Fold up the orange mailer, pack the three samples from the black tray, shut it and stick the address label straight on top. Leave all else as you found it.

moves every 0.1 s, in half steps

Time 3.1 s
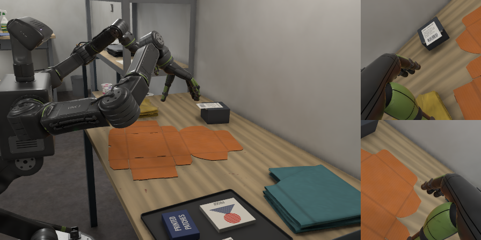C519 R506582542500600500595500532096t515488623i521606624m504606625r487607622l472604602e466568467 L465578626499600500405499468096t515512623i521394624m504394625r487393622l472396602e389564661

R498498498 L498498498
R498496498 L498494498
R498488500e500490500 L498486498e500490500
R498476500e500478500 L498476500e500478500
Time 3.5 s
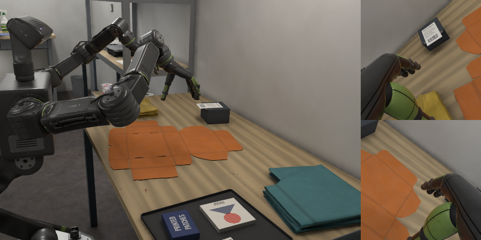C519 R506580542500600500595500532096t515488623i521606624m504606625r487607622l472604602e466567467 L465576626499600500405499468096t515512623i521394624m504394625r487393622l472396602e389563661

R498464498e500468500 L498466500e500468500
R498458498e500462502 L498458500e502462500
R498450500e500456504 L498448498e504456498
R498450500e500456502 L498450498e502456498
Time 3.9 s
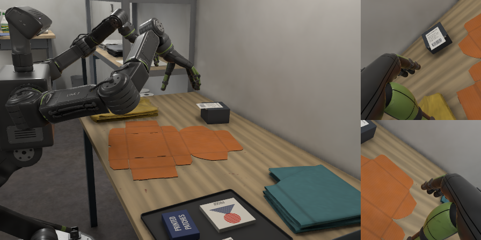C519 R506570542500600500595500532096t515488623i521606624m504606625r487607622l472604602e466559467 L465567626499600500405499468096t515512623i521394624m504394625r487393622l472396602e390555661

R498454498e500458502 L498454498e502458498
R498460498e500462500 L498460498e500462500
R498460498e500462500 L498460498e500462500
R498460498e500462500 L498462500e500462500
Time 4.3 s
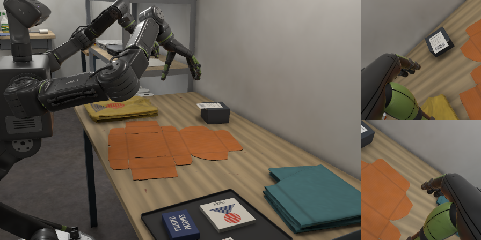C519 R506561542500600500595500532096t515488623i521606624m504606625r487607622l472604602e465550467 L465558626499600500405499468096t515512623i521394624m504394625r487393622l472396602e390546661

R498458498e500462500 L498460500e500462500
R498460498e500462500 L498460498e502462500
R498458500e500460502 L498456498e502460500
R498460500e500462502 L498460498e502462500
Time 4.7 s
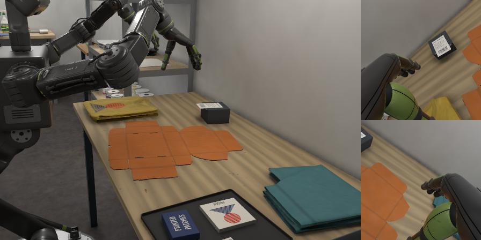C519 R506553542500600500595500532096t515488623i521606624m504606625r487607622l472604602e465541467 L465549626499600500405499468096t515512623i521394624m504394625r487393622l472396602e390537661

R498462498e500464500 L498462498e500464500
R498464498e500466500 L498464500e500466500
R498464498e500466500 L498464500e500466500
R498462498e502466502 L498462498e502464500
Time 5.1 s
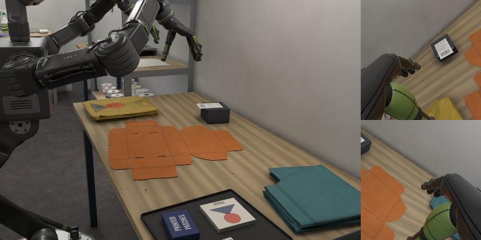C519 R506545542500600500595500532096t515488623i521606624m504606625r487607622l472604602e465533467 L465542626499600500405499468096t515512623i521394624m504394625r487393622l472396602e389529661

R498458498e502462502 L498458498e502460500
R498454500e500458502 L498456498e502458500
R498456500e500458502 L498456498e502460500
R498460498e500460500 L498458498e502460500
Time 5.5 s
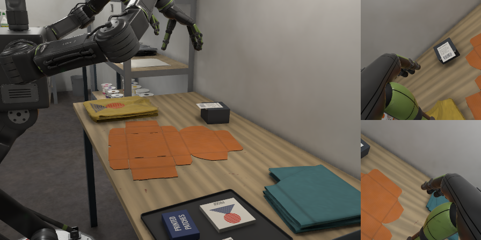C519 R506536542500600500595500532096t515488623i521606624m504606625r487607622l472604602e466524467 L465532626499600500405499468096t515512623i521394624m504394625r487393622l472396602e390520661

R498464498e500462498 L498462498e500462502
R498470498e502466498 L498470498e498466504
R498480498e502478500 L498480500e498478502
hold
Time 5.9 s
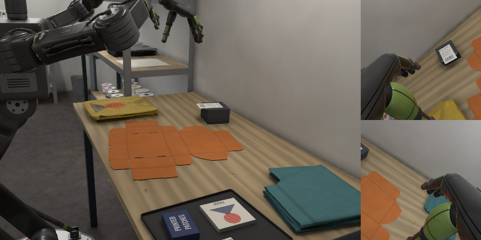C519 R506531542500600500595500532096t515488623i521606624m504606625r487607622l472604602e466517467 L466527626499600500405499468096t515512623i521394624m504394625r487393622l472396602e389513662

R496498498
hold
hold
R498496500
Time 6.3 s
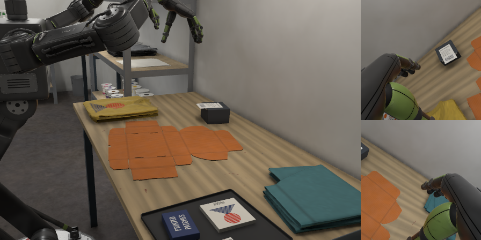C519 R506530542500600500595500532096t515488623i521606624m504606625r487607622l472604602e466517467 L465527626499600500405499468096t515512623i521394624m504394625r487393622l472396602e389513662

B500499500
B497491497
B493477491
B490466487
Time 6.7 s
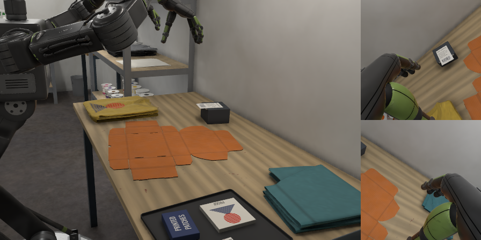C519 R506530538500600499595500531096t515488623i521606624m504606625r487607622l472604602e465517461 L466528623499600499405499469096t515512623i521394624m504394625r487393622l472396602e391513657

B490462485
B491467488
B495481493
hold
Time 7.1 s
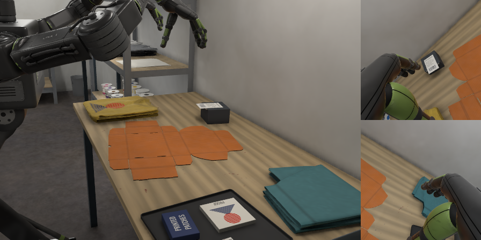C519 R508531512500600502596500527096t515488623i521606624m504606625r487607622l472604602e463517443 L471526598499600501404500473096t515512623i521394624m504394625r487393622l472396602e396513641

hold
hold
hold
hold
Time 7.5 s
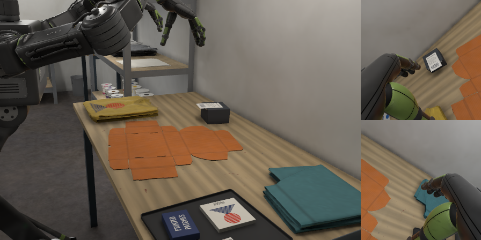C519 R507530519500600500596500528096t515488623i521606624m504606625r487607622l472604602e463517445 L470528605499600499404499472096t515512623i521394624m504394625r487393622l472396602e395513643

hold
L497496490
hold
hold
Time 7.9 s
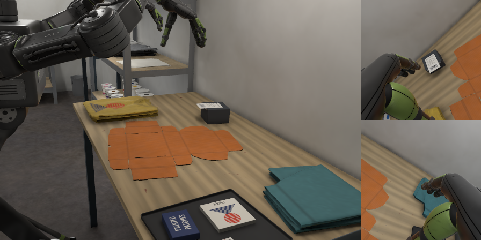C519 R507530516500600501596500528096t515488623i521606624m504606625r487607622l472604602e463517444 L470527602499600500404499472096t515512623i521394624m504394625r487393622l472396602e396513642

R496500504500502500500t500501500i500499500m500499500r500499500l500499500 L496502504500502500500
R500516498502510502500t500512501i500488501m500488500r500488500l500491505 L497520490500510500500
R502536496504520506500t500512501i500486501l500492504 L501540476500520498500
R504554496504528510500t500514501i500487500m500488500r500489500 L504560470500528498500
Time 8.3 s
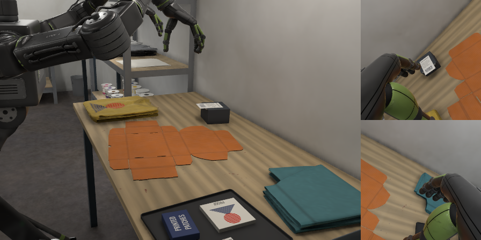C519 R507536517497600503598503517080t515499624i521593625m504595625r488596622l472596607e463518444 L470534600500600500401500483096t515512623i521394624m504394625r487393622l472396602e395516643

R506562498506532510500t500513500i500488500m500488500r500488500l501489503 L504572468500534500500
R506568500506534510500t500513500i500488500m500488500r500488500l500487502 L504578466498536500500
R506568500507536512500t500512500i500488500m500488500r500489500l500488501 L502578466498536498500
R504566500507536512500t500511500i500488500m500488500r500488500l500493499 L502576466500536498500e496538508
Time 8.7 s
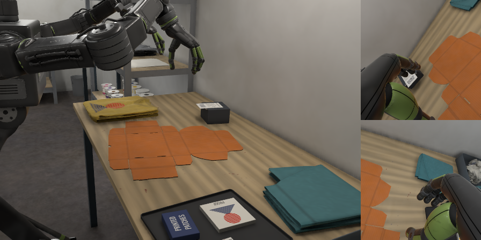C519 R509552517490599509599511491049t515515625i521578625m504580625r488581622l473580610e465524445 L472551593500600499401500510096t515512623i521394624m504394625r487393622l472396602e395526646

R504566498506534510500t500510500i500490500m500488500r500488500l500492499 L502576466500536498500e500534504
R506566496506534510500t500508500i500495500m500495500r500495500l500497500 L502576466498536498500
R506568498507536512500t500502500i500497500m500495500r500495500l500496500 L504578464498536498500
R504568498507536512500t500499500i500499500m500499500l500497500 L504578466500536500500
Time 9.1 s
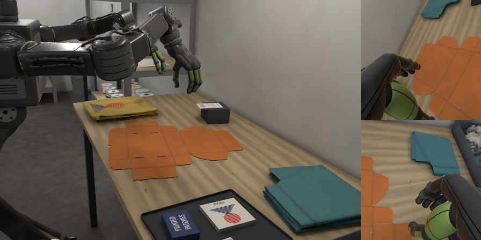C519 R510567517485597518592521466033t515522625i521570625m504571625r488572622l473574609e466531446 L473569585501600499407501537096t515512623i521394624m504394625r487393622l472396602e395534646

R504566498506534510500t500504499i500496499m500497499 L504578466500536500500
R506566498506534510500t500501500i500499500m500499500 L504576466498536498500
R504568498507536512500t500505499i500498500m500498500 L504576464498536498500
R504566498507536512500t501508498i500497499m500497499 L504576466500536498500e519534487
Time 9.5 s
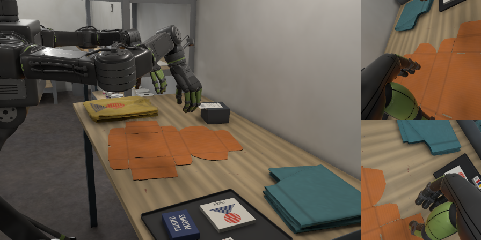C519 R511582517483595527577530444027t515526624i521567625m504569625r488570622l473572609e467539448 L474586577500600498421502562096t515512623i521394624m504394625r487393622l472396602e398543645

R504566498506534510500t500500501i500501500m499500500 L502578466500538498500
R504566498506534510500t500497501m500501500 L502578466500536498500
R502568498507536512500i500503501 L504578466500536498500
R502568498507536512500 L504578466500536498500
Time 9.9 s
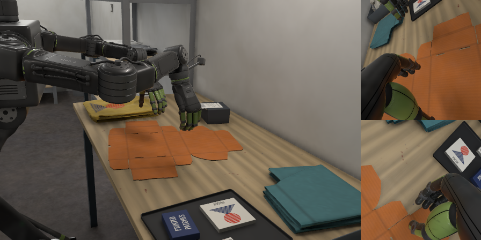C519 R512598517483592537557539427029t515525624i521569625m504569625r488570622l473572609e467547451 L475604570501600497442503581096t515512623i521394624m504394625r487393622l472396602e403552640

R504566498506534510500 L504582466498536500500
R504566498506534510500 L502590470500532500500
R502568500506534510500 L501594476500526498500e520548465
R502572500506534510500 L499584486500516498500e513540471
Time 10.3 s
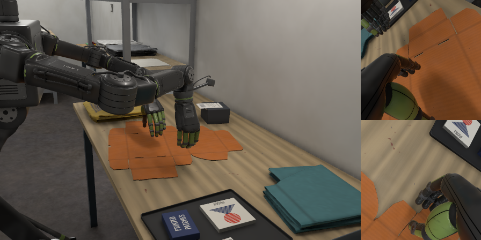C519 R514613517487588545532547418030t515525624i521569625m504569625r488570622l473572609e466554454 L476624564500600496461503592096t515512623i521394624m504394625r487393622l472396602e409563633

R502576500506534510500 L500568494500506498500e505534478
R500574500504524508500 L498548498
R500566500502512504500 L498530500
R498550500 L498514500
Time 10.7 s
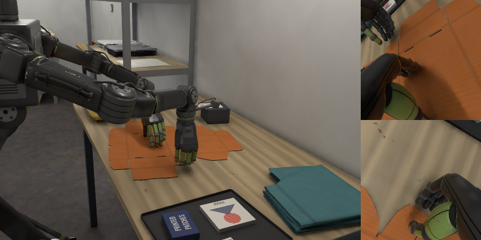C519 R514629518490586549517550415030t515525624i521569625m504569625r488570622l473572609e465562458 L476633563501600496462504592096t515514622i521394624m504394625r487393622l472396602e409568629

R500530498
R500514500
Lt500498501
Ri500503501
Rm500502501 Lt500497501
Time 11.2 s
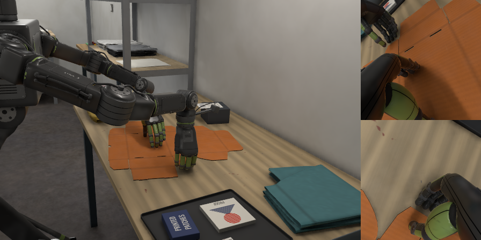C519 R514632517490587549517550415028t515525624i521567625m504568624r488570622l473572609e464564459 L476633563501600496462504592096t515514622i521394624m504394625r487393622l472396602e409568629

Ri501504501
R498506502i501505501
R498510502m500503502 Lt500496501
Ri501506501
Ri501507501 Lm500499501
Ri501508501m500505502
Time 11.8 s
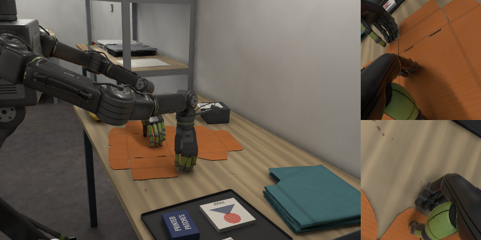C519 R514632517490587549517550415027t515525624i521566625m504567624r488570622l473572609e465564459 L476633563501600497462504592096t515513622i521394624m504393625r487393622l472396602e409568629

hold
R496508504i500509502 Lt500496501
R493506514502500500500m500506503 L498514500m499500500
R489502523i500509502 L498518500t500495502
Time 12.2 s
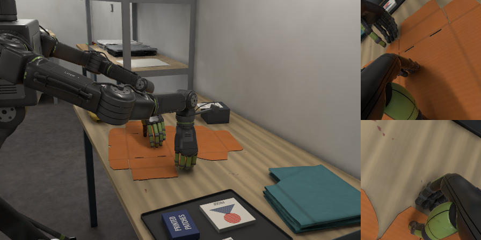C519 R514631518491587549517550415029t515525624i521569625m504569625r488570622l473572609e465564460 L476633563501600496462504592096t516514622i521394624m505394626r487393622l472396602e409568629

R485504525 L496522502
R487506519 L496526502
R491502512m499502500 Lt499493502
R491498510i500503500 L494526504t499492502
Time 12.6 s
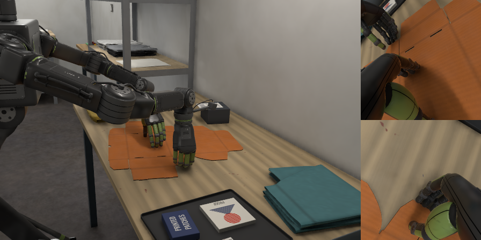C519 R513630521492587549518550415034t515525624i521573626m504574627r488570622l473572609e465564461 L477633563502600496462504592096t516515622i521394624m505395625r487393622l472396602e409569629

R492488508m499498500 Lm498497501
R494476508i500499500m499496499 Lt499491503
R497468512i500496499m500494498 Lt498490503
R495464516i500495499m500492498 Lt498490503
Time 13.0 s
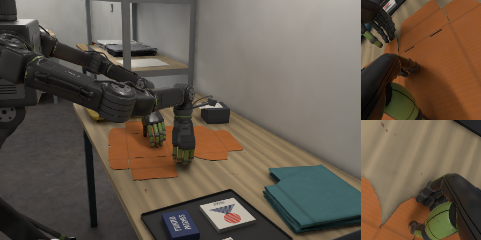C519 R512627522491587549518550415035t515524624i521573626m503577627r488570622l473572609e465562460 L477633563502600496462504592096t516514622i521394624m505395625r487393622l472396602e409569629

R495462522m500490498 Lt498490502
R493462528i500498500m500489497 Lt498489502m497497500
R494466536m500488497
R494472536m501488497
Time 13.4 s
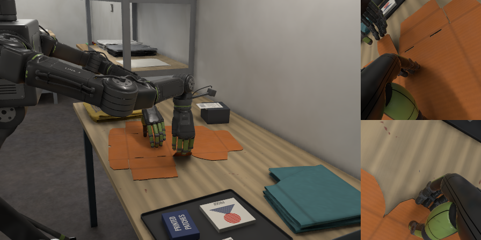C519 R512619525491587549517549415032t515524624i521569625m503573625r488570622l473572609e467558463 L476633563501600497462504592096t515514622i521394624m504394625r487393622l472396602e409568629

R503486510m501489498 Lt498490502m497497501
R511506477m501491499 Lt498492502
R516534455m500501501 Lt498494501
R512560455m500506502 L496528500m498500501
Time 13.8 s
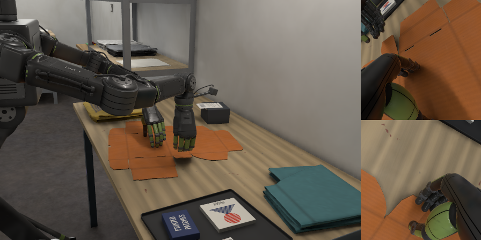C519 R513620522490586549518550415027t515524624i521569625m504563624r488570622l473572609e466559460 L477633564501600497462503592096t516513622i521394624m503391625r487393622l472396602e410568629

R507566472
R503554488 Lm498501501
R500530498 Lt496494501m499502501
R500510500
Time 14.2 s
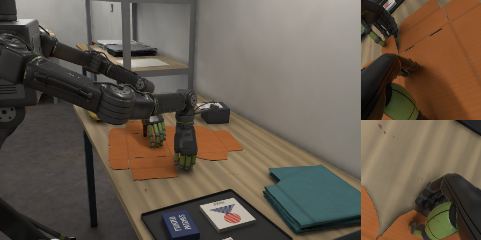C519 R514631518490586550518551416029t515525624i521568625m504568625r488570622l473572609e465564459 L477633563501600497462503592096t516513622i521394624m503391625r487393622l472396602e410568629

Rm500501500 Lm499503501
hold
Lm500503501
Ri500503501m500502501 Lt495493501m500504501
hold
Rm500503501
Ri500504501 Lm500505502
hold
Lt495493501
Lm501506502
Ri500504500
Lt494493501m501507502
Ri500505500
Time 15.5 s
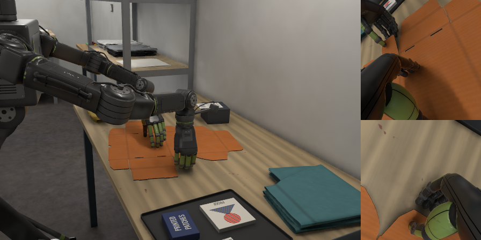C519 R514631518491586550518550415029t515525624i521569625m504569625r488570622l473572609e465564459 L477633563501600497461504592096t516514622i521394624m504392625r487393622l472396602e410568629

hold
R500502502i500504501m500503501 Lm501508502
R497502514
R494500530 Lt493492501
R492490536 Lt493492501m501508502
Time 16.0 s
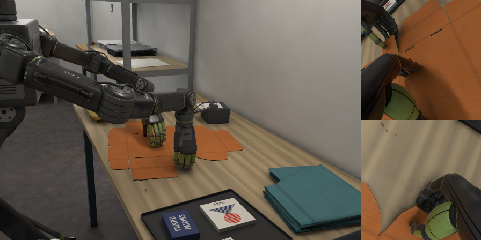C519 R513631521491586549518550415031t515525624i521571625m504571626r488570622l473572609e465563462 L477633563502600497461504592096t516515622i521394624m504392625r487393622l472396602e410568629

R494478530 Lm501509502
R495462524i500499500m500499499
R495450526i500497500m500498499
R494450536502500500500 Lt492492501
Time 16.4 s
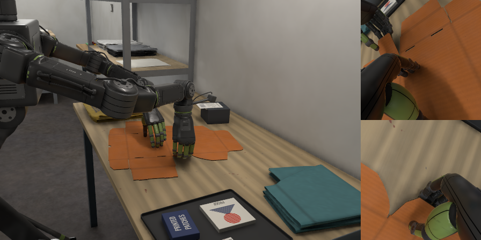C519 R512624527491586550518550415031t515525624i521571626m504571625r488571622l473572609e466561465 L477633563501600497461504592096t516515622i521394624m504392625r487393622l472396602e410568629

R490456549504500502500 Lm500510502
R487470557506500502500m500499500r500499499e502498536
R487488561510500501500
R487506557516500503500i500498499m500498500 Lt492492501
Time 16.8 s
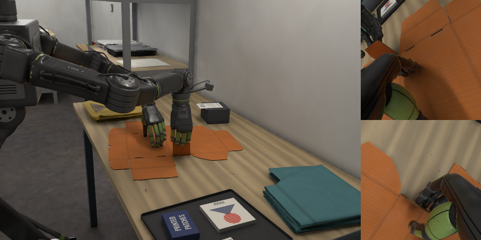C519 R510617539490584554517555418031t515524624i521570626m504570625r488569621l473572609e467559472 L477633563501600496461504592096t515515622i521394624m504393625r487393622l472396602e410568629

R490520549520500505500 Lm501510502
R492534538520500505500
R494540530520500505500i500501500 Lm501511503
R497540520514500503500 Lt491492501
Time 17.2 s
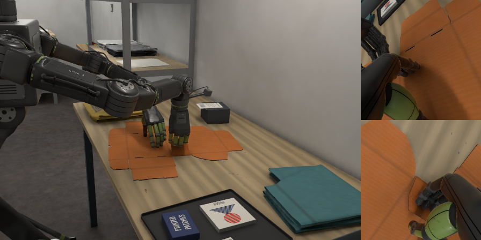C519 R508623549487574566515567427029t515524624i521569625m504569625r488569621l473572609e465564475 L477633563502600496461504592096t515515622i521394624m504393625r487393622l472396602e410569629

R499534510508500502500
R500522504504500500500m500501500 L492528504500504502500m501511502
Ri500501501 Lt492491501
R502480494496500498500 Lt493491501
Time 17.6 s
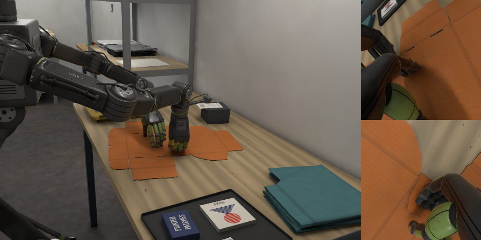C519 R507628550487572568514570430029t515524624i521569625m504568625r488569621l473572609e464567475 L477633563502600496461504592096t515516622i521394624m503393625r487393622l472396602e409569629

R503450484490500499500
R512442467482500495500
R520458455476500491500 Lt493492501
R520484453472500491500 Lt494492501
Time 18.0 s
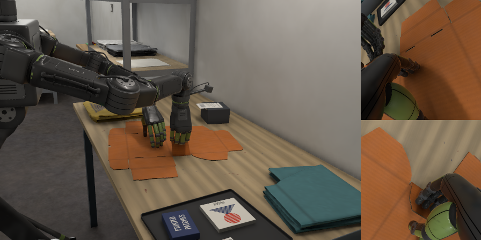C519 R510618543490580559517560422030t515524624i521570626m504569625r488569621l473572609e466560473 L477633563502600496461504592096t516515622i521394624m504393625r487393622l472396602e410569629

R514510455470500492500 Lt495492501
R508528470469502490500 Lm501512502
R505534488469502490500 Lt496492501
R504534500470502492500
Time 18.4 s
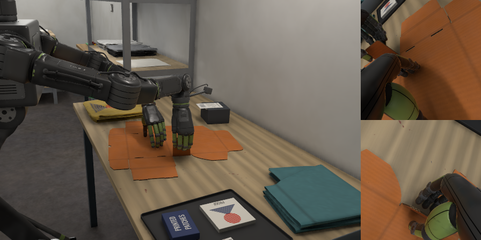C519 R512624536496592539520539410030t515524624i521570626m504569625r488569621l473572609e466559478 L477633563502600496461504592096t516515621i521394624m504393625r487393622l472396602e410569629

R502534502470502492500
R502524502478500493500
R500508500490500497500 Lm501512501
hold
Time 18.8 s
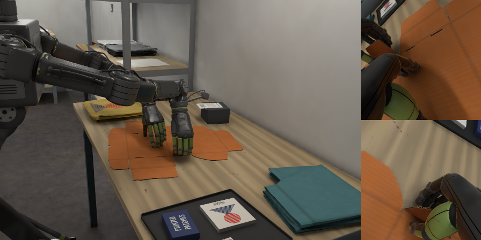C519 R513629535501597523521523405030t515524624i521570626m504569625r488569621l473572609e464560488 L477633563502600496462504592096t517515621i521394624m504393625r487393622l472396602e410569629

Lm501513501
Lm501512502
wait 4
Lm501511503
Lm501510503
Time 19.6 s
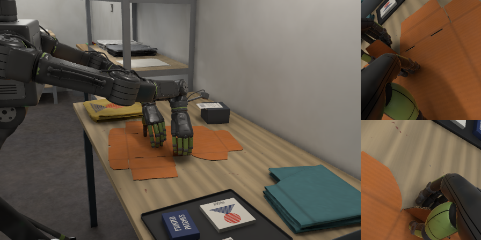C519 R513629535501597523521523405030t515524624i521570626m504569625r488569621l473572609e464560487 L477633563502600496462504592096t517515621i521394624m504394625r487393622l472396602e410568629

hold
L492528502
Lm500510502
hold
hold
Lm500509502
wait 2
Rt500505500i500493499m500495500r500496501l500495500
hold
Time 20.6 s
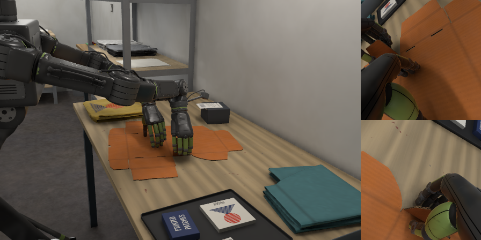C519 R513629535501597523521523405025t515527624i521566625m504567625r488568622l473569609e464560487 L477633563502600496462504592096t517515621i521394624m504394626r487393622l472396602e410569629

Rt500505500i500494500m500495500r500495500l500495500
Rt500504500i500496500m500495500r500494500l500495500 Lm500508502
Rt500504500i500495500m500495500r500494500l500495500
Rt500504500i500494500m500495500r500495500l500495500 Lt495492501
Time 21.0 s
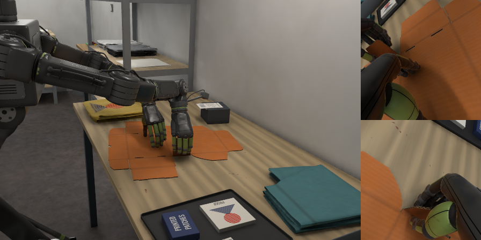C519 R513629535501597523521523405013t516532624i521560625m504561625r488561622l473563609e464560487 L477633563502600496462504592096t517515621i521394624m504394626r487393622l472396602e410569629

Rt499504500i500495500m500495500r500494500l500495500 Lm500508501
Rt499505500i500495500m500495500r500494500l500495500
Rt500505500i500494500m500495500r500494500l500495500
Rt500505500i500495500m500495500r500495500l500495500 Lm500508502
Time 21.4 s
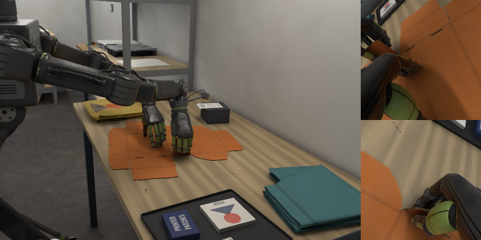C519 R513629535501597523521523405002t515537625i521554626m504555626r487554622l472557609e464560487 L477633563501600496462504592096t516515621i521394624m504394625r487393622l472396602e410569629

Rt500505500i500498500m500495500l500495500
R502500500t501508497i500495498m500499499r500495499l500494500 Lm500507502
Rt502519492i499490495m500497497r500497498
Rt504528487i499485493m501494496r501495498
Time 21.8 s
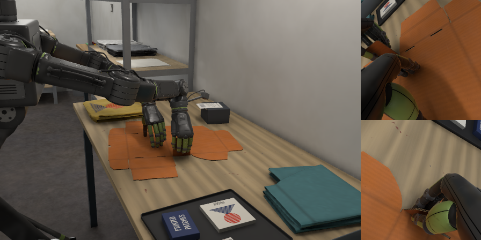C519 R513629535501597523521523405000t515539624i521552625m504553625r487552622l472550610e464560488 L477633563501600496462504592096t516515621i521394624m504394625r487393622l472396602e410569629

Rt504528486
Rt504527487i498485493m500493496r501495498l501498499
R502498500m500493497 Lt495492502
hold
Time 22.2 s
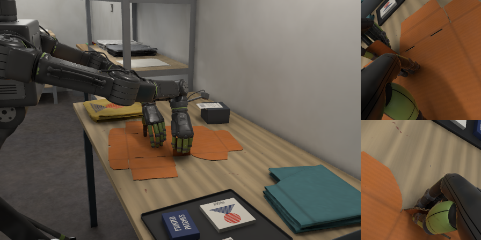C519 R513629535501597523521523405000t514539624i519552625m504553625r487552622l472550609e464560488 L477633563501600496462504592096t516515621i521394624m504394625r487393622l472396602e410569629

Rm501494497
R498496500
R498492500 Lm500505502
R494488498
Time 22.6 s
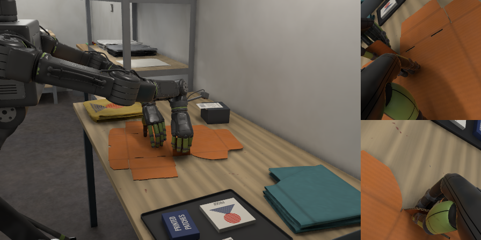C519 R513628535501597523521523405000t514539624i518552625m505553625r487552622l472550609e465560487 L477633563502600496462504592096t516516621i521394624m504395625r487393622l472396602e410569629

R490484497500500498500 Lt494491501
R484478497502500496500 Lm500505502
R480476495503502490500r501494497l500499500 Lt494492501
R478480493505502480500 Lm499505502
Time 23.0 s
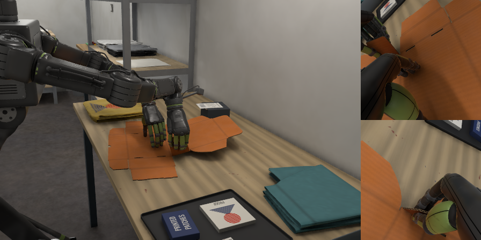C519 R510625535508597525523523405000t515539624i518552625m505553625r487552622l472550609e466559482 L477633563501600496462504592096t517515621i521394624m505394625r487393622l472396602e410568629

R476482495506500470500
R476482495508500466500
R474484495508500466500e500510464
R474488497508502466500
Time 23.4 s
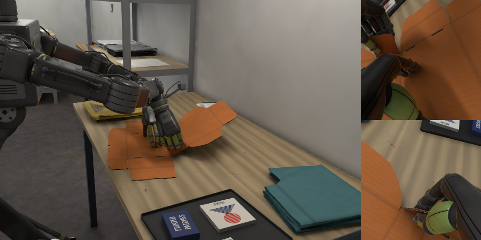C519 R506623534533590530529521406000t515539624i518552625m505553625r487552622l472549609e466561472 L477633563501600496462504592096t516515621i521394624m505394625r487393622l472396602e410569629

R474490497508502466500e499504480 Lm498505502
R472492497508500466500e503490486 Lt495493501
R472494495508500466500e504488494
R472498495508500466500e504488502 Lm497505501
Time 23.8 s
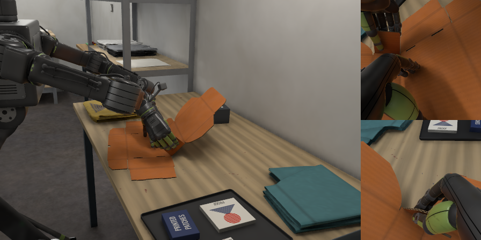C519 R502622533555576535534518407000t515539624i518552625m505553625r487552622l472549609e467560469 L477633563501600496462504592096t516515621i521394624m505394626r487393622l472396602e410569629

R470500496508500466500e503490512 L494528504
R470502496508500466500e501496518
R470506498508500466500e499500524
R472508497508500466500e498504530
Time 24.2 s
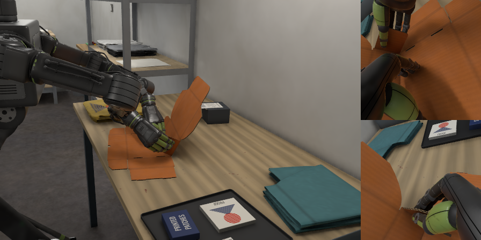C519 R498621532574556538538513408000t515539624i518552625m505553625r487552622l472549609e467559473 L477633563501600496462504593096t516515621i521394624m504394625r487393622l472396602e410569629

R472510497508500468500e494512534
R472512497508500470500e490522535 Lm497505502
R476514497507500474500e492514532
R484510499503498486500
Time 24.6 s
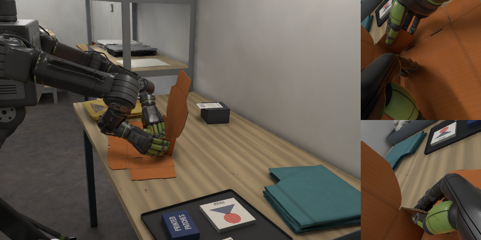C519 R494622531584536541540509409000t515539624i518552625m505553625r487552622l472549609e465561480 L477633563501600496463504593096t515514621i521394624m504394625r487393622l472396602e410569629

Rt503527488r502494497l499499500 Lt496493501
hold
hold
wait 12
R500500500499502516500t501518493i502489496m500496498r500496498
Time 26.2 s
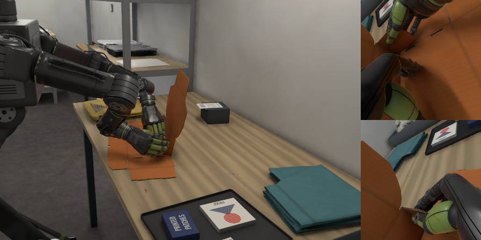C519 R494622531584535541541508409000t515539624i518552625m505553625r488552622l471549610e465562481 L477633563501600496463504593096t515514621i521394624m504393625r487393622l472396602e410569629

R506496500495502528500t500504499i501498500m500499500r500499500
R512492501494502534500t500499500i499502500m500502500r500502500l500501500 Lm498506501
R516492503494500538500t500497500i498504500m500504500r500504500l500503500e513452485
R518494503494500538500t500495499i499507499m500507500r500507500l501506500e514442491
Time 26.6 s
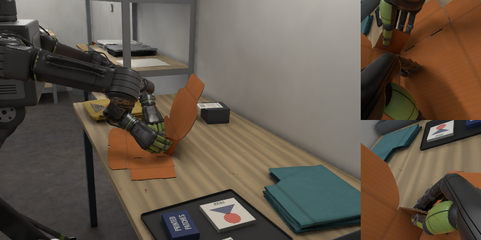C519 R497622532574555538537514408003t515537625i518554625m505555625r488554622l471550610e468554478 L477633563501600497463504593096t515514621i521394624m504393625r487393622l472396602e410568629

R516488501494500536500t500485499i500515500m500514500r500516500l501519500
R487468489495498524500t500488500i501514500r500513500l500517500
R457448472499498514500t500493500i502509500l499513500 Lm498506502
R442448465503496518500r500503500l500506499
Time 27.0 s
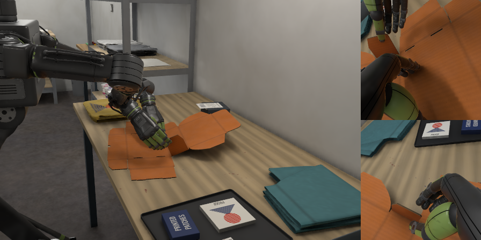C519 R493615529562570536534518408029t515524624i519569625m505568625r487568622l472569610e470545472 L477633563501600497463504593096t516514621i521394624m504393625r487393622l472396602e410569629

R444458467505494526500m499501500
R450468468508492532500i501500500
R457476472508492534500 Lt497493501
R459478474506492534500
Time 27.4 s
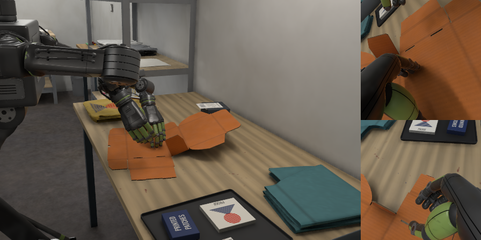C519 R482609523546578542534528410030t515524624i521569625m504569625r487570622l472571609e469538458 L477633563501600497463504593096t515514621i521394624m504393625r487393622l472396602e410569629

R459482474506492536500
R459494472506492536500
R460510468504494536500
R462532464504496536500
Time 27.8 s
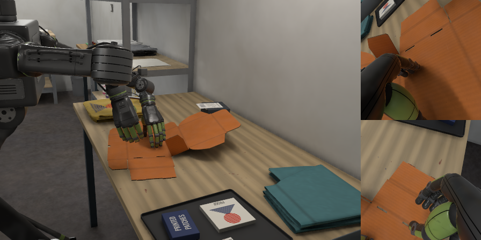C519 R470607516518586548529542414030t515524624i521569625m504569625r487570622l472572609e466536445 L476633563501600497463504593096t515514621i521394624m504393625r487393622l472396602e410569629

R464554462502498534500
R464570462500498534500 Lm499507502
R468576466500498532500
R479572477501498522500
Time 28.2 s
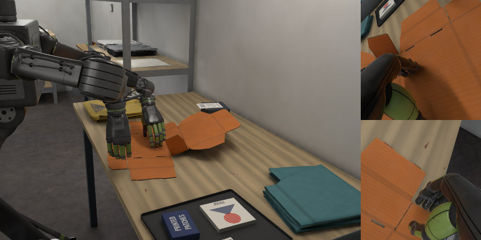C519 R461621508496587549519549415030t515524624i521569625m504569625r487570622l472572609e462543436 L477633563501600497463504593096t516514621i521394624m504393625r487393622l472396602e410569629

R489564489501500510500
R498548496500500504500
R502530500
hold
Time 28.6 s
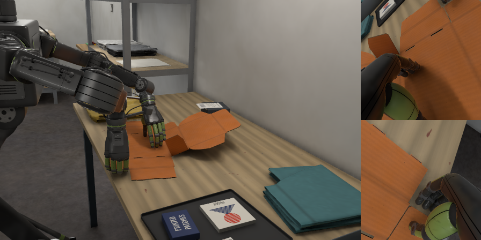C519 R459631506491586550516551415028t515524624i521567624m504567624r487570622l472572609e461549435 L477633563501600497462504593096t516514621i521394624m504393625r487393622l472396602e410569629

R500506502i500502501
Ri500503501m500503501
Ri500504502m500504502
hold
Ri500505501m501505502
Ri500506501
Ri500507501 Lm498507502
Rm500506502
Ri500507501
Ri500508501m500506502
Rm500506502
Rm500507502
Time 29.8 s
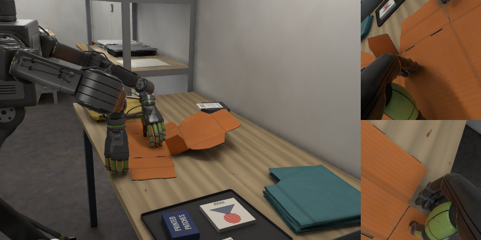C519 R459631506491586550517551415029t515524624i521568625m504568625r487570622l472572609e461549435 L476633563501600496463504593096t515514621i521394624m504393625r487393622l472396602e410569629

Ri500508501
Ri500508502
Ri500508502 Lm499508501
Ri500509502m499507503
R502508504
R501506516 Lm499508502
R499506526
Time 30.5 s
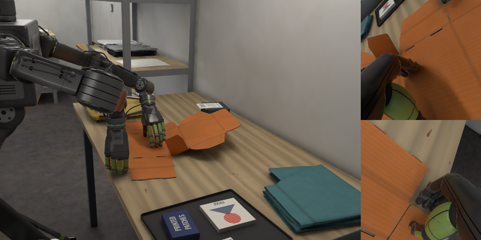C519 R459631508492587549517550415032t515524624i521571626m504571626r487570622l472572609e462549436 L476633563501600497463504593096t515514621i521394624m504393625r487393622l472396602e410569629

R501508526i501508501
R503508520i501506501m500504501
R503504514m500503501
R503498512 Lt497493501
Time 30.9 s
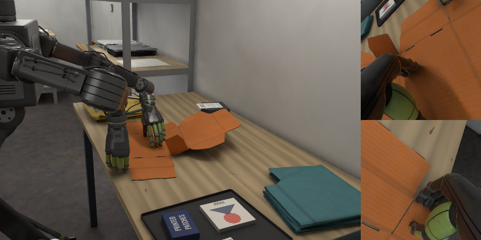C519 R459630510491587549516550415035t515524624i521574626m503575627r487570622l472572609e463549439 L476633563502600497462504593096t515514621i521394624m504394625r487393622l472396602e410569629

R503488512i501503500m501499500
R503476512i501500500m501497500
R501468512i500495499m501494498
R499466516i499494499m500491498
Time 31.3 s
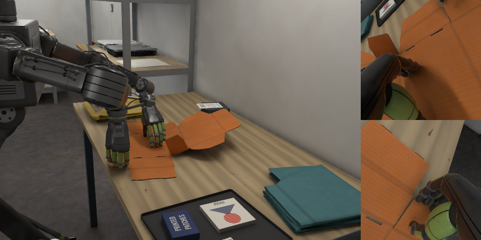C519 R459625511491587549516550415036t515524624i522573626m504579627r487570622l472572609e463547439 L477633563501600496462504593096t515515621i521394624m504394625r487393622l472396602e410569629

R497464522m500489497
R495462528m500487497
R492466536i500499500m500485497
R490472533m500485497
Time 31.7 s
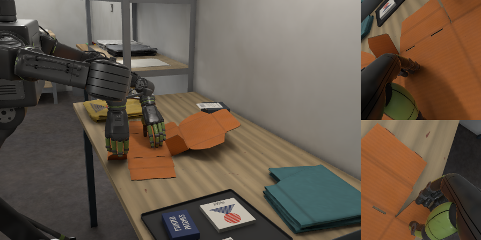C519 R458617515491587549517549415031t515524624i521568625m504572625r487570622l472572609e465544442 L477633563502600496462504593096t515515621i521394624m504394625r487393622l472396602e410569629

R492488504m500487498
R501508472m500495499
R508538454m500504501e482508457
R508562458m500507502
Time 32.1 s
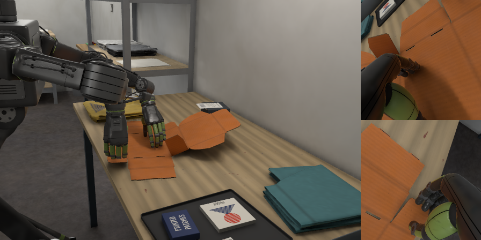C519 R458622510491586550516551415028t515524624i521569626m504565624r487570622l472572609e463544438 L477633563501600497462504593096t515514621i521394624m504394625r487393622l472396602e410569629

R507564474
R504552492
R502528500
R502508502 Lt497492502
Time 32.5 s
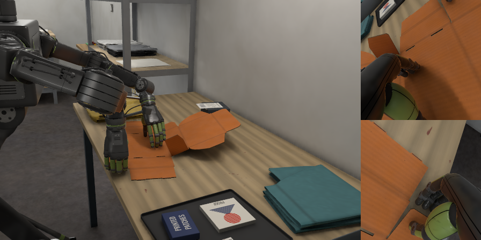C519 R459631507491586550516551415028t515524624i521567625m504568625r487570622l472572609e461549436 L477633563501600497462504593096t515514621i521394624m504394625r487393622l472396602e410569629

hold
Ri500503500m500502500
hold
Ri500504501m500503501
Lm499506502
Ri500504501m500503501 Lt497492501
Ri501505501m500503501
Rm500504501 Lt497493501
hold
Ri500505501
Ri500506501
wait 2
Rm500504501 Lt498493501
Ri501506501m500504502
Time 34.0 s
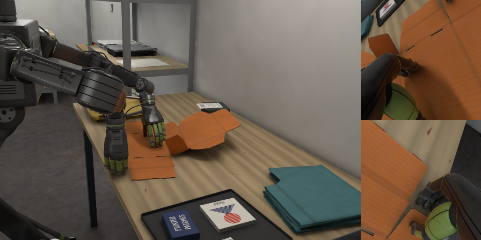C519 R458631507491586550517551415029t515524624i521568625m504569625r487570622l472572609e461549436 L477633563502600496462504593096t515514621i521394624m504394625r487393622l472396602e410569629

R500502506
R497502522i501507501
R494496536500502500500
R494486536
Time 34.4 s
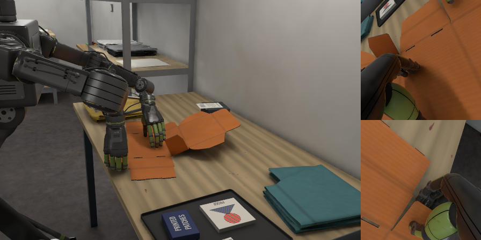C519 R457630512492586550516550415033t515524624i522574626m504572627r487570622l472572609e463550440 L477633563502600496462504593096t515514621i521394624m504394625r487393622l472396602e410569629

R495472528i500502501m500501500
R497454526i499497500m500498499
R496448532i499495499m500497498r500500499
R492454542502500502500m500497499
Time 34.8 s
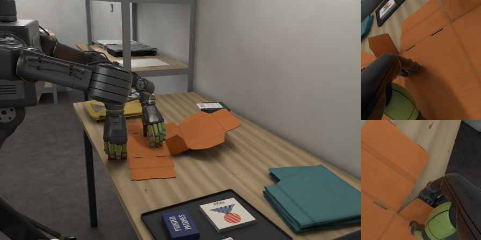C519 R456621518492586550516551415031t515524624i521571626m504571625r487571622l472572609e465547445 L477633563502600496462504593096t515514621i521394624m504394625r487393622l472396602e410569629

R491464553506500502500i500497499r500499499
R491480559510500501500e510496542 Lm499506502
R491498561512500503500e508506540
R491512555518500505500i500499500e503516520
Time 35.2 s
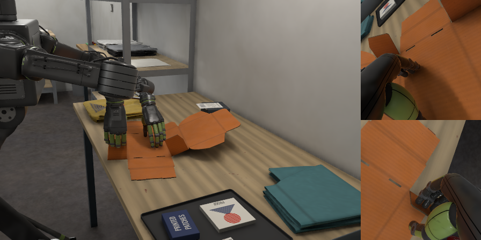C519 R454618532490582557515557419030t515524624i521569625m504570626r487570621l472572609e468546454 L477633563501600496462504593096t515514621i521394624m504393626r487393622l472396602e410568629

R492526544522500505500m500498499e496530506
R494536534520500503500
R497542524518500503500 Lt497494501m498507501
R499540514512500501500
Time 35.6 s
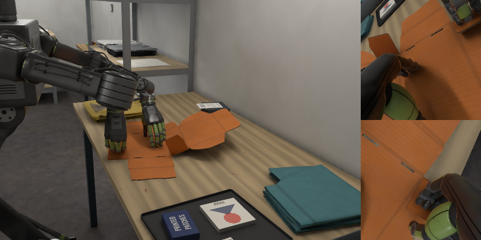C519 R452625539488573568513569429029t515524624i521569625m504569625r487570621l472572609e467553454 L477633563501600496462504593096t515514621i521394624m504393625r487393622l472396602e410569629

R500530506506500502500m500501500
hold
R502494498498500500500m500502501
R503466490494500498500
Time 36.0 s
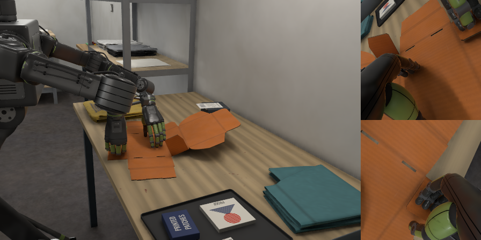C519 R452626539488572568513569429029t515524624i521569625m504569625r487570621l472572609e466555454 L477633563501600497463504593096t515514621i521394624m504394625r487393622l472396602e410569629

R501444480490500495500 Lt498493501
R493456472487500489500
R484476469487500485500
R480484469487502483500
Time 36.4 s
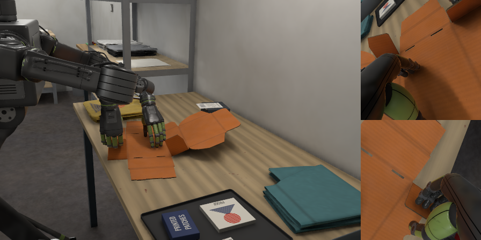C519 R450618532495579561519561423030t515524624i521569625m504570625r487570621l472572609e467549453 L477633563501600497463504593096t515514621i521394624m504393625r487393622l472396602e410568629

R485488471487502481500 Lm499507502
R493500474487502483500
R499508476487502485500
R501512478487504485500
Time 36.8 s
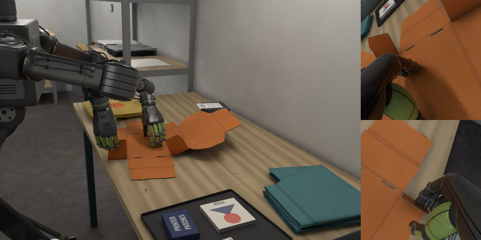C519 R449619526507584553525550417030t515524624i521569625m504570625r487570621l472572609e468548457 L477633563501600497463504593096t515514621i521394624m504393625r487393622l472396602e410568629

R501514482485504483500
R497518488483504483500e504506548
R494520496483506481500
R492522498483508481500
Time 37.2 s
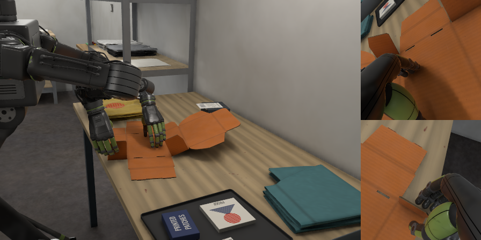C519 R448623523521588542527536411030t515524624i521569625m504570625r487570621l472572609e469550466 L477633563501600497462504593096t515514621i521394624m504393625r487393622l472396602e410569629

R490524499483508481500
R490524499483506481500e494514570
R492520498485506483500e493500568
R498510500e496496538 Lt499493501
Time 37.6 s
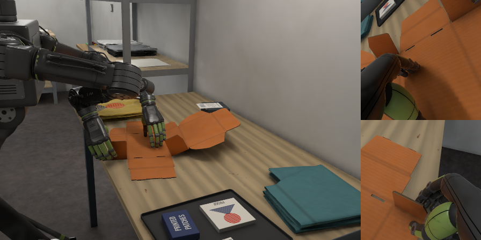C519 R447628522535589530527522406030t515524624i521569625m504570625r487570621l472572609e468553481 L477633563501600497462504593096t515514621i521394624m504393625r487393622l472396602e410569629

R502502500498502498500 Lm500508502
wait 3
R500500500
Lm499509502
R502498498
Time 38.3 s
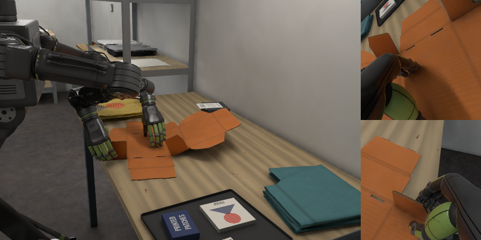C519 R447628522535589530526521406030t515524624i521569625m504570625r487570621l472572609e467553482 L477633563501600497462504593096t515514621i521394624m505393625r487393622l472396602e410569629

hold
hold
R502500500 Lt498493502m498509502
hold
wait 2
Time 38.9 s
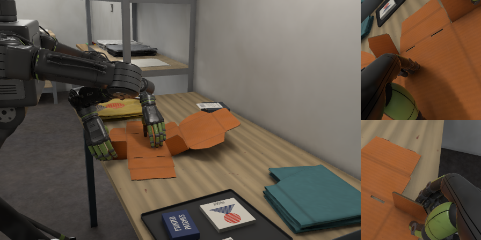C519 R447628522535589530526521406030t515524624i521569625m504570625r487570621l472572609e467553482 L477633563502600496463504593096t515515621i521394624m504394625r487393622l472396602e410569629

hold
hold
hold
hold
Lt498493501
Lm499507502
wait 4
Rt500504500i500496500m500495500r500496500l500494500 Lt499494501
hold
Rt500504500i500496500m500495500r500496500l501495500
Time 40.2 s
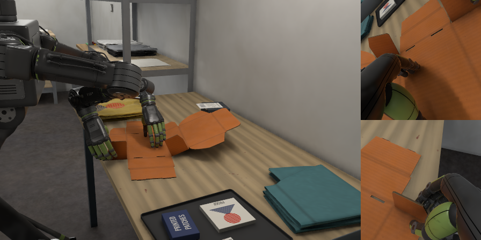C519 R447628522535589530526521406026t515526624i521567625m504567625r487568621l472568609e467553482 L477633563502600496463504593096t515514621i521394624m504394625r487393622l472396602e410569629

Rt500504500i500496500m500495500r500496500l501495500
Ri500496500m500495500r500496500l500495500 Lt498494501
Rt500503500i500496500m500495500r500496500l500496500
Rt500503500i500496500m500495500r500496500l500496500
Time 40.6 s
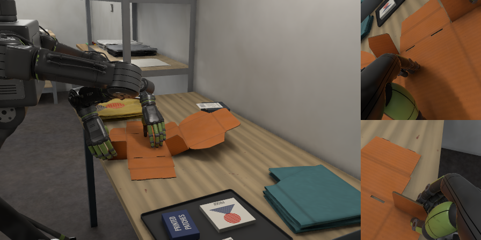C519 R447628522535589530526521406015t515531624i521561625m504560625r487562621l473561609e467553482 L477633563502600496463504593096t515514621i521394624m504394625r487393622l472396602e410569629

Rt500504500i500496500m500495500r500496500l500496500
Rt500504500i500495500m500495500r500496500l500496500 Lm499508501
Rt500504500i500495500m500494500r500496500l500496500
Rt500504500i500495500m500495500r500496500l500496500
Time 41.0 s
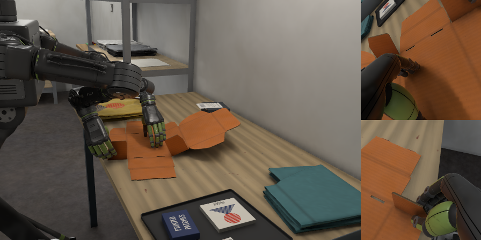C519 R447628522535589530526521406004t515536624i521556625m504554626r487557621l473557609e467553482 L477633563501600497463504593096t515514621i521394624m504394625r487393622l472396602e410569629

Rt500504500i500495500m500499499r500496500l500496500
Rt500504499i500498499m500498499r500492500l500494500
Rt501514495i499494497m500495497
Rt503523489i499489494m501491496
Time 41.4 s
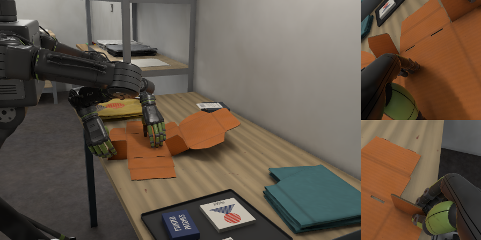C519 R447628522535589530526521406000t515538624i521553625m504553626r487550622l472550609e467553482 L477633563501600497463504593096t515514621i521394624m504394625r487393622l472396602e410569629

Rt503525488i499486493m501490495
Rt503524489m501489495r500499500
Rt502523490i499485494
Rr500499500 Lm500508502
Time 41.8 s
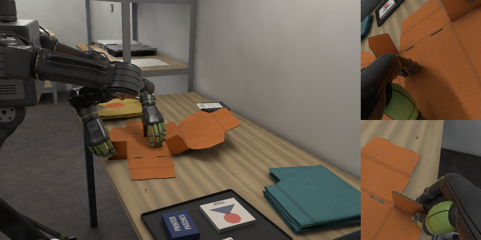C519 R447628522535589530526521406000t516540623i523553625m505553626r487548621l473549609e467553482 L477633563501600497463504593096t515514621i521394624m504394625r487393622l472396602e410569629

hold
hold
hold
hold
Lm499508503
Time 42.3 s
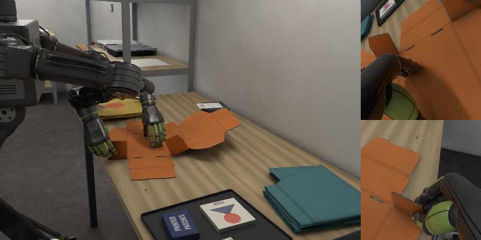C519 R447628522535589530526521406000t516539624i524552625m505552626r487547621l473549609e467553482 L477633563501600497462504593096t515514621i521394624m504394625r487393622l472396602e410569629

hold
R502498502
R506492502500500502500
R510488501500500506500
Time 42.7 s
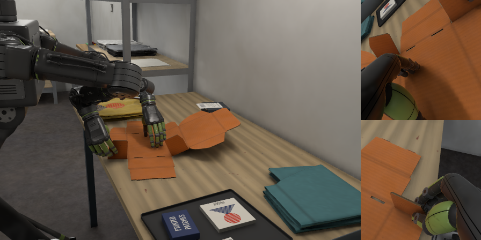C519 R448627522534589529526521406000t516539624i524552625m505552626r487547621l473549609e468552482 L477633563502600496462504593096t514514621i521394624m504394626r487393622l472396602e410569629

R516484503499500512500 Lt499494501m499507501
R520482503495500522500t503524489i496486493
R524482505494500530500
R526482507494498534500
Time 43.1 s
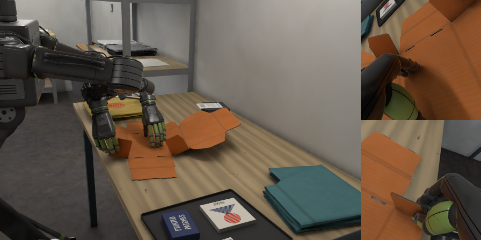C519 R450625522520594526522522405000t515539624i521552625m505552626r487547621l473549609e469548476 L477633563502600497462504593096t514514621i521394624m503394625r487393622l472396602e410569629

R526484507496498534500
R526484507496500534500 Lt500494501
R526486507494500536500
R528488507494500536500 Lm501507501
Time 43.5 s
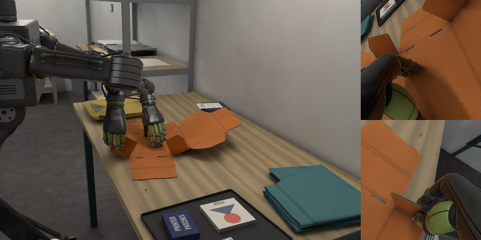C519 R455622523490597521516522404000t515539623i520552625m505552626r487547621l473549609e470545470 L477633563502600497462504593096t514514621i521394624m503394625r487393622l472396602e410569629

R528490507494502534500
R528492507494502534500
R530494508496500536500
R530498508496500536500e499506518 Lm501508502
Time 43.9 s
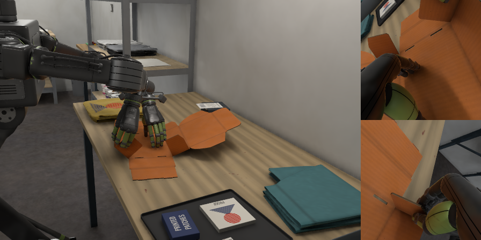C519 R459621524464592516510521403000t515539623i520552625m505552626r487547621l473549609e469547470 L477633563502600497462503592096t514514621i521394624m503393625r487393622l472396602e410569629

R528500509494500536500e500494532 Lt500494501
R528502507494500534500e498498536
R524502507495502526500e498498532 Lm501508502
R512502505499502512500e499498518
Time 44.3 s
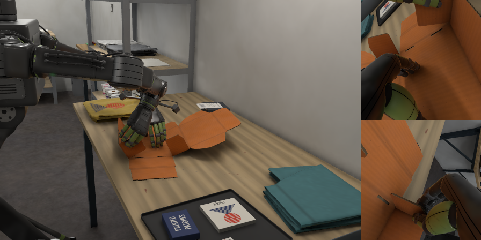C519 R463621525444582512505519402000t515539623i520552625m505552626r487547621l473549609e469546477 L477633563502600497462504592096t515514621i521394624m504393625r487393622l472396602e410568628

Lt500494501m501508502
R504500502
hold
hold
Lm501509502
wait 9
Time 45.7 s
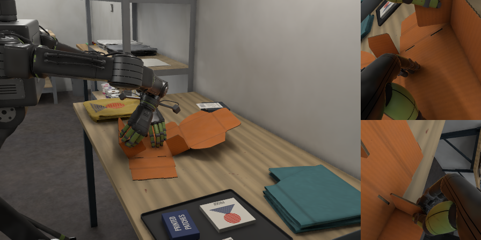C519 R463621525444582513506519402000t515539624i520552625m505552626r487547621l473549609e469546477 L477633563502600497462504592096t515514621i521394624m504393625r487393622l472396602e410568629

Lm502510502
hold
Lt501494501
hold
Ri500487494m500489494 Lm501510502
hold
hold
hold
Lt500494502
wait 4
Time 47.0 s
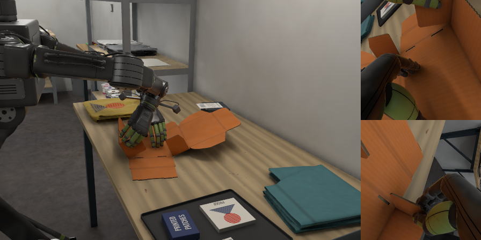C519 R463621525444582513506519402000t515539624i521552625m504552626r487547621l473549609e469546477 L477633563502600496462504592096t515515621i521394624m504395625r487393622l472396602e410569629

R496498500503500486500t502513495i500493497m500494497
R488496499505500474500t500501500i500499500m500499500 Lt500493501
R482498497506500466500t500498500i500502500m500502500r500502500l500502500
R480498495506500464500t500496500i500504500m500504500r500504500l500504500 Lm501508502
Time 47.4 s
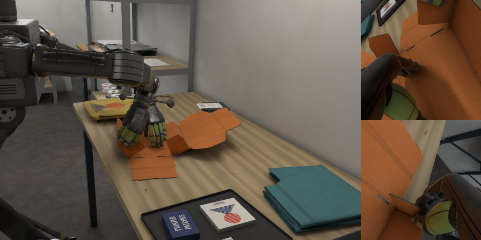C519 R461620525458590515509521403001t515537624i521554625m504553626r487547621l473550609e470542474 L477633563502600497462504592096t515514621i521394624m504394625r487393622l472396602e410568629

R478502495506500464500t500492500i500509500m500510500r499513500l499510500
R480496493506500466500t500486500i500515500m500516499r500522501l499517501
R495462486505500478500t500490500m500512499r500523501
R515426481504500492500r501513500l500508500
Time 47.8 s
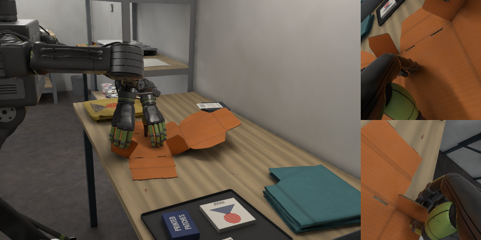C519 R459617523480596519515523404027t515526624i521568625m504568625r487567621l472566610e470537470 L477633563502600497462504592096t515514621i521394624m504393626r487393622l472396602e410568629

R535416474506502498500i500502500m500501500r500503500l501506499 Lm500509501
R552428467512502497500 Lt499494501
R570456456520502493500l500503500
R579484448524502491500
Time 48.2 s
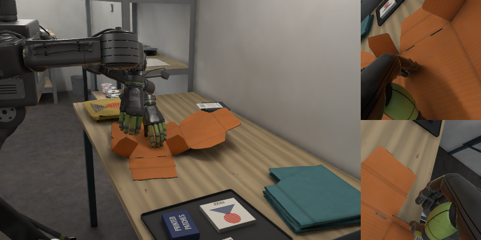C519 R470602516484594529514531406030t515524624i521570625m504569625r487570621l473571609e468528455 L477633563502600497462504593096t515514621i521394624m504393625r487393622l472396602e410568629

R573510436522502491500
R560530427520502491500e469514405
R548546421516500493500e468520416 Lm501509502
R538556424514500493500
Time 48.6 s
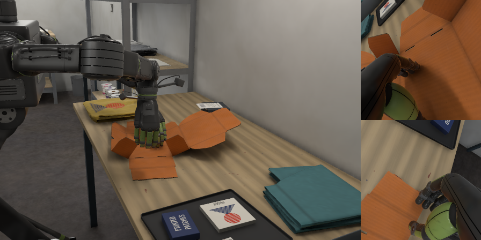C519 R484608501489590543516544412030t515524624i521570625m504569625r487570621l472572609e462532435 L477633563502600497462503592096t515514621i521394624m504393625r487393622l472396602e410569629

R529572440512502495500
R516584459510502499500
R507578480
R502566492
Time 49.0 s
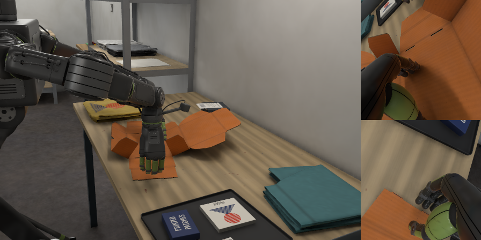C519 R489625491491586549516550415030t515524624i521570625m504569625r487570621l472572609e458540427 L477633563502600497462504592096t515514621i521394624m504394625r487393622l472396602e410568629

R500546502500500498500
R500528502
R500512502500500500500
R498506502m500501501
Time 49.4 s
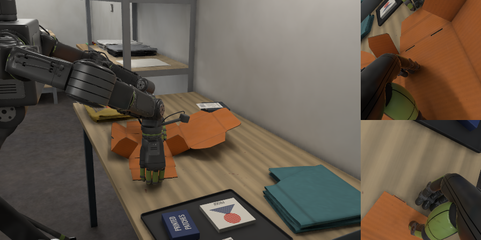C519 R489632491491586550516550415028t515524624i521567625m504568624r487570621l472572609e458543429 L477633563502600497462504592096t515514621i521394624m504394625r487393622l472396602e410568628

Rm500502501
Ri500503501m500503501
Ri500504502m500504502
Ri500505502
hold
Ri500506501m500504501
Rm500505502
Ri501507501
hold
Ri501507501m500505501
Ri501508501m499506501
Lm501509503
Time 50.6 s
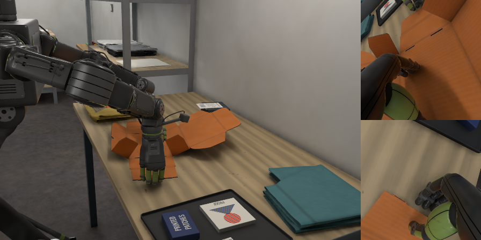C519 R489631491492587549517550415029t515524624i521568625m504569625r487570621l472572609e458543429 L477633563502600497462504592096t515514621i521394624m504394625r487393622l472396602e410568628

hold
Ri500508501
Rm500505502
Lm501509501
R498506504
R497504516i501508501
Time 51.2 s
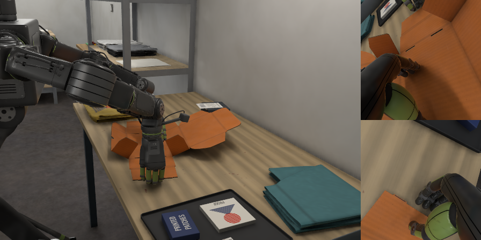C519 R489631491492587549517550415030t515524624i521569625m504569625r487570621l472572609e458543429 L477633563502600497462504592096t515514621i521394624m504394626r487393622l472396602e410568629

R495504522m500505502 L490526503t500494501
R495506522i501506502
R495504518
R495500512i500504501m500502501 Lt501494502
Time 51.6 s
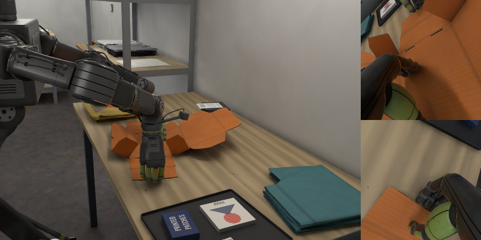C519 R489631494492587549516550415033t515524624i521572626m504573626r487570621l472572609e460543431 L477633563502600497462504592096t514514621i521394624m504394625r487393622l472396602e410568629

R497492510m500500501
R496480508i500502500m500498500 L490524504
R497468510i500498500e502478500 Lm502508502
R495464514i500495499m500495498e502476500
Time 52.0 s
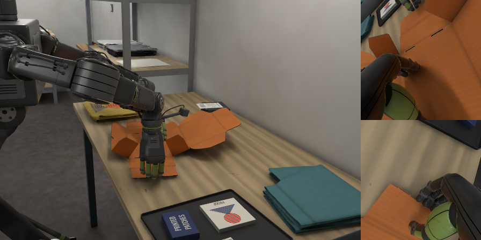C519 R488627495491587549516550415036t515524624i521575626m504575628r487570621l472572609e460541431 L478633563502600496462504592096t515515621i521394624m504395625r487393622l472396602e410569629

R495462520i500495499m500493498 Lm501507502
R493460526m500491497
R492462534m500489497
R490466545m500487497
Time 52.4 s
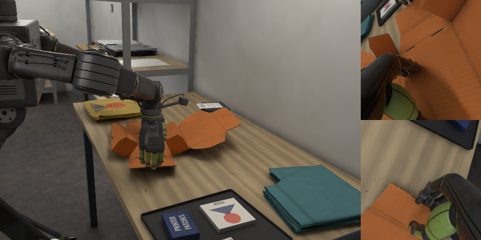C519 R488619499491587549516549415034t515524624i521570625m504576626r487570621l472572609e461537432 L477633563502600496462504592096t515514622i521394624m504394625r487393622l472396602e410569629

R492474534m500487497
R498488500m501487498 Lm501507501
R506512464m501495499
R509544445m500503501 Lt500494501m501507501
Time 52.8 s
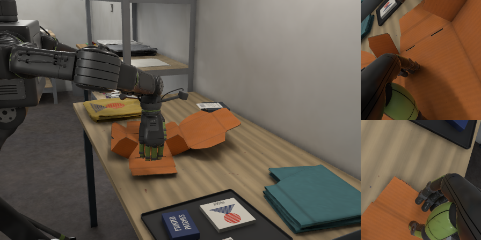C519 R488617499491587549516550415027t515524624i521569625m504563624r487570621l472572609e460537431 L477633563502600497462504592096t515514622i521394624m504394625r487393622l472396602e410569629

R508568452m500506502
R505568472
R502550492
R500524502m500501500
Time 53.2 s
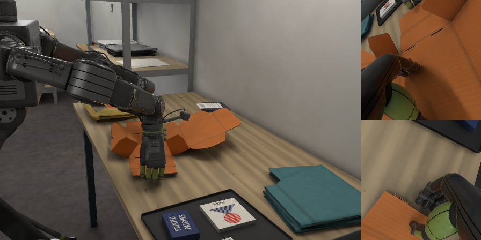C519 R489630492491586550516551415030t515524624i521569625m504569625r487570621l472572609e458543429 L477633563502600497462504592096t515514622i521394624m504394625r487393622l472396602e410569629

R498506502
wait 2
R498500502i499502501
Rm500502501
Ri499503501 Lm500507502
Rm500502501
Ri500504500m499503500
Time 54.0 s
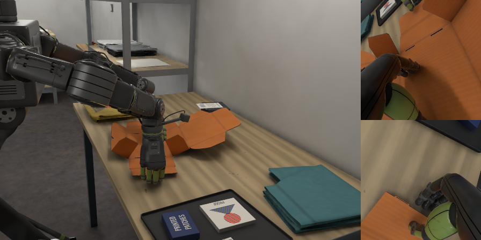C519 R489631492491586550517550415029t515524624i520568625m504569625r487570621l472572609e458543429 L477633563502600497462504592096t515514622i521394624m504393625r487393622l472396602e410569629

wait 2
Ri501504501m500502501
Lm501508502
hold
Ri500504501m500502501
hold
Ri500505501
Rm500502501 Lm501508501
R496502506
R495502514
R493502524
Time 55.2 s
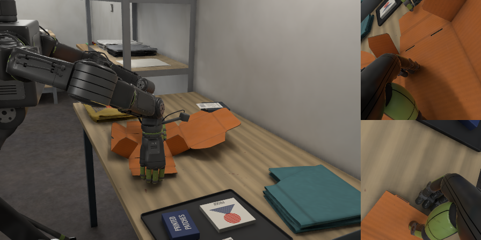C519 R489631493492587549516550415030t515524624i521570625m504570626r487570621l472572609e459543430 L477633563502600497462504592096t515514622i521394624m504394625r487393622l472396602e410569629

R493502528
R493490528
R493470526e509484516
R493444528i501500500m500499500e506472510
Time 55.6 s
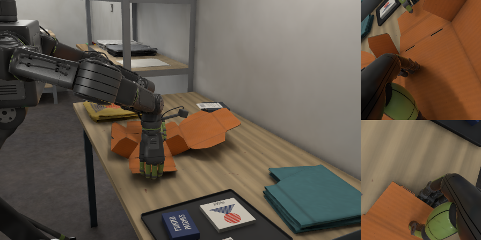C519 R488628498491587549516550415033t515524624i521573626m504571626r487571622l472573609e461542433 L477633563502600497462504592096t515514622i521394624m504394625r487393622l472396602e410568629

R492424534i500497499m500498499e506464508
R488414547504500500500i500496499r501497500
R487416559506500502500
R485426569508500502500 Lm501507502
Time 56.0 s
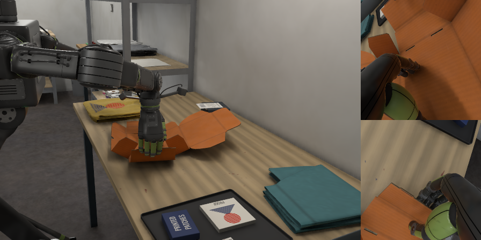C519 R486612507491585551516552416031t515524624i521570625m504570625r488570622l472572609e462535436 L477633563502600497462504592096t515514622i521394624m504394625r487393622l472396602e410569629

R482440579512500503500
R482456585516500503500
R482472587516500503500m500499500r500501500
R484486571514500503500 Lm500507502
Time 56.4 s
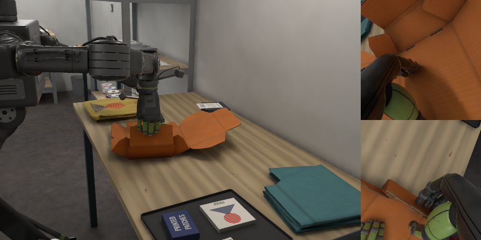C519 R483601525489579560515561422030t515524624i521569625m504570625r488569622l472572609e466532445 L477633563502600497462504592096t515514622i521394624m504394625r487393622l472396602e410569629

R488496547510500501500m500499500
R493500524
hold
hold
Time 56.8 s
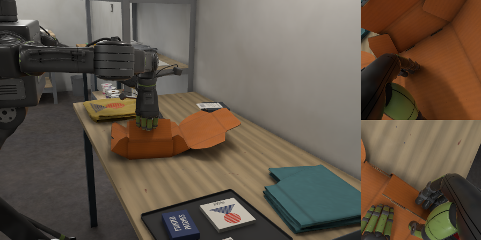C519 R481601532489577563514564425029t515524624i521569625m504569625r488570622l472572609e467533449 L477633563502600497462504592096t515514622i521394624m504394625r487393622l472396602e410569629

hold
Rm500501501
R502498496t500493500i500507500m500508501r500507500l500507500
R506486470t500485500i500515500m501515501r500512500l501513500e490486470
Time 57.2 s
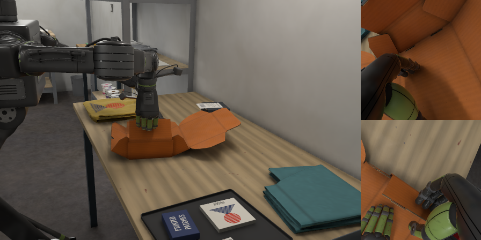C519 R481601531489577563514564425033t515523624i521571625m504570625r488572622l472573610e467533448 L477633563502600497462504592096t515514622i521394624m504394626r487393622l472396602e410569629

R509472441496500500500m501516500r500512500 Lm501507501
R503454440490494497500m501515499r500508500
R492444458486486495500m500507499l499503500
R473462487486478495500m499499499
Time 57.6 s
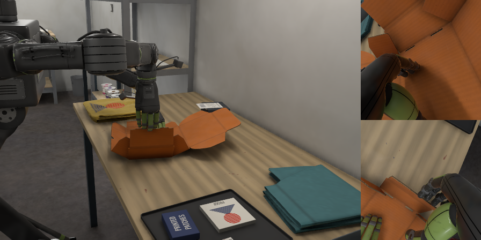C519 R482592519487581558519559422062t515510624i521584625m505590625r488584622l473585609e463527440 L477633563502600497462504592096t515514622i521394624m504394625r487393622l472396602e410569629

R460490510488470495500m499495500
R455506522488466493500
R451510524488466493500
R449510525490466495500
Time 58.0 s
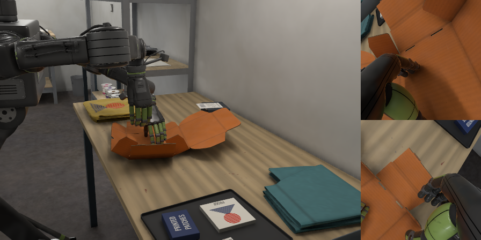C519 R472592522479586546541550424060t515509624i521584625m504585625r488584622l472586610e465525446 L477633563501600497462504592096t515514622i521394624m504394625r487393622l472396602e410568629

R451510524490466495500
R451510524490466493500
R451510524490466493500
R453514524490466493500e507490556
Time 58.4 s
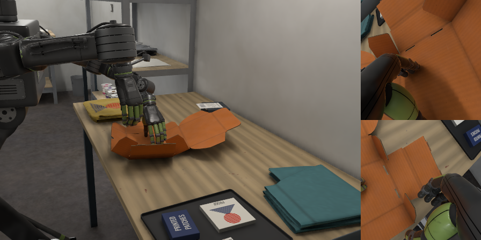C519 R461595527473591532562542434060t515509624i521584625m504585625r488584622l472586610e468524455 L477633563501600497462503592096t515514622i521394624m504394625r487393622l472396602e410568629

R457520524490468491500
R463530526489468489500
R469542528489470485500
R473550529491470482500
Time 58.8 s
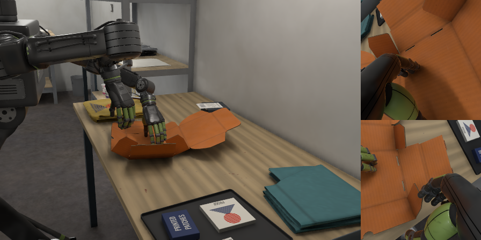C519 R454600532474595520578532447060t515509624i521584625m504585625r488584622l472586610e469524469 L477633563502600497462503592096t515514622i521394624m504394625r487393622l472396602e410568629

R473552527491470482500 Lm500507502
R475552527491472480500
R475554527491474480500
R479568523491476478500
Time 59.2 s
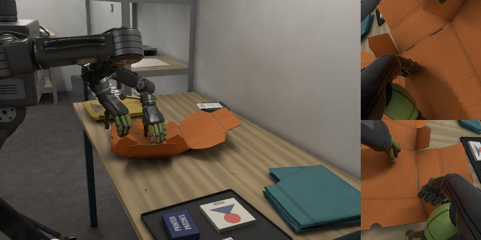C519 R448614538487599507593515466060t515509624i521584625m504585625r488584622l472586610e468530486 L477633563502600497462504593096t515513622i521394624m504393625r487393622l472396602e410568629

R485580517491480476500
R491576510493488480500e483574551
R500560506497496486500e491584512 Lt501495501
R522534503500500498500e503558476 Lt501495501
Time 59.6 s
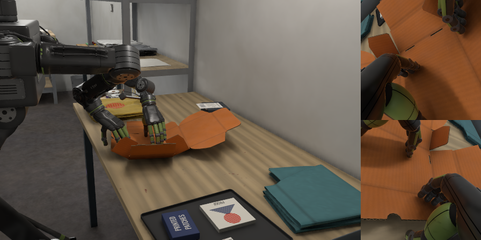C519 R446629541499600501597501476060t515509624i521584625m504585625r488584622l472586610e465545497 L477633563501600497462504593096t515513622i521394624m504393625r487393622l472396602e410569629

R540510504503500510500
R542492504505500518500
R538478504507502522500
R544472504507502528500t502506501 Lm501508501
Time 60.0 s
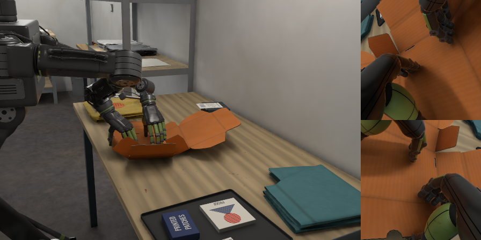C519 R453630542489599503596511476065t513504624i521584625m504585625r488584622l472586610e468545488 L477633563502600497462504593096t514513622i521394624m503393625r487393622l472396602e410569629

R552472505508502532500t503507501
R550484505508502536500t503509501
R542494504510500536500t503511501 Lt502495501
R530504502510500532500t503512501 Lm502508502
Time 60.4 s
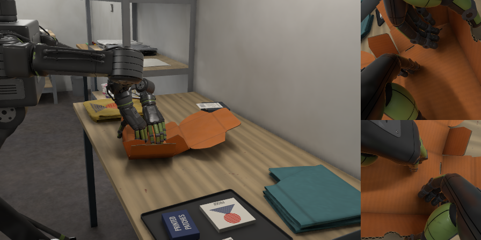C519 R461626544464593509590537478066t515503624i521584625m504585625r488584622l472586610e470542475 L477633563502600497462503593096t515513622i521394624m504394625r487393622l472396602e410568629

R518512499507502528500t502513501
R508522498505502520500t502513500
R504526498503500512500t501514500
R502518498t501513500 Lm501507501
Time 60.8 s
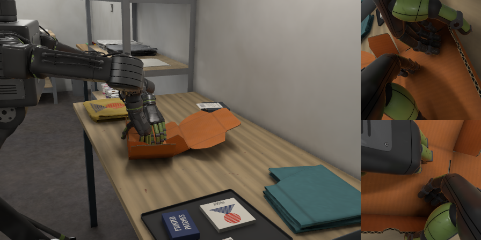C519 R462628544451586513584551480062t515507624i521583625m504585625r488584622l472586610e470546471 L477633563502600497462504592096t515513622i521394624m504394625r487393622l472396602e410568629

hold
Rt502513501l500501499
Ri500502501
Rt502514501 Lt502495501
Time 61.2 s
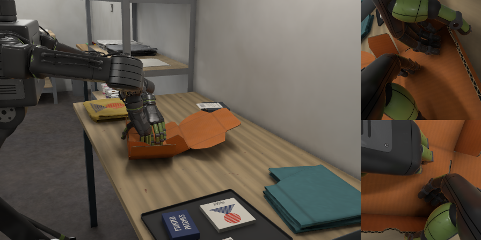C519 R462628544451586513584550480061t515507624i521583625m504584625r488584622l473586609e470546471 L477633563502600497462503593096t514513622i521394624m504396625r487393622l472396602e410569629

Rl500501500 Lm501505502
Rt502514500i500503500 Lm501504502
Rt501507500i500499500m500499500r500494500l500493500 Lt503496501m500503502
Rt501508500i500496500m500498500
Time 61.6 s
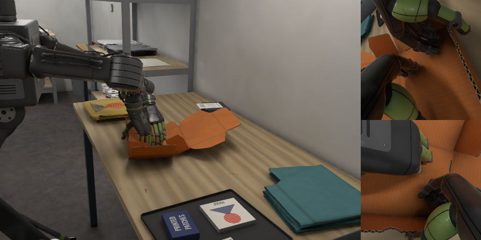C519 R462628544452586513584550480061t515507624i521583625m504584625r488581622l473583609e470546471 L477633563502600497462504593096t514512622i521394624m504396626r487393622l472396602e410569629

Rt501509500 Lm500502501
Rt501508500 Lm500501501
Rt501506500i500501500
Rt501505501m500501501 Lt503496501m500500501
Rt501504501i500503500
Rt501504501 Lt504496501m500499500
Rt501504500m500502500
Lm500498500
Ri500504500
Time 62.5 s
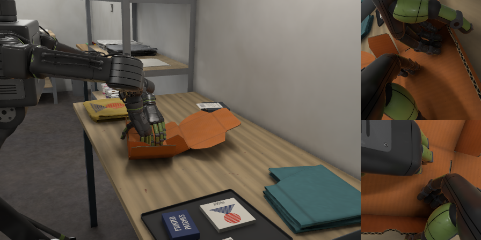C519 R462629544451586513584550480061t514504624i521579625m504582625r488579622l473580609e470546471 L477633564502600497463503593096t515512622i521394624m505396625r487393622l472396602e410568629

Lm499498500
hold
R502510496t501503501 L492516504t501481504i500509501m499509500r500510500l500507504
R502512496 L491492516500500504500t501479503i500512501m499512500r500512500l500509505
R502514496m500503501 L490462531500496504500t501481502i500513500m500512500r500512500l501509504
R500516496 L492430540502490502500t500489500i500511500m500512500r500512500l501510504e480456537
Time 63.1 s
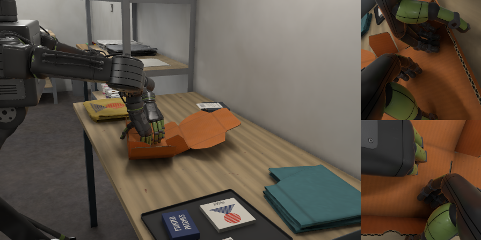C519 R463629544451586513584551480063t513501624i520578625m504580624r488579622l473580609e469546471 L476630567499600498462501592072t516494625i521407625m504406625r488405622l472404607e408566631

Rt502508501i501505501 L491416553504476506500t500501500i500502500m500502500r500507500l500506502e472442545
R498516496t502510501i501504501m500504501 L487422559506454510500t500487500i500508501m500505500r500506500l500506501
L485438559509438512500t500502500i500501500m500501500r500503500
R498516496500502504500 L485452555509432512500t500491499i500507500m500504500
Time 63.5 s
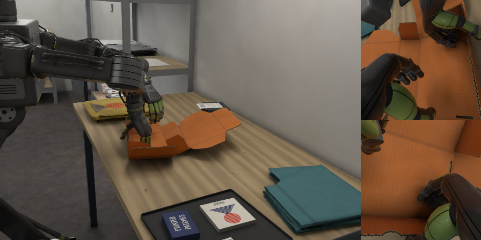C519 R463629544452587513584550480062t513501624i520577625m504580624r488579622l474580609e469546472 L473614580494600502435494576058t515486625i521415626m504412625r488414622l473413609e401554641

Rt502509501 L487460553509430512500t500505499i500500499
Rt502508501i501505500 L486464549507428512500t500495500i500502500
L486466545507428514500t500505500i500499500m500502500
L484472537503428516500
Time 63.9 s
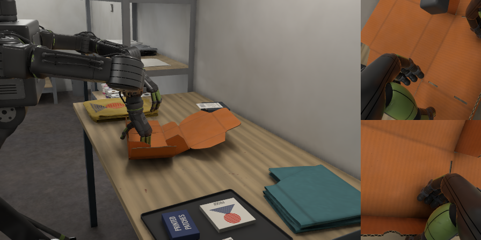C519 R463629545451586513584550479062t512501624i520577625m503580624r488579622l474580609e469546472 L469605591483599502406483531056t515486625i521416626m504415625r488415622l473413609e395548645

L481476527499428516500e494478506
L477484515493428516500
Rt503509501 L472490503487430517500
L468496494483432519500
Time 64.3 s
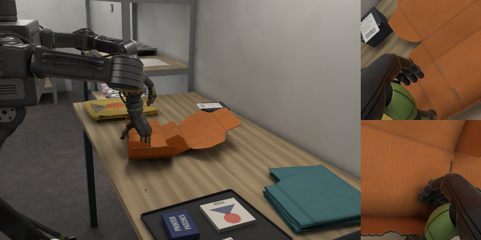C519 R463629545451586513584550479062t513501624i520577625m503580624r488579622l474580609e469546472 L463602595474595485406472480060t515490624i521416625m504416625r488415622l473413609e394546647

L467498490483432519500
L467500488481432517500
L465500488481432517500
L465500488481432519500e486500507
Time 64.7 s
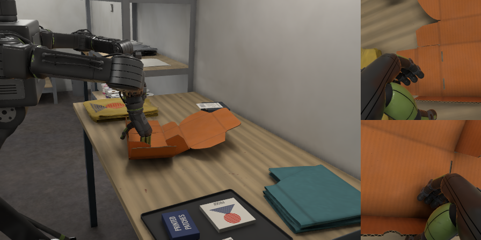C519 R463629545451586513584550480062t513501624i520577625m503580624r488579622l473580609e469546472 L455601592477588459432455442060t515490624i521416625m504416625r488415622l473413609e391547648

L463502488481432519500e484498507
L463500486481432517500
Rt502508501 L463502486481432517500
L463506486481432517500
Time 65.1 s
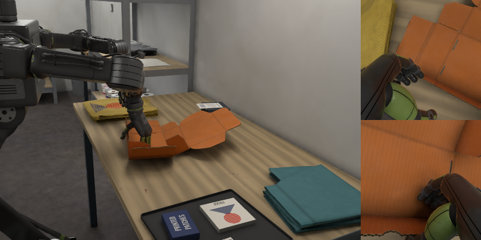C519 R463629545451586513584550480062t513501624i520577625m503580624r488579622l474580609e469546472 L448601588493578438475439425060t515490624i521416625m504416625r488415622l473413609e387548649

L467522488481436517500
L475556489485446515500
L484576491489462511500
L494570494494482504500
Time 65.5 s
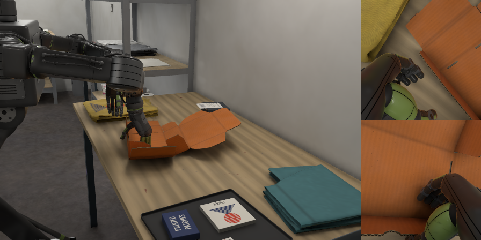C519 R463629545451586513584550480062t513501624i520577625m503580624r488579622l473580609e469546472 L442612586512571431512429430060t515491624i521416625m504416625r488415622l473413609e382553650

L502550498
L504524498
Le504494500
hold
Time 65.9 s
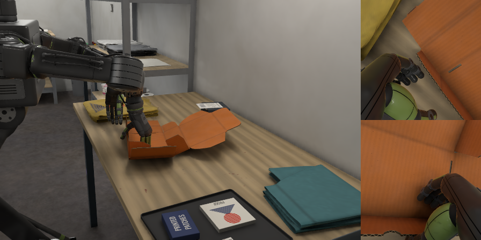C519 R463629545451586513584550480062t513501624i520577625m503580624r488579622l473580609e469546472 L442619586513570430513429431060t515491624i521416625m504416625r488415622l473413609e382555649

hold
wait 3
L504498498
hold
hold
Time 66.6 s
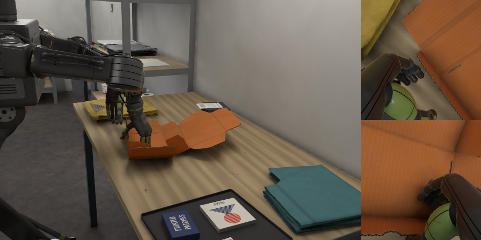C519 R463629545451586513584550480062t513501624i520577625m503580624r488579622l473580609e469546472 L443618586513571430513429431060t515491624i521416625m504416625r488415622l473413609e383555649

L502498498
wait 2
L519500513
L540500532
L558498529
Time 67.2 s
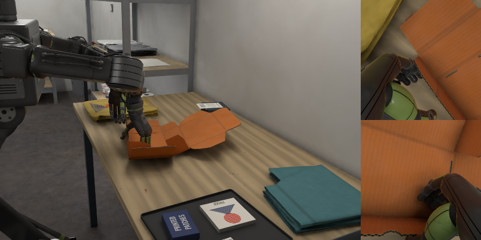C519 R463629545451586513584550480062t513501624i521577625m504580624r488579622l473580609e469546472 L447618589513571430513429431060t515491624i521416625m504416625r488415622l473413609e384555649

L569498515
L574498492
L569498473i501499500
L554498455500508500500
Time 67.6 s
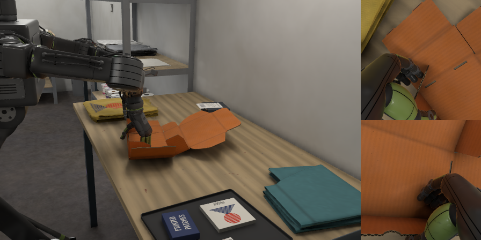C519 R463629545451586513584550479062t513501624i521577625m503580624r488579622l473580609e469546472 L462618589513570430514429431060t515491624i521415625m504416625r488415622l473413609e395556644

L537500444500518500500
L519500449502524500500
L504500462502528500500i500501500
L496498468500530498500e519494489
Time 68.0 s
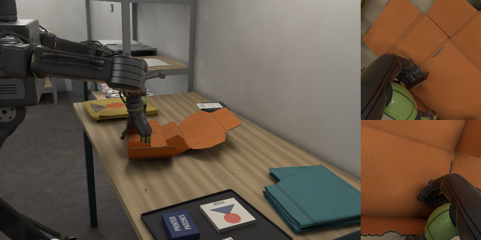C519 R463629545451586513584550479062t513501624i521577625m503580624r488579622l473580609e469546472 L466618579500571430502430429061t515491624i521415625m504415625r488415622l473413609e404558638

L494498470498530498500
L493500472500530500500
L491500474500528502500r500501500
L489500475500526500500r500502500
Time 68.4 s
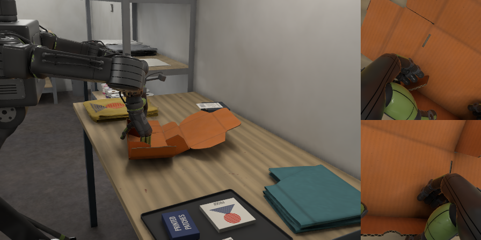C519 R463629545451586513584550479062t513501624i521577625m503580624r488579622l473580609e469546472 L464618573484571431486429431060t515491624i521416625m504416625r488414622l473413609e408557636

L487498475500526500500
L485498477500528500500
L483500481500528500500
L481500481500526500500r500503500l500501501
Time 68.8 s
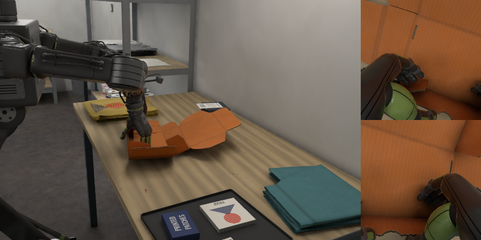C519 R463629545451586513584550479062t513501624i521577625m503580624r488579622l473580609e469546472 L460618569470571436471429435060t515491624i521416625m504416625r488415622l473412609e410558634

L479500481500526500500
L485500487500518500500r500501500
L492500492
L502488500498490502500
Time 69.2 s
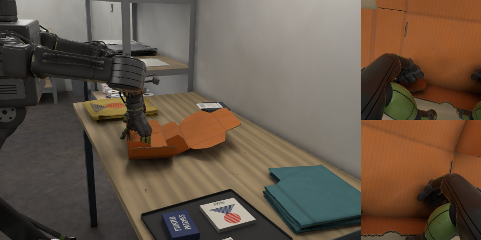C519 R463629545451586513584550479062t512501624i520577625m503580624r488579622l473580609e469546472 L457618567462571441462430440060t515491624i521416625m504416625r488414621l473411609e411558633

Rt503509501 L510472507498476502500l499503501
L517462517498468502500r499503500
L521458523500464502500r500501500
L519460527500462500500r500499500e491476514
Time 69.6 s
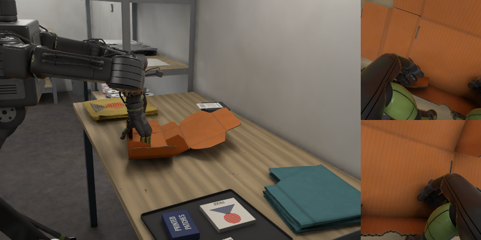C519 R463629545451586513584550480062t513501624i521577625m503580624r488579622l473580609e469546472 L461611570475570434476429434060t515491624i521416625m504416625r487416622l472413610e409555635

L520464531500462500500
L528474539502464498500l500500499
L543484550504466496500
Rt502508501 L555498561508472494500
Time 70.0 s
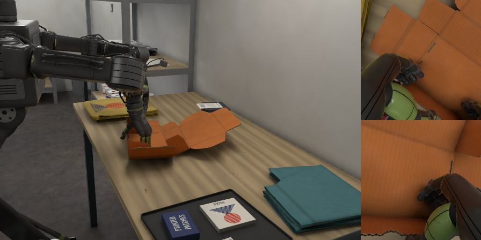C519 R463629545451586513584550480062t513501624i521577625m503580624r488579622l473580609e469546472 L468605578495572430494430429060t515491624i521416625m504416625r487415622l472414609e407551638

L565512567509478490500l500499500
L569518567511480489500
L571520566511482489500
L571522566511482489500e517498485
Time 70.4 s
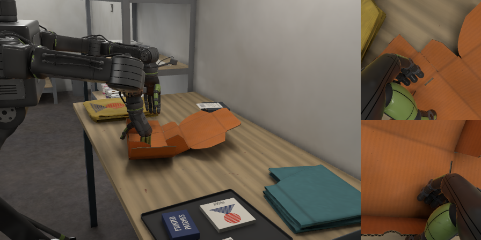C519 R463629545451586513584550480062t513501624i521577625m503580624r488579622l473580609e469546472 L484609594511577437500436423060t515491624i521416625m504416625r487415622l472413609e409552636

L569524567511482489500
L567538557509486490500
L560560541508488492500
L547568522
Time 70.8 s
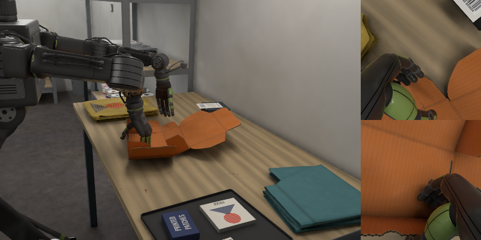C519 R463629545451586513584550479062t512501624i520577625m503580624r488579622l473580609e469546472 L497616606522579443505440420060t515491624i521416625m504416625r487415622l472413609e415554630

L532564506
L516540497
L506514496
L500502498
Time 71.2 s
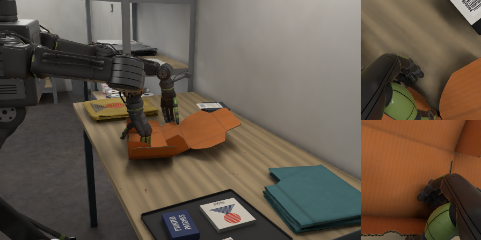C519 R463629545451586513584550479062t512501624i521577625m503580624r488579622l473580609e469546472 L503627608524579444505441419060t515491624i521416625m504416625r487415622l472413609e419559625

hold
hold
hold
L501498476
L498496456500498498500
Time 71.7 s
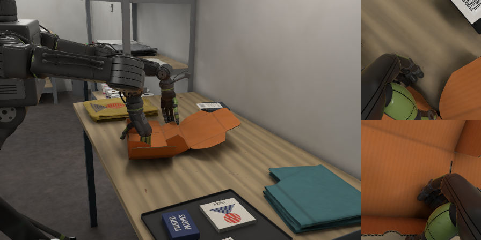C519 R463629545451586513584550479062t512501624i520577625m503580624r488579622l473580609e469546472 L503627607524579444506442419060t515491624i521416625m504416625r487415622l472413609e419559624

L486482463502498492500e487488521
L475466477503500486500e468482542
R498516496 L470454469499500482500r500503500l499505502
L472446459497500482500l499506502
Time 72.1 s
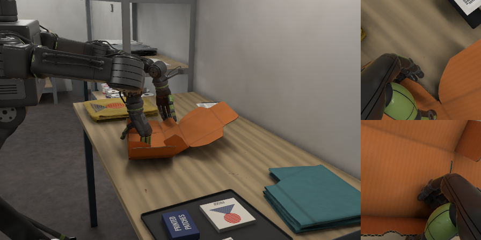C519 R463629545451586513584550479062t512501624i520577625m503580624r488579622l473580609e470546471 L499621601532578446500443418060t515491624i521416625m504416625r488413621l474408608e413556631

L481448445495502484500r500504500l498508502
L491458432491502488500
L503476434488502493500l498505501
L513492441486504495500l500499500
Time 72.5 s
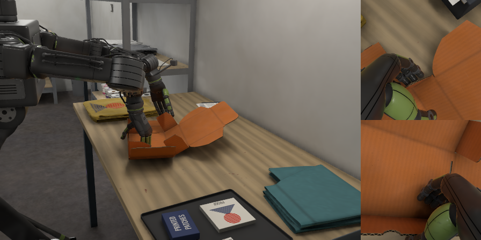C519 R463629545452586513584550479062t513501624i521577625m503580624r488579622l473580609e469546471 L497612589538572442494440420061t515491624i521416625m504415625r488416621l472416610e411555633

L523508449486506497500r499500500l501497499
L530522454488506499500r500499500e523514473
L532536462488504503500e526516467
L529544471490502504500m501502500
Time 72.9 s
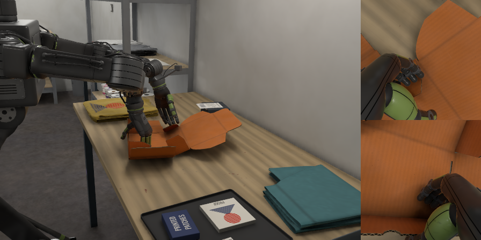C519 R463629545452586513584550479062t513501624i521577625m503580624r488579622l473580609e469546472 L502615579536567435490433426061t515491624i521416625m504415625r487416621l473413609e416559627

L521542479492502506500
L515534487496500508500
L508522494
L498502498m500499500
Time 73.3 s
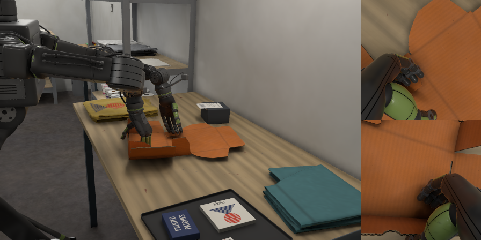C519 R463629545452586513584550479062t513501624i521577625m503580624r488579622l473580609e469546472 L506623575532565431494429430060t515491624i521416625m505417625r488416621l473413609e420562621

L480466509504500494500m499499500
L469436522505498486500r499498500
L472438543501500490500
L487454561498502496500e468472542
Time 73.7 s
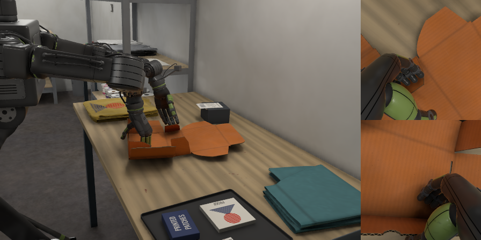C519 R463629545452587513584550479062t513501624i521577625m503580624r488579622l473580609e469546472 L501614581537565433490431428060t515491624i521416625m504416625r487415621l473413609e414559630

L509462566494502498500r500501500
L527468559492502498500r500501500
L544482530494504498500
L552498499496502500500
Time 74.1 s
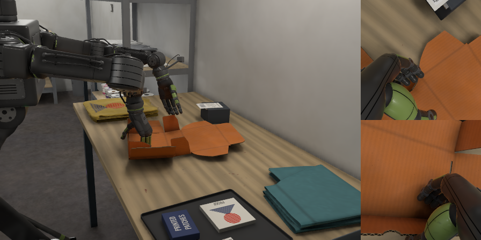C519 R463629545452586513584550479062t513501624i521577625m503580624r488579622l473580609e469546471 L506607592536561429487428432060t515491624i521416625m504416625r487415621l473413609e413555632

L539508476
L519510471500500500500
L505508482
hold
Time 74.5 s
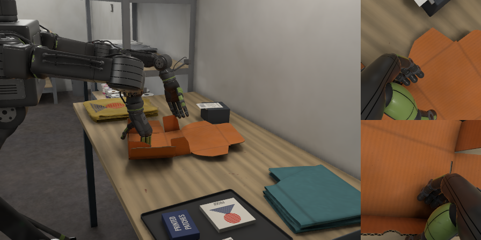C519 R463629545452586513584550479062t513501624i521577625m503580624r488579622l473580609e469546472 L512609588535560428487427432060t515491624i521416625m504416625r487415621l473413609e418556626

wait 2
L500498498
hold
L498498498
hold
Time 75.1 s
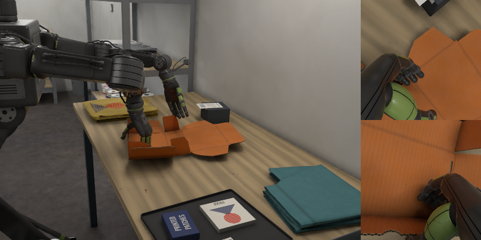C519 R463629545452586513584550479062t513501624i521577625m503580624r488579622l473580609e469546472 L511609588536560429487427432060t515491624i521416625m504416625r487415621l473413609e418556627

hold
hold
Ll501495499
Ll501493498
Ll500493498
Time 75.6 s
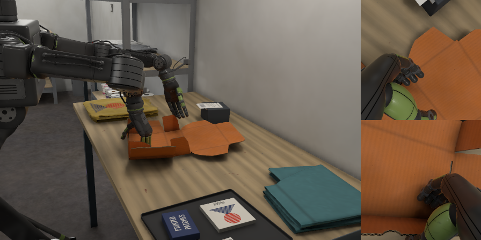C519 R463629545452586513584550479062t513501624i521577625m503580624r488579622l473580609e469546472 L511609588536560429487427432060t515491624i521416625m504416625r487415621l473409608e418556627

Ll499493498
hold
Ll499494497
hold
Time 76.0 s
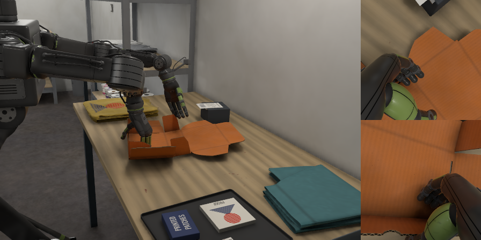C519 R463629545452586513584550479062t513501624i521577625m503580624r488579622l473580609e469546472 L511609588536560429487427432060t515491624i521416625m504416625r487415621l472401605e418556627

hold
hold
L506520498500502500500
L506534498l500498499
L482508493500502500500
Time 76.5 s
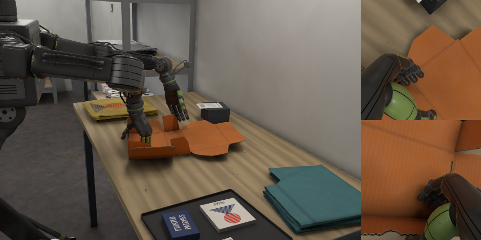C519 R463629545451586513584550479062t513501624i521577625m503580624r488579622l473580609e469546472 L512613587535560428486427433060t515491624i521416625m504416625r487415621l472400605e418558625

L455470490
L447462491e468480540
L453474490500500504500e475482529
L457486490498500508500
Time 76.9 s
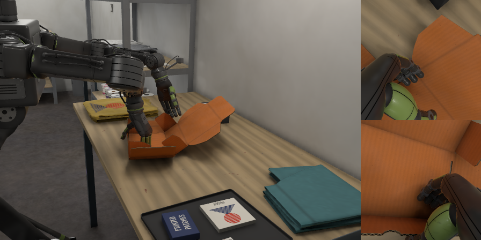C519 R463629545452586513584550479062t513501624i521577625m503580624r488579622l473580609e469546471 L502607586534561428487428432060t515491624i521416625m504416625r488415621l472398604e412555633

L457492490499500510500
L454496492497500512500
L451500490497500514500
L451508490497500514500
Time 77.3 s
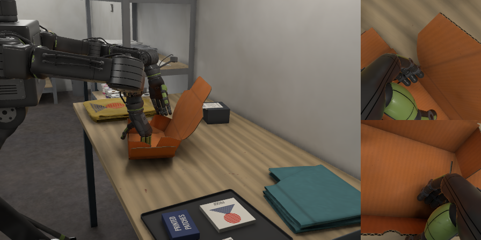C519 R463629545452586513584550479062t513501624i521577625m503580624r488579622l473580609e469546472 L492606584529562427493426433060t515491624i521416625m504416625r488417621l472398604e408554636

L451516488497500514500
L447522483493502518500m500499500
L445522477489502521500
L451520482491500518500r500499500e488504507
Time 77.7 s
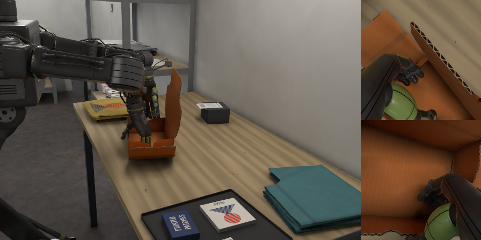C519 R463629545452586513584550479062t513501624i521577625m503580624r488579622l473580609e469546472 L480609581521562424502423437059t515491624i521416625m505418625r487416621l472398604e405556638

L463516490495500512500e490500506
L478516493496500508500i500497500m499500500
R496512496 L490518497i500497500m499500500
R496496498500502504500 L496512498i500497500m500499500
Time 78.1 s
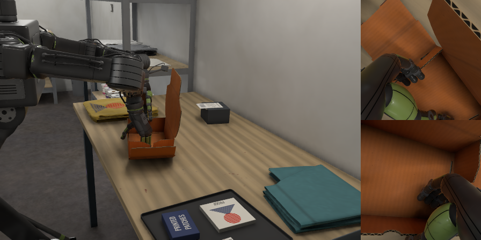C519 R463629545451586513584550479062t513502624i521578625m503580624r488579622l473580609e469546472 L475611579518561423507421439058t515491624i521420625m503417625r488417621l472398604e403556639

R498480502500504504500 L498510498
R500480502 Lr499496500
Ri500503500r500506500l500504501 Li501494500r499496500
Rt501502500
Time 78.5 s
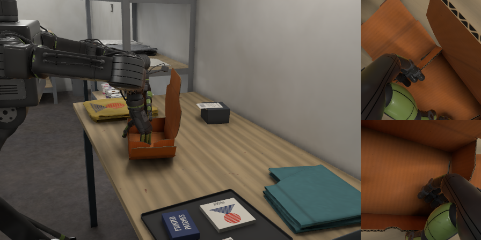C519 R463627545450586514583551478060t514508625i521583625m504584625r488580622l473582609e470545471 L475612579517562423507422438057t515491624i521422625m504416625r488418621l472398604e403556639

Rt501502500
Rl500503500
Rt501501499 Li500494500
R498496498
Rt501501500
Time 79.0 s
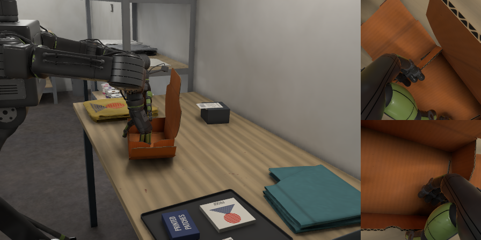C519 R463626545450586514583552478059t515510624i521584625m504584625r488584622l473587610e470545471 L475612579517562423507422438058t515491624i520421625m504416625r488418621l472398604e403556639

Rt500499500
R498498500
Rt500499500
hold
R496482496t500513500i500488500m500488500r500488500l499489500
R492454492 L498510498
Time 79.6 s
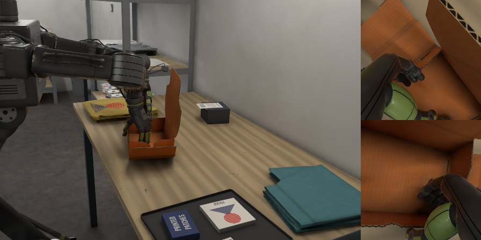C519 R462623545450586514583552478047t515516624i521578625m504577626r488578622l473580610e470544471 L475612579517562423507422438058t515491624i520421625m504416625r488418621l472398604e403556639

R489426489500502500500t500512500i500488500m500488500r500488500l500491499 L498512498
R491410486502506500500t500502500i500495500l500498499
R495414482504514500500t500502500i500497500l500496500 L498514498
R498438470506526500500t500498500i499500500 Li501495500
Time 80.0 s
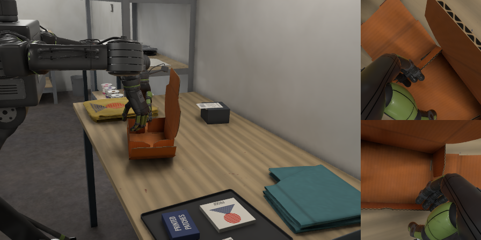C519 R461606541452586520581552472032t515522624i521570625m504569625r488570622l472573609e470534465 L475612579517562423507422438057t515491624i520422625m504416625r489419621l472398604e403556639

R500460464506534500500t500504499i500497499m500498499
R500472462508536500500t500502500i500499500m501500500
R500478464508534500500t500504500i500498500m500499500
R500480464508534500500t500508499i500496500m500498500e490488454
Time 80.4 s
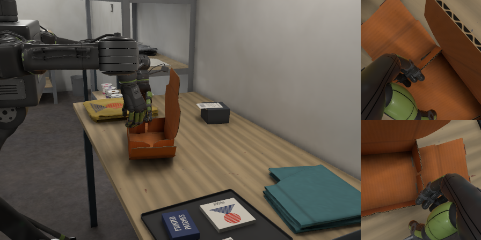C519 R462600534460584537571554455028t515525624i521568625m504568625r488570622l473572609e468531454 L475612579517562424507422438057t515491624i520422625m504416625r489420621l472398604e403556639

R500478464508536500500t500500501i500501500m500501500
R498478464508536502500 L498512500r499494500
R498480464508534502500
R498480466508534500500t500498500
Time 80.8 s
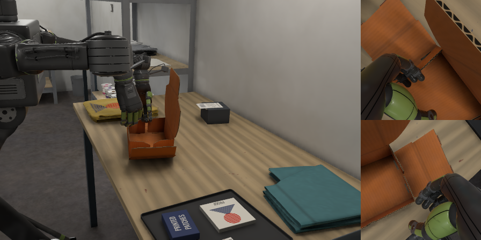C519 R462595526473581552556557440029t515525625i521569625m504569625r488570622l473572609e465530443 L475612579517562424507422438057t515491624i520422625m504416625r489420621l472398604e403556639

R498478466508536500500
R498478466506536500500
R498480466506534500500 Lr499493500
R498480466508534500500
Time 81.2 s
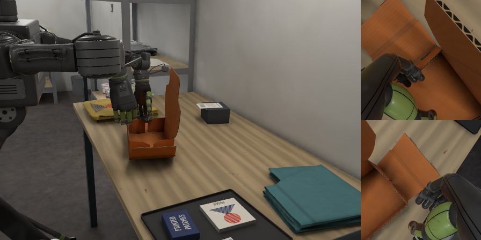C519 R462591519489578562539561431030t515524625i521569625m504569625r488570622l473572609e461529434 L475612579517562424507422438057t515491624i520422625m504416625r489420621l472398604e403556639

R508482458508534500500
R525488443508530502500
R543498432508522502500e450510428
R558510425506510504500e444512427 L498512500498500500500
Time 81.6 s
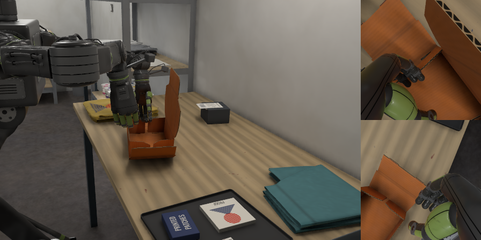C519 R470589506501574567524565428030t515524625i521569625m504569625r488570622l473572609e453530421 L475612579517562424507422438057t515491624i520422625m504416625r489419621l472398604e403556639

R566518423504502504500e447516439 Li501495500
R568520424504500504500e454518452 L498512500
R563532433504500502500e464518466
R553554443502498502500e477518479 Li501494500
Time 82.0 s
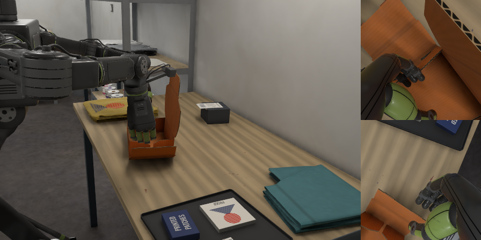C519 R485596490499571570522568431030t515524625i521569625m504569625r488570622l473572609e442534409 L475612579517562424508422438057t515491624i520423625m504416625r489419621l472398604e403556639

R538574460502498502500
R519590481
R504594496
R498588502
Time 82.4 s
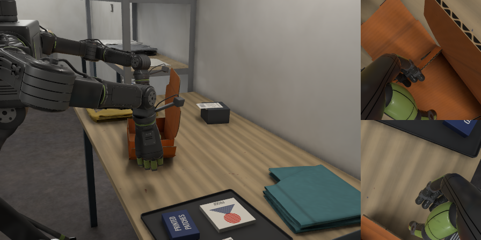C519 R488616486497571571522569432030t515524625i521569625m504569625r488570622l473572609e442539409 L475612579517563424508422438057t515491624i520423625m504416625r489419621l472398604e403556639

R498564502
R498528502
hold
hold
hold
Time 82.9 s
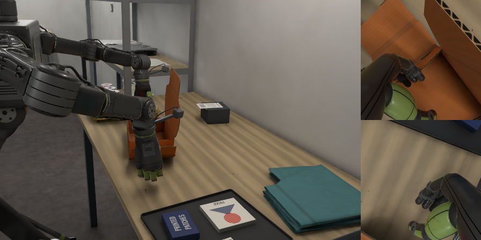C519 R488622486498571571522569431030t515524625i521569625m504569625r488570622l473572609e444542411 L475612579517562424508422438057t515491624i520423625m504416625r489419621l472398604e403556639

hold
hold
R498498504
hold
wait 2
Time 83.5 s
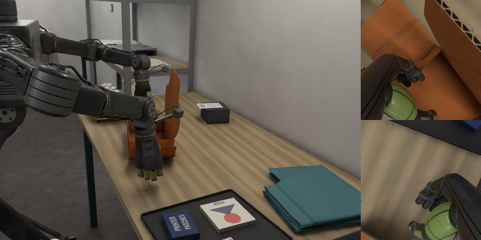C519 R488622486498571571522569431030t515524625i521570625m504569625r488570622l473572609e444542411 L475612579517562424508422438057t515491624i520423625m504416625r489419621l472398604e403556639

R498504534504506498500
R497510568508510498500 Lr499493501
R498512582510510497500
R498510580510510497500e536512542
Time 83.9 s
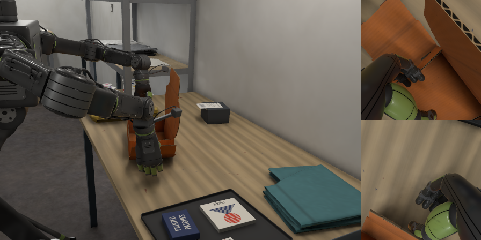C519 R488624500503567575519573434030t515524625i521570625m504570625r488570622l473572609e449545417 L475612579517562424508422438057t515491624i520423625m504416625r489419622l472398604e403556639

R494500570516506499500e523508529
R489490561522502501500e511508515
R489480551522502499500
R492472548516506493500
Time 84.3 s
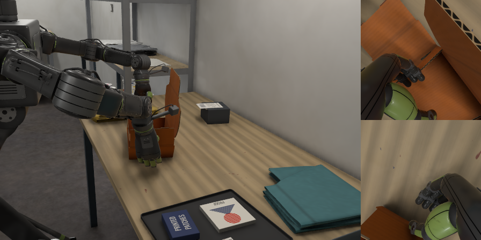C519 R487621513507555583518581445029t515525624i521570625m504570625r488570622l473572609e453547422 L475612579517563424508422438057t515491624i520423625m504416625r489419622l472398604e403556639

R495470550507510488500
R495470554501512482500
R495476552497512480500
R494484548495512482500
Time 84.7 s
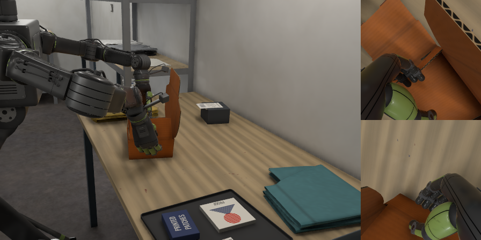C519 R487616523519553583523580444029t515526624i521570625m504570625r488570622l473572609e457548428 L475612579517563424508422438057t515491624i520423625m504416625r489419622l472398604e403556639

R494498538489510487500
R494508530481506489500t499496500
R495512520480502491500t498494501
R495514512480502491500t496495501
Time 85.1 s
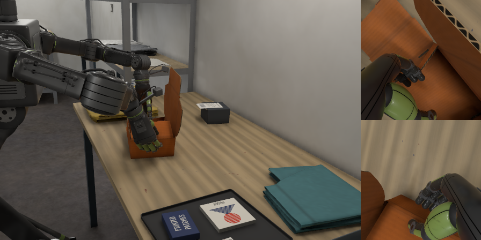C519 R486617528529560575527570434029t518525624i521570625m504570625r488570622l473572609e462550438 L475612579517563424507422438057t515491624i521422625m504416625r489418622l472398604e403556639

R494514508480502491500
R494514506480502493500t495497500e516498543
R496516506480502495500t495498500
R496516504478500495500t495500500
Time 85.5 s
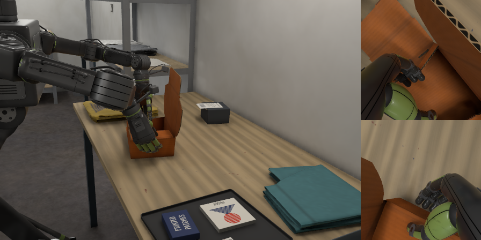C519 R486619530534568566530558425034t517520625i521570625m504570625r488570622l473572609e465550447 L475612579517562424507422438057t515491624i521422625m504416625r489418622l472398604e403556639

R496516502476500497500t495502500
R496520502476500499500t494503500
R496522504476500499500t493505499
R496522506474500497500t492507499 Li500495500r499493500
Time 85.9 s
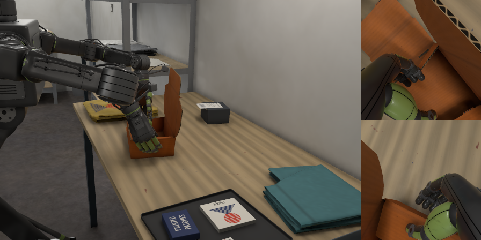C519 R486621530536575555531546417036t518518625i521570625m504570625r488570622l473572609e467550454 L475612579517562424507422438057t515491624i521422625m504416625r489419622l472398604e403556639

R496524506474500497500t492508499 Li500496500
R496524504474500499500t492509499
R496522502468500498500t493509499
R496520502464500496500t495509498
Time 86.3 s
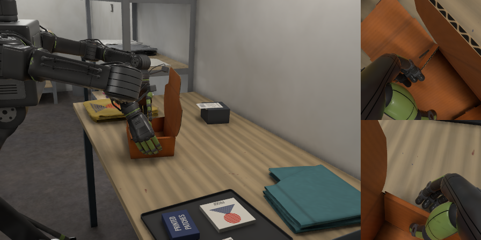C519 R486625532538584539533528410032t512523625i521570625m504570625r488570622l473572609e469551466 L475612579517562424508422438057t515491624i520422625m504416625r489419622l472398604e403556639

R496518504462502494500t497508498
R496516504464502494500t499507499
R496512504466500496500t500505499 Lr499492499
R498510502468500496500t501504500
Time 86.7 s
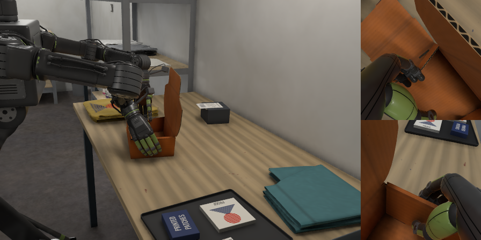C519 R485628533542589517533503406027t511528624i521570625m504570625r488570622l473572609e468553481 L475612579517562424508422438057t515491624i520422625m504416625r489419621l472398604e403556639

R500506498480500497500t501502500
R500502496t502501500
R500500496t502500500
Rt502500500
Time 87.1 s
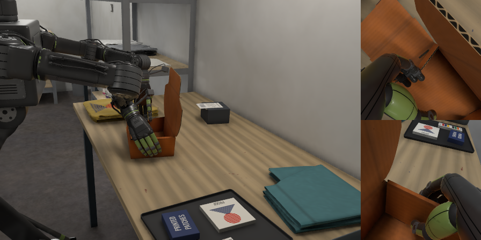C519 R485628533543590512533497406028t513527624i521570625m504570625r488570622l473572609e467554486 L475612579517562424508422438057t515491624i520422625m504416625r489419621l472398604e403556639

Rt502501500i500496500m500495500r500494500l500495500 Li500496500r500491500
R506500504498498500500t502500500
R510502507496494500500i500496500m500495500r500494500l500495500
Rt501500500i500496500m500495500r500494500l500494500 L498510498r499493500
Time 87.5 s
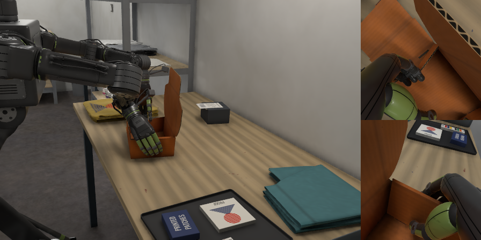C519 R486629534542590511536495407025t515525624i521566625m504564625r488563622l473566609e466554487 L475612579517562424507422438057t515491624i520423625m504416625r490418621l472398604e403556639

R502498498i500501500m500495500r500494500l500494500 Li501495501r498493500
R500498494506500500500i500499500m500500499r500497500
R500496492512500501500t501514497i500494499m500498499r500500499
R502496492520500503500t502526492i500488496m500496497r500500499 Lr498494500
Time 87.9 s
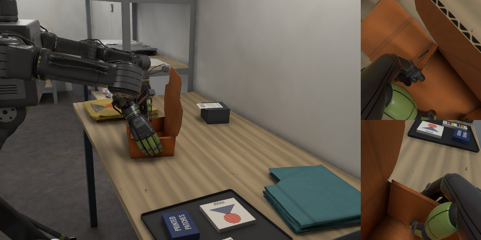C519 R487628533542589517536501407019t515529624i521564625m504562625r488560622l473561609e467553484 L475612579517562423507422438057t515491624i520423625m504416625r490418621l472398604e403556639

R501496488524500505500t502524493m500495498r500498499
R501494488528500507500t501510497i499492497 L498510498498500500500
R501494488528500507500t501506498i499492497
R501496488520500505500t502510496i499491497m500497499r500498499 L496510498
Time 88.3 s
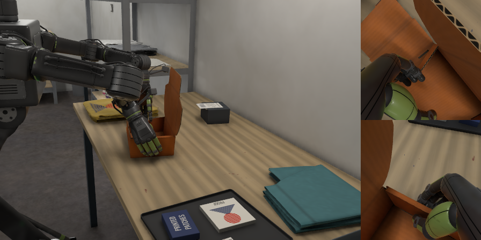C519 R487628532538586535535521409007t515536622i520558623m504558623r488558621l473561609e469552473 L475612579517562423507422438056t515491624i520424625m504416625r489418621l472398604e403556639

Rt503515494 Li501494500
R500498496490500497500t503519492i500492497m500497499 Lr499495500
R498500500476500493500r500499500
R498500502468500494500t503522491i500489497m500494499l500496500
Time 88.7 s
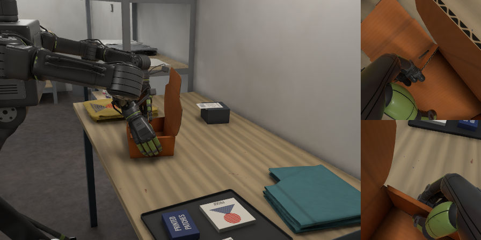C519 R487628532540588527536512407005t515537622i521558623m504557623r488556620l473561609e468552475 L475612579517562423507422438056t515491624i520424625m504416625r490418621l472398604e403556639

R498500502466500494500i499488496r500499500
R498500500478500495500i499486495m501493498r500499500 L498510498
R500498498t503522491i499484494m501492497r500499500l500497500
Rt502521491r500499500
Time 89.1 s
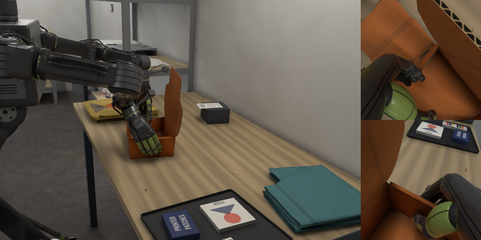C519 R487628532542590515536499407004t515538622i520557624m504556624r488555620l473556610e467553483 L475612579517562423507422438056t515491624i520424625m504416625r490418621l472398604e403556639

Rt502522491r500499500 Li500493500
hold
R500498500494500498500t502518493i501490496m500494497 Lr498495500
R498500502482500495500t501512497i501493498m500495498
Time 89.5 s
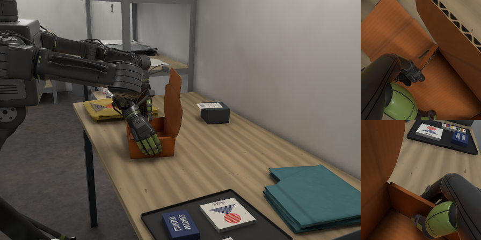C519 R487628532543590511536495407004t516538622i520557624m504555624r488554620l473555610e467553484 L475612579517562423507422438056t515491624i520423625m504416625r490418621l472398604e403556639

R498504504472500493500t500508498i501495498m500496498r500501501
R498510504470500494500t499505499i500496499m500497498 Li501494500r498496500
R498516504472500495500t499502499i500496499
R498520504480500497500t498501500i500496499m500498499
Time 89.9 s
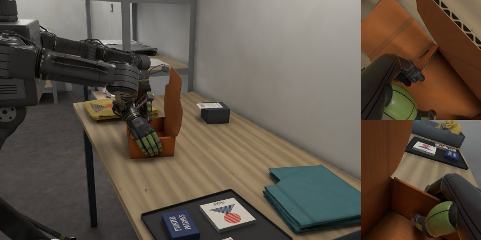C519 R487630532547588492535473410005t516537623i521559625m504555624r488555621l473555610e464556495 L475612579517562423507422438056t515491624i520424625m504416625r489418621l472398604e403556639

R498522502488500499500t498501500e485528521
R496520500t498501500m501499500e490530504
R496520500i500495498e492526500 Li501493500
R498518500500500498500t500503499i500497499m500500501
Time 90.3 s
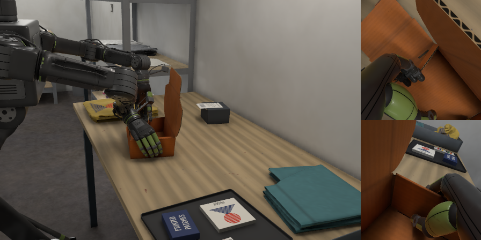C519 R487631532546588489536470411006t516536624i521559625m504555624r488555621l472555610e462559496 L475612579517562423507422438057t515491624i520423625m504416625r489418621l472398604e403556639

hold
hold
R498518500t499502499
R498520500e492524500
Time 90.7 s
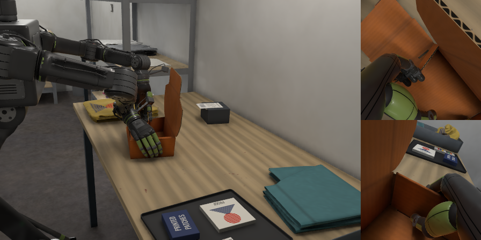C519 R487631532546588488536470412006t517536623i522559625m504556625r488555621l472555610e462559496 L475612579517562423507422438056t515491624i520423625m504416625r489418621l472398604e403556639

R498522500e492524498
R498524500l501499500e490522504
hold
hold
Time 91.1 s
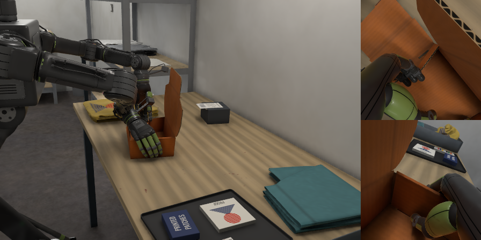C519 R487632532545589488536470412006t517536623i522560625m504556625r488555621l471554609e462561496 L475612579517562423507422438057t515491624i520423625m504416625r489418621l472398604e403556639

hold
R498506500508500494500t499501500i500498500l501500500
R500490500516500495500t499500500i500500501l500501500
R500480498524502497500t500498500i500502500m500502500r500502500l500503500
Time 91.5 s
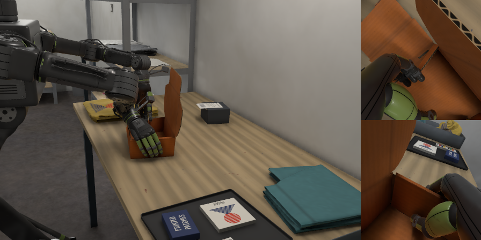C519 R487630532544589494536476410008t516535623i522561626m504557626r488555621l472554609e463560494 L475612579517562423507422438056t515491624i520424625m504416625r489419621l472398604e403556639

R500470498528502501500t500496500i500504499m500504500r500505500l500505500 Li501493501
R494458498524502507500t500492500i500507499m500508500r500508500l500512500e520456467
R488444499517502513500t499494501m500510500r500509500e519444475
R486434499513502521500t499495501i500503500m500507500r500507500l500508500e517434475
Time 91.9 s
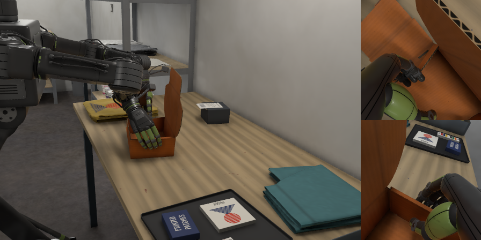C519 R485621533537592508535493407023t516528624i522568625m504566626r488565621l471566609e467551486 L475612579517562423507422438056t515491624i520424625m504416625r489419621l472398604e403556639

R486432499513504525500l501505500e514434469
R486446503510504530500r500502500e509440480
R486462507504502532500e504454496
R487474513498502530500i499500500e500474506
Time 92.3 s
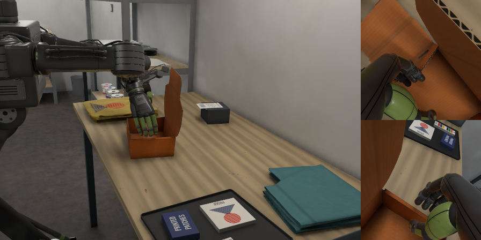C519 R481610534517598512533506406026t515527624i522568625m504568626r488568621l472569610e469538482 L475612579517562423507422438056t515491624i520423625m504416625r489419621l472398604e403557639

R489484515495502528500
R491496512497500522500
R494506506499500516500
R496506502498500508500
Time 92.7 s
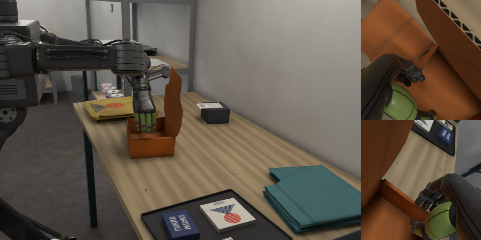C519 R479610536501599510531509405026t515527624i521568625m504568626r488568621l472570609e469538484 L475612579517562423507422438056t515491624i520424625m504416625r489419621l472398604e403557639

hold
R498498498500500500500
R500498498
R500500498 Lt500494500i501505500m500506500r498505501l500504502
R500512498 Lt500488500m500512500r498511501l500509504
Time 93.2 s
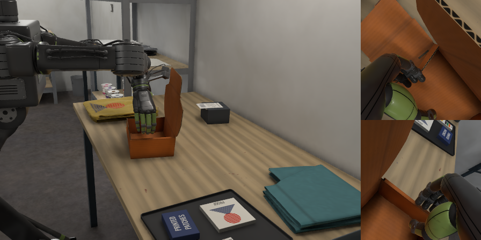C519 R479611536501600510531509405026t515527624i521568625m504568626r488568621l472570609e469538484 L475613579517562423507422438050t515488624i521427625m504419625r489423621l472401605e403557639

R498524498 Lt500488500i500505500m500512500l500509504
R498524498 Lt500494500i499500500m500503500l500508503
R498520496 Lt500495499i500505500m500501500l500516502
R498520498 Lt500493498i500506499m500501499l500516502
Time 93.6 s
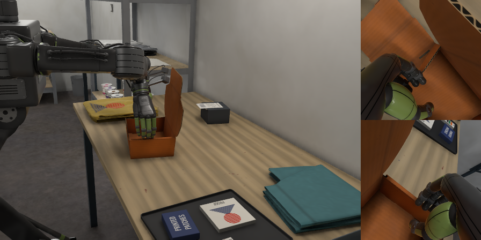C519 R479615536502600509531508405024t515527624i521566625m504565624r488567621l472570609e469541485 L474613579516562423507421439033t515477624i521432625m504426625r487432622l472417610e403557639

R498522498 L500496498t500496499i500504499l501501500
R498522498 L502472502t500497500m500502500l500499500
R498516496i501503501m500505503 L501446510m500502500l500498499
R498490496r499502501 L494440536506500502500t500497500i500501500m500502500l500499500
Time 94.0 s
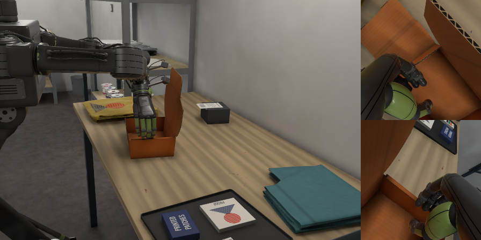C519 R479615536501600509531508405023t515527624i521565625m504565623r488567621l472570609e468541485 L474606582517562423507422438026t515473623i521435624m504429625r487430622l472418609e402555640

R496466500504502502500i501504501m500506504 L487450565512498505500t500495499m500503500l500499500
R495460514512506501500 L482474585516496507500t500501501i500497501m500499501l500511500
R494472532522508503500i499500500m500499500 L479496593518496507500t500504501i500495501m500500501l500510500e471476519
R492482542528508505500m500498499r501500500 L479510597518498507500l500507500
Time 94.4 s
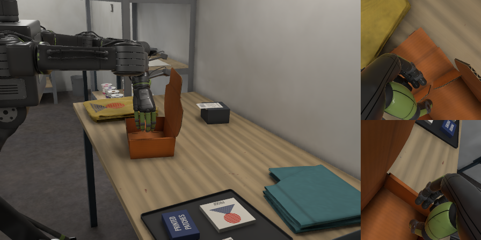C519 R478609542500598520527519406027t515527624i521568626m504569626r487568622l472570609e469538484 L471603602515572432513430429028t515474624i521432625m504430625r487430622l472426609e397549645

R492488546532510506500i500499500 L481516595520498509500m500501500l500503500
R494500538534508506500m500499499 L482534587520498509500
R495510528536504504500 L484552577522498507500
R495520518536500502500 L485570559520498505500t500501500
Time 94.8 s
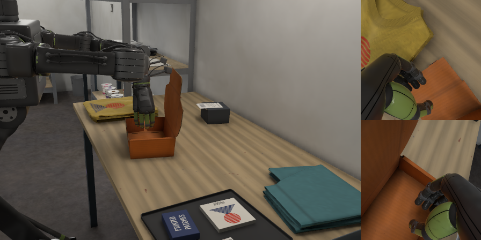C519 R477609551497590544521544413026t515527624i521567625m504567625r488568622l472570609e469541480 L467613621511582444518443420030t515475624i521431625m504430625r487430622l472428610e392549647

R495530510534498502500 L488580543518498503500
R494548508532496502500 L493578526514500501500
R496562506528496501500 L497566510e510520492
R498566502516498499500 L496548502
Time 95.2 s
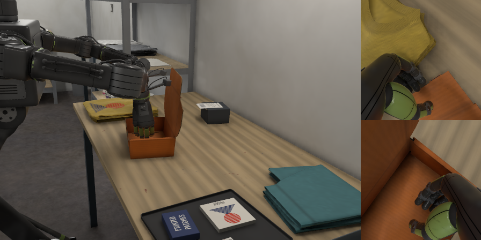C519 R476620554495578563523562425026t515527624i521567625m504567625r488568622l472570609e469550470 L467626626511587451518450415027t515476624i521431625m504438624r487434621l472428610e393553646

R500562502506500500500 L492544504m500493502
R500552504 L490540506m500490502r500495500
R500538506 Lm500489502
R502518504 L490532503492500500500m500488502r500493501
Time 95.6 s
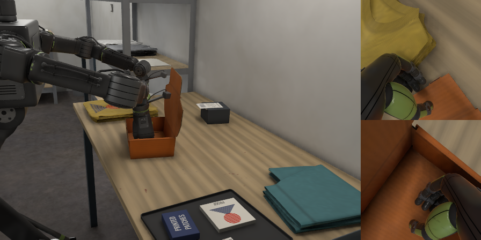C519 R476630554496577564523563426024t515527624i521567625m504565624r488568622l472570609e468557470 L467628626510588454518453413027t515476624i521431625m504437624r488434621l472428610e395554645

R500508502 Lm499487502
Rm500504502 Lm499486502r500493501
Rm500506502 Lm499486502
R498504506r499500500 Lm499486502r500495501
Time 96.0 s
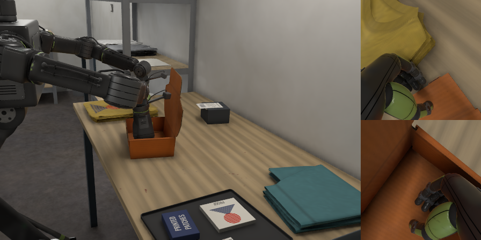C519 R476630553495577564523563426023t515527624i521567625m504563624r488568621l472570609e467557470 L467629626510589455519454413029t515476624i521431625m504434625r488430621l472428610e395554644

Rm500508502
Rm500508503 Lm500486502r499496501
Rm500509503
Lr499498500
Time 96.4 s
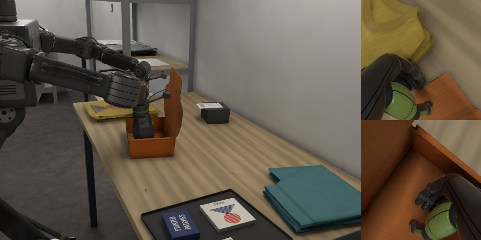C519 R476630554495577564523563426024t515527624i521567625m504565625r487568621l472570609e468557471 L467629626510588454518453413030t515476624i521431625m504431625r488428622l472428610e395555644

Rm500509502
Rm500509502 Lr499499500
Rm500510502 L490518504
L490502504r500499500
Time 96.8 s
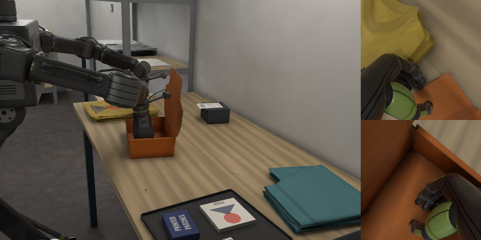C519 R476630554495577564523563426025t515527624i521567625m504565625r487568621l472570609e468557471 L467629626510588454518453414031t515476624i521431625m505430626r487428622l472428610e395555644

L490486504r500501500
Rm500510503 L494492504492498498500m499492500
L498506498m499499499r500502500
Rm501509503 L498520496m499501499
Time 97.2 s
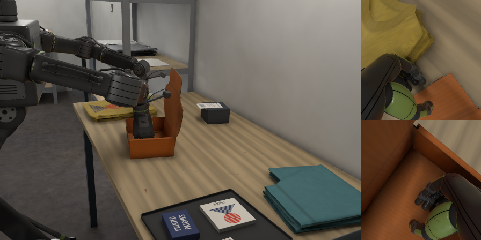C519 R476629554495577563522562425026t515527624i521567625m504567625r487568621l472570609e468556471 L466628627510587452519451415034t515476624i521431625m504423626r487429622l472428610e394554645

L496526498m499502500
L494524498m500502500
Rm500509502 Lm500502500
L494516502
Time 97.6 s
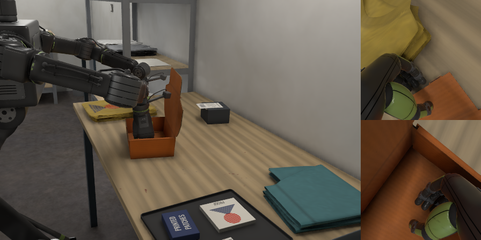C519 R476630554495577563522563425025t515527624i521567625m504566625r487568621l472570609e468557471 L466631626510588453519452415030t515476624i521432625m504430625r487429622l472428610e394556644

Rm500510502 Lm500500501
L496506500496498498500
L498506498r501501500
R500510500 L499504490i501498501
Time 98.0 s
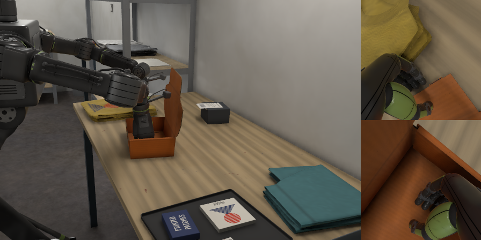C519 R476630554495577563522562425025t515527624i521567625m504567625r487568621l472570609e468557471 L466631627511587452520451415029t515476624i521432625m504431625r488430622l472428610e394556645

R500514500 L505502480m500497501
R500516500 L507502476498502500500m500497501
R500520500 L505502480498502500500i500497500
L503500484
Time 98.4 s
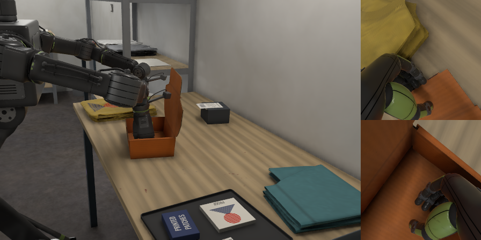C519 R476630554496578563522562425024t515527624i521567625m504564624r487568621l472570609e468557471 L466631624511587452519451415032t515476624i521430626m504428626r488431622l472428610e395556644

R498518502m501513503 L503494486
L503484488
Rm501515504r501501500 L503474488i500501500m500503499
L503466484i500502500m500505499
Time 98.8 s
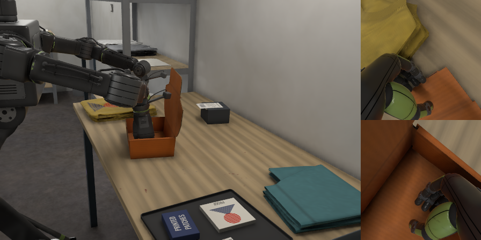C519 R476630554495578562522561424024t515527624i521567625m504564624r488567621l472570609e468557471 L467627623510587452519451415035t515476624i521428626m504424627r488431622l472428610e395555644

Rm500516504 L505462480i500503500m500507498e506480502
Rm500517504 L507460474i500504500m500509498
Rm500517505 L508460466i500505499m500510497
Rm500517505 L510464457m500511497
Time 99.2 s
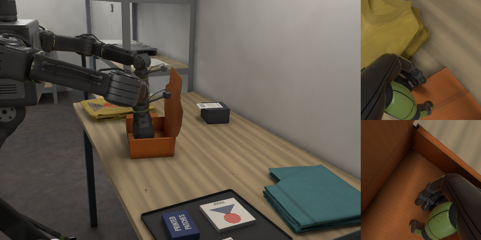C519 R476630554496578562522561424024t515527624i521567625m504565625r488568621l472570609e468557471 L467619620511587452519451415034t515476624i521429626m504425626r488431622l472428610e396551645

L512468451i499504499m500512497
Rm500517504 L507482474i499503500m501511498
L497496512m501504499
Rm500518504 L490524545i501500500m500497501
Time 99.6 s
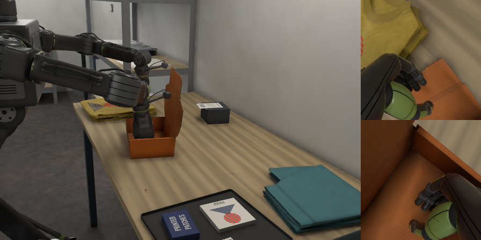C519 R476630554495578563522562425024t515527624i521567625m504565625r488568621l472570609e467557471 L468616619510587451519450415027t515476624i520433625m505436624r488431622l472428610e397550645

L489558555i501498500m499495502
Rm501519504 L492570540
Rm501519503 L497564518i500499500
Rm501520503 L500540502m500499500
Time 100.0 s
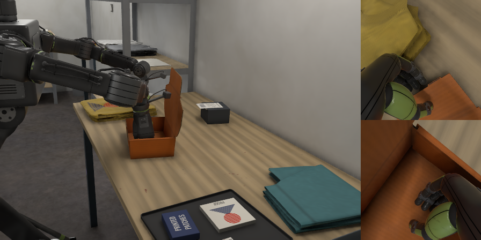C519 R476630554496578562522562424024t515527624i521567625m504565625r488568621l472570609e468557471 L466630626510586451519450416030t515476624i521431625m504432625r488431622l472428610e394555645

L500514498
Lr499499500
Rm500520503
hold
L504500494i500498500m500499500
Rm500521504 L505500484i500498501r500498499
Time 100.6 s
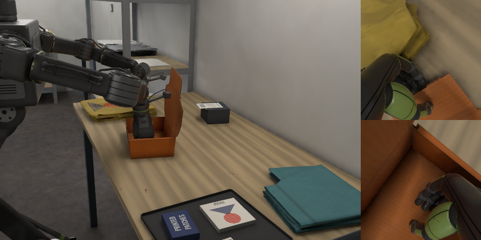C519 R476630554496578562522562425025t515527624i521567625m504566625r488568621l472570609e468557471 L466631626510587451519450415029t515476624i521432625m504431625r487430622l472428610e394556644

L507500476r500499500e512496495
L507500474
L507486474r500501500
L507466474
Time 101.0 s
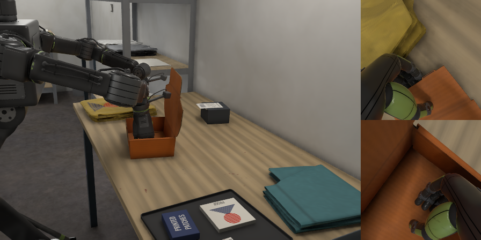C519 R476630554496578562523562424025t515527624i521567625m504566625r488568621l472570609e468557471 L467630621510587451519450415031t515476624i521430626m504431625r487429622l473427609e396555644

L508442468
L510424461
L512416453496500498500i500501499
Rm500521503 L513418443494500498500l499502499
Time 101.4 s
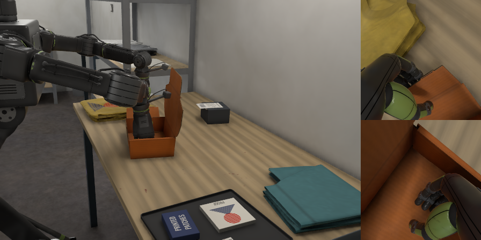C519 R476630554496578562522562425025t515527624i521567625m504566625r488568621l472570609e468557471 L469615614511586450518449416031t515476624i521430626m504430625r487430621l473428609e398551644

L515430433490500499500l500501500e524476491
L516444423488500499500m500501500e527482487
L520458417486500497500i500501500l500499500e531490482
L520474413482500497500m500502500
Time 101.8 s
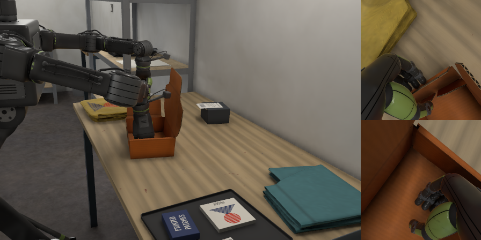C519 R476630554496578562523562425025t515527624i521567625m504567625r488568621l472570609e468557471 L472602598513581443517442420031t515476624i521430625m504430625r487430621l472429609e404547641

L514488429486500499500
L510496457492500498500
L500494504
Rm501521504 L491490553
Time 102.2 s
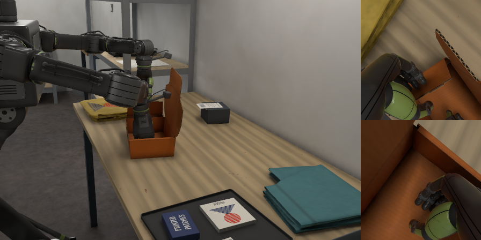C519 R476630554495578563522562425025t515527624i521567625m504566625r488568621l472570609e468557471 L474600589513577438517436425030t515476624i521431625m504431626r487430621l472428609e407548639

L484488579498500500500m501501499
L480490581496500498500
L478498577496500496500
L478508577496500494500
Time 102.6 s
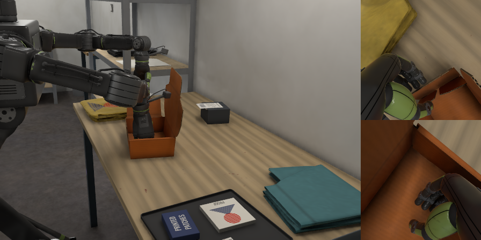C519 R476630554496578562522562425025t515527624i521567625m504567626r488568621l472570609e468557471 L470598606515575436516434426030t515476624i521431625m505431625r487430621l472428609e396547645

L476518575497500490500m499499500
L472526572497500486500e431500525
L469532560499500486500
L472534547499500486500
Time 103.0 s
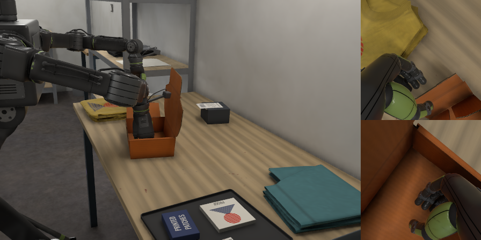C519 R476630554496578562522562425025t515527624i521567625m504567626r488568621l472570609e468556471 L464603622521572434509431428030t515476624i521431625m504431625r487430621l472428609e382547651

L483524529499500490500
Rm500521503 L495508510
hold
hold
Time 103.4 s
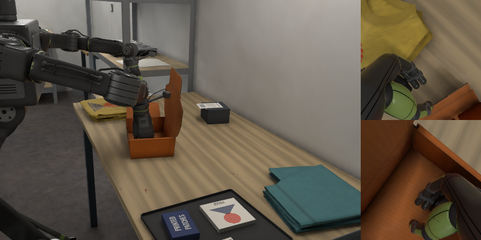C519 R476630554496578562523562425025t515527624i521567625m504567626r488568621l472570609e468556471 L462607626525571434506431428030t515476624i521431625m504431625r487430621l472428609e376548652

hold
hold
Rm500520503
L504500500
hold
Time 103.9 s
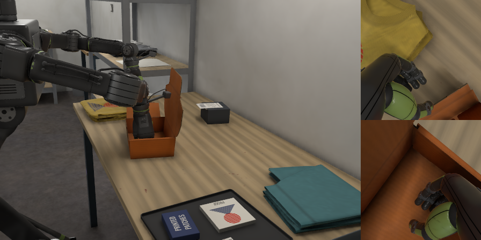C519 R476630554496578562523562425025t515527624i521567625m504567625r488568621l472570609e468556471 L462607626525571434506431428030t515476624i521431625m504431625r487430621l472428609e377548652

L502500498
hold
hold
L500528504
L498556508
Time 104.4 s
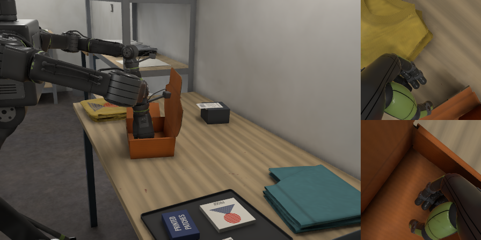C519 R476630554496578563523562425025t515527624i521567625m504567625r488568621l472570609e468556471 L462611626524571434506431428030t515476624i521431625m504431625r487430621l472428609e377549652

L498568508
L498564508
L498540506
hold
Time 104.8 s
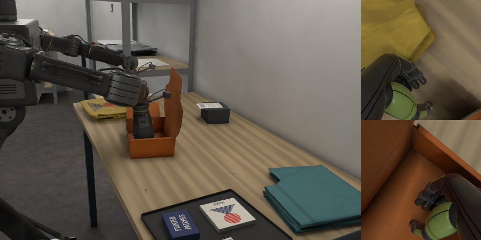C519 R476630554496578562523562425025t515527624i521567625m504567625r488568621l472570609e468556471 L461622628525571434506431428030t515476624i521431625m504431625r487430621l472428609e377553651

hold
Rm500520504 L502498498
L504500494
L515506473498498494500
L526512451496496490500
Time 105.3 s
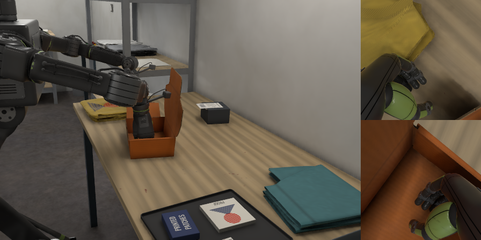C519 R476630554496578562523562425025t515527624i521567625m504567626r488568621l472570609e468556471 L462622626526570433505430429030t515476624i521431625m504431625r487430621l472428609e378554651

L531512440495494488500e520510493
L531512438493494488500
L525502441485496489500
L517490443480498491500
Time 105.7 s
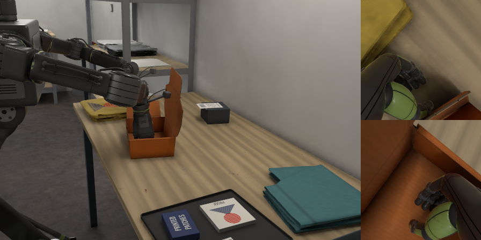C519 R476630554496578563523562425025t515527624i521567625m504567626r488568621l472570609e468556471 L469624612535563430502425434030t515476624i521431625m504431625r487430621l472428609e381557649

L513480449482496491500
L516472451489494487500
L518470451501492480500
L520472451511490477500
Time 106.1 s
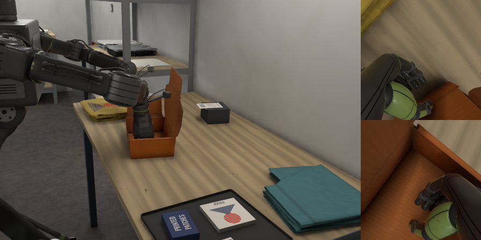C519 R476630554496578562523562425025t515527624i521567625m504567626r488568621l472570609e468556471 L472619602544553427496420440029t515475624i521431625m504431625r487430621l472428609e381558649

L520478451515490479500m500500501
Rm500520503 L520486455515490481500t500502501
L514498463517494489500e527510489
L508508470522496495500t500504501
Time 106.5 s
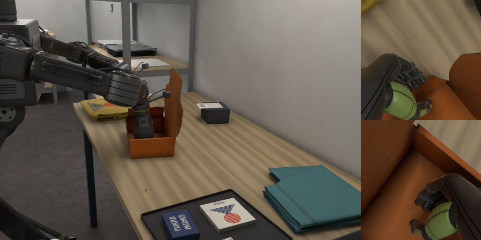C519 R476630554496578562523562425025t515527624i521567625m504567626r488568621l472570609e468556471 L476616594555555437490429430027t516472624i521431625m504430626r487430621l472428609e385560647

L507512478524496499500t499506501
L505516486522498499500t498506501
L503516490522498499500t497505501
L500518494522498501500
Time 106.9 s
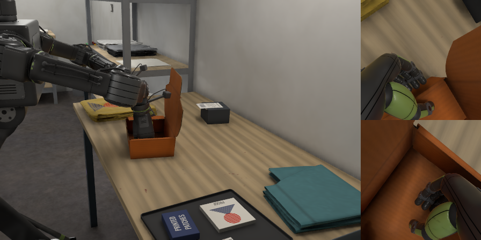C519 R476630554496578563523562425025t515527624i521567625m504567626r488568621l472570609e468557471 L477617591558562448490442419032t517478625i521431625m504430626r487430621l472428609e391563644

L500516494522498503500t496501500e517528481
L500516496522500505500t496499500e519528479
L502518494522500507500e521526479
L502518496522500507500t496497499e521528475
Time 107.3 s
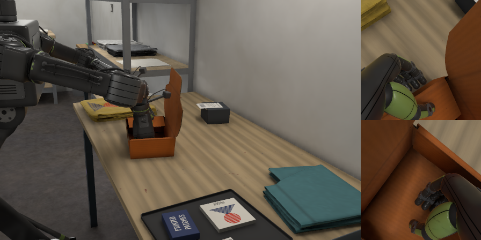C519 R476630554496578563523562425025t515527624i521567625m504567626r488568621l472570609e468557471 L477620590558570458491455411034t517480625i521431625m504430626r487430621l472428609e395568640

L500520496522500509500t495496499
L500524496522498509500t494495499
Rm500520503 L502526494522498509500t493493499
L502528494525500511500t492492499
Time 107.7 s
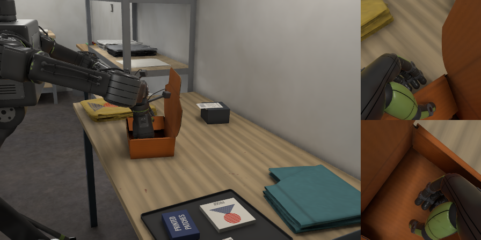C519 R476630554496578563523562425025t515527624i521567625m504567626r488568621l472570609e468557471 L477622589556577470493468406033t517478625i521431625m504430626r487430621l472428609e399571636

L504524494531500510500t493494499
L502520492535500510500
L500518492537500510500
L500518492535498510500t498497499
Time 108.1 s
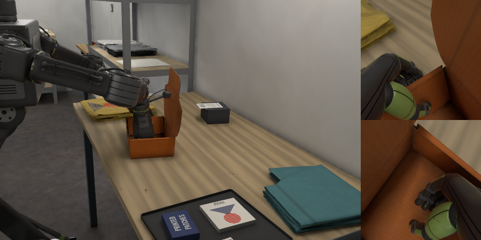C519 R476630554496578563523562425025t515527624i521567625m504567625r488568621l472570609e468557471 L477625588551585489493491401030t512475624i521429625m504430626r487430621l472428609e407573628

L502518492533498510500t499498500e540504458
L502514492530500508500t500499500i499503500
L500510496520500505500
Lt501499500i500505500
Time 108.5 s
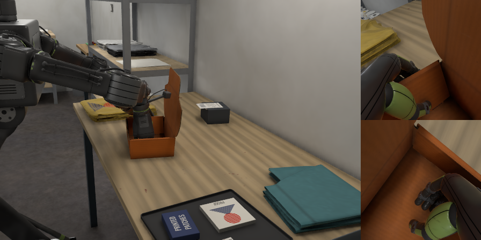C519 R476630554496578563523562425025t515527624i521567625m504567625r488568621l472570609e468557471 L478627587548587506494510401031t513474624i521427626m504430626r487430621l472428609e414574621

Lt501500499i500507499
Lt501500500
Lt501500500i500505499m500506500r500505500l500505500
L500510504502502504500t501501500i500504499
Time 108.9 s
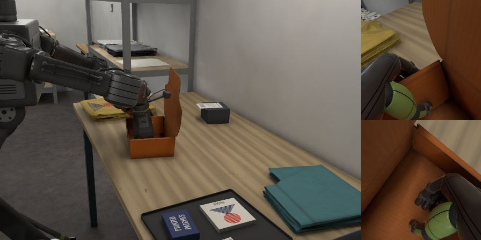C519 R476630554496578563523562425025t515527624i521567625m504567625r488568621l472570609e468557471 L477627587548587507495511401031t514475624i521428626m504431626r487432621l472429609e414574621

L498514508504502506500t501500500i500503499m500501499r500505500l500506500
L498514508t501488497i500508498m500502498
L498510506t501476493i500512497m501504498
L498504508496500500500t502469489i499516496m501507497
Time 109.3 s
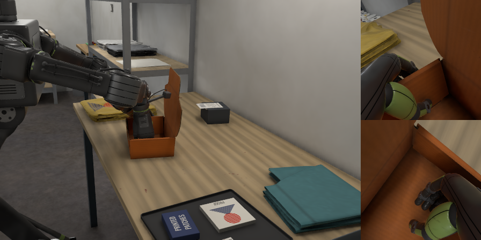C519 R476630554496578563523562425025t515527624i521567625m504567625r488568621l472570609e468557471 L477628588547588508493512401022t516470623i521431625m504435624r487436621l472435609e414574621

L496500508488500499500t502475491i499516496
L497498512482498499500i499517496m500507498r500501500l500501500
L495498514476498497500t501475490i500517495m500507498r500502500l500502500
L495498516472500495500t502473489i499517495m500507498r500503500l500503500
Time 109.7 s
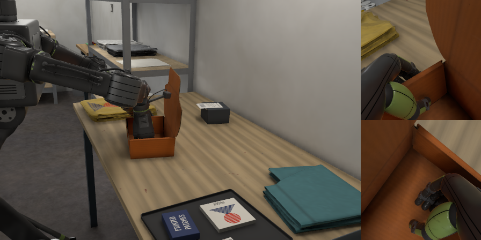C519 R476630554495578563522562425025t515527624i521567625m504566625r488568621l472570609e468557471 L477628589549587496494499400017t515468623i521435625m504438624r487437621l472436609e409574625

L493498516472500495500m500507498r500503500l500503500e464490540
L493498512480500497500i499514496r500503500
Rm500521504 L495496510t504477490i500513496m500506498r500503500l500502500
L496498504510500503500i500512496m500506498l500502500
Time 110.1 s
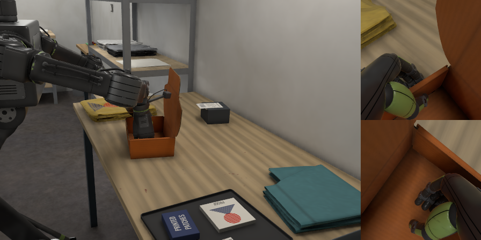C519 R476630554495578563522562425025t515527624i521567625m504566625r488568621l472570609e468557471 L477628590552584484494485401006t514462622i521440624m504442623r487441621l472439609e404573631

L498500500524500507500t504479491r500502500l500502500
L500500498532500508500t503478491i499512496r500502500l500502500
Rm501521503 L500502496534500508500t503478491i499513496m500506499
L500502498522500505500i499514495l500502500
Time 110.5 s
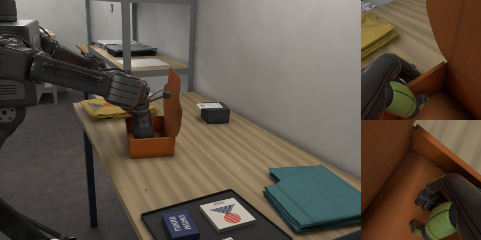C519 R476630554495578563523562425025t515527624i521567625m504566626r488568621l472570609e468557471 L476628590548588502494506400005t515461622i521439625m504443624r487444621l473441609e410575624

Rm501522503 Li499516495m501507498r500501500
hold
R500520500
L500502502502500502500t501481492i500514495r500501500l500501500
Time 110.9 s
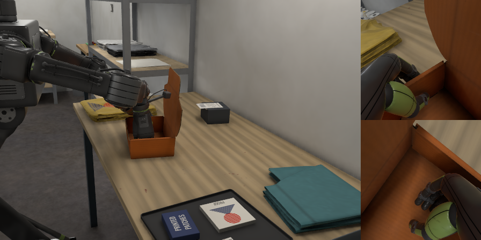C519 R476630554495578563522562425025t515527624i521567625m504566625r488568621l472570609e468557471 L476628590548588505494509401004t516461622i521440625m505444624r487444621l473443609e411575623

Rm500522503 L500504500512500503500t500487496i500511497m500504498e515494487
L502506498522500507500t499491497i500508497m500503498r500501500
L502510496524500507500t498493499i499507498
L502516496524500507500t498495499i499506498m500502499
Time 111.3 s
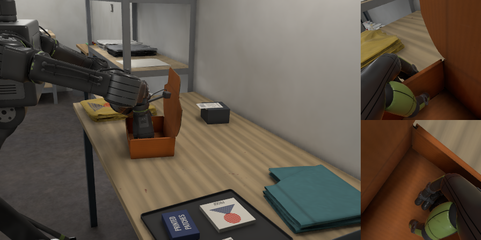C519 R476630554496578563523562425025t515527624i521567625m504567625r488568621l472570609e468557472 L476629590545588517493523403005t516461623i521439626m505444624r487446621l473444609e415574619

L502520498518500505500t498497499i500506498m500502499
L500524498512500505500t498498499i500505498m500501500
L500524500t497499500
L500522500i500505499
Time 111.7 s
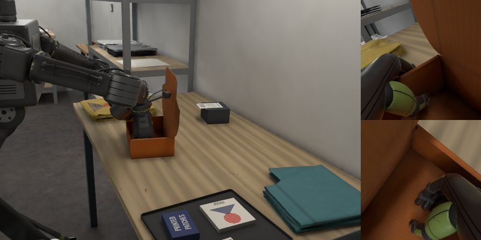C519 R476630554496578563523562425025t515527624i521567625m504567625r488568621l472570609e468557472 L476631590543586527493532406007t516462623i521438625m504444624r487446621l472444609e417576614

Rm499522504 L500522500t497499500
Lt500497499m500499500
hold
Lt500498499i499504499
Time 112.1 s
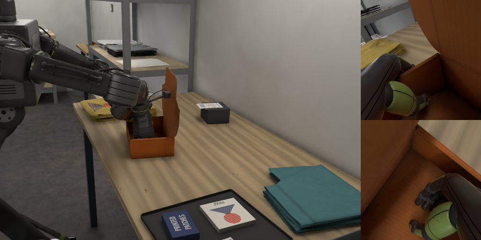C519 R476630554496578563523562425025t515527624i521567625m504567626r488568621l472570609e468557472 L476631590541587526492532406007t517462623i521438626m504443624r487446621l472444609e417576614

hold
hold
Rm500522503 L502522502i500505499m500501501r500501500
L502524502
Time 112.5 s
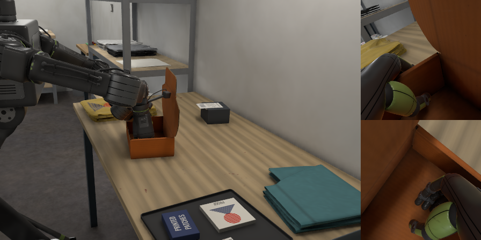C519 R476630554496578563523562425025t515527624i521567625m504567626r488568621l472570609e468557472 L476631590540588526492532406007t517462623i521438626m504443625r487446621l472444609e417576614

L502524500
hold
Rm499521503
hold
hold
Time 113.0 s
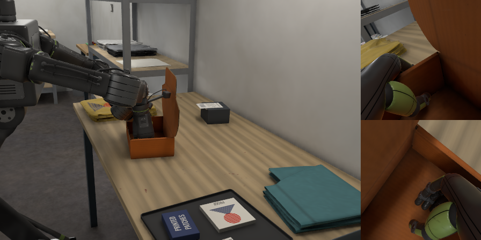C519 R476630554496578563523562425025t515527624i521567625m504567626r488568621l472570609e468557472 L476631590540588526492532405007t517462623i521438626m504443625r487447621l472444609e417576614

L502508502498500492500t499499500i500503500
L502494502492500490500t500501500i500501500l501500500
L502484502486500491500t500502500i500498500m500498500r500498500l500498500
L502474500480500491500t500504500i500496499m500495500r500495500l499495500e489484529
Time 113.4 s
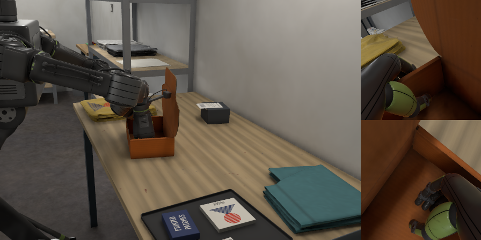C519 R476630554495578563523562425025t515527624i521567625m504567626r488568621l472570609e468557471 L476629590543588519493524403010t517464623i521436626m504442625r487445621l472443609e416576617

L496458496478496499500t500508500i500493499m500490500r500489500l500488500e493478526
L488444497478492507500t499508501i500494499l500489500e495476524
Rm500521503 L484436497477490515500i500498500r500491500e497476520
L484434495475488519500t499503501i500501500l501497500e507460518
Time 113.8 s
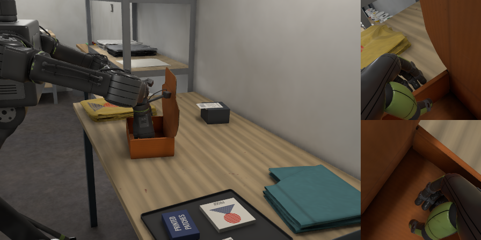C519 R476630554496578563523562425025t515527624i521567625m504567625r488568621l472570609e468557472 L473617588536593505498506400026t516472624i521431625m504433626r487434621l472431609e415570622

Rm501521503 L487446489479488523500i500502500e524438509
L491462484483490527500t499501500e532436498
L495476482488490531500e531448488
L497484482490492531500e531456480
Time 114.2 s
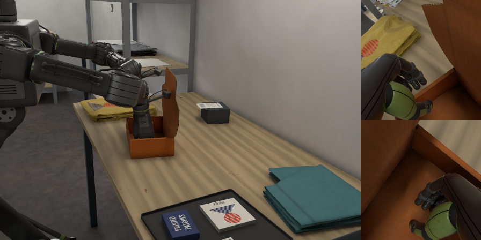C519 R476630554495578563523562425025t515527624i521567625m504567625r488568621l472570610e468557472 L470610585516599496507495400026t515474624i521432625m504433626r487432621l473430609e420558623

L499496482491494526500e523472481
L499504488493494518500e515490483
L500504494497498510500
Rm500522503 L500502498
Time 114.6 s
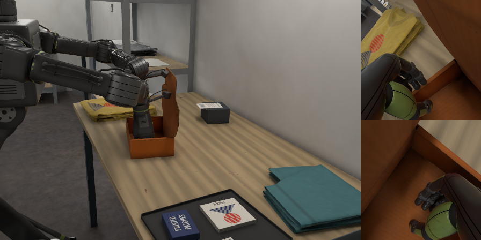C519 R476630554495578563522562425025t515527624i521567625m504566625r488568621l472570609e468557472 L470610582504600492510492401026t515474624i521432625m504433626r487432621l473430609e424554619

L500500500500500500500
hold
L500502500
L496512500e500496502
L492522500500498500500e502488502
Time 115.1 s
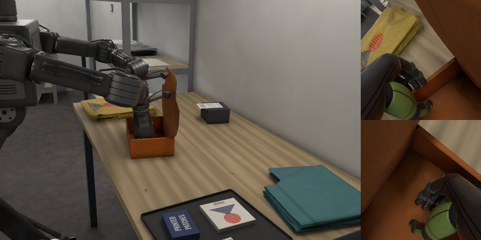C519 R476630554495578563523562425025t515527624i521567625m504566625r488568621l472570609e468557472 L469612583504600492511492401026t515474624i521432625m504433626r487432621l473430609e424554619

L494524500e502492500
L498524500e502496498
L500522498e502498498
Rm501522504 L500522498e502498498
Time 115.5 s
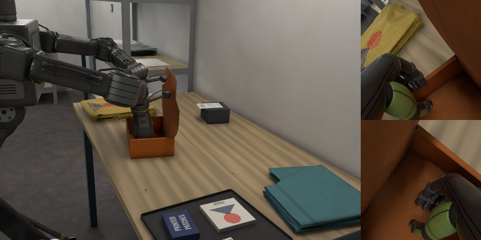C519 R476630554496578563523562425025t515527624i521567625m504567625r488568621l472570609e468557472 L469615582505600493512493401023t515474624i521435625m504436624r487433621l473430609e425552619

L500522500m499496502e502500498
L500516500i500497501m499495503r500499501
L500492500i500496501m499494503e502476504
R502518500m500522503 L496464502496502500500e502448508
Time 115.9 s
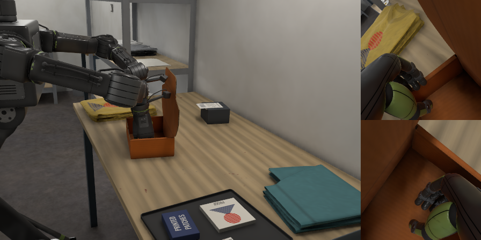C519 R476630554495578563522562425025t515527624i521567625m504567625r488568621l472570609e468557472 L469613582504600493511492401027t515474624i521432625m504432626r487432622l473430609e426549619

R500500498 L483446519498512500500i500499500e486434531
R498478498504498500500 L468446536498522502500i500501500m500501500e468430550
R498446496m500518503e503492490 L454454544498530502500m501502499e453434558
R496414494m499510502e509456484 L448458547498532502500e441450561
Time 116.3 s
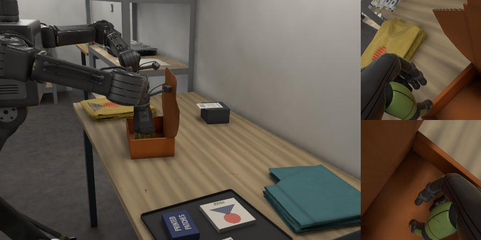C519 R476622554494577563523563425036t515527624i521567625m504587629r488568621l472570609e468555470 L461603591502600491493491401026t515474624i521433626m504432626r487432622l473430609e419534628

R495402478m499487498 L446466549498532502500e431470564
R498406458m500481497 L448468551498534502500
R500432430m500484497 L450474549498534502500
R501454410m500492498 L452476548500532502500
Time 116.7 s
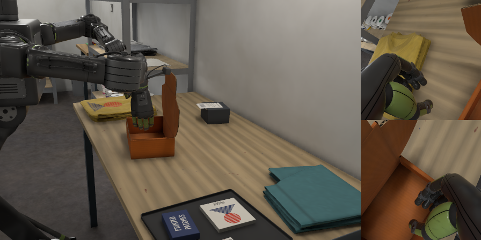C519 R476605543495577564523563426026t515527624i521567625m504569626r488568621l472570609e469543459 L450596602498599489469488406026t515474624i521433626m504432625r487432622l473430609e403529642

R501466398m500497499 L452474548500532502500
R501470396500498500500 L450476547498534502500
R499472400496490498500 L450476547498532502500
R499474410494482496500 L454478546500530504500
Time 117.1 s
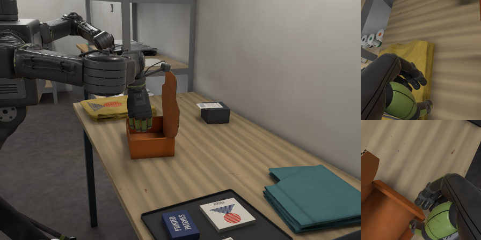C519 R477598521493578562527562426026t515527624i521567625m504568625r488568621l472570609e463539438 L440591613493599488447487416026t515474624i521433626m504432625r487432622l473430609e380529652

R501482434494474492500 L464482538500524502500
R502490456492468490500 L475486525500518502500
R502494466490466491500 L487492513
R502494470490466491500 L496498502500502500500
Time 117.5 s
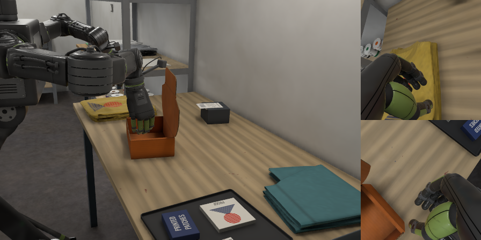C519 R477596511484582554549555432026t515527624i521567625m504568625r488568621l472570609e458537428 L435589618491599489438486423026t515474624i521433626m504432625r487432622l473430609e366530654

R502494468490466491500
R500492468492468490500 L498498498
R498490468492468490500
R498492470492466490500
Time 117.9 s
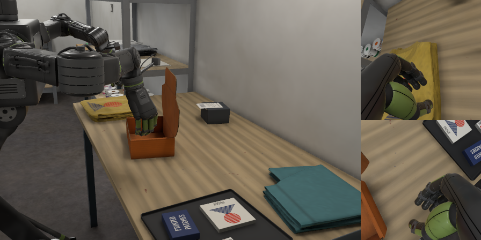C519 R477595503478587544568546443026t515527624i521567625m504568625r488568621l472570609e454536422 L435589617491599489438486423026t515474624i521433626m504432625r487432622l473430609e366530654

R498492470490466491500
R500492470489466489500
R500494470492466490500
R498494468492466490500
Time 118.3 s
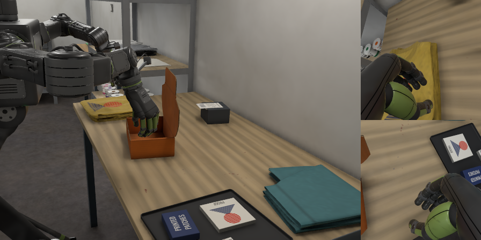C519 R477594496475592531584537461026t515527624i521567625m504568625r488568621l472570609e450535417 L435589617491599489438486423026t515474624i521433626m504432625r487432622l473430609e366530654

R498492468492466490500
R498492470492466490500
R498492470490466491500
R498492470490466491500
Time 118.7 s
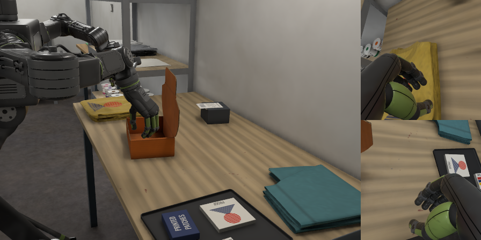C519 R477592489475595517594528482026t515527624i521567625m504568625r488568621l472570609e445535411 L435589617491599489438486423026t515474624i521433626m504432625r487432622l473430609e366530654

R496492470492466490500
R496492468491466488500
R498492468492466490500
R497494472492468490500
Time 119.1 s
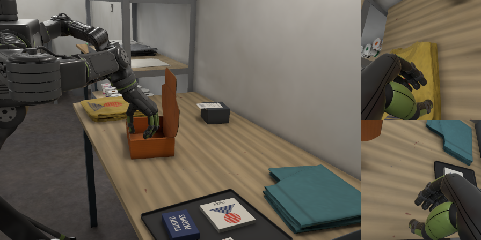C519 R477591482480598505598520506026t515527624i521567625m504568625r488568621l472570609e437535406 L435589617491599489438486423026t515474624i521433626m504432625r487432622l473430609e366530654

R497494478494474492500
R497496482494482494500
hold
R498498498500498500500
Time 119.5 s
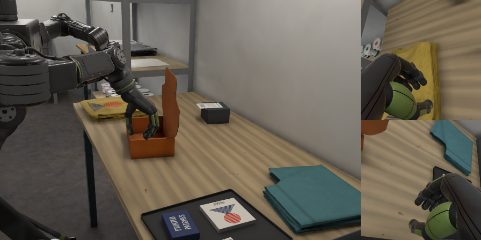C519 R477591479483599499597517516026t515527624i521567625m504568625r488568621l472570609e433535403 L435589617491599489438486423026t515474624i521433626m504432625r487432622l473430609e366530654

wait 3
R498498498
L496498500
L494496500
hold
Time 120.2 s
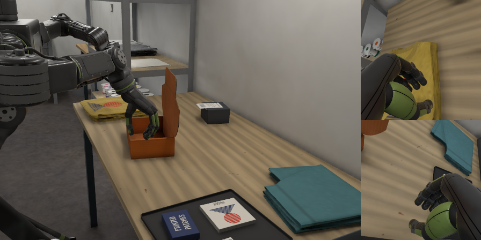C519 R477591479483599500597517516026t515527624i521567625m504568625r488568621l472570609e433535403 L435589617491599489438486423026t515474624i521433626m504432625r487432622l473430609e366530654

hold
hold
Rt499498500i500503500
Rt499486502i500518500m500509500r499503501l500501500
Rt499466500i500539495m500529499r499514501l499510500
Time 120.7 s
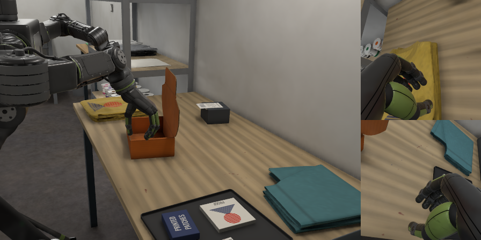C519 R477591479483599500597517516043t514518626i521579626m504573626r487570622l472570610e433535403 L435589617491599489438486423026t515474624i521433626m504432625r487432622l473430609e366530654

Rt499450489i500552485m500546492r499536497l497528495
Rt500454482i500543482m500547486r500551487l497545483
Rt500471483m500530487r501545483l498539479
Rt501487490r501526486l500522484
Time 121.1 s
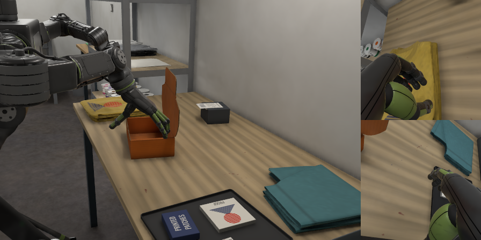C519 R477591479483599500597517516096t514467610i522629608m504624613r487625609l469618592e433535403 L435589617491599489438486423026t515474624i521433626m504432625r487432622l473430609e366530654

Rm500508494l501508491
Rt501498497r500503497l500506493
Rt500499499l500504495 B500498502
B500490508
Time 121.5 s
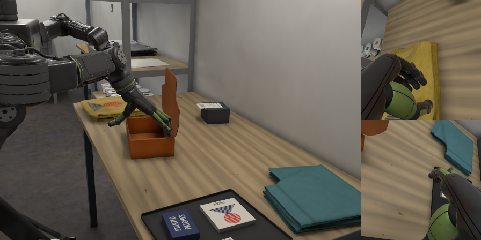C519 R477591479483599499597517516096t515464606i522630607m504630608r488631604l469624585e433535402 L435589618491599489438486423026t515474624i521433626m504432625r487432622l473430609e365530654

B500480518
B501469529
B501460538
B502452545
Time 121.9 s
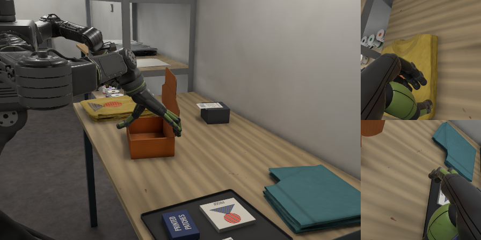C519 R485591476483599498595517526096t515463606i522630607m504631608r488631604l469625583e446535396 L429589609492599488446486417026t515474624i521433626m504432625r487432622l473430609e359530641

B503446550
B503442554
B503441556
B503442556
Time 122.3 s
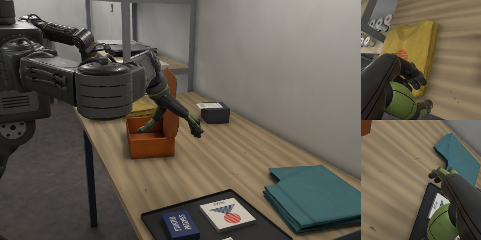C519 R500591472484599495589517542096t515463606i522630607m504631608r488631604l469625583e474535388 L423589595495599487461486409026t515474624i521433626m504432625r487432622l473430609e347530615

B503444554
B503448549
L498500502 B502454543
B501463535
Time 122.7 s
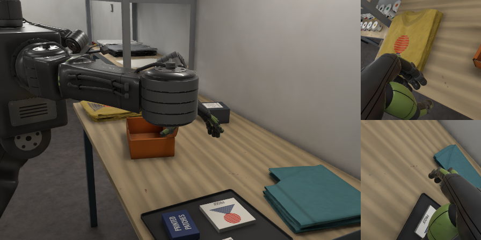C519 R514591471484598493582517554096t515463606i522630607m504631608r488631604l469625583e501535384 L419589581496599487474486404026t515474624i521433626m504432625r487432622l473430609e341530590

B501472527
B501483516
B500493507
hold
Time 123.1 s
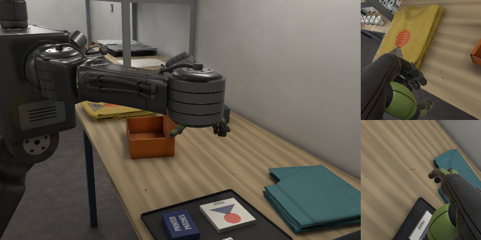C519 R518591472485598492580517558096t515463606i522630607m504631608r488631604l469625583e512535385 L418589577497599487478486403026t515474624i521433626m504432625r487432622l473430609e339531580

hold
hold
hold
hold
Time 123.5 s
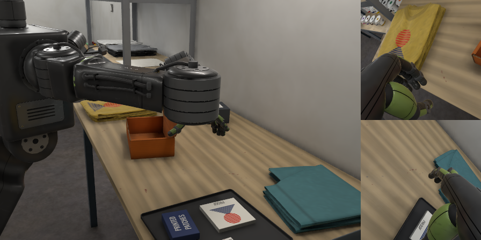C519 R517591472485599492580517557096t515463606i522630607m504631608r488631604l469625583e511535384 L418589578497599486478486403026t515474624i521433626m504432625r487432622l473430609e340530580

hold
hold
hold
R511508479502504496500t500504504i500493506m500494505r500494505l502495506
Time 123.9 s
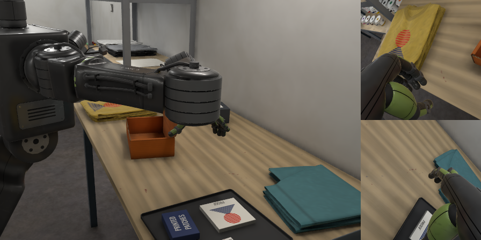C519 R518591472485599492580517557096t515464607i522630608m504630608r488631604l469625584e511535384 L418589578497599486478486403026t515474624i521433626m504432625r487432622l473430609e340530580

R528520459504508494500t500512510i500488510m500488510r500488510l502490511
R543530440506512492500i500493505m500489509r500489509l502491509
R553536429505514488500t500508505i500494504m500495504r500496504
R554540425505514488500t500499499m500497502r500498502
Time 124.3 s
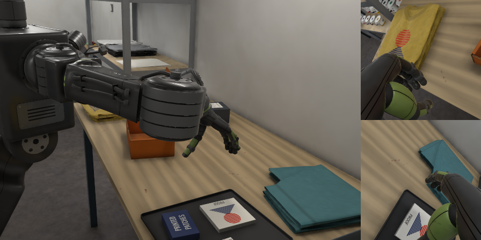C519 R528598458492600497586509550096t515475616i521619616m504619618r488620614l472613596e503537373 L418589578497599486478486403026t515474624i521433626m504432625r487432622l473430609e340530580

R552542425505516490500t500498498
R549548429505516490500t500499500
R543556440503512488500t500503502
R532570456502508492500t500502501i500497501m500499500
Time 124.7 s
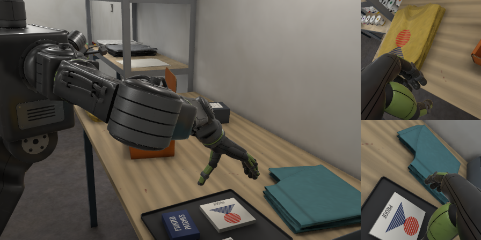C519 R538611444499600500591500541096t515475616i521618617m504618619r488619615l472612597e494537364 L418589578497599486478486403026t515474624i521433626m504432625r487432622l473430609e340530580

R521580473502506494500i500499500m501500500
R509574488
R502558498m500501500
R498530500i500501500
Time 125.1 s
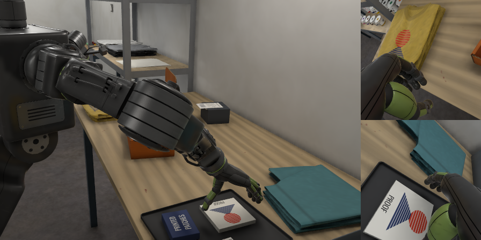C519 R540626442501600501592499540096t515476616i521617617m504618619r488619615l472612597e497538367 L418589578497599486478486403026t515474624i521433626m504432625r487432622l473430609e340530580

hold
hold
hold
R500512500
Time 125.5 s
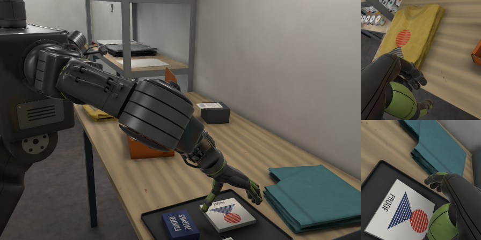C519 R540626441501600501592498540096t515476616i521618617m504618619r488619615l472612596e498539367 L418589578497599486478486403026t515474624i521433626m504432625r487432622l473430609e340530580

R500526500500502500500
R498528500
R498524500500500500500
R498520502
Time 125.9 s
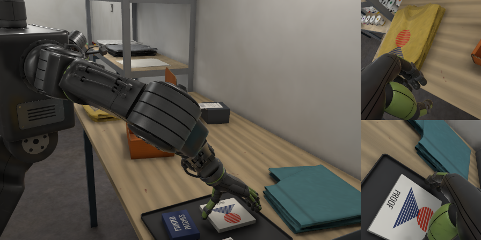C519 R540632442501600501592499539096t515476616i521617617m504618619r488619615l472612596e500540370 L418589578497599486478486403026t515474624i521433626m504432625r487432622l473430609e340530580

R498512502
R498506500
R498500500
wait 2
Rt496502502i500497502m500494503r499492503
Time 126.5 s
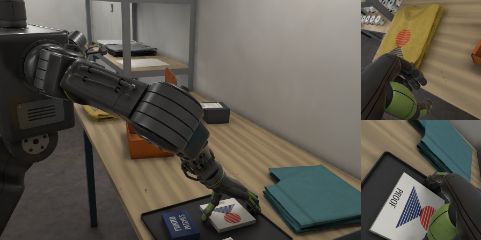C519 R540634442501600501592499539096t515476616i521617617m504618619r488619615l472613596e501541371 L418589578497599486478486403026t515474624i521433626m504432625r487432622l473430609e340530580

Rt497510505i501492503m500491502
Rt495510505i501492503m500491502r499491503
Rt492509503i500492503m500491502r500491503
Rt491507501i499492502m500493501r500491502
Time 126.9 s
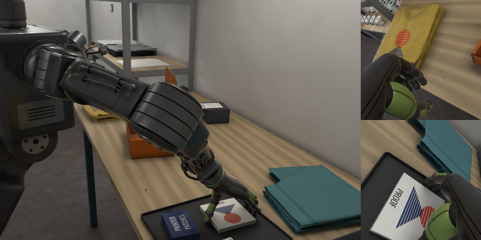C519 R540634442501600501592499539096t509483620i522609621m504608621r487608619l472613596e501541371 L418589578497599486478486403026t515474624i521433626m504432625r487432622l473430609e340530580

Rt490507500i499492502m500493501r500491502
Rt492507500i500491502m499492501r500491502
Rt496509502r500491502
Rt499509502i500493502
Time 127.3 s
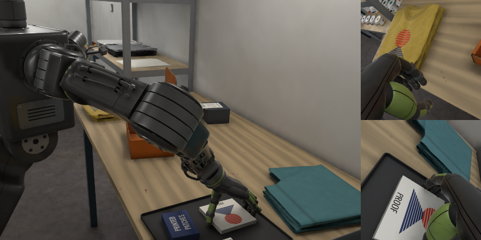C519 R540634442501600501592498539096t501483618i522603622m504605622r487606619l472613596e501541371 L418589578497599486478486403026t515474624i521433626m504432625r487432622l473430609e340530580

Rt501509502m500495501
hold
hold
hold
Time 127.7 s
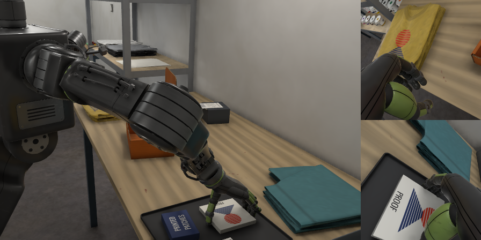C519 R540634442501600501592498539096t504484619i522604622m503605622r486605619l472613596e501541371 L418589578497599486478486403026t515474624i521433626m504432625r487432622l473430609e340530580

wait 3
R498500498
hold
R498496500
R498494500
R500488500
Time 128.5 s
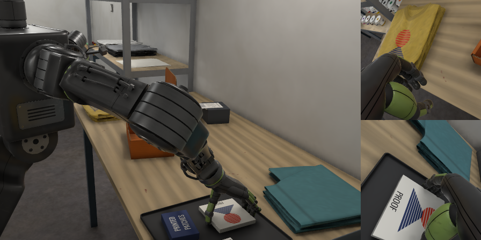C519 R540633442501600501592499539096t504484619i522604622m503605622r486605619l472613596e501540371 L418589578497599486478486403026t515474624i521433626m504432625r487432622l473430609e340530580

R500480498
R500470496
R498452498
R498440502
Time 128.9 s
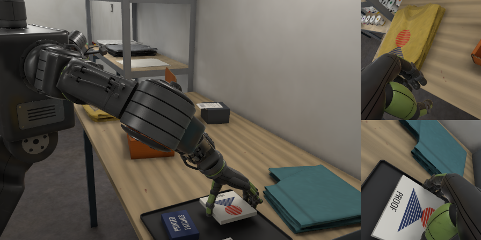C519 R540625441501600501592499539096t504484619i522604622m503605622r486605619l472614595e498539368 L418589578497599486478486403026t515474624i521433626m504432625r487432622l473430609e340530580

R498458502
hold
R500496500
hold
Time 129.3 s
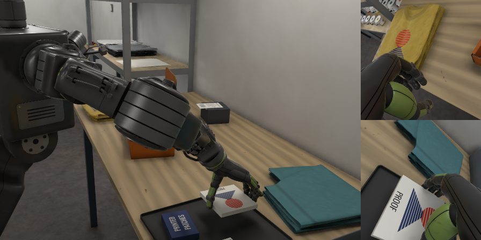C519 R540622442501600501592499539096t504484619i522604622m503605622r486605619l472614595e496538366 L418589578497599486478486403026t515474624i521433626m504432625r487432622l473430609e340530580

R498494500
R496472504
R491450514500496500500
R478448545500488500500
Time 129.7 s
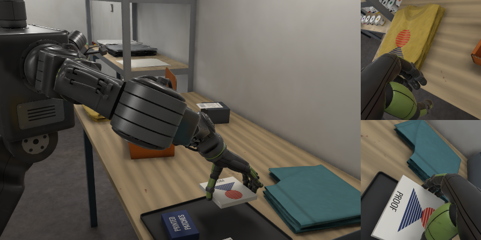C519 R540616443501600501591499540096t504484619i522604622m503605622r486605619l472614595e495537365 L418589578497599486478486403026t515474624i521433626m504432625r487432622l473430609e340530580

R468458578500480500500
R463470594500476500500
R463478598500474500500
R461480598500474500500e555504563
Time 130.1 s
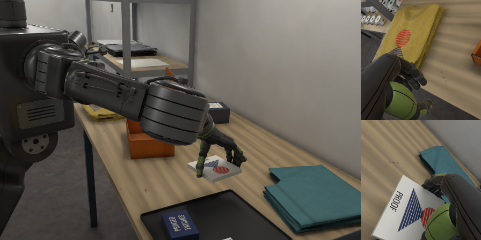C519 R531609465501600501582499558096t504484619i522604622m503605622r486605619l472614595e504539374 L418589578497599486478486403026t515474624i521433626m504432625r487432622l473430609e340530580

R461480596500474500500e554498571
R459480596502474500500e550494578
R455482592500474500500e544496578
R440482581500474500500
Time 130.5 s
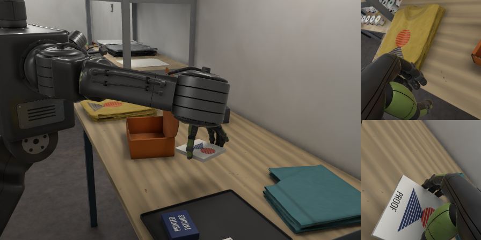C519 R522605486501600501569499573096t504484619i522604622m503605622r486605619l472614595e515539391 L418589578497599486478486403026t515474624i521433626m504432625r487432622l473430609e340530580

R423488566502472500500
R408494547502472500500
R400496533500474500500
R397496525500474500500
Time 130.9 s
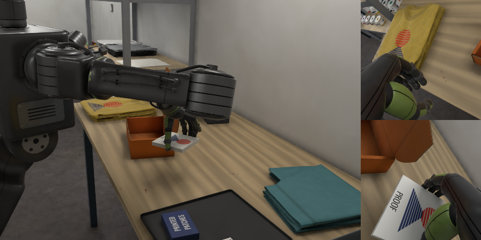C519 R501604496500600502552499585096t504484619i522604622m503605622r486605619l472614595e520540404 L418589578497599486478486403026t515474624i521433626m504432625r487432622l473430609e340530580

R399496525502474500500
R402498533502474500500e512506579
R404498543500472500500
R410500549500470502500
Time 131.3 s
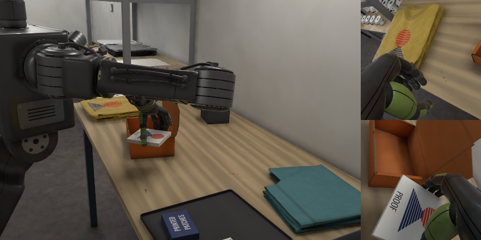C519 R480604505500600502533498594096t504484619i522604622m503605622r486605619l472614595e523542421 L418589578497599486478486403026t515474624i521433626m504432625r487432622l473430609e340530580

R421502552500470502500
R453502570500470500500
R489502591500472500500
R509504602500474500500
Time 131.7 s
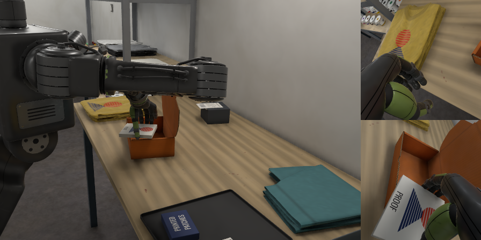C519 R472605522499600501512499599096t504484619i522604622m503605622r486605619l472614595e522542439 L418589578497599486478486403026t515474624i521433626m504432625r487432622l473430609e340530580

R515504603502474500500
R517504601502474502500
R517504601502474500500
R517506601502474500500
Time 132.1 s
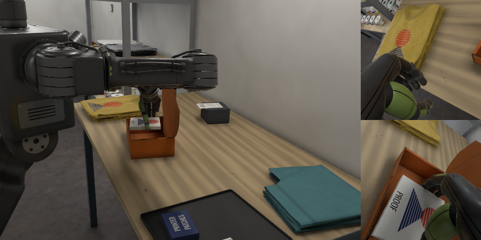C519 R475607545499600501491499600096t504484619i522604622m503605622r486605619l472614595e517540454 L418589578497599486478486403026t515474624i521433626m504432625r487432622l473430609e340530580

R515514597502476500500
R514542575502482500500
R510574548502488500500e470544544
R509590522502494500500e475550529
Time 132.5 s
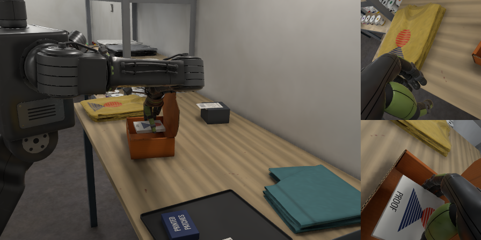C519 R476619560499600501478499598096t504484619i522604622m503605622r486605619l472614595e510544468 L418589578497599486478486403026t515474624i521433626m504432625r487432622l473430609e340530580

R506588504e481554515
R504570496
R504546496
R502522496
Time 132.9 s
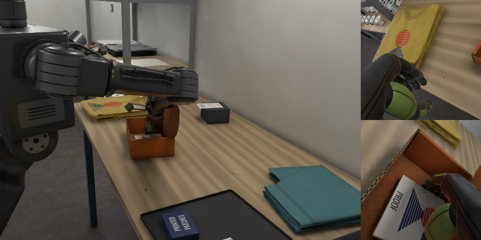C519 R477633560499600501478498598096t504484619i522604622m503605622r486605619l472614595e507554470 L418589578497599486478486403026t515474624i521433626m504432625r487432622l473430609e340530580

hold
hold
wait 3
R502496496
hold
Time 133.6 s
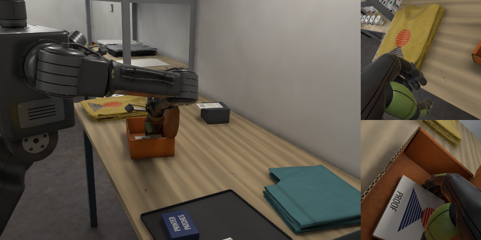C519 R477633560499600502479498598096t504484619i522604622m503605622r486605619l472614595e507554470 L418589578497599486478486403026t515474624i521433626m504432625r487432622l473430609e340530580

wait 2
Rt499504501i500496501m500497501r500496501
Rt501500500i500500501m500500501r500500501l500501500
Rt500498499i500502500m500502499r500502500l500502498
Rt499496498i500504500m500504497r500504500l500504496
Rt502493496i500507498m500510494r500512495l499506494
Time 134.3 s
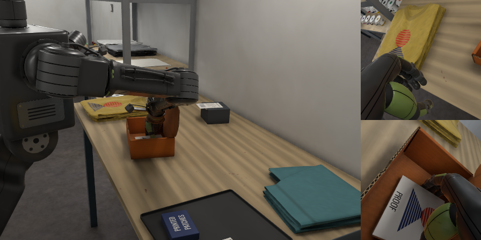C519 R477633560499600502479498598096t504481618i522607622m503607621r486608619l472616593e507554470 L418589578497599486478486403026t515474624i521433626m504432625r487432622l473430609e340530580

Rt507492496i500513493m500511495r501511495l500502498
Rt504498500i499509495m500506499r501506497l500498502
Rt507502502i499504497m501500502l500496504
Rt505503502i500499500m501499502l500496504
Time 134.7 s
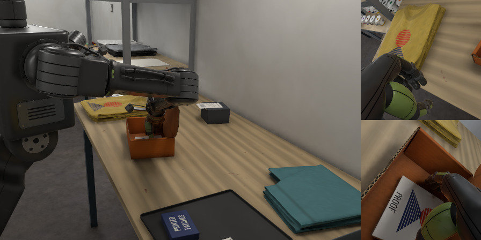C519 R477633560499600502479498598096t510476617i521618617m504617618r487618615l471616593e507554470 L418589578497599486478486403026t515474624i521433626m504432625r487432622l473430609e340530580

R500492496t503501501i500498501r500499500
R500472496
R500442498t501500500
R500418496
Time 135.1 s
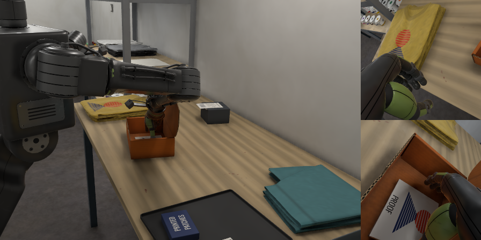C519 R477627560499600502479498598096t514477618i521616618m504616619r487617615l471614595e509550469 L418589578497599486478486403026t515474624i521433626m504432625r487432622l473430609e340530580

R499400490500504500500
R497408474500514500500
R494436452500526500500
R491464438500534500500
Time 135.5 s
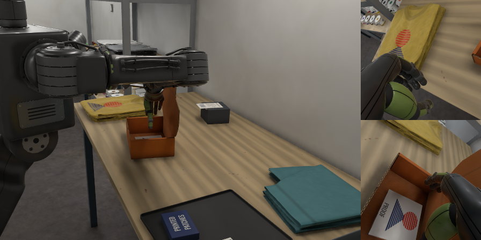C519 R477609555499600502489498599096t515478618i521616618m504616619r487617615l471614595e513539463 L418589578497599486478486403026t515474624i521433626m504432625r487432622l473430609e340530580

R491482434500536500500
R491492434498536500500
R491496434498538502500
R491496434500538502500
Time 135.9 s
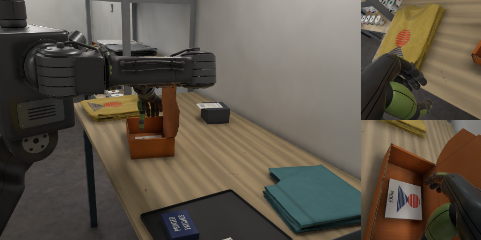C519 R475606541499600502517498599096t515478618i521616618m504616619r487617615l471614595e517539456 L418589578497599486478486403026t515474624i521433626m504432625r487432622l473430609e340530580

R491494434500538500500
R491494434500538500500
R491494432498538500500
R491496432498538500500
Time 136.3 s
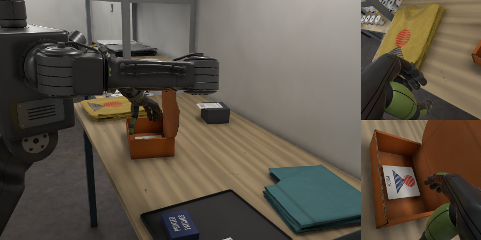C519 R473605527500600502545498589096t515478618i521616618m504616619r487617615l471614595e518542452 L418589578497599486478486403026t515474624i521433626m504432625r487432622l473430609e340530580

R491496434498536500500
R493496434498536500500
R493496434498538500500
R497498438498538500500
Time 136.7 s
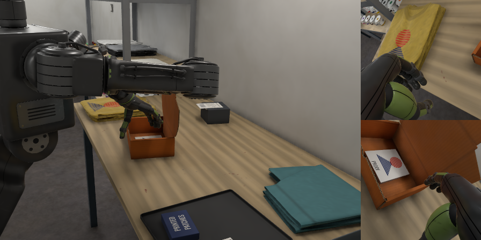C519 R471604513500600502568498573096t515478618i521616618m504616619r487617615l471614595e518545452 L418589578497599486478486403026t515474624i521433626m504432625r487432622l473430609e340530580

R505498448498536500500e498496508
R520500457498536500500e504470504
R538500462498538500500e506458494
R548500466500538500500e509454484
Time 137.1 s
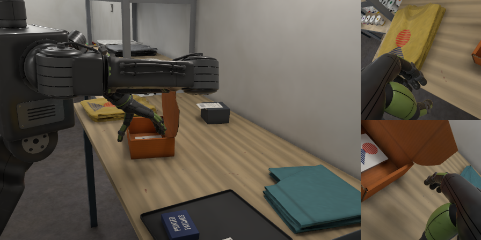C519 R475604503500600502586499551096t515478618i521616618m504616619r487617615l471614595e518540451 L418589578497599486478486403026t515474624i521433626m504432625r487432622l473430609e340530580

R554500465500538500500e513468471
R558500467498538500500e510478465
R561502469498536500500e508470468
R559502471500536500500
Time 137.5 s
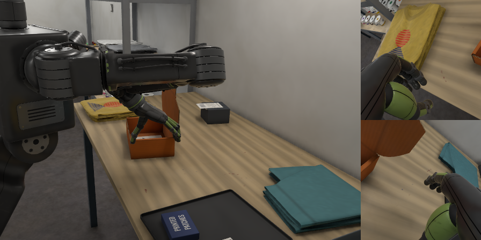C519 R488605496501600501597499524096t515478618i521616618m504616619r487617615l471614595e521534444 L418589578497599486478486403026t515474624i521433626m504432625r487432622l473430609e340530580

R559500473500538500500
R552504467500538500500
R544502462500536500500
R532502454500536500500e503496472
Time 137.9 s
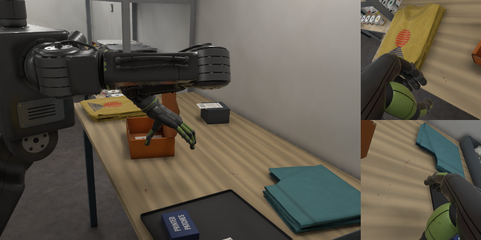C519 R500606489501600501600500495096t515478618i521616618m504616619r487617615l471614595e522534436 L418589578497599486478486403026t515474624i521433626m504432625r487432622l473430609e340530580

R519504445500538500500e503484476
R511506439500538500500e501492476
R507506436500536498500e502502470
R507506434500536500500e500494468
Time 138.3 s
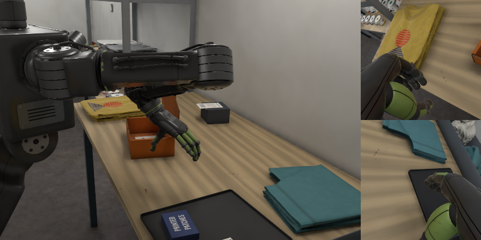C519 R503607477501600501594499467096t515478618i521616618m504616619r487617615l471614595e523533429 L418589578497599486478486403026t515474624i521433626m504432625r487432622l473430609e340531580

R507506434500538500500e500492466
R507506436498538500500e500502462
R505508436498536500500e500512454
R505508434500536500500e497510446
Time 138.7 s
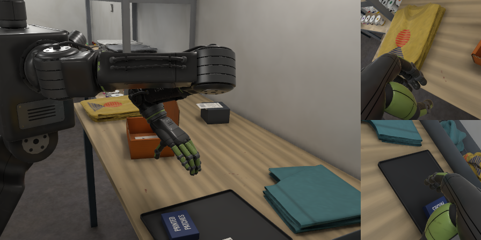C519 R505609462501600500581499442096t515478618i521616618m504616619r487617615l471614595e523533420 L418589578497599486478486403026t515474624i521433626m504432625r487432622l473430609e340531580

R507508434500538500500
R507506434500538500500
R505506434500536500500
R505506436500536500500
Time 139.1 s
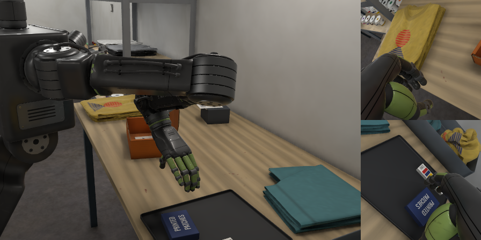C519 R506611448501600500561500421096t515478618i521616618m504616619r487617615l471614595e521535406 L418589578497599486478486403026t515474624i521433626m504432625r487432622l473430609e340531580

R507506436498538500500
R505506450498530500500
R501502476
R498498494500502500500
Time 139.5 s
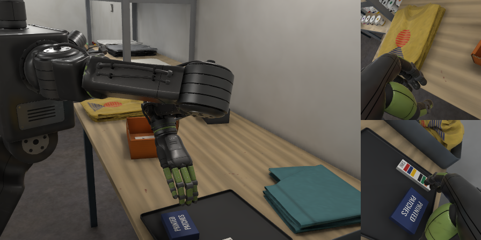C519 R507612438501600500544499410096t515478618i521616618m504616619r487617615l471614595e517536396 L418589578497599486478486403026t515474624i521433626m504432625r487432622l473430609e340531580

R498498500
hold
hold
hold
R498500500
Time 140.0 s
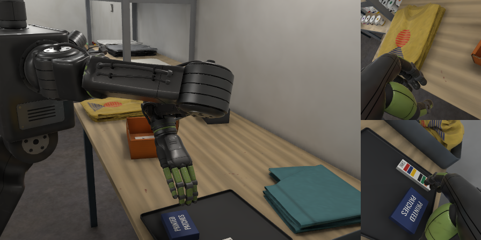C519 R507612438501600499544499410096t515478618i521616618m504616619r487617615l471614595e517536396 L418589578497599486478486403026t515474624i521433626m504432625r487432622l473430609e340531580

hold
hold
hold
R501518474500514500500
R504538452500528500500
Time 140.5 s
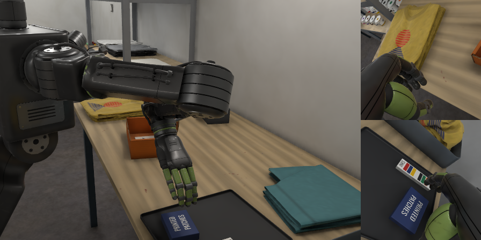C519 R507614436501600499540499408096t515478618i521616618m504616619r487617615l471614595e517537395 L418589578497599486478486403026t515474624i521433626m504432625r487432622l473430609e340531580

R502552460500522500500
R501556482500510500500
R500536496e507506514
hold
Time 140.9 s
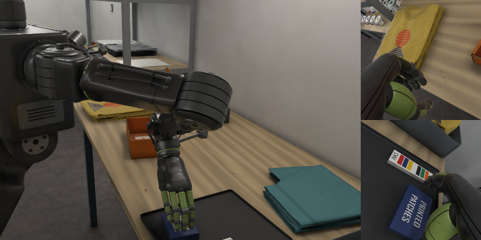C519 R508624431501600499530499405096t515478618i521616618m504616619r487617615l471614595e516540394 L418589578497599486478486403026t515474624i521433626m504432625r487432622l473430609e340530580

R498498500
hold
R498498494t500501500m500501500r500499501l500499501
R501498484t500504501i500498500m499500500
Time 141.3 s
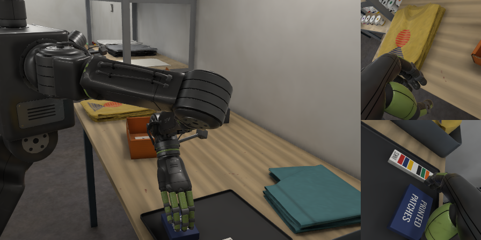C519 R508624431501600499530499405096t515478618i521616618m504616619r487617615l471614595e516540393 L418589578497599486478486403026t515474624i521433626m504432625r487432622l473430609e340530580

R503498476500498500500t500501500i500499501m500499501
R501498480t500502501m500499500
Rt500505502i500498501m500499500
Rt500499500i500499500m500500501
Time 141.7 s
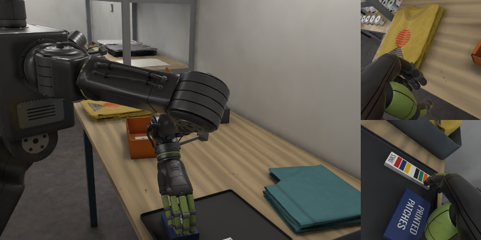C519 R508624427500600499531499405096t515481619i521614619m504615619r487616616l471613596e514540389 L418589578497599486478486403026t515474624i521433626m504432625r487432622l473430609e340530580

Rm500500501
R500500500i500502500
R500510500i500501500
R498522498
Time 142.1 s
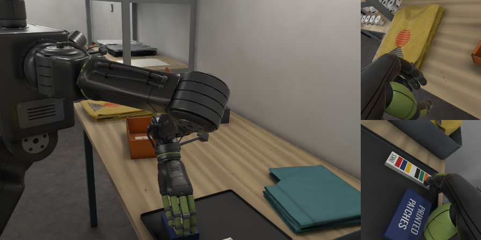C519 R509625427501600499531499405096t515479618i521615619m504616620r487616616l471613596e514540390 L418589578497599486478486403026t515474624i521433626m504432625r487432622l473430609e340530580

R498528498
R498526500
R498518500e502512504
R498512500e498516498
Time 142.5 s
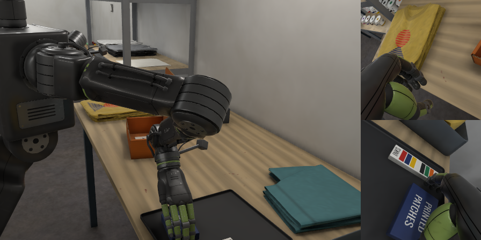C519 R508631427500600499531499405096t515479618i521615619m504616620r487616616l471613596e515543392 L418589578497599486478486403026t515474624i521433626m504432625r487432622l473430609e340530580

Re498510498
hold
hold
Rt500505503i500494504m500494504r500494504l500494504
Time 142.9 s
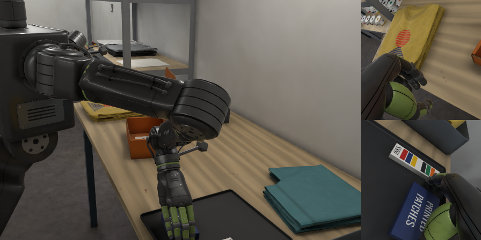C519 R508632427500600499531499405096t515479618i521615619m504615620r487616616l471613596e515544392 L418589578497599486478486403026t515474624i521433626m504432625r487432622l473430609e340530580

Rt500511505i500488506m500488505r500488505l501490507
Rt500512505i500487505m500487504r500488504l501490506
Rt501510504i500487503m500488502r500489502l500490506
Rt501500500i500499500m500487500r500487501l500493504
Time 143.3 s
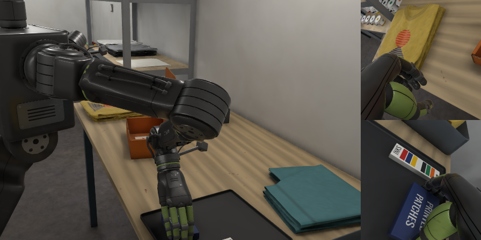C519 R508632427500600499531499405096t515488623i521601625m504601625r487601621l472600605e515544392 L418589578497599486478486403026t515474624i521433626m504432625r487432622l473430609e340530580

Rt501499499i500496501m500500501r500494500
Rt499507501i500494502m500502500r500499500
Rt498515503i500491502m500502500r500499500
Rt500512503m500498500r500496501
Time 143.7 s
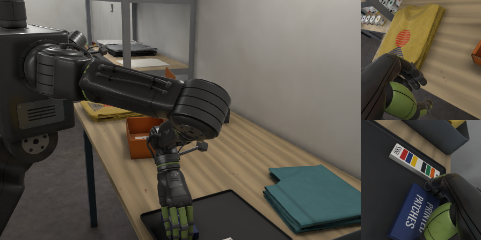C519 R508632427501600499531499405096t515488622i521600625m504601625r487600621l472597606e515544392 L418589578497599486478486403026t515474624i521433626m504432625r487432622l473430609e340530580

Ri500490501m500496500l500499501
Rt501510502
hold
hold
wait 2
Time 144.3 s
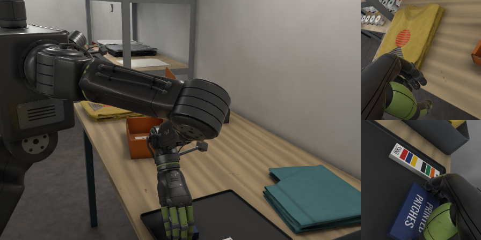C519 R508632427500600499531499405095t517489623i521599625m504599625r487599621l472596607e515544392 L418589578497599486478486403026t515474624i521433626m504432625r487432622l473430609e340530580

hold
hold
R500494498t498510502
R500488498
R498478498
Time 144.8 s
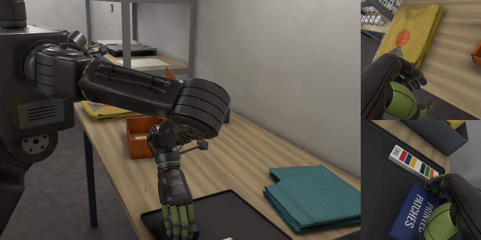C519 R508630427500600499531499405095t516489623i521599625m504599625r487599622l472596607e515543391 L418589578497599486478486403026t515474624i521433626m504432625r487432622l473430609e340530580

R498468500
R498458498
R498454498
R498470498
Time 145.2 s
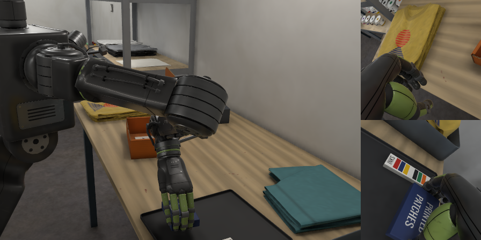C519 R508622427501600499531499405095t516489623i521599625m504599625r487599622l472596607e513541387 L418589578497599486478486403026t515474624i521433626m504432625r487432622l473430609e340530580

hold
hold
hold
R498470506500496500500
R497444516500490500500
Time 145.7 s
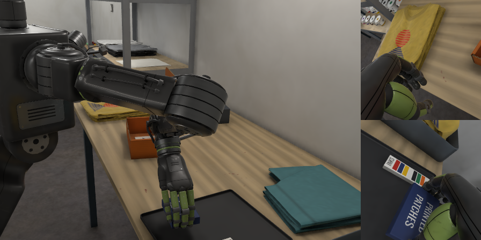C519 R508619428500600499532499405095t516489623i521599625m504599625r487599622l472596607e513540387 L418589578497599486478486403026t515474624i521433626m504432625r487432622l473430609e340531580

R496450536500478498500
R493468554500468498500
R495482566500462500500e531488563
R495488568500462500500e529486569
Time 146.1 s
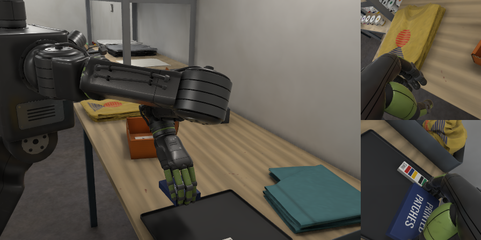C519 R508612439501600499552499415095t516489623i521599625m504599625r487599622l472596607e517538395 L418589578497599486478486403026t515474624i521433626m504432625r487432622l473430609e340530580

R495490564500464500500
R491490563500462500500
R489490561502462500500t498509502i499490502r501496501
R489490559502464500500
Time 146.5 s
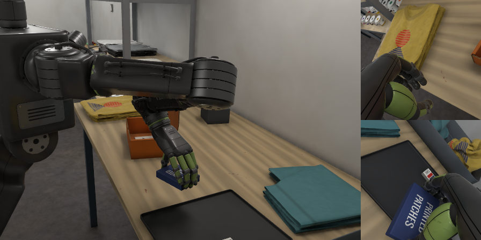C519 R506610453501600500574499433096t516488623i521599625m504599625r487599622l472596607e521536410 L418589578497599486478486403026t515474624i521433626m504432625r487432622l473430609e340530580

R489492559500464500500
R489492559500462500500r501497500
R491490561502462500500
R491490561502462500500
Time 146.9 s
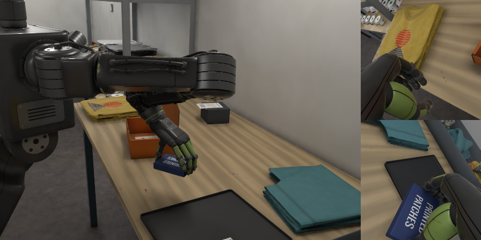C519 R504608467501600500590499457096t515488622i521598625m504599625r488598622l472596607e523535421 L418589578497599486478486403026t515474624i521433626m504432625r487432622l473430609e340530580

R491490561500462500500
R493490560500464500500
R493490560500464500500
R491490559500464500500
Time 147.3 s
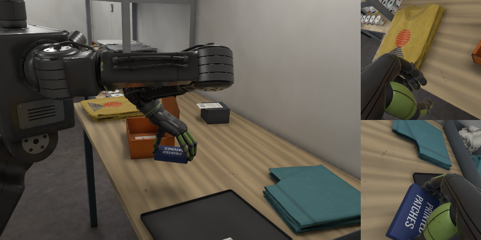C519 R503607481501600500599499484096t515488622i521598625m504599625r488598622l472596607e523532430 L418589578497599486478486403026t515474624i521433626m504432625r487432622l473430609e340530580

R483492555502462500500
R475492551502462500500e496482534
R464494544500464500500
R456494536500464500500
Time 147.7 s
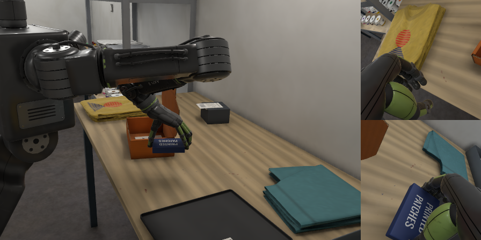C519 R497605493501600500599499513096t515488622i521598625m504599625r488598622l472596607e522529439 L418589578497599486478486403026t515474624i521433626m504432625r487432622l473430609e340530580

R450496533502462500500t500510502i500491502r500497500
R448496533502462500500
R446496533500464500500
R446496533500464502500
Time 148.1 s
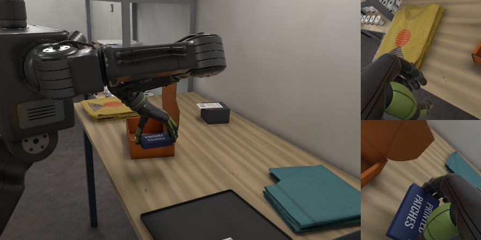C519 R486605501501600501591499541096t516488623i521599626m504599625r487599621l472596607e519529448 L418589578497599486478486403026t515474624i521433626m504432625r487432622l473430609e340530580

R448496533500462502500t500509502r500496501
R450496533502462500500
R456496536502464500500
R466498542500464500500
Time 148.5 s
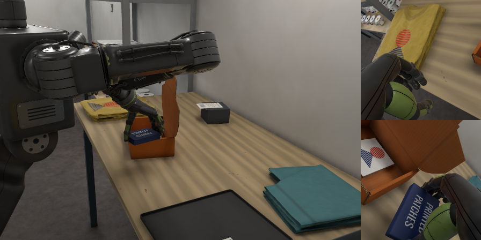C519 R475605509500600501576499565096t516488623i521599626m504599625r487598622l472596607e517528455 L418589578497599486478486403026t515474624i521433626m504432625r487432622l473430609e340530580

R483498551500462500500
R493500556500462500500
R501502558502464502500
R503502560502464502500
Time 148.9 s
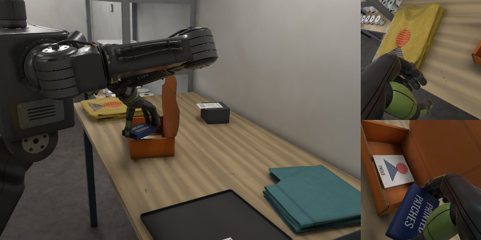C519 R472605521500600501554499584096t517488623i521599626m504599625r487598622l472596607e516526457 L418589578497599486478486403026t515474624i521433626m504432625r487432622l473430609e340530580

R505502560502462500500
R505502560502462500500
R505502560500464500500
R505502560500464500500e485488525
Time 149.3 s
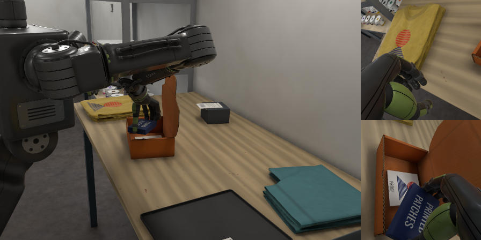C519 R473606535500600501528499596096t517488623i521599626m504599625r487598622l472596607e514525460 L418589578497599486478486403026t515474624i521433626m504432625r487432622l473430609e340530580

R503502562500464500500e483482527
R503502560502464500500e480486531
R505502560502462500500e480496533
R505504560500462500500t498509502m500498501e482510533
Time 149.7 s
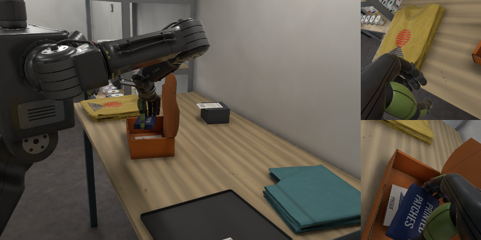C519 R474607549500600501500499600096t517488623i521599626m504599625r487598622l472596607e510522467 L418589578497599486478486403026t515474624i521433626m504432625r487432622l473430609e340530580

R503524556500466500500e486542533
R502546548502470500500e488562531
R503570528502480500500e487566527
R502582508e487562521 Le500498500
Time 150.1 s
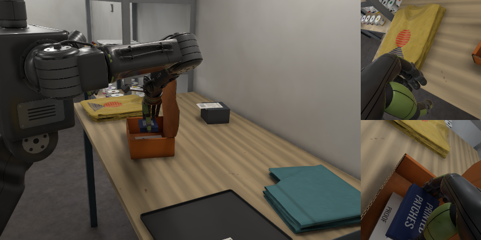C519 R475617560499600501479499598096t516488622i521599626m504599626r487598622l472596607e507533473 L418589578497599486478486403026t515474624i521433626m504432625r487432622l473430609e340530580

R500572496
R500546494
R498520496
hold
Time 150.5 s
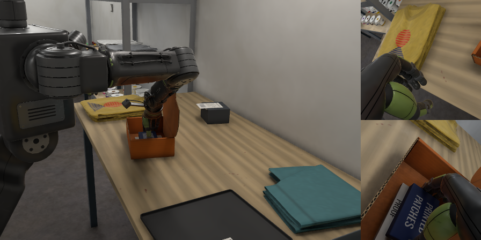C519 R475629560499600502478498598096t516488622i521599626m504599626r487598622l472596607e505541475 L418589578497599486478486403026t515474624i521433626m504432625r487432622l473430609e340530580

hold
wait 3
R502496496
hold
R500498496
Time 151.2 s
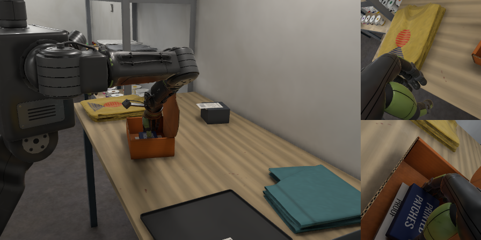C519 R475629560499600502478498598096t516488622i521599626m504599626r487598622l472596607e506541475 L418589578497599486478486403026t515474624i521433626m504432625r487432622l473430609e340530580

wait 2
Rt500507502i500493501m500499500r500498500
Rt500502501i500498501r500499500
Rt500499500i500501500m500501500r500501500l500501500
Rt500498500i500501500m500504500r500503500l500503499
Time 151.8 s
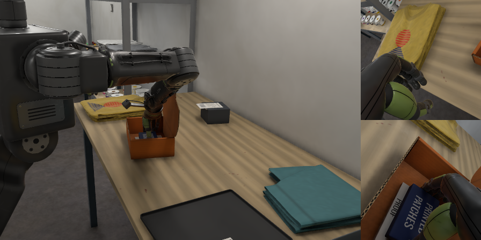C519 R475629560499600502478498598096t516484622i521600626m504600626r487599622l472597606e506541475 L418589578497599486478486403026t515474624i521433626m504432625r487432622l473430609e340530580

Rt500497499i500504499m500506500r500506500l500505498
Rt500497498i500509497m500508498r500510499l500512493
Rt500500499i500509497l500508496
Rt499502500i500504498l500504498
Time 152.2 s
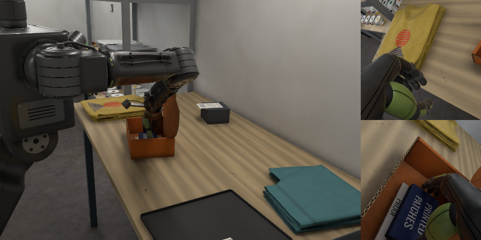C519 R475629560499600502478498598096t516482620i521609623m504608624r487609621l472606601e506541475 L418589578497599486478486403026t515474624i521433626m504432625r487432622l473430609e340530580

Rt500502501l500501499
R500494496t500502501m500501500
R500484496l499502498
R500458496l499502499
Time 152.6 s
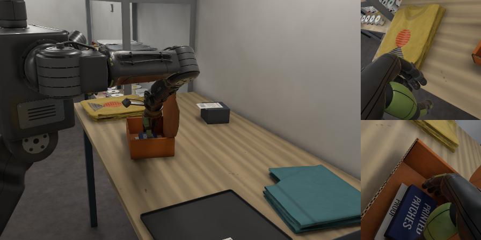C519 R475627560499600502478498598096t515485621i521608623m504609624r487609621l472604602e506540475 L418589578497599486478486403026t515474624i521433626m504432625r487432622l473430609e340530580

R500430494
R497412482500506500500
R496412462500516502500l500501499
R493438438500526502500
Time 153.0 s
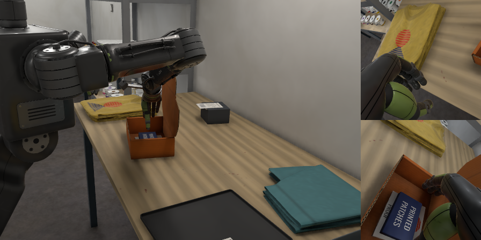C519 R475609555499600502486498599096t515485622i521608623m504609624r487609621l472605602e509528469 L418589578497599486478486403026t515474624i521433626m504432625r487432622l473430609e340530580

R492470420500532502500l500502499
R494488412500536502500
R494492412500538502500
R492492414500538502500l500501499
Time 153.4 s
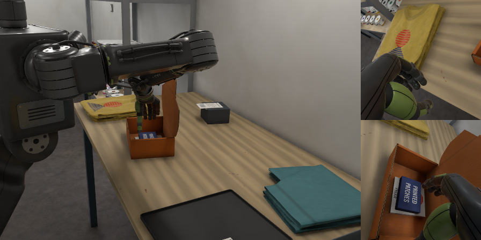C519 R473606536498600503514497599096t515485622i521608623m504609624r487609621l472607601e516528457 L418589578497599486478486403026t515474624i521433626m504432625r487432622l473430609e340530580

R492494414500538504500
R492496412498538504500l500501499
R492496412498536502500l499502499
R494494416500536502500l499502499
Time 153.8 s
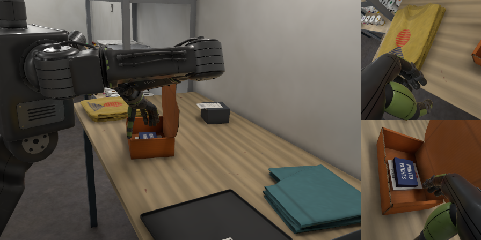C519 R471605520497600504538497592096t515485622i521608623m504609624r487609621l472605602e520531448 L418589578497599486478486403026t515474624i521433626m504432625r487432622l473430609e340530580

R500496424498538502500l499502499
R521498447498538502500l500501499
R542500466498536502500
R563502469498536502500l500502499
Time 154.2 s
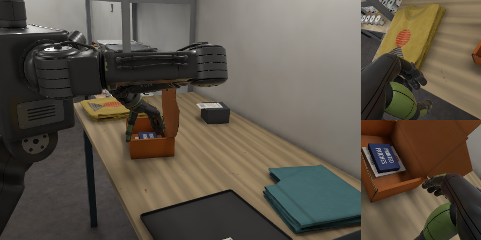C519 R477604507497600505565498576096t516485622i521608623m504609624r487609621l472604602e521534442 L418589578497599486478486403026t515474624i521433626m504432625r487432622l473430609e340530580

R574502462500538500500
R578500454502538500500
R575500448502536500500l500501499
R575500444500536500500e500496428
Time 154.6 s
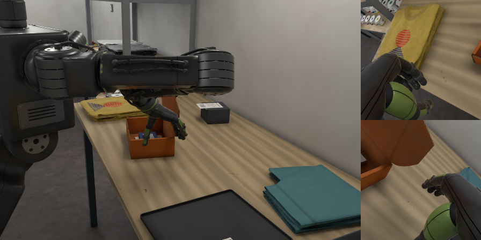C519 R495604497498600507584498554096t516485622i521608623m504609624r487609621l472606601e523535427 L418589578497599486478486403026t515474624i521433626m504432625r487432622l473430609e340530580

R571500442500536500500l500501499e496498430
R565500441502538500500l499502499e494502430
R561500439502538500500l499502499e491500436
R563500445502536500500
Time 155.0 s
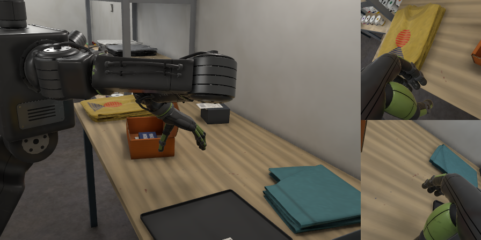C519 R509605485500600509596498528096t516485622i521608623m504609624r487609621l472606601e521534411 L418589578497599486478486403026t515474624i521433626m504432625r487432622l473430609e340530580

R568500453502536500500l500501499
R572500456500538500500
R572500458500538500500l500502499
R564500455502536500500
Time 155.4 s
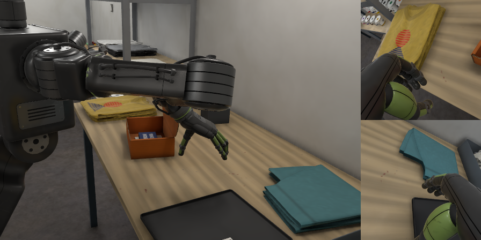C519 R525605475502600509600498500096t516485622i521608623m504609624r487609621l472605602e519535401 L418589578497599486478486403026t515474624i521433626m504432625r487432622l473430609e340530580

R549502445502536500500
R529504434502538500500l500501499
R512506425502538498500
R500506418502536498500l500501499
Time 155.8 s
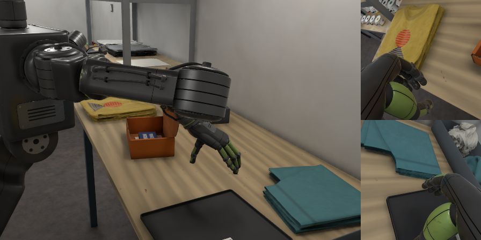C519 R531607460505599510596498471096t516485622i521608623m504609624r487609621l473604602e515536391 L418589578497599486478486403026t515474624i521433626m504432625r487432622l473430609e340530580

R494508416502536498500l499502499
R492508414500536498500l499502499
R492508414500536500500
R492508416502538500500l500501499
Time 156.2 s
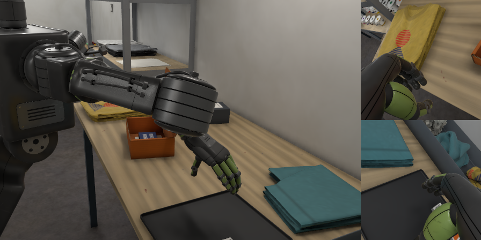C519 R530608444508599509586498449096t516485622i521608623m504609624r487609621l472606601e508538379 L418589578497599486478486403026t515474624i521433626m504432625r487432622l473430609e340530580

R490508418502536500500
R493506432500530500500l500502499
R495504450500522498500
R497502474
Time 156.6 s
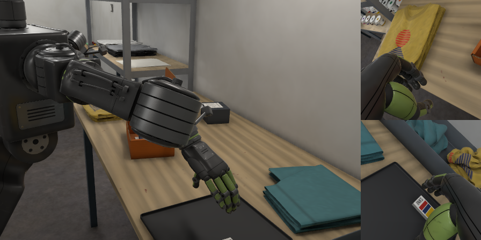C519 R529610428511599508571498430096t516485622i521608623m504609624r487609621l472607601e501539371 L418589578497599486478486403026t515474624i521433626m504432625r487432622l473430609e340530580

R498500492l500501499
R498498500498500502500
Rl500501499
R500498502500500500500l499502499
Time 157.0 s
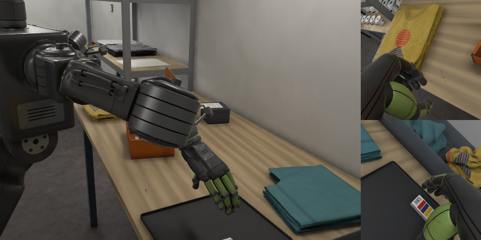C519 R529610428510599507571498430096t515485622i521608623m504609624r487609621l473604602e500539370 L418589578497599486478486403026t515474624i521433626m504432625r487432622l473430609e340530580

R500500498500502498500l499502499
R497502480500508500500l499502499
R496502460502516500500l500501499
R493504438502526498500
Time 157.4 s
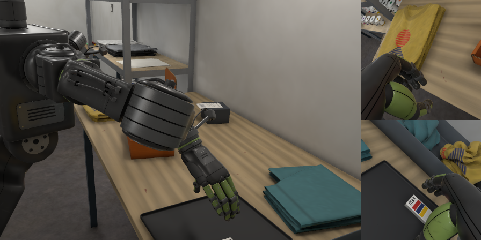C519 R529611422511599507565498424096t516485622i521608623m504609624r487609621l472605602e498539368 L418589578497599486478486403026t515474624i521433626m504432625r487432622l473430609e340530580

R492510422502534498500l500501499
R492528418502536500500l499504498e456506466 Le500498500
R492544428500532500500l499504498e473502479
R496554456500520498500e502498502
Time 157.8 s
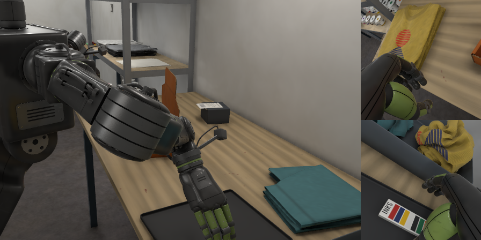C519 R527618406514599505544499410096t516485622i521608623m504609624r487609621l472607600e489539361 L418589577497599487478486403026t515474624i521433626m504432625r487432622l473430609e340530580

R497554482l500499500
R500534496l500500499
hold
Rl499504498
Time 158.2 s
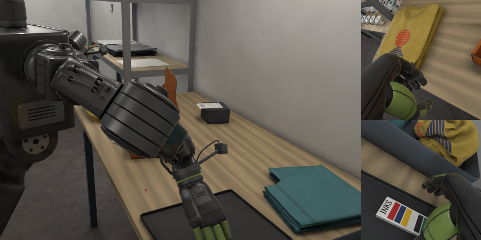C519 R527625404514599505543498410096t515485622i521608623m504609624r487609621l472604602e492539363 L418589578497599486478486403026t515474624i521433626m504432625r487432622l473430609e340530580

hold
Rl500502498
Rl500499500
R498500504l500499500
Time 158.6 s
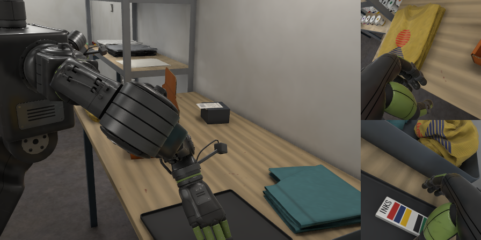C519 R527625404514599505543498410096t516485622i521608623m504609624r487609621l472606600e492539363 L418589578497599486478486403026t515474624i521433626m504432625r487432622l473430609e340530580

hold
R498498502
Rl500500501
hold
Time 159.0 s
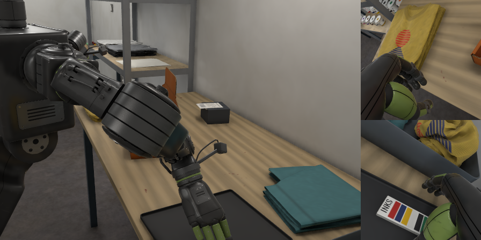C519 R527625405514599505543498410096t515485622i521608623m504609624r487609621l472607600e493539363 L418589578497599486478486403026t515474624i521433626m504432625r487432622l473430609e340530580

hold
R498504500500502500500t500510503i500492503m500489501r500488501l501492504
R498510498t500511503i500490503m500487501r500487501l501490506
R498512498i500491502r500488500
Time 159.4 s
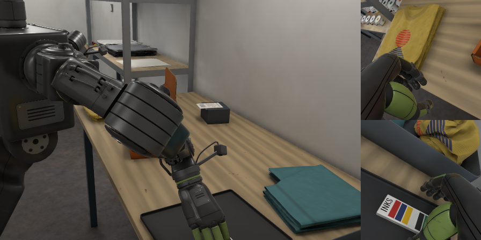C519 R527627405514599505542498409090t516494624i521600625m504598625r487598622l472598605e493539364 L418589578497599486478486403026t515474624i521433626m504432625r487432622l473430609e340530580

R500512500i500488500m500488500r500488500l500498501
R500512502t499508500i500488500m500488500r500488500l500498501
R498510502t499512500i500489500m500490500r500495500l500492503
R498510502t500511500r500496500l500490503
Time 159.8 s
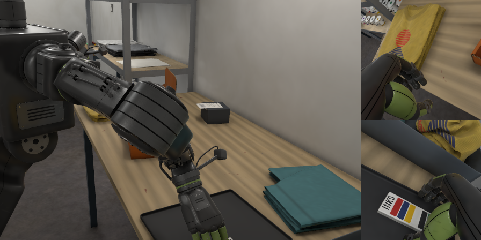C519 R527629405514599505542498409066t515505625i521586625m504585625r487587621l472592608e495539365 L418589578497599486478486403026t515474624i521433626m504432625r487432622l473430609e340530580

R500510502t500501500i500498500m500499500l500492502
R500508500t500505500i500495500m500497500
R498506500t500501500i500499500m500499500
R498506502t500507500i500497500m500498500
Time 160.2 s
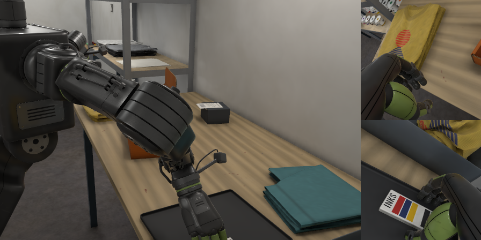C519 R527632405514599505542498409059t515509625i521582625m504583625r487584622l472586609e497540367 L418589578497599486478486403026t515474624i521433626m504432625r487432622l473430609e340530580

R498504502t500501500i500502500m500501500
R500504500
hold
R498502500
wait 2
Rt500504500i500495500m500496501r500495500l500495500
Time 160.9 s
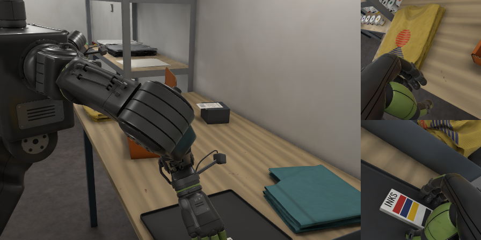C519 R527632405514599505542498409058t515510625i521584625m504583625r487584622l472586609e498540368 L418589578497599486478486403026t515474624i521433626m504432625r487432622l473430609e340530580

R500500500t500511500i500488500m500488501r500488500l500488500
Ri500488500m500488500r500488500l500488500
Rt500511500i500488500m500487500r500488500l500489500
Rt500510500i500488500m500487500r500488500l500488500
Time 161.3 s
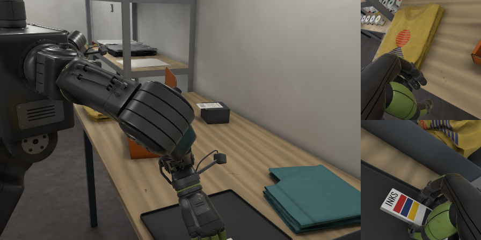C519 R527632405514599504542498409037t515520625i521572626m504572625r487572622l472573609e498540368 L418589578497599486478486403026t515474624i521433626m504432625r487432622l473430609e340530580

Rt500502499i500499500m500500499r500499500l500497500
Rt500509498i500498499m500501499r501498499
Rt500517496i500497498r501500499
R498498500i500495498m500499499
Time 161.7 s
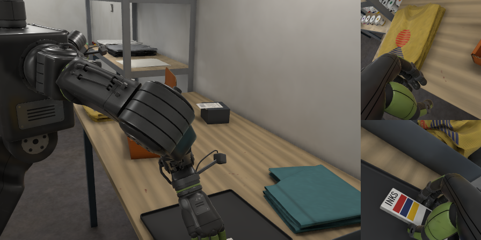C519 R527632406514599505542498409036t516520625i521571626m504571625r488570622l472569609e498540368 L418589578497599486478486403026t515474624i521433626m504432625r487432622l473430609e340530580

R498492500t500516496i500491498m500495499l500497500
R500480498t500515497
R500468498
R498454500
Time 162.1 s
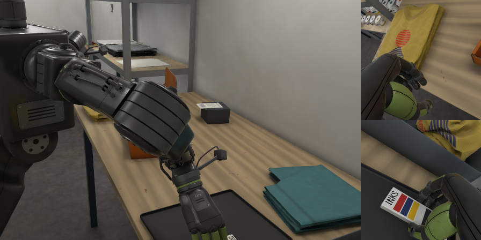C519 R527628405514599505542498409035t516521624i521571625m504571625r488571622l472567609e495539365 L418589578497599486478486403026t515474624i521433626m504432625r487432622l473430609e340530580

R498450500
R498466498
hold
hold
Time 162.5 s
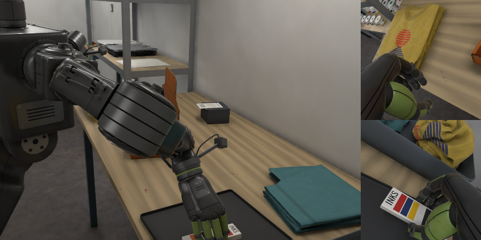C519 R527622405514599505542498409035t516521624i521571625m504571625r488570622l472566609e491538362 L418589578497599486478486403026t515474624i521433626m504432625r487432622l473430609e340530580

hold
hold
R496472506
R495448518500498500500
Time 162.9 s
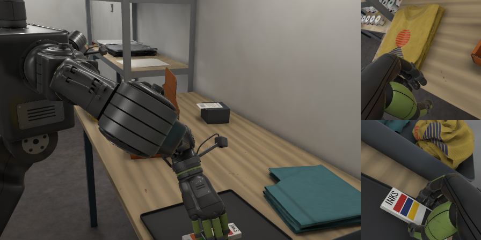C519 R527621405514599505542498409035t516521624i521571625m504571625r488571622l472566609e491538362 L418589578497599486478486403026t515474624i521433626m504432625r487432622l473430609e340530580

R490450549500490500500
R488462581500482500500
R489476601500478500500
R489484605500476500500
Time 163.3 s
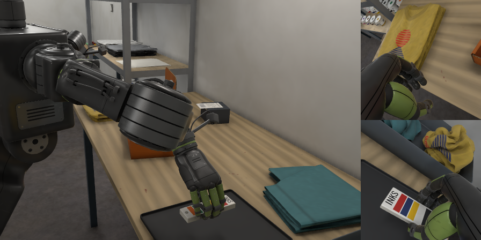C519 R525611421514599507552499415035t516521624i521571625m504571625r488570622l472566609e500539369 L418589577497599487478486403026t515474624i521433626m504432625r487432622l473430609e340530580

R487488605500476500500t499515497i499491498m500496499
R487488603500476500500
R487486601500476500500
R487486601500476500500
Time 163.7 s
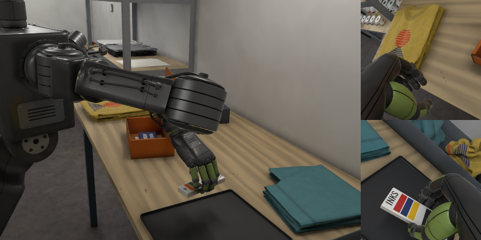C519 R523609442512599508565498424035t515521624i521571625m504571625r488571622l472566609e514540389 L418589578497599486478486403026t515474624i521433626m504432625r487432622l473430609e340530580

R487486601500476500500
R485486601502478500500e533494594
R481488599502478500500e527476601
R473488595500476500500e519462607 Le498500500
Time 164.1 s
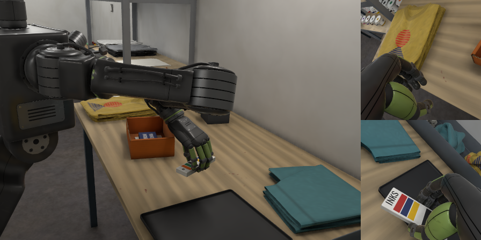C519 R519607467510599511579498439035t515521624i521571625m504571625r488571622l472566609e522538411 L418589578497599486478486403026t515474624i521433626m504432625r487432622l473430609e340530580

R456490588500476500500e510460610
R440492581500476500500e500464612
R430494574500476500500e490464613
R425496568502476502500e481472605
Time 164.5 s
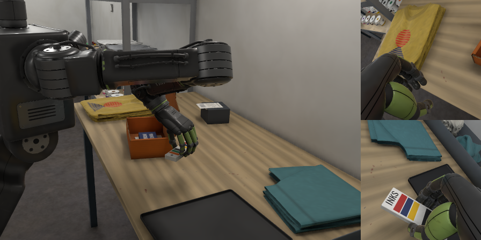C519 R509605484509599512588498452035t515521624i521571625m504571625r488571622l472566609e522530437 L418589578497599486478486403026t515474624i521433626m504432625r487432622l473430609e340530580

R423496566502476502500e473470603
R423496566500476500500e467478602
R423496566500478500500e463490594
R423496566500478502500e452482591
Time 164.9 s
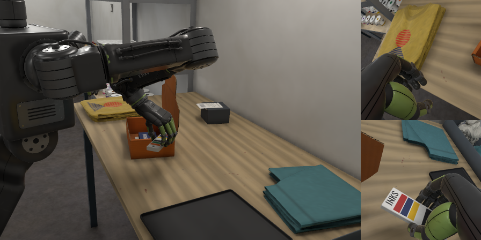C519 R490605502506599513596498471035t515521624i521571625m504571625r488571622l472566609e515526459 L418589578497599486478486403026t515474624i521433626m504432625r487432622l473430609e340530580

R429496570500476502500e448480583
R436496575502476500500
R452500583502476500500
R473502591500474500500e472518539
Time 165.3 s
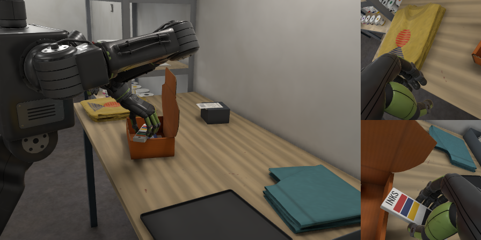C519 R476605519503599514599498488035t515521624i521571625m504571625r488571622l472566609e504524476 L418589578497599486478486403026t515474624i521433626m504432625r487432622l473430609e340530580

R491504597500476500500
R503506598502478500500
R505506600502476502500
R505506600502476500500e483540521
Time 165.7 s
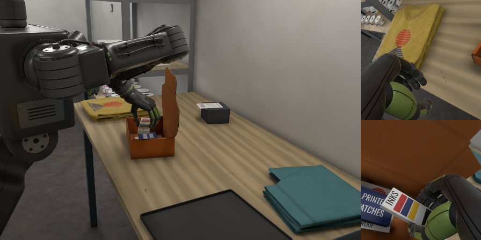C519 R475607542500599514600499507035t515521624i521571625m504571625r488571622l472566609e498527483 L418589578497599486478486403026t515474624i521433626m504432625r487432622l473430609e340530580

R507514598502476500500e485572521
R506530588502480500500e481586517
R507554554502488500500e482594509
R505574518e488602495
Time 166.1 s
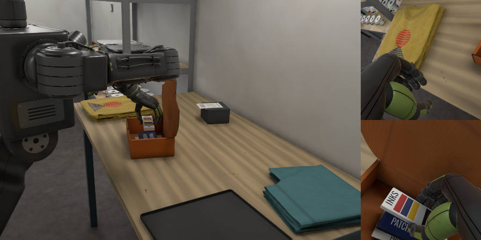C519 R475612559498599514598499520035t515521624i521571625m504571625r488571622l472566609e494545487 L418589578497599486478486403026t515474624i521433626m504432625r487432622l473430609e340530580

R504566500e491588486
R504544496e491560488
R502522496e494530494
R502506496
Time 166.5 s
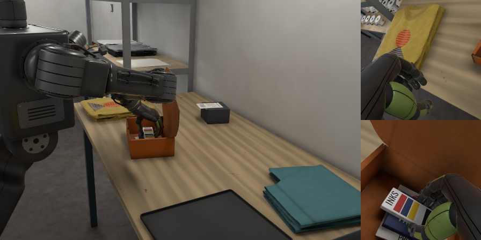C519 R476624561498599515598499521035t515521624i521571625m504571625r488570622l472566609e492558485 L418589578497599486478486403026t515474624i521433626m504432625r487432622l473430609e340530580

hold
Rt498515497r500497499
Rt499511498i500493499m501497500r500498499 L500494498t500503500i500497500m500497500r500497500l500497500
Rt500504500i500498500m500499500r500499500 L492474500
Rt500499500i500501500m500501500r500501500l500501500e498510498 L480450503
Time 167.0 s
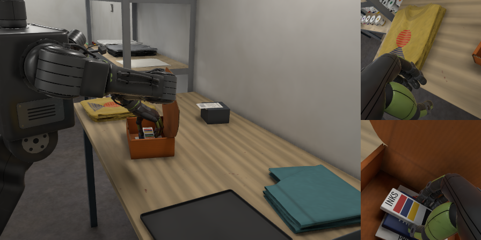C519 R476624561498599515598498521036t515520625i521571626m504570625r487570622l472566609e492558484 L417587578497599486478486403030t515476624i521431626m504430625r487430622l473428609e339530580

R500496496t500497500i500504500m500504500r500504500l500504500e498516496 L470428506
R500488496t500496500i500506500m500506500r500506500l500506500e500512496 L466414508
R500462498t500495500i500507500m500507500r500508500l500513500e504492500 L464408508
R500438498t500497500i500504500e510474501 L464408508
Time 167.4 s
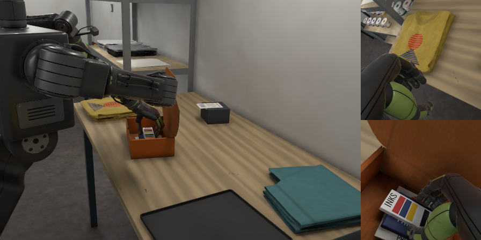C519 R476621560498599515598499521046t515515625i521577626m504577625r487577622l472574610e493560483 L410570581497599486478486403032t515477624i521430626m504429625r487429622l473427609e331528576

R498418494500498500500t500499500r500503500l500508500e514460501 L466410508
R493412484500494502500e520454497 L468416508
R480428459502488504500t500501500e533454482 L474432505
R467454436502482508500e542472466 L482452503
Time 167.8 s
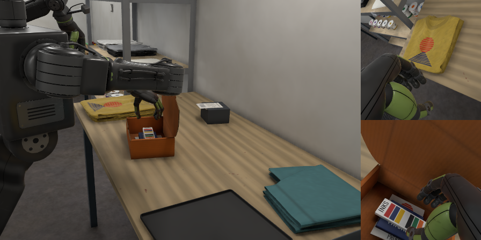C519 R474604557496599516597500526049t515514625i521578626m504579625r487579622l472582610e498550481 L403552583497599486478486403032t515477624i521430626m504429625r487429622l473427609e328527573

R460470424503478510500e540490460 L490472499
R458480424503476510500e536500458
R467490436502480508500
R476494453500486506500
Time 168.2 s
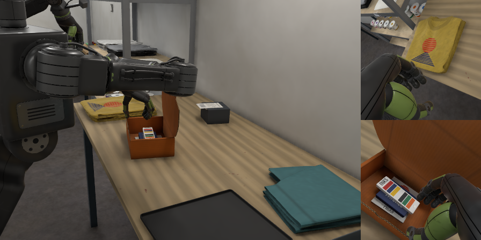C519 R465599541487598517591505541049t515515625i521578626m504579625r487579622l472582610e506549472 L402549583497599486478486403032t515477624i521430626m504429625r487429622l473427609e327526573

R487496475
R496498492
R498498498500498500500
hold
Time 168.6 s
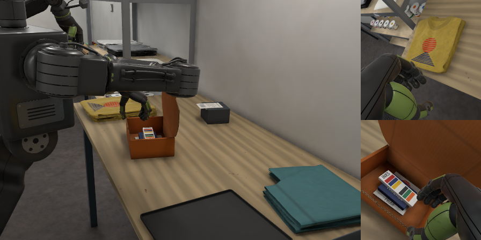C519 R463599539485598516589506544049t515515625i521578626m504579625r487579622l472582610e507549471 L402549583497599486478486403032t515477624i521430626m504429625r487429622l473427609e327526573

hold
hold
hold
R502500496
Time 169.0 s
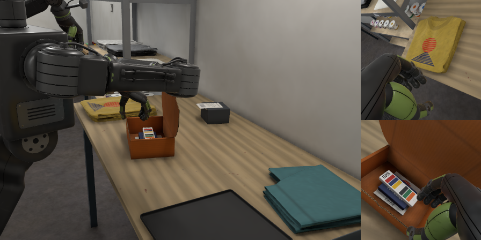C519 R463599539485598516589506544049t515515625i521578626m504579625r487579622l472582610e508549471 L402549583497599486478486403032t515477624i521430626m504429625r487429622l473427609e327526573

L502498498
R500498496
hold
L500496496
hold
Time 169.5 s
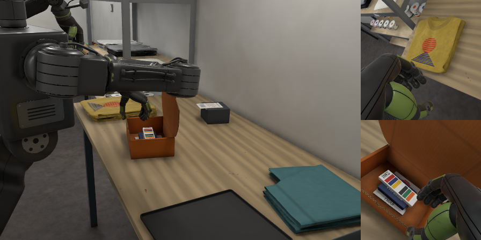C519 R463599538485598516589506544049t515515625i521578626m504579625r487579622l472582610e508549471 L402549583497599486478486403032t515477624i521430626m504429625r487429622l473427609e328526573

B500502498
B499509492
B497518484
B496527476
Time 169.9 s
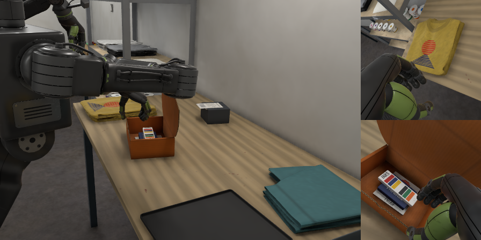C519 R463599539486598517591506541049t515515625i521578626m504579625r487579622l472582610e505549471 L403549586496599487475486404032t515477624i521430626m504429625r487429622l473427609e327526577

B496535469
B495543462
B494548457
B494552454
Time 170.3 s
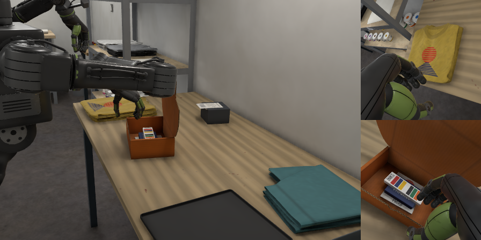C519 R456599545488598518595506530049t515515625i521578626m504579625r487579622l472582610e492549471 L403549598495599487464486408032t515477624i521430626m504429625r487429622l473427609e328526597

B495554452
B495555450
B494555450
B494553453
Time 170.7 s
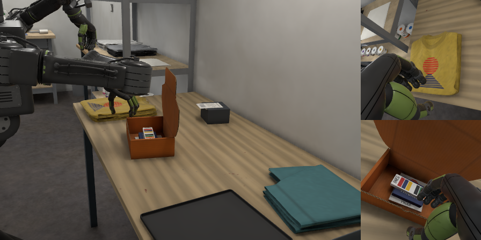C519 R451599552491598519599506515049t515515625i521578626m504579625r487579622l472582610e475549473 L406549613493599488450486415032t515477624i521430626m504429625r487429622l473427609e332526623

B495549457
B495543461
B495536467
B496528474
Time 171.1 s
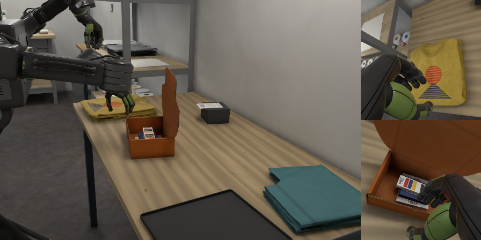C519 R448599558493598520600506504049t515515625i521578626m504579625r487579622l472582610e462549477 L410549624492599488441486421032t515477624i521430626m504429625r487429622l473427609e338526643

B498520482
B499511490
hold
hold
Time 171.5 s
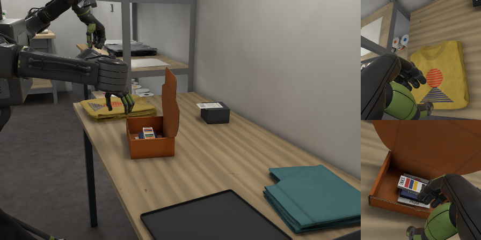C519 R447599559494598521600506501049t515515625i521578626m504579625r487579622l472582610e458549478 L412549626491599489439486422032t515477624i521430626m504429625r487429622l473427609e341526649

hold
hold
hold
hold
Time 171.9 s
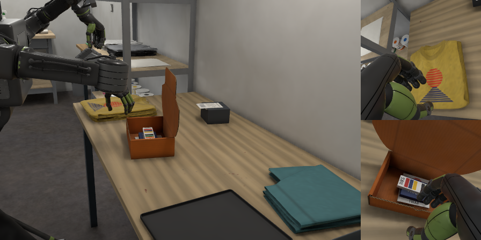C519 R447599559494598521600506502049t515515625i521578626m504579625r487579622l472582610e458549479 L411549626491599489439486422032t515477624i521430626m504429625r487429622l473427609e340526649

hold
hold
hold
hold
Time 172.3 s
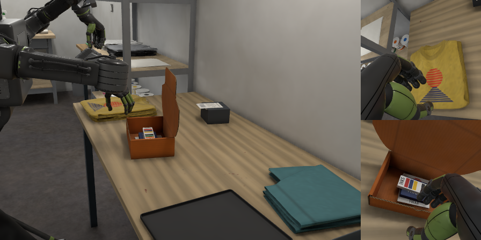C519 R447599559494598521600506501049t515515625i521578626m504579625r487579622l472582610e458549479 L411549626491599489439486422032t515477624i521430626m504429625r487429622l473427609e340526649

R502500494500498500500t500506500i500495500m500495500r500495500l501491500 L521502481502506498500
R505504490500496502500 L548506464502512496500
R509508484502496502500i500495500m500495500r500495500l500497499 L569510448504516496500
R513510477502494502500t500504500i500496500m500495500r500495500l500498500 L581512440504520494500
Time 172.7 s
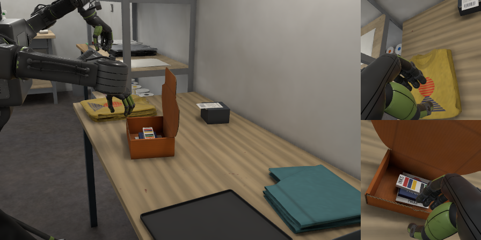C519 R449601557492597521600507504038t515520625i521573626m504574625r487574622l472575609e458549476 L423551618493599492431489429032t515477624i521430626m504429625r487429622l473427609e349522649

R515510475502492502500t500503499m500499500l500499500 L585512436504522494500
R517512473502492504500t501508498i500495499m500498499 L583512438504522492500e577470484
R517514471502490504500t500503500i500498500m500499500 L583512440504520492500
R519514471502490502500t500505499i500497499m500498500 L583512438504520492500
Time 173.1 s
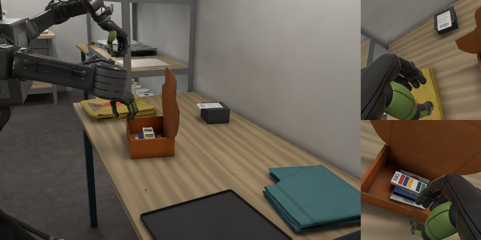C519 R453604551488597522599509512029t515526624i521569625m504571625r487571622l473573609e459550466 L442555605496600495420494441032t515477624i521430626m504429625r487429622l473427609e367515646

R520514469502490502500t500499500i500501500m500500501 L583514436504522492500
R518514469504490504500t500497500i500502500m500500501 L585512438504522492500
R519516471504490504500t500496501 L585510440504522492500e576490462
R517518473502490504500m500499500 L585508440504520492500
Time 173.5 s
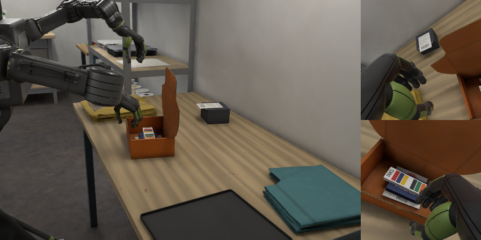C519 R457608545484596523597512519031t515524624i521570625m504571626r487571622l473573609e458551455 L462558591501600498411500455032t515477624i521430626m504429625r487429622l473427609e384513638

R515520475502492504500 L585496444504520492500
R513524477502494502500 L587486448504522492500
R511528481500494502500 L590476453504522492500
R507530488500496502500 L588478456506520492500
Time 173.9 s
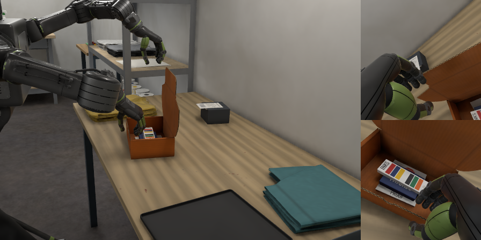C519 R460614541481595522596514524032t515523624i521570625m504570626r487571622l473573609e456553448 L482555580505600500405505470032t515477624i521430626m504429625r487429622l473427609e399512628

R504528494 L574504462505518490500e546506458
R500524496 L557538471505514486500e533522474
R498520498 L529570487503508484500e518540497
R498516502 L506586498503502484500e507548512
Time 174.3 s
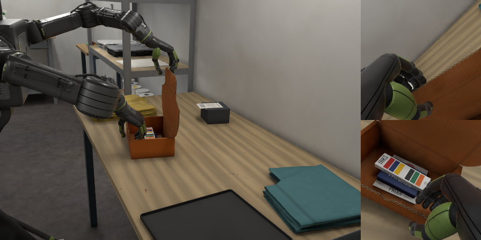C519 R461619540481595523596514525032t515523624i521570625m504570626r487571622l474573609e455556447 L493567574514599503403515479032t515477624i521430626m504429625r487429622l473427609e407517622

R496516502 L494576502501500488500e503542512
R498514500 L494556500501500490500e500532508
Rl498500500 L496530500
R498502496
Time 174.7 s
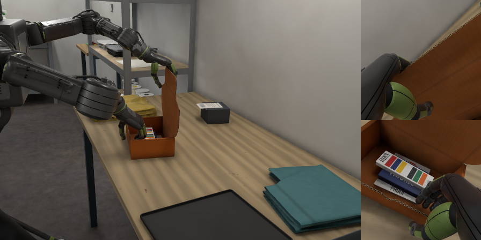C519 R460621541481596522596513525032t515523624i521570625m504570626r487571622l474573609e455557448 L492577575520598504405521479032t515477624i521430626m504429625r487429622l473427609e407524624

Rl497500500
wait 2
Rl498499500
L498498500
L498498502
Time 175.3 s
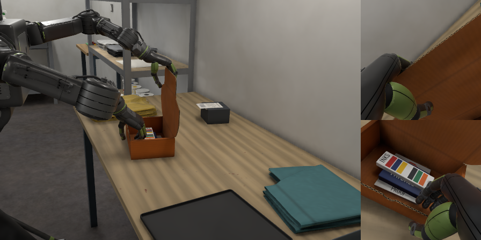C519 R460621541481596522596513525032t515523624i521570625m504570626r487571622l473573609e455557448 L492577575520598504405521479032t515477624i521430626m504429625r487429622l473427609e407524624

hold
hold
hold
Rt500505500i500496500m500494500r500495500l499494500 Lt500494500i500506500m500505500r500505500l500505500
R498500498502500500500l500494500
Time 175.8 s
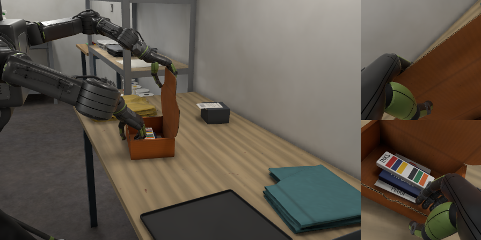C519 R460621540481596522596513525027t515526624i521568625m504567626r487568622l472570609e455557448 L492577575520598504405521479026t515474624i521433626m504432625r487431622l473430609e407524624

Rt500505500i500496500m500494500r500495500l500494500 Lt500495500i500506500m500505500r500505500l500505500
R498498498t500504500i500496500m500494499r500495500l500494500 Lt500495500i500506500m500505500r500505500l500505500
Rt500504500i500496500m500494499r500495500l499495500 Li500506500m500505500r500505500l500505500
Rt500504500i500496500m500495500r500495500l499495500 Lt500496500i500506500m500505500r500506500l500505500
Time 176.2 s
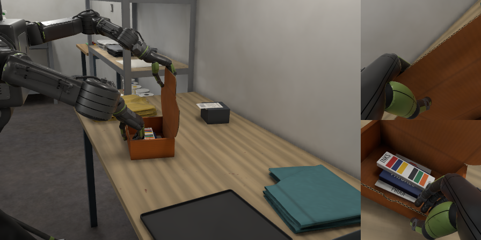C519 R460622540481595523596513525015t515531624i521563625m504559625r487562622l473563609e455557447 L492577575520598504405521479014t515468624i521440626m504438625r487438622l472436609e407524624

Rt500504500i500496500m500496500r500495500l499495500 Lt500496500i500506500m500505500r500506500l500505500
Rt499504500i500496500m500496500r500495500l499495500 Lt500496500i500506500m500505500r500506500l500505500
Rt499504500i500496500m500495500r500494500l499495500 Lt500495500i500507500m500505500r500506500l500505500
Rt500504500i500496500m500495500r500494500l499495500 Lt500495500m500505500r500506500l500505500
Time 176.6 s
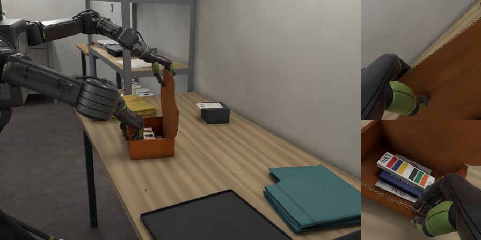C519 R460622540481595523596513525006t515535625i521558625m504554625r487555622l473557609e455557447 L492577575520598504405521479003t515463625i521447626m504445626r487445622l472443609e407524624

Rt500500499i500495500m500495500r500495500l500495500 Lt500495500m500505500l500505500
Rt500499500i500495500m500497500 Lt500494498i500506498m500501499r500507500l500507500
Ri500495500m500500499 Lt502482493i499511496m500503498r501503498
Rt500505499i500498499m500498499r500496500l499496500 Lt503471486i498516493m500505496r501505498l502502499
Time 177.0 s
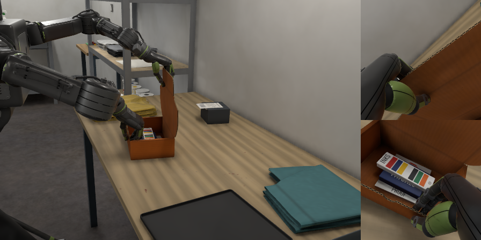C519 R460622540481595523596513525003t515534625i521553625m504552625r487551622l473553609e455557447 L492577575520598504404521479000t515463625i521450626m504448624r487449622l471448610e407524624

Rt502517494i500494497m500495498 Lt504468484i498516492m500506497r501506497l502503499
Rt503527488i499489494m501492496r501495498 Lt504468484i498518492m500506497r501504498l502503499
Rt504529486i499488494m501491495r502493497 Lt504469485r501505498l501502499
Ll502503499
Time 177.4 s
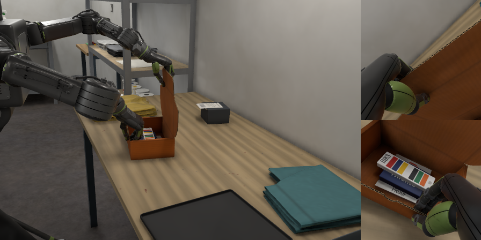C519 R460622540481595523596513525000t515538624i520550624m504551625r487550623l473550609e455557447 L492577575520598504404520479000t515461624i521450626m504449624r487449622l472448609e407524624

Rr501493497 L496500498502498492500
L492500494505496478500
L490502493506496468500
L490502495506498464500
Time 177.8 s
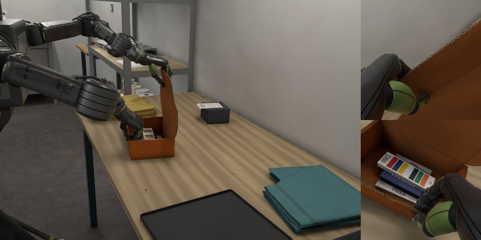C519 R460622540481595523596513526000t515538623i521550624m504551625r487550623l473550609e455557447 L491577575536593508410537479000t515462624i521450626m504449624r487449622l472447610e406526626

R498498498 L490504495508498464500
R500502494500498502500 L492504496508498464500e500530504
R500504492 L492506496508498464500e502530502
R498502492 L494506496508498464500
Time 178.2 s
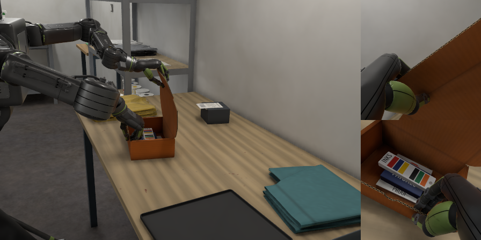C519 R460622540480595523595513527000t515538623i521550624m504551625r487550623l473550609e455557446 L490577574559580514423561482000t515462624i521450626m504449624r487449622l472447610e405532627

L494508498508498464500
Rt503527487i499489495m501491495r502492496l500499500 L494508498508498462500
L494510498508498462500
L494510500506500464500e507542488
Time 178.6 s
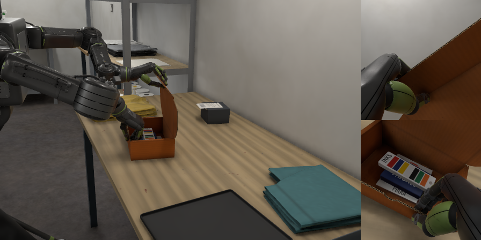C519 R460622540480595523595513527000t515538623i519550624m505551625r487550622l473549609e455557446 L490577574578560518442580486000t515462624i521450626m504449624r487449622l472447610e406541627

R498502496 L494510500506500464500e509536486
L496512500508498464500i498517493m501505498r501506497
L498512500508498464500
Rt502527488l501499499 L498512500508498464500
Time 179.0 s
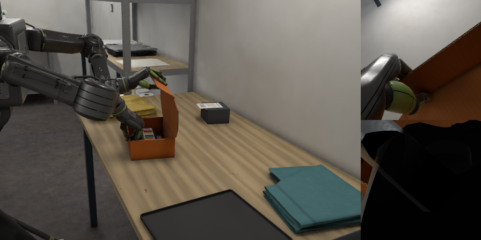C519 R460622540480595523595513527000t515538623i519550624m505551625r487550622l473549609e455557446 L490578574589540521461592491000t515461624i523449626m504448625r487448623l472447610e407549624

L498514500508498464500e513538475
L498514500508500462500e511544473
L500512500506500462500t503471486i496519491m500508496r502508496l502505498e503554476
L500512500506498462500e499564472
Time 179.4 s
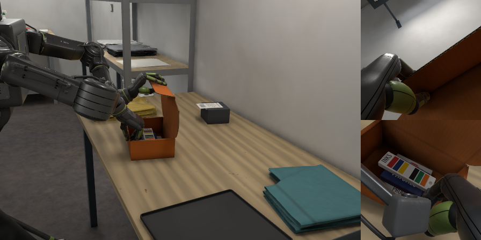C519 R460622540480595523595513527000t515538624i519550624m505551625r487550622l474549609e455557446 L489579574597511521490599497000t515460624i522447626m504446626r486447623l472446610e408557620

L500510500508496462500e498564468
L500510502508496462500e498560466
L500508502504498470500t504473487i498521491m500510494r502510495e498548470
L500504500501498484500
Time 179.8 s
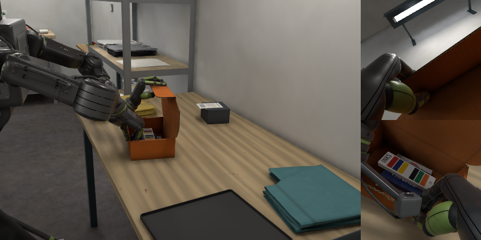C519 R461622539480595523595513527000t515538624i519550624m505551625r487550622l474549609e455557446 L490580574597488521512599503000t515459623i520447626m503446626r486446623l472446610e407568615

hold
hold
Rm500490495l499500500 Lt503480492i500516494m502507496r502508496l502504499
Lt501493498i500505499m501503499r501503499l501501500
Lt500501500i499499500m500499500r500499500l500499500e496514494
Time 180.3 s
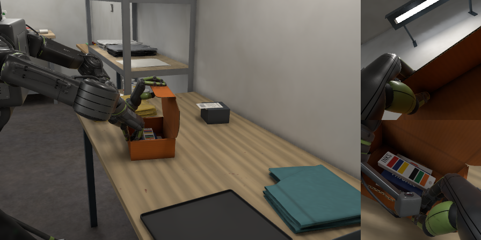C519 R461622539480595523595513527000t515538624i519550624m506550625r487550622l473549609e455557446 L489580573597487521513599503000t515460624i522446627m503446626r487446624l472444611e407569614

L500502502t499503500i498497500m499497500r500497500l499497499
Lt500505500i499496500m499495500r500498499l500496500
Lt500519500i500483498m500485498r499483500l500483498
Lt500533500i499469496m501474498r499470497l501475498
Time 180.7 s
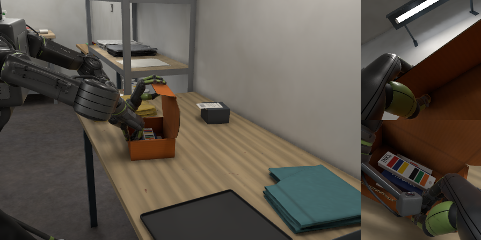C519 R461622539480595523595513527000t515538624i519550624m506550625r487550622l473549609e455557446 L490580574597487522513599502020t515469623i520434626m503434625r486434624l472431610e407570614

Lt500549497i499462495m501472499r501464497l503466495
Lt501547495i500463494m501473500r502477499l505469491
Ri501490496 Lt503537492i501485500r502487500l505477489
Li501500503l504486490
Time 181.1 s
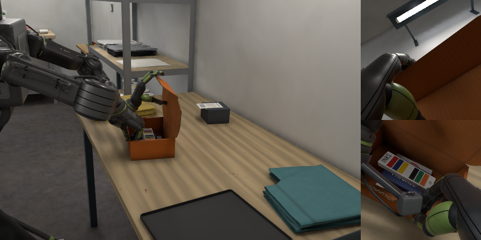C519 R461622539480595523595513527000t515538624i520550624m506550625r487550622l473549609e455557446 L490580574597487522513599502096t517519620i520395621m504405625r488404622l475397603e407571614

Lt499494503i501507504l502495496
Ri498492496m499490494r502492496 L498498500500498502500t497484506i501507503l499503502
L498494500497498516500t497482506i501506502l498505504e487498519
L500490500492500532500t499488503i500506501l497505503
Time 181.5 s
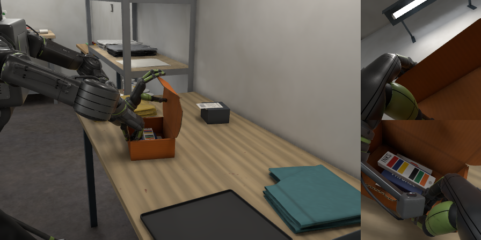C519 R461622539480595523595513527000t515538624i520550624m506550625r488550622l474549609e455557446 L490580574597496523504600500091t515508624i521402625m504402625r488402622l473398603e406570616

L498488500490500539500t500493501l499505503
L498488500492500538500
L500490500492500538500e491466528
L502488500490500539500e495464524
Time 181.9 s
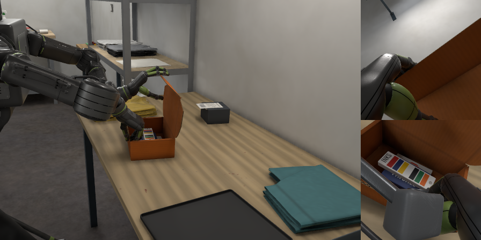C519 R461622539480595523595513527000t515538624i520550624m506550625r488550622l474549609e455557446 L490579574594526522475596493085t515503624i521405626m504402625r488402622l472402606e402564623

L502488500492500536500e495468520
L496486500492500536500i500499500e495466520
L474466493492502534500i500498500e491458524
L451442488492500532500e489452527
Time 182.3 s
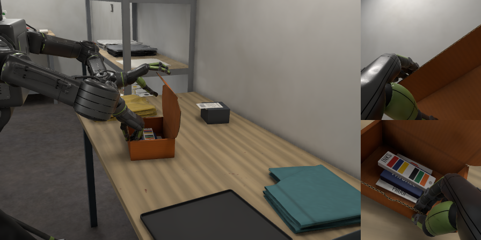C519 R461622539480595523595513527000t515538624i520550624m506550625r488550622l474549609e455557446 L486575573583552519449585488085t515503624i521404626m504402625r488402622l472402606e401556628

L443426487490498537500i500499500e493444522
L447424485490500545500e501436512
L469434488489500553500e508438504
L494448490487500559500e518440491
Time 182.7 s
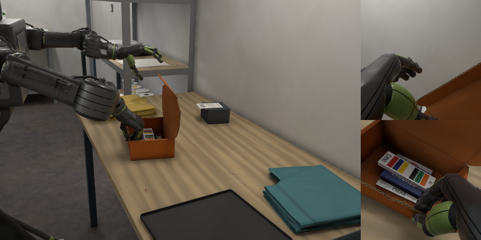C519 R460622539480595523595513527000t515538624i520550624m506550625r488550622l474549609e455557446 L477561570560579514423561481086t515503624i521403626m504402625r488402622l472402606e401543631

Re500502502 L514456493485500563500e523434483
L524464495483500565500
L540488498483500565500
L558516505485500563500
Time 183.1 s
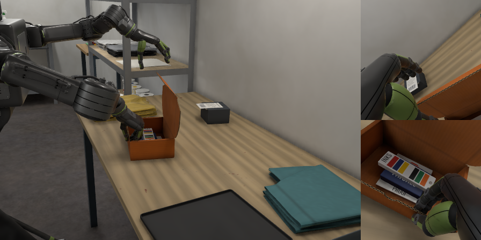C519 R460622539480595523595513527000t515538624i520550624m506550625r488550622l474549609e455557446 L483557570515599504404515477086t515503624i521403626m504402625r488402622l472402606e407531625

L567538509485500557500
L569548513488500549500
L563550513490500539500
L553544511492500532500
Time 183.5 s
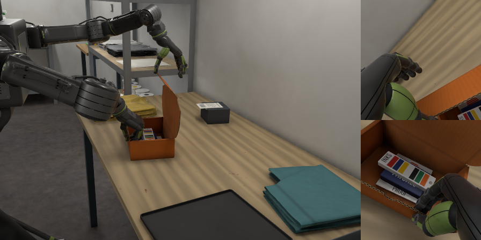C519 R460622539480595523595514527000t515538624i520550624m506550625r488550622l474549609e455557446 L496566571479598494405479478086t515503624i521403626m504402625r488402622l472402606e418531611

L534532508495500522500
L512516503
hold
hold
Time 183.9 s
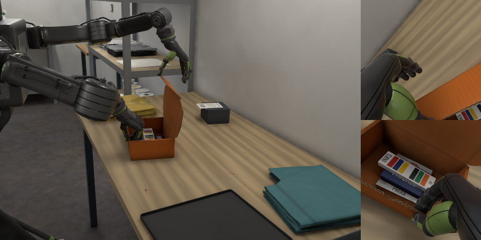C519 R460622539480595523595513527000t515538624i520550624m506550625r488550622l474549609e455557446 L499569572472596493407471478089t515506624i521403626m504402625r488402622l472402606e422532603

Lt500496501
Rt503527488r501492495l500499500 L506504500t500497501i500511500m500512500r500511500l500510504
L518510495
L507514490t500497501i500510500m500512500r500511500l500511502
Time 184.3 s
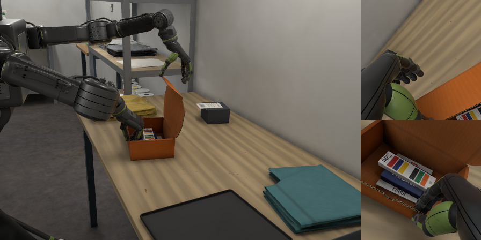C519 R460622539480595523595513527000t515538624i520550624m506550625r488549621l474548609e455557446 L501571571472596493407472478080t513507624i521413626m504413625r488412622l472411609e423532601

L477518487t502497501i500510500m500512500r500511500l500512500
Rr501494496 L455522488i500511500m500512500r500512500l500510499
L449524491t503497501i500511500m500512500r500512500l500511500e478516543
L455528490500500500500t503496501i500501500m500499500r500506500l500503500
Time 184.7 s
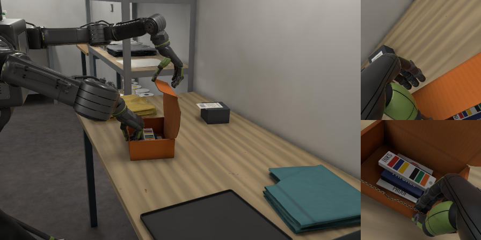C519 R460622539480595523595514527000t516538624i520550624m506550625r487550621l474548609e455557446 L493575569473596493406472478066t513508624i521426626m504427625r488426622l472425609e420535608

L461532490t502489502i500500499m500498499
L466534492
L472534493t502488502i500503500m500502500r500502499l500502500
L476534495500500500500r500502499
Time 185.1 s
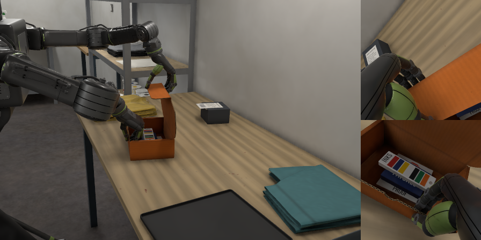C519 R460622539480595523595514527000t516538624i520550624m506550625r487549621l474548609e455557446 L486582567473596493406472479063t513503625i521425625m504425625r488427621l472426609e417539613

L478534495t502490501i500502500
Rm499489494r501495497 L484528497
L490524499
Rm500491496l501499500 L494520498500500498500
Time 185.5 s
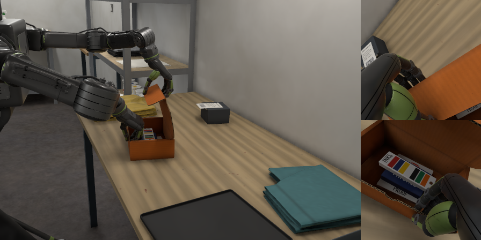C519 R460622539480595523595514527000t515538624i520550624m502550624r487549621l473548609e455557446 L484587567473596493406472479061t514502624i521426625m504425625r488427621l472427609e416543614

Rm502496498 L496516500502500496500
L498510500502500492500i500502500
Rm502494497r501496498l500500499 L500508500503498488500t501493501i500503500m500502500l500501500
Rt503526488m502492496 L500506500503498486500l500502500
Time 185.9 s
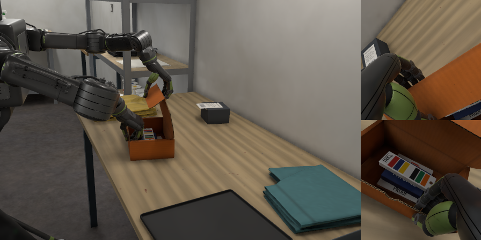C519 R460622539480595523595514527000t515538624i520551624m503551625r487550621l474548609e455557446 L484589567480598495405479478057t513499625i521427625m504426625r488427621l472427609e414544616

L500506500503500486500m500502500
L500504500503500488500t501494500i500502500
Ri500491496m501490494 L500502500503500488500t502494500i500501500
L500502500i500501500m500502500l500502500
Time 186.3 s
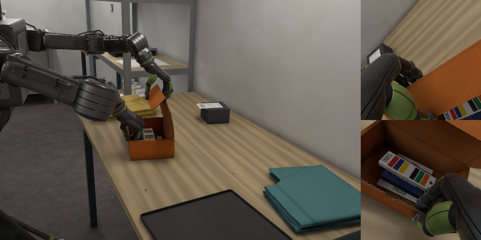C519 R460622539480595523595514527000t515538624i521551624m505551625r488550621l474548608e455557446 L485590567489599497403488478052t514495625i521429625m504428625r488428621l472429609e413545618

L500502502t502494500i500503500m500503500l500503500
Ri500492497m500488494 Lt502494500i500504500m500503500l500504500
Lt501493500i500504500m500504500l501504500
Rm501490495 Lt501493500i500505500m500504500l501503500
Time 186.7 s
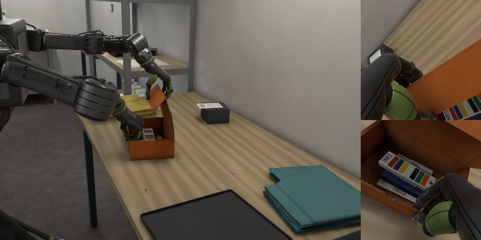C519 R460622539480595523595514527000t515538624i522551624m502550625r488550621l474548608e455557446 L485590567489599497403488478048t514493625i521431626m504430625r488428621l472433609e413545618

Ri499493497m503495498r501496498 Lt501492500i500505499m500505499l500503500
Rm502493496l499501501
Rm500489494
hold
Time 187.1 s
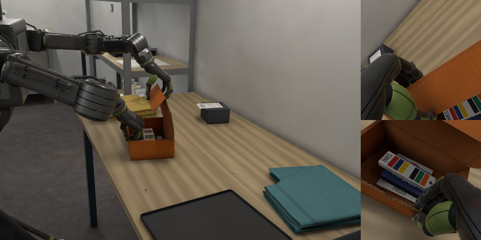C519 R460622539480595523595514527000t516538624i522551624m503551625r488550621l473549609e455557446 L485590567489599497403489478046t514493625i521432625m504432625r488428621l472435609e413546618

Rm501491496r500497498l500499500
Rm503494497
hold
Rm502491496
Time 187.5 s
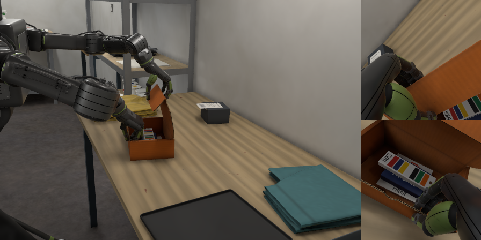C519 R460622539480595523595514527000t516538624i522551624m504551625r488550621l473549609e455557446 L485590567489599497403489478046t514492625i521432625m504432625r488428621l472436609e413546618

Rt502525489m501489494r501497499
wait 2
Lt498513499i500490500m500491500r500488501l501488500
Lt498513500i499487502m500488503r501487501
Lt497512500i499487501m501487503r501487501l501488500
L498500500500500498500t498509498i499487500m501487502r500487500l502488498
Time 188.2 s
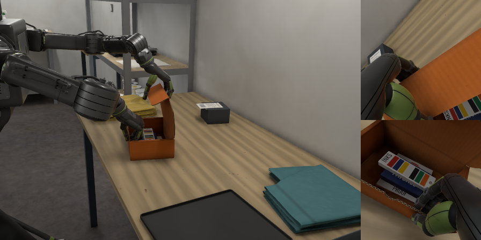C519 R460622539480595523595514527000t516538624i522551624m504551625r488550621l473549609e455557446 L485590567489599497403489478072t512507624i520420627m504419628r488415622l473423609e413546618

Lt498509497i500489500m501486501r499487499l502488498
L500498500i500494500m500488500r499489499l501491498
Lt500500501i501497500m499490498r500492499l500494499
Lt502491503i501497500m499492497r500495500l500496499
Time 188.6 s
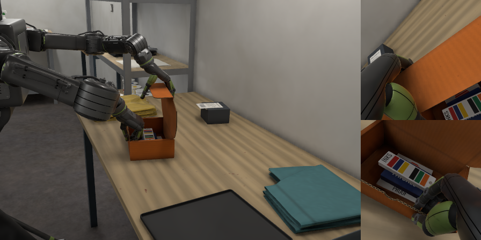C519 R460622539480595523595514527000t516538624i522551624m504551625r488550621l473549609e455557446 L485590567489599497403489478093t510515621i520410626m504404628r488400621l475411607e413546618

Lt503483504i500498500m499492497r500496500l500497500
Ri499492497r500498499l501499499 Lt503484504i500498501l499497500
Lt503488502i500498500
Lt503493501i500496500l499498500
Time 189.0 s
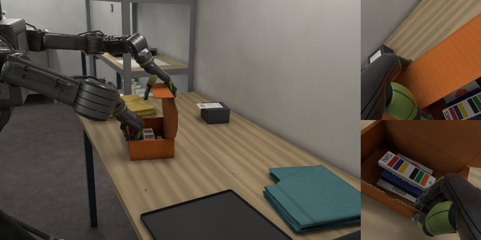C519 R460622539480595523595514527000t516538624i522551624m504551625r488550621l474548609e455557446 L485590567490599497403489478086t513502625i521405627m504397625r488396621l474405606e413546618

Lt502499500i500494499l499498500
Rt501516494i499495498m501493496r500499499 L496484498t501505499m500510500r500510500l499509503
Rt500503499i500499499m500499499r500499500 L494444498i500497499m500513500r500512500l499497499e506466498
Rt500498500i500502500m500502500r500502500l500502500 L496408500500498500500i500497499m500513500r500512500e506450498
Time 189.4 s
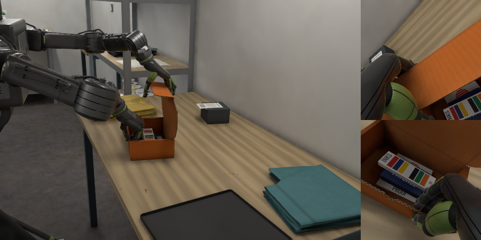C519 R461622539480595523595514527000t516537624i522551624m504551625r487551621l474548608e455557446 L485585567490599497403489479087t514504624i521399626m504405625r488405622l473406607e413543618

Rt500497500i500504500m500504500r500504500l500503500 L496396506498498500500m500512500r500512500e506448498
R496490498t500493500i500509501m500511500r499509500l499510501 L499410526494500500500m500512500r500512500
R498462496500502498500t499481500i500516501m500522501r500518501l498522501 L505444562484502501500m500512500r500512500
R504430492t499486500i500517500m500518500l499521501 L511474592474504503500t501497501i500499500m500501500r500498500l500501500
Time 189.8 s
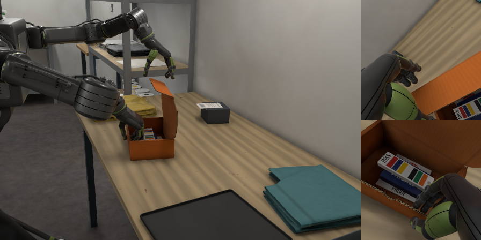C519 R460619538480595523596513526019t515528624i522561625m504563625r487561621l473560609e455555445 L486567573489599491403488479081t514505624i521398626m504420625r488420622l472400605e411535622

R515414481502502502500t500492500i499512500m500510500l500512500 L511496606470504504500t501483502i500507502m501500500r500492500
R535410470504502504500t500499500r500506500l500507499 L512504610468504502500t500492500i500506500m500505500r500505500l500507503
R556422457506500506500r500504500 L511506606468504502500t500493499i500509499m500505500r500508500l499512503
R569434448508498508500 L511510600470502502500t500496498i500506498m500505500r500510500l499513502
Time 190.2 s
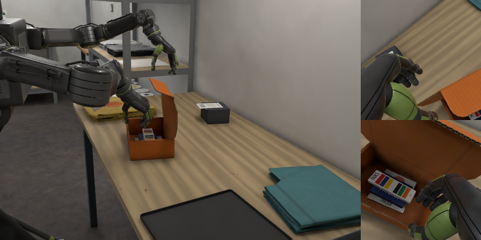C519 R468601533479594526596515525038t515520624i521573625m504573625r487573622l473575609e454545436 L489567596486594468403481486064t515494625i521406626m504424625r488422622l473411609e402540630

R575440444508498508500l500501500 L509524592472502501500t500492499i500509499l500510500
R575442446508498508500 L503544566478502501500t500489500i500512500l500506499
R575440448508498506500 L495572518488502501500t500490500i500513500l500501499e488534505
R575440448510498505500 L489586477t500496500i500511500l500503500
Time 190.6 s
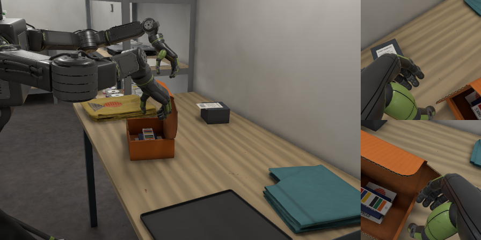C519 R485588521473591531594518527038t515520624i521573625m504573625r487573622l473576609e449539425 L490577609484587453403478491045t515483624i521420625m504426625r488426622l473421609e400546632

R573442446508496508500 L486588459t500497500i500505500
R576454456508496506500 L486576459t500498500i500501500m500501500
R577488482506498504500 L486560467t501486497i500505499m500504499
R563528509504500504500 L491540478t500497500i500502500m500501500
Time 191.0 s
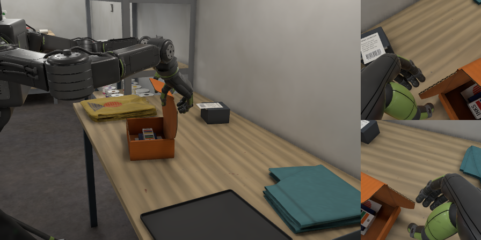C519 R503580512469588536593521530038t515520624i521573625m504573625r487573622l473576609e449538425 L487594601484587453403478491035t515477624i521426625m504428625r488426622l473424609e396555632

R530562531 L496518492t500503500m500499500
R498576538
R482566531e507522518
R481542519 L496496498
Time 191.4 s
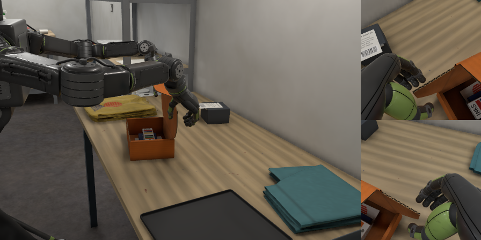C519 R505594519468587537593522531038t515520624i521573625m504573625r487573622l473576609e452543431 L487597600484587453403478491038t515480624i521427625m504427625r488426622l473424609e396557632

R488518509
hold
hold
hold
hold
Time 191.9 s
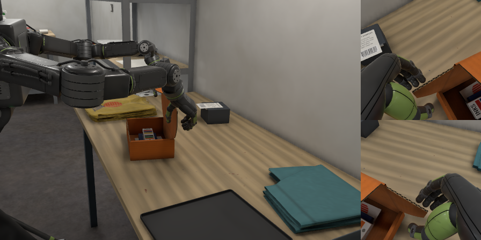C519 R504597520468587537593521530038t515520624i521573625m504573625r487573622l473576609e452544432 L487597600484587453403478491038t515480624i521427625m504427625r488426622l473424609e396557632

hold
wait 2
Rt500505500i500496500m500495500r500495500l500494500 L498496498500500498500t500496500i500504500m500504500r500505500l500504500
L496498498
R496498498500500498500i500496500m500495500r500495500l500495500 Li500504500m500504500r500505500l500504500
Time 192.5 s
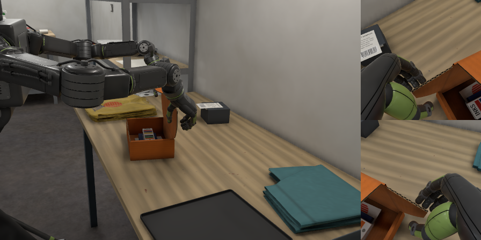C519 R504597520468587537593521530029t515524624i521569625m504569625r487569622l473570609e452544432 L487597599485587453403478491032t515477624i521430625m504430625r488430622l473427609e395557633

Rt500504500i500496500m500495500r500495500l500495500 L496498498t500497500i500504500m500504500r500505500l500504500
Ri500496500m500495500r500495500l500495500 Li500504500m500504500r500505500l500504500
Rt500504500i500496500m500495500r500495500l500495500 Lt500497500i500504500m500504500r500505500l500505500
Rt500504500i500496500m500495500r500495500l500496500 Lt500497500i500504500m500504500r500505500l500505500
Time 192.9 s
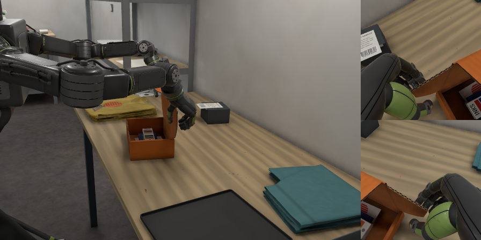C519 R504597520469587537593521530020t515528624i521564625m504563625r487563622l473565609e452544431 L487596599485587453403479491024t515474624i521435625m504435625r488436622l473433609e395557633

R496496500t500504500i500496500m500495500r500495500l500496500 L496498500500498498500i500504500m500504500r500505500l500505500
R490496499502514500500t500504500i500496500m500495500r500494500l500496500 L490498499500486498500t500497500i500504500m500504500r500505500l500505500
R482498497502528500500t500504500i500496500m500495500r500494500l500496500 L484496497498472500500t500497500i500505500m500504500r500505500l500506500
R478498495502532502500t500504500i500496500m500495500r500494500l500496500 L480498493498466502500t499497500i500505500m500504500r500506500l500506500
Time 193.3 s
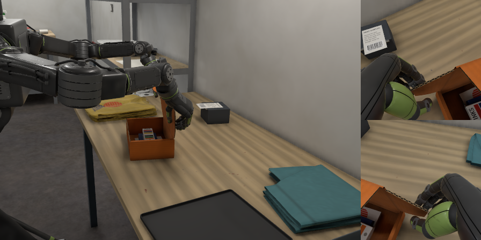C519 R502596520474587542596521518010t515533624i521559625m504557626r487556622l473560609e451544429 L485596599492587451405479478016t516471624i521441625m504440625r488443622l473440610e392557635

R480498497500534502500t500504500i500496500m500501500r500494500l500496500 L480498493498466502500t499496500i500505500m500505500r500506500l500506500e479494515
R482500499500534502500t500504500i500496500l500496500 L482498493498466502500t500496500i500505500m500499500r500505500l500506500
R480500501502534504500t500504500i500496500l500496500 L484498493498466502500t500496500i500505500l500505500
R480500501502534504500t500504500i500495500l500497500 L484500491496466502500t500496501i500505500
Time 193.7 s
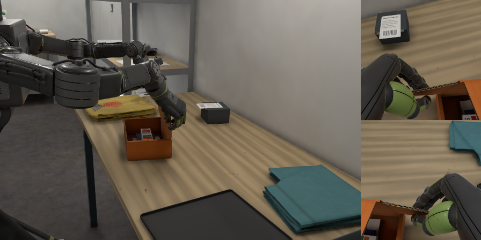C519 R498597520483586548597523493004t515538624i521555625m504559626r487551622l473555609e450543428 L482597597504586450414477454008t515466624i521446626m504439625r488448622l473447610e387556638

R480500503502534504500t500505500i500495500 L483500489496466502500t500496501i500501500
R480498505502534502500t500503499i500499499m500497499 L485498487496468500500t500495500
R480498507502534502500t502509497i499497498m500495498 L485498487496468500500t500493500
R478500509504532500500t503515494i499494497m500492497 L483500483496466500500t500497499i500503499
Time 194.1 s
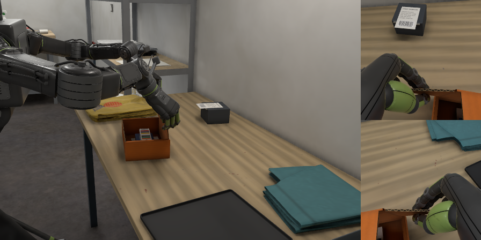C519 R495597521495585552592524469001t513540624i521553625m504561626r487551622l473553609e451544429 L479597596516585450429475434004t514461625i521446626m504437626r488449622l473447610e385557639

R476502509504532498500t504515494 L481502481498466496500t501493497i500507498m500504499
R473504511506532496500t505515494i500493497m501490496l499499500 L481504477498468492500t502488494i500510496m500507497
R473506513508532496500 L481506475496468492500t503485494i499512495m500508497r500501499
R473506515508532496500i499492497l500499500 L483506473494468492500t503487495m500508497e506514492
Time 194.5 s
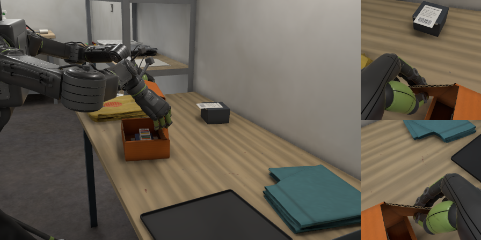C519 R491597522512583555582523447000t513542623i521553625m504560626r487550622l472553609e452547433 L476597594534583456447478418001t515458623i521446626m504437625r488450621l473447610e384560638

R475508517510532494500t505513495 L485508471494470492500i498513495
R477508519510532494500 L486510469494470490500m501508497r500498501
R477510521510532496500i499489496 L486512467494470490500t502489496i499513495
R479512521512532495500 L490512466492470490500r500496502
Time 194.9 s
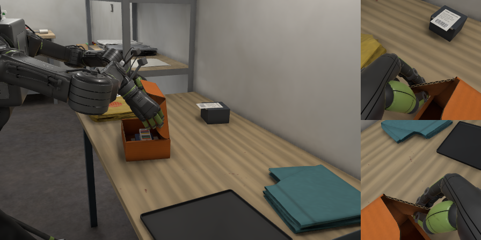C519 R487598524531578555567523429000t515542623i520555626m504559625r488547620l473552609e454551440 L473598590550578464468478408000t516457623i521444627m504438625r488453620l473447610e385564636

R481512521512530495500i500490496r499504502e510518546 L492514466490470491500
R481514521512530495500e511512552 L494514466490472491500
R481512521512530495500e511506554 L494514466492472490500
R483512521512530495500e511500552 L494514468492472490500t500490496r499494503
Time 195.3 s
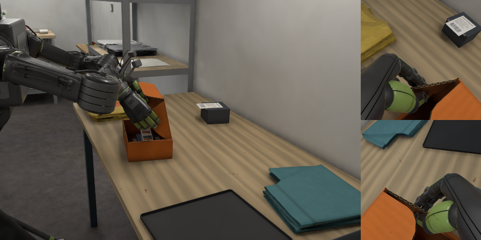C519 R484600528548571551549527417000t516542623i522556626m504557625r487549621l473552609e456554449 L472599586565572474489474404001t516457623i521444627m505438625r488453620l473447610e389570631

R485512517512528493500m500495498r500503501e509498552 L492514470489472489500
R481518511511516483500e506498536 L489522475495484482500
R478524505509504476500e503498524 L485528481503498474500e469550488
R478528501509498472500e503500524 L483532485504504470500e451558488
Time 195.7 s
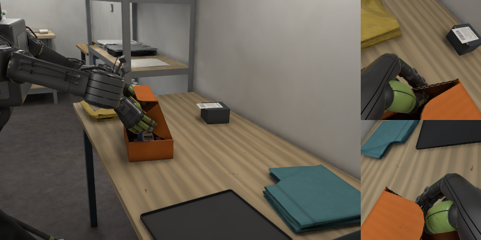C519 R481603528564559550543526414000t517542623i522556626m504557625r488550622l473552609e458553457 L470602584578559481496474403001t516457623i521444627m505438625r488453620l473447610e388578627

R480530501507496472500e501504528 L483534487507504472500e449556487
R482530503505496476500t500512496r500501500e502502530 L485534489507504476500e451548484
R482530501505496482500e502502532 L485536487503504482500t501487495i499513495m500505499r499496502e455544484
R486524501501496490500t496512496i498486495m500496499r500499500 L489532487502504492500e471528487
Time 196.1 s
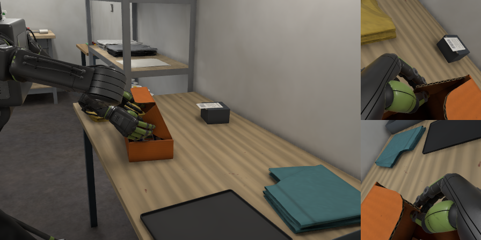C519 R480606528574543552548521415000t520541624i522557626m504557625r488551622l473552609e458553463 L468605584589543483491480403000t517457623i521444627m505438625r487449622l473447610e378588625

Rt495512495i498484494
hold
Rt494512495i498486494
Lt500491496i499511496m499504498
Lt500497499i500504499m500501500
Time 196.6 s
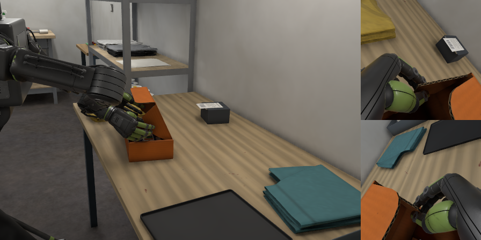C519 R480606528574542552548521415000t519541624i523557626m504557625r487550622l473552609e458553464 L468605584589542483490480402001t517456623i522443627m505438625r487449622l473447610e376589624

Rt494512495i497485494 Lt500501500i500499500m500499500r500499500l500499500e494516490
Lt500503500i499497500m500497500r500496500l500496500
Lt500506500i499495499m500497499r500494500l500494500
Lt499520501i499486498m500488499r500481500l500481500
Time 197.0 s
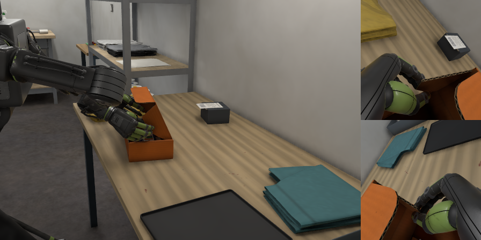C519 R479606528574542552548521415000t517541624i520556626m504556625r487550622l473552609e458553464 L467607583588544482490480403012t517461623i522436627m505431625r487444622l473442610e375591623

Lt498531501i499476497m500472498r500469500l500476501
Lt498531501i499469495m499472499r501474500l500472499
L498500500i499483498m499483499l500483499
R496510500 Li500496501m499500501r500492499l501492499
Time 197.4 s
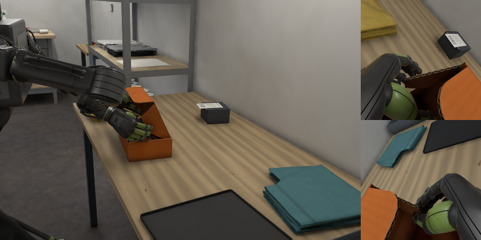C519 R479606528574542553549521415000t516541624i520554625m504556625r487550622l473552609e458553464 L467608582588544481490479403073t515493624i521407623m504404624r488415622l472412609e375591623

Li500504502m500507501l500498499
Ll500498499
Lr500499500
Ll499496499
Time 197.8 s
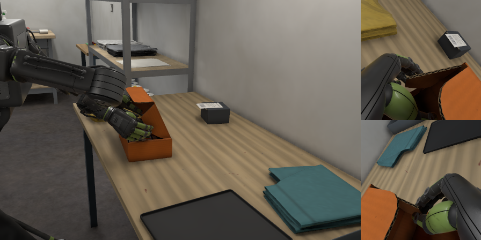C519 R479606528573542553549521415000t516540624i520554625m504556625r487550622l473552609e458553464 L467608582588544481490479403070t515495624i521411625m504410625r487411621l473413610e375591623

L496498498m500501500
L478494495e484510495
Rt496513495i500488495m500498499 L456486492e464522492
L434478495502500504500e450524493
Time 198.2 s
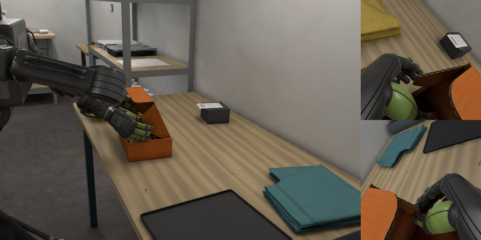C519 R479606528573542553549521415000t516540624i521554625m504556625r487550622l473552609e458553464 L461606581587545481490479403069t515495624i521411625m504411625r487410621l472409609e371593622

L422472508505502512500e450506511
L436462539511506525500e470470542
L457454568518512539500e489436565
L483442565522526547500e511420566
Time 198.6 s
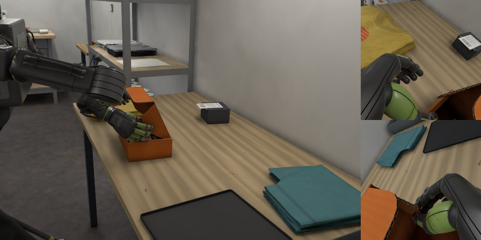C519 R479606528573543553549521415000t515540624i521554625m504556624r487550622l473552609e458553464 L448598591573565481486487402069t515495624i521411625m504411625r487410621l472409609e364588630

L506432546525538551500e535418554
L525428519522548549500e558424533
L538426496520554547500
Rm500499500 L543426484520556545500
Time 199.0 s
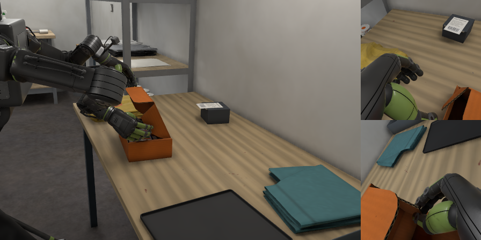C519 R479606529573543553549521415000t515540624i521554625m504556624r487550622l473552609e458553464 L453584594536589474454492411069t515495624i521411625m504411625r487410621l472409609e376571637

L545430480520558545500e588414496
L547436474518558543500e582388496
L548444466516556541500e577380486
L549472441510554534500e572406468
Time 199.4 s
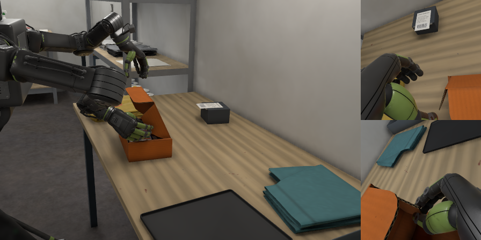C519 R479606528573543553549521415000t515540624i521554625m504556625r487550622l473552609e458553464 L462572588495598479425483436069t515495624i521411625m504411625r487410621l472409609e394549635

L550498417505550528500e577450446
L549518407501544522500e577486432
L545526404499542518500e570500426
L543526406499540516500
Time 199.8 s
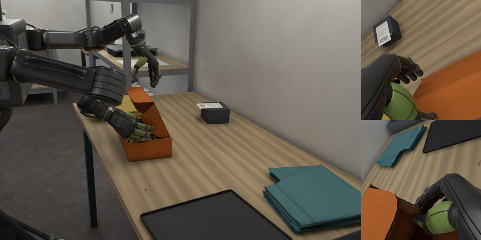C519 R479607528573543553549521415000t515540624i521554625m504556625r487550622l473552609e458553464 L472576568471595486412468465069t515495624i521411625m504411625r487410621l472409609e410543621

R496508500498498502500t499514495 L540532412499536516500
L523538435499526512500
L504542460500516506500
L495528482
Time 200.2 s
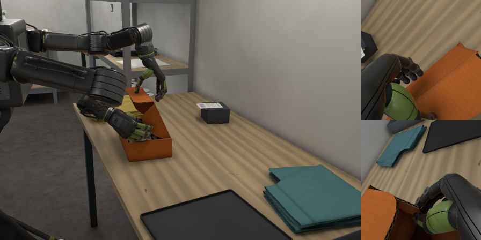C519 R479607528573542553549521415000t515541624i521554625m504556625r487550622l473552609e458553464 L476583556462592492410461480069t515495624i521411625m504411625r487410621l472409609e419545608

hold
hold
hold
R498502500e502490502 L506474506498498500500t500494500i500507500m500506500r500506500l500505501
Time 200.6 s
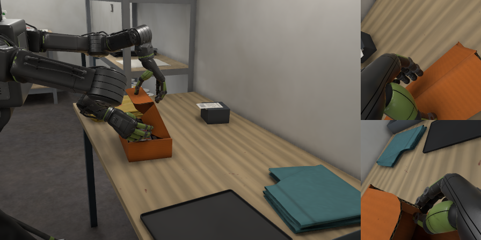C519 R479607528573542553549521415000t515541624i521554625m504556625r487550622l473552609e458553464 L476584555462592492410461481069t515495624i521411625m504411625r487411621l472409609e419546608

R498498500e502484506 L511450515498494498500t500487500i500513500m500512500r500512500l500512501
Re502488506 L498446530496486490500t500488500i500513500m500512500r500512500l500512500
R496500502498498504500 L478458545491476484500t500498500i500501500m500501500r500506500l500505499
R498496504495496512500e504476498 L469468554489470483500t501493499i500503499m500501499r500504500l500503500
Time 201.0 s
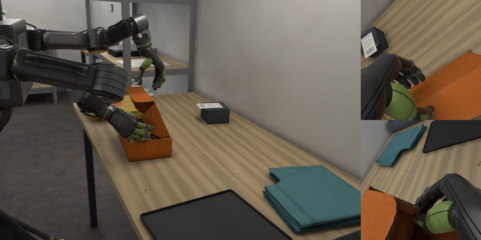C519 R479606528572545553549522416000t514541624i521554625m504557625r487550622l473552609e459551464 L475574562471594483410467470048t515485624i521422625m504421626r487423622l473421609e416542614

R502490506493494520500e508448496 L467474556489470483500t500497500i500503500m500503500
R508486504491492524500t501511496i499489496m500498500e507438488 L467480552489472485500m500505500
R510486501491492526500t501508497i499491496m500499500e503450482 L466480550489472485500t500496500i500503500m500502500
R510486501493492526500 L466478548491470484500t500501500i500499500
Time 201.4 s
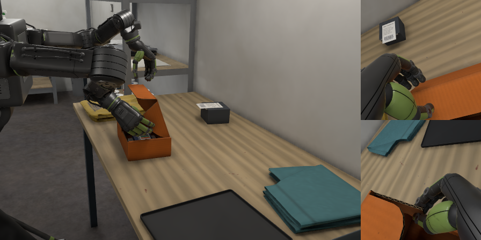C519 R480604529559560554549526417000t514540624i521553625m504558626r487550622l473552609e460540462 L469570574489595470416475453039t515479624i521427625m504425625r487425622l473423610e405544627

R508486502493492526500 L466480548491470484500t500501500i500499500m500501500
R506488502493492526500i499492497 L466480550489470485500m500501500
R506490502493494522500 L464482548489472485500
R502494502497496514500 L466488546491472482500
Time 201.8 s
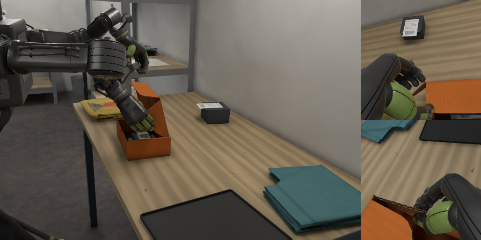C519 R482602529545572553548531418000t513540624i521553625m504558626r487550622l473552609e460534457 L462566584509592463426481436040t515481624i521425625m504426625r487425622l473423610e393546637

R500496500 L468496544491470482500
Rt503510497m500497499 L470516540489470485500e435512531
L474532535489472485500
L474540533489472485500
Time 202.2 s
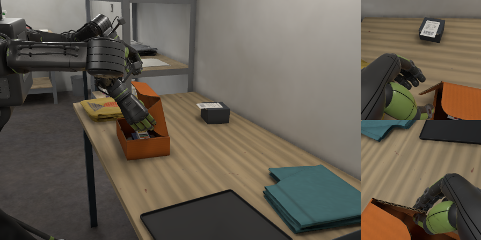C519 R482602529544572554548531418000t513540624i521552625m504558626r487550622l473552609e460533457 L457570593529587460440484422041t515481624i521425625m504426625r487425622l473423610e379549644

L475546529489472485500
Rt504512496 L485554521491472484500
Rt504510497 L497564510493476486500
Ri500493497 L510560496496486492500
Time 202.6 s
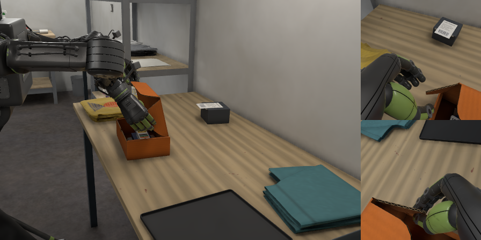C519 R482602529544572553548531418000t514540624i521552625m504558626r487550622l473552609e460533457 L456583597545580461454484413041t515481624i521425625m504426625r487425622l473423610e368556646

L519548483
L515526485500498500500
hold
Rt504512496m500496498 L498498498
Rt505514495i499492497
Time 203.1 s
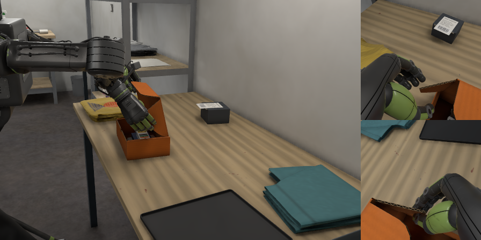C519 R482602529544572553548531418000t514540624i522552624m504558626r487550622l473552609e460533457 L459588595546580462455484412041t515481624i521425625m504426625r487425622l473423610e371560644

Rt504510497i499494498
Rt504512496i499493497
Rt505513495i498492496
Rt505515494i499491496m500495498
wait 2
L504502502504510500500t500495500i500504500m500505500r500505500l500503500
L508508508506520500500
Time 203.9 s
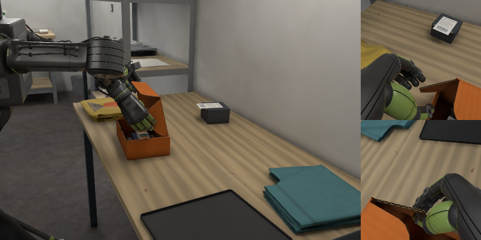C519 R482602529544572553548531418000t514540624i522552624m504558626r487550622l473552609e460533457 L459588595545580461452485414039t515480624i521426625m504427625r487426622l473424610e370560644

L507512512508524500500i500504500m500505500r500505500l500503500
L507512514508524500500t500496500i500504500m500505500r500505500l500504500
L509512512506524500500i500504500m500505500r500505500
L508514510506524500500t500496500i500504500m500505500r500505500l500504500
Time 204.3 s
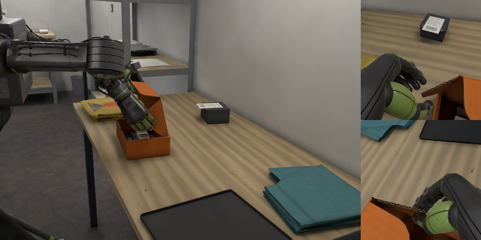C519 R482602529544572553548531418000t514540624i522552624m504558626r487550622l473552609e460533457 L461592598538582457437489423027t515474624i521432625m504434625r487433622l473429610e366558645

L510522497t500496500i500504500m500505500r500505500l500505500
L511528485502504500500t500496500i500504500m500505500r500505500l500505500e516512493
L511524481t500496500i500504500m500505500r500505500l500506500e520512493
R500498498498498500500t506515495 L507516486500498498500t500496500i500504500m500505500r500505500l500506500
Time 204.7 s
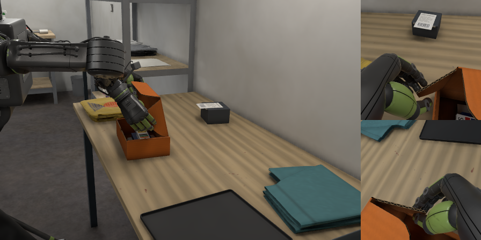C519 R482602529544572553548531418000t514540624i522552624m504558626r487550622l473552609e460534457 L463597597535583457432490427017t515470624i521437625m504440625r487439622l473435610e368560645

R498498500496488498500 L497508488498486498500t500496500i500504500m500505500r500505500l500506500
R498498502496478496500 L491502486494474498500t500496500i500504500m499500500r500505500l500506500
R498498500494474496500t506512495i498492497 L489500485492470496500t499496500i500504500m500499500r500505500l500506499
R496498500494474498500t505510496i498493497m500497498 L491502484492470498500t499496500i500505500r500505500l500506499
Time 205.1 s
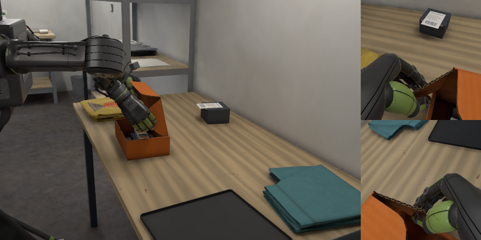C519 R481602530538573556560527424000t516540624i522553625m504557626r487550622l473552609e459532455 L463599594543581460444489418008t515465624i521442625m504442625r487446622l472443609e370564643

R498498500498484498500 L491500482492470498500t500496500i500505500r501500500
R498498500500494500500m500498499 L493500482492470498500t500495500i500505500r500499500
Rt504512496i499491497 L495500482490472499500t500495500i500501500
Rt504514495i499490496 L499502482490472499500t500499500i500503499m500501500r500501500l500501500
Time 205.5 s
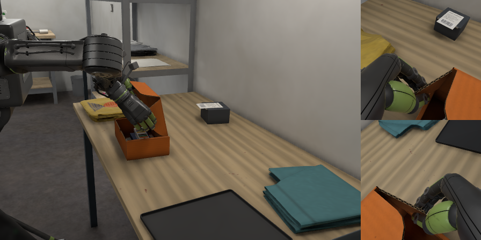C519 R481602530535574558565525428000t516540624i521554625m504557625r487550622l473552609e459531453 L462599592552578465464483408003t515461625i521444626m504442625r487445622l472447609e375569639

R498498500t504515495i499489496m501497499 L503502482492472498500t501494497i500507497m500502499r500502499e535520476
R500500500 L507502482492472498500t502488495i499511496m500504498r501504498e537518474
R502500500500502500500 L513502481490474499500t502484494i499512496m500505498e537520470
R504500500 L519500481490474497500e536520468
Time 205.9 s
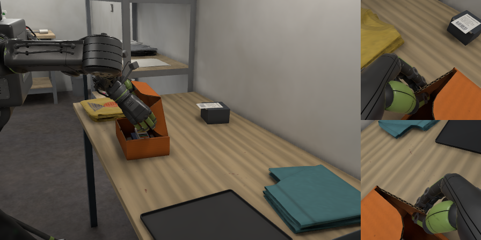C519 R481602530535574557564525428000t516540624i520554625m504556625r487550622l473552609e459531453 L463600589560575473484478404000t515459624i521445626m504444625r488447621l472447609e382573633

R506500502500502500500 L523500483490476497500m500503499r500502499
R508500504502504502500 L525500483490478499500
R504500510506516504500 L525500483490480499500i499512495
R503502516508526504500 L525500483492484498500
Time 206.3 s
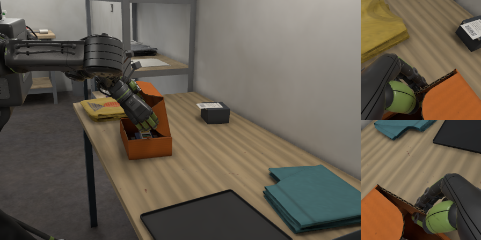C519 R483602530539573556559526424000t516540624i520554625m504556625r487550622l473552609e459532455 L469600587566573480502472404000t515459624i521445626m504443625r487446621l472448609e390577626

R505502520508530502500 L527500485494494498500
R505500520506526502500 L527500487496504498500
R505500522504516502500 L522498491
R507498520504506502500 L516498493498506500500
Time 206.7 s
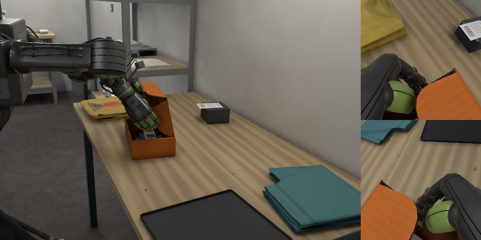C519 R485602534548572550543529415000t517540624i520555626m504556625r487550622l473552609e460535463 L474600586567572481505471405000t515459624i522444626m504443625r487446621l472448609e393577623

R507500514504502502500 L512498493
R504500508502502502500t501514494i500487495m500499499 L508498492498506498500
R502500506
R502500506 Lt500487495m500504498
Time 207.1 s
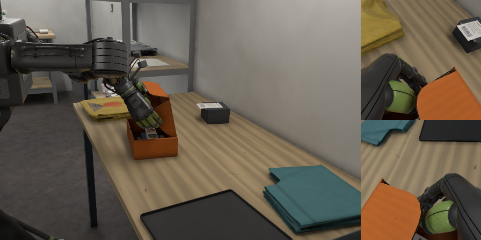C519 R487602535550572548540530413001t518541624i521556626m504556625r487550622l473552609e460535465 L475600586567572481504471404000t516459624i522443626m504443625r487446621l472448609e394577622

hold
hold
R496500504504494500500 L499500484494494498500
R494502502504490500500t499513495m500499500 L499502478492486496500
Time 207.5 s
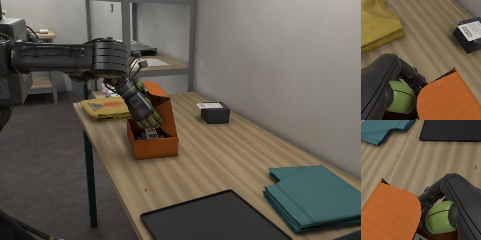C519 R487602535549572549541530414000t518540624i521556626m504556624r487550622l473552609e460535465 L475600586568572483507470405000t515459624i522443626m504443625r487446621l472448609e395578621

R490506499504492496500m500497499 L495506478496490490500e503512488
R486512497504496492500 L489512481501498482500
R484516499503498490500e500510506 L485516485503504478500e470528502
R484516501505498490500e500510508 L485516489503506478500e462538498
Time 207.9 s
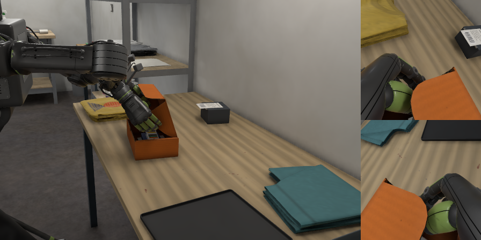C519 R485604534552569551545529415000t517540624i522556626m504555624r487550622l473552609e460537464 L474602584576564488510471405001t515458623i522443626m504443625r487446621l472448609e392582620

R486518501505496490500 L486518491505508478500e458540496
R490518497506496492500 L488518491507510478500e454538498
R492518492504498492500 L488516493509512480500e450532501
R494516492504498492500 L490516497507512484500e452528500
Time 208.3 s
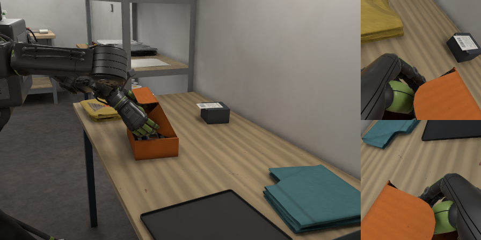C519 R483607533557563552547527416000t517540624i522555626m504555624r487550622l473552609e460539465 L471605583585552489502476403000t515458624i522443626m504443625r487446621l472448609e383590619

R496514490504496494500 L492512500504510492500e462522500
R497510490 L494508500e474516499
R500506494502498500500 L496506498t500488495i498514494r501503499e486506501
hold
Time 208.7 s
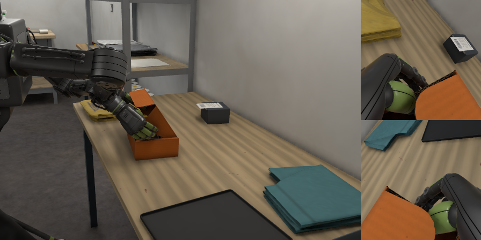C519 R483609531559560554549526417000t516540624i522555625m504555624r487550622l473552609e460541464 L470606584587548487498478402000t515459624i522445626m504443625r487446621l472448609e378593619

hold
hold
R498504498t502521491i498483492m500494497 Lt500493498i500506498m500502499r500501500
R498506496t502526489i498480491m500493497 Lt500499500i501500500m500499500r499500500
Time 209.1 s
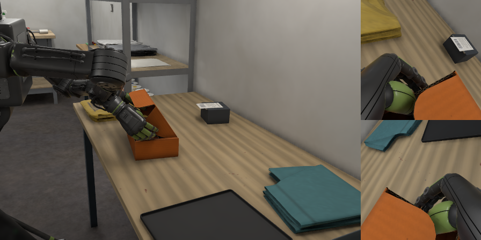C519 R483609531559560554549526417000t515540624i521554625m504555624r487550622l473552609e460541464 L470607584587548487498478402001t515460624i521445626m504443625r488446622l472448609e378593619

R498508496t503526488 Lt500502500i500498500m500498500r500498500l500498500
R496508496i499481491m501493496 Lt500504500i499496500m500496500r500496500l500495500
Rm501492496 L502498498500502500500t500511500i500490499m500490500r500487501l499486500
L498496498t500523500i500474499m500483500r500475500l499477501
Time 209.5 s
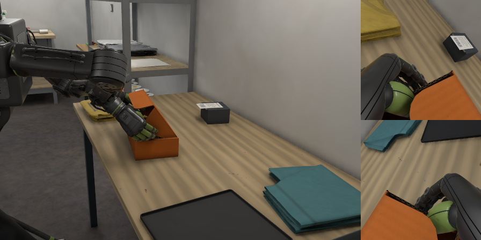C519 R483610530559560554549526417000t515541624i520553625m505556624r487550622l474551609e460541463 L470607584586548486497478403017t514468624i521436625m504435625r487436622l472438609e377593619

Rl497501501 L480492493t500530501i499466498m500472501r501469499l500471501e486510497
L455488490i500478499m500479500r501482499l499477500
L433480489502502504500i500493500r500490499l501488498
L422472498504502508500r500497500l501496499
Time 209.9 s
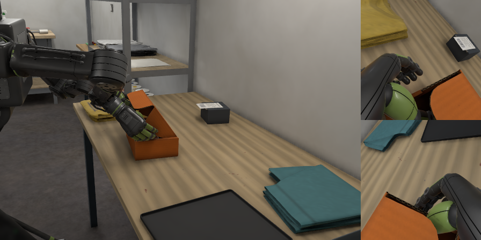C519 R483610530559560554549526417000t515541624i520553625m505556624r487550622l474551609e460541463 L459604582585550486496479402069t514494625i521410625m504411625r488411621l472412610e373595619

L429468526509506518500e474474539
Rl496502501 L446466551513508527500e481454555
L463466558516512531500e487448555
L477466551516516531500e494448548
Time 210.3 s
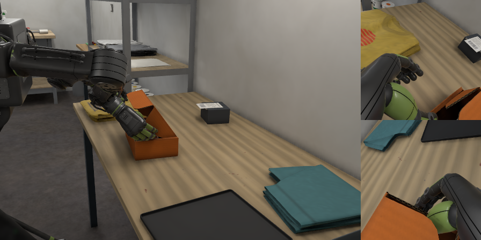C519 R483610530559560554549526417000t515540624i520553625m505556624r487550622l474551609e460541463 L447597593572568486492487401069t514495625i521411625m504411625r488410621l472410609e368587629

L494464530513520527500e508454536
Rt505526488l495502500 L509462512509524526500
L518462501509526524500
L522462497509526524500
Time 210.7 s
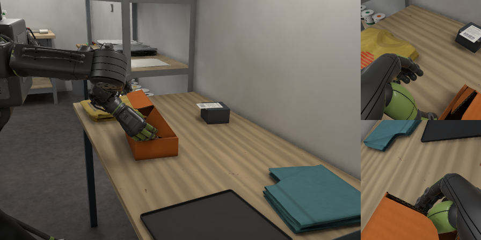C519 R483610530559560554549526417000t515540624i520553625m505556624r487550622l473552609e460541463 L449590595555581480476492403069t514495625i521411625m504411625r488410621l472410609e372578635

L522462493509528524500
L522460493509528522500
L522462493507528522500e538458506
Rl495502501 L524462493507528522500e539440510
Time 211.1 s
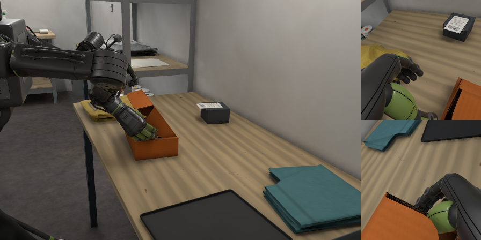C519 R483610530559560554549526417000t515540624i520553625m505556624r487550622l473552608e460541463 L453583594535590475457492410069t514495625i521411625m504411625r488410621l472410609e381570636

L522462493509528522500e537430512
L522462493509528524500e535426512
L522464493507528524500e534428504
L522464491507528522500e532434498
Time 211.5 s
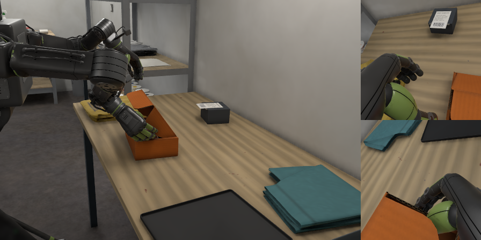C519 R483610530559560554549526417000t515540624i520553625m505556624r487550622l473552609e460541463 L458575592513596476440488421069t514495625i521411625m504411625r488410621l472410609e389554638

L523466489507528522500e532432494
Rm500491496l494502501 L525470485507528522500e532434490
L530482468505530520500e543458476
L536498450503532518500e554484461
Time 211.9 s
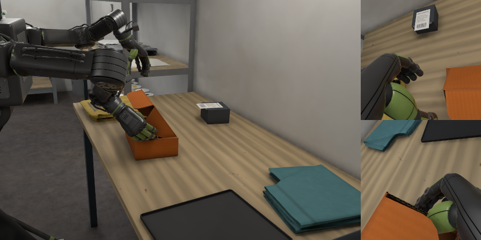C519 R483610530559560554549526417000t515540624i520553625m504556624r487550622l473552609e460541463 L463571587492598480426481435069t514495625i521411625m504411625r488410621l472410609e396541635

L541512436501532516500e558498453
L544518428499532514500
L542522426499532514500
L542522426499532516500
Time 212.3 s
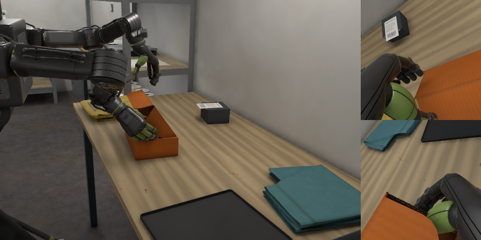C519 R483610530559560554549526417000t515540624i520553625m504556624r487550622l473552609e460541463 L472575572475595484416470455069t514495625i521411625m504411625r488410621l472410609e409541623

Rt506526488i499483492l493502501 L542524424499532516500
L538526426497532514500
L521536443499524510500
L504540466498514504500
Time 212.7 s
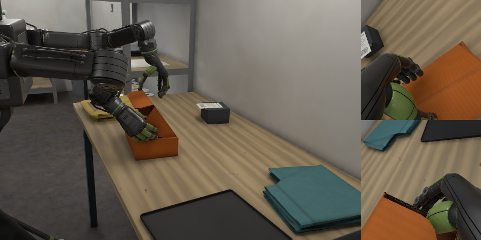C519 R483610530559560554549527417000t516540624i523553625m504555624r487550622l473551609e460541463 L479582558462592489412461474069t514495625i521411625m504411625r488410621l472410609e419543608

L497526486
L496508496500500500500
L496498500
hold
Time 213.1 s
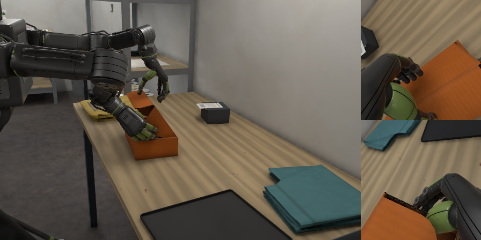C519 R483610530559561554549527417000t516540624i523553625m504555624r487550622l473551609e460541463 L478585557462592489412460475069t514495625i521411625m504411625r488410621l472410609e420545607

hold
hold
L498498502
hold
L498498502
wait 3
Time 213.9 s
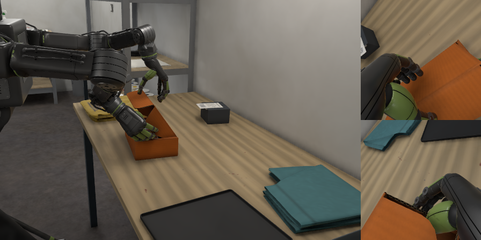C519 R483610530559561554549527417000t516540624i523553625m504555624r487550622l473551609e460541463 L478584557462592489412460475069t514495625i521411625m504411625r488410621l472410609e419545608

Rm501490495l494503501 L488510499502500496500t501499500i500502501m500501501r500502500l500499500
L476522499502498492500t501494500i500505500m500502500l500499500
L472526499501496490500t500499500i500502500m500501500l501500500
R498504500 L476524499503496490500t500493500i500505500m500503500l500501500e487512519
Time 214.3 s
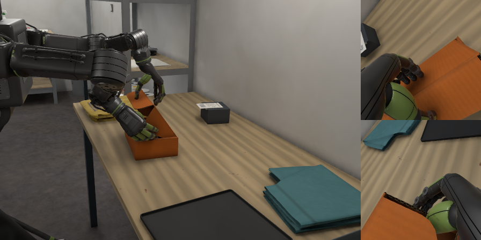C519 R483610530559561554549527417000t516540624i524553625m505555624r487550622l473552609e460541463 L475588557467594490410465473063t515492625i521415625m504412625r488412621l473410609e417548611

L484514499t500502499i500498500m501500500e493504510
Le496504504
L496504500t500504500i500498500
Li500499500m500501500
Rt503520492i497487494m500493496l496501501 Lt500502500i500499500
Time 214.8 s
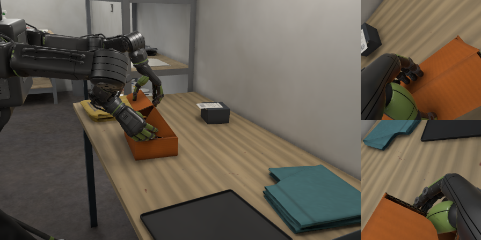C519 R483610530558561554549527417000t516540624i524552625m505555624r487550622l474552609e460541463 L473590557470595491409468472067t515495624i521413625m505412625r488412621l472411609e416548612

R498498498t501507498i498496499m500498499l498500500
R498494500t500499500i500501500m500501500r500501500l500501500 Lm499501501
Rt500497500i500503500m500503500r500504500l501502500 Lt500499500
R496494498t500495500i501505500m500505500r500506500l500504500
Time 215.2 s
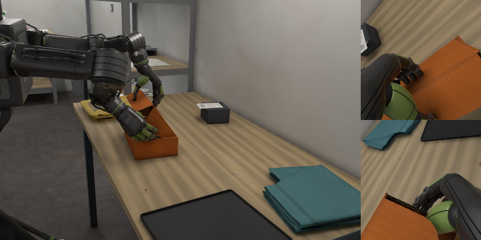C519 R483610530558561554549527417003t516538624i524554625m505557624r487552622l475553609e460541463 L474590557470595491409468472069t515496624i521412625m504412625r488412621l472411609e416548612

R480490493t500485500i502516500m500514501r500518500l498516500
R459486486t500488500i499514500m499510501r500517500 Lt500498500i500501500
R445484477498500500500i498509500r500511500l499511500
R442482469496498500500i497502500m499501500l500507500 Lt500498500m500502500
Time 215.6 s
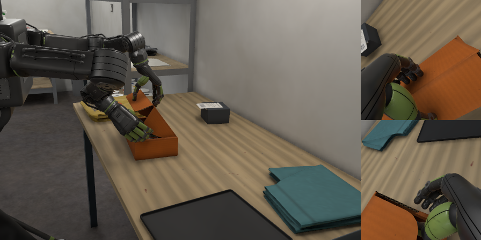C519 R475607527558561554549527417028t516525624i523569625m504569625r487569622l473568609e460541462 L474590557470595491409468472068t515495624i521412625m504412626r488412621l472411609e416548613

R458478454490494504500t499499500
R477472441482488507500 Lt500498501
R495470436480486507500i499500500 Li500501500
R507474440480486507500 Lt500497500
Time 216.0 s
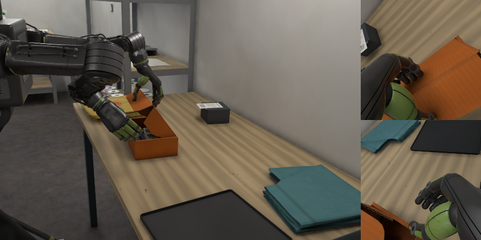C519 R469602515551569551555520419030t515524624i521569625m504569625r487569622l473572609e459534452 L473590557470595491409468472068t515495625i521412625m504412626r488412621l472411609e416549613

R510478451482490507500 Lt500499500r500504500l500502500
R506482464486492505500 Lt500495500i500503500r500506500l500505500
R501490482492496502500 Lt500493500i500504500
R500496496 Li500504500m500503500l500503500
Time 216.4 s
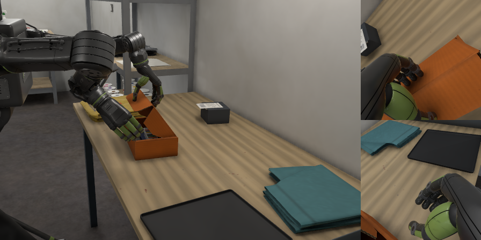C519 R471599506545576547559514421030t515524624i521569625m504569625r487569622l473572609e456528442 L473590557469595491409468472065t515493625i521413625m504412626r488417621l473415609e416549612

R498498502500500500500 Li500505500r500502500
R498498502 Lt500498500i500503500
Lt500499500i500502500m500502500
Lt500501500i500501500
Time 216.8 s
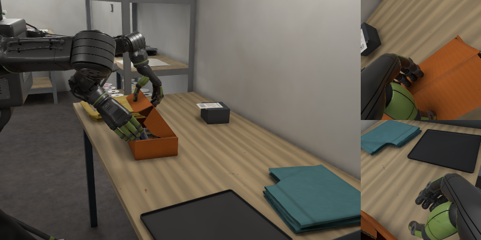C519 R471599507545576547559514421030t515524624i521569625m504569625r487569622l473572609e456528442 L474590557469595491410468472063t515492625i521414625m504413625r488419621l473416609e416549612

L494504500502498492500t500496500i500504500m500503499
L490510501507496478500
L486512499509498472500t501493500i500505500m500504500r500502500l500502500
L488512499509498472500t501493500i500505500l500503500
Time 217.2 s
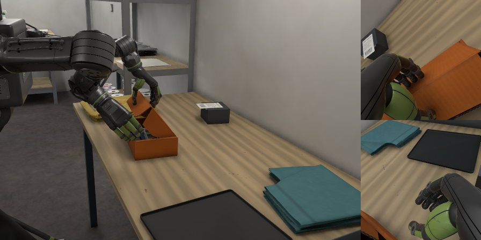C519 R471599507545576547559514421030t515524624i521569625m504569625r487569622l473572609e456528442 L472593557485599495406484469057t515489625i521417625m504416625r488420621l473417609e414550615

L488516499511498471500t501494500i500505500m500503500r500503500l500504500
L486520497510500467500t500494500i500505500m500504500r500503500l500504500
L484518497508500470500t500494500i499505500r500504500l500503500e489514511
Re500494504 L488514497507500476500t501494499m500503500l500503500e492510506
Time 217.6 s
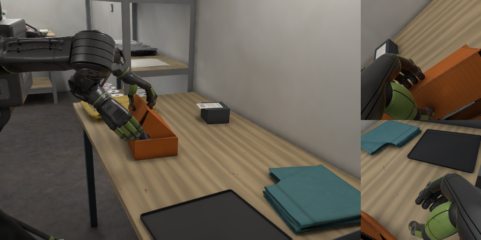C519 R471599507545576547559514421030t515524624i521569625m504569625r487569622l473572609e456528442 L470596556507600502405507469050t515485625i521421625m504420625r488423621l473422609e411554617

L490514499507500480500t501494499i500505500m500503500r500503500l500503500e494512502
L490514499507500480500i500505500m500503500r500501500l500503500
L492514498507500480500t500494500m500503500
L492514498507500482500i500505500m500503500r500501500l500502500
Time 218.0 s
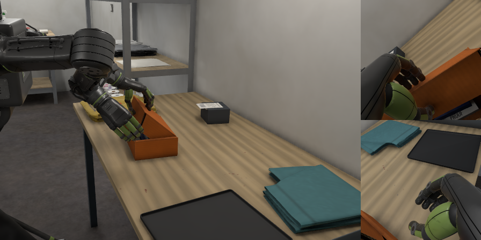C519 R471599507545576547559514421030t515524624i521569625m504569625r487569622l473572609e456527443 L469599556521597507407522470045t515483624i521424626m504423625r488425622l473425609e410556618

L492516498507500482500t501494500
L492516498505500480500i500504499
L492516498505500480500
L490518499507500482500
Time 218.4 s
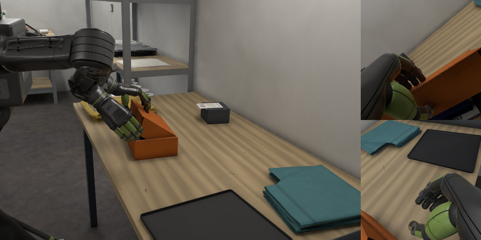C519 R471599507545576547559514421030t515524624i521569625m504569625r487569622l473572609e456527443 L468602555535593511412537471041t515481624i521425625m504424625r488426622l473426609e409560617

L492514498505500488500i500502500
hold
Lt500494499i500505500m500503500l500502500
Ll500503500
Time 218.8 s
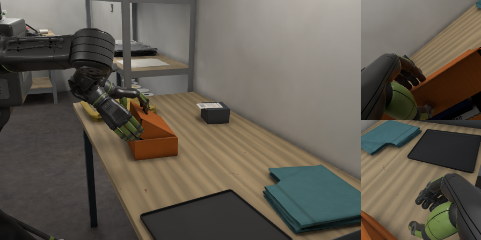C519 R471599507545576547559514421030t515524624i521569625m504569625r487569622l473572609e456527443 L467603555538592512413540472040t515480624i521426625m504425625r488426622l473427609e409562617

hold
hold
L494510498503498490500t500496500i500503500m500501500e502506496
L488520497505498482500t500499500i500501500
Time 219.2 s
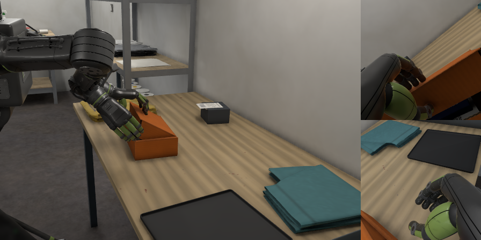C519 R471599507545576547559514421030t515524624i521569625m504569625r487569622l473572609e456527443 L467605555543589514415545472040t515481624i521426626m504425626r488426622l473429609e409563616

L488526497507500480500t500501500i500498500m500498500r500499500l500498500
L488526497507500480500t500502500i500498500m500498500r500498500l500497500
L490526499507500480500m500498500
L492522498505500484500
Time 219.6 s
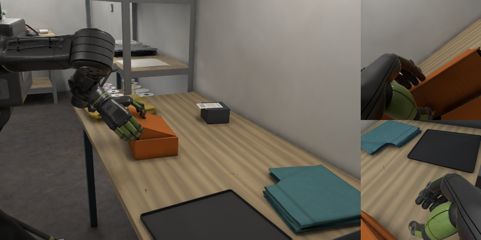C519 R471599507545576547559514421030t515524624i521569625m504569625r487569622l473572609e456527443 L465610554555581518423558474046t515484624i521423626m504422626r488424622l473426609e408569614

L494510498498500502500r500499500
L496498500493500522500e503484510
L496492500490500533500t501498500
L494492500488500535500m500502499
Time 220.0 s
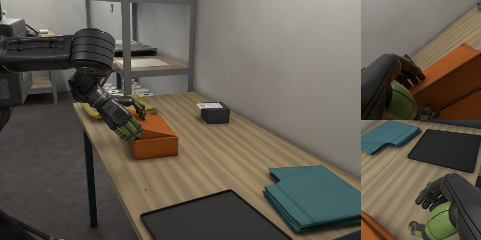C519 R471599507545576547559514421030t515524624i521569625m504569625r487569622l473572609e456527443 L464610554541590513414543471048t515484624i521422626m504420626r488423621l473426609e408567615

L496494500488500535500t501495499i500503499r500504500l500499500
L496496500490500535500t500499500i500502499r500499500l500494500
L498496500490500535500t500501500m500503500e506478506
L498498500488500535500m500504500
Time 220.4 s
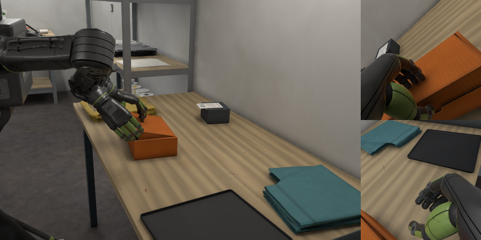C519 R471599507545576547559514421030t515524624i521569625m504569625r487569622l473572609e456527442 L463610554516599505407517469046t515483624i521423625m504420625r488423621l473421609e409563617

L496508500488500537500m500505500l500499500
L494520498488500535500
L494522498489500527500m501505500
L496520500493502520500
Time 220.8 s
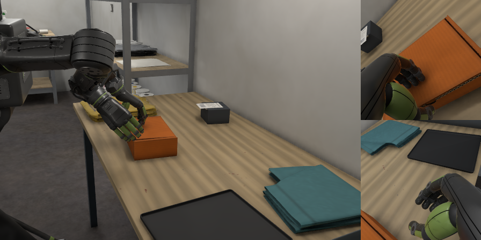C519 R471599507545576547559514421030t515524624i521569625m504569625r487569622l473572609e456527442 L461614553493600497405492469044t515483624i521423625m504425625r488422621l473420609e409563617

hold
Li500500501
Lm500498500
Lm499497500
L498502500
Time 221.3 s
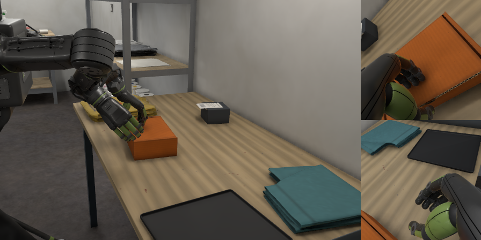C519 R471599507545576547559514421030t515524624i521569625m504569625r487569622l473572609e456527443 L461614553490599497405490469045t515483624i521423626m504424625r488422621l473420609e409563617

hold
R500498498498498500500t500505500i500496500m500495500r500494500l500495500 L498496500t500495500i500506500m500505500r500505500l500506500
R504496492494494504500 L498474500
R507492484490490508500i500496500m500495500r500494500l500495500 L502446504500500498500m500505500r500505500l500505500e508468506
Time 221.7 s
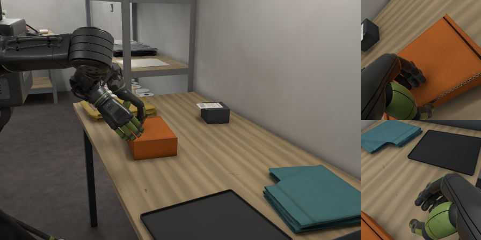C519 R472599505542578546561513422022t515528624i521566625m504565625r487564622l473568609e455526441 L461611553490599497405489469036t515479624i521429626m504428625r488427621l473426609e409562617

R509490476485484513500t500504500i500496500m500495500r500494500l500496500 L515430519501502490500t500501500m500501500r500503500
R513490471481478515500t500504500i500496500m500495500r500494500l499496500 L530432537503504482500t500496499i500504499m500501499
R515490471481476515500i500496500m500495500r500494499l499496500e473482449 L543456550505506474500t500498500i500501500m500501500
R515488471481478515500t500504500i500495500m500495500r500494499l500496500e473494449 L551482560506508468500t500496500i500502500
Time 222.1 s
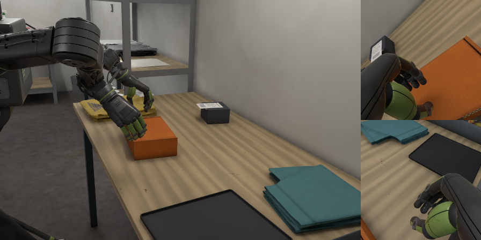C519 R474598499526588540572510431012t515532624i521561625m504559625r487557622l472563609e450521431 L470599561506600499404505473032t515477624i521431625m504429625r488429621l473427609e407555622

R515488471479478515500t500504500i500495500m500495500r500494500l500496500e476496457 L553498563506508466500t500492499i500504499m500503500
R515490471479478517500t500504500i500495500m500495500l500496500e476498461 L553500563506508466500t500500501i500499500m501500500
R515490471479478517500t500504500i500495500m500495500r500497500l500496500e480502469 L555498563506510464500m500499500
R513490471479476515500t500504500i500495500m500496500l500496500 L555498565506510464500
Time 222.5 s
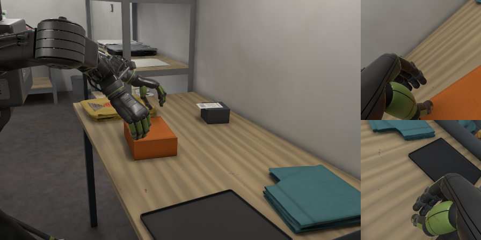C519 R477596492508595528581510442001t515537624i521555626m504552626r487552622l472558609e445521422 L484599576532595503407532480031t515476625i521431625m504430625r488429621l473427609e399556630

R513490471479476515500t500504500i500495500l500496500 L553500563506508466500t500502500
R513492471479478515500t500504500l500496500 L553502563506508466500
R515492471481478515500t500503500i500499500 L555500563506508464500e476520509
R513492473483480515500t501508497i500495498m500498499e494500494 L555500563506508464500
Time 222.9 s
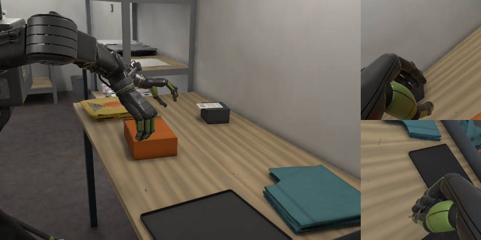C519 R480595485493599514589512455000t515540625i521552626m504551625r487551622l472553609e442519419 L497599590555583504418556488032t515477625i521430625m504429625r488429621l473427609e392560633

R509492480485484511500t502518492i499489495m500495497e498508494 L555500561506508466500
R505494486488488509500t502520491i499487495m500494497e500508496 L551500560506508468500
R502496492494494504500t501510497i499493498m500498499 L540500548505506474500
Rt501500500i499497499m501500500 L528500535503504480500
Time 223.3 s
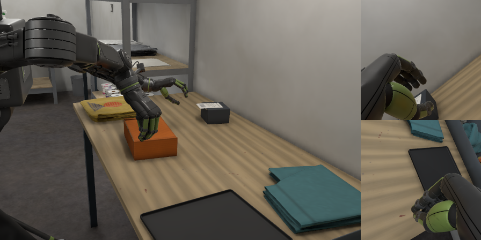C519 R481594482487599507591514461000t514543623i522551626m504549625r487551622l472553609e442520418 L509599601572569504431572495032t515477625i521430625m504429625r488429621l473427609e390568632

L513498517
Ri500498499
Rt501503499
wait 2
Ri500501500
Rt500504498
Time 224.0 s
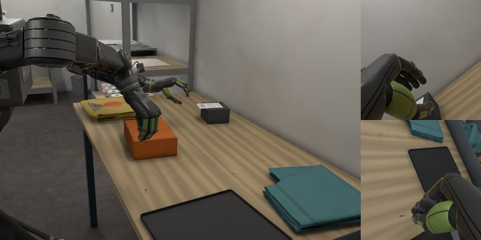C519 R481594482488599507591514461000t514540624i521549625m505549625r487551622l472553609e442520418 L510599603574567504433574495032t515477625i521430625m504429625r488429621l473427609e389571631

R498500500
hold
Rt501503499
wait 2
B504499504
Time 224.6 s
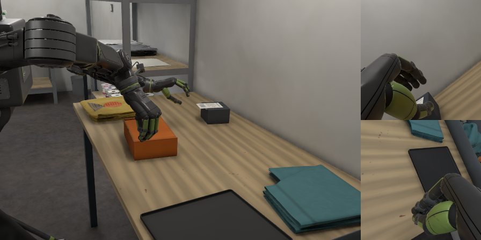C519 R481594482488599507591514461000t514539624i521548625m505549625r487551622l472553609e442520418 L510599603574567504433574495032t515477625i521430625m504429625r488429621l473427609e389571630

B514496515
Rt500503499 B527493530
R508502502i501502500 B537492541
B540491545
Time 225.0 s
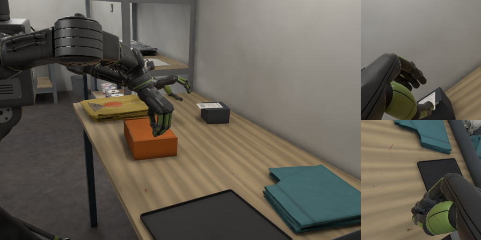C519 R493594492487599506594514468000t514539624i521548625m505549625r487551622l472553609e460520426 L512599615574567510434574490032t515477625i521430625m504429625r488429621l473427609e391571633

B537491541
Ri500502500 B528493531
B514497516
R484490497500500498500
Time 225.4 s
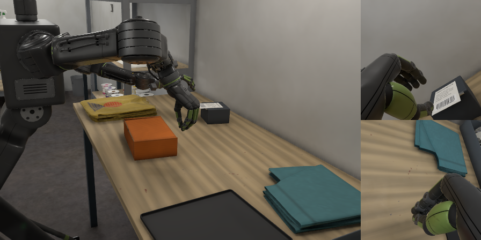C519 R510595507486599504596515478000t514539624i521548625m505549625r487551622l472553609e481520437 L517600631572568517434574484032t515477625i521430625m504429625r488429621l473427609e391570638

hold
hold
hold
hold
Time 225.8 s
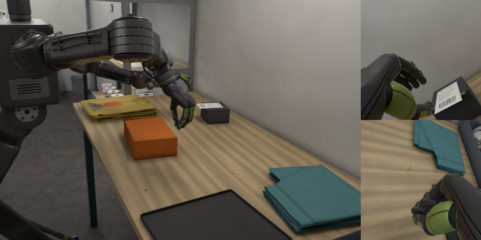C519 R507594506487599504596514477000t514539624i521548625m505549625r487551622l472553609e480520437 L514599630572567517435574484032t515477625i521430625m504429625r488429621l473427609e391571637

hold
hold
hold
hold
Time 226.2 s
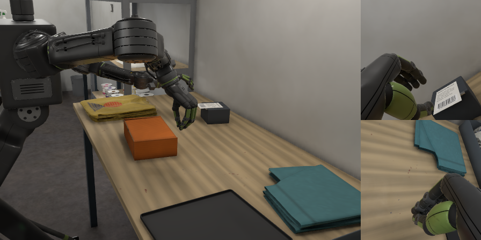C519 R508594507486599504596514477000t514539624i521548625m505549625r487551622l472553609e480520437 L515599631572567517435574484032t515477625i521430625m504429625r488429621l473427609e392570637

L504516500
L514540501
L522556501
L526562505500500498500
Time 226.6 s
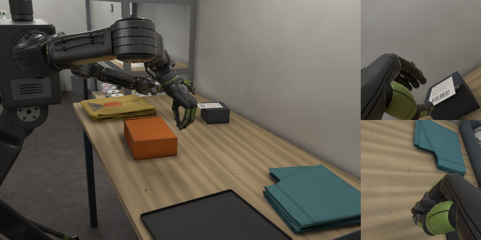C519 R508594507486599504596514477000t514539624i521548625m505549625r487551622l472553609e480520437 L518607631572567517435574484032t515477625i521430625m504429625r488429621l473427609e394576633

L522556505e528538457
L514542503500500500500e524524467
L508520502
L500506500
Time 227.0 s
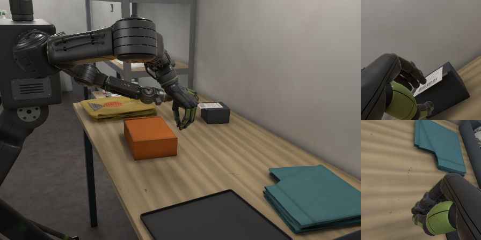C519 R508594507486599504596514477000t514539624i521548625m505549625r487551622l472553609e480520437 L523617632572567516435574484032t515477625i521430625m504429625r488429621l473427609e399582625

hold
hold
L526496507t500494500i500505500m500505500r500505500l500505500
L553498513
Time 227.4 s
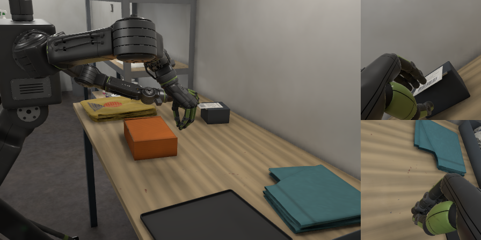C519 R508594507487599504596514477000t514539624i521548625m505549625r487551622l472553609e480520437 L525617633573567516435574484030t515476625i521431626m504430625r488430622l473428609e401582624

L543498510t500494500i500506500m500505500r500505500l500505500
L518498503t500495500i500506500m500505500r500505500l500505500
Lt500496500i500506500m500505500r500505500l500505500
L496494500t500495500i500506500m500505500r500505500l500505500
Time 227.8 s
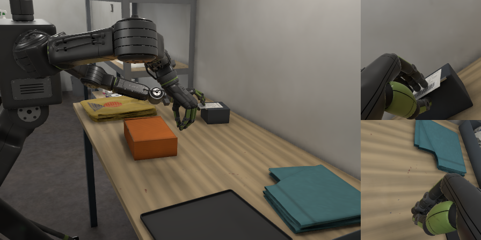C519 R508594507486599504596514477000t514539624i521548625m505549625r487551622l472553609e480520437 L531617633572567516435574484015t515469625i521439626m504437625r488437622l473435609e408582619

Lt500495500i500506500m500505500r500505500l500505500
Lt500495500i500506500m500505500r500505500l500505500
Lt500495500m500505500r500505500l500505500
Lt500499499i500503499m500501500r500506500l500506500
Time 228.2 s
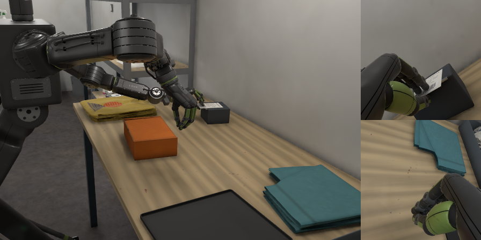C519 R508594507487599504596514477000t514539624i521548625m505549625r487551622l472553609e480520437 L531617634573567516435574484007t515465625i521444626m504442626r488443622l472441609e408582619

Lt501491497i499506498m500502499r500506500l500506500
Lt501483494i499510496m500504498
Lt502478492i499513495m501506497r500503499
Lt502480492r500504498
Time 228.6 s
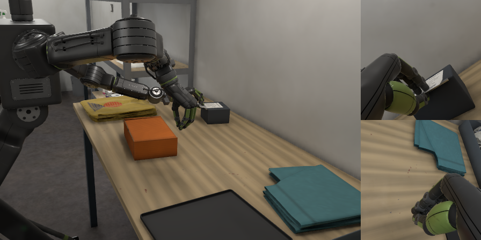C519 R508594507487599504596514477000t514539624i521548625m505549625r487551622l472553609e480520437 L531616634573566517436575484000t515459623i521445626m504444625r488446622l472447609e408581619

Lt502484494i499514494m500506497r501506497l500501500
L496500500t502485494m500506497
L496494500l500501500
L498482500i499514494
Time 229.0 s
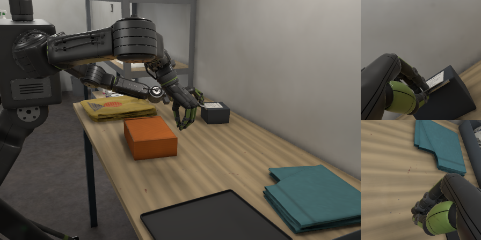C519 R508594507486599504596514477000t514539624i521548625m505549625r487551622l472553609e480520437 L531615634573566517436575484000t515458623i521446626m504445624r488447622l472448609e407581619

L502470502
L502454502
L500442500
L490432499i499512495r499499501e492450544
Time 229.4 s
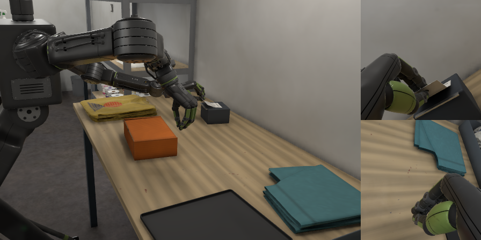C519 R508594507486599504596514477000t514539624i521548625m505549625r487551622l472553609e480520437 L532607634573567517435574484000t516457623i521447625m504446624r489452620l472448609e407577623

L478432495e481446551
L460442492e467452552
L445452487
L445468487r500501500
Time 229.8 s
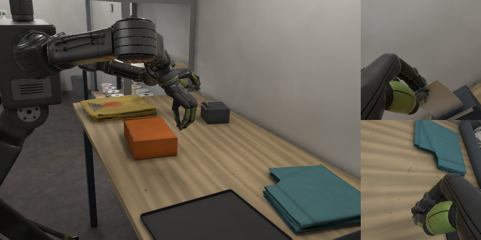C519 R508594507486599504596514477000t514539624i521548625m505549625r487551622l472553609e480520437 L524594632572567517435574484000t516457623i522447625m504446624r488451621l472448609e400566635

L455480490500502500500
L476492493
L492496498
hold
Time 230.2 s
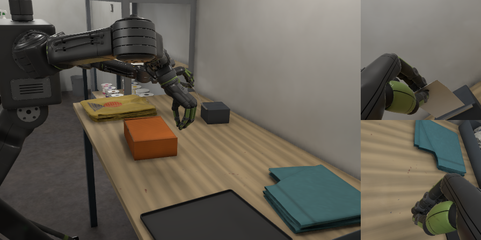C519 R508594507487599504596514477000t514539624i521549625m505549625r487551622l472553609e480520437 L519592631572567516435574484000t516457623i522447625m504446624r488452621l472448609e395565638

hold
hold
hold
R494498506500490500500 L485496475
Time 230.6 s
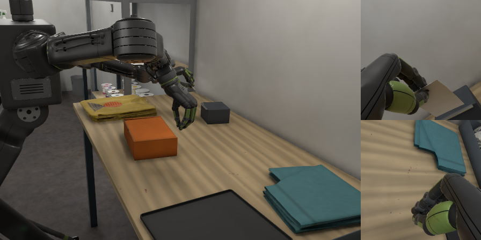C519 R508594507486599504596514477000t514539624i521549625m505549625r487551622l472553609e480520437 L519592631572567516435574484000t516457623i522447625m504446624r488452621l472448609e395565638

R491498514500480500500 L469494447500498500500
R485498519500474498500 L456492426e490504503
R483500523500470498500 L452490414500496500500e494504500
R483500525500466498500 L449492408e500510496
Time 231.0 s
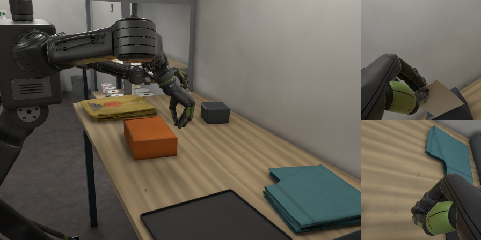C519 R506594511487599501599513496000t514539624i521549625m505549625r487551622l472553609e480520437 L510591616572567518435574483000t516457623i522447625m504446624r488452621l472448609e392566639

R485500527502466498500 L449494408500498500500t502487495i498513495r500501500e504516492
R485498527502466498500 L449492408500498500500e509520486
R483498525500464500500 L449492406500498500500e515524481
R483500525500466500500 L447492409500496500500e521528477
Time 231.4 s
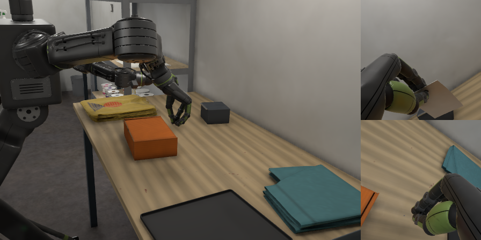C519 R503595516488599498597513523000t514539624i521549625m505549625r487551622l472553609e481520438 L499589596572567519435574482000t515457623i520448625m504446624r488452621l472448609e393570637

R483500525502466498500 L449492408e527530471
R483498527502466498500 L449492408500498500500e530532462
R483498525500466498500 L449492410500496500500e534534456
R483500525500466498500 L449492410e537536448
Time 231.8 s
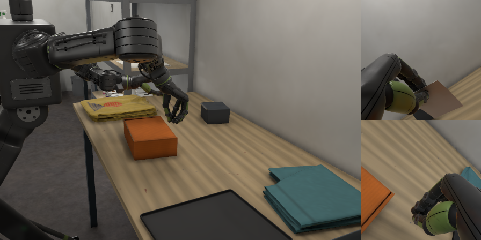C519 R500595522490599495588511547000t514539624i521549625m505549625r487551622l472553609e481520439 L488588576571567521436574480000t515458623i520448625m504446624r488453621l472448609e400577629

R483500525502466500500 L450492412500498500500e539536444
R485500525502468500500 L458492428500498500500e533530446
R485498525500468498500 L467494446500498500500e526522455
R487498521500474498500 L480496469
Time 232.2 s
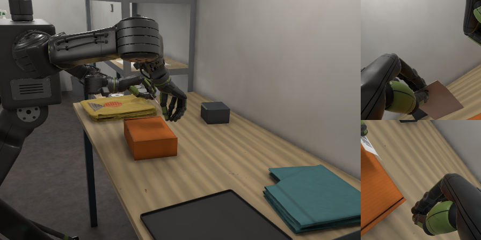C519 R497595527492599493573510568000t514539624i521549625m505549625r487551622l472553609e482520441 L479587560571567522436574479000t515458623i520448625m504446624r488453621l472448609e407584617

R491498514500482500500
R492498508
hold
hold
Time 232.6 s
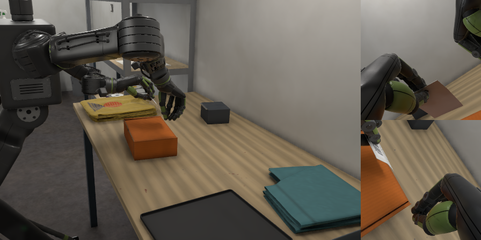C519 R496595529493599493567511573000t514539624i521549625m505549625r487551622l472553609e482519442 L478587559571567522436574479000t515458623i520448625m504446624r488453621l472448609e407585616

hold
L496520498494496498500
L496542496490494497500
L496544498
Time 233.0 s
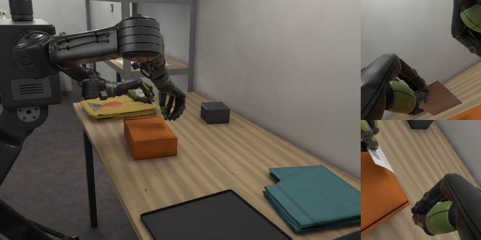C519 R496595529492599493567510573000t514539624i521549625m505549625r487551622l472553609e482519441 L478591558571567521437574475000t515458623i520448625m504446624r488453621l472448609e406588615

R496498504 L496534500
R491504520 L488526499e492506498
R484510541 L478520495e494506498
R475514561i500501500 L474520495i500514494r500501500l500501500
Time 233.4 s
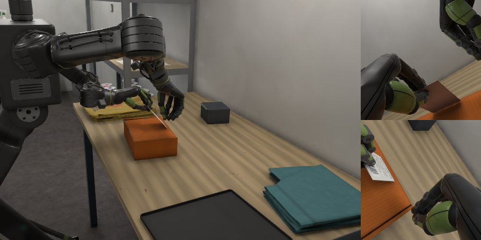C519 R494597533492599493567511573000t514539624i521549625m505549625r487551622l472553609e484520446 L476598557571567521438574474000t515458623i520448625m504446624r488453621l472448609e403590614

R472518576 L470524494
R470522580 L468534492
R468526580e517510591 L470542492i499513494
R470534572 L476546491t501486495
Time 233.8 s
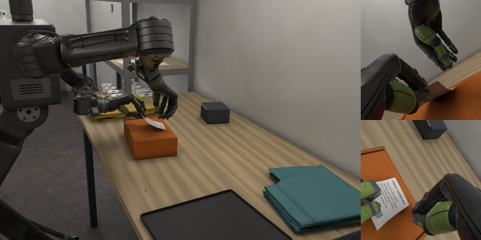C519 R488602551492599492567511573000t514539624i521548625m505549625r487551622l472553609e489521466 L469606555571567521438574474000t516458623i522449625m504446624r487453621l472449609e399594613

R475542561 L482542493e486510495
R484546539 L488524497
R493542516
R496536502
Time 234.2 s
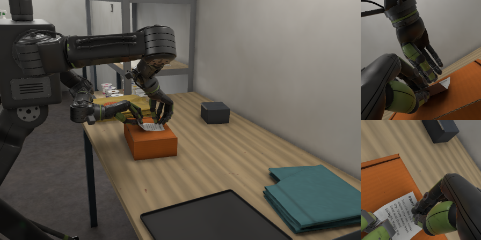C519 R485612560492599492567511573000t514539624i521548625m505549625r487551622l472553609e491528478 L467611555572567521438574474000t516458623i523449625m504445624r487453621l472449609e397595612

R498524498
R498512498
Lr501503499
Ri501503501
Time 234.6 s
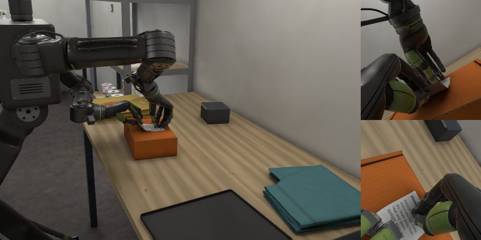C519 R485615560492599493567510573000t513538624i521547624m505548624r487551622l472553609e491530478 L467611554571567521438574474000t516458623i523448625m504446624r487452622l472449609e396595612

Ri501504501
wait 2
Lt500493497i498507497m500502499r500501499
Lt499500500i500501500m500501500r499500500
Rt500503499 Lt500502500i500498500m500498500r500498500l500498500
Lt500504500i501495500m500496500r500496500l500495500
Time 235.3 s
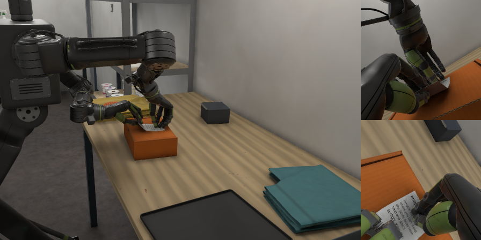C519 R485615560492599493567510573000t513538624i521547624m505548624r487551622l472553609e491530478 L467611554571567521438574474000t516459623i523447626m504445624r487451622l473449609e397595612

Lt500510501i500493499m500492500r501486500l500487500
R498504498i501505501 Lt499512501i499490500r501490500
Ri501505501 Lt499511501i499493500m500496501r501492500l500492500
L498498500t499508500r500495500l500496500
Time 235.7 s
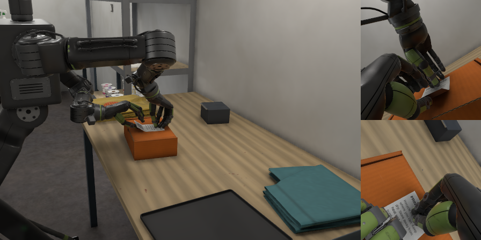C519 R485615560492599493567510573000t513538624i521546624m505548624r487551622l472553609e491530478 L467612555571567521438574474018t516471624i522437625m504437625r488440622l473436609e396595612

Rt502514495i500499499m500498500 Lt498504500i499499500
Rt504526489i499493496m500496498 Li499500500
Rt505530485i498490494m500494497 L490496497t498500500
Rt505529486i498490494 L480494495t499499500
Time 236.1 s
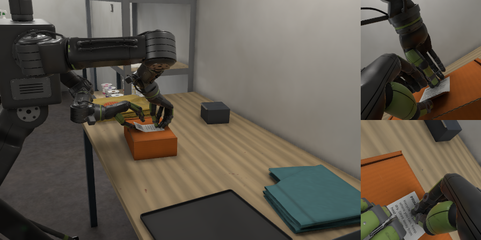C519 R485615560492599493567510573000t513542623i522545624m504547624r487551622l472553609e491530478 L467612555571567521438574474023t515474625i521437625m504437625r488436622l473434609e396596612

L465494488t499498499
Ri497492495 L449492483t499497499e471524487
R500494496i498491495 L442482501498500506500e456518504
R498480494i499490494 L450468543495500518500t500497500e458490542
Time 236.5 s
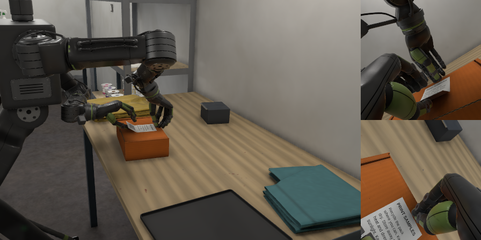C519 R484615560492599493567511573000t511543622i520545623m504549624r487551622l472553609e491530478 L458610553570568521436573474020t515472624i521437625m504437625r488436622l473434609e390599612

R480474491t507528487i500489494 L476460573493502526500t500497500e471460570
R447482485 L508458582492502530500e488444575
R443496485i500486493 L530456583492502530500e498432570
R467510490 L540458584493502526500t499499500e497426568
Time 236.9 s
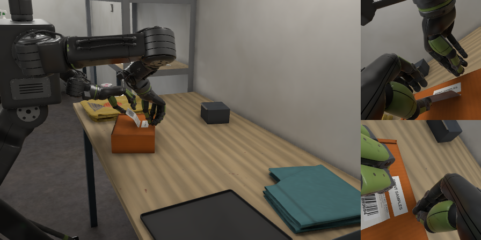C519 R476612557492599493567510573000t511546622i519548625m504551625r487551622l472553609e491528477 L458602570554583515422556471018t515469624i521437625m504437625r488436622l473434609e387588627

R488518495 L534460588495502526500e487422567
R496520498t506521489i499488494m501493496 L521462593493502526500e469418566
R498514500t504512494i500493497m501495498 L494460588493502524500e451418561
R498508498500498500500t503504498i501498499m500499500 L466462578493502524500e437424551
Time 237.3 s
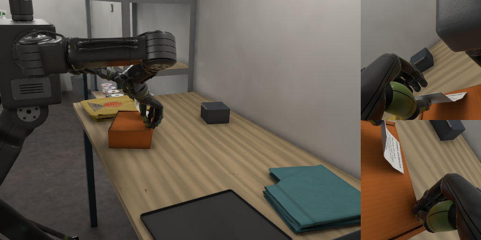C519 R475615557493599493567510573000t512545622i521548624m504550624r487551622l472553609e491531478 L462594590537592511412538470017t514469624i521437625m504437625r488436622l473434609e380570641

R496498496t502498500i501502501m499501501 L453470558493502520500e436436537
R492482496t501498500 L454478540495502516500t500501500
R476476491i500501501 L467486522499500510500
R449480481 L484492505500500504500
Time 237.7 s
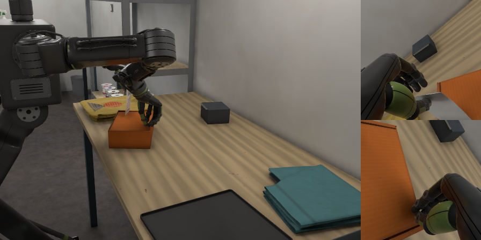C519 R473612556492599493567511574000t513543622i522550626m503551625r487551622l472553609e491529478 L452589600525596507408526470018t514470624i521437625m504437625r488436622l473434609e368559648

R445496479 Lt501500500
R467512488
R490520495t501501500m501500500
R500520498
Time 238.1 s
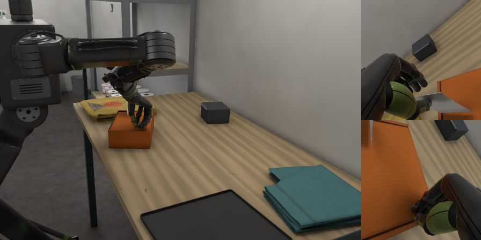C519 R465614554492599493567511574000t513542623i522550626m503551625r487551622l472553609e491531479 L452589600525597507408526470018t515470624i521437625m504437625r488436622l473434609e368559648

R500514498m501499500
hold
R498506496i500501500
hold
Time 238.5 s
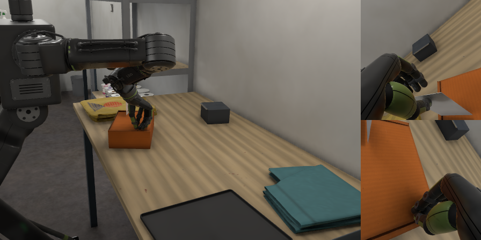C519 R465615554493599493567510574000t513541623i522548625m504550625r487551622l472553609e491532479 L452589600525597507408526470018t515470624i521437625m504437625r488436622l473434609e368559648

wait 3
Rt501502499
L500498498
L502498496
hold
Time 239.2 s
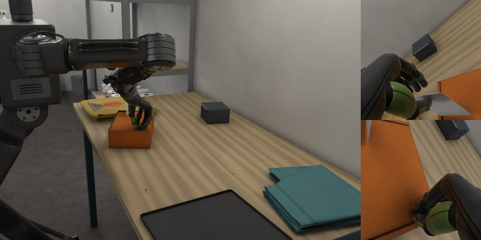C519 R465615554493599493567510574000t513540623i522548625m504549624r487551622l472553609e491532479 L452589600525597507408526470018t515470624i521437625m504437625r488436622l473434609e368559648

Ri501503501 Lt500500501
hold
L498498498
hold
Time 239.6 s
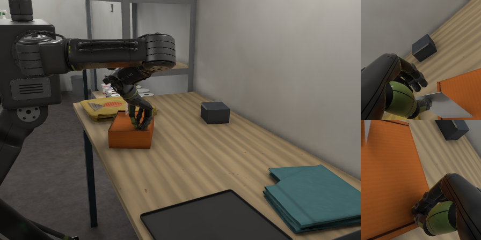C519 R465615554493599493567510574000t513541623i522548625m504549625r487551622l472553609e491532479 L452589600525597507408526470018t515470625i521437625m504437625r488436622l473434609e369559648

hold
R496492496 L502492498t500497499i500504500m500505500r500505500l500505500
R498478494 L506484498
R504470494m500499499 L506482498i500505500m500505500r500505500l500505500
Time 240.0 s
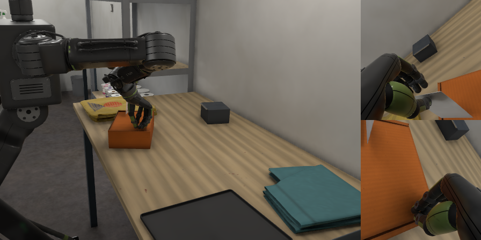C519 R465613554492599493567511574000t513541623i523549625m504550625r487551622l472553609e491531479 L453587600525597507408526470013t515468625i521440625m504441625r488440622l472438609e369559648

R506472492i500501500m500499499 L504486498i500505500m500505500r500505500l500505500
R510472492500502500500 L502490498i500505500m500505500r500505500l500505500
R514470491m500499500 Li500505500m500505500r500505500l500505500
R518468491500504500500 Li500505500m500504500r500505500l500505500
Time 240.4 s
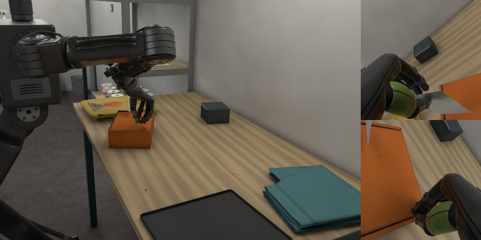C519 R468607552492599493567511573000t513541623i522548625m504550625r487551622l472553609e491527475 L454586600525597507408526470006t515467624i521445625m504447625r488446622l472444609e370558648

R522470493500506500500 L504498496t500497499i500501499m500500499r500505500l500505500
R526472497500508500500e497476486 L524494493t501492498i500503498m500500499
R530476498500508500500e497476486 L544488490500500498500t501491497m500500499
R532480498500510500500 L555488479501504490500t501493498i500502499m500501499r500501500
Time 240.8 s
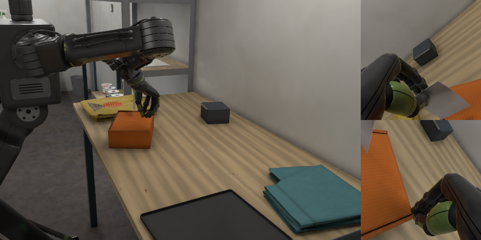C519 R473601552492599493571511569000t513541623i522548625m504550625r487551622l472553609e490522472 L459585599525596507408526470000t516462623i521449624m504448625r488450622l472449609e376559647

R534482500500512500500 L559490471505510482500m500502500
R532484502500512500500 L547496472505512476500t500494499i499504499m500502500
R532486504500512500500 L533502478505512474500t500492497i499505498m500503499
R530486506502512498500 L527504485505512474500t501490496i499506497
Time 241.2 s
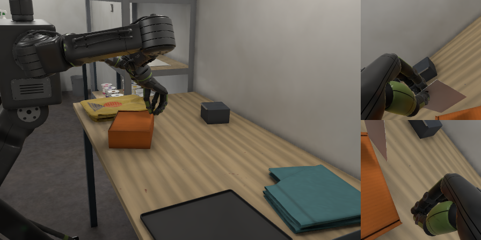C519 R481598553491599494577511563000t513541623i522548625m504550625r487551622l472553609e489520471 L470584594541591507412542479000t515461623i521448624m504448625r488451622l472449609e381564644

R530488506502512498500 L525506485505512472500t501490496m500503498
R528492505500510500500 L523506485505514472500t501488495i500507497
R526492503500510500500 L525506485505514472500t501487495i500508497m500504498e484520493
R522492503500508500500 L525506485505512474500i500509497
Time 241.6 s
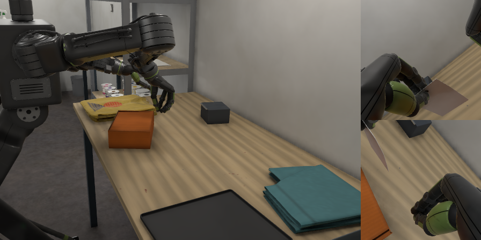C519 R488596554491599495582510556000t513541623i522548625m504550625r487551622l472553609e489520471 L477585591560580505421560489000t515460622i521449624m504449624r488451622l472449609e377570642

R518494503500508500500 L523508485505512474500t501487495
R512496501 L521506487503512476500t501486495i499510496m501505498r500502500l500501500
R508496502500504498500 L517504489503510480500l500502500
R504496500 L510502494501506488500t502485494
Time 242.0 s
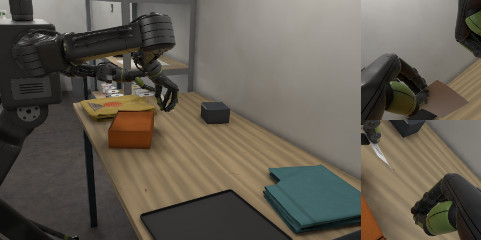C519 R491596555490599495584511553000t513541623i522548625m504550625r487551622l472553609e489519472 L482586588572570502430572496000t515460623i521449624m504449624r488452622l472449609e375575640

L502500496i499510496m500506498
hold
hold
hold
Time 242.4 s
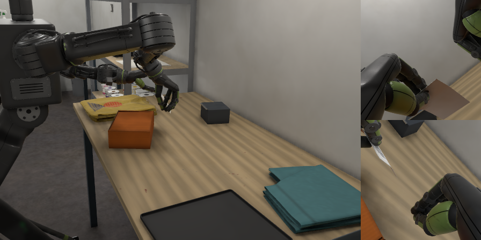C519 R491596555491599495585510552000t513541623i522548625m504550625r487551622l472553609e489519472 L483587587574567501433574498000t515460623i520449625m504450625r488453622l472451609e375576639

hold
Ri501503501 B496500500
Lt501484494i500511495 B484501500
Rt500501499 B468503500
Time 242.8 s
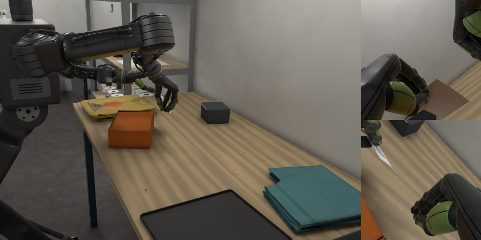C519 R490596554490599495585511552000t513541623i523549625m504550625r487551622l472553609e487519471 L482587587574567501433574497000t515460623i521449625m504450625r488453622l472451609e372576638

Ri500501500 B456504500
Rt500501500 B452504501
Rt500502500 B457504501
B469503500
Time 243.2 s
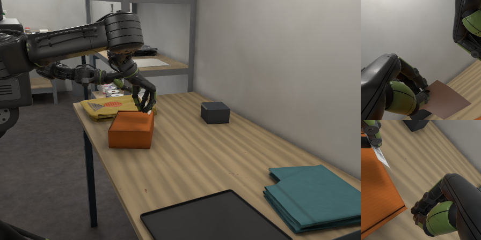C519 R469594546492600496585509552000t513540623i522548625m504549625r487551622l472553609e469519464 L460586578575567501434575498000t516460623i522450624m504449625r488453622l472451609e354576631

Lm501506497 B486501500
hold
hold
hold
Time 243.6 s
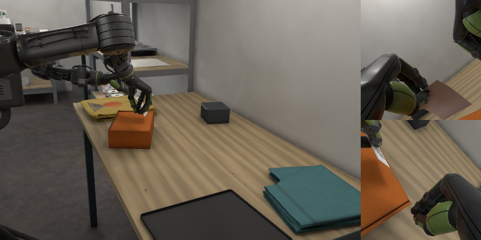C519 R468596546491599495585510552000t513541623i522548625m504550625r487551622l472553609e466520463 L460587578574567501433574497000t516460623i523450624m504449625r488453622l472451609e351576629

hold
hold
hold
hold
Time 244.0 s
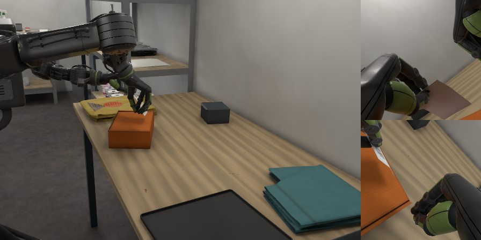C519 R467595545491600495585510552000t513541623i522548625m504550625r487551622l472553609e466519462 L459586578574567501433574498000t516460623i523450624m504449625r488453622l472451609e351576630

hold
hold
L504514500512492499500
L506528502522484501500
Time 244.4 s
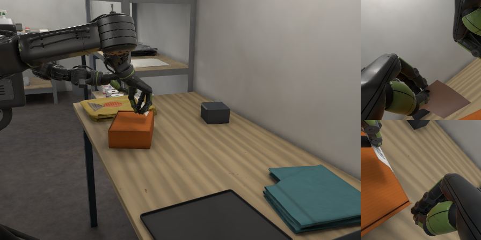C519 R468596546491599495585510552000t513541623i522548625m504550625r487551622l472553609e466519463 L460588578574567505433574499000t516460623i523450624m504449625r488453622l472451609e352577629

L504532500516488501500
L500528498t502484493i497511495m500507496
L490524499502498500500
R498498502 L480518499
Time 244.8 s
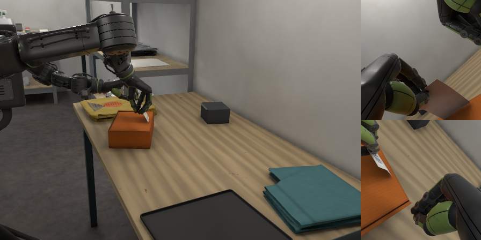C519 R468596545491599495585510552000t513541623i522548625m504550625r487551622l472553609e466519463 L460595579573567514433574500000t515460623i520449625m504450625r488453622l472451609e352582626

R497502520 L472516497
R496510542 L468520498
R495516564 L468526500e472502503
R496520578 L470530500
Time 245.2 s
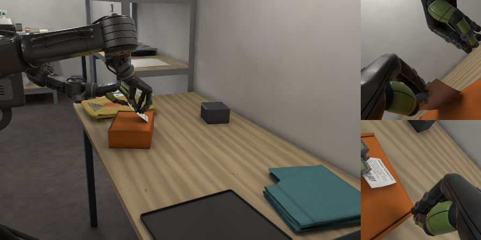C519 R467598554491599495585510552000t513541623i522548625m504550625r487551622l472553609e466521472 L453600579573567515433574500000t515460623i519449625m504450625r488453622l472451609e346583626

R496522584 L472536499
R494526582 L476540499
R494534574 L482540497
R497542562 L486536497
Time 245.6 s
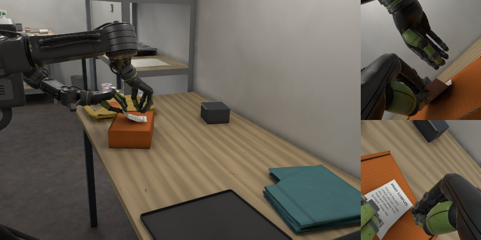C519 R466604573491599495585511552000t513541623i522548625m504550625r487551622l472553609e463527490 L448609579573567515433574500000t515460623i519449625m504450625r488453622l472451609e341586624

R498546538 L492522496
R499544516502502500500 Lt501485494
R500536502 Lr501503498
R500526498
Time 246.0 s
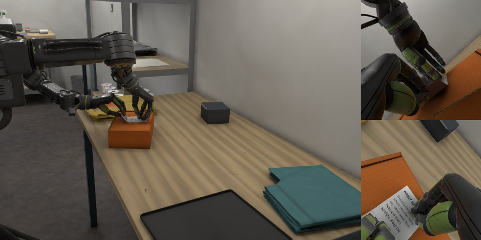C519 R466614578491599495585511552000t513541623i522548625m504550625r487551622l472553609e461534496 L447611579573566515433574500000t515460623i519449625m504450624r488453622l472451609e339587623

R500512498
R498508496 Lt501484494r500501499
L500498498
Rt501503499i500503501
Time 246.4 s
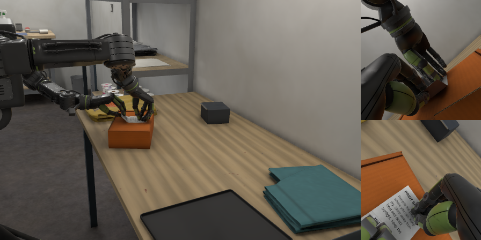C519 R466615579491600496585510552000t513540623i522547624m504548624r487551622l472553609e460535496 L447611579573566515433574500000t515460623i519449624m504450624r488453621l472451609e339587623

hold
hold
L500498502500506500500r500500501
Ri501503501 L500498506500510500500
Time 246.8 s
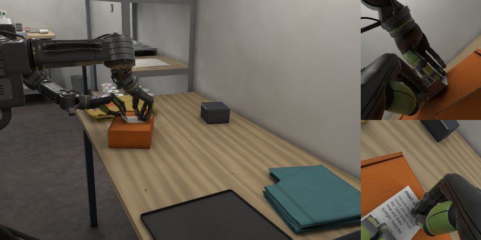C519 R466615579491600496585510552000t513540623i522547625m504548624r487551622l472553609e460535496 L447611579574567513433574501000t515460623i519449625m504450624r488453621l472451609e339586624

L501498510500512500500
L501498512500512500500i500512495r500503499
L503498514502512500500e495478516
L503500514502510500500e497480514
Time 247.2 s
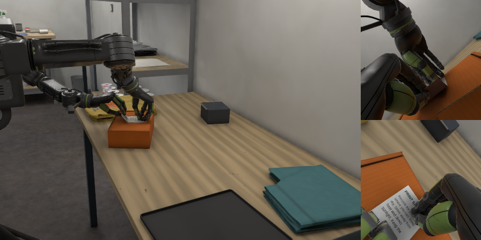C519 R466615579491600496585509552000t513540623i522548625m504549625r487551622l472553609e460535496 L448611580574566506433574508000t516460623i519449625m504451624r488455621l472451609e337582627

L501500510500506500500
hold
hold
R498492492 L500498502502494500500t500484494i501513494m501504498r500500499
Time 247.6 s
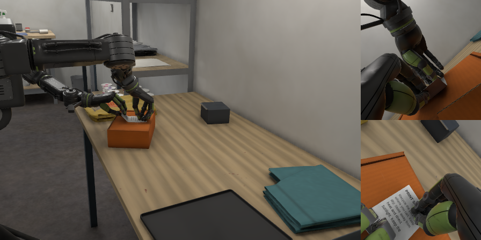C519 R466615579491600496585509552000t513540623i522548625m504549625r487551622l472553609e460535496 L448611581575566503434574510000t516460623i519449625m504451624r487455621l472451609e337581628

R498476492498498500500 L500500500502488500500
R494476490502488498500i500501500 L500500492500486500500
R489486483506478496500 L497498490500488500500
R487494477510474494500 L499498490500492500500
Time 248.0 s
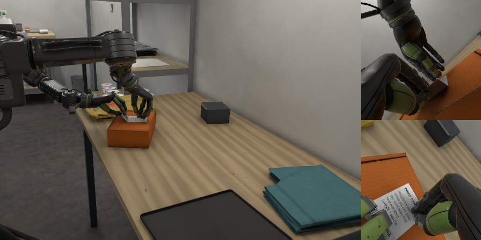C519 R465612577493600497580508559000t513541623i522548625m504549625r487551622l472553609e462532493 L448611581574566510433574504000t516460624i520450625m504450624r487454621l472451609e338583626

R487496477510472494500 L500498494
R485498479510470494500
R485496481510468492500
R485496479510468494500
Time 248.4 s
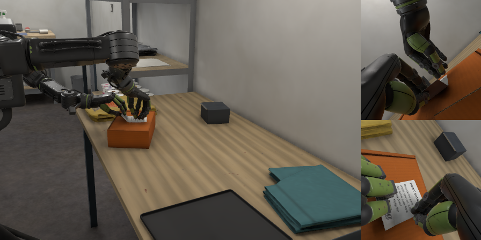C519 R462611573499600503565498576000t513541623i522548625m504549625r487551622l472553609e465532484 L448611580574566511433574503000t516460624i520450625m504450625r487454621l472451609e339584625

R485496477510470494500
R485498477510470494500
R485498479510470494500
R487500479510470494500
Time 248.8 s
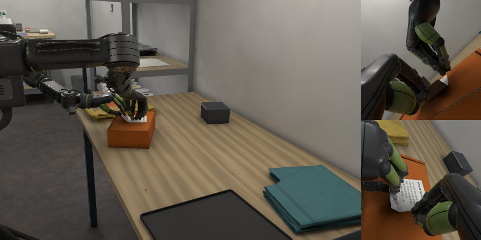C519 R459611569502599511545489589000t513541623i522548625m504549625r487551622l472553609e467533474 L448611580574566511433574503000t516460624i520450625m504450625r487454621l472451609e339584625

R487502479510472494500e504504464 Lt499483493
R489510483508478496500e503508474
R491516488506484496500
R496520492502490498500
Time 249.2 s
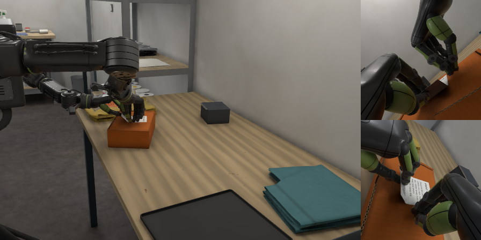C519 R457613566504598517528483594000t513541623i522548625m504549625r487551622l472553609e467535468 L448611580574566512433574503000t515460624i520450625m504450625r487454621l472451609e339584625

R498518496e500522496
R498512498
Rt501505499i500501500m500499499
Rt502513496i499496498m501496498 L502492498
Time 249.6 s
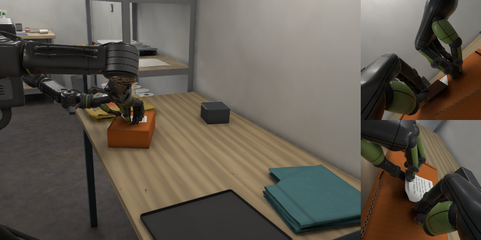C519 R457615565504598517526482595000t512541622i522548625m504550625r487551622l472553609e467538467 L448611580574566512433574503000t515460624i520450625m504450625r487454621l472451609e339584625

Rt504519492i499492496m501495497 L504482498
L506474498
Rt504518493 L508470498
L514466497
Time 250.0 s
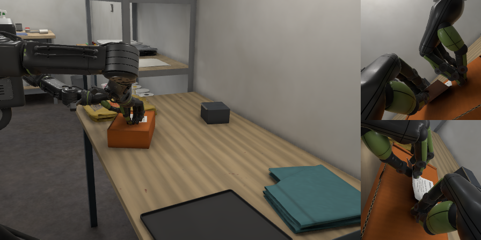C519 R457615565504598517526482595000t513544622i523545624m504550625r487551622l472553609e467538467 L449607580574567512433574503000t515460623i520450625m504450625r487455620l472451609e340583626

Ri497495497 L516464497
Rt505517493 L510472497
hold
Ri498494497
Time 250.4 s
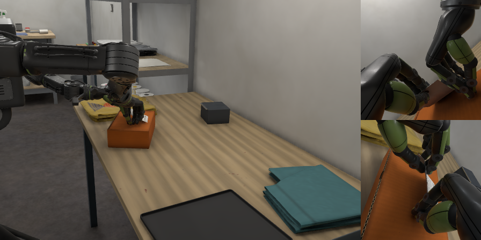C519 R457615565504598517526482595000t512545622i521546624m504550625r487551622l472553609e467538467 L452602580574567511433574503000t515460623i520450625m504450625r487455620l472451609e343582627

Rt505517493
hold
hold
L498500500500510500500
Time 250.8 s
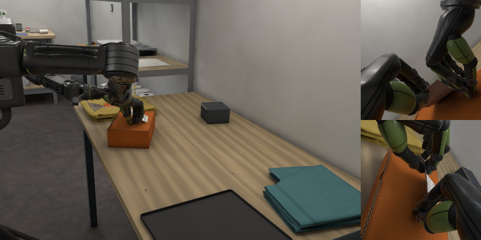C519 R456615565504598517526482595000t511544622i520546624m504551625r487551622l472553609e467538467 L451602580574566511433574503000t515460623i520450625m504450625r487455620l472451609e343582627

L496502502500516500500e489476517
L492508502500514500500
L488518499500508500500
L488526499
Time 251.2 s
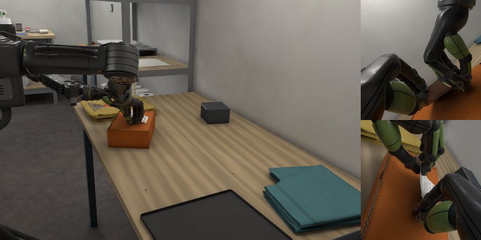C519 R456615565504598517526482595000t511544622i520546624m504551625r487551622l472553609e467538467 L450604580575567504433574509000t515460623i520450625m504450625r487455620l472451609e340579629

L488526499
L492514498
hold
hold
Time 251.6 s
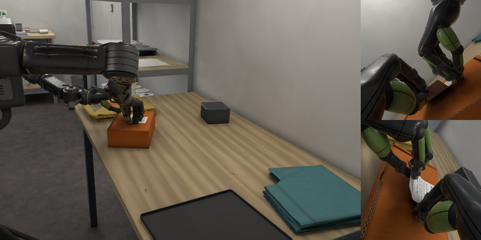C519 R456615565504598517526482595000t511544622i520546624m504551625r487551622l472553609e467538467 L448608580575566504434574510000t515460623i520450625m504450625r487455620l472451609e338580628

L498506500
R502502500 L496512500
R504490502 L496514500
R506478508 L498512500
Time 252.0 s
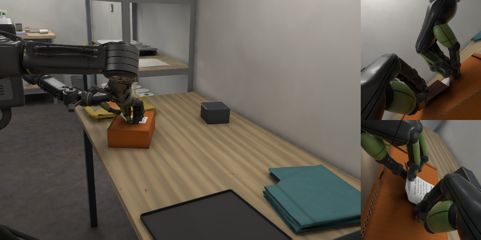C519 R457615566504598517527483595000t511545622i520546624m504552626r487551622l472553609e467537468 L448611580575567504433574509000t515460623i520450625m504450625r487455620l472451609e337581627

R513474527 L498506498
R516480545
R515494551
R508506544
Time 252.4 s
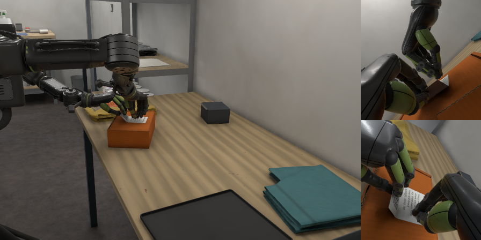C519 R460611574504598517527483595000t511545622i520546624m504552626r487551622l472553609e466533476 L448611580575566504434574509000t515460623i520450625m504450625r487454621l472451609e337582627

R501508524
hold
Rt506510497i501497499m500495498
Rt504500500i502503501m500498499
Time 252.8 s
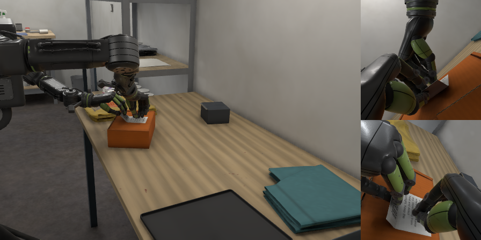C519 R460613578504598517527483595000t511545622i520546624m504552626r487551622l472553609e466534479 L448611580575566504434574509000t515460623i520450625m504450625r487454621l472451609e337582627

Rt503499500i502503501
Ri501503501m500499499
hold
R502498496
Rt502500500
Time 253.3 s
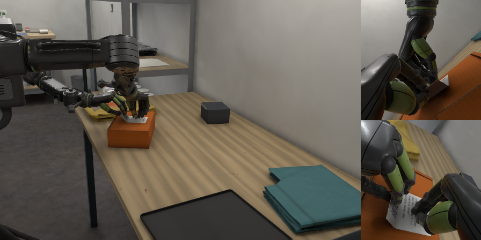C519 R461613577504598517527483595000t512543622i522548625m504552626r487551622l472553609e466534479 L448611580575566504434574509000t515460623i520450625m504450625r487454621l472451609e337582627

hold
Ri501502501m500498500
hold
R498502498
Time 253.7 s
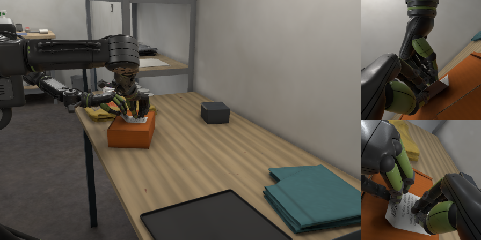C519 R461613577504598517527483595000t512543622i523549625m503551626r487551622l472553609e466534479 L448611580575566504434574509000t515460623i520450625m504450625r487454621l472451609e337582627

R498510498
R500516498
R500516498
R500514496t501504499i499498499m500498499
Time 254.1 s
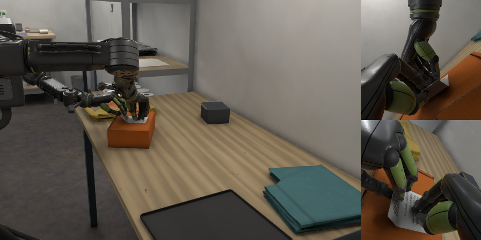C519 R461615577504598517527482595000t513543622i523550626m504551626r487551622l472553609e466536479 L448611580575566505434574510000t515460623i520450625m504450625r487454621l472451609e337582627

R500514498t503512496i499494497m501496498
R500512498t504518493i498490496m501494497
Ri498491496
hold
Rt504515494i497491496 Lt500492497i500506497m500502499
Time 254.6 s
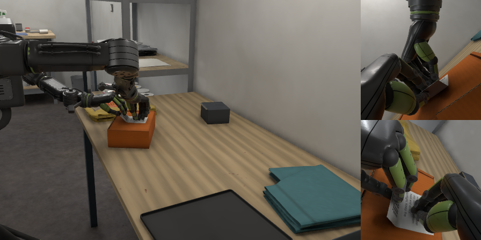C519 R461615578504598518527482595000t513546622i523548625m504550625r487551622l472553609e466537479 L448611580575566504434574510000t515460623i520450625m504450625r487454621l472451609e337582627

Lt501500500i500501500m500501500r500501500
Lt500502500i500498500m500498500r500498500l500498500
Lt500504500i500496500m500496500r500496500l500495500
Lt499509500i500490500m500486502r499486500l500489500
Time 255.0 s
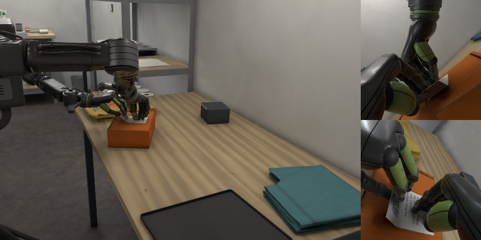C519 R461615578504598518527482595000t513547622i522549625m504550625r487551622l472553609e466537479 L448611580575567504433574509000t516462623i521448625m504448625r487452621l473449609e337582627

Rt503511495i499493497m500495498 Lt499511500i500490500m500489500r500488500l500487500
Rt502503499i499498499m500498499 Lt499510501i500493501r501492500
Rt502497500i500501500m500499500 Lt499507501m500499499r501494501l500494500
Rt502501499i499499499
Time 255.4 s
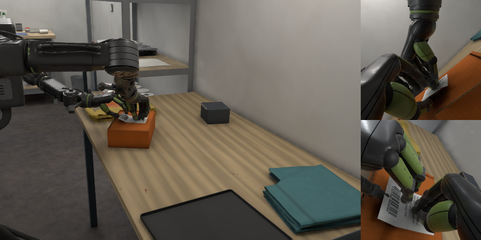C519 R461615578504598518527482595000t513545622i522549625m503551625r487551622l472553609e466537479 L448612580575567504433574509021t515473624i521438625m504437625r488440621l473436609e337582627

Rt503510496i499494497m501496498
Rt503513495i498492497 L494496500
Rt504512496m501495498 L486494501t499501500
Rt504512496i498492497 L476494499t498500500
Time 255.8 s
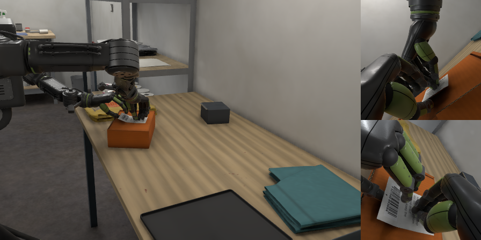C519 R461615578504598518527482595000t513546622i522549625m504551625r487551622l472553609e466537479 L447611580575566504433574509022t516474625i521438626m504437625r488437622l472435609e336582627

Rt504514495i498491496 L464492498
Rt504515494m500495498 L456492498t499499500
Ri499489495 L450492499
Rt505515493 L456494498t500496500
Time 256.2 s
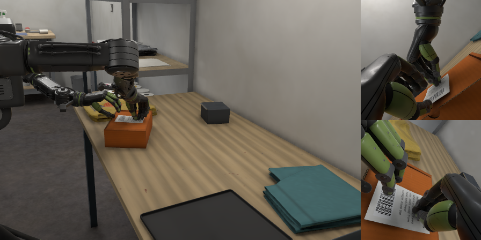C519 R460615578504598518527482595000t512547622i521549625m503550625r487551622l472553609e466537479 L438610581575566504434574509021t514473625i521438626m504437625r488437622l472435609e329579628

L464496498e476482507
Ri498491496 L476498499e486486505
Rt504514494i497491496m501495498 Le494494502
hold
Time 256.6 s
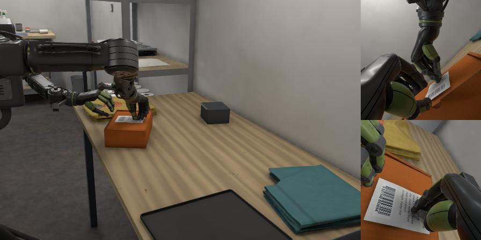C519 R460615578504598518527482595000t513548622i522549625m504550624r487551622l472553609e466537479 L433610581575566504434574509017t515470625i521438626m504437625r488437622l472435609e325576629

hold
L500498498
R502508496t503506497i500494498m500497499 L498496502500498502500t500505500i500494500m500494500r500494500l500494500
R502494500t502497500i501499500m500500501 L493484524499498510500t500517500i500482500m500487500r500484500l499485500
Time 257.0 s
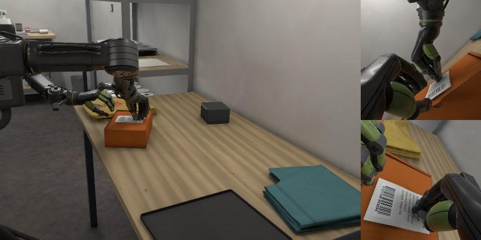C519 R460615578504598517527482595000t513547622i522550625m503550625r487551622l472553609e466537479 L432610582573568505432573508024t515472625i521434626m504434625r488433622l472431609e325576630

R496480504t501496500i501500500m499500501 L493470552497500518500t500520500i500481500m500481501l500484500
R476476505 L496462572497498524500i500485500m500485501r500488500l501489500
R456484502t501498500 L502456578497498528500m500491500r500491500l501495500
R466500500 L512458576495498528500r500494500l500496500
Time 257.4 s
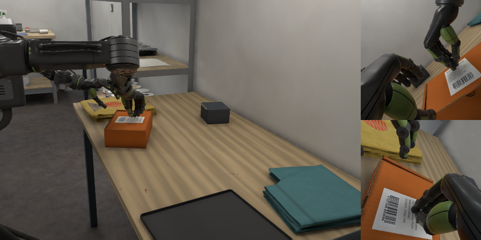C519 R455612579504598517527483595000t513544621i522550625m503551626r487551622l472553609e466535480 L432602598559581504419559507059t515490625i521416626m504416626r487417622l473416610e322559636

R484512499 L524462569495498526500l500496500
R496516498 L531466565495498524500
R500516498 L535468562495498524500
R500514496m501500500 L535468562495498524500
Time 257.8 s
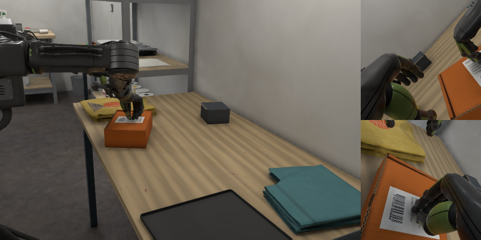C519 R454615579504598517527482595000t513544621i522550625m503550625r487551622l472553609e466538481 L439596613543590501410543503060t515491625i521415626m504416625r487415622l473413610e325548639

R498508496 L537466562495498524500
L537468562497498522500
R496494494 L533472552497498520500e546472506
R492480492 L524478537497498516500e536476504
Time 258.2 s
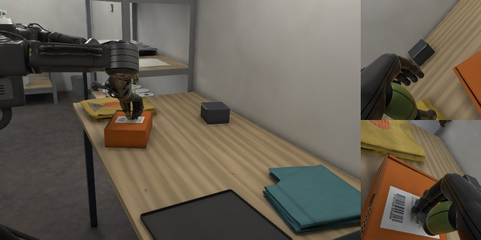C519 R454614579504598517527483595000t513544621i522550625m503551626r487551622l472553609e466538481 L446590626528596499404528501060t515491625i521415626m504416625r487415622l473413610e334541641

R468476496i500501500 L513484517498500508500
R438484499
R446500501 L498496496
R476514499
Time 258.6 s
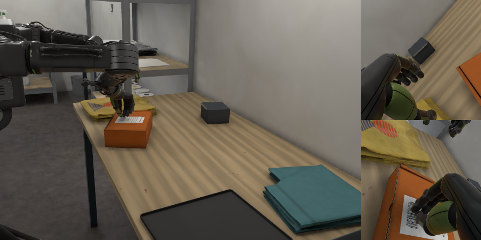C519 R444613579504598517527483595000t513544621i522551625m503551626r487551622l472553609e465539482 L447589628526597499403526501060t515491625i521415626m504416625r487415622l473413610e337539641

R496520498
R502520498i500499500
R500512496
hold
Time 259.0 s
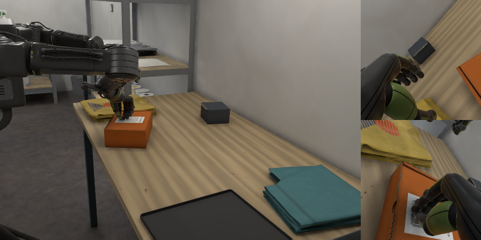C519 R444615580504598517527482595000t513543622i522551626m504551625r487551622l472553609e465542483 L447589627526597499403526501060t515491625i521415626m504416625r487415622l473413610e337539641

hold
Rm500499500
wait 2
R500484496t500497501i500501501m500502501r500502500l499502501
R500460492t500485503i502512503m500508501r500509501l498512502e502458500
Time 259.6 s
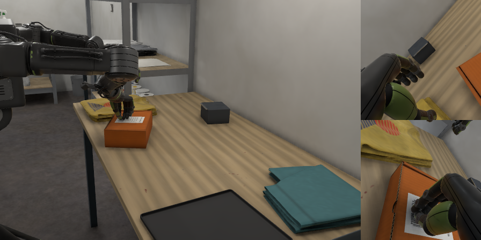C519 R444614579504598517527483595000t513543622i523551626m503551625r487552622l472554609e465541483 L447589628526597499403526501060t515491625i521415626m504416625r487415622l473413610e337539641

R503438476t500471502i501524502m499525501r500527501l499522502
R504430456500502500500t500469501i500530500m500528501r500529500l500525500
R505434436498508500500t501479500i499521499m501519500
R506442422496512502500i498513498m501512499r500510499l501512498
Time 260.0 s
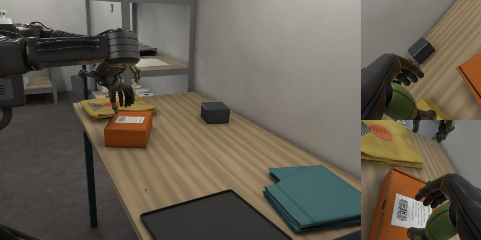C519 R446601571505599516530483594053t513511624i523580627m503578627r487581622l471580610e466529474 L447589628526597499403526501060t515491625i521415626m504416625r487415622l473413610e337539641

R510454413496516502500t501497500i498504498l501507499
R511464409496520502500m500504499
R509470407494522502500t501501500
R509472407494522502500
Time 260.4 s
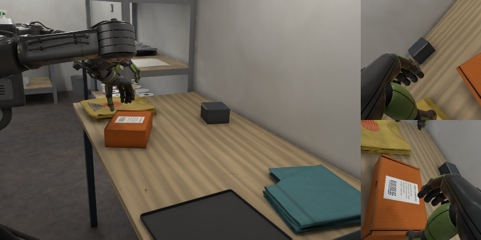C519 R448592552505599513543486589061t515508624i521584626m504584625r487585622l472587609e466523457 L447589627526597499403526501060t515491625i521415626m504416625r487415622l473413610e337539641

R509474407494522502500e482474425
R510478413494520502500
R509480431496516502500
R505486450496512502500
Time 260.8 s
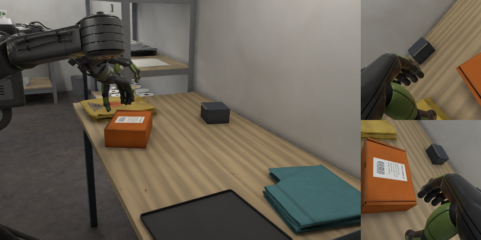C519 R450587534505599509556489582060t515509624i521584625m504585625r487585622l472587609e462519440 L447589627526597499403526501060t515491625i521415626m504416625r487415622l473413610e337539641

R503492472
hold
hold
hold
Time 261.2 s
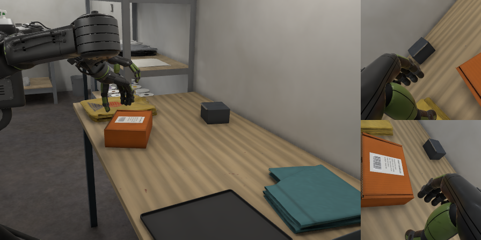C519 R450587530505600508558491581060t515509624i521584625m504585625r487585622l472587609e460519437 L447589627526597499403526501060t515491625i521415626m504416625r487415622l473413610e337539641

hold
hold
hold
hold
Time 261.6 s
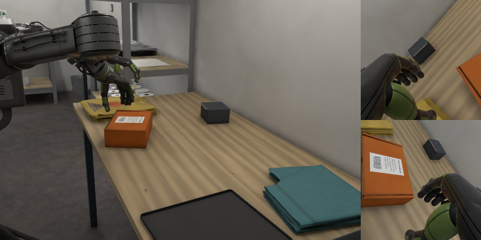C519 R450586530505600508558491581060t515509624i521584625m504585625r487585622l472587609e460519437 L447589627526597499403526501060t515491625i521415626m504416625r487415622l473413610e337539641

hold
hold
hold
hold
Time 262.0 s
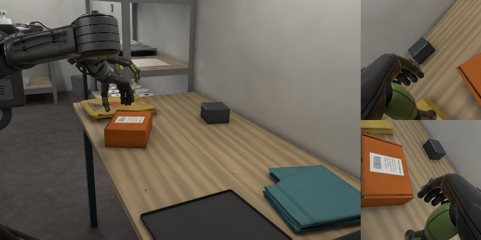C519 R450586531505600508558491581060t515509624i521584625m504585625r487585622l472587609e460518437 L447589627526597499403526501060t515491625i521415626m504416625r487415622l473413610e337539641

done
